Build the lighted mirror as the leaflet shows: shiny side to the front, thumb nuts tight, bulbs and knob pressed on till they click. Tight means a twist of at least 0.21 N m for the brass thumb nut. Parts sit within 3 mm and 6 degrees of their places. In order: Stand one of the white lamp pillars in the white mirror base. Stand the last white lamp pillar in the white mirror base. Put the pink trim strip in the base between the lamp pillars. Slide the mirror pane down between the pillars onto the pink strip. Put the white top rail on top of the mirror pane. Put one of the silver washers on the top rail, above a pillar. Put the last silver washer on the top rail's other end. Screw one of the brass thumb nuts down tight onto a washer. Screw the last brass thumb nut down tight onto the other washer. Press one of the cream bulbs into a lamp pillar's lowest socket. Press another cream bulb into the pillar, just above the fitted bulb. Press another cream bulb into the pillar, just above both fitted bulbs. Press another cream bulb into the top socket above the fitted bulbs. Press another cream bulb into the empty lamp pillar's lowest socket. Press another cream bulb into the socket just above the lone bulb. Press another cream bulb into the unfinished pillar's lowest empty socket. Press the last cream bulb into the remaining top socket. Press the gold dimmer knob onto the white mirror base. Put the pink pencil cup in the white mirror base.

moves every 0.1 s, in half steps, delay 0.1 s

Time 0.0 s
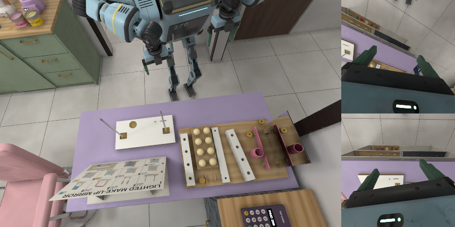C565 R475663387500600500594500533110e407594421 L552640407500600500595500532110e614599450

hold
B501500497
B503500490
B505501481
B508502471
B511502461
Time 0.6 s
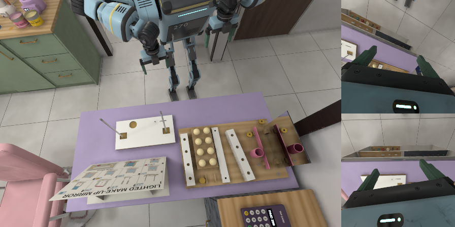C565 R470663388500600500596500528110e403594425 L547640403500600500596500527110e612599442

B514502452
B516502445
B518502438
B519502432
B520503427
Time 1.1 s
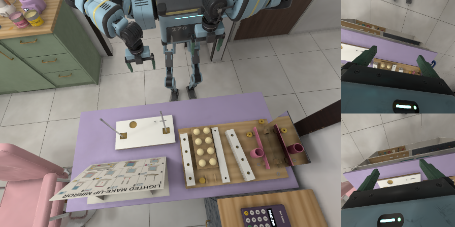C565 R449663391500600500600500507110e392594442 L528640390500600500600500506110e599599414

B522503423
B523503420
B523502418
B523502418
B523503419
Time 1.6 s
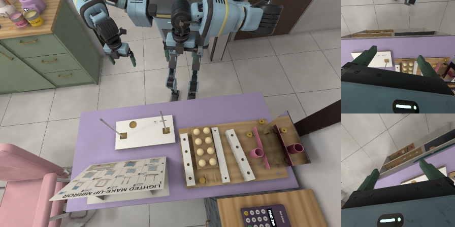C565 R421663403500600500597500477110e382594469 L496640378500600500597500476110e572599380

B522503422
B521502425
B520502430
B518502435
B516502442
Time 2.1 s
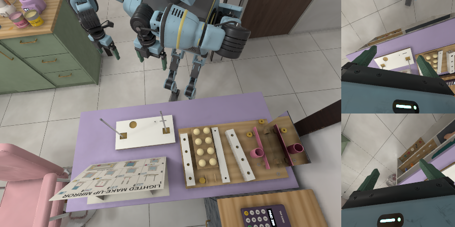C565 R402664419500600500589500453110e380594490 L468640376500600500588500453110e546599361

B514502449
B512502458
B510502467
B507502476
B504501486
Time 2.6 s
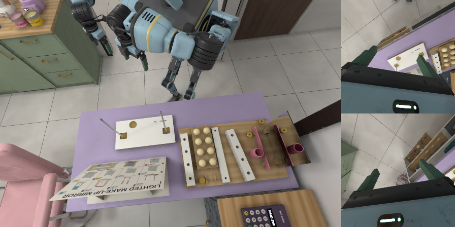C565 R392664432500600500580500440110e382594507 L450640379500600500579500439110e522599351

hold
hold
hold
hold
hold
L508504486500508500500
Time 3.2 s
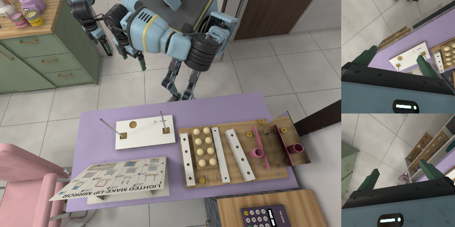C565 R391663433500600500579500438110e383594509 L449640379499600500578500438110e519599349

L516506469500520500500
L529512441500534500500
L539518419500548500500
L545522406500556500500e561538462
L547522402500558500500e560536467
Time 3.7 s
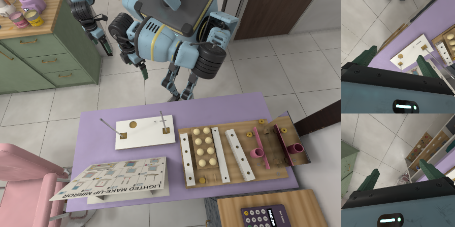C565 R391663433500600500579500438110e383594509 L455643368499600500561500421110e526605343

L549520401499560498500e560536472
L548520399500562500500e556536477
L548522399500560500500e554536480
L549522401499560498500e550532485
L549520401499560498500e545530488
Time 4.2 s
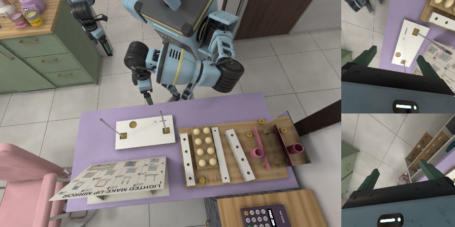C565 R391664433500600500579500438110e383594509 L468649341499600501510501401110e542615336

L547524402500560500500e540524492
L549528405500562500500
L553534408498562501500
L553540412498560501500
L556548416499560498500
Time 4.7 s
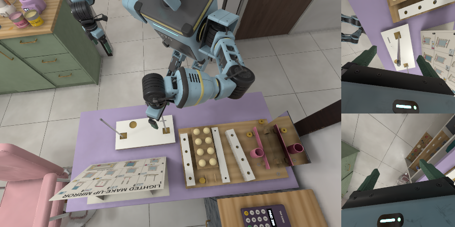C565 R391663433500600500579500438110e383594509 L482656315499600501455500411110e553622334

L555552418499560498500
L556554420498560501500e527520497
L556554420498562501500
L558552419500560500500
L554552424500558500500
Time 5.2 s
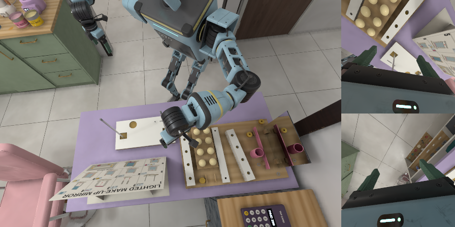C565 R391663433500600500579500438110e383594509 L499671291500600500412500453110e561631333

L550548429498554501500
L537536446498542501500
L524522466500526500500
L508508483500514500500
L501502494
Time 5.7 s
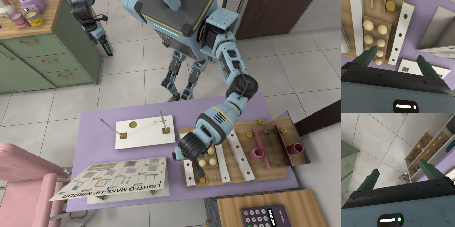C565 R391663433500600500579500438110e383594509 L509680277500600501401500488110e561634333

L500500500497500499500
hold
hold
hold
hold
L498512501500500500460
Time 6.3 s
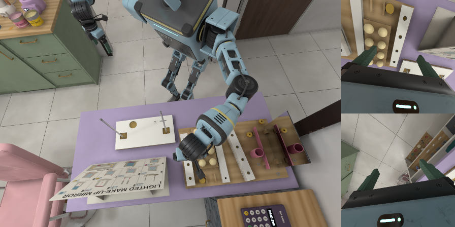C565 R391663433500600500579500438110e383594509 L509681276500600500401500490110e561634333

L498528504500500500460
L498552508500500500460e510514501
L497568511501500502461
L496578512
L496574512
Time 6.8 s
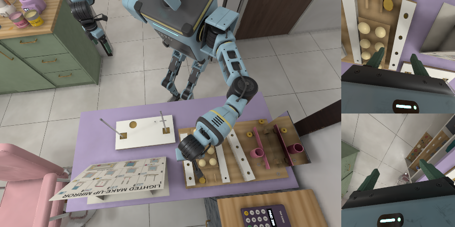C565 R391663433500600500579500438110e383594509 L509693278500600500401500490057e563640333

L496554509
L499532506
L499516503
hold
hold
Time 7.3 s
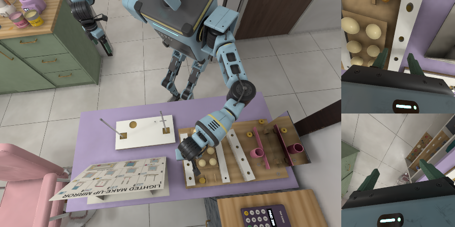C565 R391663433500600500579500438110e383594509 L508703280500600500401500490054e563643333

hold
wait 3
L499514498
L499530498
L500546500
L500548500498500501500
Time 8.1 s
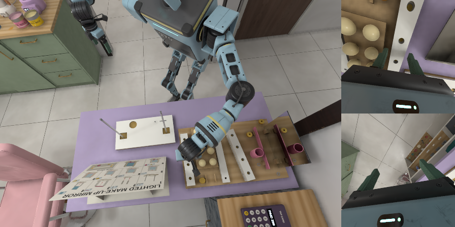C565 R391663433500600500579500438110e383594509 L508708279500600500401500490054e563645333

L500538500
L500524500
hold
hold
L499500498500500500460
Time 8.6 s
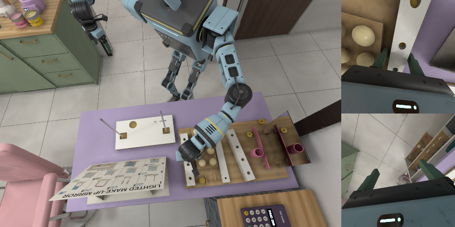C565 R391663433500600500579500438110e383594509 L508715279499600499401499490054e562648334

L500500500500500500460
L500500500500500500460
L500500500500500500490
L500500500500500500490
L500500500500500500490
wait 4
R505496492494494501500 L500494500e499490498
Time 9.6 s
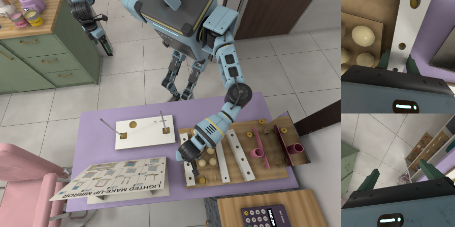C565 R391663433500600500579500438110e383594509 L508715279499600499401499490040e562648334

R511488484488488503500 L500484500
R518478472479480504500 L497464499
R528470461468472506500 L493448500496500500500
R532466454462466507500 L481428500487500499500
R535462450459464507500 L468412501479500497500
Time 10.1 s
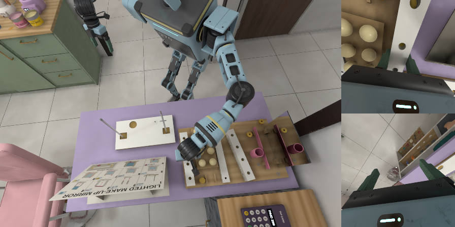C565 R396658426498598481588493454110e383594512 L507707279499600497401499490040e563645333

R536460449459462507500 L453398501470500498500
R537460451459462507500 L444390502466500498500e490450499
R538460452458462508500 L440386502465500496500
R540458451457462506500 L440384502462500496500
R540458451458462508500 L441384504462500496500
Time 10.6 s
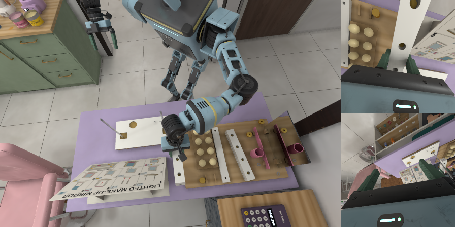C565 R406648413505584446599489491110e382599517 L494678279503595468401499490040e561634333

R540458454459462507500 L443384503462500496500
R539458457461464506500 L440384502463502497500e449446506
R535462462464468506500 L440384502463502497500e450444510
R527472471473476505500 L441384504462500496500e443444515
R517482482482486502500 L442386506462500496500
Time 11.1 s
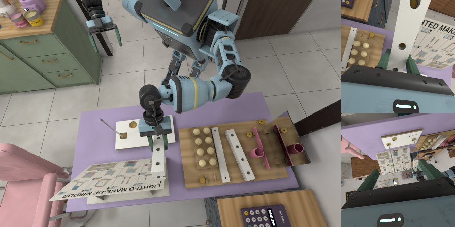C565 R416637401522562424596498526110e379603517 L478647280505578437400499491040e549620334

R506492491491494501500 L439386508463500497500
R502496499497498499500 L434392515463500497500
R500500500 L424412529462500496500
L413432543462500496500
L405448552462500496500
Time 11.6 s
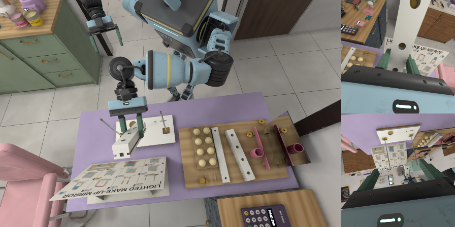C565 R418635399525557422595500531110e378605516 L459620285509551415400500490040e532609340

L401458560463500497500e411482546
L401462564463500497500e406486554
L399462565463502497500e405492562
L401464564463502497500
L408468560465500496500
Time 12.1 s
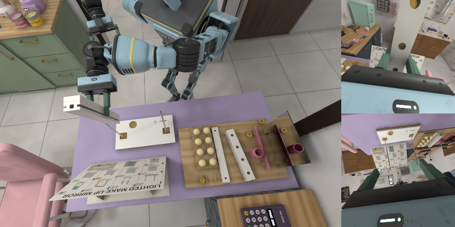C565 R418635399525558422595500531110e378605516 L430608302510515402400500490040e501605357

L429480549472500496500
L450496534482502497500
L476506515490502499500
L493510504
hold
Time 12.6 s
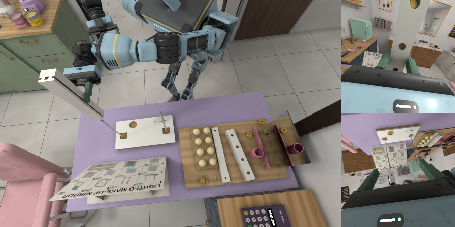C565 R417635399525557422595500531110e378605516 L418606310510500400400500490040e490609366

hold
hold
hold
L500500500
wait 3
L501500502
L501504502
L501508502499500503500
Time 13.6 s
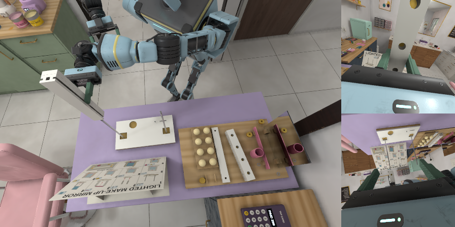C565 R418635399525557422595500531110e378605516 L418607310509500400400500491040e490609366

L501510502
L500510500
L500510500
L500510500
L500510500
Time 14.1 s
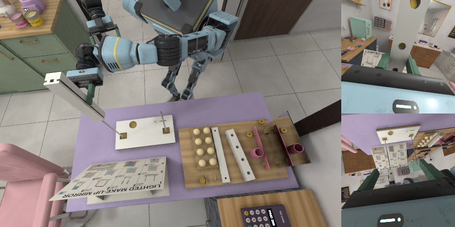C565 R418635399525557422595500531110e378605516 L418610310509500400400499491040e490610365

L500510500
L500508500
L500506500
hold
hold
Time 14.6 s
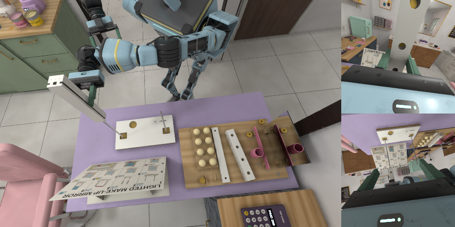C565 R418635399525557422595500531110e378605516 L418612310509500400400499491040e490611364

hold
L501506502
L501516502
L500530500
L500544500
L500550500
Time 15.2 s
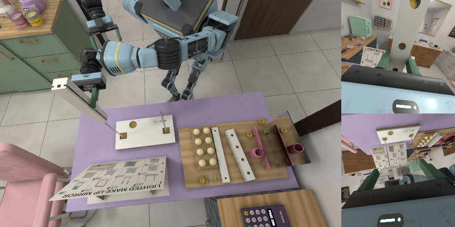C565 R418635399525557422595500531110e378605516 L418617310509500400400499491040e490613364

L500552500e497520495
L500554500e498518497
L501554502
L501556502
L500556500
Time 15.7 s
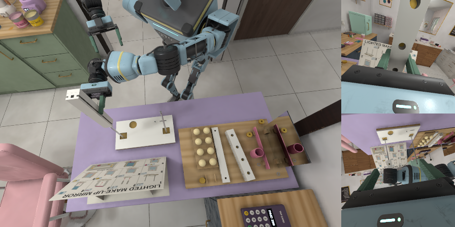C565 R417635399525557422595500530110e378604516 L418633310509500400400499491040e489620362

L500552500502500499500
L500552500
L501554502
L499556503
L498554501
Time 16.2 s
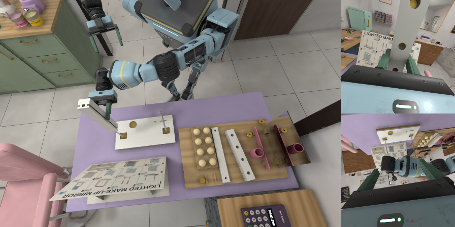C565 R418635399525557422595500531110e378604516 L418648310509500400400500491040e488629361

L500554500
L501554502
L501554502
L501554502
L500554500502502499500
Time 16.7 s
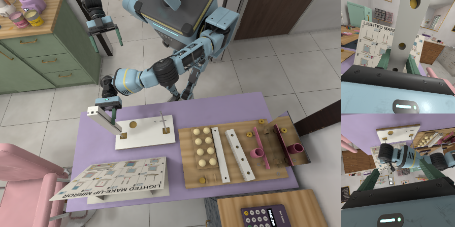C565 R418635399525557422595500531110e378604516 L418661310509500400400499491040e486637361

L498556501e494528509
L499554503
L499552503
L501546502
L501534502
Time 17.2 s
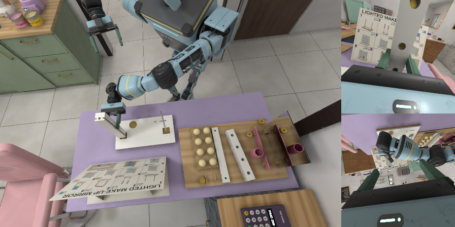C565 R417635399525557422595500531110e378604516 L418677310509500400400500491040e484647364

L501522502
L499510503
hold
hold
L501500502
L500502500
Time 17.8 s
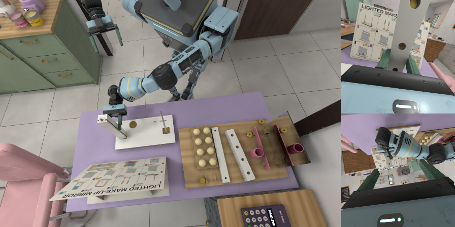C565 R418635399525557422595500531110e378604516 L418680310509500400400500491040e484649365

L500506500
L500508500
L500508500
L500510500
L500510500
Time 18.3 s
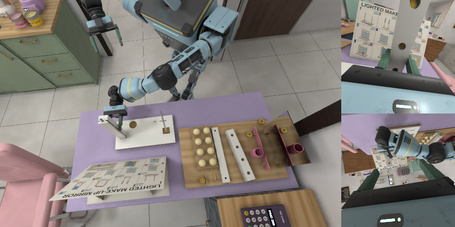C565 R417635399525557422595500531110e378605516 L418682310509500400400500491040e484651366

L500510500
L500510500
L500514500
L499500498500500500500
L499500498502500499500
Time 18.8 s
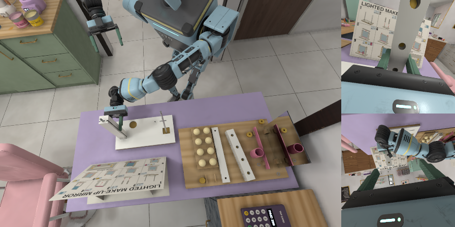C565 R418635400525557422595500531110e378604516 L418682310509500400400500491040e484652366

hold
hold
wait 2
L500502500500500500514
hold
hold
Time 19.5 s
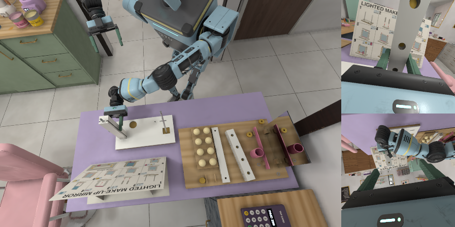C565 R418635399525557422595500531110e378605516 L418683310509500400400500491050e484652366

hold
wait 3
L500500504
L499500510
L498500520
L499500532
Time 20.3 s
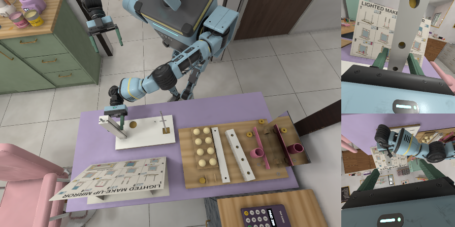C565 R418635399525557422595500531110e378605516 L418683311509500400400500491054e484652366

L497500544
L496500557
L494500565
L493500568
L495500560
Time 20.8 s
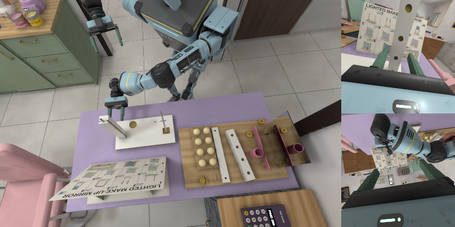C565 R418635399525557422595500531110e378605516 L417683327508500400400500492054e481651370

L497500544
L499500524
hold
hold
hold
B498501506
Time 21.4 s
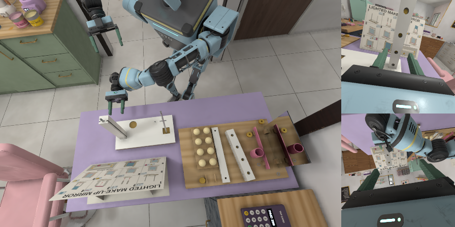C565 R418635399525557422595500531110e378605516 L416683334509500400400500491054e480652372

B494504520
B488508538
B483511552
L504498500 B480512559
L501498502 B481511558
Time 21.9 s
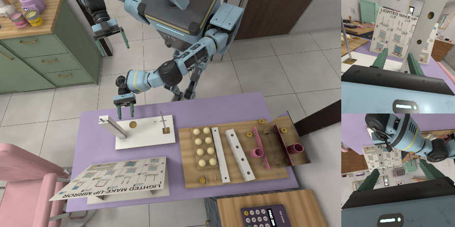C565 R430635392533557425592500540110e379605504 L435683326519500402402500481054e494652371

B484509548
B490506531
B496503513
hold
hold
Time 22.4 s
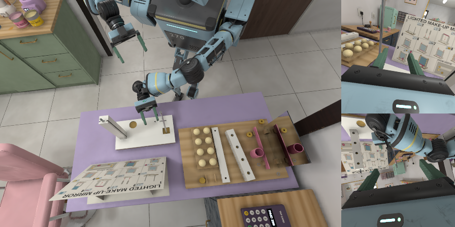C565 R450635384543558431585500553110e383604487 L465683320533500406406500467054e517651373

hold
hold
hold
hold
L503500501
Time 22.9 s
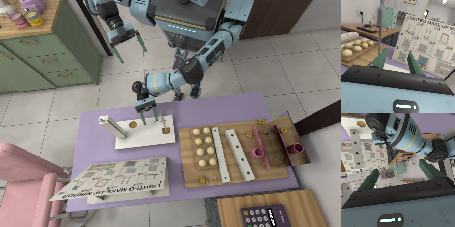C565 R449635384543557430585500553110e383605487 L464683320533500406406500467054e516651373

L517504508506500501500
L532506518512500504500e529474470
L550508527519502507500e532438464
L565510535523502507500e534420464
L576512538528500506500e544424465
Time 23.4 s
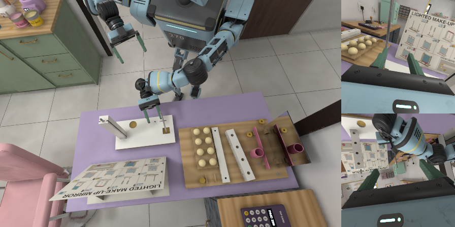C565 R449635384543557431585500553110e383605487 L472684325531511406405500469054e523640366

L591516535533500508500e564428460
L610520528540500511500e593444449
L622522506542500511500
L623520482542500511500
L624520467542500511500
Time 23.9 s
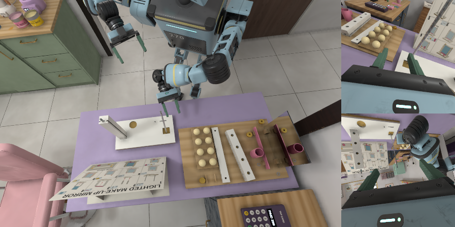C565 R449635384543557430585500553110e383605488 L499689331527543414404502471054e551627353

L622520461542500511500
L621518459542500511500e674482495
Re501496502 L621518459541500512500e672490515
L618518459541502512500e666500531
L617518453542502511500e649512541
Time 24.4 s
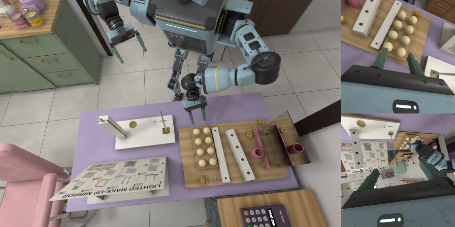C565 R449635384543557430585500553110e383604488 L528693322520573434404501472054e588624351

L607512440542502511500e618510544
L597512429542502511500
L588514419542502511500
L582510413541502512500
L573508421535502511500
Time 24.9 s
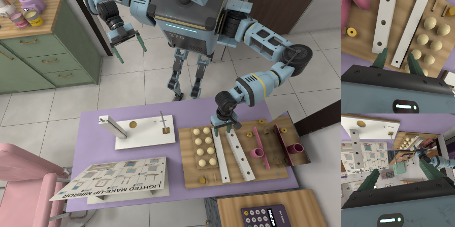C565 R449635384543557430585500553110e383604488 L557697305510594468403501474054e616628361

L565508431531502509500
L556510439529502508500
L547516447523502507500e451514474
L537520460517502504500
L519518478508500502500
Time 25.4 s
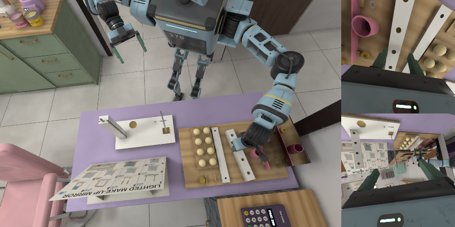C565 R449635384543557430585500553110e383604488 L574700287500600496403499476054e609632357

L506512494
L502506499
L500502500
hold
hold
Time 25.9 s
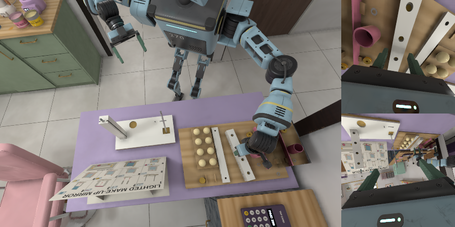C565 R449635384543557430585500553110e383604488 L576703284499600500403499476054e605635355

hold
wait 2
L502504499
L501510497
L501524497
L500536500499500498500
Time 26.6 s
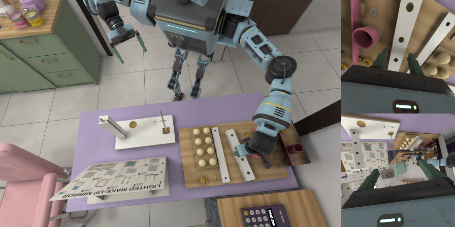C565 R449635384543557430585500553110e383604488 L576705284499600500403499476054e605635355

L500542500
L500542500
L500532500
L500518500
L500506500
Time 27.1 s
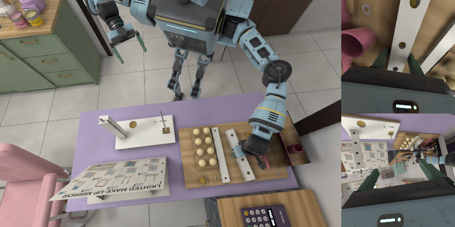C565 R449635384543557431585500553110e383604488 L576715284500600499403500476054e603640354

hold
hold
L500500500502500499460
L500500500502500499460
L500502500500500500460
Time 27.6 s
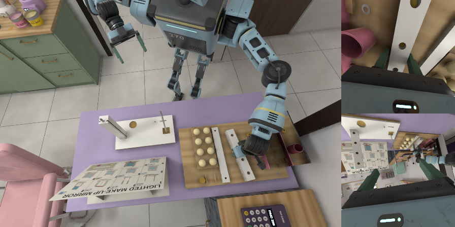C565 R449635384543557430585500553110e383604488 L576715284500600500403500476041e603641354

L502502499500500500490
L502502499500500500490
L500502500500500500490
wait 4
L500492500
L500482500
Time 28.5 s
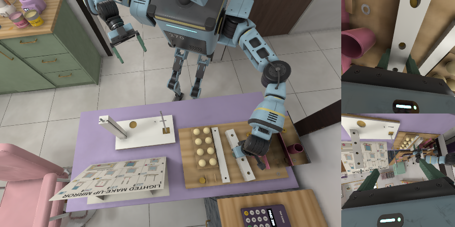C565 R449635384543557430585500553110e383604488 L576715284500600500403500476040e602641354

L499468498
L500460500
L500462500e504476502
L500476500
L499488498
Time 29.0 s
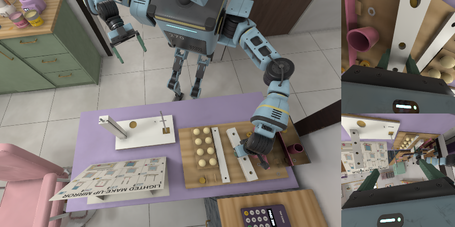C565 R449635384543557430585500553110e383604488 L577708284500600500403500476040e604637354

L500496500
hold
hold
R500498500 L500498500
R501490502e502488503 L499488498e507508503
R501474502498500501500e507466507 L499470498498500501500e509510506
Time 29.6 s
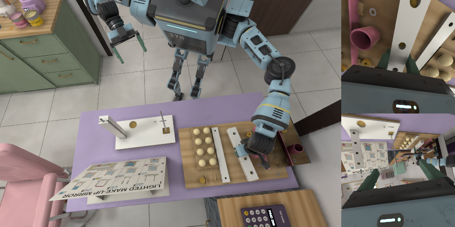C565 R449635384543557431585500553110e383603488 L576706284500600500403500476040e604637354

R501456502e511446510 L499454498e505500508
R499444503498500501500e512440511 L499442498498500501500e498490508
R499446503e512440511 L500442500e494484509
R501452502e510444508 L500448500e491476508
R501460502500500500500e509450506 L498460501500500500500e488474507
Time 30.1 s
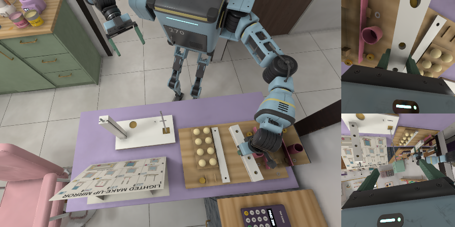C565 R450623385543557430585501553110e386591490 L576693283499600498403499476040e604635356

R499462503e509452506 L500460500e486474509
R499460503498500501500e510452508 L499458498497500499500e482472509
R500460500e510448505 L500456500e476468510
R500458500e512446504 L500458500e467464511
R497462499e513448506 L500464500e455462512
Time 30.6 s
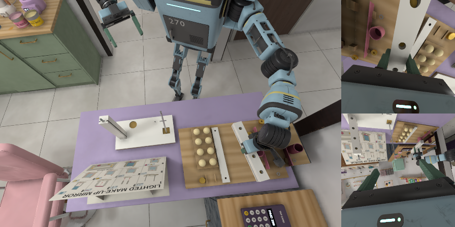C565 R450612385543556429585502553110e389578492 L576682283499600497403499476040e600627358

R497474499502500499500e511454503 L499476503502500499500e435460513
R497488495503500498500e511462498 L499490503503500498500e400452513
R497504495e505484492 L500510504503500498500e400462506
R495512496503502498500 L499516506e443486500
Le486500497
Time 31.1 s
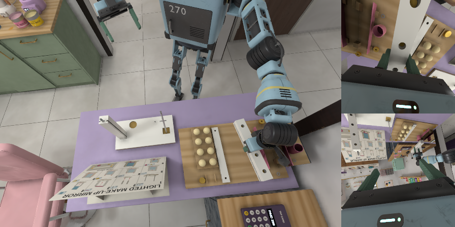C565 R449607384544557431585500553110e391568492 L576678284500600500403500476040e578616361

R503490501498500501500
L502492499500500500500
L499496498500500500500e506502499
L492490495497500499500e540518501
L491484501494500499500e571530505
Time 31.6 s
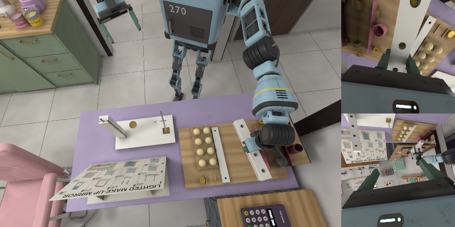C565 R449607384543557430585500553110e391567492 L576678284500600500403500476040e578616361

L489480505493500500500
L486478509491502501500
L475470509486502500500
L464456511482502497500
L458450512479502497500
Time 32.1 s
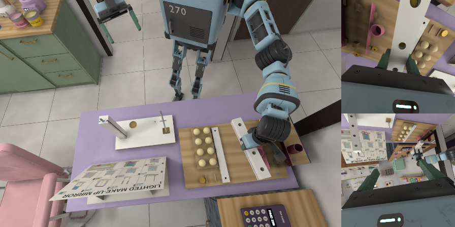C565 R449607384543557430585500553110e391568492 L572673285501600491403499477040e595623363

L450438515472502496500
L438426518466502495500
L428412521462504496500
L422406523459504495500
L419402525458504493500
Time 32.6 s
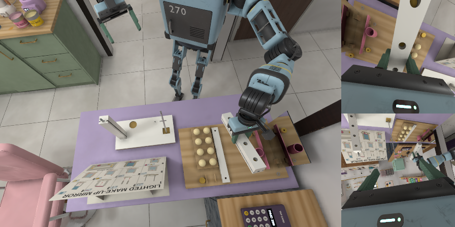C565 R449607384543557430585500553110e391568492 L558655289506593464402498479040e604623366

L416402524458504493500
L419400525456504494500e469472489
L419402525456504494500e461470487
L414410528458504493500e449474487
L407426532458502493500
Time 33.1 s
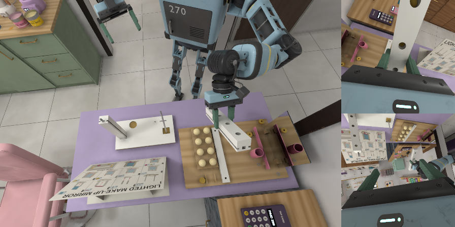C565 R449607384543557430585500553110e391567492 L536629296509571430401496483040e597616363

L400436537455502493500
L395450540457504492500
L391456540458504493500
L389458541456504494500
L393460544458504493500
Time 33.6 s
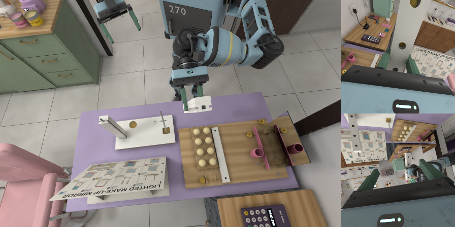C565 R449607384543557430585500553110e391568492 L509613305511537408401498487040e577613361

L393460544459504495500
L407468540464502495500
L431486529473502495500
L458500517485502498500
L483506506493502500500
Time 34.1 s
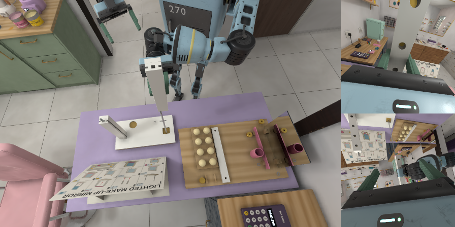C565 R449607384543557430585500553110e391568492 L482605316510502401400500490040e552611365

L497508502
hold
hold
hold
hold
hold
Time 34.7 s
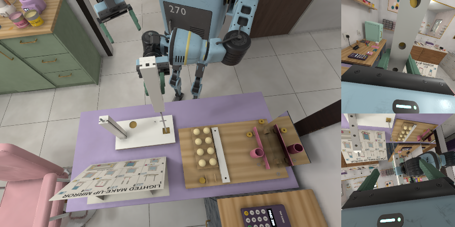C565 R449607384543557430585500553110e391568492 L481606316509500400400499491040e552611365

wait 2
L499500503
L501504502499498498500
L501508502497498499500
L501510502
L501510502
L500510500
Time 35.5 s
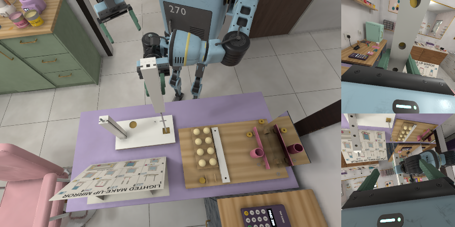C565 R449607384543557430585500553110e391568492 L481608317510499401401499490040e552612365

L500510500
L500512500
L500512500
L500510500
L500508500
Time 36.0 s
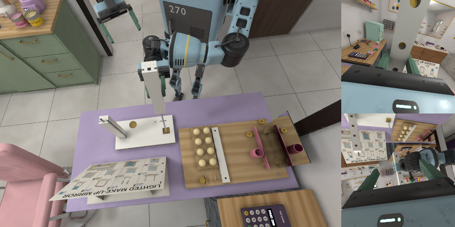C565 R449607384543557430585500553110e391568492 L481612316510499401401499490040e552614365

hold
hold
hold
hold
L501506502
L501516502
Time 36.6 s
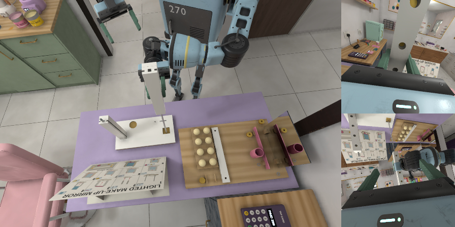C565 R449607384543557430585500553110e391568492 L481612316510499401401499490040e552615365

L500530500
L500544500
L500550500
L500552500e498520504
L498554501
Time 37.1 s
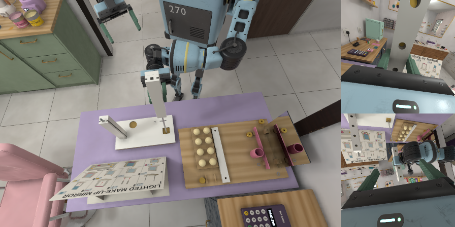C565 R449607384543557430585500553110e391568492 L481623316510499401401500490040e552620366

L498554501502500499500
L500556500
L500554500
L501554502
L499554503
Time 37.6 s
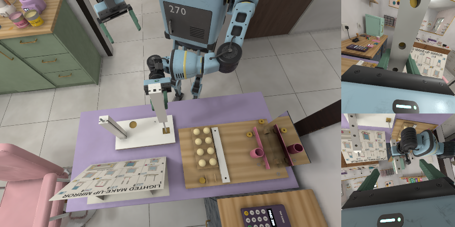C565 R449607384543557430585500553110e391568492 L481637316510500401401500490040e551626368

L498554501
L498554501
L501554502
L501554502
L499554503
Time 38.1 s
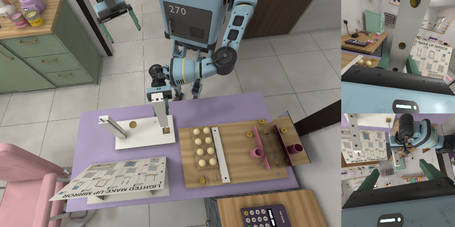C565 R449607384543557430585500553110e391567492 L481652316510500401401500490040e550634371

L498556501
L498554501
L501554502
L501554502
L499554503
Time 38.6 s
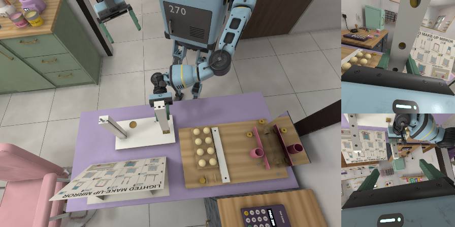C565 R449607384543557430585500553110e391567492 L481667316510500401401500490040e548642375

L498552501e486518516
L498546501e486516516
L501534502
L501520502
L501510502
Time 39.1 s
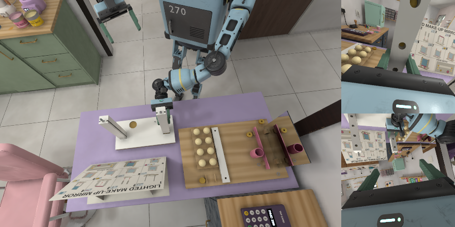C565 R449606384543557430585500553110e391568492 L481679316510500401401500490040e545648380

hold
L498500501
hold
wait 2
L501502502
L501506502
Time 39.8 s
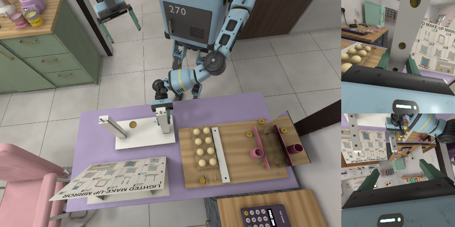C565 R449607384543557430585500553110e391568492 L481680316510500401401500490040e544648380

L501512502
L498510501
L498510501
L498510501
L501510502
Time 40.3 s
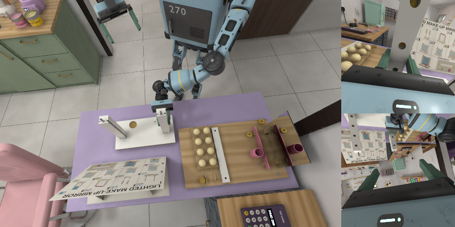C565 R449607384543557430585500553110e391568492 L481683316510500401401500490040e543649381

L501512502
L501518502
L500500500
hold
hold
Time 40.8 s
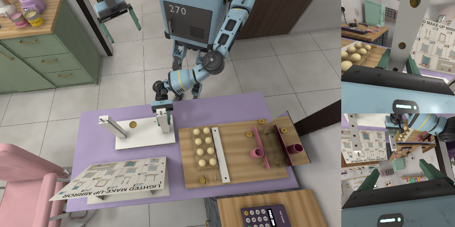C565 R449607384543557430585500553110e391568492 L481683316510499401401500490040e543650382

hold
hold
hold
L498502501502500499514
hold
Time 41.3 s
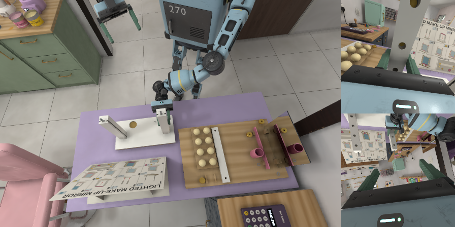C565 R449606384543557430585500553110e391568492 L481683316510500401401500490040e543650381

hold
hold
hold
hold
L500500504
L499500510
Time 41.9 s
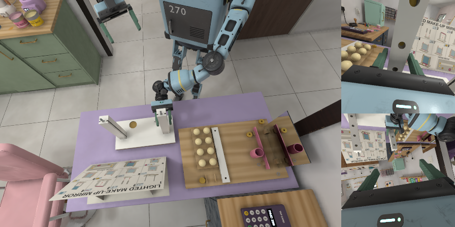C565 R449606384543557430585500553110e391568492 L480683316510500401401501490054e543650381

L499500522
L498500534
L501500551
L513500565
L527500577
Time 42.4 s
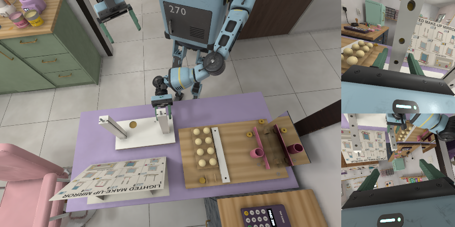C565 R449607384543557430585500553110e391568492 L480683326510500400400501490054e544651382

L542500589
L551500593
L551500589e554556523
L546498577e567586550
L542500559498498501500e557578554
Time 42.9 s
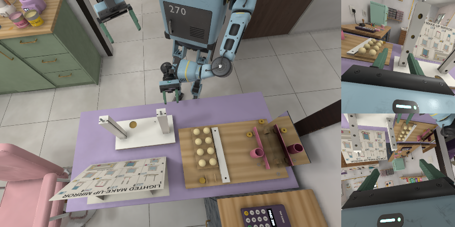C565 R449607384543557430585500553110e391568492 L492683351509501400400501491054e559664386

L530498540e537550540
L514498519e517524523
hold
L500500500
hold
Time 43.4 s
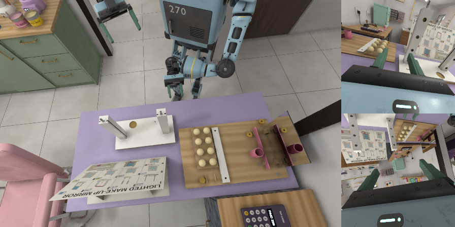C565 R449606384543557430585500553110e391568492 L496683357510500400400500490054e564670391

hold
hold
B502499500
B510494500
B521486499
B532479499
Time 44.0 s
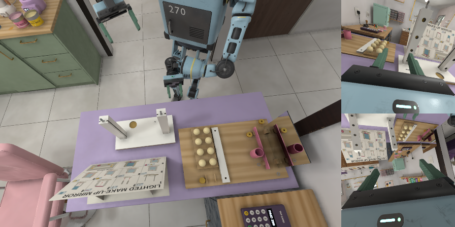C565 R448606383543557430585501553110e390568491 L495683356510500400400500490054e563670390

B542473499
B548469499
B551467498
B551468498
B549469499
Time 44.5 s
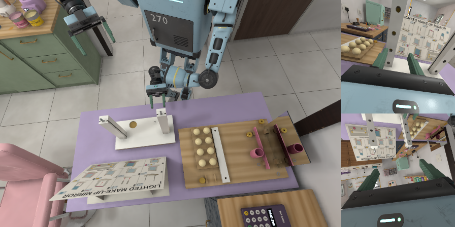C565 R419607366543557430585500552110e362567474 L466683338509500400400500491054e534670372

B543473499
B535478499
B524484499
B513491500
hold
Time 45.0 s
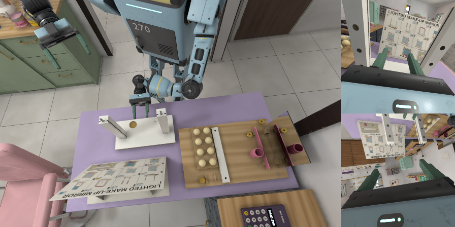C565 R402607355543557430585500552110e346568464 L449683327509500400400500491054e518670362

hold
hold
hold
hold
hold
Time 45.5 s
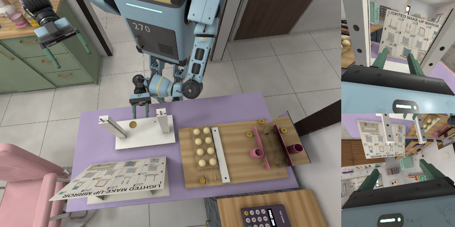C565 R403607355543557430585500552110e346568464 L450683327509500400400500491054e518670361

hold
hold
L518508503507500500466e521512508
L539518506519500500500e548526520
L571534512534498502500e584542539
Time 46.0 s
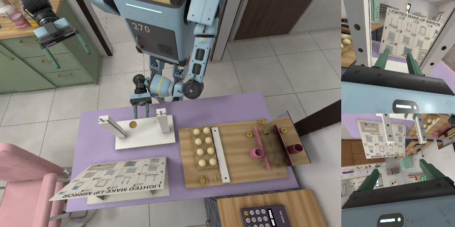C565 R402607355543557430585500552110e345568464 L452684328509504400400501491041e519671362

L599542515546498502500e610546559
L616550519552498503500e623530550
L622550521554498504500
L622544513553496502500
L620530503553496502500
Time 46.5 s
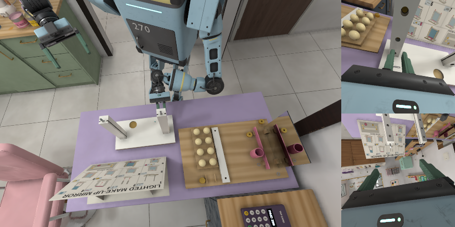C565 R403607355543557430585500552110e345568464 L483697333510552415401502490020e554678374

L615510484550498501500
L613490469546498502500
L612478460543498501500
L613474458543498501500
L613472458542498502500
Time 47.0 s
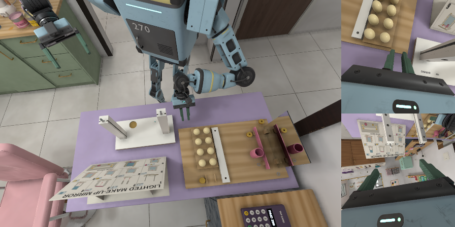C565 R403607355543557430585500552110e345568464 L511695326510580441401504490020e579663372

L615472461540498501500
L618472462539498502500
L618472466534500502500
L619472468534500502500
L618470466532498501500
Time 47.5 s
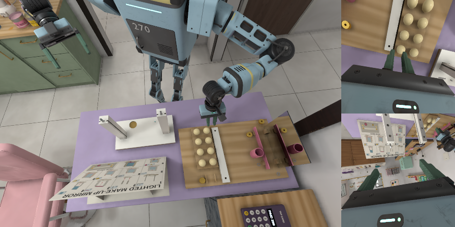C565 R403606355543557430585500552110e345568464 L546687316508596475401506491020e604620372

L618468466529498501500
L621466467524498501500
L621466471520498502500
L622466473514500500500
L622468473510500501500
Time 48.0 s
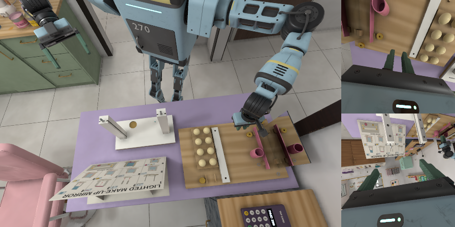C565 R402607355543557430585500552110e345568464 L575679308507600494401507490020e605596373

L619472475507500500500
L599492481507500500500
L578518484
L547552492503500498500
L525578498
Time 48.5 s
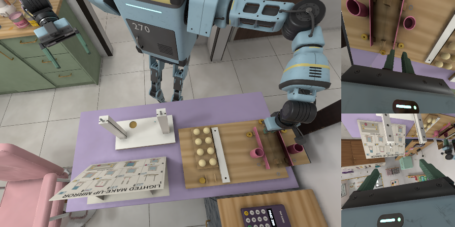C565 R403607355543557430585500552110e345568464 L602677302506600500401506490020e605594374

L513594501
L507594500
L504582500
L503566501
L503544501
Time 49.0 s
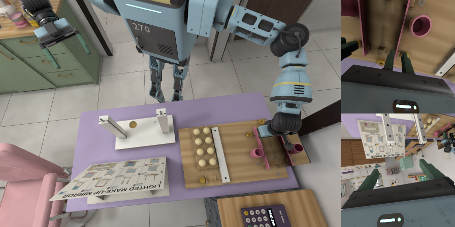C565 R403607355543557430585500552110e345568464 L605700302507600501401507491020e605613373

L501526502
L500510500
hold
hold
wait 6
Le497490492
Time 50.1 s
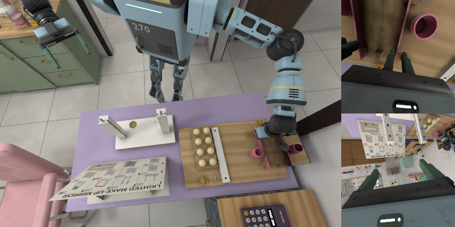C565 R403607355543557430585500552110e345568463 L605705302507600500401507491020e605619373

hold
hold
Le499494494
hold
hold
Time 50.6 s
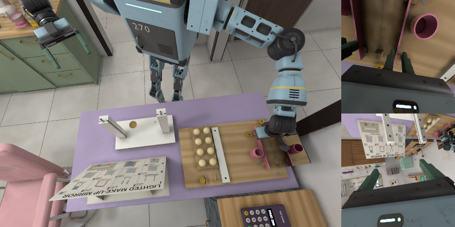C565 R403607355543557430585500552110e345568463 L605705303507600501401507491020e604617372

L500500500e498492497
Le498490497
hold
hold
hold
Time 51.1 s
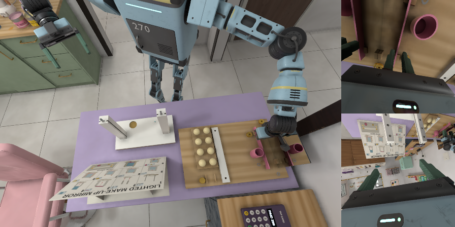C565 R403607355543557430585500552110e345567463 L605705302507600500401507490020e604615371

hold
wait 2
L501506497
L501514497
L501528497502502499500
L504540500
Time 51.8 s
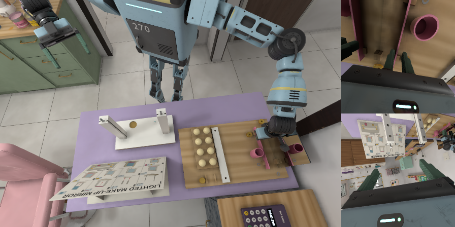C565 R403607355543557430585500552110e345567464 L605706302507600500401507491020e603616370

L503536501
L503522501
hold
L500502500
hold
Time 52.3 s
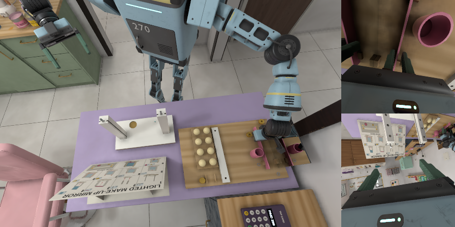C565 R403607355543557430585500552110e345567464 L606714302508600501401508491020e602621368

L500500500500500500480
hold
hold
L499502498
hold
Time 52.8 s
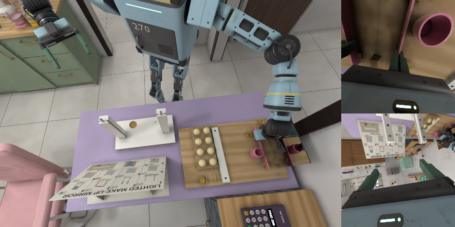C565 R403607355543557430585500552110e345567464 L606713302508600501401508491003e602621369

hold
L500494500
L497486499
L497470499
L494458499
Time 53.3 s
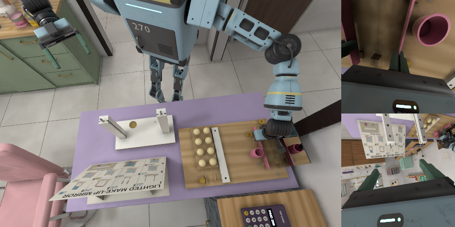C565 R403607355543557430585500552110e345568463 L606712302508600501401508491003e602620369

L494442499
L494430499
L496412500
L493398500
L490396499
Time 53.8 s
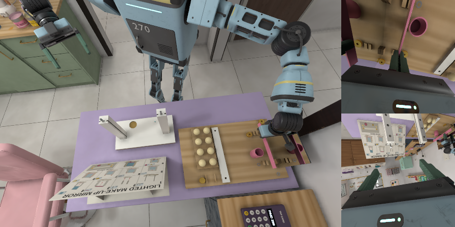C565 R403607355543557430585500552110e345567464 L604692302508600501401508491003e605611372

L490406499
L494432499
L497460499
L498484501
hold
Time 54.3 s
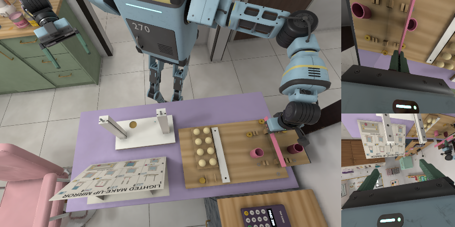C565 R403607355543557430585500552110e345567464 L602674302508600501401508491003e607604376

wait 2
B499499501
B499495502
B498489505
B497482507
B496477510
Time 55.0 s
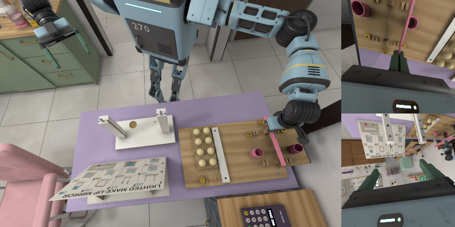C565 R402606356543557430585500553110e344567464 L602674304507600501401507491003e606604378

B496472512
B495469513
B495466514
L500498500 B495465515
B495464516
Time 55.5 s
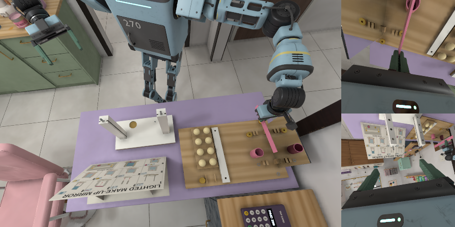C565 R393607361546557432583500556110e330567466 L595674318507600501401508486003e596604393

B494465515
B495466514
B495469513
B496473512
B496478510
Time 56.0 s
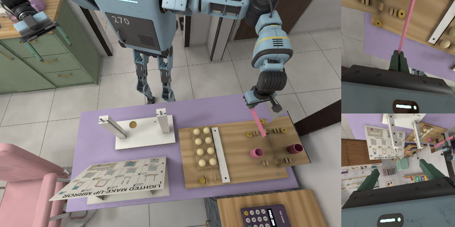C565 R380607367550557435579500561110e311567469 L585673336508600502402508480003e581604412

B497483508
B498488505
hold
hold
hold
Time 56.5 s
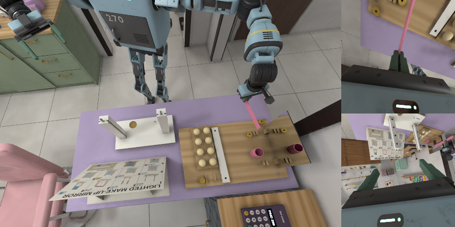C565 R376607369552557436578500563110e306567469 L581673342508600502403508478003e577604417

L502502499
hold
hold
hold
hold
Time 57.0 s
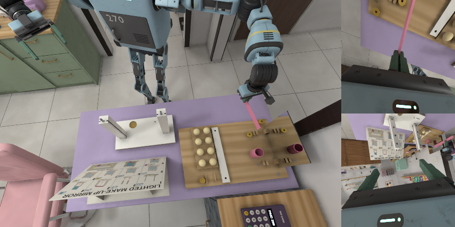C565 R377607369551557436578500563110e306567469 L582673342507600502403508478003e577604416

L486492497500496500500
L465480493500490500500
L435464487498480501500
L411450483498474501500
L396442480498470501500
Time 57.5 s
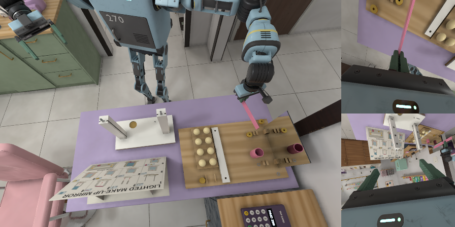C565 R377607369551557436578500563110e306567469 L572668340507600502405507468003e576606414

L390440479498468501500
L389440478498466501500
L389440478499466503500
L387438479499466503500
L387438479498466501500e448518424
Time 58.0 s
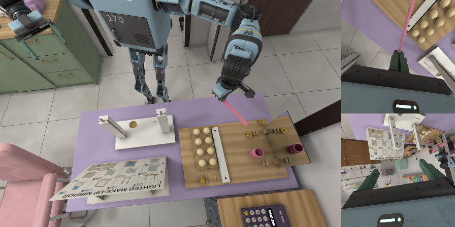C565 R377607369551557436578500563110e306567469 L545653335505600502417505444003e571614403

L389438478498466501500e444490426
L389440478498466501500e442472430
L386448477498466501500e440466434
L382464477498468501500e435466437
L378476475499468503500e433462443
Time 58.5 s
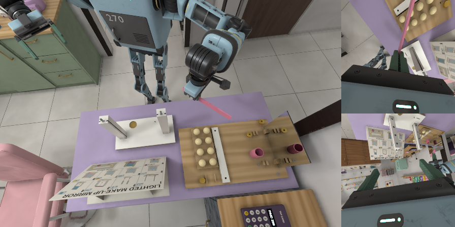C565 R377607369551557436578500563110e306568469 L512637328504600502442504419003e552611381

L375486474498466504500e430452449
L375500477498466501500e426448454
L374496475497466502500e417450458
L374500475497466502500e409470460
L373500474497468502500
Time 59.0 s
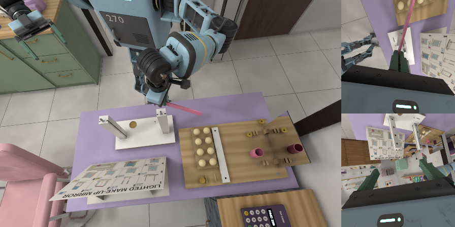C565 R377607369551557436578500563110e306567469 L482634321502600502466502406003e535600370

L373504474498468501500
L375504474498468501500
L387512479498468501500
L407526483497470502500
L439542489497476502500
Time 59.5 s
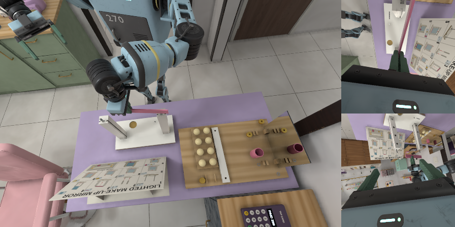C565 R376607369551557436578500563110e306567469 L446636314500600501499501400003e501599362

L470548493498484501500e477516498
L491538496500490500500
L499520498
L500508500
hold
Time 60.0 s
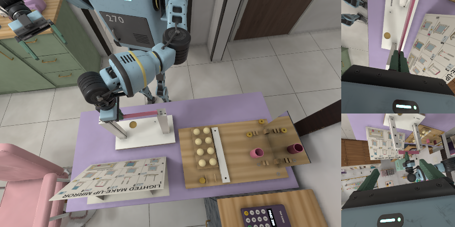C565 R377606369551557436578500563110e306567469 L439644313500600500510500401003e498601361

hold
hold
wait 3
L500502500498500501500
L499504503
L499508503
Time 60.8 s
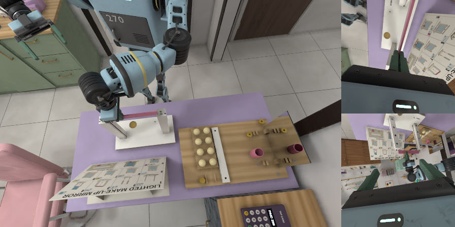C565 R377607369551557436578500563110e306568469 L439645313499600499510499401003e498602361

L499508503501500502500
L498510501
L500510500
L500510500
L500510500
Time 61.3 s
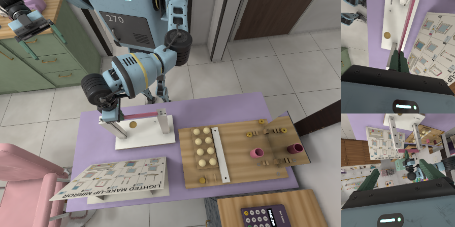C565 R377607369551557436578500563110e306568469 L439648313499600500510500401003e499603361

hold
hold
L500500500
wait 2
L500512500
L500528500
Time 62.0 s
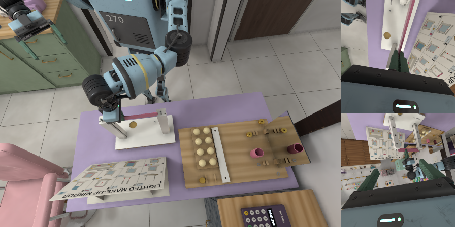C565 R377607369551557436578500563110e306567469 L439648313499600500510500401003e499604361

L500554500
L500572500
L500584500
L500588500e501538502
L500592500e498538504
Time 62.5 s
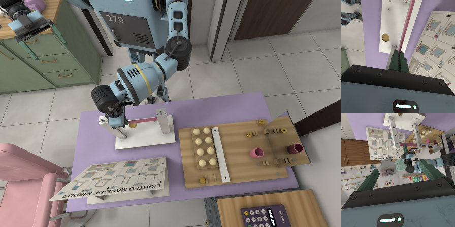C565 R377607369551557436578500563110e306568469 L439664313499600500510500401003e500612361

L499592503
L499592503
L500592500
L500592500
L500590500
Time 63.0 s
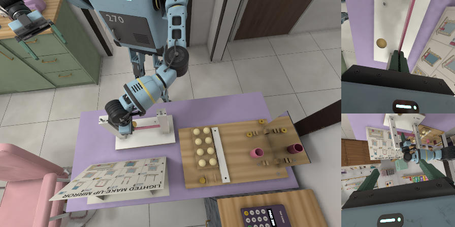C565 R377607369551557436578500563110e306567469 L439689313499600500510500400003e498624363

L500580500
L500566500
L500546500e483516506
L500530500e488508503
L500516500
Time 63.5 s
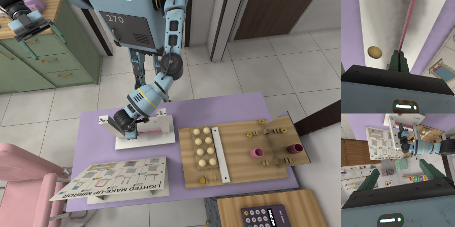C565 R377607369551557436578500563110e306567469 L439708313499600500510500401003e493633365

L501512502
hold
hold
hold
L500500500
hold
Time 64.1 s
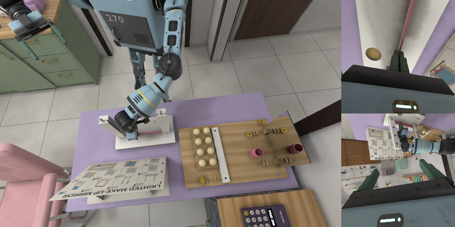C565 R377607369551557436578500563110e306567469 L439710313499600499510499401003e492634366

hold
hold
L500502500500500500511
hold
L500504500
hold
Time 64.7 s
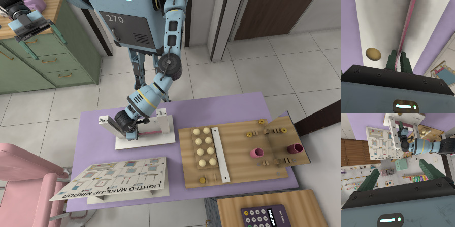C565 R377607369551557436578500563110e306567469 L439711313499600499510500400014e492634366

hold
hold
L500496500
L500490500
L502478499
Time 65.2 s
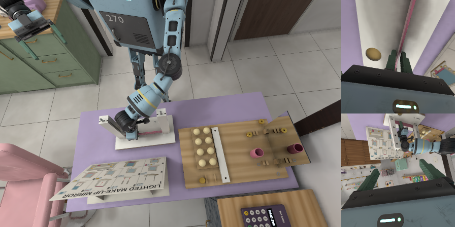C565 R377607369551557436578500563110e306567469 L439710313499600499510500400014e492634365

L500462500
L500442500
L500422500
L500406500
L500390500e519442488
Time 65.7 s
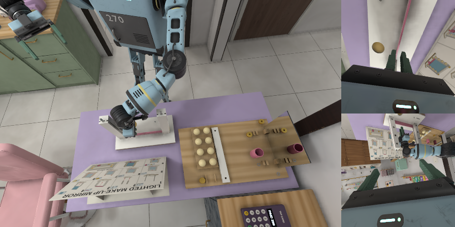C565 R377606369551557436578500563110e306567469 L439695313499600499510499401014e496628364

L500384500
L500390500
L500408500
L500434500
L500460500
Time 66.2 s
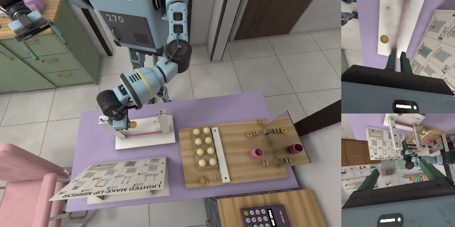C565 R377607369551557436578500563110e306567469 L439667313499600499510499401014e500614361

L500484500
hold
hold
B500501500
B501504498
B502510495
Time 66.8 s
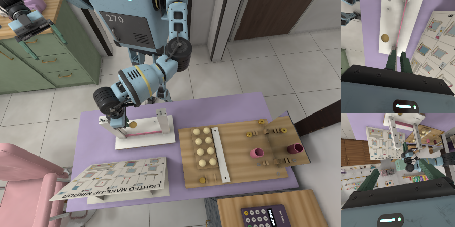C565 R377607369551557436578500563110e306567469 L439664313499600500510500400014e500612361

B503517493
B504523491
B505527489
B506530487
B507533486
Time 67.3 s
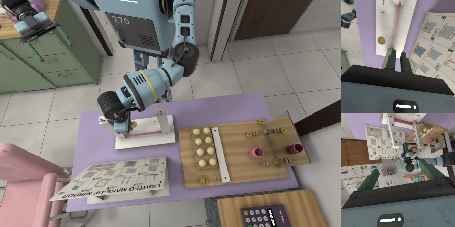C565 R384606366549557434580500560110e315567468 L444664308499600500507500400014e506612355

B507535485
B507536485
B507535485
B507533486
B506530487
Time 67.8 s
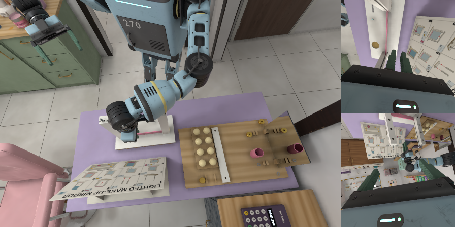C565 R395606359546557432583500556110e331567466 L452664298499600500501500400014e516612342

B505526488
B504522490
B503517493
B502510496
B501504498
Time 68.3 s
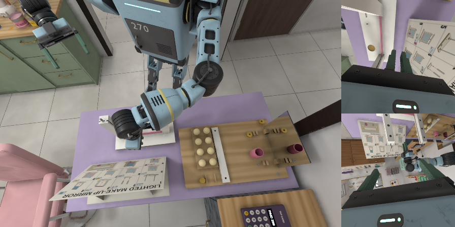C565 R402606355543557430585500553110e343567463 L457664292499600500497500400014e523612332

hold
hold
hold
hold
hold
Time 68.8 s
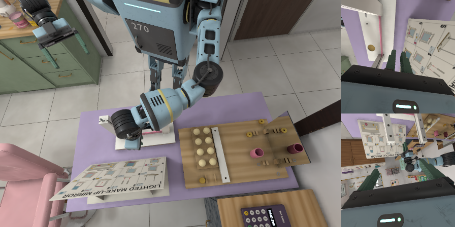C565 R402606355543557430585500552110e344567463 L457664292499600500497500400014e523612332

hold
hold
L519498500500494500508
L542496499500488500500
L577494499500478500500
L603494499500470500500
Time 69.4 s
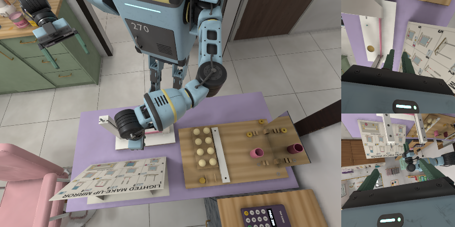C565 R402607355543557430585500552110e344567463 L461664292499600499502499400022e528612331

L620492500500464500500
L626490501502462499500e612492517
L629490499502462499500e610488525
L629490499500462500500
L630490501499462498500
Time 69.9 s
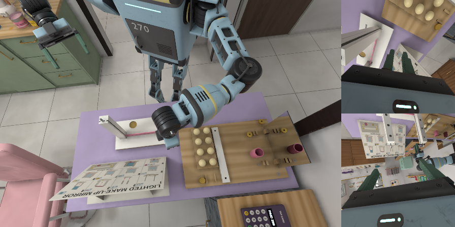C565 R402606355543557430585500552110e344567463 L492662292499600499533499406022e557611335

L632490500501462497500
L632490500502460499500
L630490501502460499500
L629490499500462500500
L631490498500462500500
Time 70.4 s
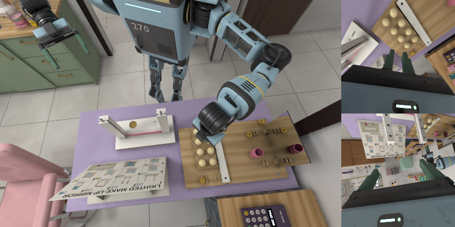C565 R402607355543557430585500552110e344567463 L528659292500600499565499424022e582610347

L632490500499462498500
L630490501501462497500
L630492501502460499500
L631490498500460500500
L631490498499462498500
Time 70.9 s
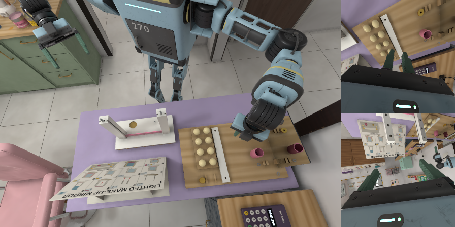C565 R402607355543557430585500552110e344567463 L563656293501600499588499452022e597609362

L629490499499462498500
L629490499499462498500
L628490500499462498500
L626492501501462497500
L620494500499464498500
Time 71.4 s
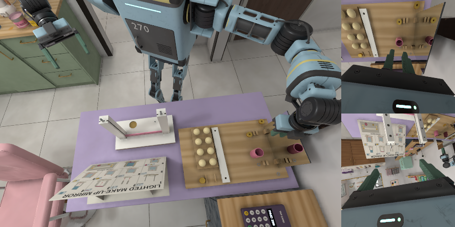C565 R402607355543557430585500552110e344567463 L598654293501600499599499486022e603607370

L596504499499472498500
L568512500500480500500
L535514499
L511514498501496497500
hold
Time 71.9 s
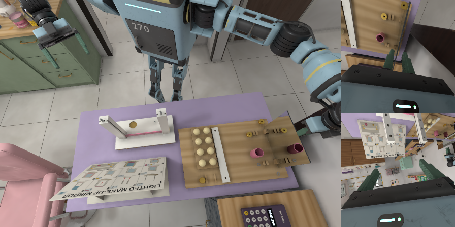C565 R402607355543557430585500552110e344567463 L621655294501600499600499509022e602607368

hold
hold
hold
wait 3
L500514500
L500528500
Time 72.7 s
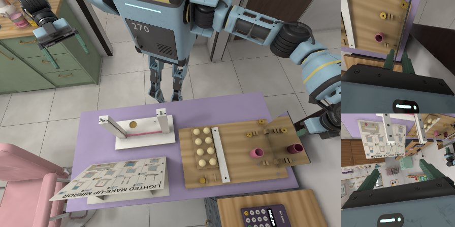C565 R402607355543557430585500552110e344567463 L621656293502600500599498510022e602608368

L500540500
L500546500498502501500
L500548500
L500546500
L500536500
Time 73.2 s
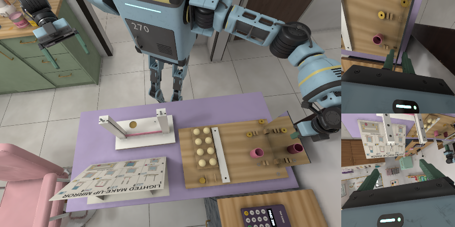C565 R402607355543557430585500552110e344567463 L621666293502600499600498509022e602609369

L500522500
L500510500
hold
hold
L500500500500500500478
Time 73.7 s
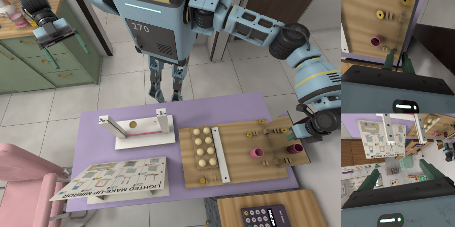C565 R402606355543557430585500552110e344567463 L621672293502600499600498509022e602610368

hold
hold
hold
hold
hold
R494504509504498502500 L500492500
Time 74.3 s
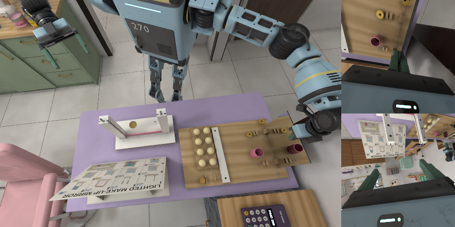C565 R402607355543557430585500552110e344567463 L621672293502600499600498509004e602610368

R484510520506492506500 L500482500
R468520536510486508500 L498464501
R456528551515482512500 L494448501
R452530559517480513500 L477436500500506500500
R455528556517480513500 L454434498498512501500
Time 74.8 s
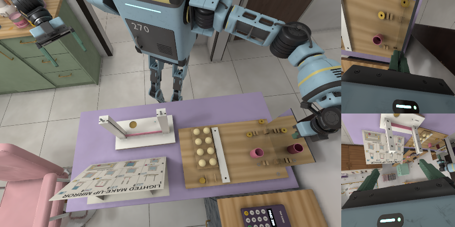C565 R394611364545566441579501561110e341574468 L620664294503600499600497509004e602609369

R466522543514484510500 L423436498498520501500
R478516528510490508500 L401436501500526500500
R487508513505494504500 L388434499500530500500
L384434500501530502500
L384434500501530502500
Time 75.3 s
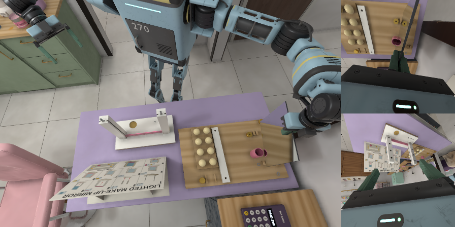C565 R388615372547574452572500570110e339579473 L594645293502600499599498484004e602607368

R500502500 L381434499499530503500
L383434498498530501500e469494463
L382434501500530500500e461486453
L382434501501532502500
L382436501501532502500e451474453
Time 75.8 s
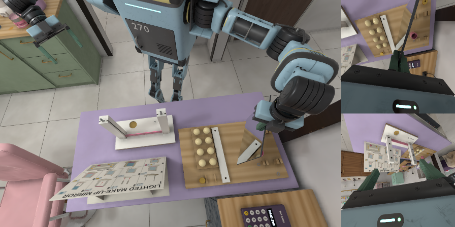C565 R388616372547574452572500570110e339579473 L566630293501600499592498460004e595605360

L384434500498530501500e446454456
L385436501498530501500e444446460
L383444505500530500500e438450461
L379458507500530500500e433458462
R500496500 L373462511498530501500e434448470
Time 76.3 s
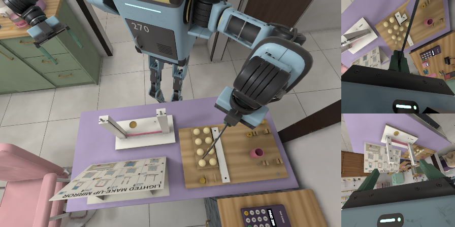C565 R388616372547574452572500570110e339579473 L534615293501600499576499436004e580595347

L373474516500530500500e432438479
L374474518500530500500e427430485
L374470518500530500500e419440487
L374476518500528500500e407462480
L371476517500530500500e399472483
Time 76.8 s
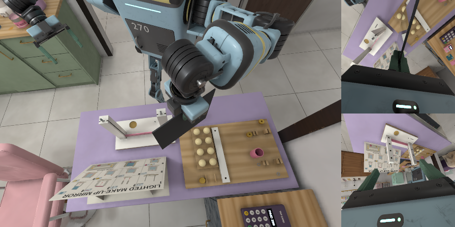C565 R388615372546574452572500570110e339579473 L500607297500600499555499417004e560579341

L371478517500530500500e393478487
L371474517500530500500e387478497
L372476519501530502500e382482503
L377476523501530502500e383484512
L395482535498528501500e408488515
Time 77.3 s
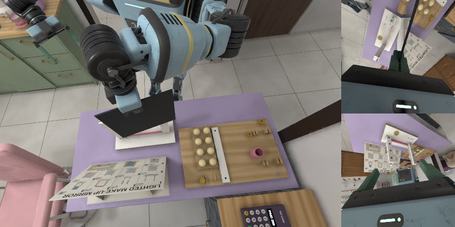C565 R388615372546574452572500570110e339579473 L465601301500600500530500405004e531573338

L419486551498528501500e439490515
L452498556500522500500e476496508
L480506550500514500500e506500501
L498514530500508500500e513504494
L502508511e510504496
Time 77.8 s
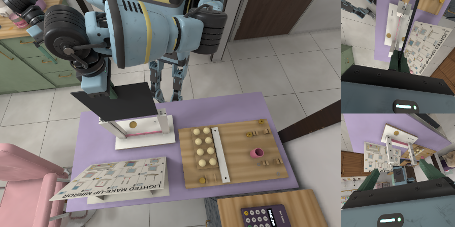C565 R388615372547574452572500570110e339579473 L449602314499600499510499400004e518571340

L501504502e502502499
L498498501
hold
hold
hold
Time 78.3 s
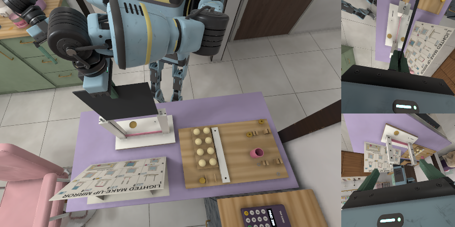C565 R388615372547574452572500570110e339579473 L449603314499600500510500400004e518572340

hold
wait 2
L499500503
L497504502
L497506502
L498506501
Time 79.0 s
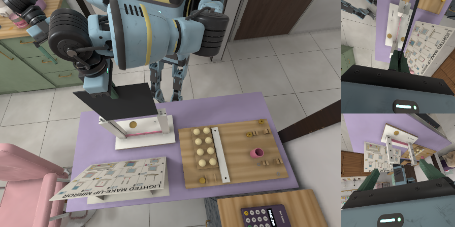C565 R388615372547574452572500570110e339579473 L449603314499600500510500400004e518572340

L501508502
L501508502
L500506500
L500506500
hold
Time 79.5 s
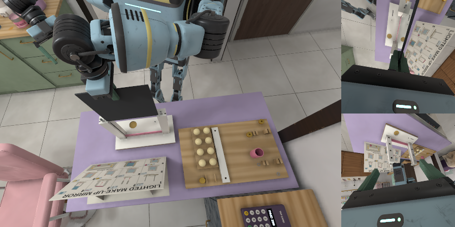C565 R388615372547574452572500570110e339579473 L449606314499600500510500400004e519574339

hold
hold
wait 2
L500508500
L500524500
L501546502
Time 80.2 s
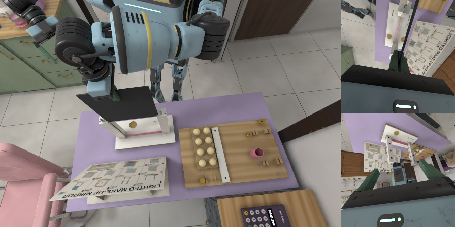C565 R388615372547574452572500570110e339579473 L449608314499600499510500400004e519574339

L501562502e513526487
L500576500e515532486
L500580500e513536487
L501582502e511538488
L501580502e510536489
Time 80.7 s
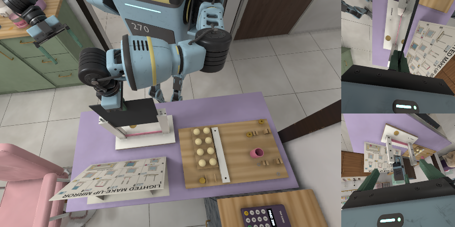C565 R388615372546574452572501570110e339579473 L449630314499600499510499400004e523584335

L501582502e507538489
L500580500e504538491
L500576500e503536493
L500574500e504536495
L501564502e501532494
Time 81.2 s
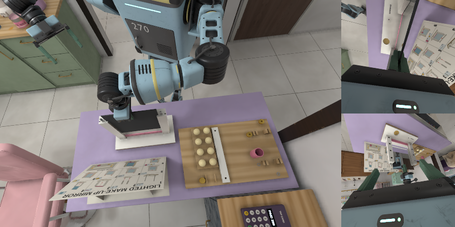C565 R388615372547574452572500570110e339579473 L449652314499600499510499400004e524595332

L500548500e501524497
L500532500500500500500e500514500
L501520502e500508500
L501510502e500504500
Le500504500
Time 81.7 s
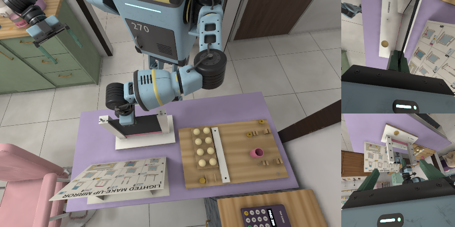C565 R388615372547574452572500570110e339579473 L449661314499600499510499400004e524599332

L500502500
hold
hold
hold
hold
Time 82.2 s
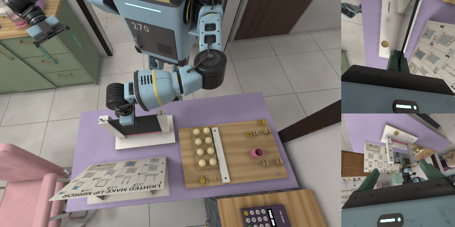C565 R388615372547574452572500570110e339579473 L449661314499600499510500400004e524600332

L500498500
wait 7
L500496500500500500516
L500502500
L500504500
L500506500
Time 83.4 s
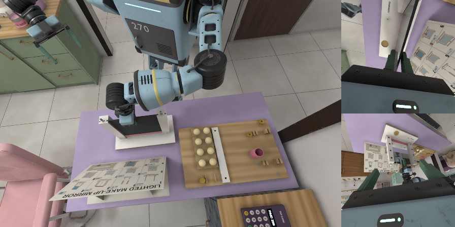C565 R388615372547574452572500570110e339579473 L449661314499600499510500400020e524600332

L500502500
hold
hold
L500494500
L500488500
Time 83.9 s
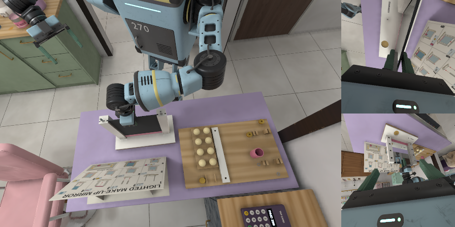C565 R388615372547574452572500570110e339579473 L449662314499600499510500400020e524600332

L500474500
L500462500
L503450501
L508444502
L525442503
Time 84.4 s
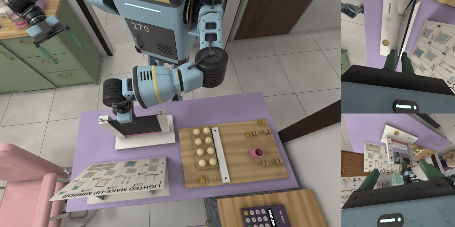C565 R388615372547574452572500570110e339579473 L449654314499600499510500400020e525596332

L549442502e547468504
L571442505e569466504
L590442507e585472508
L600442508e593480513
L600436508e593478520
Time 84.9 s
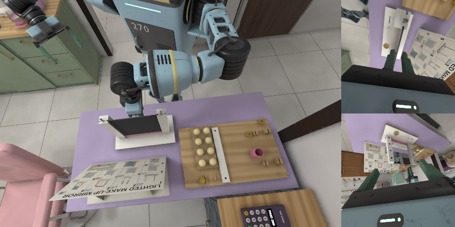C565 R388616372547574452572500570110e339579473 L467637316499600499510499400020e545588334

L598444509
L591448509
L571458505
L547472504
L524486501
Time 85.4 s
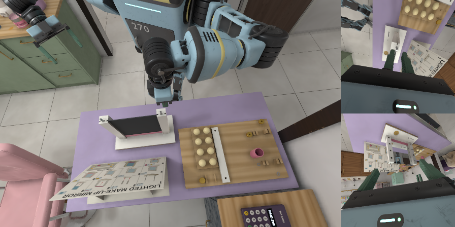C565 R388615372547574452572500570110e339579473 L488624318498600499510499400020e561585339

L510494501
hold
hold
hold
R499510498502500499500 L499510498502500499500e495516492
R498528497503500498500e495514492 L498528497503500498500e490556476
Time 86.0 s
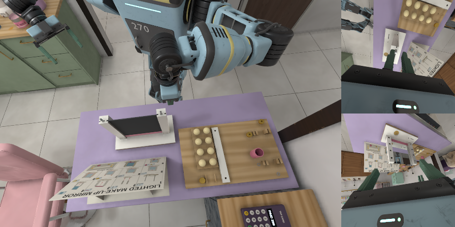C565 R388615372547574452572500570110e339579473 L491622318499600500510500400020e564585340

R497548495e491530489 L497550495503500498500e488592462
R500554496502500499500e489546493 L498556497e490608461
R500556500e488556496 L502556499e490608466
R501540502498500501500e490554499 L501540502e490588473
R502536503e493552500 L502536503e492572479
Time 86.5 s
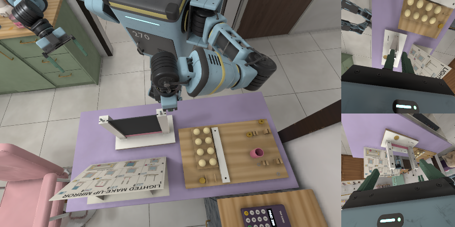C565 R387628371547575454572498570110e337589471 L491635317500600502510502400020e561608332

R502534503498500501500e494552501 L501534502e494558483
R501534502e495550503 L501532502498500501500e499546487
R502526503498500501500e497546502 L501524502e498538489
R502512503498500501500e499530503 L501510502498500501500e499524494
R501498502e502508503 L499498503
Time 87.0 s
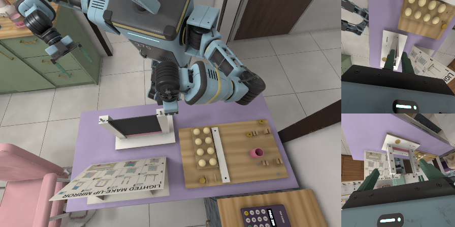C565 R387638372546575452572500569110e335604471 L491644318499600500510501400020e560624327

hold
L500502500500500500500
R499504498500500500500
hold
L506508494500496500528e510494505
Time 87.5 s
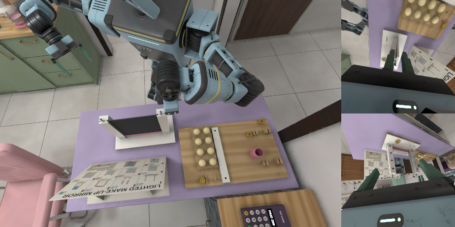C565 R387637372546574452572500569110e335603471 L491644318499600499510500400020e560624327

L515516486500488500500e524492511
L532532473500476500500e541494519
L554552454500464500500e560494531
L569566440500454500500e566500537
L574570434500448500500e560514535
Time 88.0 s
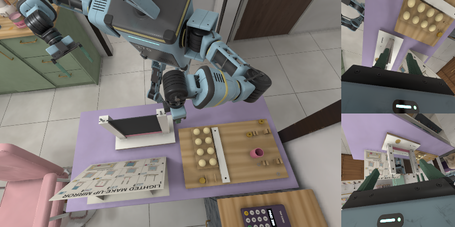C565 R387637372546574452572500569110e335603471 L500652311499600499531500405048e572623334

L576576433500446500500
L575576432500446500500
L578576432500444500500
L578576432500444500500
L576574433499446498500
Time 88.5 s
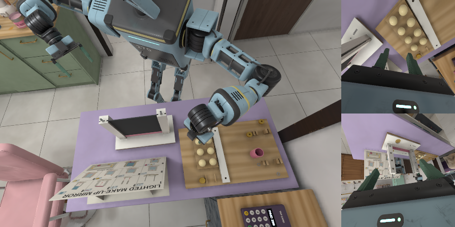C565 R387637372546574452572500569110e335603471 L521672293499600500574501432048e581630341

L576574433499446498500
L575576432500446500500
L577576431498446501500
L573576433497446499500
L571574436499448498500
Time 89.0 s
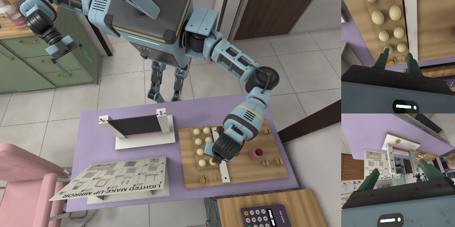C565 R387637372546574452572500569110e335603471 L542693275499600500597501477048e581636341

L559570447500456500500
R500500500 L539562461498466501500
L521546477497480499500e483510487
L505528490
L500514496500498500500
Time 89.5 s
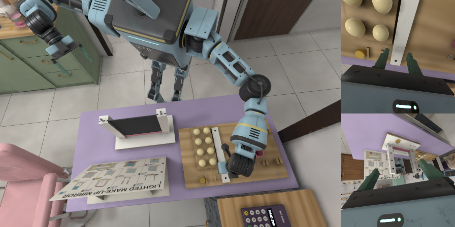C565 R387637372546574452572500569110e335603471 L554708264500600500600500508048e576640337

hold
hold
hold
hold
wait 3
L500516500
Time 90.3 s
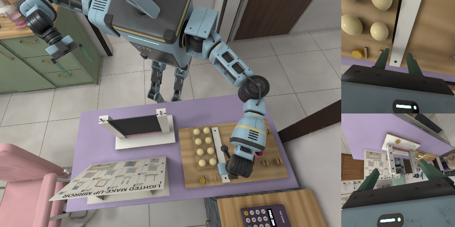C565 R387637372546574452572500569110e335603471 L554710264500600500600500508048e576641337

L501530502
L501534502
L500524500497498499500
L500514500
L501504502500500500500
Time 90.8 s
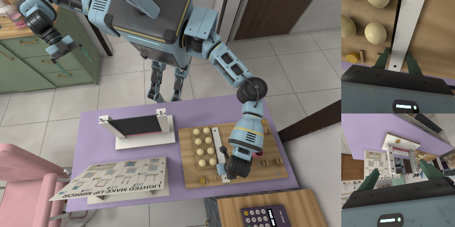C565 R387637372546574452572500569110e335603471 L554716264500600499600500509048e575643337

L500500500
L499500498500500500460
L500500500500500500460
L500500500500500500460
L500500500500500500464
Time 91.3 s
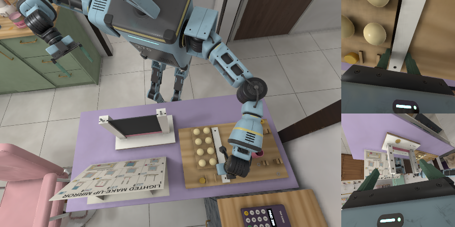C565 R387637372546574452572500569110e335603471 L554716264500600499600500509036e575643337

hold
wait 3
L500492500
L501482497
L500466486500504500500
L499454472502510499500
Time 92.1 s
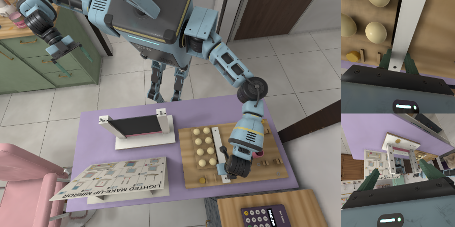C565 R387637372546574452572500569110e335603471 L554714263500600499600500509035e575643337

L487446464502520499500
L468442464500528500500
L439442486500532500500
L416442513500534500500e490474492
L401440531500534500500
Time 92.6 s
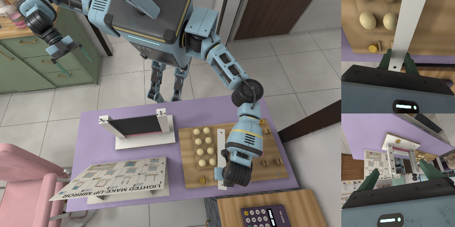C565 R387637372546574452572500569110e335603471 L545699257500600499599500486035e568639331

L396440542501534502500
L393442544503536501500
L390442543502536499500
L390442543502536499500e467476485
L392442542501534502500e461474482
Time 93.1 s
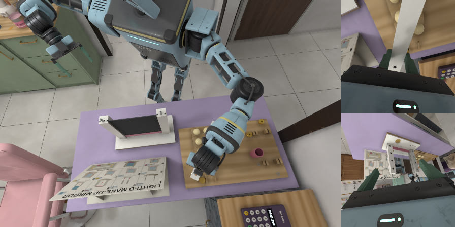C565 R387637372546574452572500569110e335603471 L514682269500600499587499451035e563632328

L393442541501534502500e452476480
L392442542502536499500e443476481
L392442542502536499500e436474481
L392440542500534500500
L393442544500534500500
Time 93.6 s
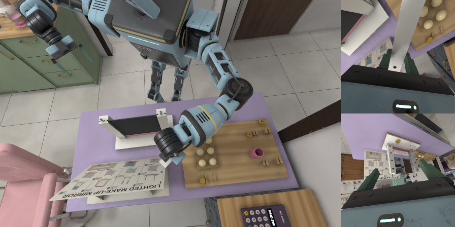C565 R387637372546575452572500569110e335604471 L485666280500600499567500426035e547625323

L392440542501536502500
L392444542503536501500
L393442541500534500500e411462501
L393442541499534498500e404456508
L393442544500536500500e401460515
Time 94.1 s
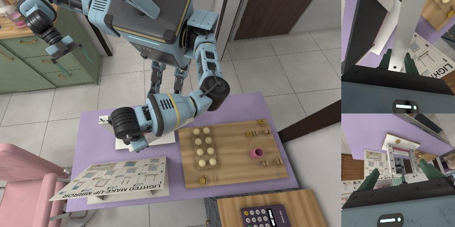C565 R387637372546574452572500569110e335603471 L458652289499600499542500409035e528619321

L393446544500536500500e399452523
L398442545500532500500e399446535
L412452555500526500500
L433468566500520500500
L459486563498512501500
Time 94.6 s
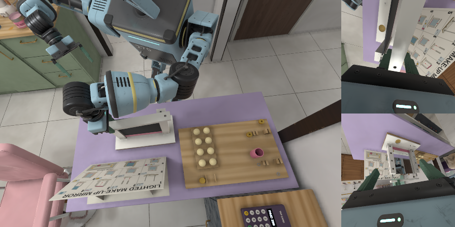C565 R387637372546574452572500569110e335603471 L432638303499600500514500401035e502607328

L484506553500506500500
L495514529
L499512510
L501508502
L500502500
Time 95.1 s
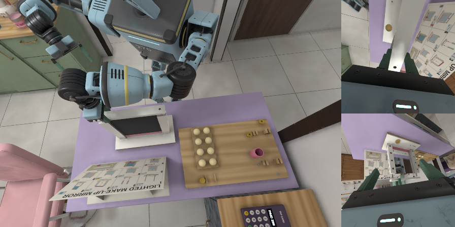C565 R387637372546574452572500569110e335603471 L428640312499600500510500401035e500607329

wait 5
L500502500
L502506499
L502508499502498499500
L502510499
L500510500
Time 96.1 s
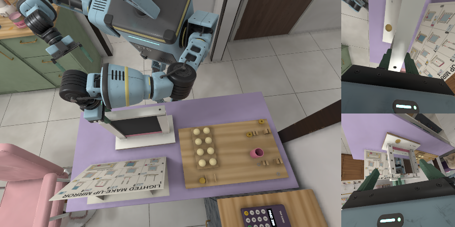C565 R387637372546574452572500569110e335603471 L428641312499600500511500401035e500608329

L500510500500500500500
L500510500
L500510500
L500510500
L501510502
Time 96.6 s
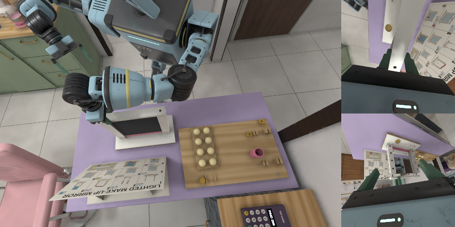C565 R387637372546574452572500569110e335603471 L428644312499600500511501401035e500610328

L501510502
L500510500
L500510500e504498500
L500510500
L500510500
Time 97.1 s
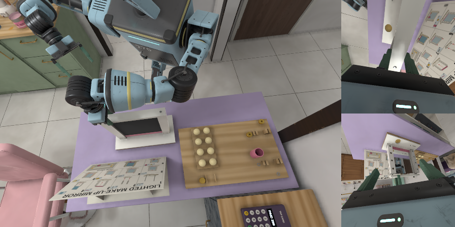C565 R387637372546574452572500569110e335604471 L428647312499600501511501401035e501611327

L500510500
L500510500
L500510500
L501508502
hold
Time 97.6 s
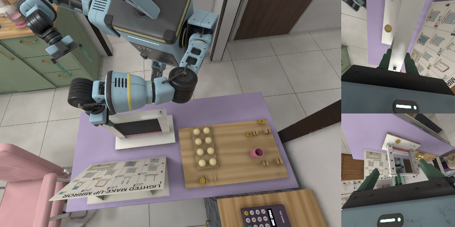C565 R387637372546574452572500569110e335603471 L428649312499600500511500401035e501612327

L500500500
hold
hold
hold
hold
hold
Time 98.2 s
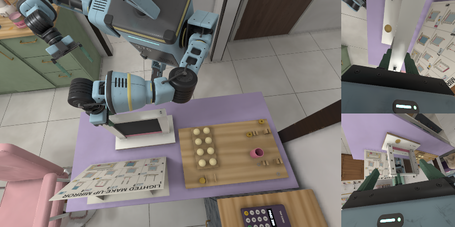C565 R387637372546574452572500569110e335604471 L428649312499600500511501401035e502612327

L500500500500500500513
hold
hold
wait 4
L500494500
L500484500
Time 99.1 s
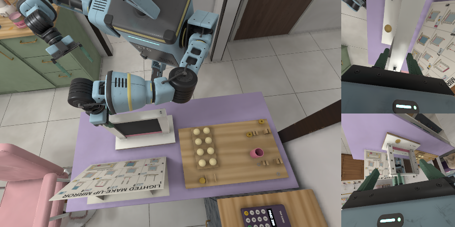C565 R387637372546574452572500569110e335603471 L428649312499600500511501401048e501612327

L515472493
L534464483
L564464467e556478491
L593470453e582472488
L611474444e597480489
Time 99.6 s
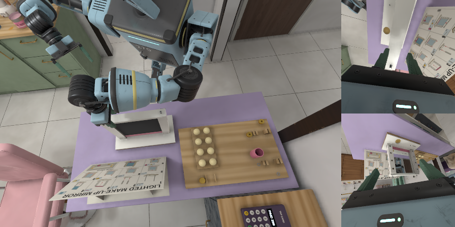C565 R387637372546574452572500569110e335603471 L435642308499600500511500401048e507609326

L615476442500500500478e597478496
L616478444e593480501
L617478445e590492505
L620484451e586504505
L625490455e588498513
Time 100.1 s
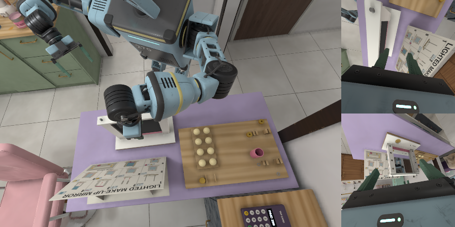C565 R387637372546574452572500569110e335603471 L466635294498600500511500401048e533604325

L626494461e591494521
L627496465e587504521
L629500469e578514519
L629500469e573516523
L631502468e567516524
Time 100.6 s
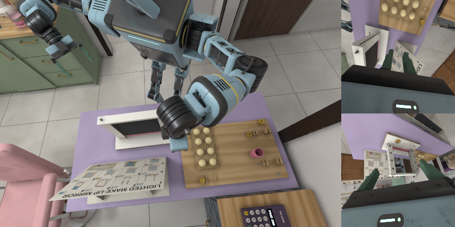C565 R387637372546574452572500569110e335604471 L504634283499600500511500401026e560606332

L630500466e558514525
L628500467
L628500467
L629498469
L629500469
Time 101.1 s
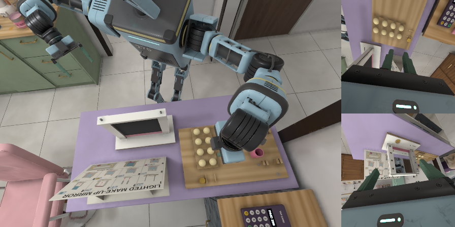C565 R387637372546574452572500569110e335603471 L536634275498600500511501401026e571609337

L628500467e513496513
L628500467
L618502471
L603508473499502498500
L589522477
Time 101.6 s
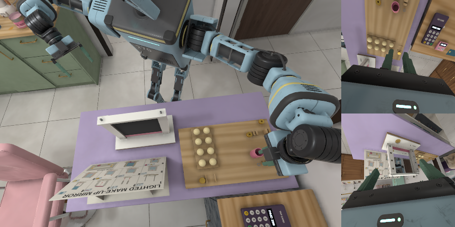C565 R387637372546574452572500569110e335604471 L570635268498600500511501401026e574609338

L572552488
L556584495
L544610503
L533622508e556554533
L528628511
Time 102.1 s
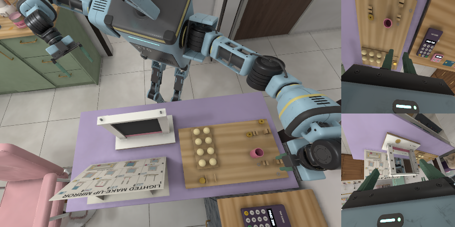C565 R387637372546574452572500569110e335604471 L588652265499600500510500400026e577617339

L525628513
L526628512
L528626511
L528626511
L525620510498500501500
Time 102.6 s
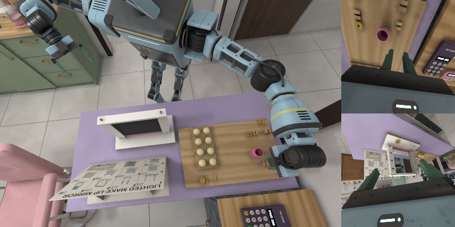C565 R387637372546574452572500569110e335604471 L596686268499600500510500401026e586630345

L520602509
L513578506
L505548504
L501524502
hold
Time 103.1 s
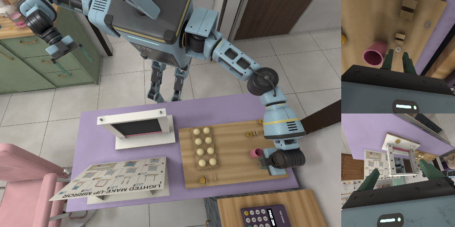C565 R387637372546574452572500569110e335604471 L601711271499600500510500401026e585638344

hold
hold
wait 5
L500514500
L499528498
L499530498499500498500
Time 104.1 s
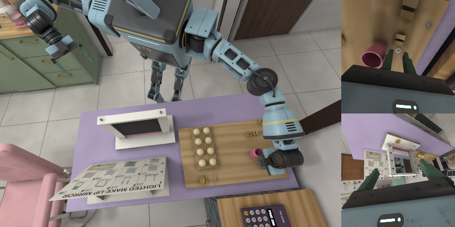C565 R387637372546574452572500569110e335604471 L601713270499600499510499401026e584639344

L499520498e494500494
L500510500
L500504500
hold
L500504500500500500474
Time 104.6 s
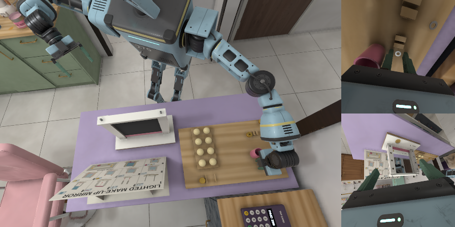C565 R387637372546574452572500569110e335603471 L600717270500600499510499401026e583640342

hold
hold
hold
hold
L500504500
hold
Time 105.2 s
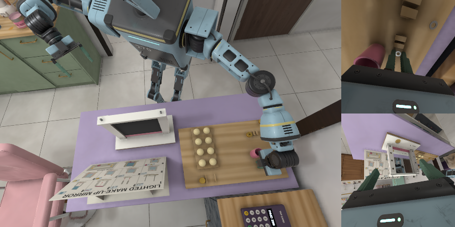C565 R387637372546574452572500569110e335603471 L600717270500600499510499401015e583640342

hold
L500496500
L496488500
L478472499
L455458500
L423450498
L400450499
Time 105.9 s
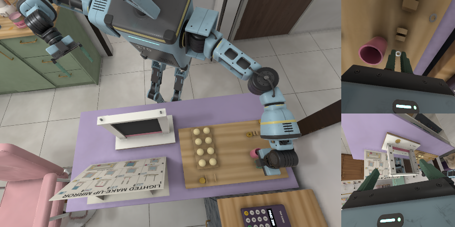C565 R387637372546574452572500569110e335603471 L594710270500600499510499401015e587635345

L388452499
L386452499
L384450500501496502500
L383450502501490502500e478478481
L383452510501478502500
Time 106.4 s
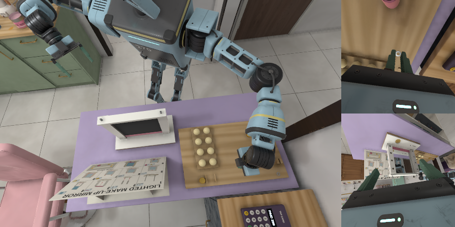C565 R387637372546574452572500569110e335603471 L563697270500600499512499401015e584631343

L383452517500466500500
L383454521500454500500
L384452526501446502500
L385452527501444502500e460478471
L385452527501444502500e451470467
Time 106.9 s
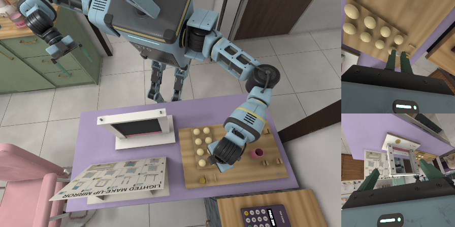C565 R387637372546574452572500569110e335603471 L535685274500600498544499410014e578628338

L384452526501444502500
L384452526500444500500
L383454528502444499500
L383452528501444502500
L384452526501444502500e423466475
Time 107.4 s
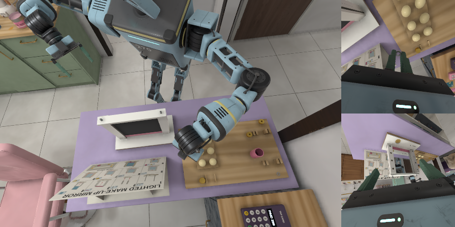C565 R387637372546575452572500569110e335603471 L503672281500600499583499444014e563621329

L386452525500444500500
L384452526500444500500
L383454528500442500500
L385452527500442500500e401466496
L384452526498444501500e399464504
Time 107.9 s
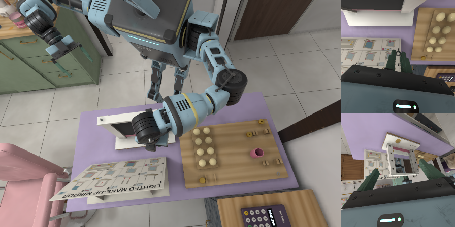C565 R387637372546575452572500569110e335603471 L472659288500600500600500493014e539613323

L383452528499444503500e393466510
L384454530498444501500e391474519
L389456537500444500500e389474527
L393458548500446500500e397474536
L401460557498446501500e408476539
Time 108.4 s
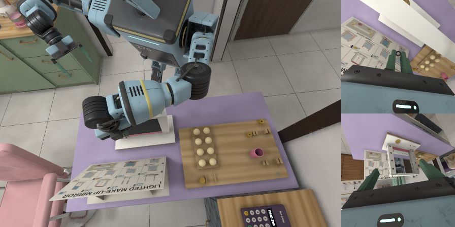C565 R387637372546575452572500569110e335603471 L438645297500600500587500549014e504603329

L410468564498448501500e421482540
L431482555500460500500e439490534
L452498540500472500500e461496524
L477506519501484502500
L492508505
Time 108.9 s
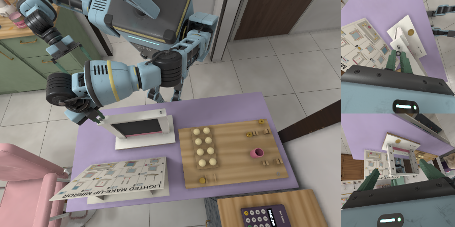C565 R387637372546574452572500569110e335603471 L419640310500600500565500576014e490600336

hold
hold
hold
hold
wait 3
L500502500
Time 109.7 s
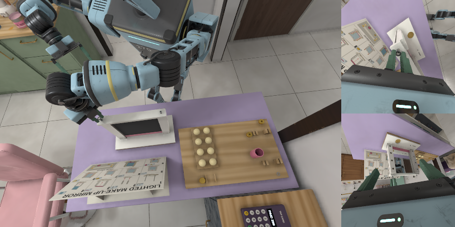C565 R387637372546574452572500569110e335603471 L418641310500600500563500578014e489601336

L501506502
L503510501
L502510499
L500510500
L498512501
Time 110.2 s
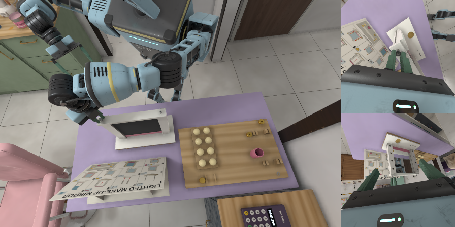C565 R387637372546574452572500569110e335603471 L419642310499600500563500578014e490601336

L499514503
L498518501
L500500500
hold
hold
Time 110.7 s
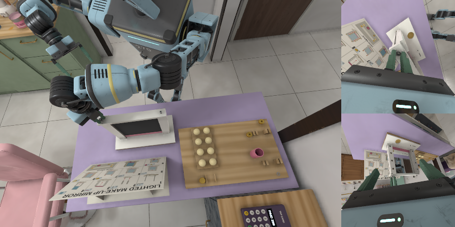C565 R387637372546574452572500569110e335603471 L418643310500600500563500578014e490602335

hold
hold
hold
L500494500
L500490500
L498492501
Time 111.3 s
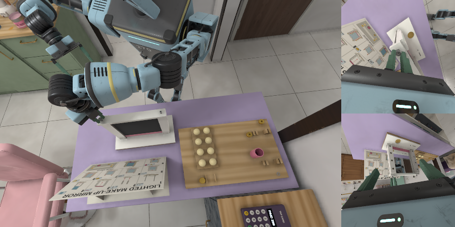C565 R387637372546574452572500569110e335603471 L419642310500600500563500578014e490602335

hold
hold
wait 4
L500502500
L500506500
L500510500
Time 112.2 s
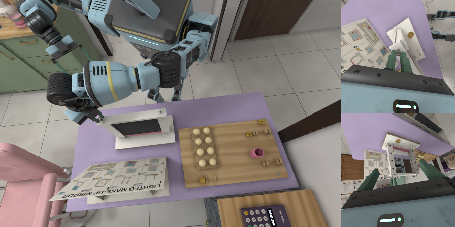C565 R387637372546574452572500569110e335603471 L418642311500600500563500578014e490601336

L500512500
L500512500
L502512499
L502510499
L500510500
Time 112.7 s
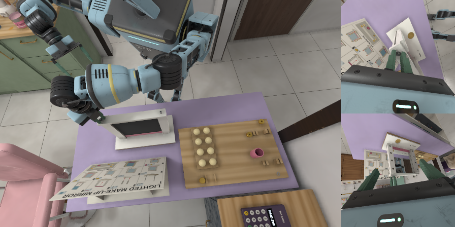C565 R387637372546574452572500569110e335603471 L418645311499600500563500578014e491603335

L500510500
hold
hold
L500502500500500500510
hold
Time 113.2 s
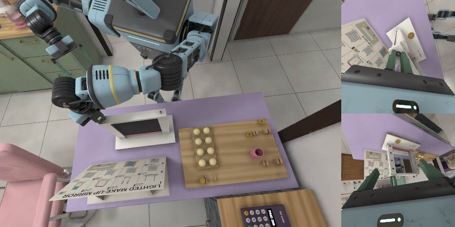C565 R387637372546574452572500569110e335603471 L418646311499600500563500578015e491603334

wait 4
L502498499
L500492500
L500480500
L498468501
L498458501
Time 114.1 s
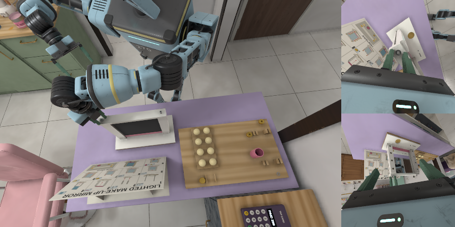C565 R387637372546574452572500569110e335603471 L419644310499600500563500578024e491603335

L501452502499500498500
L500456500
L500466500
L500480500
hold
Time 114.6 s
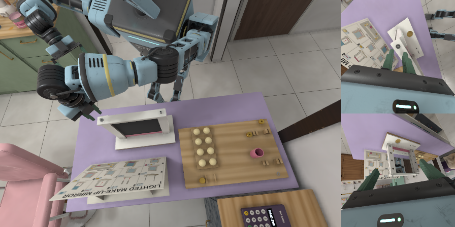C565 R387637372546574452572500569110e335603471 L419632311500600500563500578024e487598339

hold
hold
B499501499
B496506497
B492512494
B488518491
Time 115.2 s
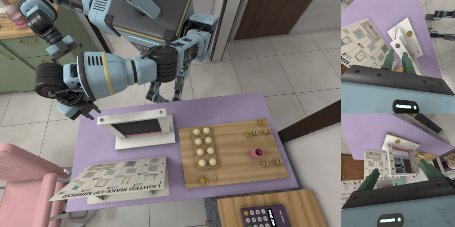C565 R388637373546574452572500569110e337603472 L419632311500600500563500577024e488598339

B484524488
B481529485
B479532483
B477534482
B476535482
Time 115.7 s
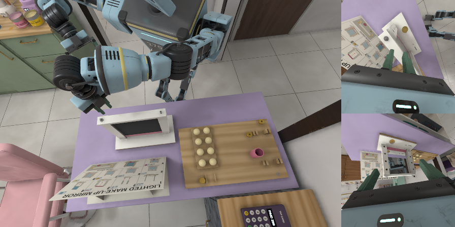C565 R404637381543574449576500565110e359603483 L431632318500600500568500574024e501598341

B476535481
B477534482
B478533483
B481530485
B484525487
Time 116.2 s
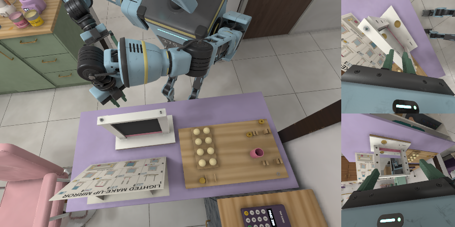C565 R420637388540574446580500560110e379603492 L444632324500600500572500569024e514598343

B487519489
B490514492
B495508496
hold
hold
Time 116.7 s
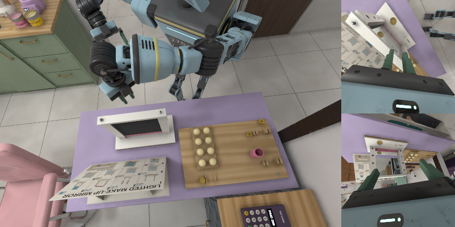C565 R429637391538574445582500557110e392603497 L450632326500600500574500567024e522598343

hold
hold
hold
hold
hold
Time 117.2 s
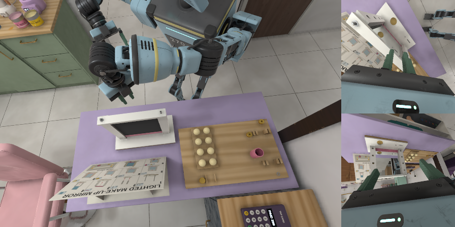C565 R428637391538574445582500557110e392603497 L450632326500600500574500567024e521598343

hold
hold
hold
L517502494500500500503
L538506486
L569510471
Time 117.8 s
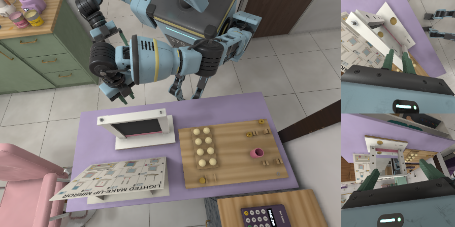C565 R428637391538574445582500557110e392603497 L451632326500600499574500567027e523598342

L595512459500502500500
L612514453e616504441
L619516453e618502452
L621516452502502499500e619512461
L618514452e617516472
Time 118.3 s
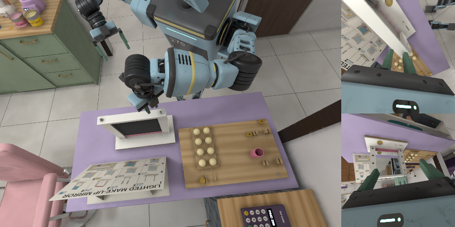C565 R428637391538574445582500558110e392604497 L476636315500600499575501567027e550598328

L618516452500502500500e613516481
L619516453500504500500
L621516452
L620516451
L618516452501502497500
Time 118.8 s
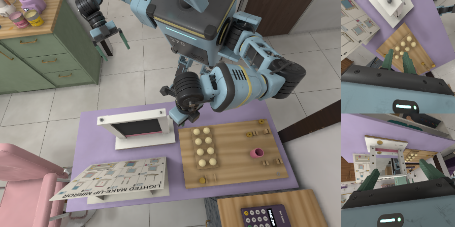C565 R428637391538574445582500558110e392604497 L508640303499600499576501564027e581604323

L617520453e591524516
L613530455500502500500e585526520
L609542455500502500500e579534521
L605558457
L601568458
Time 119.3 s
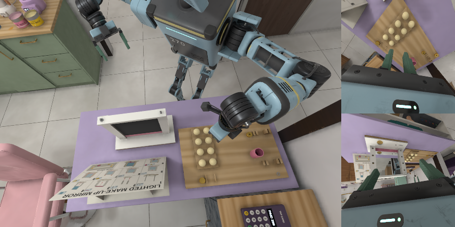C565 R428637391538574445582500558110e392604497 L540648291499600499578501563027e605612327

L599572459500502500500
L600574461
L600574461499502498500
L598572460499502498500
L598572460500502500500
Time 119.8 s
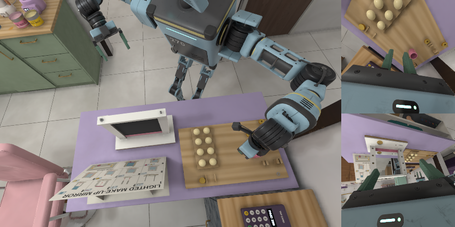C565 R428637391538574445582500557110e392604497 L567667280500600500579501562027e621624334

L598574460500502500500e529516520
L600574461
L599572459499502498500
L600574461
L598574460498502501500
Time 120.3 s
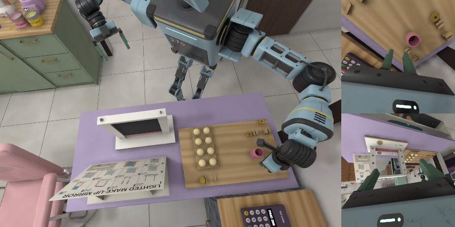C565 R428637391538574445582500557110e392603497 L594687270500600500580500560027e627629339

L598572460498502501500
L590570463
L571564470500502500500
L548554479
L525536487
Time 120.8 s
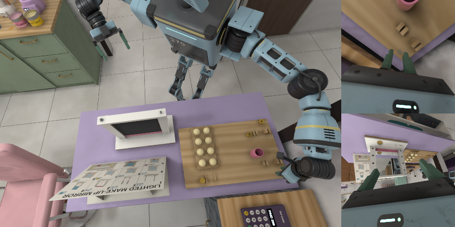C565 R428637391538574445582500557110e392603497 L620707260500600500581500559027e621636334

L507522493
L499510498
hold
hold
hold
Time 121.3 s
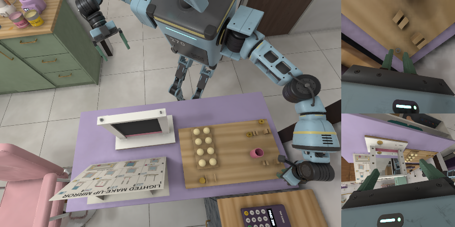C565 R428637391538574445582500557110e392603497 L622712259500600500581500559027e619637333

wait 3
L500514500e494498499
L500528500499500498500
L499528498
L500520500
L500510500
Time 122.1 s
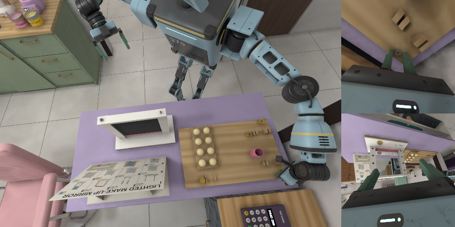C565 R428637391538574445582500557110e392603497 L622716258500600499581500559027e618638332

L500504500
hold
L500504500500500500473
hold
hold
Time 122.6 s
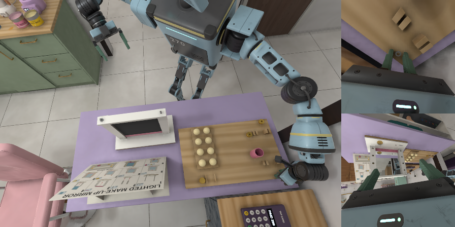C565 R428637391538574445582500557110e392603497 L622717258500600499581501559014e617638332

hold
hold
hold
L500496500
L498486501
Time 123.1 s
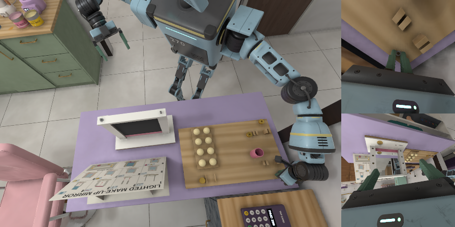C565 R428637391538574445582500557110e392603497 L622717258500600499581500559014e617638332

L487464506
L471444514
L452426525
L438418532
L434416534
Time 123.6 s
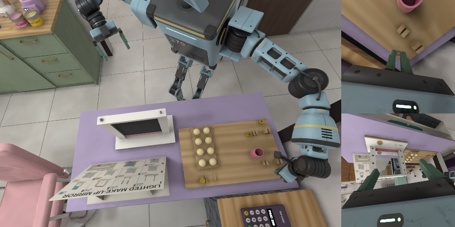C565 R428637391538574445582500558110e392603497 L612701263500600498581501559014e626632338

L436422533
L450442526
L468464517
L485482507
hold
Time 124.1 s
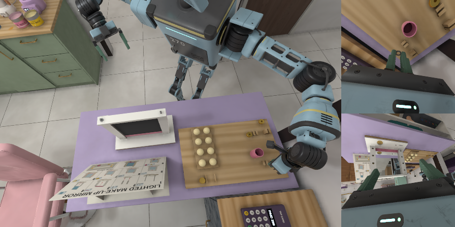C565 R428637391538574445582500558110e392603497 L601688269500600499581500559014e629630341

L498500501
hold
hold
hold
B501498502
B503494505
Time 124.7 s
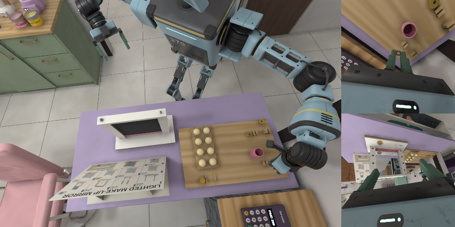C565 R428637391538574445582500558110e392603497 L601687269500600499581500559014e629630341

B504490509
B506486513
B508483517
B510479521
B511476524
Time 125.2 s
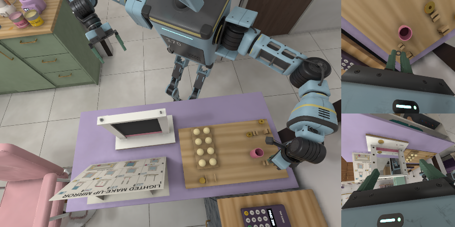C565 R423637387541574447579500562110e381603491 L602688275500600499577500563014e626630348

B512473527
B514471529
B515468532
B516466534
B517464535
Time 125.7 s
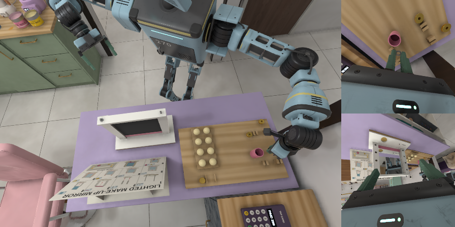C565 R413637378547575452571500570110e359603476 L603688286500600499570500572014e619630362

B518463536
B518463537
B518462538
B518462538
B518462537
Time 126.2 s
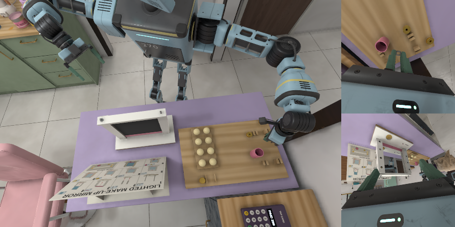C565 R402637366552575459562500579110e339603460 L603688300500600499560500580014e610630375

B518463536
B517464535
B516466534
B515468532
B514471530
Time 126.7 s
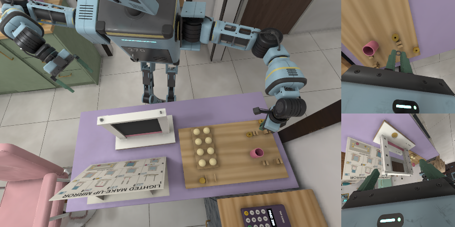C565 R393637353557574466551500586110e318603436 L601687313501600499549500587014e597630389

B513473527
B511476524
B509479520
B508483517
B506487513
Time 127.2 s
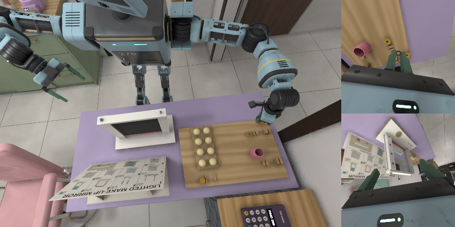C565 R387637343560574471543500591110e305603418 L598687322501600499541500591014e588630398

B504491509
B503494506
hold
hold
hold
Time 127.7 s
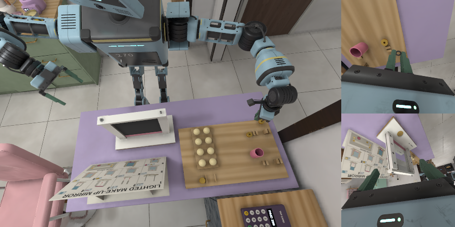C565 R386637340561574473540500592110e301603412 L598687325501600499539500592014e584630401

hold
hold
L485492498
L466480498500502500500
L440464498500506500500
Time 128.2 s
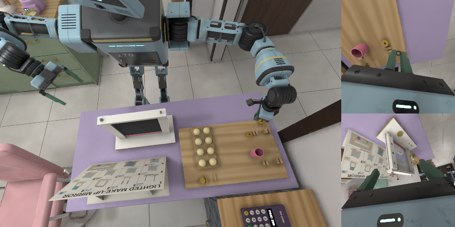C565 R387637340561574473540500592110e301603412 L595686324501600499539500592014e584630401

L417452496500506500500
L399442493500506500500
L391440493501508502500
L393438494501508502500
L393438494501508502500e489478464
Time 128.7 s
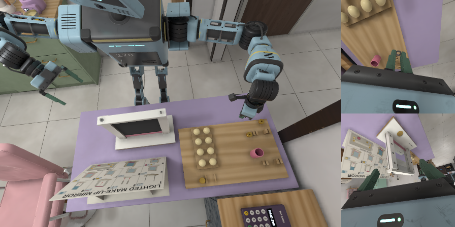C565 R386637340561574473540500592110e301603412 L571672323501600499545500589014e584628399

L390438494501508502500e483472458
L390438494500508500500e476470454
L390444494500508500500e473466449
L390448494501508502500e469466446
L386452491501508502500
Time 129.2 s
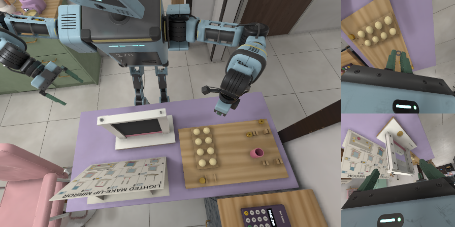C565 R387637340561574473540500592110e301604412 L541656321501600499551500586014e579621388

L384460492500508500500
L383464493500508500500
L381466495501508502500
L380466493501508502500e436464439
L381466492498508501500e428460441
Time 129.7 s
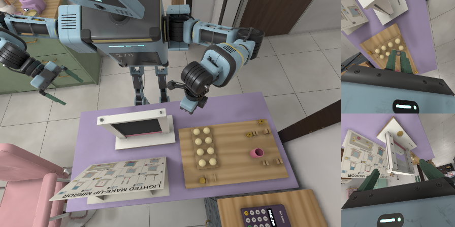C565 R387637340561574473540500592110e301604412 L510645319501600500557500582014e566612371

L385468494498508501500e427466447
L393472494501508502500e425472452
L416486494501506502500e440482465
L443498496498504501500e460490478
L471506499498502501500
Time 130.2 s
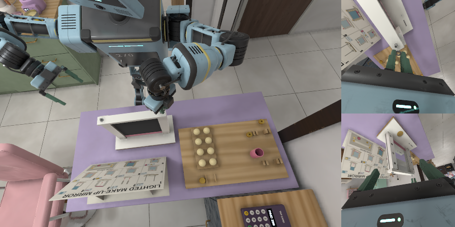C565 R386637340561574473540500592110e301603412 L482639317500600499563500578014e545603356

L490510499
L500508500
hold
hold
hold
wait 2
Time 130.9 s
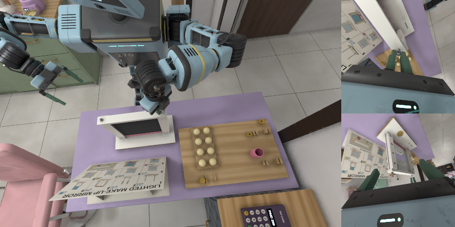C565 R387637340561574473540500592110e301603412 L480640317500600499563501578014e545604355

hold
L500502500
L503506501
L503510501
L503512501
L500512500
L500510500
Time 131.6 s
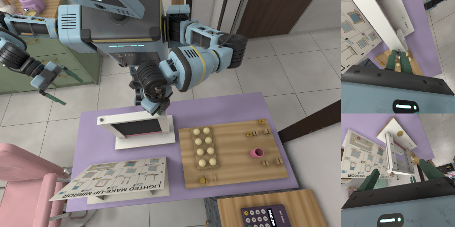C565 R387637340561574473540500592110e301603412 L481642317500600499563501578014e545605356

L500510500
L500514500
L500512500
L500510500
L500508500
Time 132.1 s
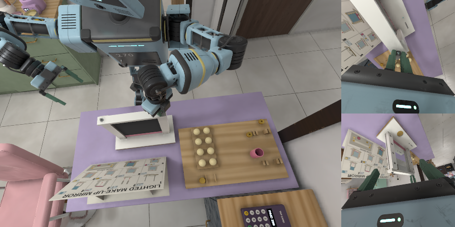C565 R387637340561574473540500592110e301603412 L481646317500600499563501578014e546606355

hold
hold
L500500500500500500510
hold
hold
hold
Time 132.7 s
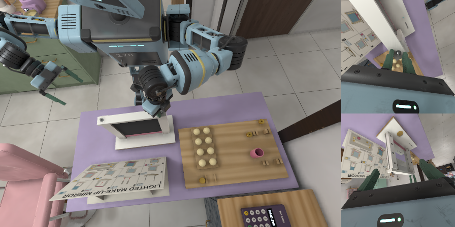C565 R387637340561574473540500592110e301603412 L481646317500600499563501578024e546607355

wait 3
L500492500
L502484499
L511480488500498500500
L528486473500494500500
L554506454500490500500
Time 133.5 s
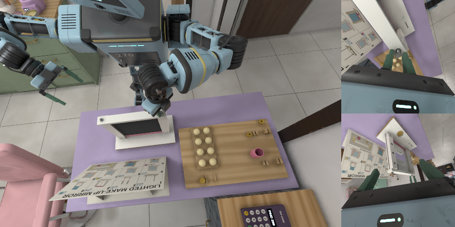C565 R386637340561574473540500592110e301603412 L483643315500600499562501578024e546606356

L576532445500486500500e528520511
L595550452500484500500e543528520
L607558468500484500518e554532530
L613562481500484500500
L616564489499482498500
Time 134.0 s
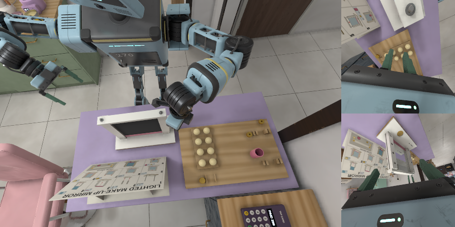C565 R386637340561574473540500592110e301603412 L503652305500600500553500585034e555611360

L615564491499482498500
L613566493500482500500
L613566493500482500500e542526544
L616566493500484500500
L615566491500484500500
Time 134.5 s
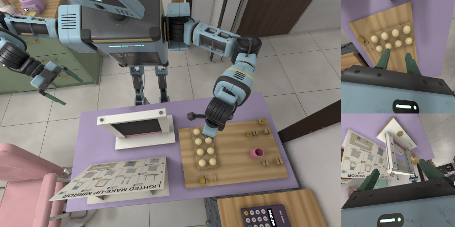C565 R387637340561574473540500592110e301603412 L534670302500600500538500593042e569621371

L616568493500482500500
L614564494499482498500
L613564500499484498500
L611564511499484498500
L610562521499484498500e516518525
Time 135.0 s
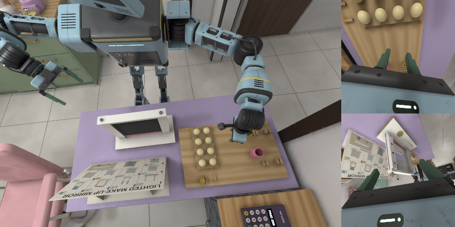C565 R387637340561574473540500592110e301603412 L565688301500600500523500597042e574629378

L605562528500484500500e513514525
L599560530500484500500e509518518
L581556527499486498500e507518515
L558552520499492498500e503518505
L530536510500496500500
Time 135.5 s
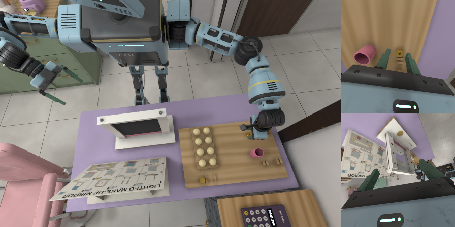C565 R387637340561574473540500592110e301603412 L592704309500600500508500600042e577634383

L509520504
L500510500
hold
hold
hold
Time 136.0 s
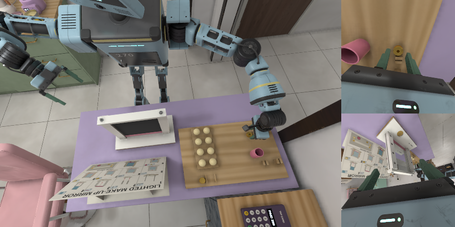C565 R387637340561574473540500592110e301603412 L596710310500600500506500600042e577636382

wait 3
L500514500
L500528500
L500532500
L502524499
L500514500500502500500
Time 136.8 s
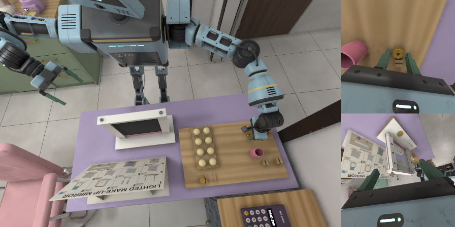C565 R387637340561574473540500592110e301603412 L596715310500600500506500600042e576638381

L500504500
hold
L500500500500500500460
L500500500500500500460
L500500500500500500460
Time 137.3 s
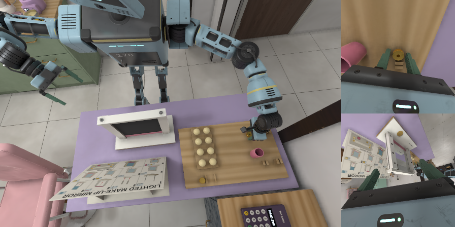C565 R387637340561574473540500592110e301603412 L596716310500600500507500600033e576639381

hold
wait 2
L500492500
L497482499
L485464498
L467450497500504500500
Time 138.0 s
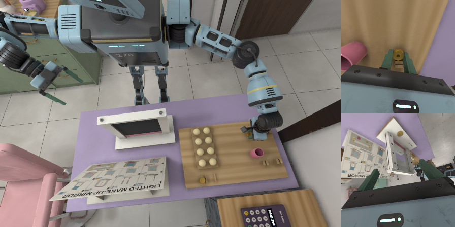C565 R387637340561574473540500592110e301603412 L596714310500600500507500600028e576638381

L441436492500506500500
L418428490500508500500
L405424489500510500500e502470503
L401424489500512500500e497468495
L398424488501512502500
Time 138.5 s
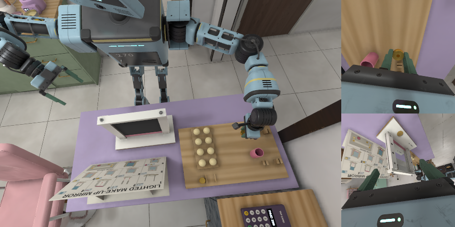C565 R387637340561574473540500592110e301604412 L579697308501600499513501599028e578632384

L398424488501512502500
L399426490501512502500
L398424488500510500500
L398424488500510500500
L398424488500512500500e467462459
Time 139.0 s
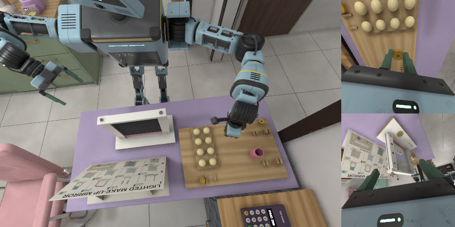C565 R387637340561574473540500592110e301603412 L552677305500600499524501597028e574625379

L398422488501512502500
L398424488501510502500
L400426487500510500500
L399426490500512500500
L394432493500512500500e440460457
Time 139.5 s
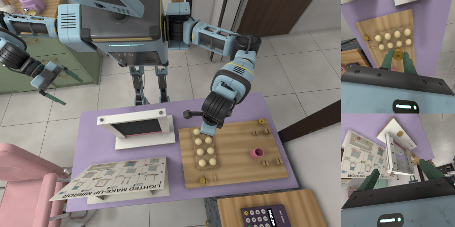C565 R387637340561575473540500592110e301603412 L525656301500600499534501594028e563616366

L392444497500510500500e437462459
L386460506500510500500e432466460
L379472510500512500500e433474464
L376486514500512500500e428478465
L373486516499512503500
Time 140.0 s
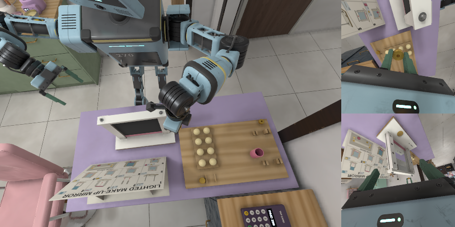C565 R387637340561574473540500592110e301604412 L494643301501600499543500590028e546607355

L374490518501510502500
L375490519500510500500
L374490518500512500500
L374488518498512501500e399484483
L374488518498510501500e395482490
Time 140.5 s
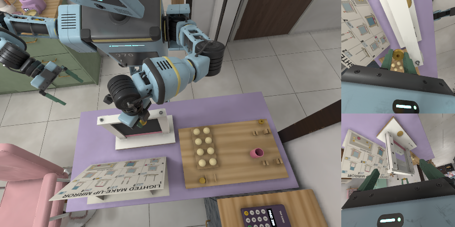C565 R387637340561575473540500592110e301603412 L460640305500600500553500585028e523603346

L376488517498510501500e389486496
L376490517500512500500e384494504
L385494516500512500500e389500511
L410500514498508501500e413500512
L440510509498504501500e443502510
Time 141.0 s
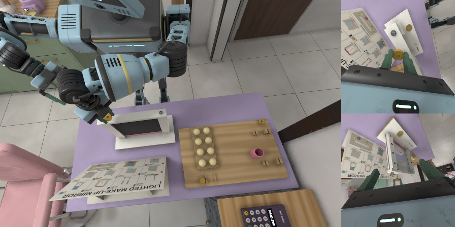C565 R386637340561575473540500592110e301603412 L427637310500600500561500579028e492600346

L469512503
L490512499501502502500
hold
hold
hold
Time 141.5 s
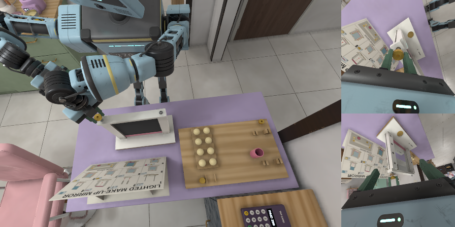C565 R387637340561574473540500592110e301603412 L418639311500600499563501578028e484601347

hold
L500500500
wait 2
L499502503
L499506503
L500508500
L500508500
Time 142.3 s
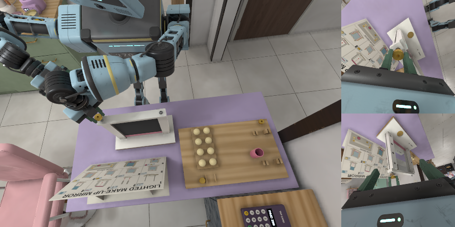C565 R387637340561574473540500592110e301603412 L418640311500600499563501577028e485601347

L500508500
L500510500
L500510500
L500510500
L500510500
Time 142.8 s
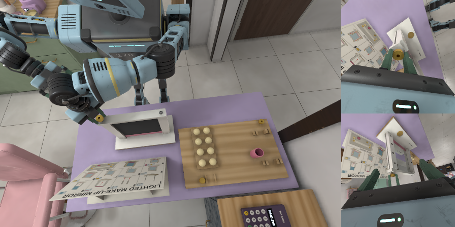C565 R387637340561574473540500592110e301603412 L418643311500600499563501578028e485603346

L500510500
L500508500
hold
L500500500
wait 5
L501500502500544500500
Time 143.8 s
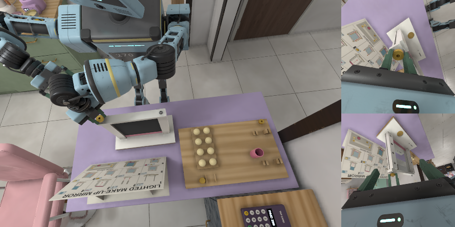C565 R386637340561574473540500592110e301603412 L418643311500600499563501578028e485603346

L501500502500590500500
L501500502500608500500e503506498
L501500502500608500500
L503500501500608500500
L503500501500610500500
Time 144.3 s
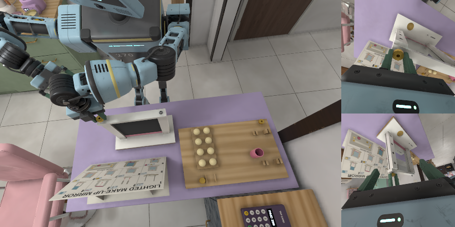C565 R386637340561574473540500592110e301603412 L418643311500600499599500516028e486605345

L503500501500610500500e501506497
L503500501500608500500
L503500501500608500500
L503500501500608500500e498508497
L503500501500608500500
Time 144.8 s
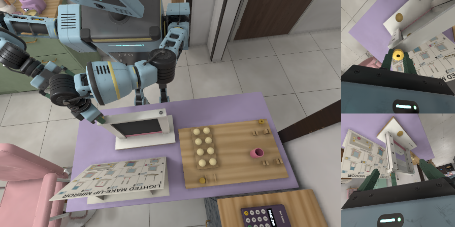C565 R386637340561574473540500592110e301603412 L418644311499600499566500425028e485608345

L503500501500608500500e502504499
L504500500500608500500
L504500500500610500500
L504500500499610498500e497500499
L503500498499608498500
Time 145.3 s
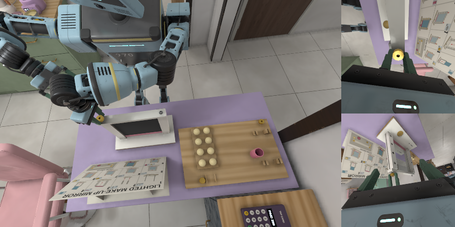C565 R386637340561574473540500592110e301603412 L418644311499600500471500404028e485610344

L503500498499608498500
L503500498499608498500
L503500498500608500500e499502498
L503500498500608500500
L503500498499608498500
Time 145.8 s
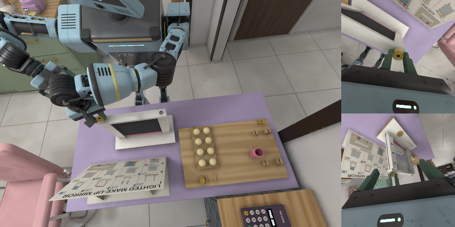C565 R386637340561574473540500592110e301603412 L418644311500600500404500473028e485611344

L502500499499602498500e501488502
L502500499500564500500
L502500499500524500500
hold
hold
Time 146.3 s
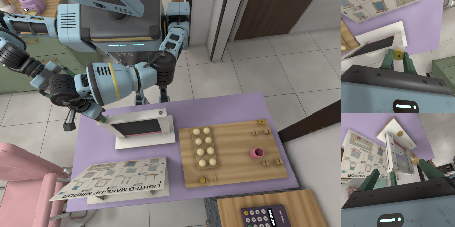C565 R386637340561574473540500592110e301603412 L418644311500600500409500541028e485610344

Re501500502 L502500499499452498519e501490502
L502500499499406498500
L502500499500388500500
L500498500500388500500e499490503
L500502500500388500500
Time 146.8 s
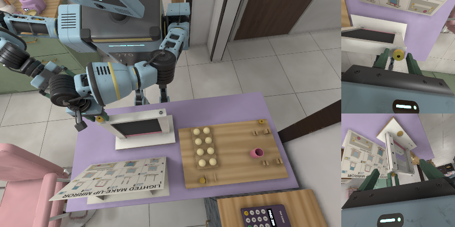C565 R387637340561574473540500592110e301603412 L419644311500600500403500478047e485608345

L498500501500388500500
L500500500500388500500e502490503
L500500500500388500500
L500500500500388500500
L500500500500388500500e502490503
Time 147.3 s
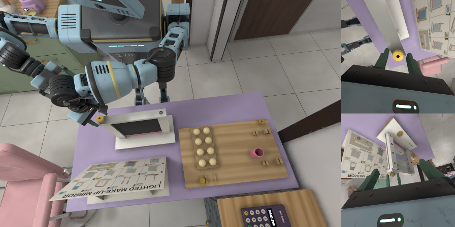C565 R387637340561574473540500592110e301603412 L419644311500600500470500405047e485606345

L500500500500388500500
L500500500500388500500
L500500500500388500500e503488505
L500500500500388500500
L500498500500388500500
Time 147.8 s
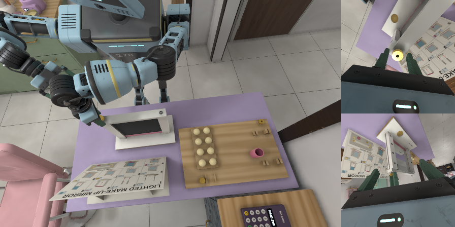C565 R387637340561574473540500592110e301603412 L419644311500600500559500420047e486604346

L500500500500388500500
L500500500500388500500e499484506
L500502500500388500500
L500500500498388501500
L500502500500388500500
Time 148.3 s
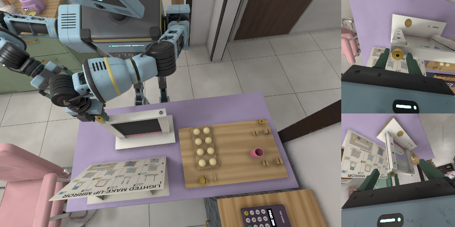C565 R387637340561574473540500592110e301603412 L419644311500600499599500511047e485601347

L500498500500388500500e498484508
L500500500500388500500
L500500500498388501500
L500500500500404500460e497486507
L500498500500482500460
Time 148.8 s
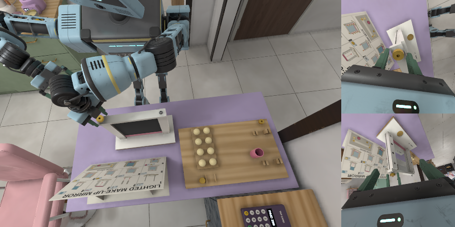C565 R386637340561574473540500592110e301603412 L418644311500600499541501591047e485598348

L500500500500564500460
L502502499500604500500
L500502500500612500500e503514493
L500502500500614500500
L500502500500614500500e501512494
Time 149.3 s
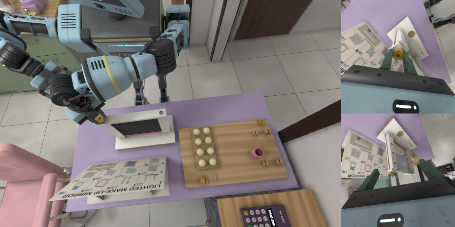C565 R386637340561574473540500592110e301603412 L418643311500600499577501564028e485599348

L500502500500612500500
L502502499500612500500
L503502501500612500500e501510494
L503502501500612500500
L503502501502612499500
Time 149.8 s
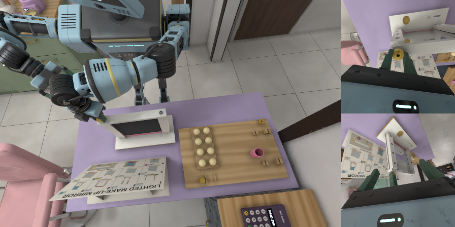C565 R386637340561574473540500592110e301603412 L418644311499600499594500466028e486602346

L503502501502612499500e498510497
L503502501500612500500
L503502501500612500500
L504502500499612498500e498506497
L504502500499612498500
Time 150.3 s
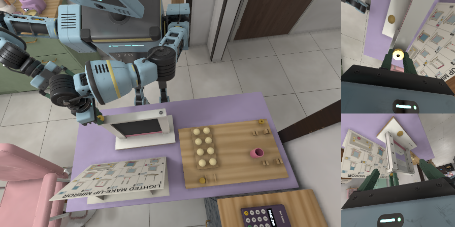C565 R386637340561574473540500592110e301603412 L418644311499600500508500400028e486606345

L503502498499612498500
L503502498499612498500e496506498
L503502498500612500500
L503502498500612500500
L503502498499612498500e499506498
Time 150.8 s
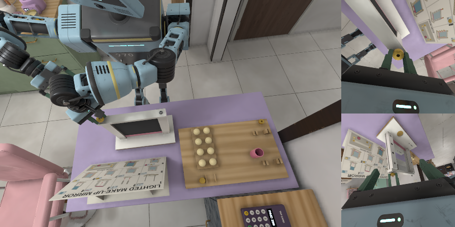C565 R386637340561574473540500592110e301603412 L418644311499600500424500435028e485607345

L503502498499612498500
L502502496500612500500
L502502496500604500500e500504500
L502502496499566498500
hold
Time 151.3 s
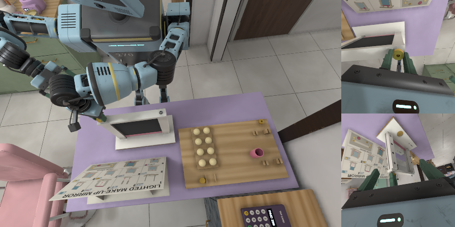C565 R387637340561575473540500592110e301603412 L418644311500600500407500537028e485609344

hold
hold
L501502497500452500519
L501502497500406500500
L502502499500388500500e503492501
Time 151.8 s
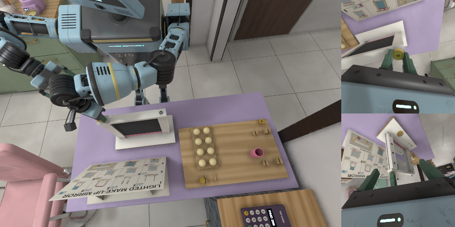C565 R387637340561574473540500592110e301603412 L418644311500600500404500529035e485609344

L500500500499388498500
L500498500499388498500
L498500501500388500500e502490503
L500500500498388501500
L500500500500388500500
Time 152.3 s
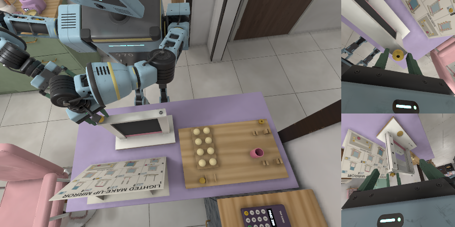C565 R386637340561574473540500592110e301603412 L418644311500600500426500432047e485607345

L500500500500388500500
L500500500500388500500e499488503
L500500500500388500500
L500498500500388500500
L500500500500388500500e502492503
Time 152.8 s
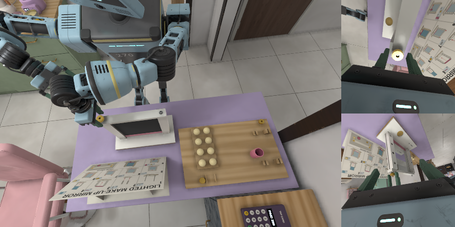C565 R386637340561574473540500592110e301603412 L418644311500600500522500402047e486605345

L500500500500388500500
L500500500500388500500e504486507
L500500500500388500500
L500500500500388500500
L500500500498388501500e499488503
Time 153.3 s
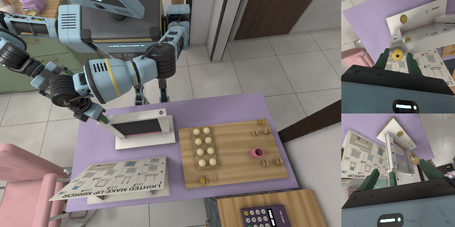C565 R387637340561574473540500592110e301603412 L418644311500600499595500470047e486602346

L500500500498388501500
L500500500500388500500e498482508
L500502500500388500500
L500498500500388500500
L500500500500388500500
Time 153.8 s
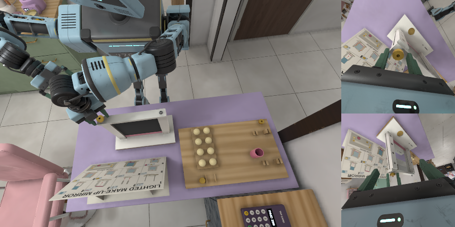C565 R387637340561574473540500592110e301603412 L418644311500600499574501567047e485599348

L500500500498404501460e500484507
L500500500498482501460
L502500499500564500460
L502502499502604499471
L502502499502612499500e501512494
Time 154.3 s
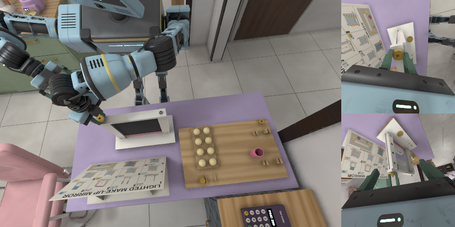C565 R386637340561574473540500592110e301603412 L418644311500600499553501585028e485599348

L502502499500614500500
L502502499500614500500
L502502499502612499500e500512496
L502502499502612499500
L502502499500612500500
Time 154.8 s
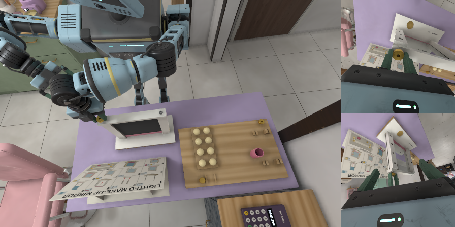C565 R386637340561574473540500592110e301603412 L418644311499600499600501507028e486601347

L502502499500612500500
L502502499499610498500e498510497
L502502499499612498500
L502502499499612498500e496506498
L502502499499612498500
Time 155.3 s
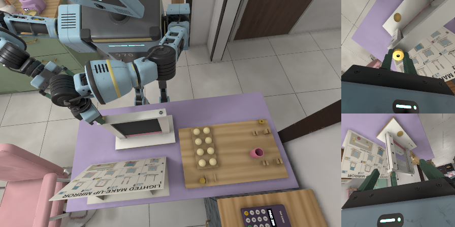C565 R386637340561574473540500592110e301603412 L418644311499600499556500417028e486605345

L502502499499612498500
L502502499499612498500e496506498
L502502499500612500500
L503502498500612500500
L503502498499612498500e499506498
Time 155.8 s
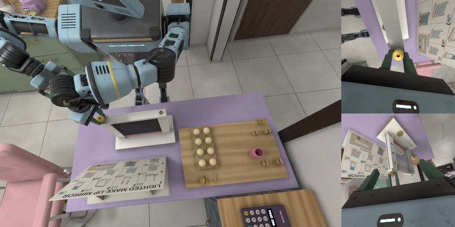C565 R386637340561574473540500592110e301603412 L418644311499600500457500410028e485607345

L503502498499612498500
L502502499500612500500
L502502499500612500500e500502500
L502502499500612500500
L502502499500604500500
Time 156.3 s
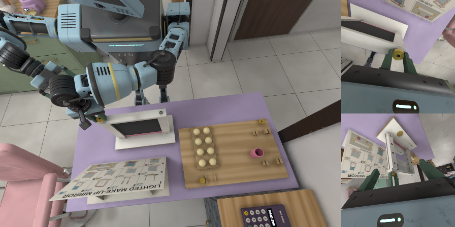C565 R386637340561574473540500592110e301603412 L418644311500600500400500492028e485609345

L502502499500566500500
L502502499500524500500
hold
hold
L502502499500454500519
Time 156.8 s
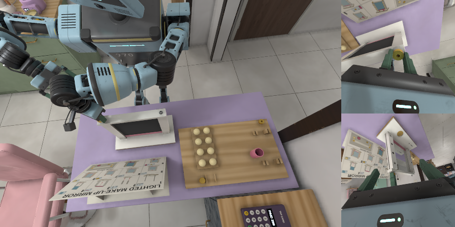C565 R386637340561574473540500592110e301603412 L418644311500600500409500541028e485610344

L502502499500406500500e502490503
L499500498500388500500
L500498500500388500500
L498498501500388500500
L500500500500388500500e501492502
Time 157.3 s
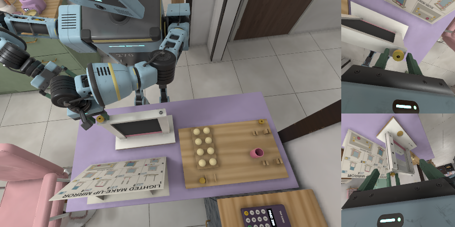C565 R387637340561574473540500592110e301603412 L419644311500600500405500468047e485609344

L500500500500388500500
L500500500500388500500e502488503
L500502500500388500500
L500500500500388500500
L500498500500388500500e502490503
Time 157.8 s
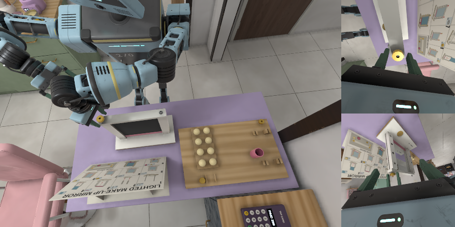C565 R387637340561574473540500592110e301603412 L419644311500600500480500402047e486606345

L500500500500388500500
L500500500500388500500
L500502500500388500500e503488505
L500500500500388500500
L500498500500388500500
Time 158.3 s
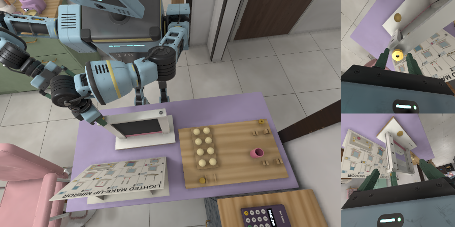C565 R387637340561574473540500592110e301603412 L418644311500600499575500434047e486604346

L500500500500388500500e500490504
L500500500500388500500
L500500500500390500500e503484508
L500500500498390501500
L500500500500388500500
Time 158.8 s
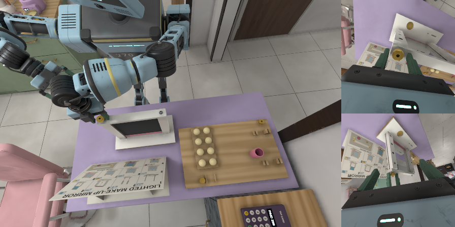C565 R387637340561574473540500592110e301603412 L418644311500600499595500531047e486601347

L500500500500388500500
L500500500500388500500e498484508
L500500500498404501460
L500500500500480500460
L500500500500564500460
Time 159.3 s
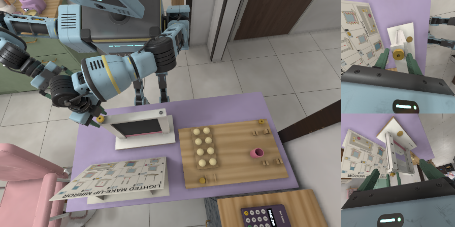C565 R386637340561574473540500592110e301603412 L418644311500600499523501597034e485598348

L500500500500604500470e504510495
L500500500500612500500
L500500500500612500500
L500500500500612500500e500514493
L500500500500612500500
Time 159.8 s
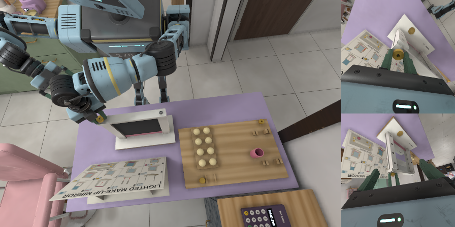C565 R386637340561574473540500592110e301603412 L418644311500600499593501537028e486601347

L501500502502612499500e502506499
L501500502502612499500
L503500501502612499500
L503500501500612500500
L503500501500612500500e501506497
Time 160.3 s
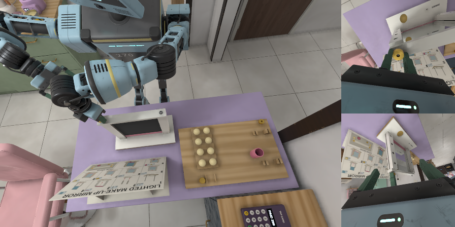C565 R386637340561574473540500592110e301603412 L418644311499600499585500447028e486604346

L503500501499612498500
L503500501499612498500
L504500500499612498500
L504500500499612498500e499504498
L504500500499612498500
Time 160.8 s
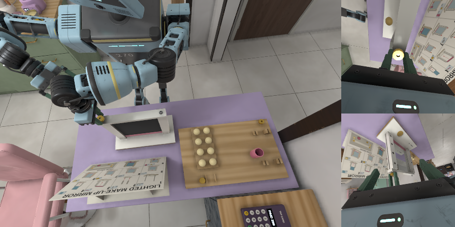C565 R386637340561574473540500592110e301603412 L418644311499600500497500400028e486607345

L503500498499612498500
L503500498499612498500e497504499
L503500498499612498500
L503500498499610498500
L502500496500610500500e497504499
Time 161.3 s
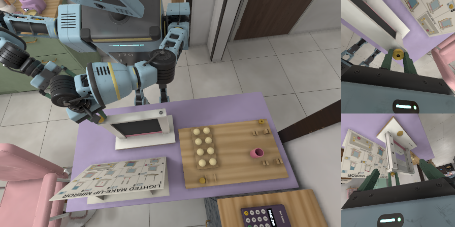C565 R386637340561574473540500592110e301603412 L418645311500600500408500462028e485609344

L502500496500612500500
L502500496499604498500
L502500496497566499500
hold
hold
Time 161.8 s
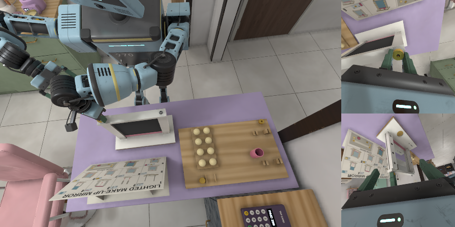C565 R386637340561574473540500592110e301603412 L418645311500600500408500540028e485610344

L501500497500500500500
hold
hold
L501500497500452500518e500492500
Re499504498 L501500497500406500500
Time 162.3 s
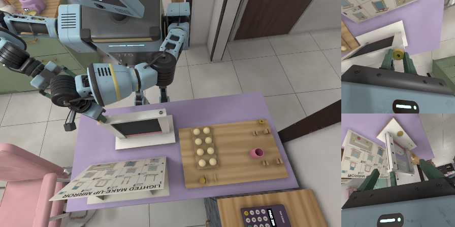C565 R387637340561574473540500592110e301603412 L418645311500600500409500542028e485610344

L499500498500388500500e502492503
L500502500500388500500
L500498500500388500500
L500500500500388500500e499488503
L500500500500388500500
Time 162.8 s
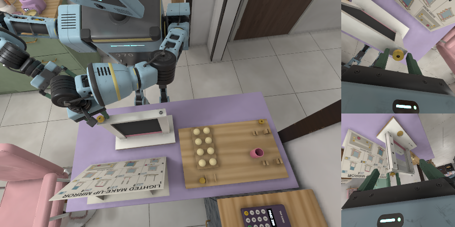C565 R387637340561574473540500592110e301603412 L418645311500600500414500449046e485609344

L500500500500388500500
L500502500500388500500
L500500500500388500500e499488503
L500500500500388500500
L500500500500388500500
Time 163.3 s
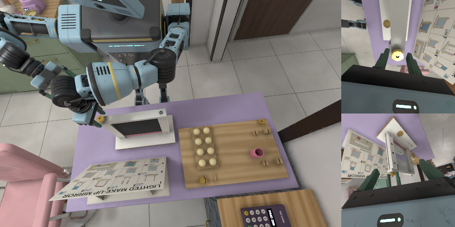C565 R387637340561574473540500592110e301603412 L418645311500600500501500400046e486606345

L501500502500388500500e505490504
L500498500500388500500
L500498500500388500500
L498500501500388500500e499486506
L500500500500388500500
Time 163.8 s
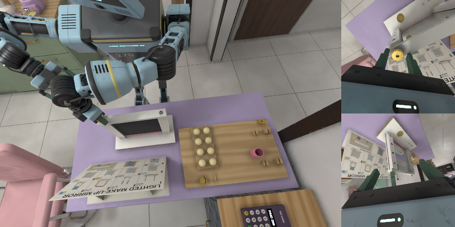C565 R387637340561574473540500592110e301604412 L419645311500600499587500450046e486604346

L500500500500388500500
L500502500498388501500e502490503
L500500500498388501500
L502498499500388500500e498482508
L500500500501388502500
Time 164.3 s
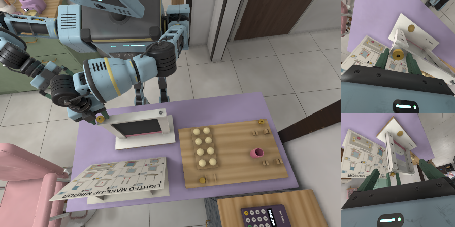C565 R387637340561574473540500592110e301603412 L418645311500600499587501550046e486601347

L500500500500388500500
L500502500500402500460
L500500500500480500460e501498502
L500500500500564500460
L500500500500604500500e502508496
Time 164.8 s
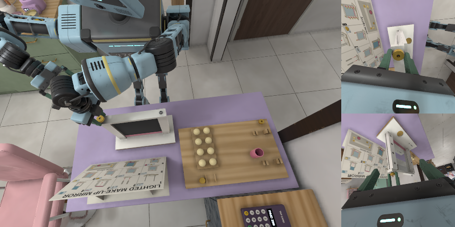C565 R386637340561574473540500592110e301603412 L418645311500600499535500594028e485599348

L500500500500612500500
L500500500500614500500
L500500500500614500500e501512494
L500500500500612500500
L501500502500612500500
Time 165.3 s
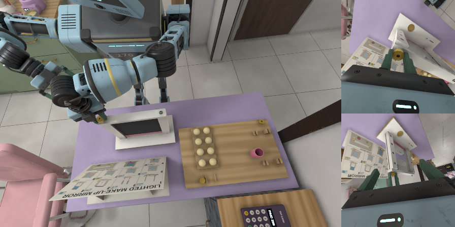C565 R386637340561574473540500592110e301603412 L418645311500600499596500527028e486602347

L501500502500612500500e501510494
L503500501502612499500
L503500501502612499500
L503498501500612500500e500510496
L503498501500612500500
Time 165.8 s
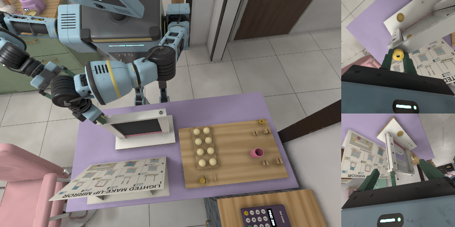C565 R386637340561574473540500592110e301603412 L418645311499600499572500431028e486605345

L503498501502612499500e497506499
L504498500502612499500
L504498500500612500500e498504497
L504498500500612500500
L503498498500612500500
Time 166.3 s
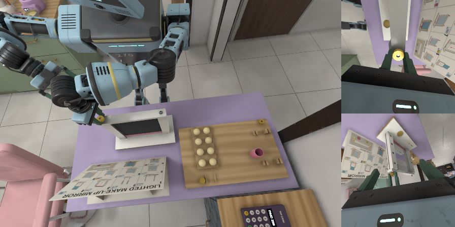C565 R386637340561574473540500592110e301603412 L418645311499600500476500403028e486607345

L503498498499612498500e497506499
L503498498499612498500
L503498498499612498500e500502500
L503498498500612500500
L502498496500612500500
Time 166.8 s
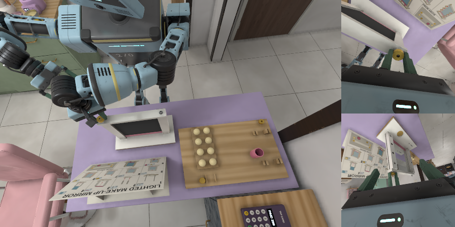C565 R386637340561574473540500592110e301603412 L418645311500600500404500472028e485609344

L502498496499604498500e497502499
L502498496499564498500
L501498497500524500500
hold
hold
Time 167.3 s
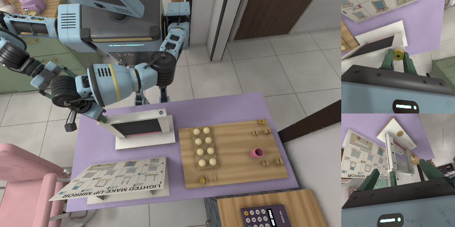C565 R386637340561574473540500592110e301603412 L418645311500600500409500541028e485610344

L501498497499454498519
L501498497499412498500e503492501
L501498497498394501500
Re501498502 L500500500498394501500e504490502
L500502500500396500500
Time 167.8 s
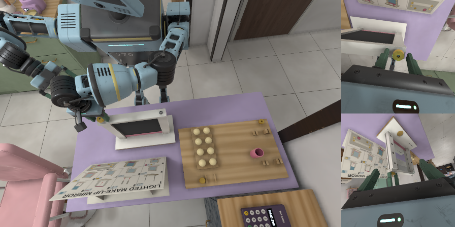C565 R386637340561574473540500592110e301603412 L418645311500600500400500492047e485609344

L500500500500396500500
L500498500500394500500e498494501
L500500500500396500500
L500500500500396500500e502490503
L500500500500396500500
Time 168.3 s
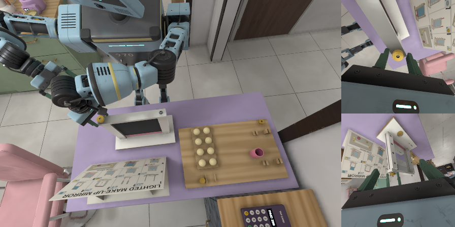C565 R386637340561574473540500592110e301603412 L418645311500600499451499413047e485608345

L500500500500396500500
L498500501500410500460e502494503
L500500500500482500460
L500500500500560500460
L502502499500598500500e501506497
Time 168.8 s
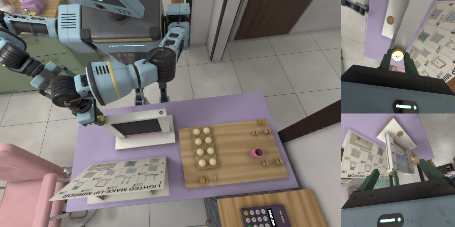C565 R387637340561574473540500592110e301603412 L418645311500600499519499402029e486606345

L502502499500604500500
L502502499500604500500
L502502499500606500500e502504499
L502502499502606499500
L502502499502604499500
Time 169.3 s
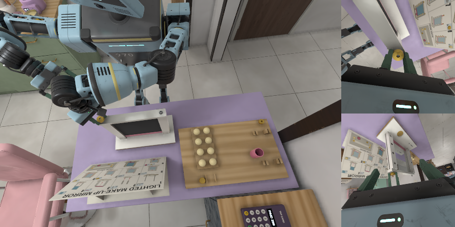C565 R386637340561574473540500592110e301603412 L418645311500600500425499434028e485608344

L502502499500604500500
L502502499500598500500e499504498
L502502499500562500500
L502502499500524500500
hold
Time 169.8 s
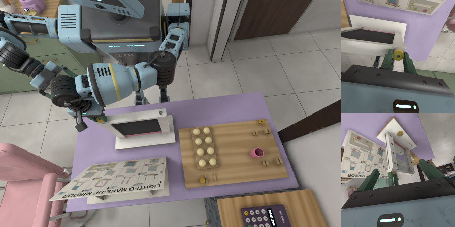C565 R386637340561574473540500592110e301603412 L418645311500600500400500503028e485610344

hold
L502500499500520500500
L502500499500536500500
L502500499500528500500
hold
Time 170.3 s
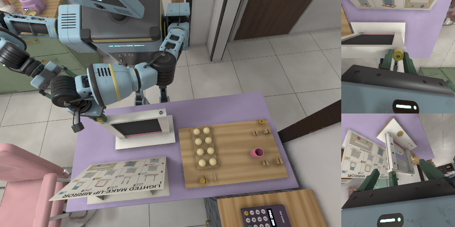C565 R386637340561574473540500592110e301603412 L418645311500600500401500516028e485610344

hold
L502500499500502500512
hold
hold
hold
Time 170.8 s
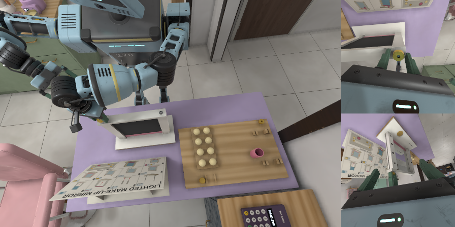C565 R387637340561574473540500592110e301603412 L419645311500600500402500520040e485610344

hold
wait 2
L500492500
L506484501500498500500
L525476503500492500500
L552472503500486500500e550470497
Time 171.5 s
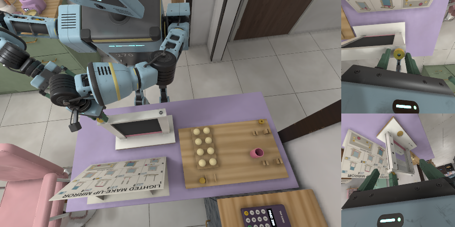C565 R386637340561574473540500592110e301603412 L419643311500600500402500519040e485609344

L590476505499478498500e592466496
L616484508500472500500e616478496
L628492509500470500500e627476507
L630492511502468499500e628478519
L629492514502466499500e623488527
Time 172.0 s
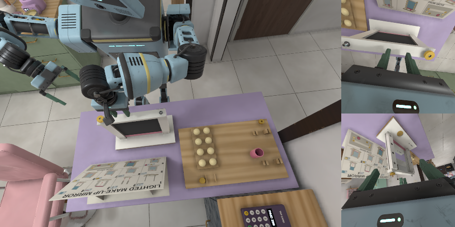C565 R387637340561574473540500592110e301603412 L449638313500600499400500494040e517602346

L631492512502466499500e616500531
L631494510502468499500e612504539
L631492510500468500500
L631492510500466500500
L632492511502466499500
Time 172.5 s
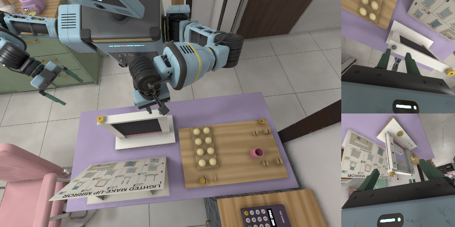C565 R387637340561574473540500592110e301603412 L484636317500600499407499463040e547603357

L630492511502468499500e583506561
L630496511502468499500e578496571
L625506511500468500500e571508569
L622522511500468500500e565526563
L614544509502468499500
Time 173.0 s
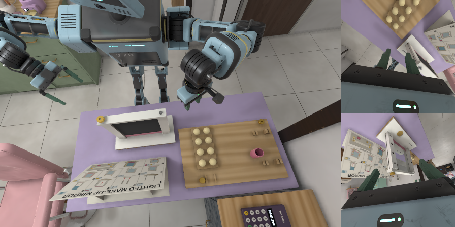C565 R386637340561574473540500592110e301603412 L519637320499600499422499437040e568607375

L609562507502466499500
L606572507499466498500
L605574510499468498500
L605574510500468500500
L604574508500468500500
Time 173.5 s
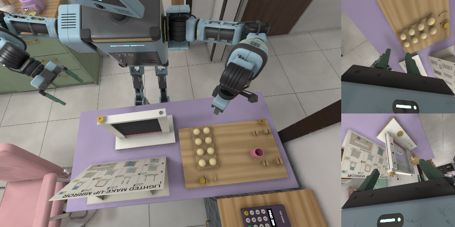C565 R387637340561574473540500592110e301603412 L545654323500600500443499418040e578618387

L606576507501468497500
L606576507499468498500
L605574510500468500500
L605574510500468500500
L604576508499468498500
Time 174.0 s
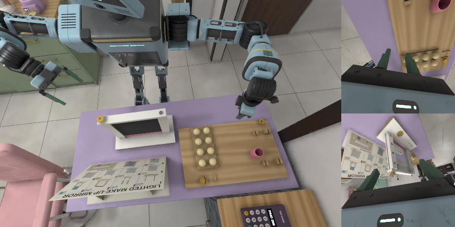C565 R387637340561574473540500592110e301603412 L573674325499600500470500405040e584627400

L604576508499468498500
L604576508500468500500
L604574508500466500500
L603574506499468498500
L596574506499470498500e493506474
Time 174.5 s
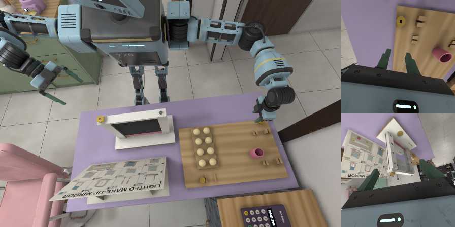C565 R387637340561574473540500592110e301603412 L604697328499600500503500400040e584632401

L576566504499476498500
L553552502497484499500
L528538499499492498500
L510522496
L501508497
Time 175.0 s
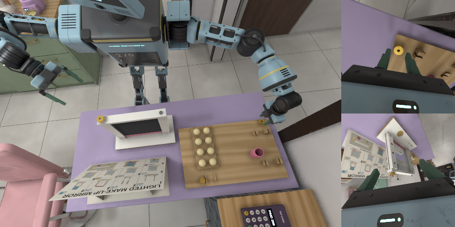C565 R387637340561574473540500592110e301603412 L617709329500600500516500401040e582634395

L500502500500500500500
hold
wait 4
L497504499498502501500
L497510499498506501500
L498520501
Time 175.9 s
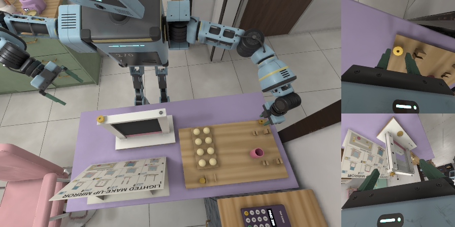C565 R387637340561574473540500592110e301603412 L617710329500600499516499401040e582634395

L500530500500504500500
L500528500
L500518500
L500508500
hold
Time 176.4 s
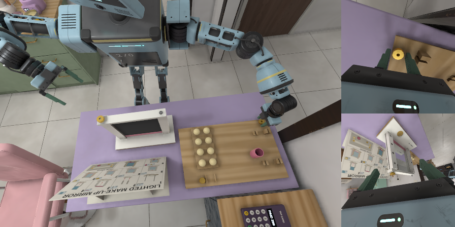C565 R387637340561574473540500592110e301603412 L617716329500600499512499401040e582636393

hold
L500500500500500500460
hold
hold
hold
hold
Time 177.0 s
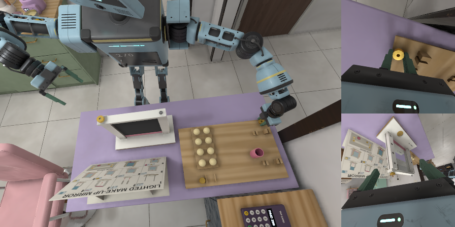C565 R387637340561574473540500592110e301603412 L617716329500600499512499401028e582636393

hold
L500492500
L497484499
L485468498500502500500
L467452497500506500500
L441440497500512500500
L419434494500514500500
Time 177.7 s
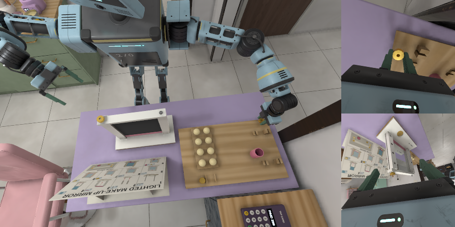C565 R387637340561574473540500592110e301603412 L613710328500600499510499401028e583634397

L406430493501516502500
L400430492501518502500
L398430491501520502500
L396430492501518502500
L396430492500518500500e499484487
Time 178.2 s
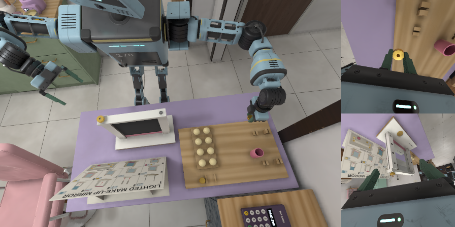C565 R387637340561574473540500592110e301603412 L589691326500600499495499400028e585631404

L397430494500520500500e496480479
L396430492501520502500e493478469
L396432492501518502500e490478461
L393434492501518502500e484476456
L393436492501518502500e478470450
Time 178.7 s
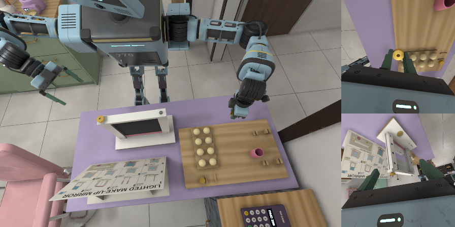C565 R387637340561574473540500592110e301603412 L561672324500600498478498403028e583626398

L390442491503520501500e473464446
L389446492500520500500
L386450491500518500500
L383450491501518502500
L383454491501518502500
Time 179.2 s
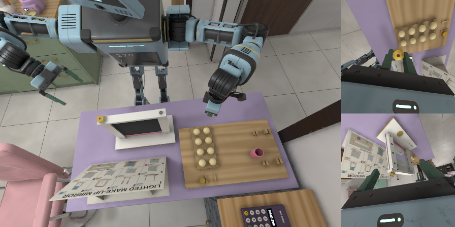C565 R387637340561574473540500592110e301603412 L528655321500600499459499409028e573616379

L383454491500518500500e441458436
L384454492500520500500e432454437
L384452492500520500500e427458440
L389456492499518503500e423462445
L396462492499516503500e423466452
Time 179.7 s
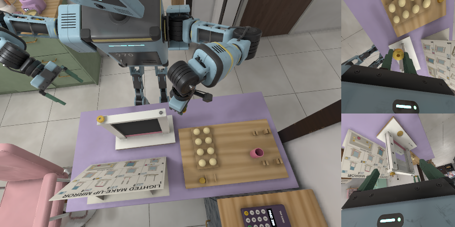C565 R387637340561574473540500592110e301602412 L500644319500600500445500416028e559606365

L418474493498512501500
L443490496500510500500
L473504498
L490510499
hold
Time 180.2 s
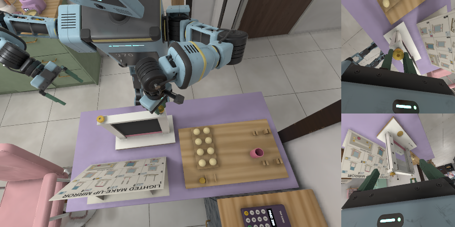C565 R386637340561574473540500592110e301603412 L480639317499600500437500423028e545602356

hold
hold
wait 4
L500502500
L501506502
L501508502
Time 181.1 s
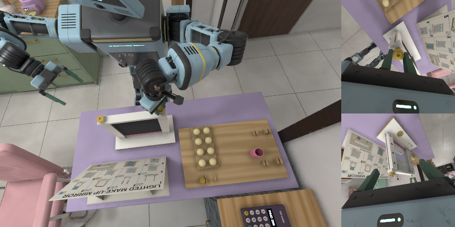C565 R386637340561574473540500592110e301603412 L480640317499600500437499422028e545602356

L500508500
L500510500
L500510500
L500510500
L500510500
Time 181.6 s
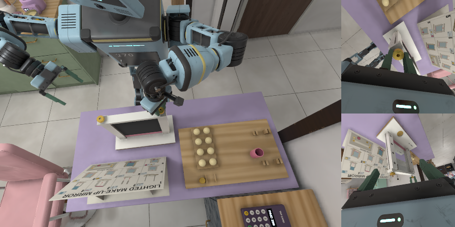C565 R386637340561574473540500592110e301603412 L480642317499600500437499422028e545603356

L501512502
L500510500
L503508501
hold
L502500499
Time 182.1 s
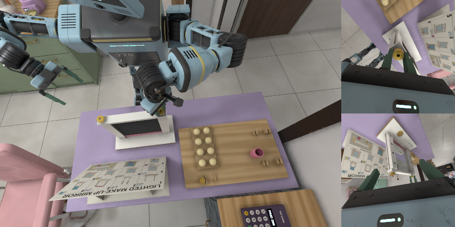C565 R386637340561574473540500592110e301603412 L480644317499600500437499422028e546604356

hold
hold
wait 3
L503500501500534500500
L503500501500570500500
L503500501500584500500e501508497
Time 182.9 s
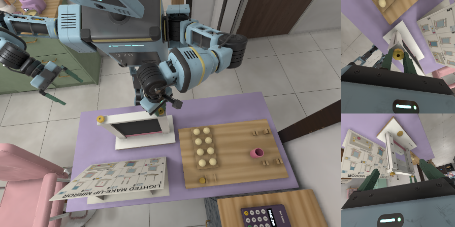C565 R386637340561574473540500592110e301603412 L480644318499600500425499434028e546605356

L503500501498584501500
L503500501498584501500
L502500499498586501500
L502500499498586501500e500512496
L502500499498578501500
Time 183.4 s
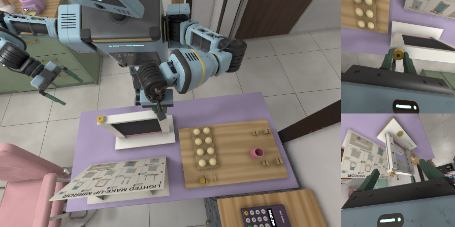C565 R386637340561574473540500592110e301603412 L480644318499600500400499507028e546608354

L502500499500548500500
L500500500500518500500
hold
hold
L500500500500454500519e503490505
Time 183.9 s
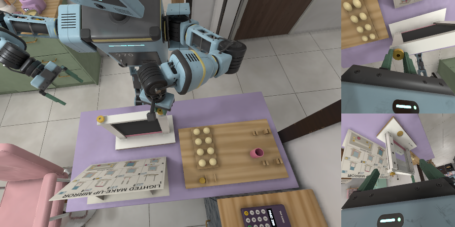C565 R387637340561574473540500592110e301603412 L481644318499600500407499536028e546610354

L500500500500408500500
L500500500500390500500e503482508
L500502500500388500500
L500500500500388500500
L500500500500388500500e500482507
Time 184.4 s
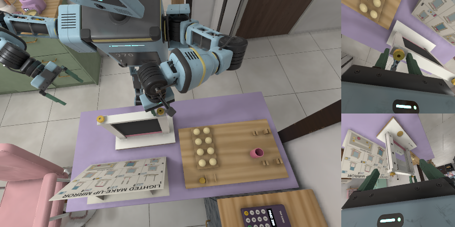C565 R387637340561574473540500592110e301603412 L481644318499600499411499454047e546607355

L500500500500388500500
L500498500500388500500e500482507
L499500498500388500500
L499500498500388500500e497480507
L500500500501388502500
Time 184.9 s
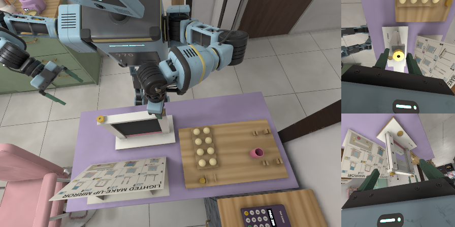C565 R387637340561574473540500592110e301603412 L481644317500600499495499400047e546602357

L500498500501388502500e498480508
L500502500502388499500
L500500500502388499500e495480508
L500500500500388500500
L502500499500388500500e497478511
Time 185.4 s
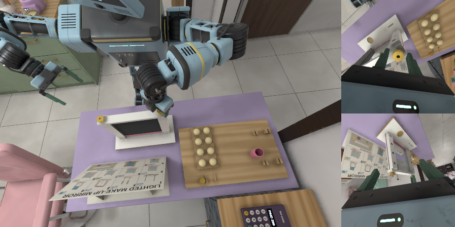C565 R386637340561574473540500592110e301603412 L481644317500600500584500446047e545597359

L500500500500388500500
L500498500500388500500
L500500500500388500500e495478510
L500500500500388500500
L500500500500388500500e493476511
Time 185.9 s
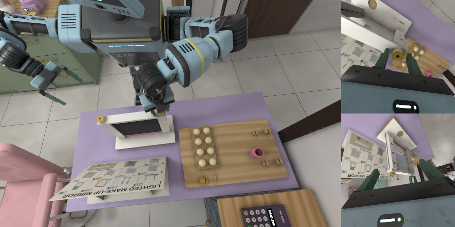C565 R387637340561574473540500592110e301603412 L481644317500600500589500545047e544592361

L500500500500388500500
L500500500500388500500e491474513
L500500500500404500460
L500500500500480500460
L500500500500564500462
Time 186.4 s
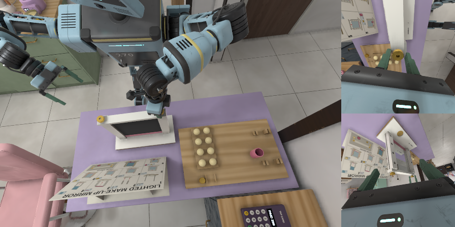C565 R386637340561574473540500592110e301603412 L480644317499600500523500597029e542586364

L500500500500606500500
L500500500500614500500
L500500500500612500500e507524489
L501500502501612502500
L501500502500612500500e506522491
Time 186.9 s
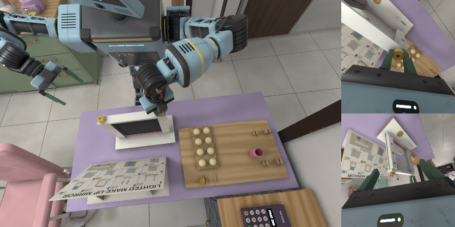C565 R386637340561574473540500592110e301603412 L480644317500600500591500542028e544592361

L501500502500612500500
L501500502500612500500e506518494
L501500502500612500500
L501500502500612500500
L501500502500612500500e502518492
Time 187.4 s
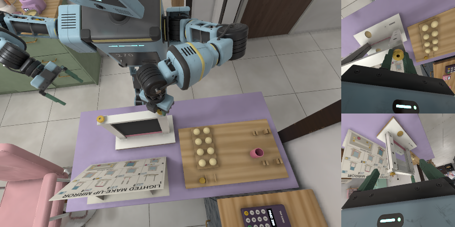C565 R386637340561574473540500592110e301603412 L480644317500600499582500443028e545597359

L501500502500612500500
L501500502500612500500e503518493
L501500502500612500500
L503500501500612500500e501514494
L502500499500612500500
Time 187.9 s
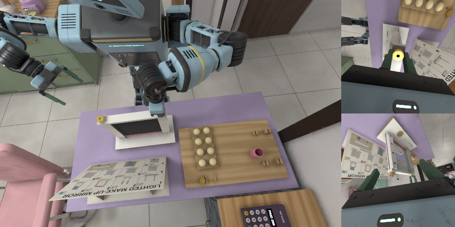C565 R386637340561574473540500592110e301603412 L480644317499600499492499400028e546603356

L502500499500612500500e502514496
L502500499500612500500
L502500499498612501500
L502500499498612501500e502514496
L500500500498612501500
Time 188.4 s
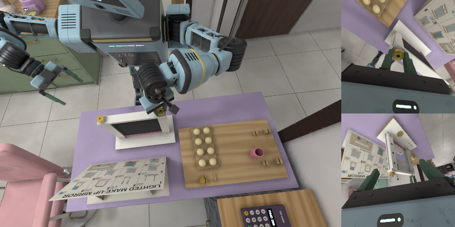C565 R386637340561574473540500592110e301603412 L480644317499600500410499457028e546608355

L500500500500612500500e501510497
L500500500500606500500
L500500500498566501500
L500500500498524501500
L500500500500504500500
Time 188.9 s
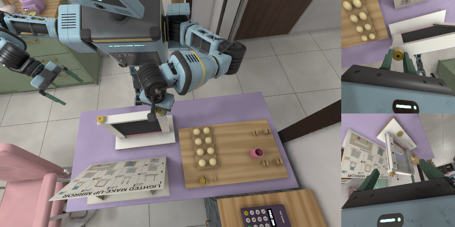C565 R387637340561574473540500592110e301603412 L480644317499600499407499536028e546610354

hold
L500500500500492500519
L500500500500454500500
L500500500500412500500e501484506
L500500500500392500500
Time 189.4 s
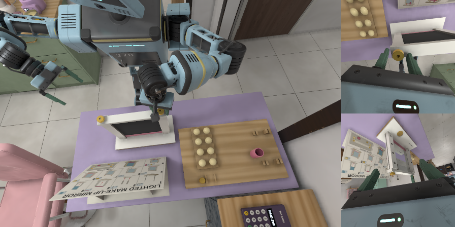C565 R387637340561574473540500592110e301603412 L480644317499600499400499504047e546609354

L500500500500388500500
L500502500503388501500e500488504
L500500500501388502500
L500498500500388500500e500480507
L501500502502388499500
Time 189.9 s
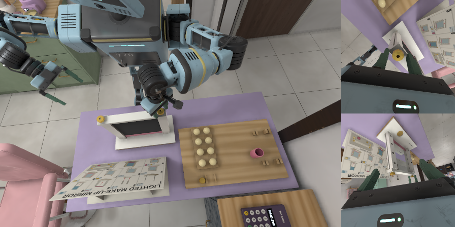C565 R387637340561574473540500592110e301603412 L480644317499600499438499421047e546606355

L500498500500388500500e497480507
L500500500500388500500
L500500500500390500500e497482507
L500500500500390500500
L500500500502388499500e498480508
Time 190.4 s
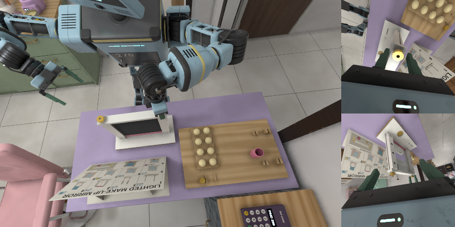C565 R387637340561574473540500592110e301603412 L481644317500600499536499407047e546601357

L500500500500388500500
L500500500500388500500
L500500500501388502500e499480510
L500500500501388502500
L500498500500388500500
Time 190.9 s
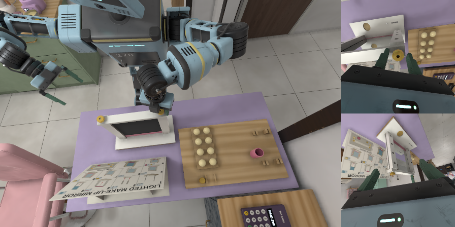C565 R387637340561574473540500592110e301603412 L481644317499600500600501494047e545595359

L500500500500388500500e495478510
L500500500500388500500
L500500500500388500500e493476511
L500500500500388500500
L500500500500388500500e493476511
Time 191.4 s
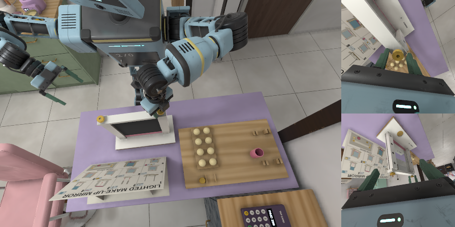C565 R387637340561574473540500592110e301603412 L480644317499600500563501577047e544591362

L500500500500404500460
L500500500500480500460e504510495
L500500500500564500460
L501502502500604500500
L500502500500612500500
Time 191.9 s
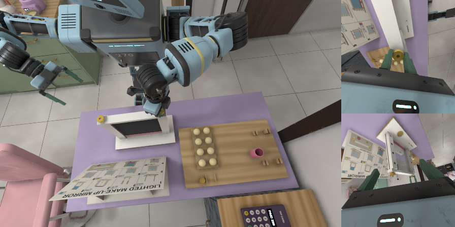C565 R387637340561574473540500592110e301603412 L480644317499600499558501582028e544592361

L500502500500614500500e505522490
L500502500500614500500
L500502500500614500500
L500502500500612500500e502518492
L500502500500610500500e501506497
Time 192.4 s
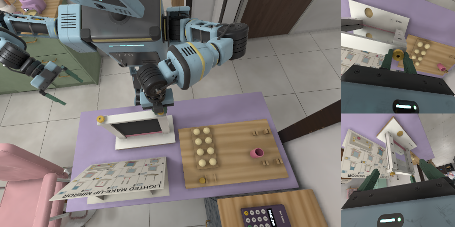C565 R387637340561574473540500592110e301603412 L480644317499600500600501501028e545597359

L500502500500608500500
L500502500500608500500e501514494
L500502500500610500500
L500502500500612500500
L500502500500612500500e503518493
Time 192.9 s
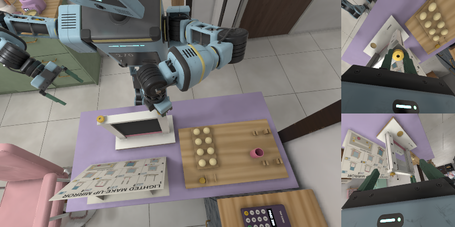C565 R387637340561574473540500592110e301603412 L480644317500600500544500410028e545602357

L500502500500612500500
L500502500498612501500e502512496
L500502500498612501500
L500502500500614500500
L500502500500612500500e502514496
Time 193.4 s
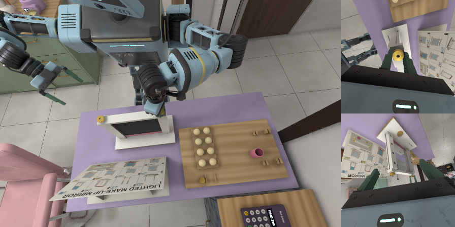C565 R386637340561574473540500592110e301603412 L480644317499600500445500417028e546606355

L500502500498612501500
L500502500498612501500
L500502500498612501500e502516496
L500502500498612501500
L500502500498608501500
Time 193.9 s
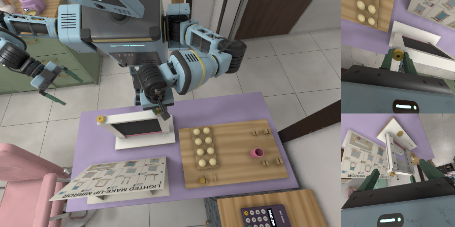C565 R386637340561574473540500592110e301603412 L480644317499600500400499505028e545610354

L500502500500572500500
hold
hold
hold
L500500500501454502519e503490505
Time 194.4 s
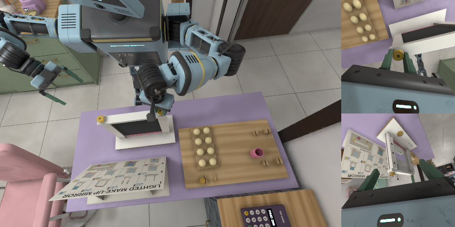C565 R387637340561574473540500592110e301603412 L480644317499600500407500536028e545612353

L500502500501408502500
L500500500500388500500e504486507
L500498500500388500500
L500498500500388500500e500478507
L500502500502388499500
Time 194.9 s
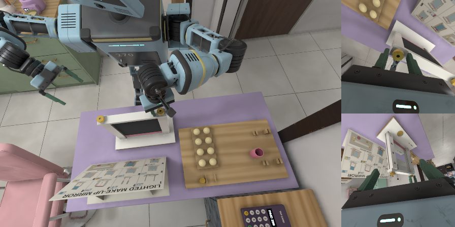C565 R387637340561574473540500592110e301602412 L480644317499600499411499454047e546609354

L500500500500388500500
L500500500500388500500e503484508
L501500502500388500500
L500500500500388500500
L500500500500388500500e497480507
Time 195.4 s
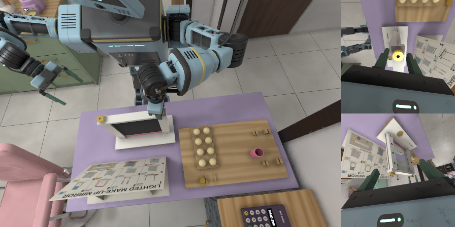C565 R387637340561574473540500592110e301603412 L481645317499600499496499400047e546604356

L500500500503388501500
L500500500501388502500
L500500500500388500500e497482507
L500498500500388500500
L500500500500388500500e496478509
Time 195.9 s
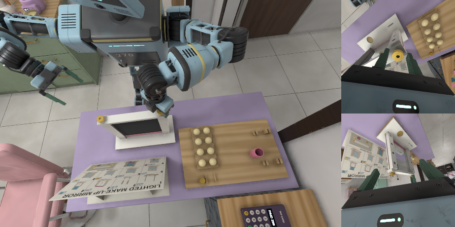C565 R387637340561574473540500592110e301603412 L480644317500600499589500455047e545599358

L500502500502388499500
L500500500500390500500e496478509
L500498500500388500500
L500498500500388500500e496480509
L500502500500388500500
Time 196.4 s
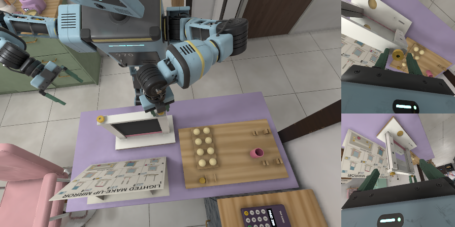C565 R387637340561574473540500592110e301603412 L481644317500600500584500554047e544593360

L500500500500388500500e496476512
L500500500500388500500
L500498500500404500460e494476513
L500502500500480500460
L500500500498564501460
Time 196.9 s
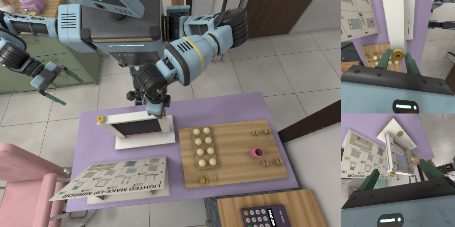C565 R387637340561574473540500592110e301603412 L481644317499600500518500598033e543588363

L500500500501606502500e508522490
L500500500500614500500
L500500500498612501500
L500500500500612500500e506522491
L501500502500612500500
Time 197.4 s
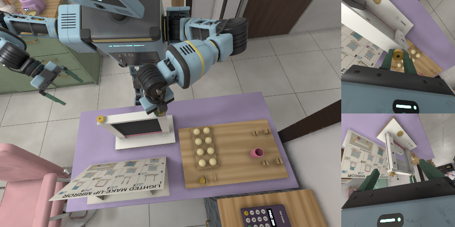C565 R386637340561574473540500592110e301603412 L480645317500600500595500532028e544595360

L501500502500612500500e505518492
L501500502500612500500
L501500502500612500500e502518492
L501500502500612500500
L501500502500612500500e503518493
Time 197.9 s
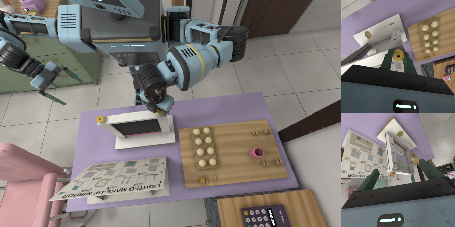C565 R386637340561574473540500592110e301603412 L480645317500600500582500443028e545599358

L501500502500612500500
L501500502500612500500e501514494
L501500502500612500500
L500500500500612500500
L500500500500612500500e501516494
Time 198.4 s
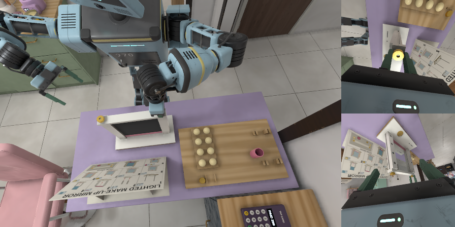C565 R386637340561574473540500592110e301603412 L480645317500600499492499400028e546604356

L502500499500612500500
L502500499500612500500e503512498
L502500499500612500500
L500500500500612500500
L500500500500612500500e499516494
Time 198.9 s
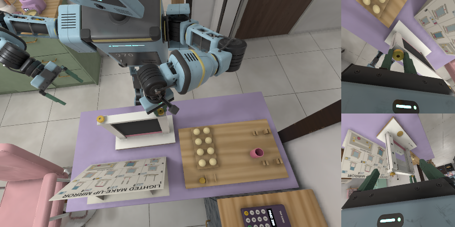C565 R386637340561574473540500592110e301603412 L480645317500600499406499466028e546609354

L500500500500612500500
L500500500500606500500e501510497
L500500500500566500500
L500500500500524500500
hold
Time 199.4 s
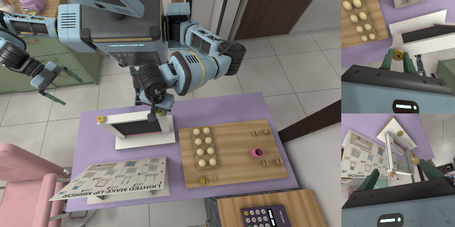C565 R387637340561574473540500592110e301602412 L480645317499600500407500536028e545611353

hold
L500500500500454500518
L500500500501408502500e503490505
L500500500500388500500
L500500500500388500500e501484506
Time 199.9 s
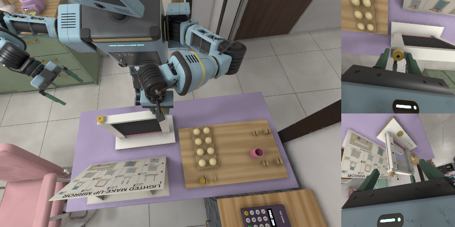C565 R387637340561574473540500592110e301602412 L481645317499600500400499493046e546610354

L500502500500388500500
L500498500500388500500e499482506
L500498500500388500500
L500500500500388500500e499484506
L500502500503388501500
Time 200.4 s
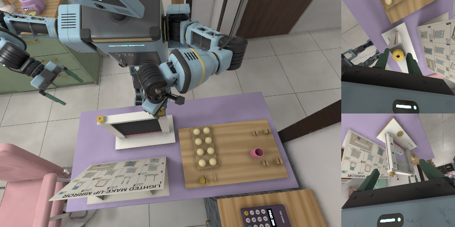C565 R387637340561574473540500592110e301603412 L480645317499600499455499411046e546606355

L500500500501388502500e500482507
L500498500500388500500
L501498502500388500500e500482507
L500500500500388500500
L500500500502388499500e495478508
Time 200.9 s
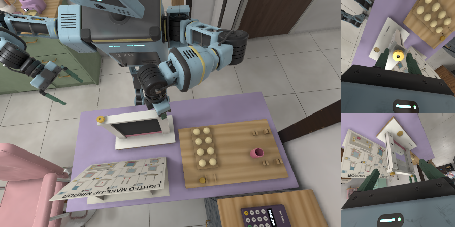C565 R387637340561574473540500592110e301603412 L480645317499600499555500417046e546602357

L500502500503388501500
L500498500500388500500
L500500500500390500500e499480510
L500500500500390500500
L500500500500388500500e496478509
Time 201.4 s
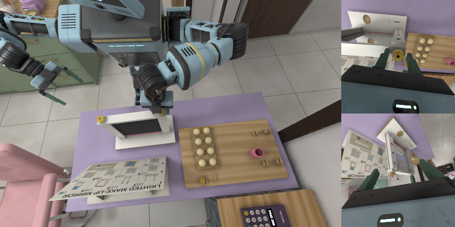C565 R387637340561574473540500592110e301603412 L480645317500600500600500505046e545597359

L500500500500388500500
L500500500500388500500e496476512
L500502500500388500500
L500498500500388500500
L500498500500402500460e496478512
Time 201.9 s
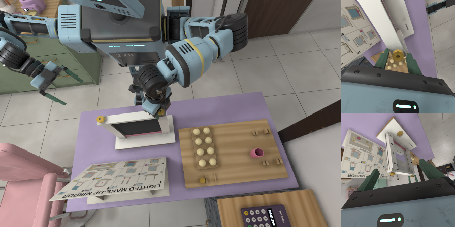C565 R387637340561574473540500592110e301603412 L480645317499600500546500589046e544591361

L500500500500480500460
L500500500500564500460
L500502500500604500500e507524489
L500502500500614500500
L500502500500616500500e505522490
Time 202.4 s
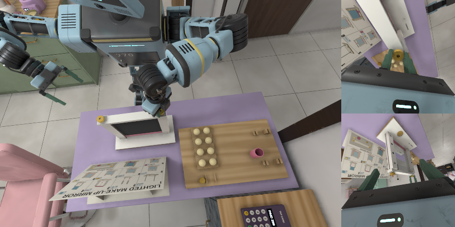C565 R387637340561574473540500592110e301603412 L480645317499600500565501576028e544591361

L501502502500614500500
L501502502500614500500e504520491
L501502502500612500500
L501502502500612500500e501520490
L501502502500612500500
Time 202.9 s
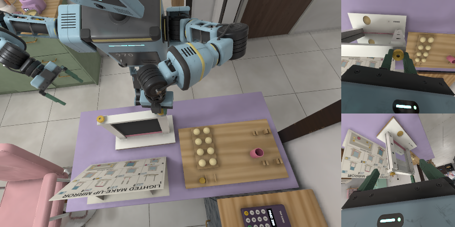C565 R386637340561574473540500592110e301603412 L480645317499600500598500481028e545597359

L501502502500612500500e503518493
L501502502500612500500
L501502502500612500500e500516493
L500502500500612500500
L500502500500612500500
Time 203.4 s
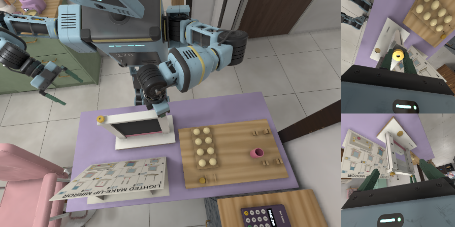C565 R386637340561574473540500592110e301603412 L480645317500600500533500405028e546602357

L500502500498612501500e504518495
L500502500498612501500
L500502500498612501500e502514496
L500502500498612501500
L500502500498612501500
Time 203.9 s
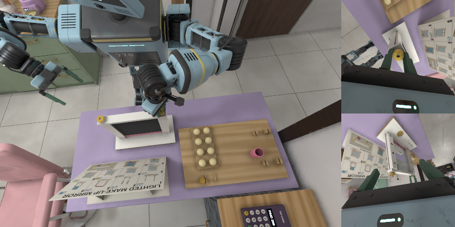C565 R386637340561574473540500592110e301603412 L480645317499600500435499424028e546607355

L500502500498612501500e502516496
L500502500498612501500
L500502500498612501500e501510497
L500502500498606501500
L500502500499566503500
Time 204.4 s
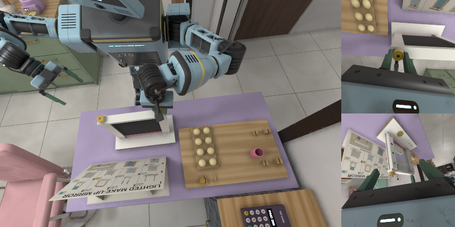C565 R387637340561574473540500592110e301603412 L480645317499600499403500526028e546611353

L500502500501524502500
hold
hold
L500502500500454500519
L500502500500408500500e503490505
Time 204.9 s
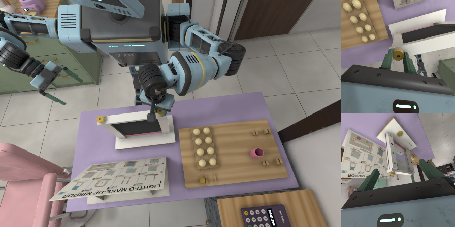C565 R386637340561574473540500592110e301603412 L480645317499600499406500533030e546612353

L500500500501388502500
L500498500501388502500e503480508
L500500500500388500500
L500500500500388500500
L500502500501388502500e498486504
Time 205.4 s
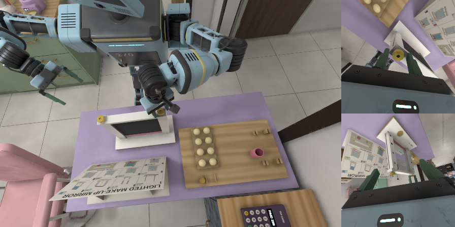C565 R387637340561574473540500592110e301602412 L481645317499600499423499436047e546608355

L500498500500388500500
L500498500502388499500
L500500500500388500500e499484506
L500500500500388500500
L500500500500388500500e497480507
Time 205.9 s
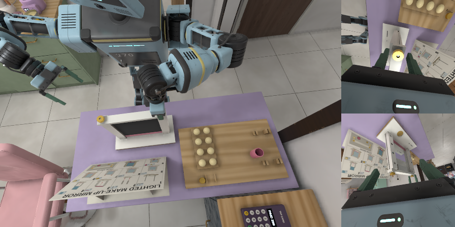C565 R386637340561574473540500592110e301603412 L481645317500600499516499401047e546604356

L500500500501388502500
L500500500501388502500e498480508
L500500500500388500500
L500500500500388500500
L500500500500388500500e498480508
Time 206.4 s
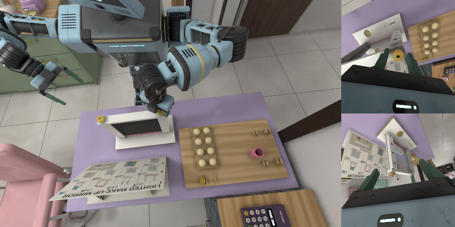C565 R387637340561574473540500592110e301603412 L480645317500600499593500465047e545599358

L500500500501388502500
L500500500500388500500e496478509
L500502500502388499500
L500498500500390500500e495478510
L500500500500388500500
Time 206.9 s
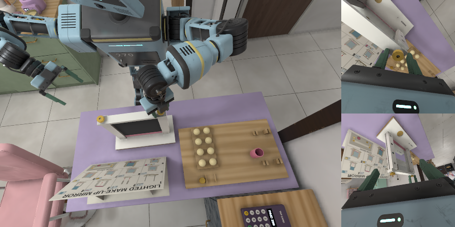C565 R387637340561574473540500592110e301603412 L480645317500600500578500563047e544594360

L501500502500388500500e494474513
L500500500500404500460
L500498500500482500460
L500500500500564500460
L500500500501604502470e506520491
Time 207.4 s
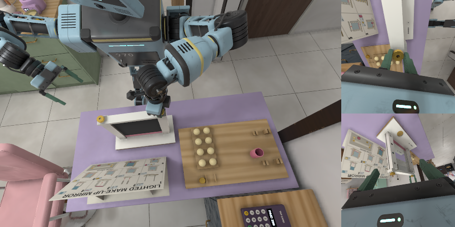C565 R386637340561574473540500592110e301603412 L480645317500600500531500595029e543590362

L500500500501612502500
L500500500500612500500
L500500500498612501500e505518492
L500500500498612501500
L500500500500612500500
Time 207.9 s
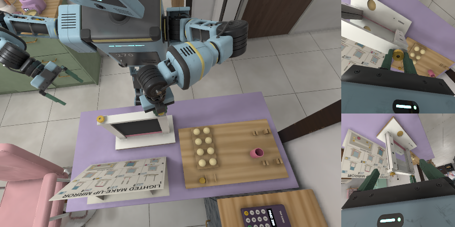C565 R387637340561574473540500592110e301603412 L480645317500600500598500522028e545595359

L500500500500612500500e505520492
L500500500500612500500
L500500500500612500500e503518493
L500500500500612500500
L500500500500612500500e504516495
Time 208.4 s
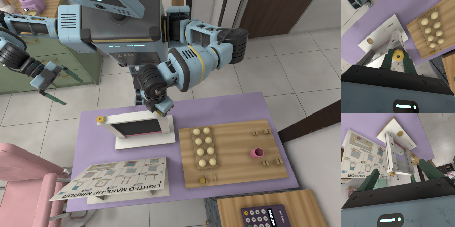C565 R387637340561574473540500592110e301603412 L480645317500600500568500427028e545601357

L500500500500612500500
L500500500500614500500e502512496
L500500500500612500500
L500500500500612500500
L500500500500612500500e501518494
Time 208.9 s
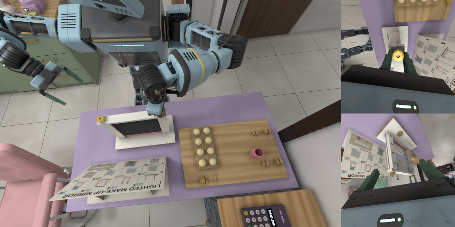C565 R386637340561574473540500592110e301603412 L480645317500600499471499404028e546605355

L500500500500612500500
L500500500500612500500e500512496
L500500500501612502500
L500500500501612502500e501510497
L500500500498612501500
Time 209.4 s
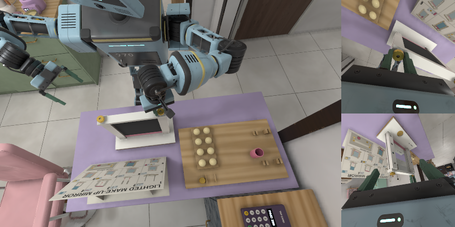C565 R386637340561574473540500592110e301603412 L480645317499600500401499486028e546610354

L500500500498606501500
L500500500500566500500
L500500500500524500500
hold
hold
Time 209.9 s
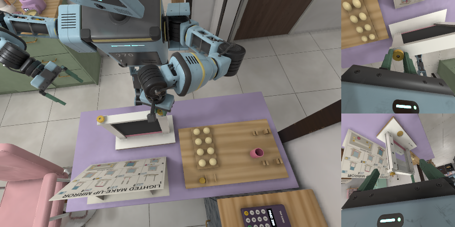C565 R387637340561574473540500592110e301603412 L480645317499600500407500535028e545612353

L500500500500522500500
L500500500500542500500e503504501
L500500500500550500500
L500500500500548500500
L500500500500532500500
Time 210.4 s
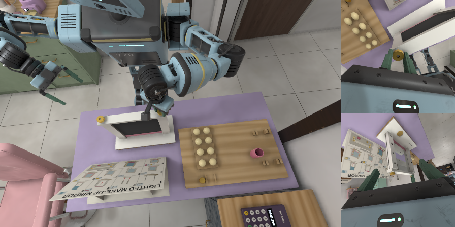C565 R387637340561574473540500592110e301603412 L480645317499600500422500563028e545613353

hold
hold
L500500500500504500512
hold
hold
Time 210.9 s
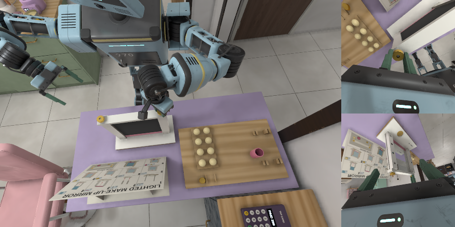C565 R387637340561574473540500592110e301603412 L480645317499600500426500567035e545614352

hold
hold
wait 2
L500492500
L500478500
L500458500500498500500e495466508
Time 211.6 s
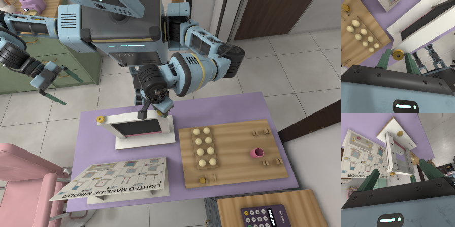C565 R387637340561574473540500592110e301603412 L480643317499600500426500568040e545613352

L500446500e494448513
L500450500e492458510
L500462500e493478504
L500482500e497490502
hold
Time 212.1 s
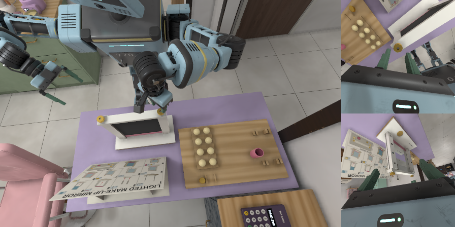C565 R386637340561574473540500592110e301603412 L480633317499600500426500567040e543605354

hold
hold
B496500503
B484502511
B468503521
B455504530
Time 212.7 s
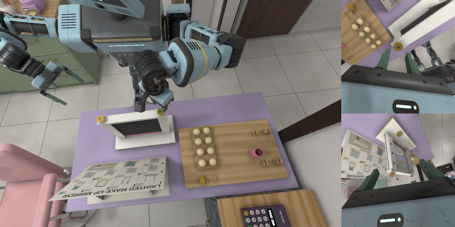C565 R388638340561574474539500592110e302603413 L482633319499600500425499566040e544604358

L503494512498500501500 B450504533
B453503531
B464502524
B481502513
hold
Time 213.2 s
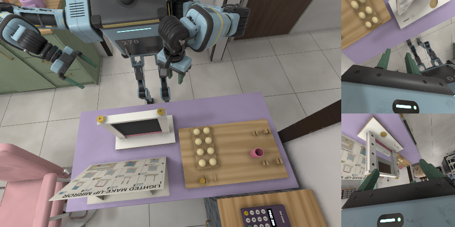C565 R401637361564574480529501596110e307603421 L497632350499600499418500558040e555604393

hold
hold
hold
hold
hold
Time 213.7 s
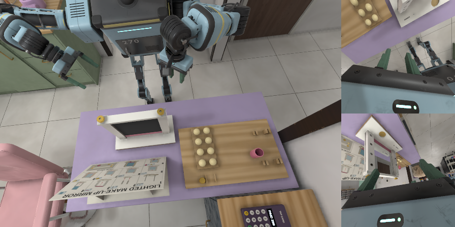C565 R402637360564574481528500596110e308603422 L498633350499600500418499557040e555604395

hold
hold
hold
hold
R500508500 L500508500e497526488
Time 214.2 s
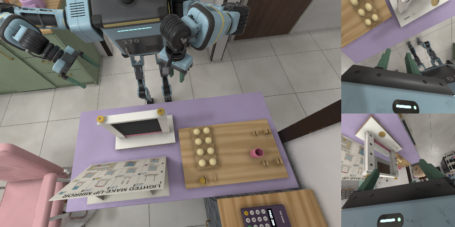C565 R402637361564574481528500596110e308603422 L498633350499600500418499557040e556604395

R501524497e501520497 L501524497e494572471
R501540497503500501500e500538496 L500542496503500501500e492596465
R499548498e499550494 L501552497e497580476
R500552500e495552496 L500552500e503560489
R501548502e496548498 L499546503e506546494
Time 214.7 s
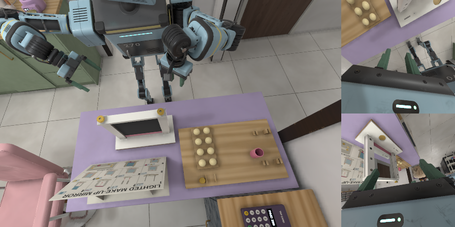C565 R402647360564575482528499596110e308613420 L498642350499600501418498557040e555623389

R501544502e497546499 L499542503e504542495
R500540500e497546499 L501538502e504540495
R500528500497500499500e498542501 L500528500497500499500e502534496
R499512503e499526503 L500512500e501518497
L499500503
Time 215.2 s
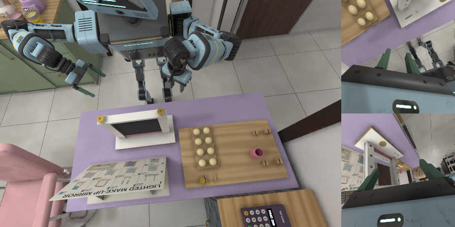C565 R402657361564575481528500596110e307622420 L498652350499600500418499557040e556632388

R500498500
hold
hold
R501512494494494501460 L507516489496494500503e510496508
R503522486485488502460 L516532476489488502500e524494520
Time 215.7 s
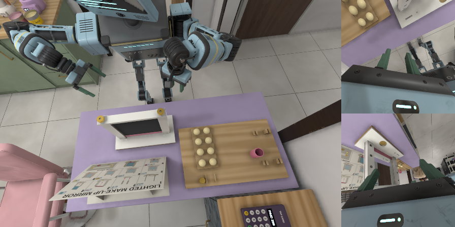C565 R402657361564574481528501596110e307623420 L498652350499600499418500557042e557632389

R506538475472480504460 L527556457480478506500e542502533
R506550468461474506460 L538576441473468510500e546524532
R507560462455468507460 L545588429469464510500e548544531
R508562460452466506460 L548594425466462510500e542556526
R508562460450466508460 L549596424466460510500
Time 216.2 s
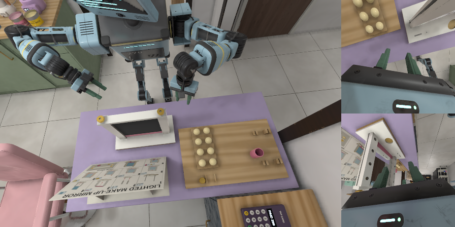C565 R403668354566571474508528596047e307627417 L506668338496598480407504537043e565636395

R508562460450466508468 L550596426466460510500
R508562460450466508500 L551594428465460508500
R506562461450466508500 L549590431466462510500
R506562461450466508500 L539580445474470507500
R508560460450468508500 L528566461482480504500
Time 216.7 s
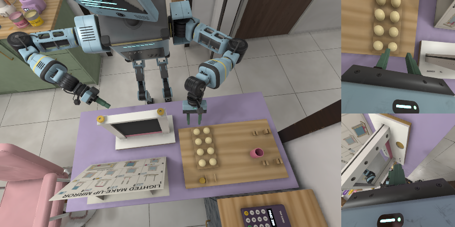C565 R406685343571561466477567570000e308633410 L520693318502587450400502500043e572652401

R505556464454470505500 L512542478488490503500
R505554466457472506500 L506524491
R504550472464476506500 L502510499
R503548479471480506500 L500504500
R500538486481486503500
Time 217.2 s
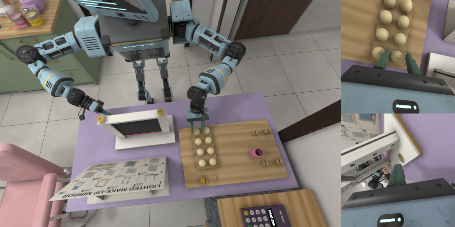C565 R408700334578551464458586530000e310646402 L524703313505582443400499490043e573658402

R501526494491494501500
R502512499
R500504500
hold
hold
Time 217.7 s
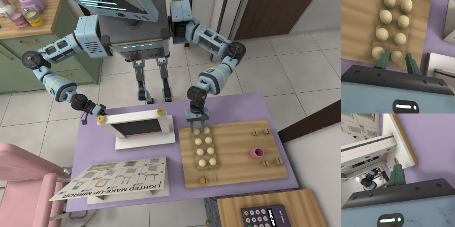C565 R408706332580549465456587520000e311652401 L524703313505582443400499491043e573658402

hold
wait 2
L500510500500498500500
L500522500
L500532500
L500536500499500498500
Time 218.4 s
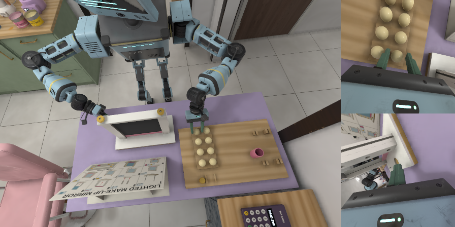C565 R408706332580549464456587520000e310652401 L524707313505582443401499490043e572660401

L498528501
L499516503
L501506502
hold
hold
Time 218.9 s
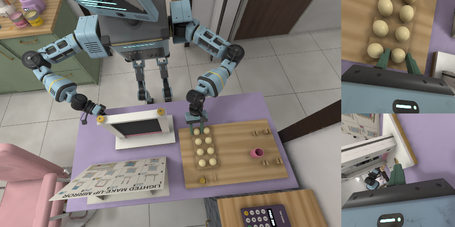C565 R408706332580549464456587520000e310652401 L524711313506582443401500490043e572661402

L500500500500500500460
L500500500500500500460
L500500500500500500461
hold
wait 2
Le500506500
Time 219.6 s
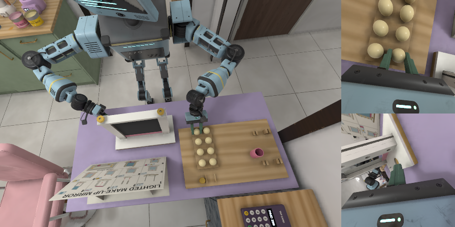C565 R408706332580549465456587520000e311652401 L524711313506582443401500490033e572661402

L499500498e496528500
Le492546503
Le492548505
Le493546507
Le489548505
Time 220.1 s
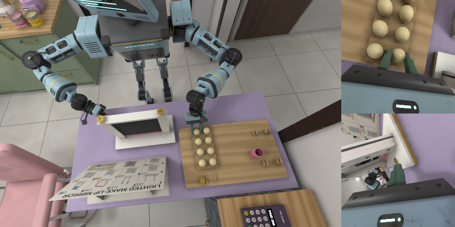C565 R408706332580549465456587520000e310653401 L523711313506582443401500490033e571669402

L500500500e484552505
Le482552504
Le480550506
Le476550503
Le472550504
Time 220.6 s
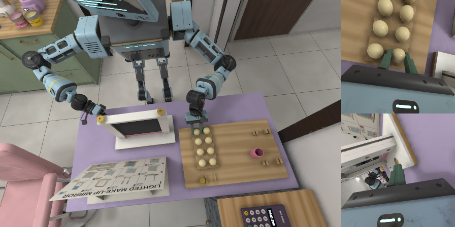C565 R408706332580549465456587520000e310653401 L524711313506582443401500490033e566685404

Le469550503
Le464550503
Le462550503
Le459548502
L500500500e456546502
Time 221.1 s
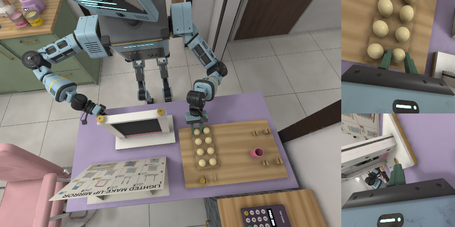C565 R408706332580549464456587520000e310653401 L524711313506582443400500490033e559696405

Le465532501
hold
L502500499500498500500
hold
L500500500
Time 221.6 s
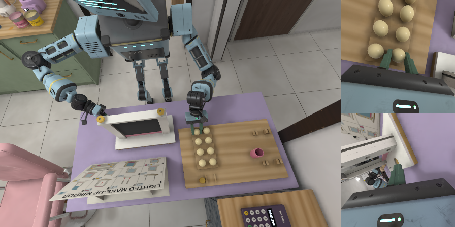C565 R408706332580549464456587520000e310653401 L524711313506582443401500489033e552703405

hold
R501502502 L500494500
R501504502 L500484500
R501508502498500501500 L500470500
R498510501 L499458503
R498514501 L493452511500494504500
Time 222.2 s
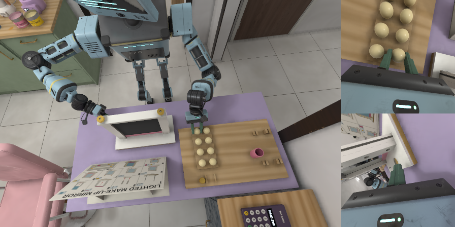C565 R408707332580549464455587519000e311653401 L524708313506582443401500489033e552701404

R498516501 L484454520502484511500
R500516500 L471458532506472520500
R500514500 L462462545505462527500e481496481
R500512500 L454466550506456532500e494486483
R500510500 L451466550507452533500e500476481
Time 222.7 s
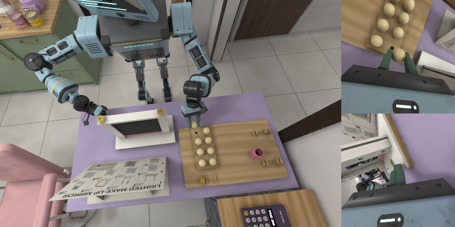C565 R408711332580549464455587519000e311655401 L518696320505584446405487470033e549699399

R500508500 L446466546504452533500e498472478
R500510500 L440466540500450533500e496470474
R500510500 L436466538500450533500e504458472
R500512500 L437466535500452533500e509444469
R500514500 L436470530497452533500e504444469
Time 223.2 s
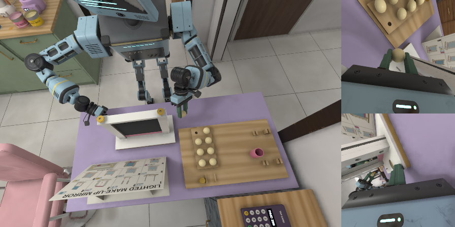C565 R408712332580548464456588519000e311657401 L501686333503585448440460431033e549688391

L434474527495450534500e493450469
R500516500 L431476522496452535500e480458468
L431480518495452536500e471464469
L430482516493452535500e466468469
L429484514492454536500e460466471
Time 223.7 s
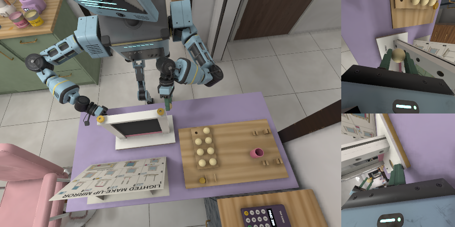C565 R408712332580547464456588518000e311657401 L483679340500583444491444417033e544677383

L429486511492454536500e456470471
L430490509492454536500e452474473
L428498502493454538500e456472475
L428506498491456539500e458468479
L429512495489456540500e459468481
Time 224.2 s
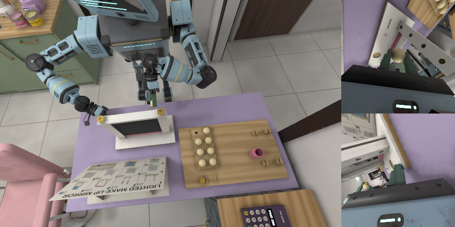C565 R408712332580547464456588518000e311657401 L463677342499578437544444430033e532668376

L429516493489456540500e456466483
L428518491491458541500e453468485
L427520489491458541500e448466485
L428534484489458542500e443472488
L427546475489460542500e440506495
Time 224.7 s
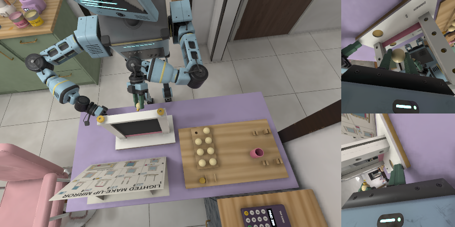C565 R408712332580547464456588518000e311657401 L444682340499570429584462462033e518660372

L428558467487462543500e440544502
L426570464488464545500e435566510
L427574463488466545500e437570516
L432572463487466543500e436568522
L443564465490472537500e443556522
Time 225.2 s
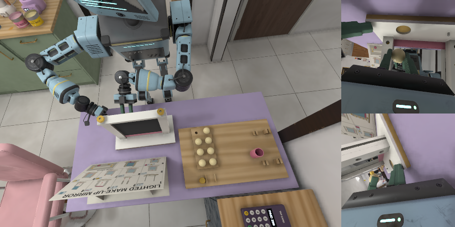C565 R408712332580547464456588518000e311657401 L426697332499562421600494494033e504671373

L457552466491480527500e456548523
L477534472495488515500e474536519
L493520481
L499510491499500503500
hold
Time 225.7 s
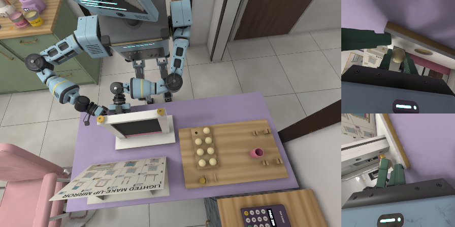C565 R408712332580547464456588518000e311657401 L417708324500556417598515510033e493682378

hold
L501500497
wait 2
L501502497
hold
L500502496
hold
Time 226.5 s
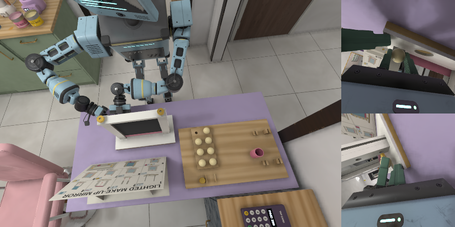C565 R408712332580547464456588518000e311657401 L417708324499556417598515509033e494682378

hold
hold
R500518500
R500522500
R500524500
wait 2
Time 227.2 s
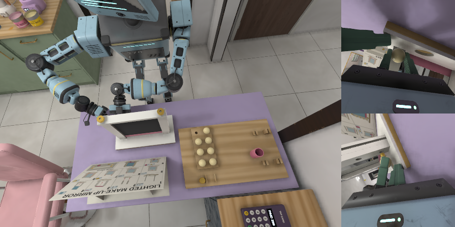C565 R408712332580547463457588518000e311658401 L417708324499556417598515509033e494682378

R500526500 L501502497
R500528500 L501504494
R500530500 L504506491
L503504486
R500532500 L500502486
L499502487
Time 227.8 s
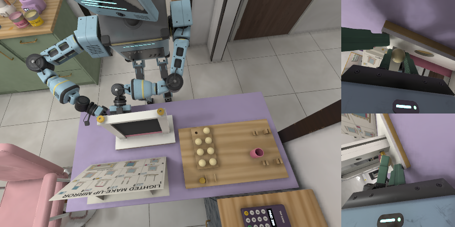C565 R408712332581546463457589518000e311658401 L417709322499556417598515510033e494682378

L500502488
L500502486
L502502485
L500502486
L502502485
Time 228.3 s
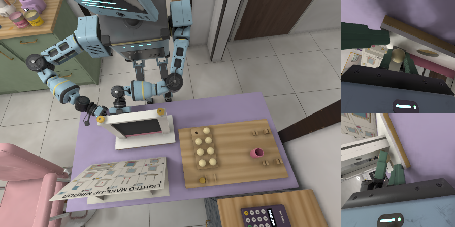C565 R408712332581546463457589517000e311658401 L418709320499556417598515510033e494682378

L502502480
L504502476
L504502472
R500534500 L504502469
L500504496500500500500
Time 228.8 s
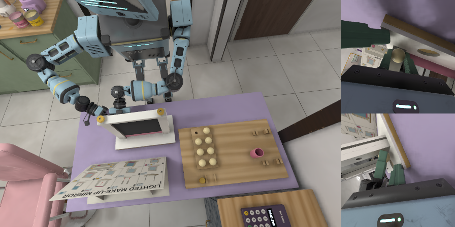C565 R408712332581546463457589517000e311659401 L417709319499557418598515510033e493682378

L501502494
hold
hold
hold
hold
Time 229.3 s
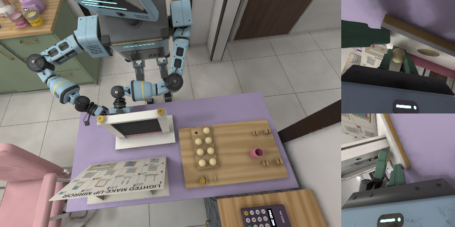C565 R408712332581546463458589517000e311659401 L418709319499557418598515510033e494682378

L501502497497498499500
L500502500
L500502500500500500500
hold
hold
L501502502500500500510
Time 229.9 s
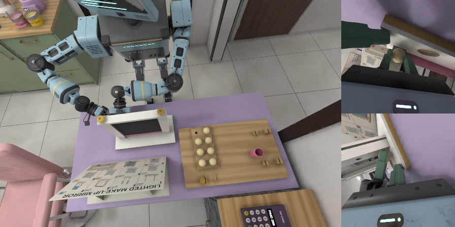C565 R408712332581546463458589517000e311659401 L418709319499556417598515510033e494682378

hold
L500502500
hold
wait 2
L500500500
L500496507
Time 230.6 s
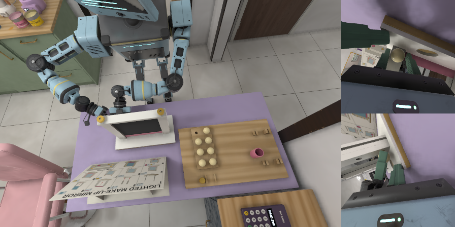C565 R408712332581546463458589517000e311659401 L418709320499556417598515510043e494683378

L503490517502500499500
L509482530502504496500
L524480539504510488500e531486490
L548486543507518477500e553480486
L570492544510526468500e573478485
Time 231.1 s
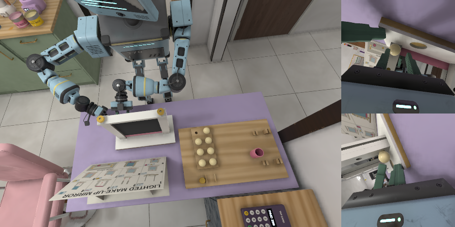C565 R408712332581546463458589517000e311659401 L423704330498558419600506502043e501680376

L585498546512534459500e589474487
L593500546515538455500e593468491
L594500545515538455500e592462496
L594500545515536455500e587460502
L595500546513536454500e585458508
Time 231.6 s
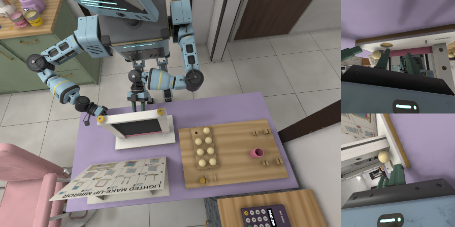C565 R408712332581546463458589517000e311659401 L447703343497568427590471469043e525672375

L595502542513538454500e586454512
L597500534515538455500
L600500520515536455500
L602500500515536455500
L601498484515538455500
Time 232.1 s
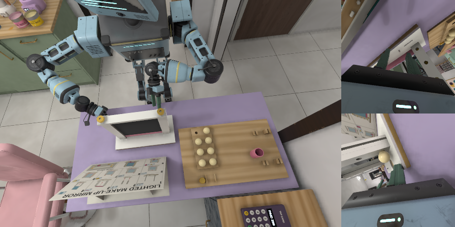C565 R408712332581546463458589517000e311659401 L470702352502576435560447440043e543662379

L603498476515538455500e576450546
L604498470515536455500e570450548
L605496467513536454500e564458549
L603496468513538457500e556468552
L603496468513538457500e552472552
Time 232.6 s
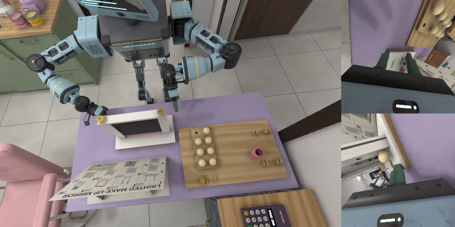C565 R408712332581546463458589517000e311659401 L501701345515581443506442419043e567648395

L597498463513538457500
L584496454513536457500
L565498438513536457500
L541498418512538455500
L524500402512538455500e460480459
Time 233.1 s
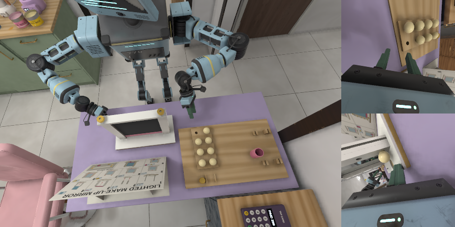C565 R408712332581546463457589517000e311659401 L521699331528579445457459419043e571644400

L516500398513536457500e451480453
L511500397513536457500e447484453
L509502398511536458500e445490454
L508506408510532463500
L506514430506524472500
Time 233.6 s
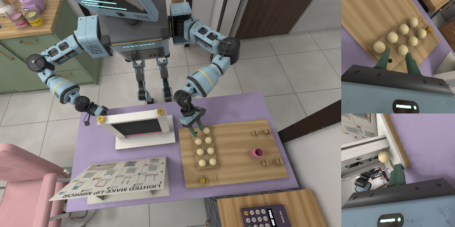C565 R408712332581546463458589517000e311659401 L525699305539573444423492436043e557640387

L501520457504516483500
L499520479
L499514491501502497500
hold
L498504497
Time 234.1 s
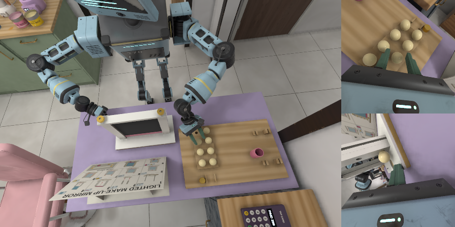C565 R408712332581546463458589517000e311659401 L526702300541570442419500442043e554642385

hold
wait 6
L500506496
hold
hold
hold
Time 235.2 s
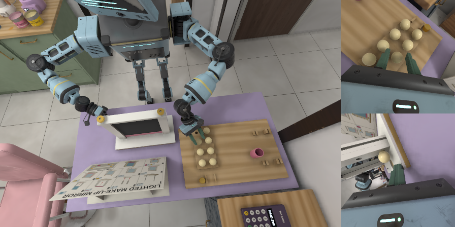C565 R408712332581546463458589517000e311659401 L526703300541570442419499442043e554642385

L500508496501500502500
L499516494
L500530493
L499542494
L500538496
L500524496
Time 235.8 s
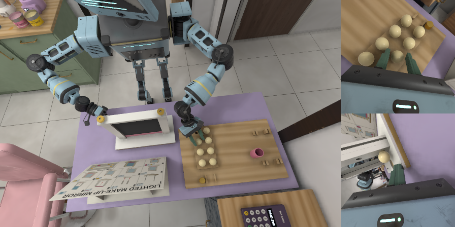C565 R408712332581546463458589517000e311659401 L526708299541571442419499442043e553645384

L501512497
hold
hold
L500504496502500499460
L500504496500500500460
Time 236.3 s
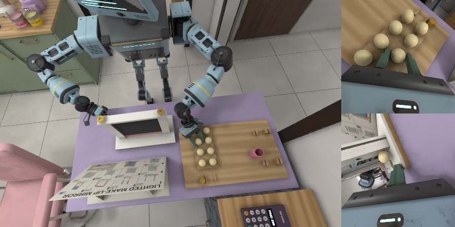C565 R408712332581546463458589517000e311659401 L526711299541571442419499442043e553647384

L499504498500500500461
hold
hold
L500504496
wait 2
L500496496
L501484497
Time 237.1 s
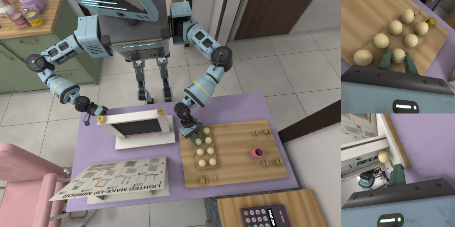C565 R408712332581546463458589517000e311659401 L526711299541571442419499442034e553647384

L501468497
L499460503499498503500e506474506
L496462517499490510500e511472510
L496470535499482517500
L493486556498472527500
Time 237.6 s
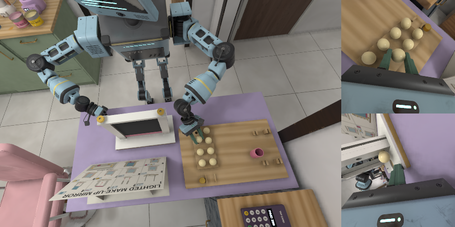C565 R408712332581546463458589517000e311659401 L525702302540572443422495438034e556641386

L489500573497464537500
L486506580497460540500
L480506577495458541500
L462504564496456543500e520506516
L443502548496456543500e500502500
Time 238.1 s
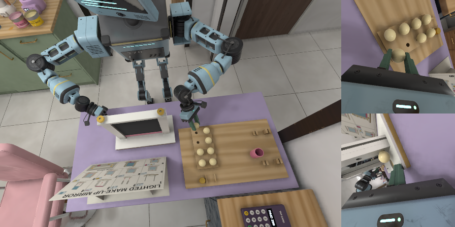C565 R408712332581546463458589517000e311659401 L522701320532581451449471419034e564643393

L424498533496458543500
L414498525496460543500
L412498522495458541500
L411496520495458541500
L411494520496458543500e472512478
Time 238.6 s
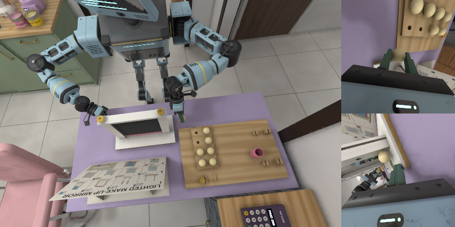C565 R408712332581546463458589517000e311659401 L500700331515589456504455411034e559646388

L411496520496458543500e469512477
L413494519495458541500e466516476
L413494519495458541500e470522479
L412494515494460544500e463522478
L411494509494460544500
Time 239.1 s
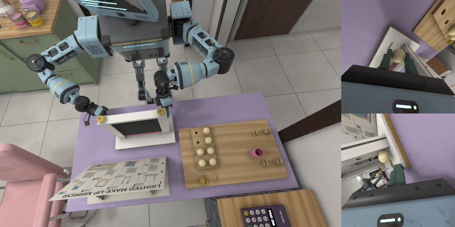C565 R408712332581546463458589517000e311659401 L478698337500589454549460422034e552650383

L412492499496458543500
L413494489495458541500
L413494482495458541500
L412492477493458542500e440528479
L414490476493458542500e439524482
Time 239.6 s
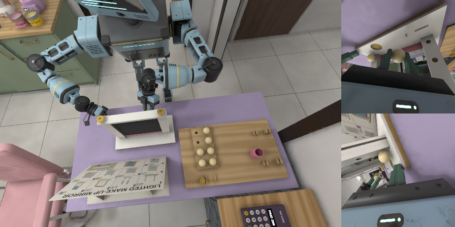C565 R408712332581546463458589517000e311659401 L455695337485583446585484451034e539658377

L414490476493460542500
L414492476493460542500
L417492477495460541500
L419492476495460541500
L423494475494462539500e422526500
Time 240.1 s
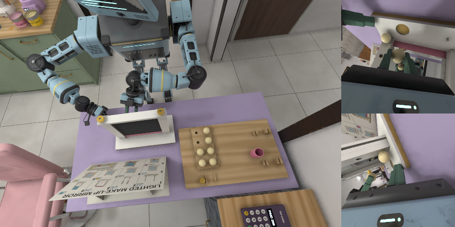C565 R408712332581546463458589517000e311659401 L432692331478572434597518487034e520666373

L437500476496468531500e436518503
L455506477497478521500e453514504
L475508478497490511500
L490510485
L496506490
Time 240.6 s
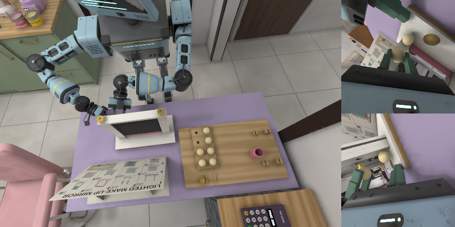C565 R408712332581546463458589517000e311659401 L417692325478564426591541509034e504671373

L499504494500500500500
hold
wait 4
L501504494
L501506490
L501506487
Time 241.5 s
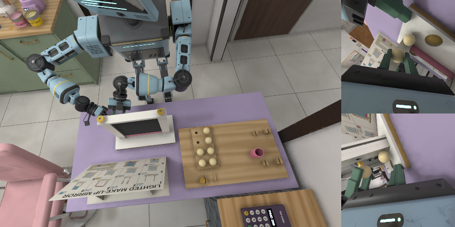C565 R408712332581546463458589517000e311659401 L417693324478563426590542509034e504671373

L500504486
L500504486
L500502486
L500502486
L501504483
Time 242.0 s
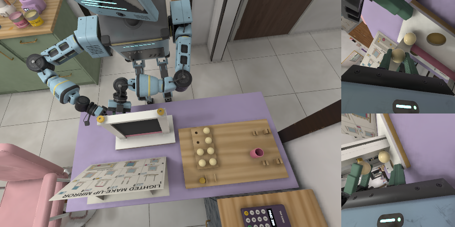C565 R408712332581546463458589517000e311659401 L417693322478563426590542509034e504671373

L501504483
L502504485
L502504485
L503504479
L503504475
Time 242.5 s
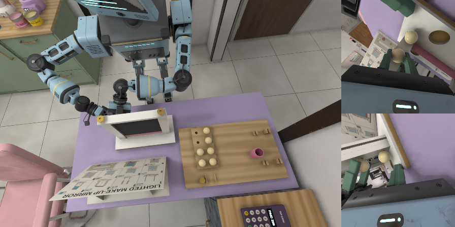C565 R408712332581546463458589517000e311659401 L417693320478564426590542509034e504671373

L504504469
L499504494500500500500
L500504493
hold
L500504493
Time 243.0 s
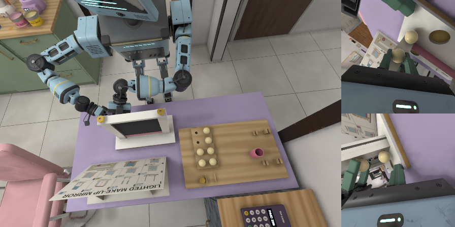C565 R408712332581546463458589517000e311659401 L417693320477564427590542509034e504672373

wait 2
L500504493498498501500
L501504497
L502504499
L500504500
hold
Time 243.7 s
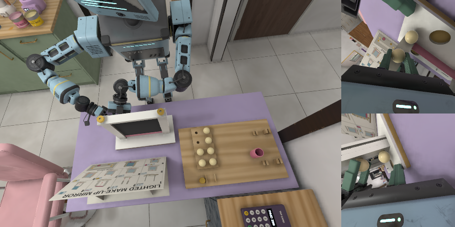C565 R408712332581546463458589517000e311659401 L417693320477563426590542509034e504672373

hold
L501502497
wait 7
L501502497500500500510
hold
L500504500
hold
hold
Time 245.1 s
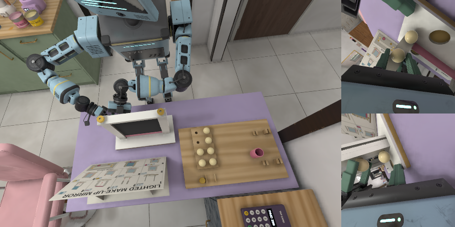C565 R408712332581546463458589517000e311659401 L417693320477563426590542509044e504672373

hold
L501502497
L502498503
L506492510
L513484520501502497500
L523480528502506492500
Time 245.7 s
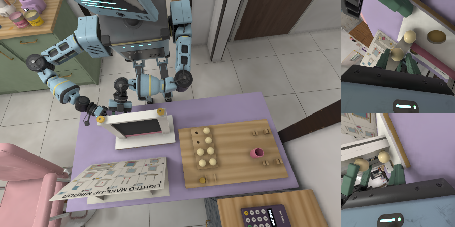C565 R408712332581546463458589517000e311659401 L419691323478563426591542508044e506672373

L541486536504516483500
L560498535505526473500e564478497
L576508535505534466500e580472499
L587516533506538461500e586472505
L591518532507540458500e587472511
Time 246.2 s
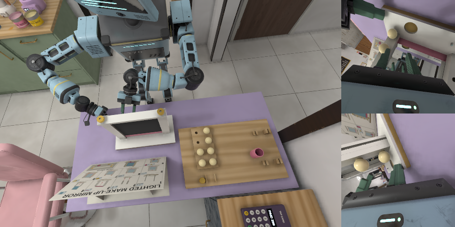C565 R408712332581546463458589517000e311659401 L433689333477570433597522489044e518667373

L591516532507542458500e583468516
L591518535507542458500e581468520
L592518534507540458500
L592516527507540458500
L593516520508540457500
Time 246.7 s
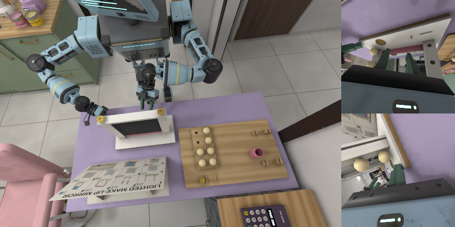C565 R408712332581546463458589517000e311659401 L457693343483581444588487454044e541660378

L594516503508542457500
L595516485507542458500e556470533
L593516472507540458500e551470532
L593512463507540458500
L593512460507540458500
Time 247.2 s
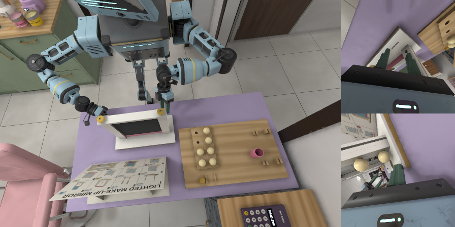C565 R408712332581546463458589517000e311659401 L482696342497588453554462425044e557652386

L595514459505542459500
L595512459505542459500
L592510459507540458500
L589510458507540458500e523482521
L587510455505542459500e515480517
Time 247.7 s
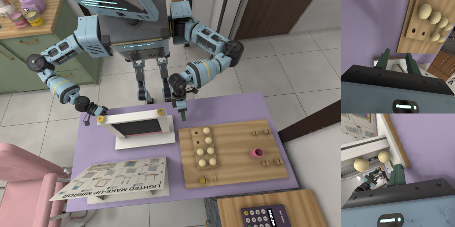C565 R408712332581546463458589517000e311659401 L510699331516589457500456410044e567648395

L574508444505542459500e502488503
L553506431505540459500e488494489
L532504416505540459500e466494469
L519500406505540459500e454490460
L511498401505540459500e448490459
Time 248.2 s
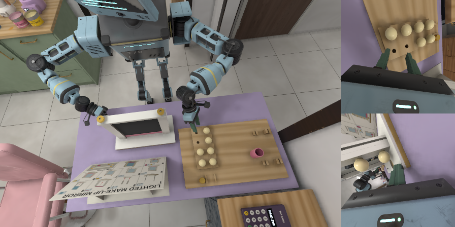C565 R408712332581546463458589517000e311659401 L524700315530583453457468416044e565645393

L508498400503542460500e447494460
L507502401503540460500e442498461
L505504407503536463500
L504510427504530472500
L501518450502520480500
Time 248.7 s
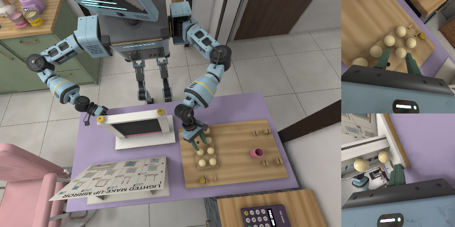C565 R408712332581546463458589517000e311659401 L527699290540573444423493436044e550644382

L499520472499510491500
L497518488499504498500
hold
L498508497
hold
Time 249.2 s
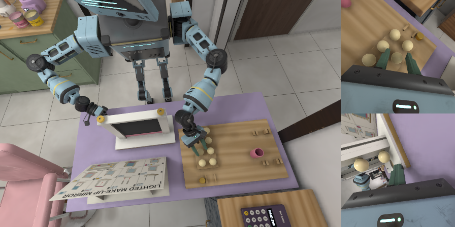C565 R408712332581546463458589517000e311659401 L527703286540571442419498442044e546647380

hold
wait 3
L498508497502500499500
L497516495
L499530494502500499500
L500540496502500499500
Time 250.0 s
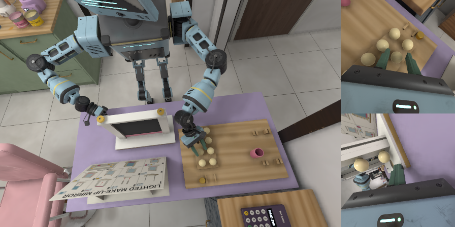C565 R408712332581546463458589517000e311659401 L527704285541571442419499442044e545648379

L501536497
L501524497
L500512496
hold
hold
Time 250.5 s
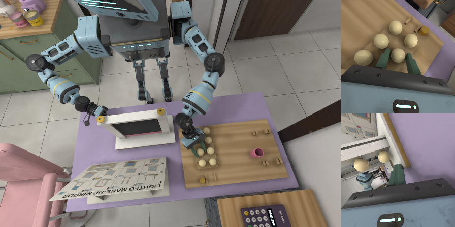C565 R408712332581546463458589517000e311659401 L527711285541571442419500442044e544651379

L499504498500500500460
L499504498500500500460
L501504497502500499465
hold
hold
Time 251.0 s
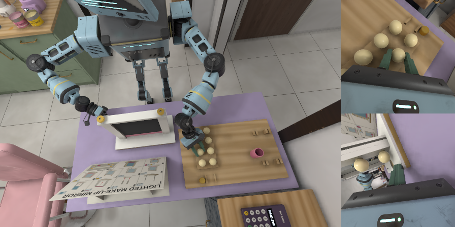C565 R408712332581546463458589517000e311659401 L527711285541571443419500442034e544651379

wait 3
L500496496
L501484497
L499468498
L499458503499498503500
L497458518499490510500e520468513
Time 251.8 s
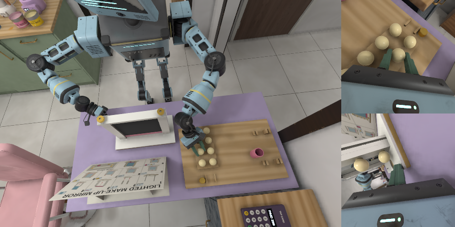C565 R408712332581546463458589517000e311659401 L527707286541571443419500442034e545649379

L497464540499482517500
L492474566498472527500
L491482584496464535500
L490486594495458541500
L487486596496458543500e553490540
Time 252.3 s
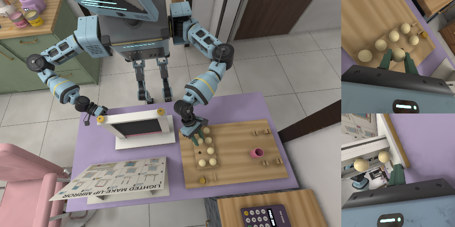C565 R408712332581546463458589517000e311659401 L525698300537577448433483428034e555644385

L484486595496458543500
L478488589498458542500
L462492578498458542500
L439492564496456543500
L420494550496456543500
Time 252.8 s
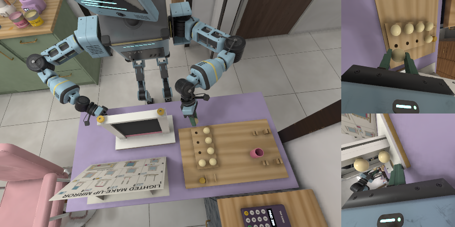C565 R408712332581546463458589517000e311659401 L519693325523586455476460411034e567643395

L407496540496458543500e481504481
L400496537496458543500
L399494535496458543500
L402494536496458543500
L403494533495458541500
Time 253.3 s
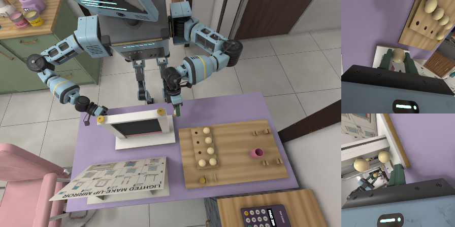C565 R408712332581546463458589517000e311659401 L495691337506590456529457415034e562645390

L401492531495458541500e459510469
L402492528496458543500e455508469
L404488516496458543500
L404486501496458543500
L404482482493458542500
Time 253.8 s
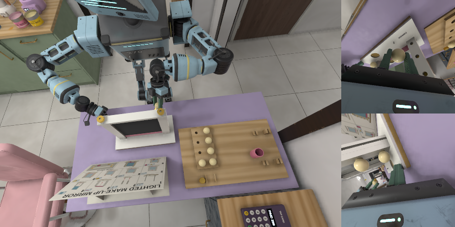C565 R408712332581546463458589517000e311658401 L468688345490586451573473437034e550649382

L404478468493458542500
L406476462493458542500e428514472
L406474460493458542500e426512476
L407472457493458542500e419514480
L408474459495460541500e415516485
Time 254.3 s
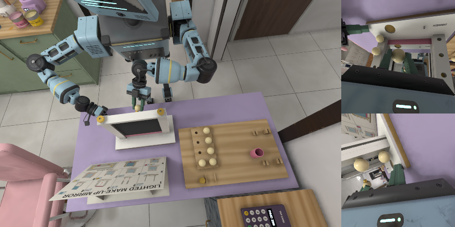C565 R408712332581546463458589517000e311659401 L443682338480577439596503472034e530654373

L411476459493460542500e415516489
L415478459494462539500e416514494
L431488461496468531500e431512499
L450496465495478522500
L471504473496488512500
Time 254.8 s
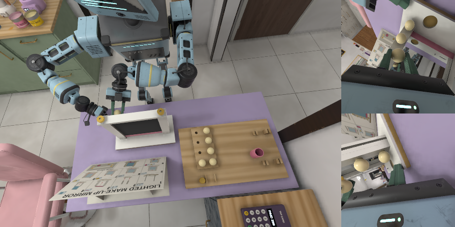C565 R408712332581546463458589517000e311659401 L420675328478566428593537505034e507657371

L488508481
hold
L500506493
hold
hold
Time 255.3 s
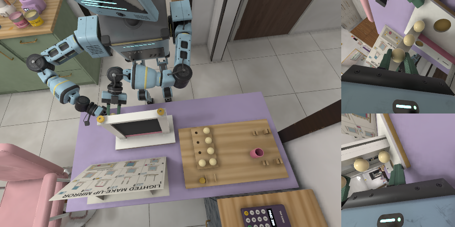C565 R408712332581546463458589517000e311659401 L416676325478563426590542509034e503658371

L501502497
hold
hold
L500502496
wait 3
L500502493
L500502488
L500502486
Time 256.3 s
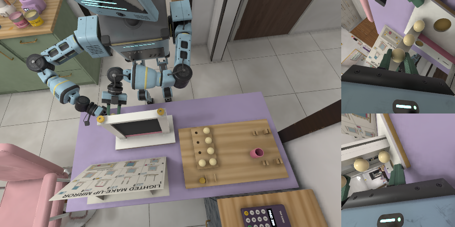C565 R408712332581546463458589517000e311659401 L416676324478563426590542509034e503658371

L499504484
L501504483
L502502485
L501502483
L499504484
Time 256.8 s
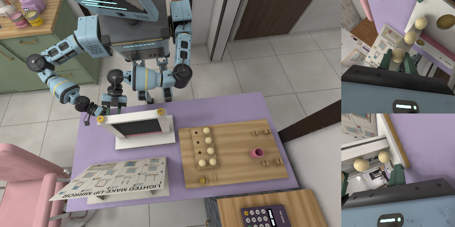C565 R408712332581546463458589517000e311659401 L417676321478563426590542509034e503659371

L500504486
L502502485
L502502480
L501502476
L502502470
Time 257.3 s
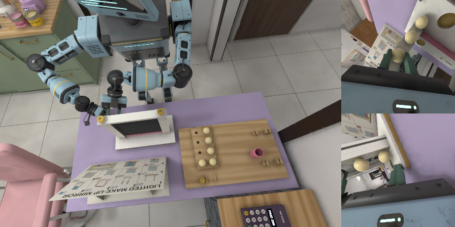C565 R408712332581546463457589517000e311659401 L417676320478564427591542509034e503659371

L499504494500500500500
R500536500 L499504494
hold
hold
hold
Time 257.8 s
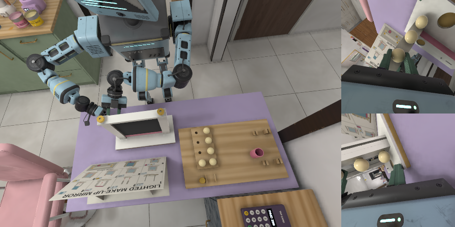C565 R408712332581546463458589517000e311659401 L417676320478564427591541509034e503659371

hold
L499504494498500501500
L498502497
L497502499
R500534500
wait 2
R500532500 L498502501500500500510
hold
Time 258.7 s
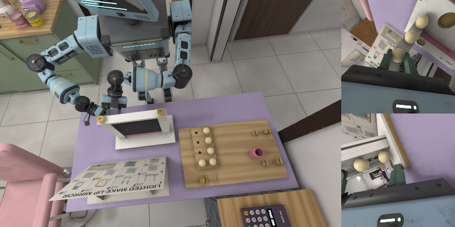C565 R408712332581546463458589517000e311659401 L417676320478564426590542509034e503659371

hold
hold
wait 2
L502500499
L503496505
L507484512
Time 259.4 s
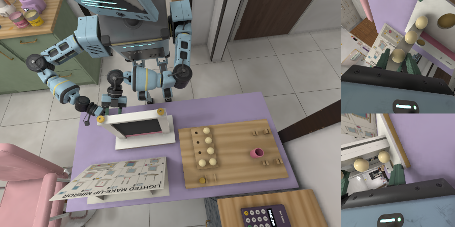C565 R408712332581546463457589517000e311658401 L417676321478564426590542509044e503659371

L513472520501502497500
L524454523503510489500
L538438516503520479500e531446497
L551422506505530471500e542430499
L558412499505536464500e543426504
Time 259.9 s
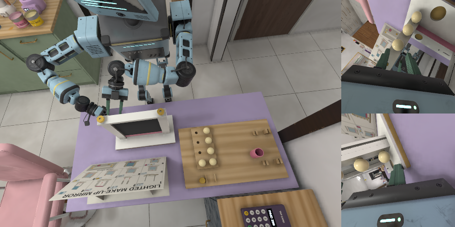C565 R408712332581546463457589517000e311658401 L422665326478566428594534502044e508652371

L562406494506540461500e540422508
L564406493507540458500
L567414491507542458500
L574428482507542458500
L584450468508540460500
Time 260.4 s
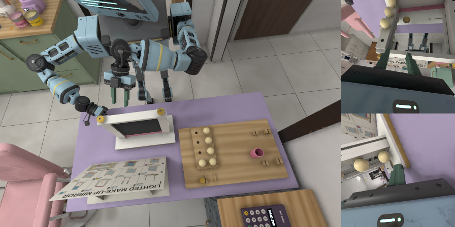C565 R408712332581546463457589517000e311659401 L439640327480578440595500468044e518632373

L596476457505540459500
L604494447505540459500
L606500443505542459500
L607504440507542458500
L607506440507540458500
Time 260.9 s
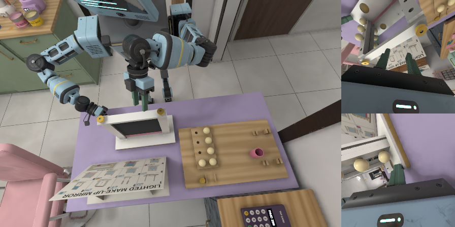C565 R408712332581546463457589517000e311658401 L465633316490587451570471435044e527626377

L607506440505540459500e519482512
L607506440505542459500
L598520441505542459500
L584542445505540459500
L569568447504540457500
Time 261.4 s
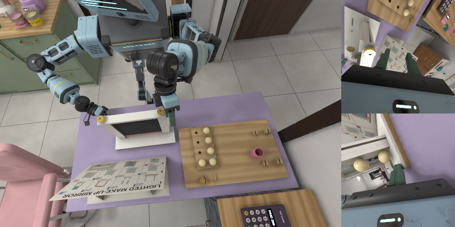C565 R408712332581546463457589517000e311658401 L496636301508590457522457413044e531624379

L556588450504542457500
L548602453505542459500
L546604452505540459500
L544604453505540459500e510542494
L544604453505540459500e511540495
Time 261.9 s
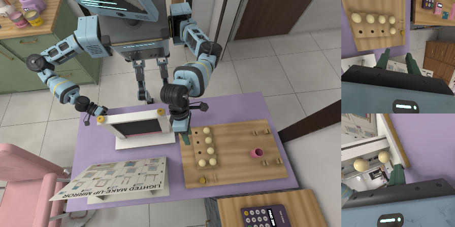C565 R408712332581546463457589517000e311658401 L510657290524586456476461411044e534633377

L544604453503540460500e508542495
L544602453504542462500
L544604453506540461500
L542600455504538462500
L534592460505534466500
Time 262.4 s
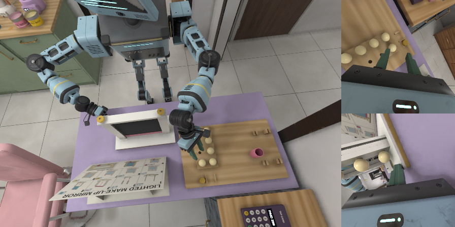C565 R408712332581546463457589517000e311658401 L523687277538576448431486429044e534648375

L526578470503526475500
L513556480500516486500
L505536490
L501518494499502498500
hold
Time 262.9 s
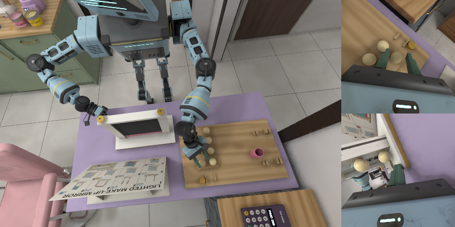C565 R408712332581546463457589517000e311658401 L528702272541571442419499441044e533655375

hold
hold
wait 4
L500508496
L500516493502500499500
L499530494
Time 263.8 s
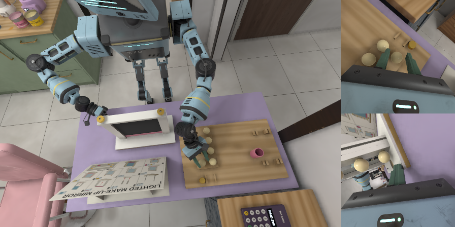C565 R408712332581546463457589517000e311658401 L528704271541571442419500442044e532656374

L500540496
L501538497
L499528498
hold
L500506496
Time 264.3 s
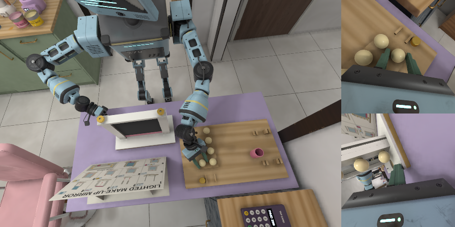C565 R408712332581546463457589517000e311658401 L528711271541571442419500442044e531659374

L500504496501500502460
L501504497501500502460
L501504497500500500462
hold
hold
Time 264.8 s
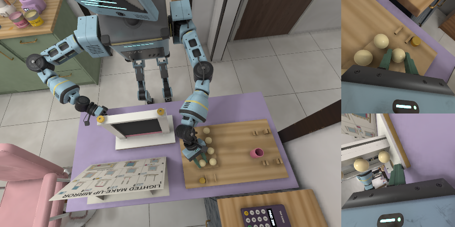C565 R408712332581546463457589517000e311658401 L528711271541571442419499442034e531660374

hold
L501496497
L499484498
L501468497
L497454499501498502500e505466497
L490438506499490510500
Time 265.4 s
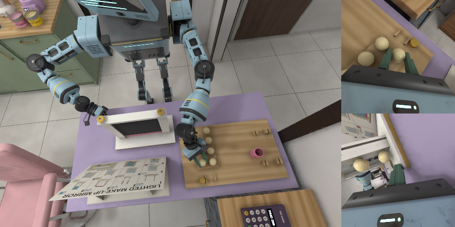C565 R408712332581546463457589517000e311658401 L528706271541571442419499442034e532658374

L482424516497482518500
L470412528496472528500
L459404535497464537500
L455402540497458540500
L453400541498458542500
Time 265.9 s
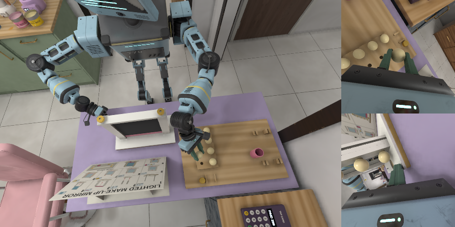C565 R408712332581546463457589517000e311658401 L521682279536578449437479425034e535646375

L450398541496458543500e495450508
L450398541496458543500e493446507
L452398540496458543500e486446504
L451398538496458543500
L449400539496458543500
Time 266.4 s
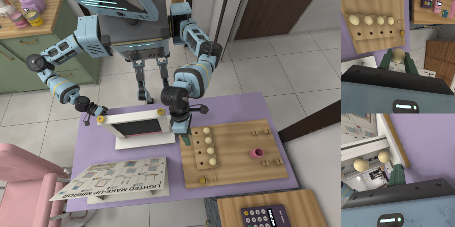C565 R408712332581546463457589517000e311658401 L508654291521587456483459411034e534632377

L445404540495458541500
L432426543497458540500
L418450547495458541500
L403476549495458541500
L394492553496458543500e493506497
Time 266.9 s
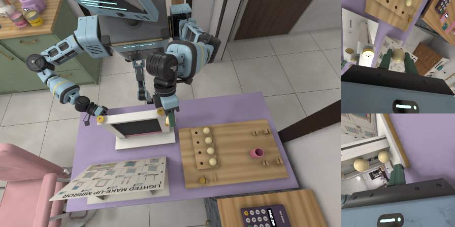C565 R408712332581546463457589517000e311659401 L489633304504589455534457417034e530624378

L386502552496458543500e487506494
L386502552496458543500
L386502552496458543500
L388502551496458543500
L386502552496458543500
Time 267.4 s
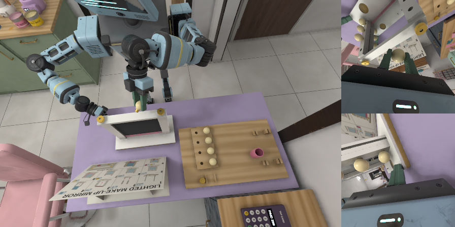C565 R408712332581546463457589517000e311658401 L459633319488585449577475441034e525626376

L388502551494458544500e452504492
L390504547494458544500e449504494
L396512542496460543500e445506495
L412536522496460543500e451528490
L430562501495458541500
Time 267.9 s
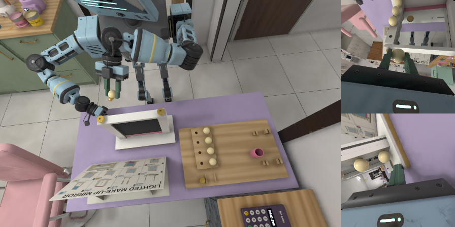C565 R408712332581546463457589517000e311658401 L428636332478574437597511479034e509629374

R500534500 L446586482495458541500
L458596470494462539500
L467588466496470531500
L477568467498480523500e483546496
L485540476499490513500e494524499
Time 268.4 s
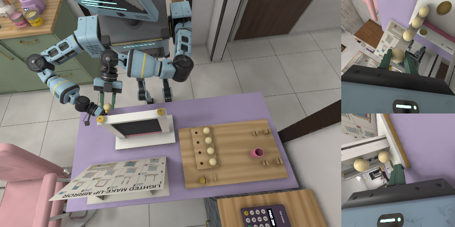C565 R408712332581546463458589517000e311659401 L417657326477564426591541507034e502646371

L495522484
hold
L500504493
hold
hold
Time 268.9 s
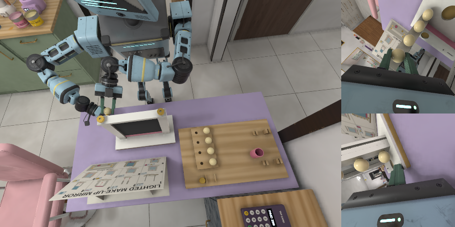C565 R408712332581546463458589517000e311659401 L416660324477563426590543508034e502647371

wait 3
L499502494503498501500
L499502491504498500500
L501502487504500500500
L502502485
L502502485503500501500
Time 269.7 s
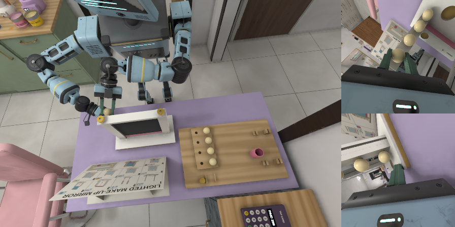C565 R408712332581546463458589517000e311659401 L416659323478565427590542510034e502647371

L500502486
L500504486
L499504484
L499504484
L499502484
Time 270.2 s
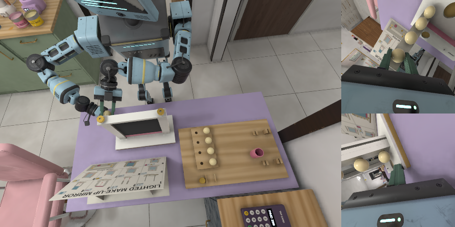C565 R408712332581546463458589517000e311659401 L417659320478565428590542510034e501647371

L501502483
L501502478
L500502474
L501502471
L499504494500500500500
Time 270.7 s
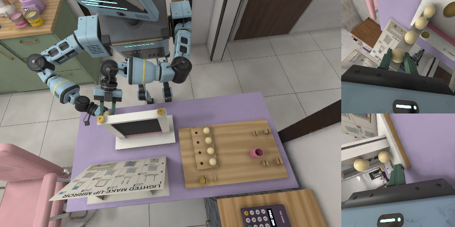C565 R408712332581546463457589517000e311659401 L417659320477566429590542510034e501647371

hold
hold
hold
hold
hold
L499502494498498501500
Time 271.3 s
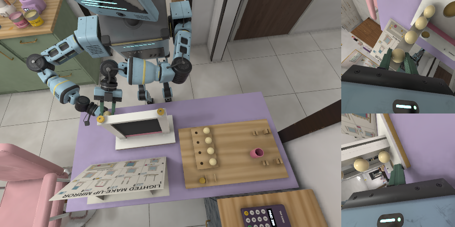C565 R408712332581546463458589517000e311659401 L417660320477566428590542510034e501648371

L499502498
hold
hold
R498528501 L497502499500498500510
R498518501
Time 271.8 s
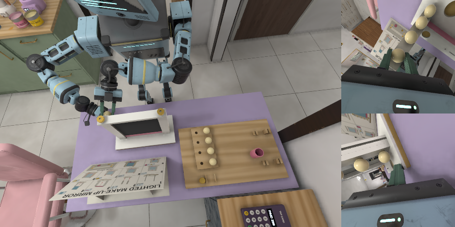C565 R408712332581546463458589517000e311659401 L417660320477565427590542509034e502648371

R498498501503500505500
R498478501
R498458501498498504500 L503494505
R501454502493496504500 L507488515
R507466503485490510500 L512482523502502499500
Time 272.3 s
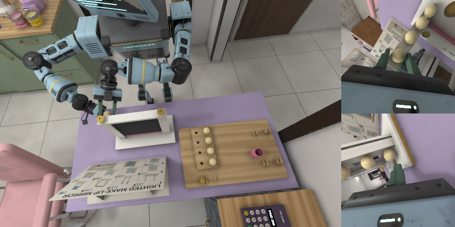C565 R408707332580548463455588517000e310654402 L417659321478565427590542510044e501647371

R514480503476484518500 L521480529501506494500
R521492503465478524500 L539486532502516485500
R524500504459474528500e517468475 L556496533504526476500e557484500
R524504504457472529500e520462471 L572506533505534466500e568484502
R524502501457472529500e524458471 L579512531506538461500e573488506
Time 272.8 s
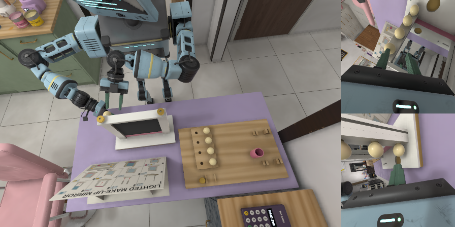C565 R413703333576553463437574478000e313645397 L429656330477571433596526494044e514644371

R524502504459472528500e523468473 L580516530506540461500e570488510
R521504503461474529500e514490482 L579514528507538462500
R521504503460474530500 L581516527506538461500
R523502502457474529500 L582516529506540461500
R523500500454472529500 L585512530506542461500
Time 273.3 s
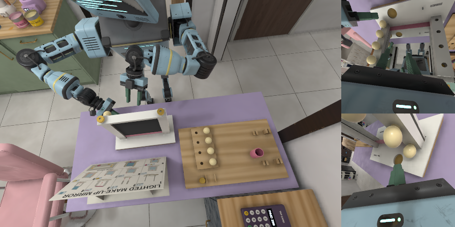C565 R418703334571558460432544441000e317642393 L448660337481580444593496463044e529642374

R524504501457472529500 L587514530507542458500
R524502501457472529500 L588516527507540458500e561482526
R523502502455472530500 L586518524507540458500
R523502502455472530500 L582522510505540459500
R524502501457474529500e518506479 L579530495506540461500e525500513
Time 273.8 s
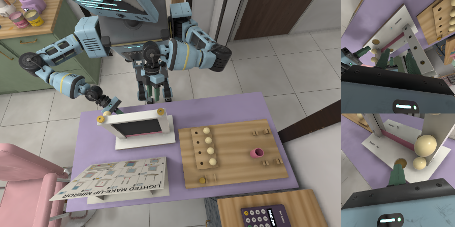C565 R425704334566559454445496416000e321643388 L471663345494588453565468431044e546639380

R523502500457474529500e519506481 L577536480508540460500e539506520
R523502500457472529500e525500480 L576542471506542461500
R524500501457472529500e524492478 L575542465505542459500
R524502504456472532500e525498480 L572542464505542459500
R523502502455472530500e524494478 L572542464505540459500
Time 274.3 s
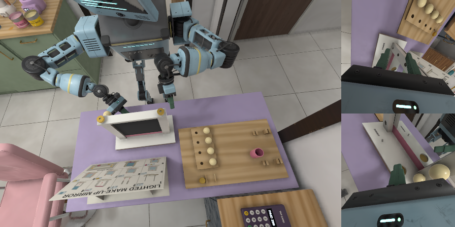C565 R432704335562556446479445419000e328643381 L494675337512590458514457411044e557642387

R523498500457472529500e528490477 L571540463503540460500
R524498501457472529500e528492477 L573540461505542459500
R525498503457472529500e531492478 L573540461505542459500
R524502501459474528500e531494478 L571540463503540460500
R524502501459474528500 L571540463503540460500
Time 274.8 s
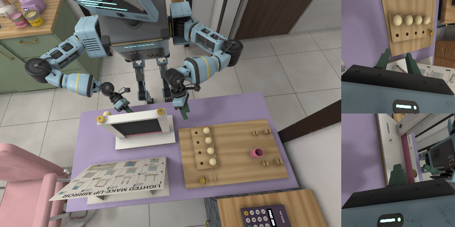C565 R439704335562550440516417447000e336641375 L514686327529584454465465413044e564644392

R520508502465478524500 L571540463506542461500
R513514501476484518500 L571538463506542461500
R507516500486492509500 L568538462503540460500
R503514501495498503500 L565538464504538462500
R500508500 L553538471504532469500
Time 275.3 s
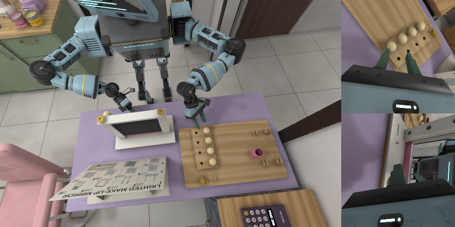C565 R442707336563546438533411468000e340641372 L531695318539575446429487431044e568647396

R500504500500500500500 L538536478501522478500
L520530487500512488500
L507520496
L500510500500502500500
hold
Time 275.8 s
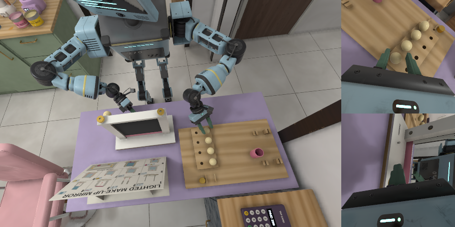C565 R442707336563546438534411468000e341642372 L538703314541571442419499441044e570650398

hold
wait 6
L501498502
hold
L499498503
hold
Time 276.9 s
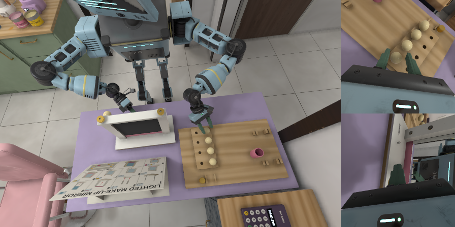C565 R442707336563546438534411468000e341642372 L538703315540571442419499442044e570650399

L500500500
hold
L500508500
L500518500502500499500
L500530500
L502536499e493508493
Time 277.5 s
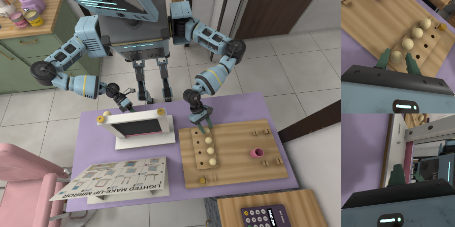C565 R442707336563546438534411468000e341642372 L538705315541571442419499442044e570651398

L503532501
L500518500500500500500
L498510501
hold
L500500500
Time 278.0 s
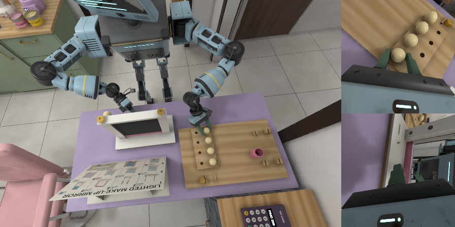C565 R442707336563546438534411468000e341642372 L538711315541571443419500442044e569653397

L500498500500500500460
L502500499500500500460
L502500499500500500460
L500500500500500500490
L500500500500500500490
L500500500500500500490
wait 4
R502500499501500502500 L500492500
L500482500
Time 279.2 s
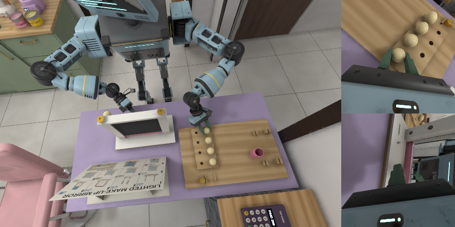C565 R442707336563546438534411468000e341642372 L538711315541571443419500442034e569653397

R502504499501498502500 L500468500
R502508499503498501500 L498458501499498503500
R502512499501500502500 L493460507498492508500
R502516499501500502500 L484470512495484515500
R500516500 L475486520493472526500
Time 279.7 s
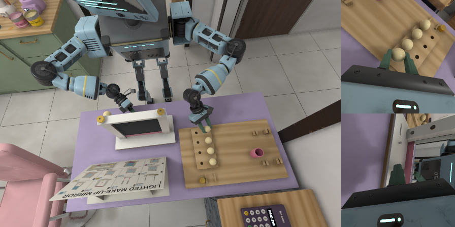C565 R443709335563548439535412467000e342641371 L537703315540572443420497440034e570649398

R500514500 L467498526491464534500
R500510500 L463504528491460539500
R500508500 L463506528489458540500
R500508500e507498496 L461508529488458541500e500510500
R498510501e511492495 L461508529488458541500
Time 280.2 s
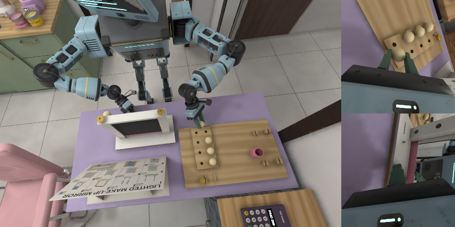C565 R443712335563548439535413467000e343643370 L529702322535578449449470419034e570652398

Re510498496 L461506529491458541500
R500512500 L460506527491458541500
L460506527489458542500
L461504524488458541500
L461508524488458541500
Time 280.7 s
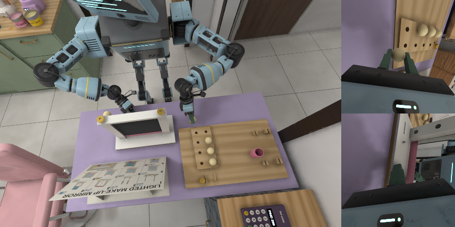C565 R443712335563547439535412468000e344642370 L518703330523584451499450414034e570656398

L459506526488458541500
L460504523489458542500e500514504
L460504518491460541500e499516503
L457506510489460542500
L455508504488458541500
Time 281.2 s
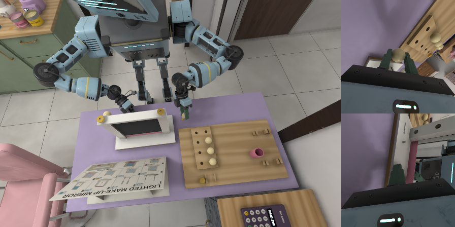C565 R443712335563547439535412468000e344642370 L506704336509584447554451431034e570664399

L453504496488458541500
L451504493489458542500
L452506492489458542500
L454506494488458541500
L455504493488458541500e474534488
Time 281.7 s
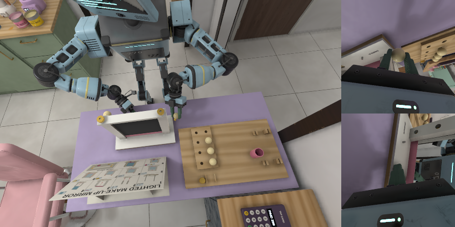C565 R443712335563547439535412468000e344642370 L494706336500580440588471461034e565671397

L455504493488458541500
L454504491488460541500
L457506492489462540500
L466510488491468531500
L476512484495478522500
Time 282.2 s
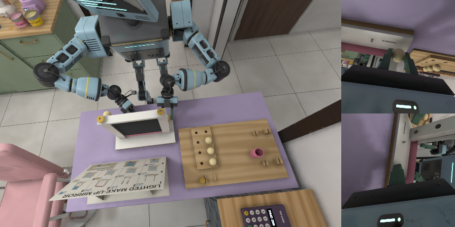C565 R443712335563547439535412468000e344642370 L482707334496572431600505499034e557682394

L486512485497488511500
L495510489
hold
L501502497
hold
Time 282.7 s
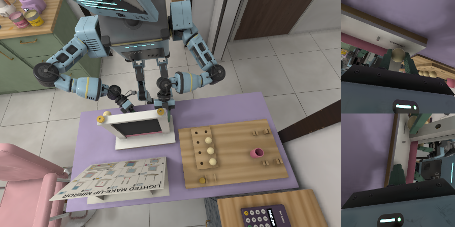C565 R443712335563547439535412468000e344642370 L479709331496570428598515510034e553687393

hold
hold
R500514500
R500518500
R500522500
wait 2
R500526500 L501502494
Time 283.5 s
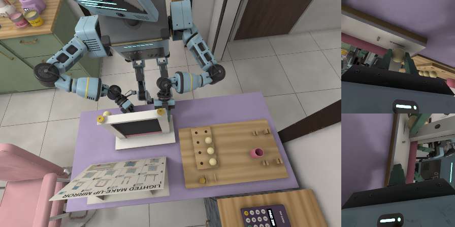C565 R443712335564546438534411469000e343643370 L479709331496570428598515510034e553687393

R500528500 L502502492
L503502489
R500530500 L503502486
L502502485
L500502486e501492497
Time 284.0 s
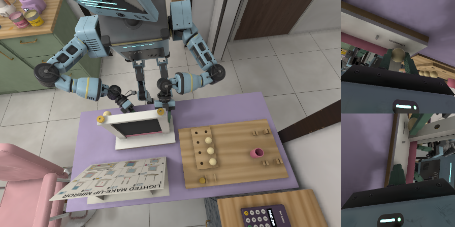C565 R443712335564545438534411470000e343644370 L479709329496570428598515510034e553687393

L501502487
L502502485
L500502486
L502502485
L502502485
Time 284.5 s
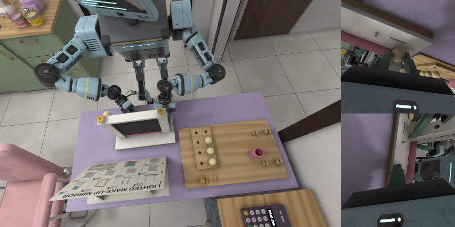C565 R443712335564545438534411470000e343644370 L479709326496570429598515510034e552685392

L503502482
L504502476
R500532500 L504502472
L500504496500500500500
L501504494498500501500
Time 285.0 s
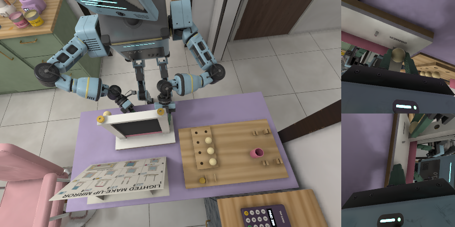C565 R443712335564545438534411470000e343644370 L479709326496571430598515510034e552685392

L500504496498500501500
hold
hold
hold
L501502497497500499500
L501502502
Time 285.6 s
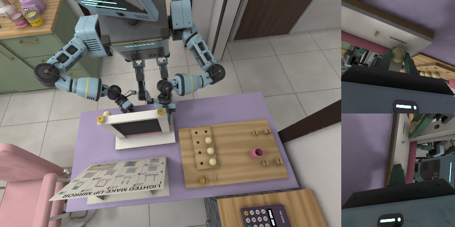C565 R443712335564545438533411470000e343644370 L479709326496570429598515510034e552686392

hold
hold
L501502497500500500500
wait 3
L502502499500500500510
hold
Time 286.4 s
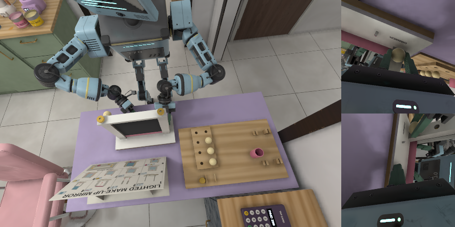C565 R443712335564545438533411470000e343644370 L479709326496569428598515510034e552686392

L501502502
hold
hold
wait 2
L501498502
L501492509
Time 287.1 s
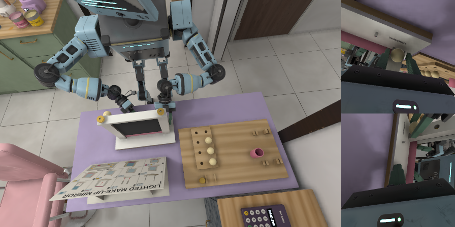C565 R443712335564545438533411470000e343644370 L480709327497569428598515510044e552686393

L503482517502502499500
L509476522504506495500
L519480523505514485500
L530488521507524474500
L539494518510532468500
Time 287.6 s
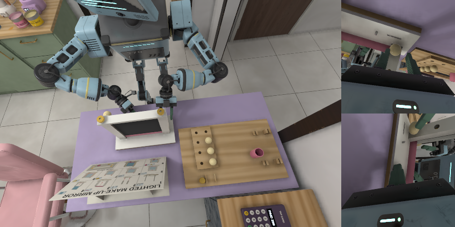C565 R443712335564545438533411470000e343644370 L482704333496571430600508503044e555683393

L545498515513538464500
L548500508512540462500e538454516
L547502499511540460500e531454511
L547502489512540459500
L545502481513540461500
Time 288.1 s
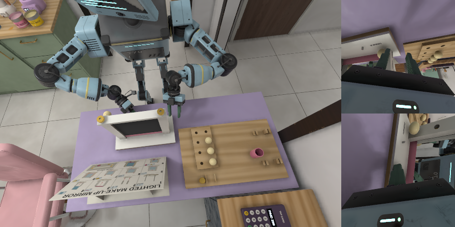C565 R443712335564545438533411470000e343644370 L494703336499579438591475467044e565672397

L546500476512540462500
L545500474512540459500
L546500471512540459500
L546500471512540459500
L547500473511542460500
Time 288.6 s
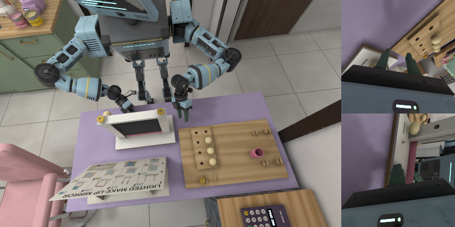C565 R443712335564545438533411470000e343644370 L508702330509584447554451432044e569662398

L547500473511542460500
L547500470511540460500
L547498470512540459500
L545498470512540459500e501474497
L541500467511540460500
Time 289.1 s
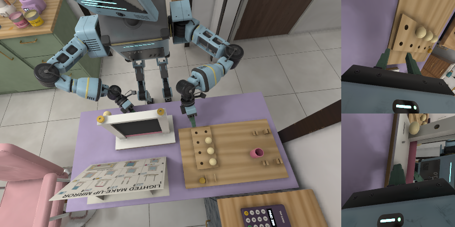C565 R443712335564545438533411470000e343644370 L519701324520584450510448415044e569658398

L538500462511540460500
L536498459512540459500
L534498457512540459500
L533498455511542460500
L531500455511542460500
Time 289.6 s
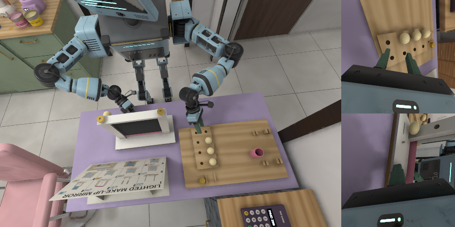C565 R443712335564545438533411470000e343644370 L530700314532580449460463416044e567653395

L532498454511540460500
L532500456512538462500
L530500458510538463500e489482490
L523508465509532469500e495490496
L517516475505522478500e494498494
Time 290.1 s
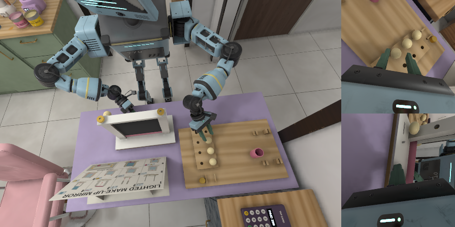C565 R443712335564545438533411470000e343644370 L538699303540572444424492435044e564650392

L510520486504512488500e500508500
L504514491e500508500
L501514494e501506502
L500506496e501500502
Le501500502
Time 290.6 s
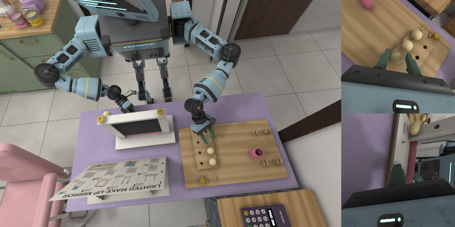C565 R443712335564545438533411470000e343644370 L540703301541570442419499441044e563651392

hold
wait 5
L501506494
L500506493
hold
L500504496
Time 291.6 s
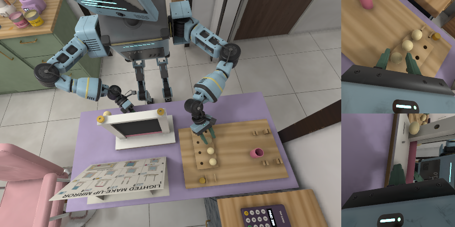C565 R443712335564545438533411470000e343644370 L540703300541571442419499441044e563651391

hold
hold
L501514497
L501524497500502500500
L501534497
L501536497
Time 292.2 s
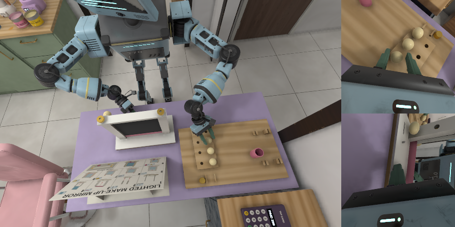C565 R443712335564545438533411470000e343644370 L540706300541570442419499442044e563652391

L499530498
L501518497
L501508497
hold
hold
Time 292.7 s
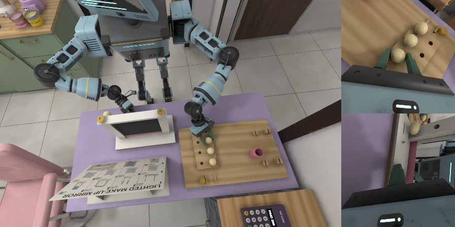C565 R443712335564545438533411470000e343644370 L539711300541570442419499442044e563655391

L502504496502500499460
L502504496502500499460
L500502496500500500465
hold
L501504497
hold
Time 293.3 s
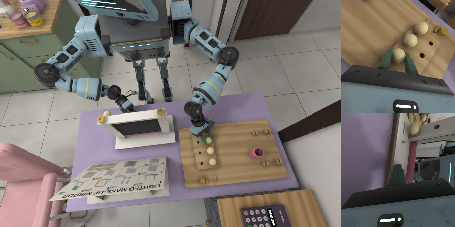C565 R443712335564545438533411470000e343644370 L539711300541570442419500442034e563655391

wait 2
L501496497
L501484497
L500468496
L499460498499498503500e504474502
L493462504499490510500
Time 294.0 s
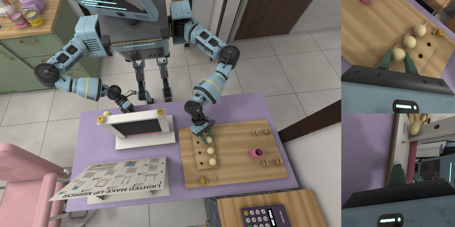C565 R443712335564545438533411470000e343644370 L540707300541570442419500442034e563653391

L488470515499482517500
L480484524498472527500
L475496532496464535500
L473502536495460541500
L471502537495460541500
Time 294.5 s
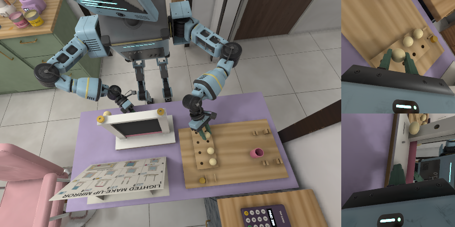C565 R443712335564545438533411470000e343644370 L535700306537577448434483427034e564650392

L470502538495460541500
L468502536495458541500
L468502536496458543500
L467500535498460542500e514504515
L466500533496460543500
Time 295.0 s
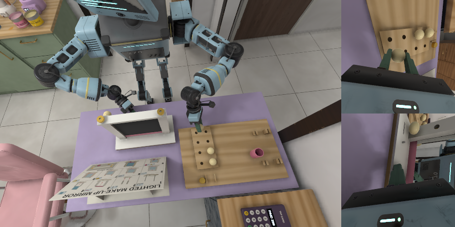C565 R443712335564545438533411470000e343644370 L526700318522587455482459411034e569654397

L463498531495458541500
L459498528495458541500
L457496522496458543500
L456496520496458543500
L456496520495458541500
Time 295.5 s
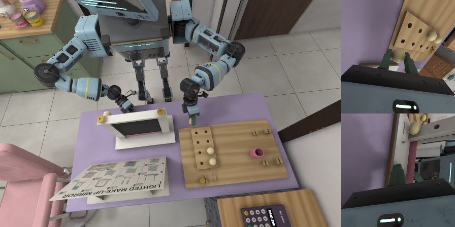C565 R443712335564545438533411470000e343644370 L516698326507590456528456415034e571656399

L454494522493458542500
L455494519494458544500e510512512
L457496518496458543500
L455494519496458543500
L456494520496460543500
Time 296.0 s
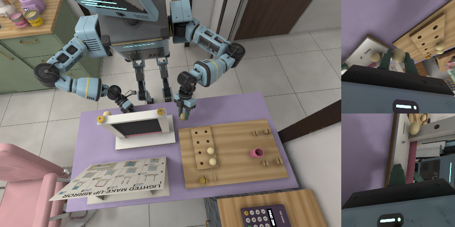C565 R443712335564545438533411470000e343644370 L504696332490586450573472437034e572660402

L457492518495460541500
L456492513495458541500
L456492509494458544500
L456492497494458544500
L457492487495458541500e477528482
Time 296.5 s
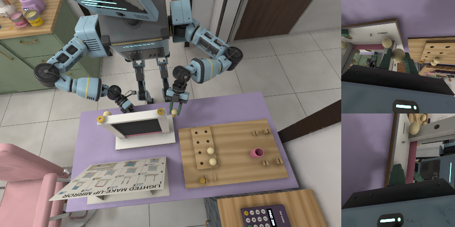C565 R443712335564545438533411470000e343644370 L491693337478576438597507475034e570669402

L455492481495458541500e469528477
L458494479494460539500
L467498478496470531500
L475506478498478523500
L486510481499488513500
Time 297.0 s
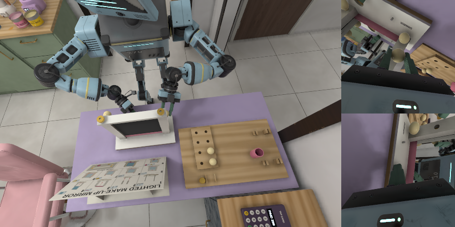C565 R443712335564545438533411470000e343644370 L480691332478565427592539506034e562677396

L493510485
L498506489
hold
hold
hold
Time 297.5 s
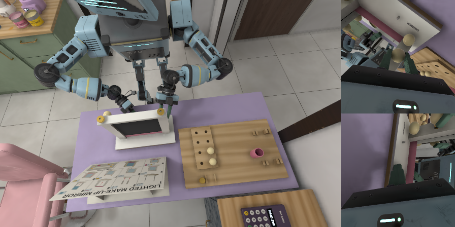C565 R443712335564545438533411470000e343644370 L479693330478564426590542509034e561678396

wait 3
L501504494
L501504490
L501502487
L501502487
L501502487
L500502486
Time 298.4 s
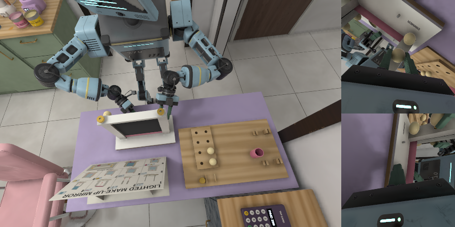C565 R443712335564545438533411470000e343644370 L479693329478564426590542509034e561678395

L502502485
L502504485
L502504485
L502502485
L503502482
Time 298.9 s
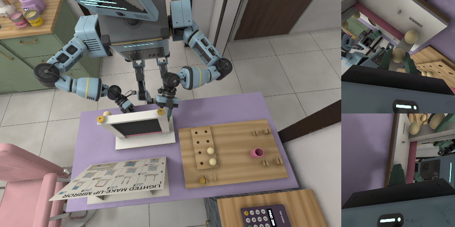C565 R443712335564545438533411470000e343644370 L479693326478564426590542509034e560678395

L505502478
L505502473
L505504471
L501504494500500500500
L501504494497498499500
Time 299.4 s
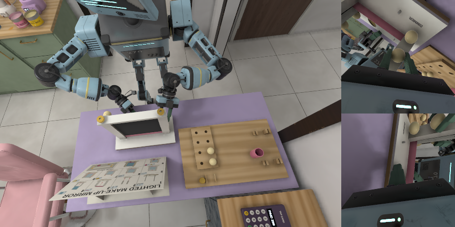C565 R443712335564545438534411470000e343644370 L479693326477565427590542509034e560678394

hold
L500504493500500500500
hold
R500532500
L501504494500498500500
L502504496
L502504499
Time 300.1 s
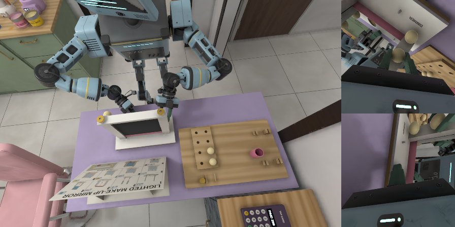C565 R443712335564545438533411470000e343644370 L479693326478564426590542509034e560678394

hold
L500504500500500500500
hold
hold
L501502497
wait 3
L501502497500500500510
L502502499
L503504501
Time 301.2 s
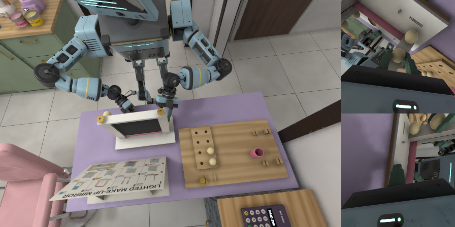C565 R443712335564545438533411470000e343644370 L479693326478564426590542509043e560679395

L502504499
L501502497
L501498502
L504492507
L511482517501502497500
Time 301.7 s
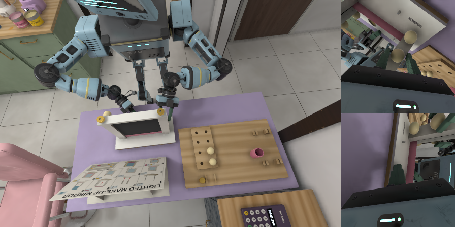C565 R443712335564545438533411470000e343644370 L479692327478564426590542509044e560679395

L516476525501504494500
L524476523503514486500
L534478516504524476500
L541480509504532469500
L546484502505536464500
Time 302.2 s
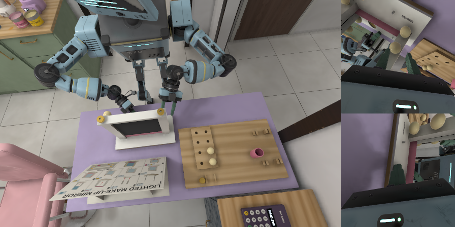C565 R443712335564545438533411470000e343644370 L485686333478567429595532500044e566673398

L548488494506540461500
L546492487508540460500
L544498477508540460500
L544504468507540458500
L544506465507542458500
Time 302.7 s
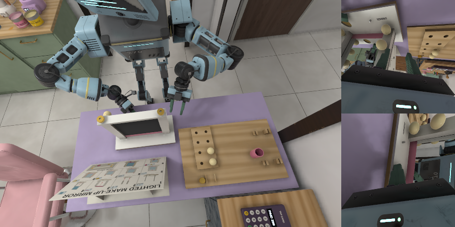C565 R443712335564545438533411470000e343644370 L497683332480578441594499466044e571662401

L544504465505542459500e497472492
L545504462505542459500
L545504462505540459500
L545504462506540461500
L548504463505540459500
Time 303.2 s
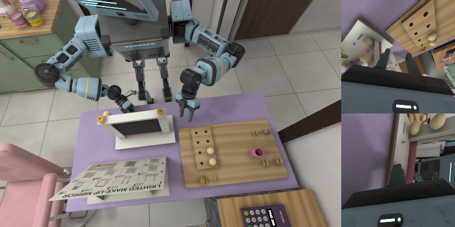C565 R443712335564545438533411470000e343644370 L509683323491587451568469433044e570656398

L546504464507542458500
L545504462507542458500
L544506461505540459500
L541510460505540459500
L537520458505540459500
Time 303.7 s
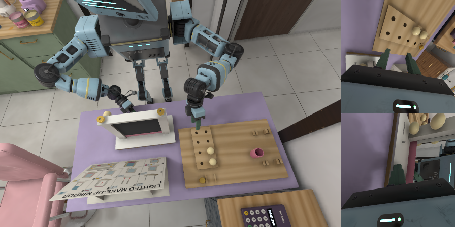C565 R443712335564545438533411470000e343644370 L521684314508590457524456413044e566651394

L532524456505542459500e484488486
L530526458505542459500
L529526456505540459500
L531528455505540459500
L529530456505540459500
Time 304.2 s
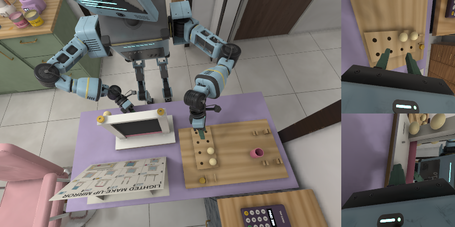C565 R443712335564545438533411470000e343644370 L531690302527585455468463412044e560650389

L529528456505540459500
L528528454505542459500
L526528455506540461500
L526530458505538464500
L518530465502532470500
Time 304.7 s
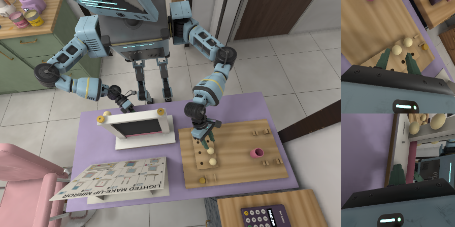C565 R443712335564545438533411470000e343644370 L538697291539576447429488431044e556651386

L515532474502522480500
L508528486501512490500
L503520493500504496500
L501512497
hold
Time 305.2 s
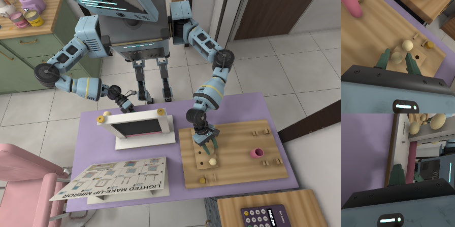C565 R443712335564545438533411470000e343644370 L541702287541571442419499442044e555654385

hold
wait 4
L499508494
L499516491502500499500
L499532494e489506493
L500542496
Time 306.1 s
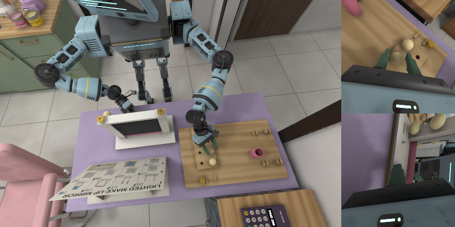C565 R443712335564545438533411470000e343644370 L541705286541571442419500442044e555655385

L501536497
L501528497
hold
L501506497
hold
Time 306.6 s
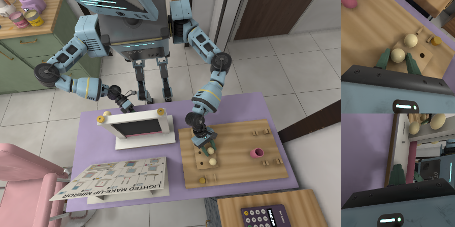C565 R443712335564545438533411470000e343644370 L541711286541571442419500442044e553657384

L501504497500500500460
L501504497500500500460
L501504497500500500465
hold
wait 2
L502496496
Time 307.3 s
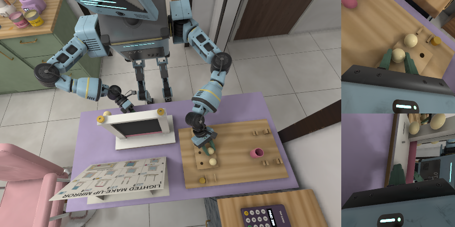C565 R443712335564545438533411470000e343644370 L541711287541570442419500442034e553657384

L501486497
L501468497
L497458499501498502500
L493458507499490510500
L487468517498480520500
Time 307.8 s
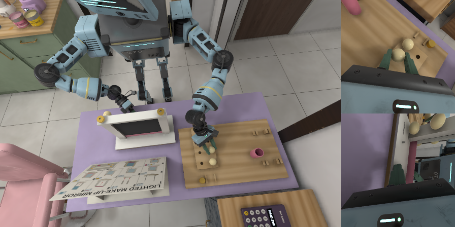C565 R443712335564545438533411470000e343644370 L540702288541571443421497439034e555653385

L480480532498472530500
L473488540496464535500
L471494544497458540500
L468494544496458543500e516498511
L468494544496458543500e517498513
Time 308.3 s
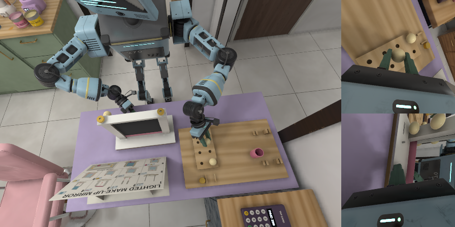C565 R443712335564545438533411470000e343644370 L534698297534580451446474420034e558653387

L468494546496458543500e518506514
L467494545496458543500e520508516
L467496545496458543500e520510516
L465490538495458541500e521506518
L461488536495458541500
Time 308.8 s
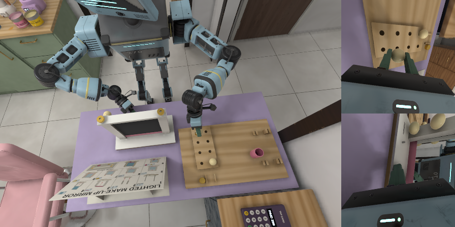C565 R443712335564545438533411470000e343644370 L524695310518588456494457410034e563654392

L457486534496458543500
L456486532496458543500
L457486529495458541500
L457486529495460541500
L457484529496460543500
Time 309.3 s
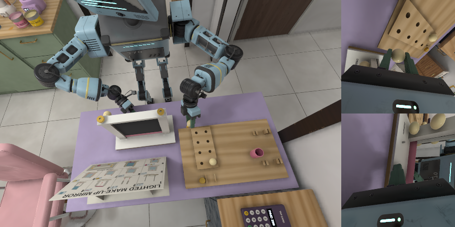C565 R443712335564545438533411470000e343644370 L513691320501589455545459420034e567657395

L457484529496458543500
L456482528496458543500
L458482527495458541500
L458482527495458541500e509510511
L458482527494458544500e506510510
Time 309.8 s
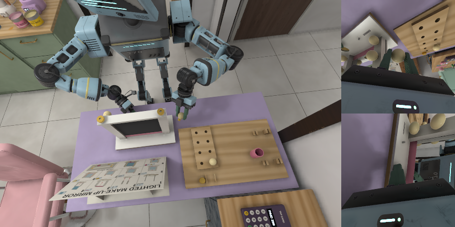C565 R443712335564545438533411470000e343644370 L501685328486584447583481448034e570661399

L458480524496458543500
L458480519495460541500
L454480510495460541500
L453478501495458541500
L454476494495460541500
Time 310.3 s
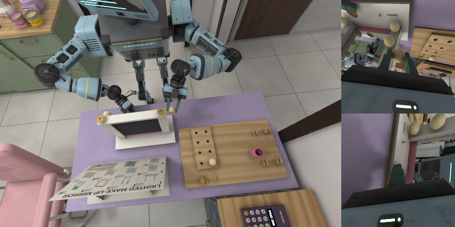C565 R443712335564545438533411470000e343644370 L489679334477573435597515483034e569665399

L456478490494462539500
L464488487496470531500
L472498485497478521500
L485504483497488511500e486508490
L493508485e494498494
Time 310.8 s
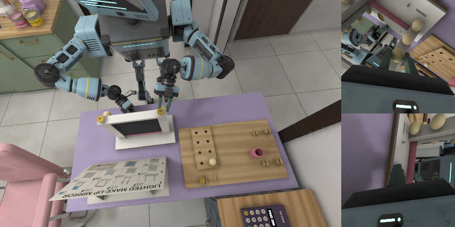C565 R443712335564545438533411470000e343644370 L479675331478563426590542509034e560671391

hold
L500504496
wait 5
L500504493
L501504490
L499504487
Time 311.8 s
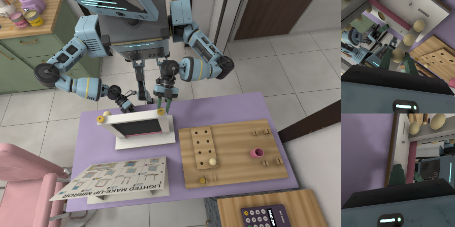C565 R443712335564545438533411470000e343644370 L479676331478563425590542509034e559670391

L500504486501500502500
L500504486
L502502485
L502502485
L502502485
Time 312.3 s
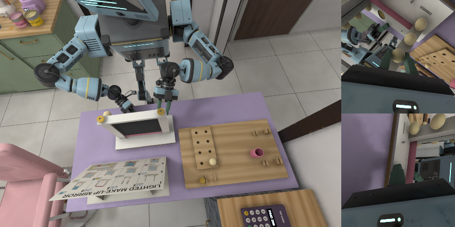C565 R443712335564545438533411470000e343644370 L479676328478563426590543509034e559671391

L502502485
L502504485
L503502482
L502504477
L504504472
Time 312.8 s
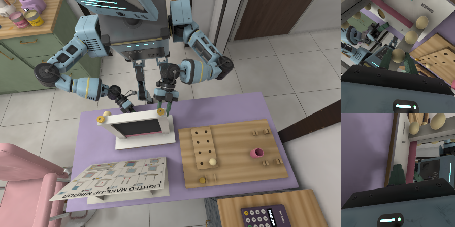C565 R443712335564545438533411470000e343644370 L479676326477564426590543509034e559671391

L502504470
R501532502 L500504493500498500500
hold
hold
hold
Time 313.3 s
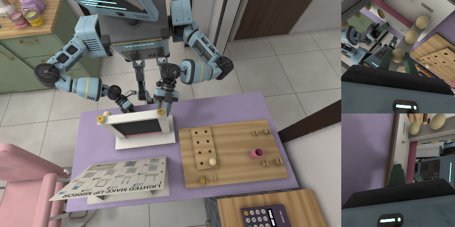C565 R443712335564545438533411470000e343644370 L479676326477564427590542509034e558671390

hold
hold
L500504496497498499500
L499504498
hold
hold
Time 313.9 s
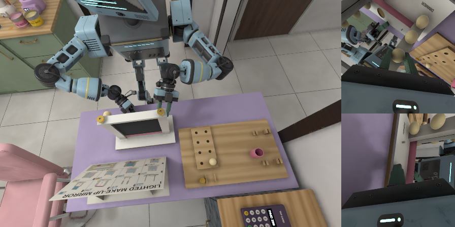C565 R443712335564545438533411470000e343644370 L479676326478563425590542509034e558671391

L501502497
hold
hold
hold
L501502497500500500510
L500504500
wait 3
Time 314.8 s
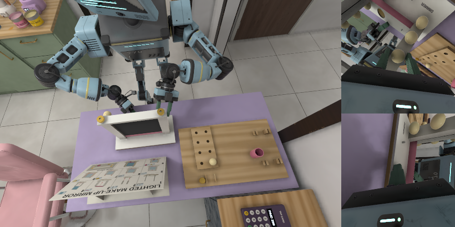C565 R443712335564545438533411470000e343644370 L479676326478563425590542509044e559671391

hold
L502500499
L503496505
L507490512502500499500
L512480519502504496500
L520474521502510492500
L533476515504518483500
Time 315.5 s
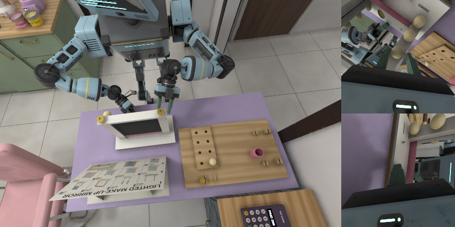C565 R443712335564545438533411470000e343644370 L481673330477564426591540507044e560669391

L546480502505526473500
L554482492505534464500
L560482486506540461500
L561484485506542461500
L561486485505542459500
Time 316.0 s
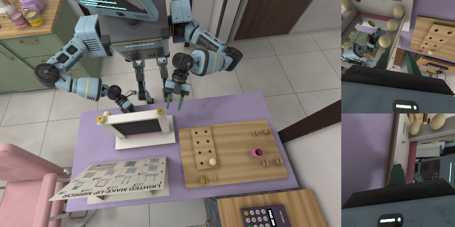C565 R443712335564545438533411470000e343644370 L494667331477573436597513481044e568660397

L559490482507540458500
L555498475507540458500
L547510466507540458500
L540522458505540459500
L535532454505540459500
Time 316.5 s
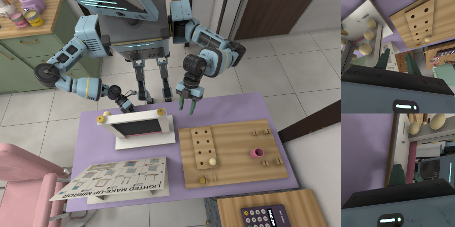C565 R443712335564545438533411470000e343644370 L509666325486584448581480446044e570654398

L533536451505542459500e480488479
L531536448505542459500e480484479
L531536448505540459500e476488477
L534536448504540457500
L533536447504540457500
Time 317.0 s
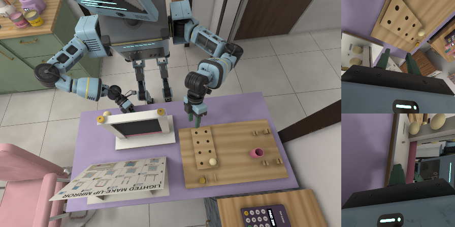C565 R443712335564545438533411470000e343644370 L517675313501589455543459419044e565651393

L533536447505540459500
L531534448505540459500
L533534447505540459500
L533534447505540459500
L533534447505542459500
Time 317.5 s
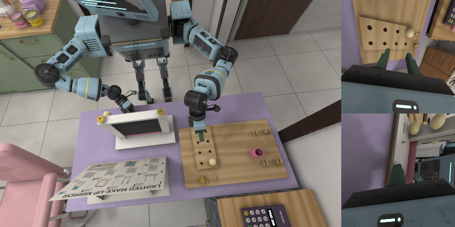C565 R443712335564545438533411470000e343644370 L527683299519588456494457410044e558650387

L531534445505542459500
L531534445505540459500
L530534446505540459500
L530536446505542459500
L529536444505542459500
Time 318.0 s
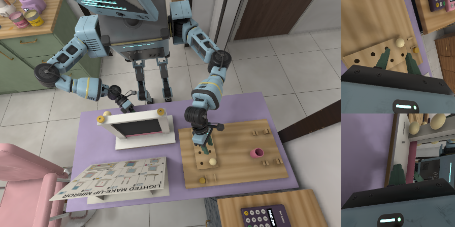C565 R443712335564545438533411470000e343644370 L535691285534581451447474420044e550651382

L529534444503540460500
L524534452504536465500
L519536462503526475500
L512534474501518483500
L503528486
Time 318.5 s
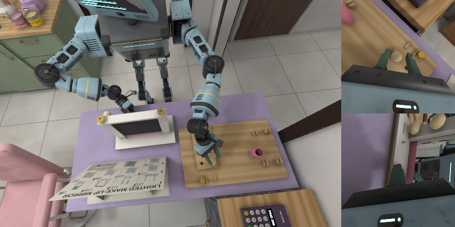C565 R443712335564545438533411470000e343644370 L542700274541571443420498440044e543655378

L501518494
L501510497500500500500
hold
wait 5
L501508494
L500516493
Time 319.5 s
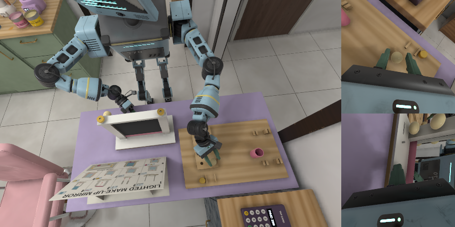C565 R443712335564545438533411470000e343644370 L542703273541570442419499442044e542657378

L500530493e491506496
L500540496
L501536497503500501500
L501528497
hold
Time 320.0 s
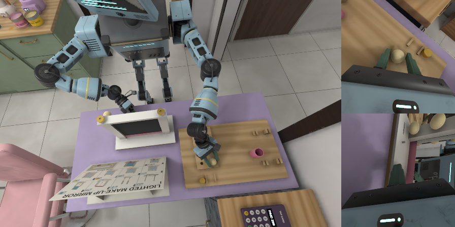C565 R443712335564545438533411470000e343644370 L542709273541571442419500442044e540660377

L501508497500500500500
hold
L501504497500500500460
L501504497500500500460
L501504497500500500460
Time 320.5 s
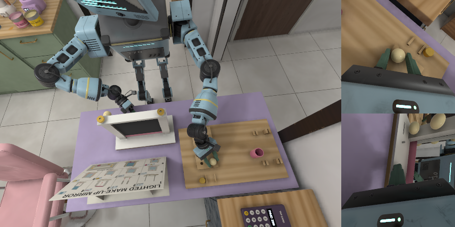C565 R443712335564545438533411470000e343644370 L542711273541571442419500442034e540660377

L501504497500500500490
L501504497500500500490
L501504497500500500490
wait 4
L501496497
L501486497
L501468497
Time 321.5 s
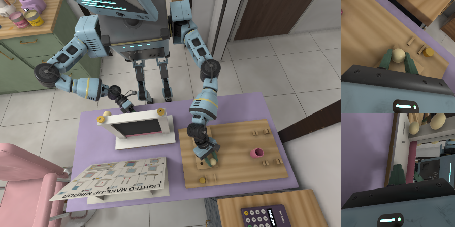C565 R443712335564545438533411470000e343644370 L542710273541570442419499442034e540660377

L498458501501498502500
L492456510499490510500
L484464524498482520500
L478474537496472528500
L471478549496464535500
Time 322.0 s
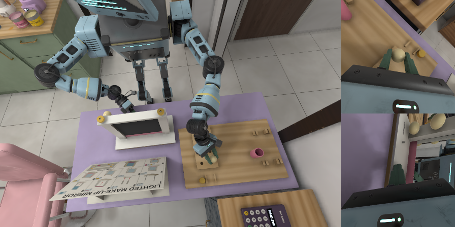C565 R443712335564545438533411470000e343644370 L540699277539573445425491434034e545654379

L467484556497460540500
L465486557496458543500e532490518
L465486557496458543500
L464484556496458543500
L462486557497458544500
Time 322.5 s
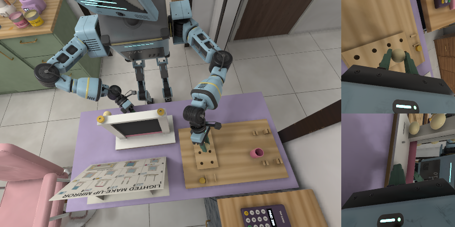C565 R443712335564545438533411470000e343644370 L531694291530583452458467416034e553653384

L460484553497456544500
L458480550496456543500
L456476547496458543500
L455476545496458543500
L454474543496458543500e518500514
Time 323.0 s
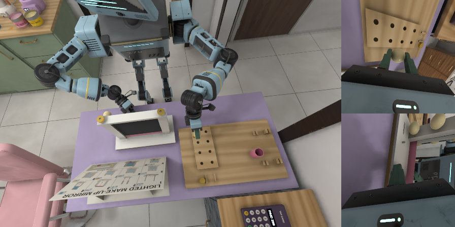C565 R443712335564545438533411470000e343644370 L520688306513589456509455411034e560655389

L453472541496458543500
L452470540496458543500
L455472540496458543500
L455472540496458543500
L455470540496458543500
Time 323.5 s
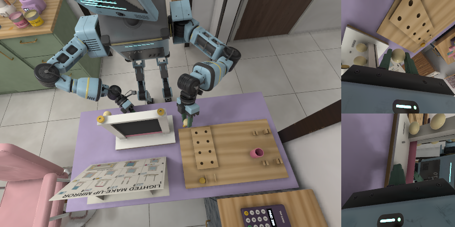C565 R443712335564545438533411470000e343644370 L508680318496588453558464427034e564656392

L453472539496458543500
L455470538495460541500
L455470538495460541500
L456470539496458543500
L455468538494458544500e496504498
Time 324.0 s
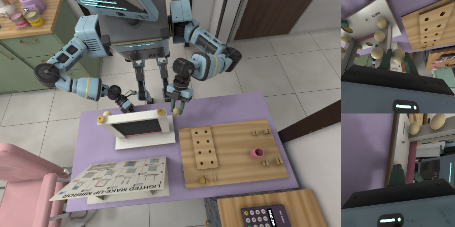C565 R443712335564545438533411470000e343644370 L495671329482581444590490457034e566659394

L457468534494458544500
L459468526495458541500
L461470506497460540500
L464472485496462538500
L471482469496470531500
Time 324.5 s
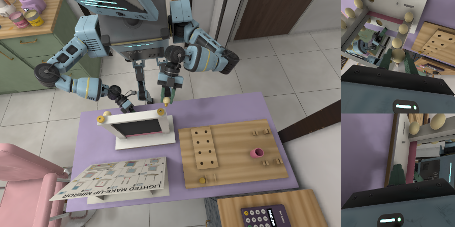C565 R443712335564545438533411470000e343644370 L484662337477569431596526494034e562661391

L479494463497480521500
L489502471500490512500
L496508482500496504500
hold
hold
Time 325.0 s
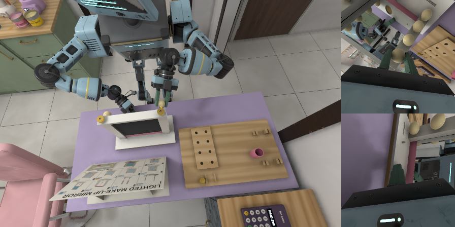C565 R443712335564545438533411470000e343644370 L479659331478564426590542509034e556663387

hold
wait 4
L500502493
L501500490
L500500486
L502502485
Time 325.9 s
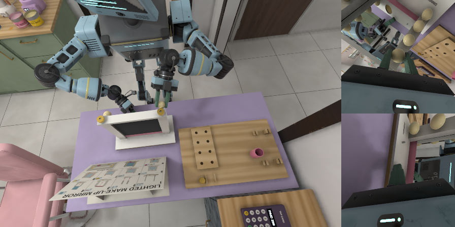C565 R443712335564545438533411470000e343644370 L479660330478564426590542509034e556663387

L502502485
L502502485
L502502485
L502502485
L502502485
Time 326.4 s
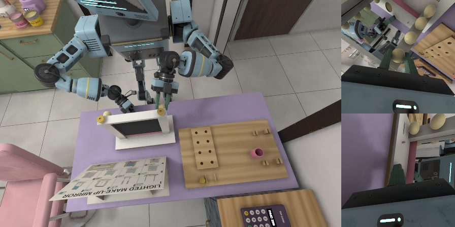C565 R443712335564545438533411470000e343644370 L479659327478564426590542509034e555663386

L502502485
L503502482
L502502477e499494498
L505502473e503494501
L500504493500500500500e500502500
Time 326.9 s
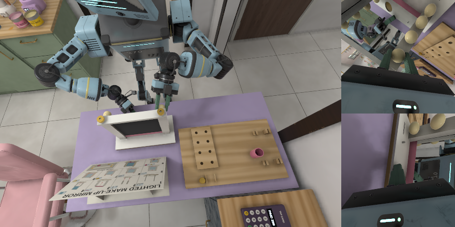C565 R443712335564545438533411470000e343644370 L479659326477564427590542509034e555663386

L500502493498498501500
hold
L500502493
hold
hold
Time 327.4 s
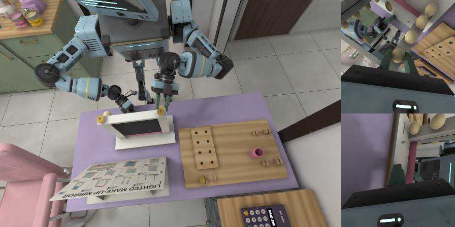C565 R443712335564545438533411470000e343644370 L479660326477564426590542509034e555663386

L501500497500498500500
L500500500
hold
hold
L501502497500500500500
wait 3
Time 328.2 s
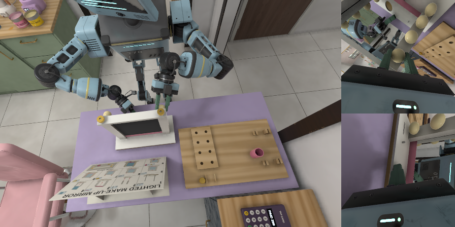C565 R443712335564545438533411470000e343644370 L479660326478564426590542509034e555663386

R499526503 L500502500500500500510
R499518503 L501500502
R499502503 L502500499500498500500
R498486504504500502500
R496466505 L500496504
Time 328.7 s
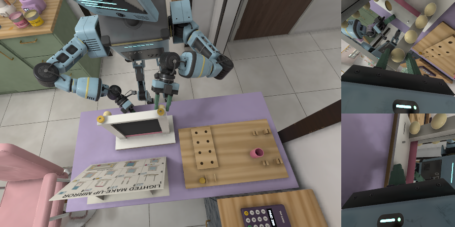C565 R443711335564547439534412468000e344641370 L479660326478564426590542509044e555663386

R491454501 L504490514
R476460499500500500500e470470524 L508482528
R455472495e451484535 L508480542
R430484494e442484546 L503482557
R420492493e440474552 L501488566
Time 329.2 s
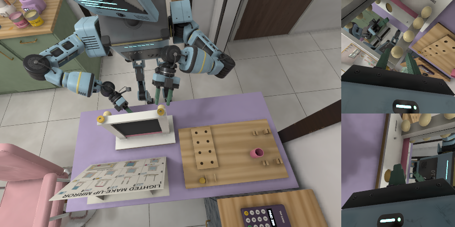C565 R436702335563547439534412468000e338634375 L480656333478563426590542509044e557661387

R435498494e457476541 L498494558
R457502496e478482525 L498502542
R479502497e491490513 L498502520
Re498496504
hold
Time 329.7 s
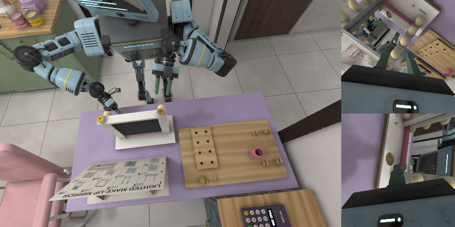C565 R423702333563547439535412468000e328629384 L480655344478564426590542509044e558659388

hold
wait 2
L498498501
L499498503
hold
hold
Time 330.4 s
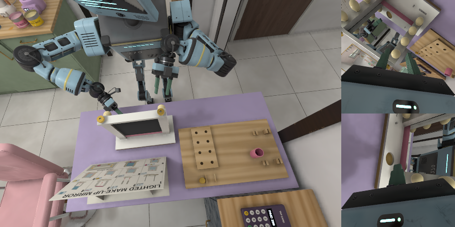C565 R423702333563547439535412468000e328629384 L480654345478564426590542509044e558659388

hold
L500500500 B500501499
B499503495
B498507489
B498512484
B497516479
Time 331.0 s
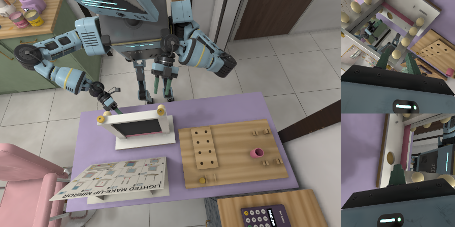C565 R422702334562547437534412467000e328629386 L479654345477564427591542507044e558659386

B496519473
B495523468
B495526464
B495529460
B495531457
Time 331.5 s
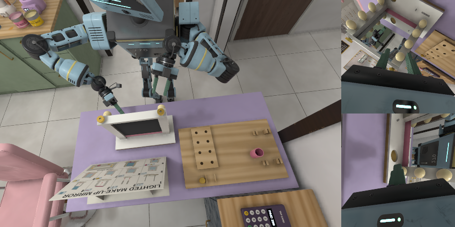C565 R418702341554547431530412464000e331629402 L477654344468564430591542497044e560659378

B494533454
B493535451
B493537448
B493538446
B494539446
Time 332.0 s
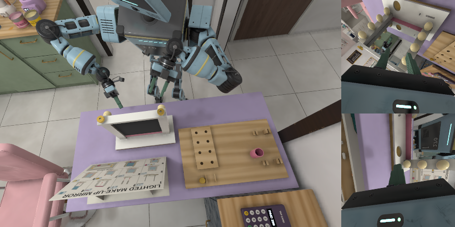C565 R415702352541547422523412459000e339629427 L472654345456564437589542480044e560659363

B494539446
B493539446
B493539446
B493538448
B494536450
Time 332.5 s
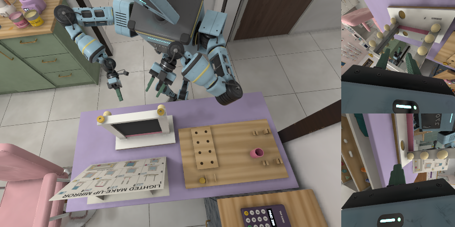C565 R413702366523547415513412455000e357629458 L468654346443564448582542461044e556659342

B494534452
B494532455
B494529458
B495527462
B496524467
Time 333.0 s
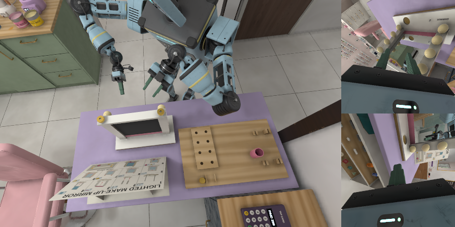C565 R413702376508547412506412453000e374629476 L464654347435564458575542448044e551659329

B496520472
B496517476
B497513481
B498509487
B499505493
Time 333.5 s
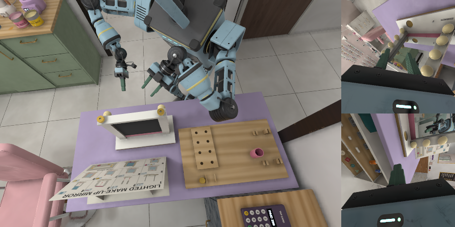C565 R414702381501547412502412453000e382629483 L462654348432564463570542443044e548659324

hold
hold
hold
L516504495499504498500
L536510487498508497500
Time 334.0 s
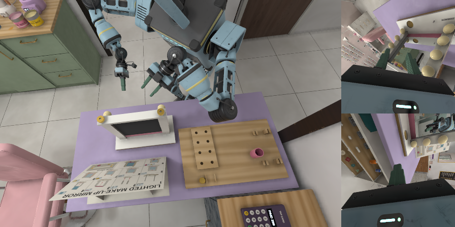C565 R414702381501547412501412453000e383629484 L462654348432564464570542442044e547659323

L566518477497512492500
L589526468495516489500
L597532455494520487500
L595538445495522484500
L580542428495524484500
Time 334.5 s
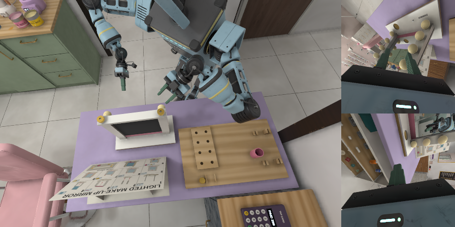C565 R414702381501547412501412453000e383629484 L485662338434569472563532429044e582663325

L562546411493524485500e626486546
L552552399493524485500
L546554393493522485500
L543554392493522485500
L543552392493524485500
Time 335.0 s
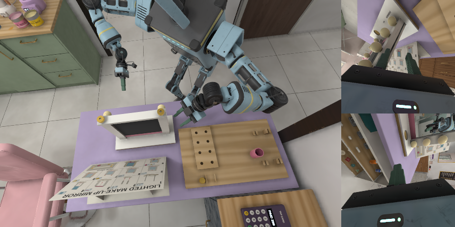C565 R414702381501547412501412453000e383629484 L500675312438577482549520415044e605660335

L544552390493524485500
L544554390492524484500
L543554392492524484500
L543554392493522485500
L542552391491522486500
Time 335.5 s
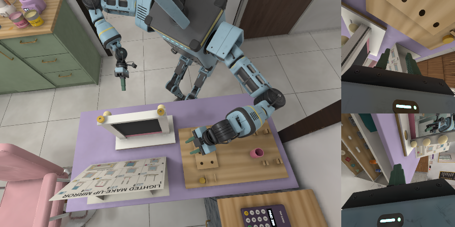C565 R414702381501547412501412453000e383629484 L511688285445583490533510406044e603663334

L542552391490522485500e444514474
L541550396492522484500
L536546404493520485500
L529546423493516488500
L522544441494512490500
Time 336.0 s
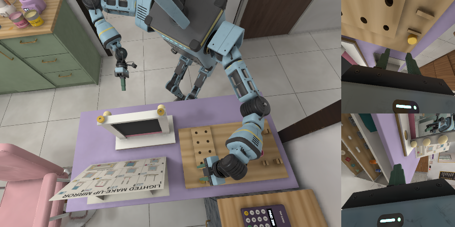C565 R414702381500547412501412453000e383629484 L523702258454589495515502401044e587667328

L513534464496508493500
L502520485
L498508497
hold
hold
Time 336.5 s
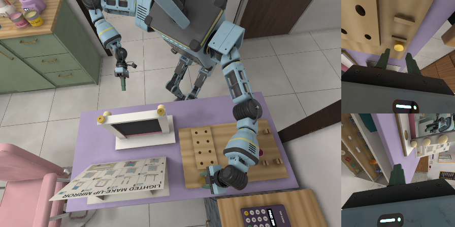C565 R414702381501547412501412453000e383629484 L525708252457590495510500401044e578668325

hold
hold
L500500500
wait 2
L500508500
L500518500
L498526501
L498530501
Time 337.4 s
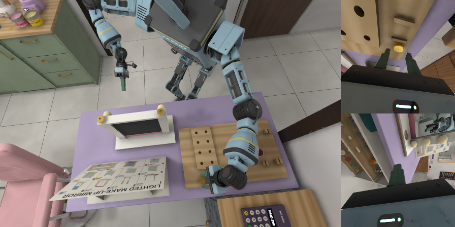C565 R414702381501547412501412453000e383629484 L525710252457590495510499401044e578668325

L500524500
L500514500
hold
hold
L502500499500500500460
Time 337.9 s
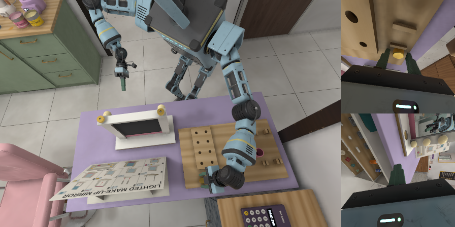C565 R414702381501547412501412453000e383629484 L525715252457590495510499401044e578671326

L502500499500500500460
L500500500500500500463
hold
hold
hold
L500494500
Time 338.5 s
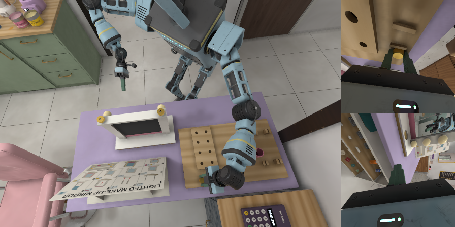C565 R414702381501547412501412453000e383629484 L525715252457590495510499401029e578671326

L500488500
L500476500
L500466500
L500456500
L500454500
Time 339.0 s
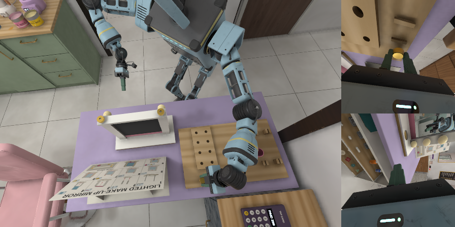C565 R414702381501547412501412453000e383629484 L525708252457590495510499401029e578668325

L500464500
L500476500
L500488500
hold
hold
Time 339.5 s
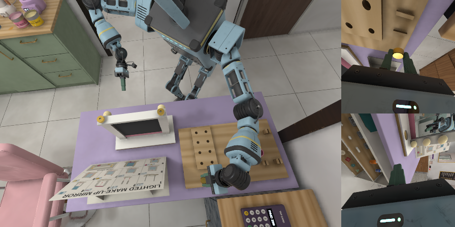C565 R414702381501547412501412453000e383629484 L525702252457590495510499401029e578666325

hold
B500499502
B499494508
B497488518
B495481528
B494475536
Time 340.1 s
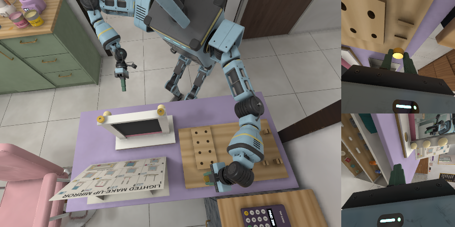C565 R415702380504547412503412453000e381629483 L531702255458590494514499401029e580666328

B493471542
B493467547
B492465550
B492465551
B493465550
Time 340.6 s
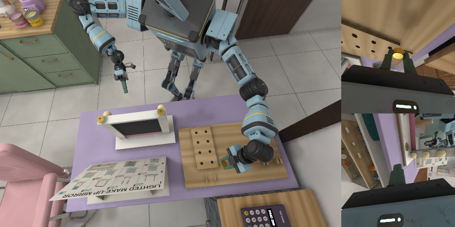C565 R419702376520547414512412454000e367629470 L557702275459590486532499405029e592666357

B493467548
B493470544
B494475538
B495480530
B497485521
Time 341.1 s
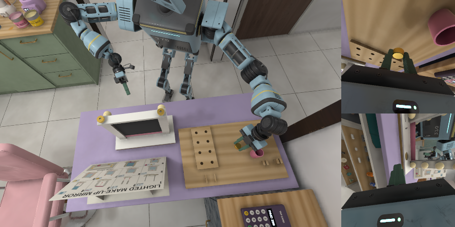C565 R424702373532547418518412457000e359629459 L574702293462590480545499411029e597666378

B498492512
hold
hold
hold
hold
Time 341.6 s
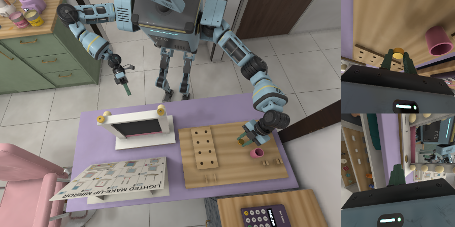C565 R425702372535547419520412457000e356629456 L578702297463590479548499412029e598666384

hold
L489496512500496500500
L477494527500492500500
L462488545500488500500
L447484559500486500500
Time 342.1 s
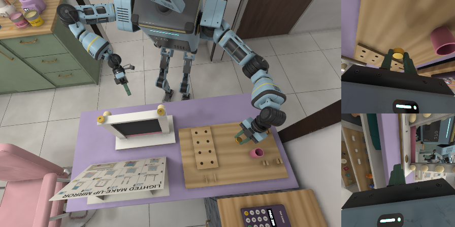C565 R425702372535547419520412457000e356629456 L574701300464590477552499414029e601667387

L434480575501482502500
L424478586501480502500
L419476589501478502500
L415478586501478502500
L410482578501478502500e504494502
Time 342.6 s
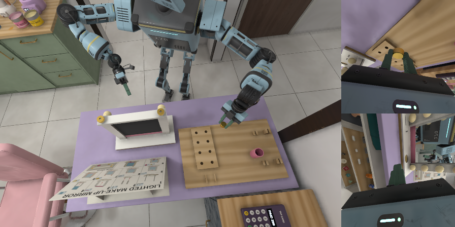C565 R425702372535547419520412457000e356629456 L555695321469590470567499425029e613667399

L402486566501476502500e484504482
L394492553501476502500e458518460
L389498541500478500500
L386500536500478500500
L384498537501478502500
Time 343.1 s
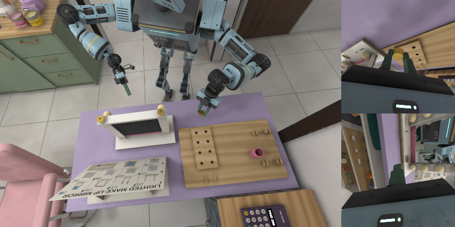C565 R425702372535547419520412457000e356629456 L524693337476590464582499443029e601672389

L384498537501478502500
L386500536500476500500
L387504531500476500500e382512451
L388508521500478500500e386492458
L392518497500478500500e392484467
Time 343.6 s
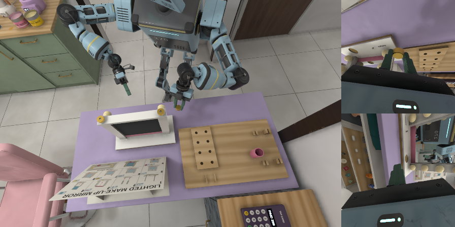C565 R425702372535547419520412457000e356629456 L496694345483590461592500460029e578676377

L398528472500478500500e395494479
L402536457500478500500e397504489
L407538450498478501500e399504497
L425540455499482503500
L445536466499488503500
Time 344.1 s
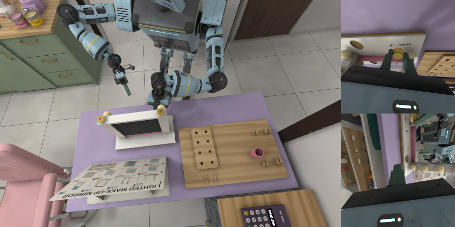C565 R425702372535547419520412457000e356629456 L467703335493591458598499481029e544675371

L470530479498494501500
L489520490
L501512497
hold
hold
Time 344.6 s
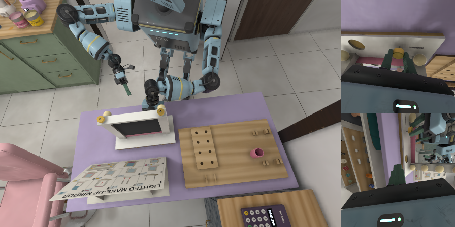C565 R425702372535547419520412457000e356629456 L464708332493590457599500484029e540676372

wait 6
L502498499
hold
hold
hold
L500502500
L502504499
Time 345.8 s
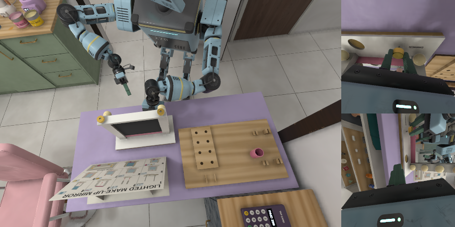C565 R425702372535547419520412457000e356629456 L464708332493590457599500484029e541676372

L502508499
L502510499
L500512500
L500510500
L500510500
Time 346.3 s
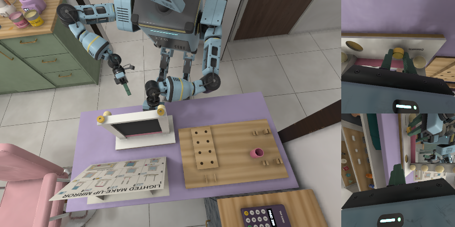C565 R425702372535547419520412457000e356629456 L464710332493590457599500484029e541677372

L500510500
L500510500
L500510500
L500512500
L500516500
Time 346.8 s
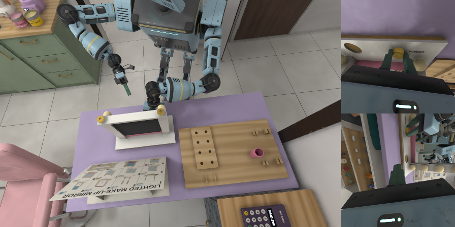C565 R425702373535547419520412457000e356629456 L464712332493590457599500484029e541679373

L501518502
hold
hold
L500520500
L500524500
L501526502
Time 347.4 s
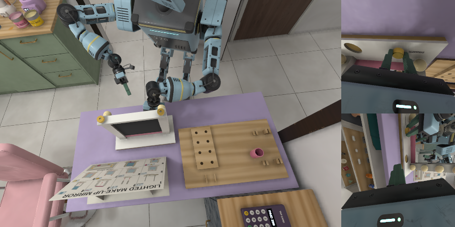C565 R425702373535547419520412457000e356629456 L464712332493590456599500484029e541679373

hold
hold
L501520502
L501512502
L501506502
L501500502
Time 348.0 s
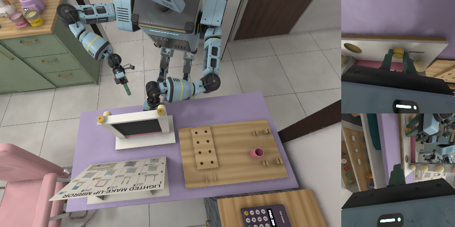C565 R425702373535547419520412457000e356629456 L464712332493590456599500484029e541679373

L501498502
hold
hold
L501498502502500499511
hold
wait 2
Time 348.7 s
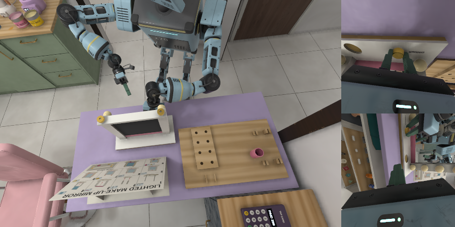C565 R425702372535547419520412457000e356629456 L464712332493590457599500484029e541679373

hold
L500498500
hold
hold
L500496500
L500488500
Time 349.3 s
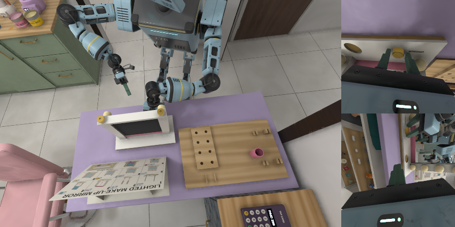C565 R425702372535547419520412457000e356629456 L464712332494590458599500484040e541679373

L500476512498498501500e501486494
L499466532
L511464540497498499500
L532472539497496499500
L564482519497494499500
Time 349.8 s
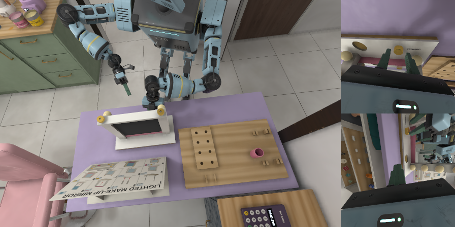C565 R425702372535547419520412457000e356629456 L465705337494590456599500485040e542676372

L595490485497492499500
L617492460496492500516e605496502
L625494450496494500500e614490509
L626492449497494499500e610488518
L625492447497494499500e603490525
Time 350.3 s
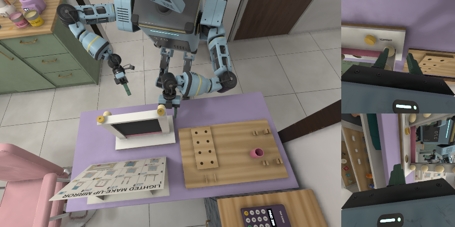C565 R425702372535547419520412457000e356629456 L494701332496588452600500492056e570676374

L623492448496494500500e599486530
L625494450496492500500e595482535
L625492450496492500500
L626494449497494499500
L623494448497494499500
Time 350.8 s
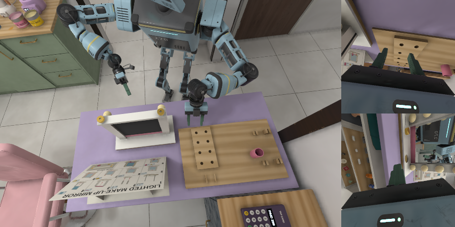C565 R425702372535547419520412457000e356629456 L524699320499586449600500498056e591672382

L625492447496494500500
L625492450496494500500e558474539
L626492449496492500500e548474536
L623490448496492500500e539478532
L625494450496494500500
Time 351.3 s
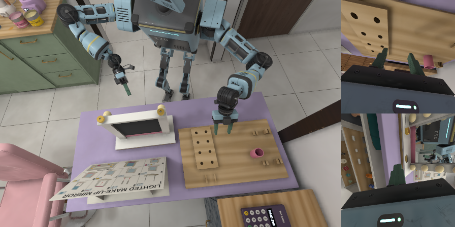C565 R425702372535547419520412457000e356629456 L561697305502584446600500504056e609665394

L625494450494494499500
L622494450494494499500
L605498453497494499500
L583506460497494499500
L550512471
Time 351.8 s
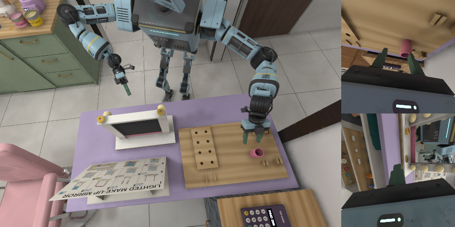C565 R425702372535547419520412457000e356629456 L591696294505582444600500509056e612664397

L522512482
L503508489
hold
hold
hold
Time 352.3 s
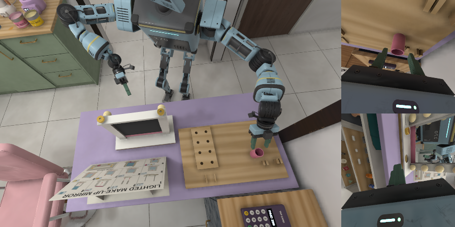C565 R425702372535547419520412457000e356629456 L597698289506582443599500510056e610665395

hold
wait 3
L501510494
L501520487
L502528480
L502532477
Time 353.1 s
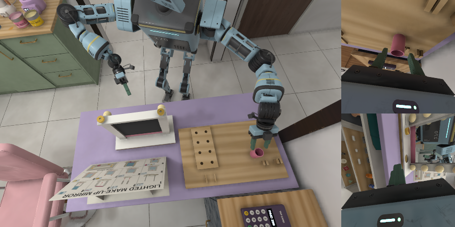C565 R425702372535547419520412457000e356629456 L598700288506582443599500510056e609665394

L502534477498500501500
L502532477
L502522485
L499512491
hold
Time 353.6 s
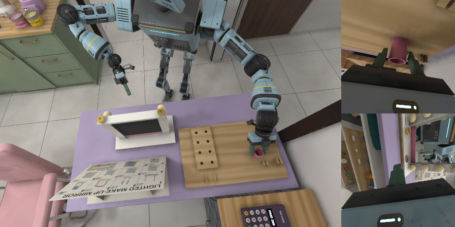C565 R425702372535547419520412457000e356629456 L598708282505582442599501510056e604669390

L500502500
hold
L502500499500500500460
L500500500500500500460
L500500500500500500460
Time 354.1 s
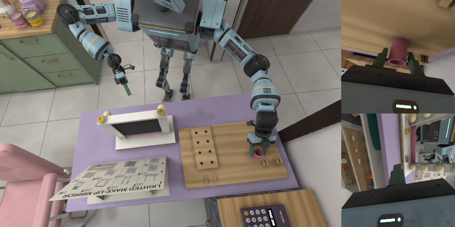C565 R425702372535547419520412457000e356629456 L598709282506581442599501510049e604669390

L500500500500500500490
L500500500500500500490
L500500500500500500490
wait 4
R483500499e498494508 L500492500
R460500497e492492524 L498484501
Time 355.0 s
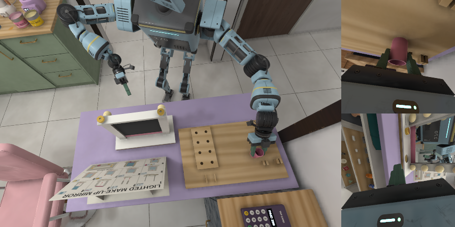C565 R423702372535547419520412457000e356629456 L598708282506582442599501510043e604669390

R432500493e484496543 L489474512
R415502492e478508556 L475470528500502500500
R426500495e479514553 L453476553e539482532
R448500497e486514537 L435486576500504500500e547482544
R475500497e493508519 L424496590500506500500e543488546
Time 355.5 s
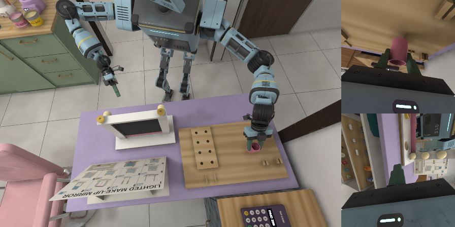C565 R406702371535547419520412457000e352630467 L591702290505581442600500509043e609666394

Re499502506 L418500594503506501500e534488540
R499500498 L414500596503506501500
L414500596
L415500598501504502500
L414500596501506502500
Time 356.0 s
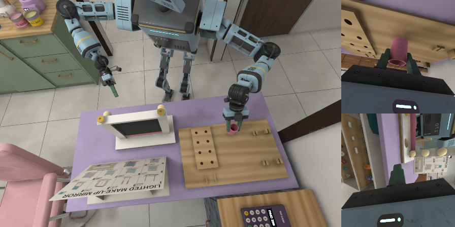C565 R404702370535547419520412457000e351631469 L568702315503581442600500505043e618663404

L409500588500506500500
L402500578500504500500
L390500562503504501500e455532450
L383500547502506499500
L377498537500506500500
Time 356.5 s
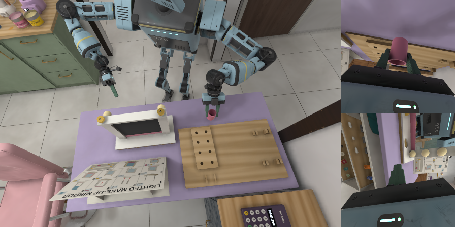C565 R404702370535547419520412457000e351631469 L538702337500582442600500499043e610669396

L374498537500504500500
L374498537500504500500e391538432
L376498535500506500500e385528440
L376498535500506500500e380522448
L374498537500506500500e382496451
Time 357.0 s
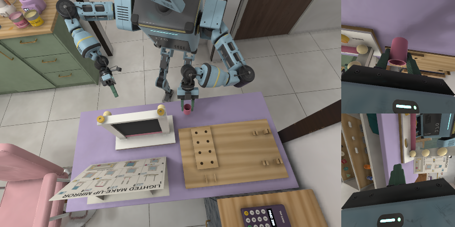C565 R404702370535547419520412457000e351631469 L505701346497582442600500495043e580679379

L374498537500506500500e385458452
L375496534e388432457
L379498526501504502500e388442471
L383498512501506502500e391470488
L386500484501506502500e398488500
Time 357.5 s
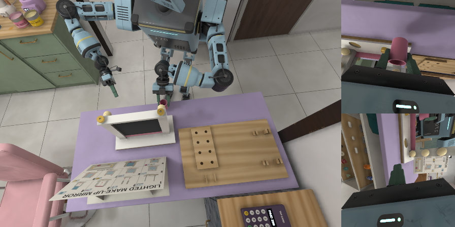C565 R404702370535547419520412457000e351631469 L475701353495582442600500491043e555668370

L391498458500506500500e407488506
L394496437500506500500e410484511
L396498428499506503500e414484516
L399498426499506503500e413490524
L407500431498506501500e410494530
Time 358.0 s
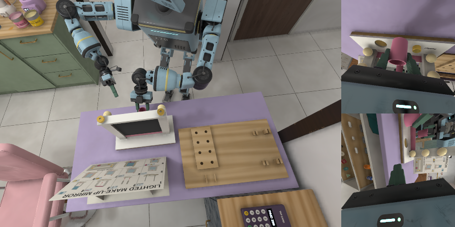C565 R404702370535547419520412457000e351631469 L446700339493582443599500487043e529664372

L426506442
L447512457498504501500
L472514475
L491514489
hold
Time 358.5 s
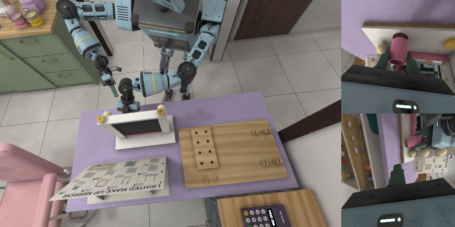C565 R404702370535547419520412457000e351631469 L431702328491581443599500484043e510663379

hold
L502502499
hold
hold
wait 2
L500502500
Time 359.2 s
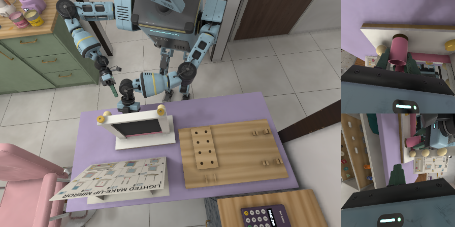C565 R404702370535547419520412457000e351631469 L431703327491581443599500484043e510664379

L500506500
L500510500
L500510500
L500510500
L500510500
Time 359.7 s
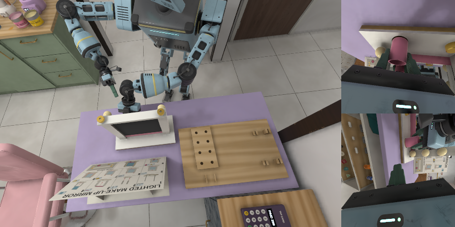C565 R404702370535547419520412457000e351631469 L431706327491581443599500484043e510665379

L500510500
L500510500
L498508501
hold
hold
R497498507500500500530 L500504500500500500511
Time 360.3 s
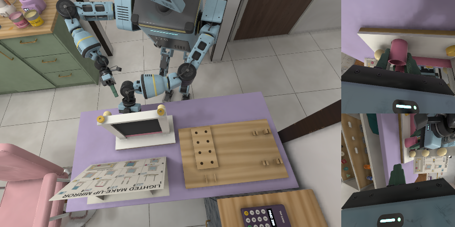C565 R404702370535547419520412457000e351631469 L431707327491581442599500484043e510666379

R494494513
R494490513
R496492512 L500498500
R498496508 L500492504
L501486509
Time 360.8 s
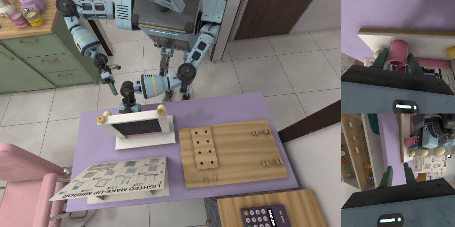C565 R403700373535547419520412457030e351630473 L431708327491581443599500484054e510666379

L503474517
L506462525
L506452536
L505446549e511474491
L505444561
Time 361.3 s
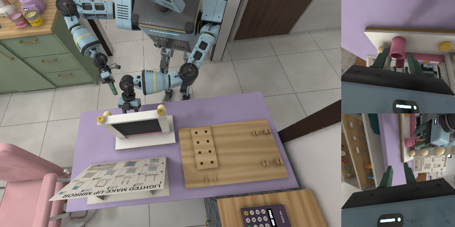C565 R403700374535547419520412457030e351630473 L432700333491581442599500484054e512663378

L504444563
L502456553
L501472535
L501488516
L499496506
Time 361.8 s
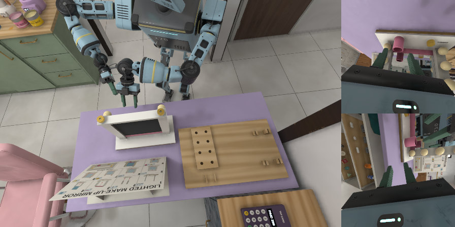C565 R403700374535547419520412457030e351630473 L433687347491581442599500484054e513658376

hold
hold
hold
hold
hold
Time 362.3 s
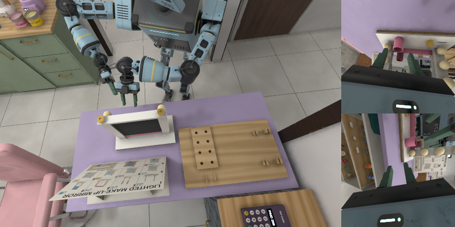C565 R403700374535547419520412457030e351630473 L432687348491581443599500484054e513658377

hold
hold
hold
hold
hold
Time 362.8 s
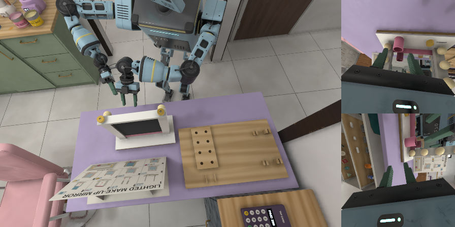C565 R403700374535547419520412457030e351630473 L432687348491581443599500484054e513658377

done
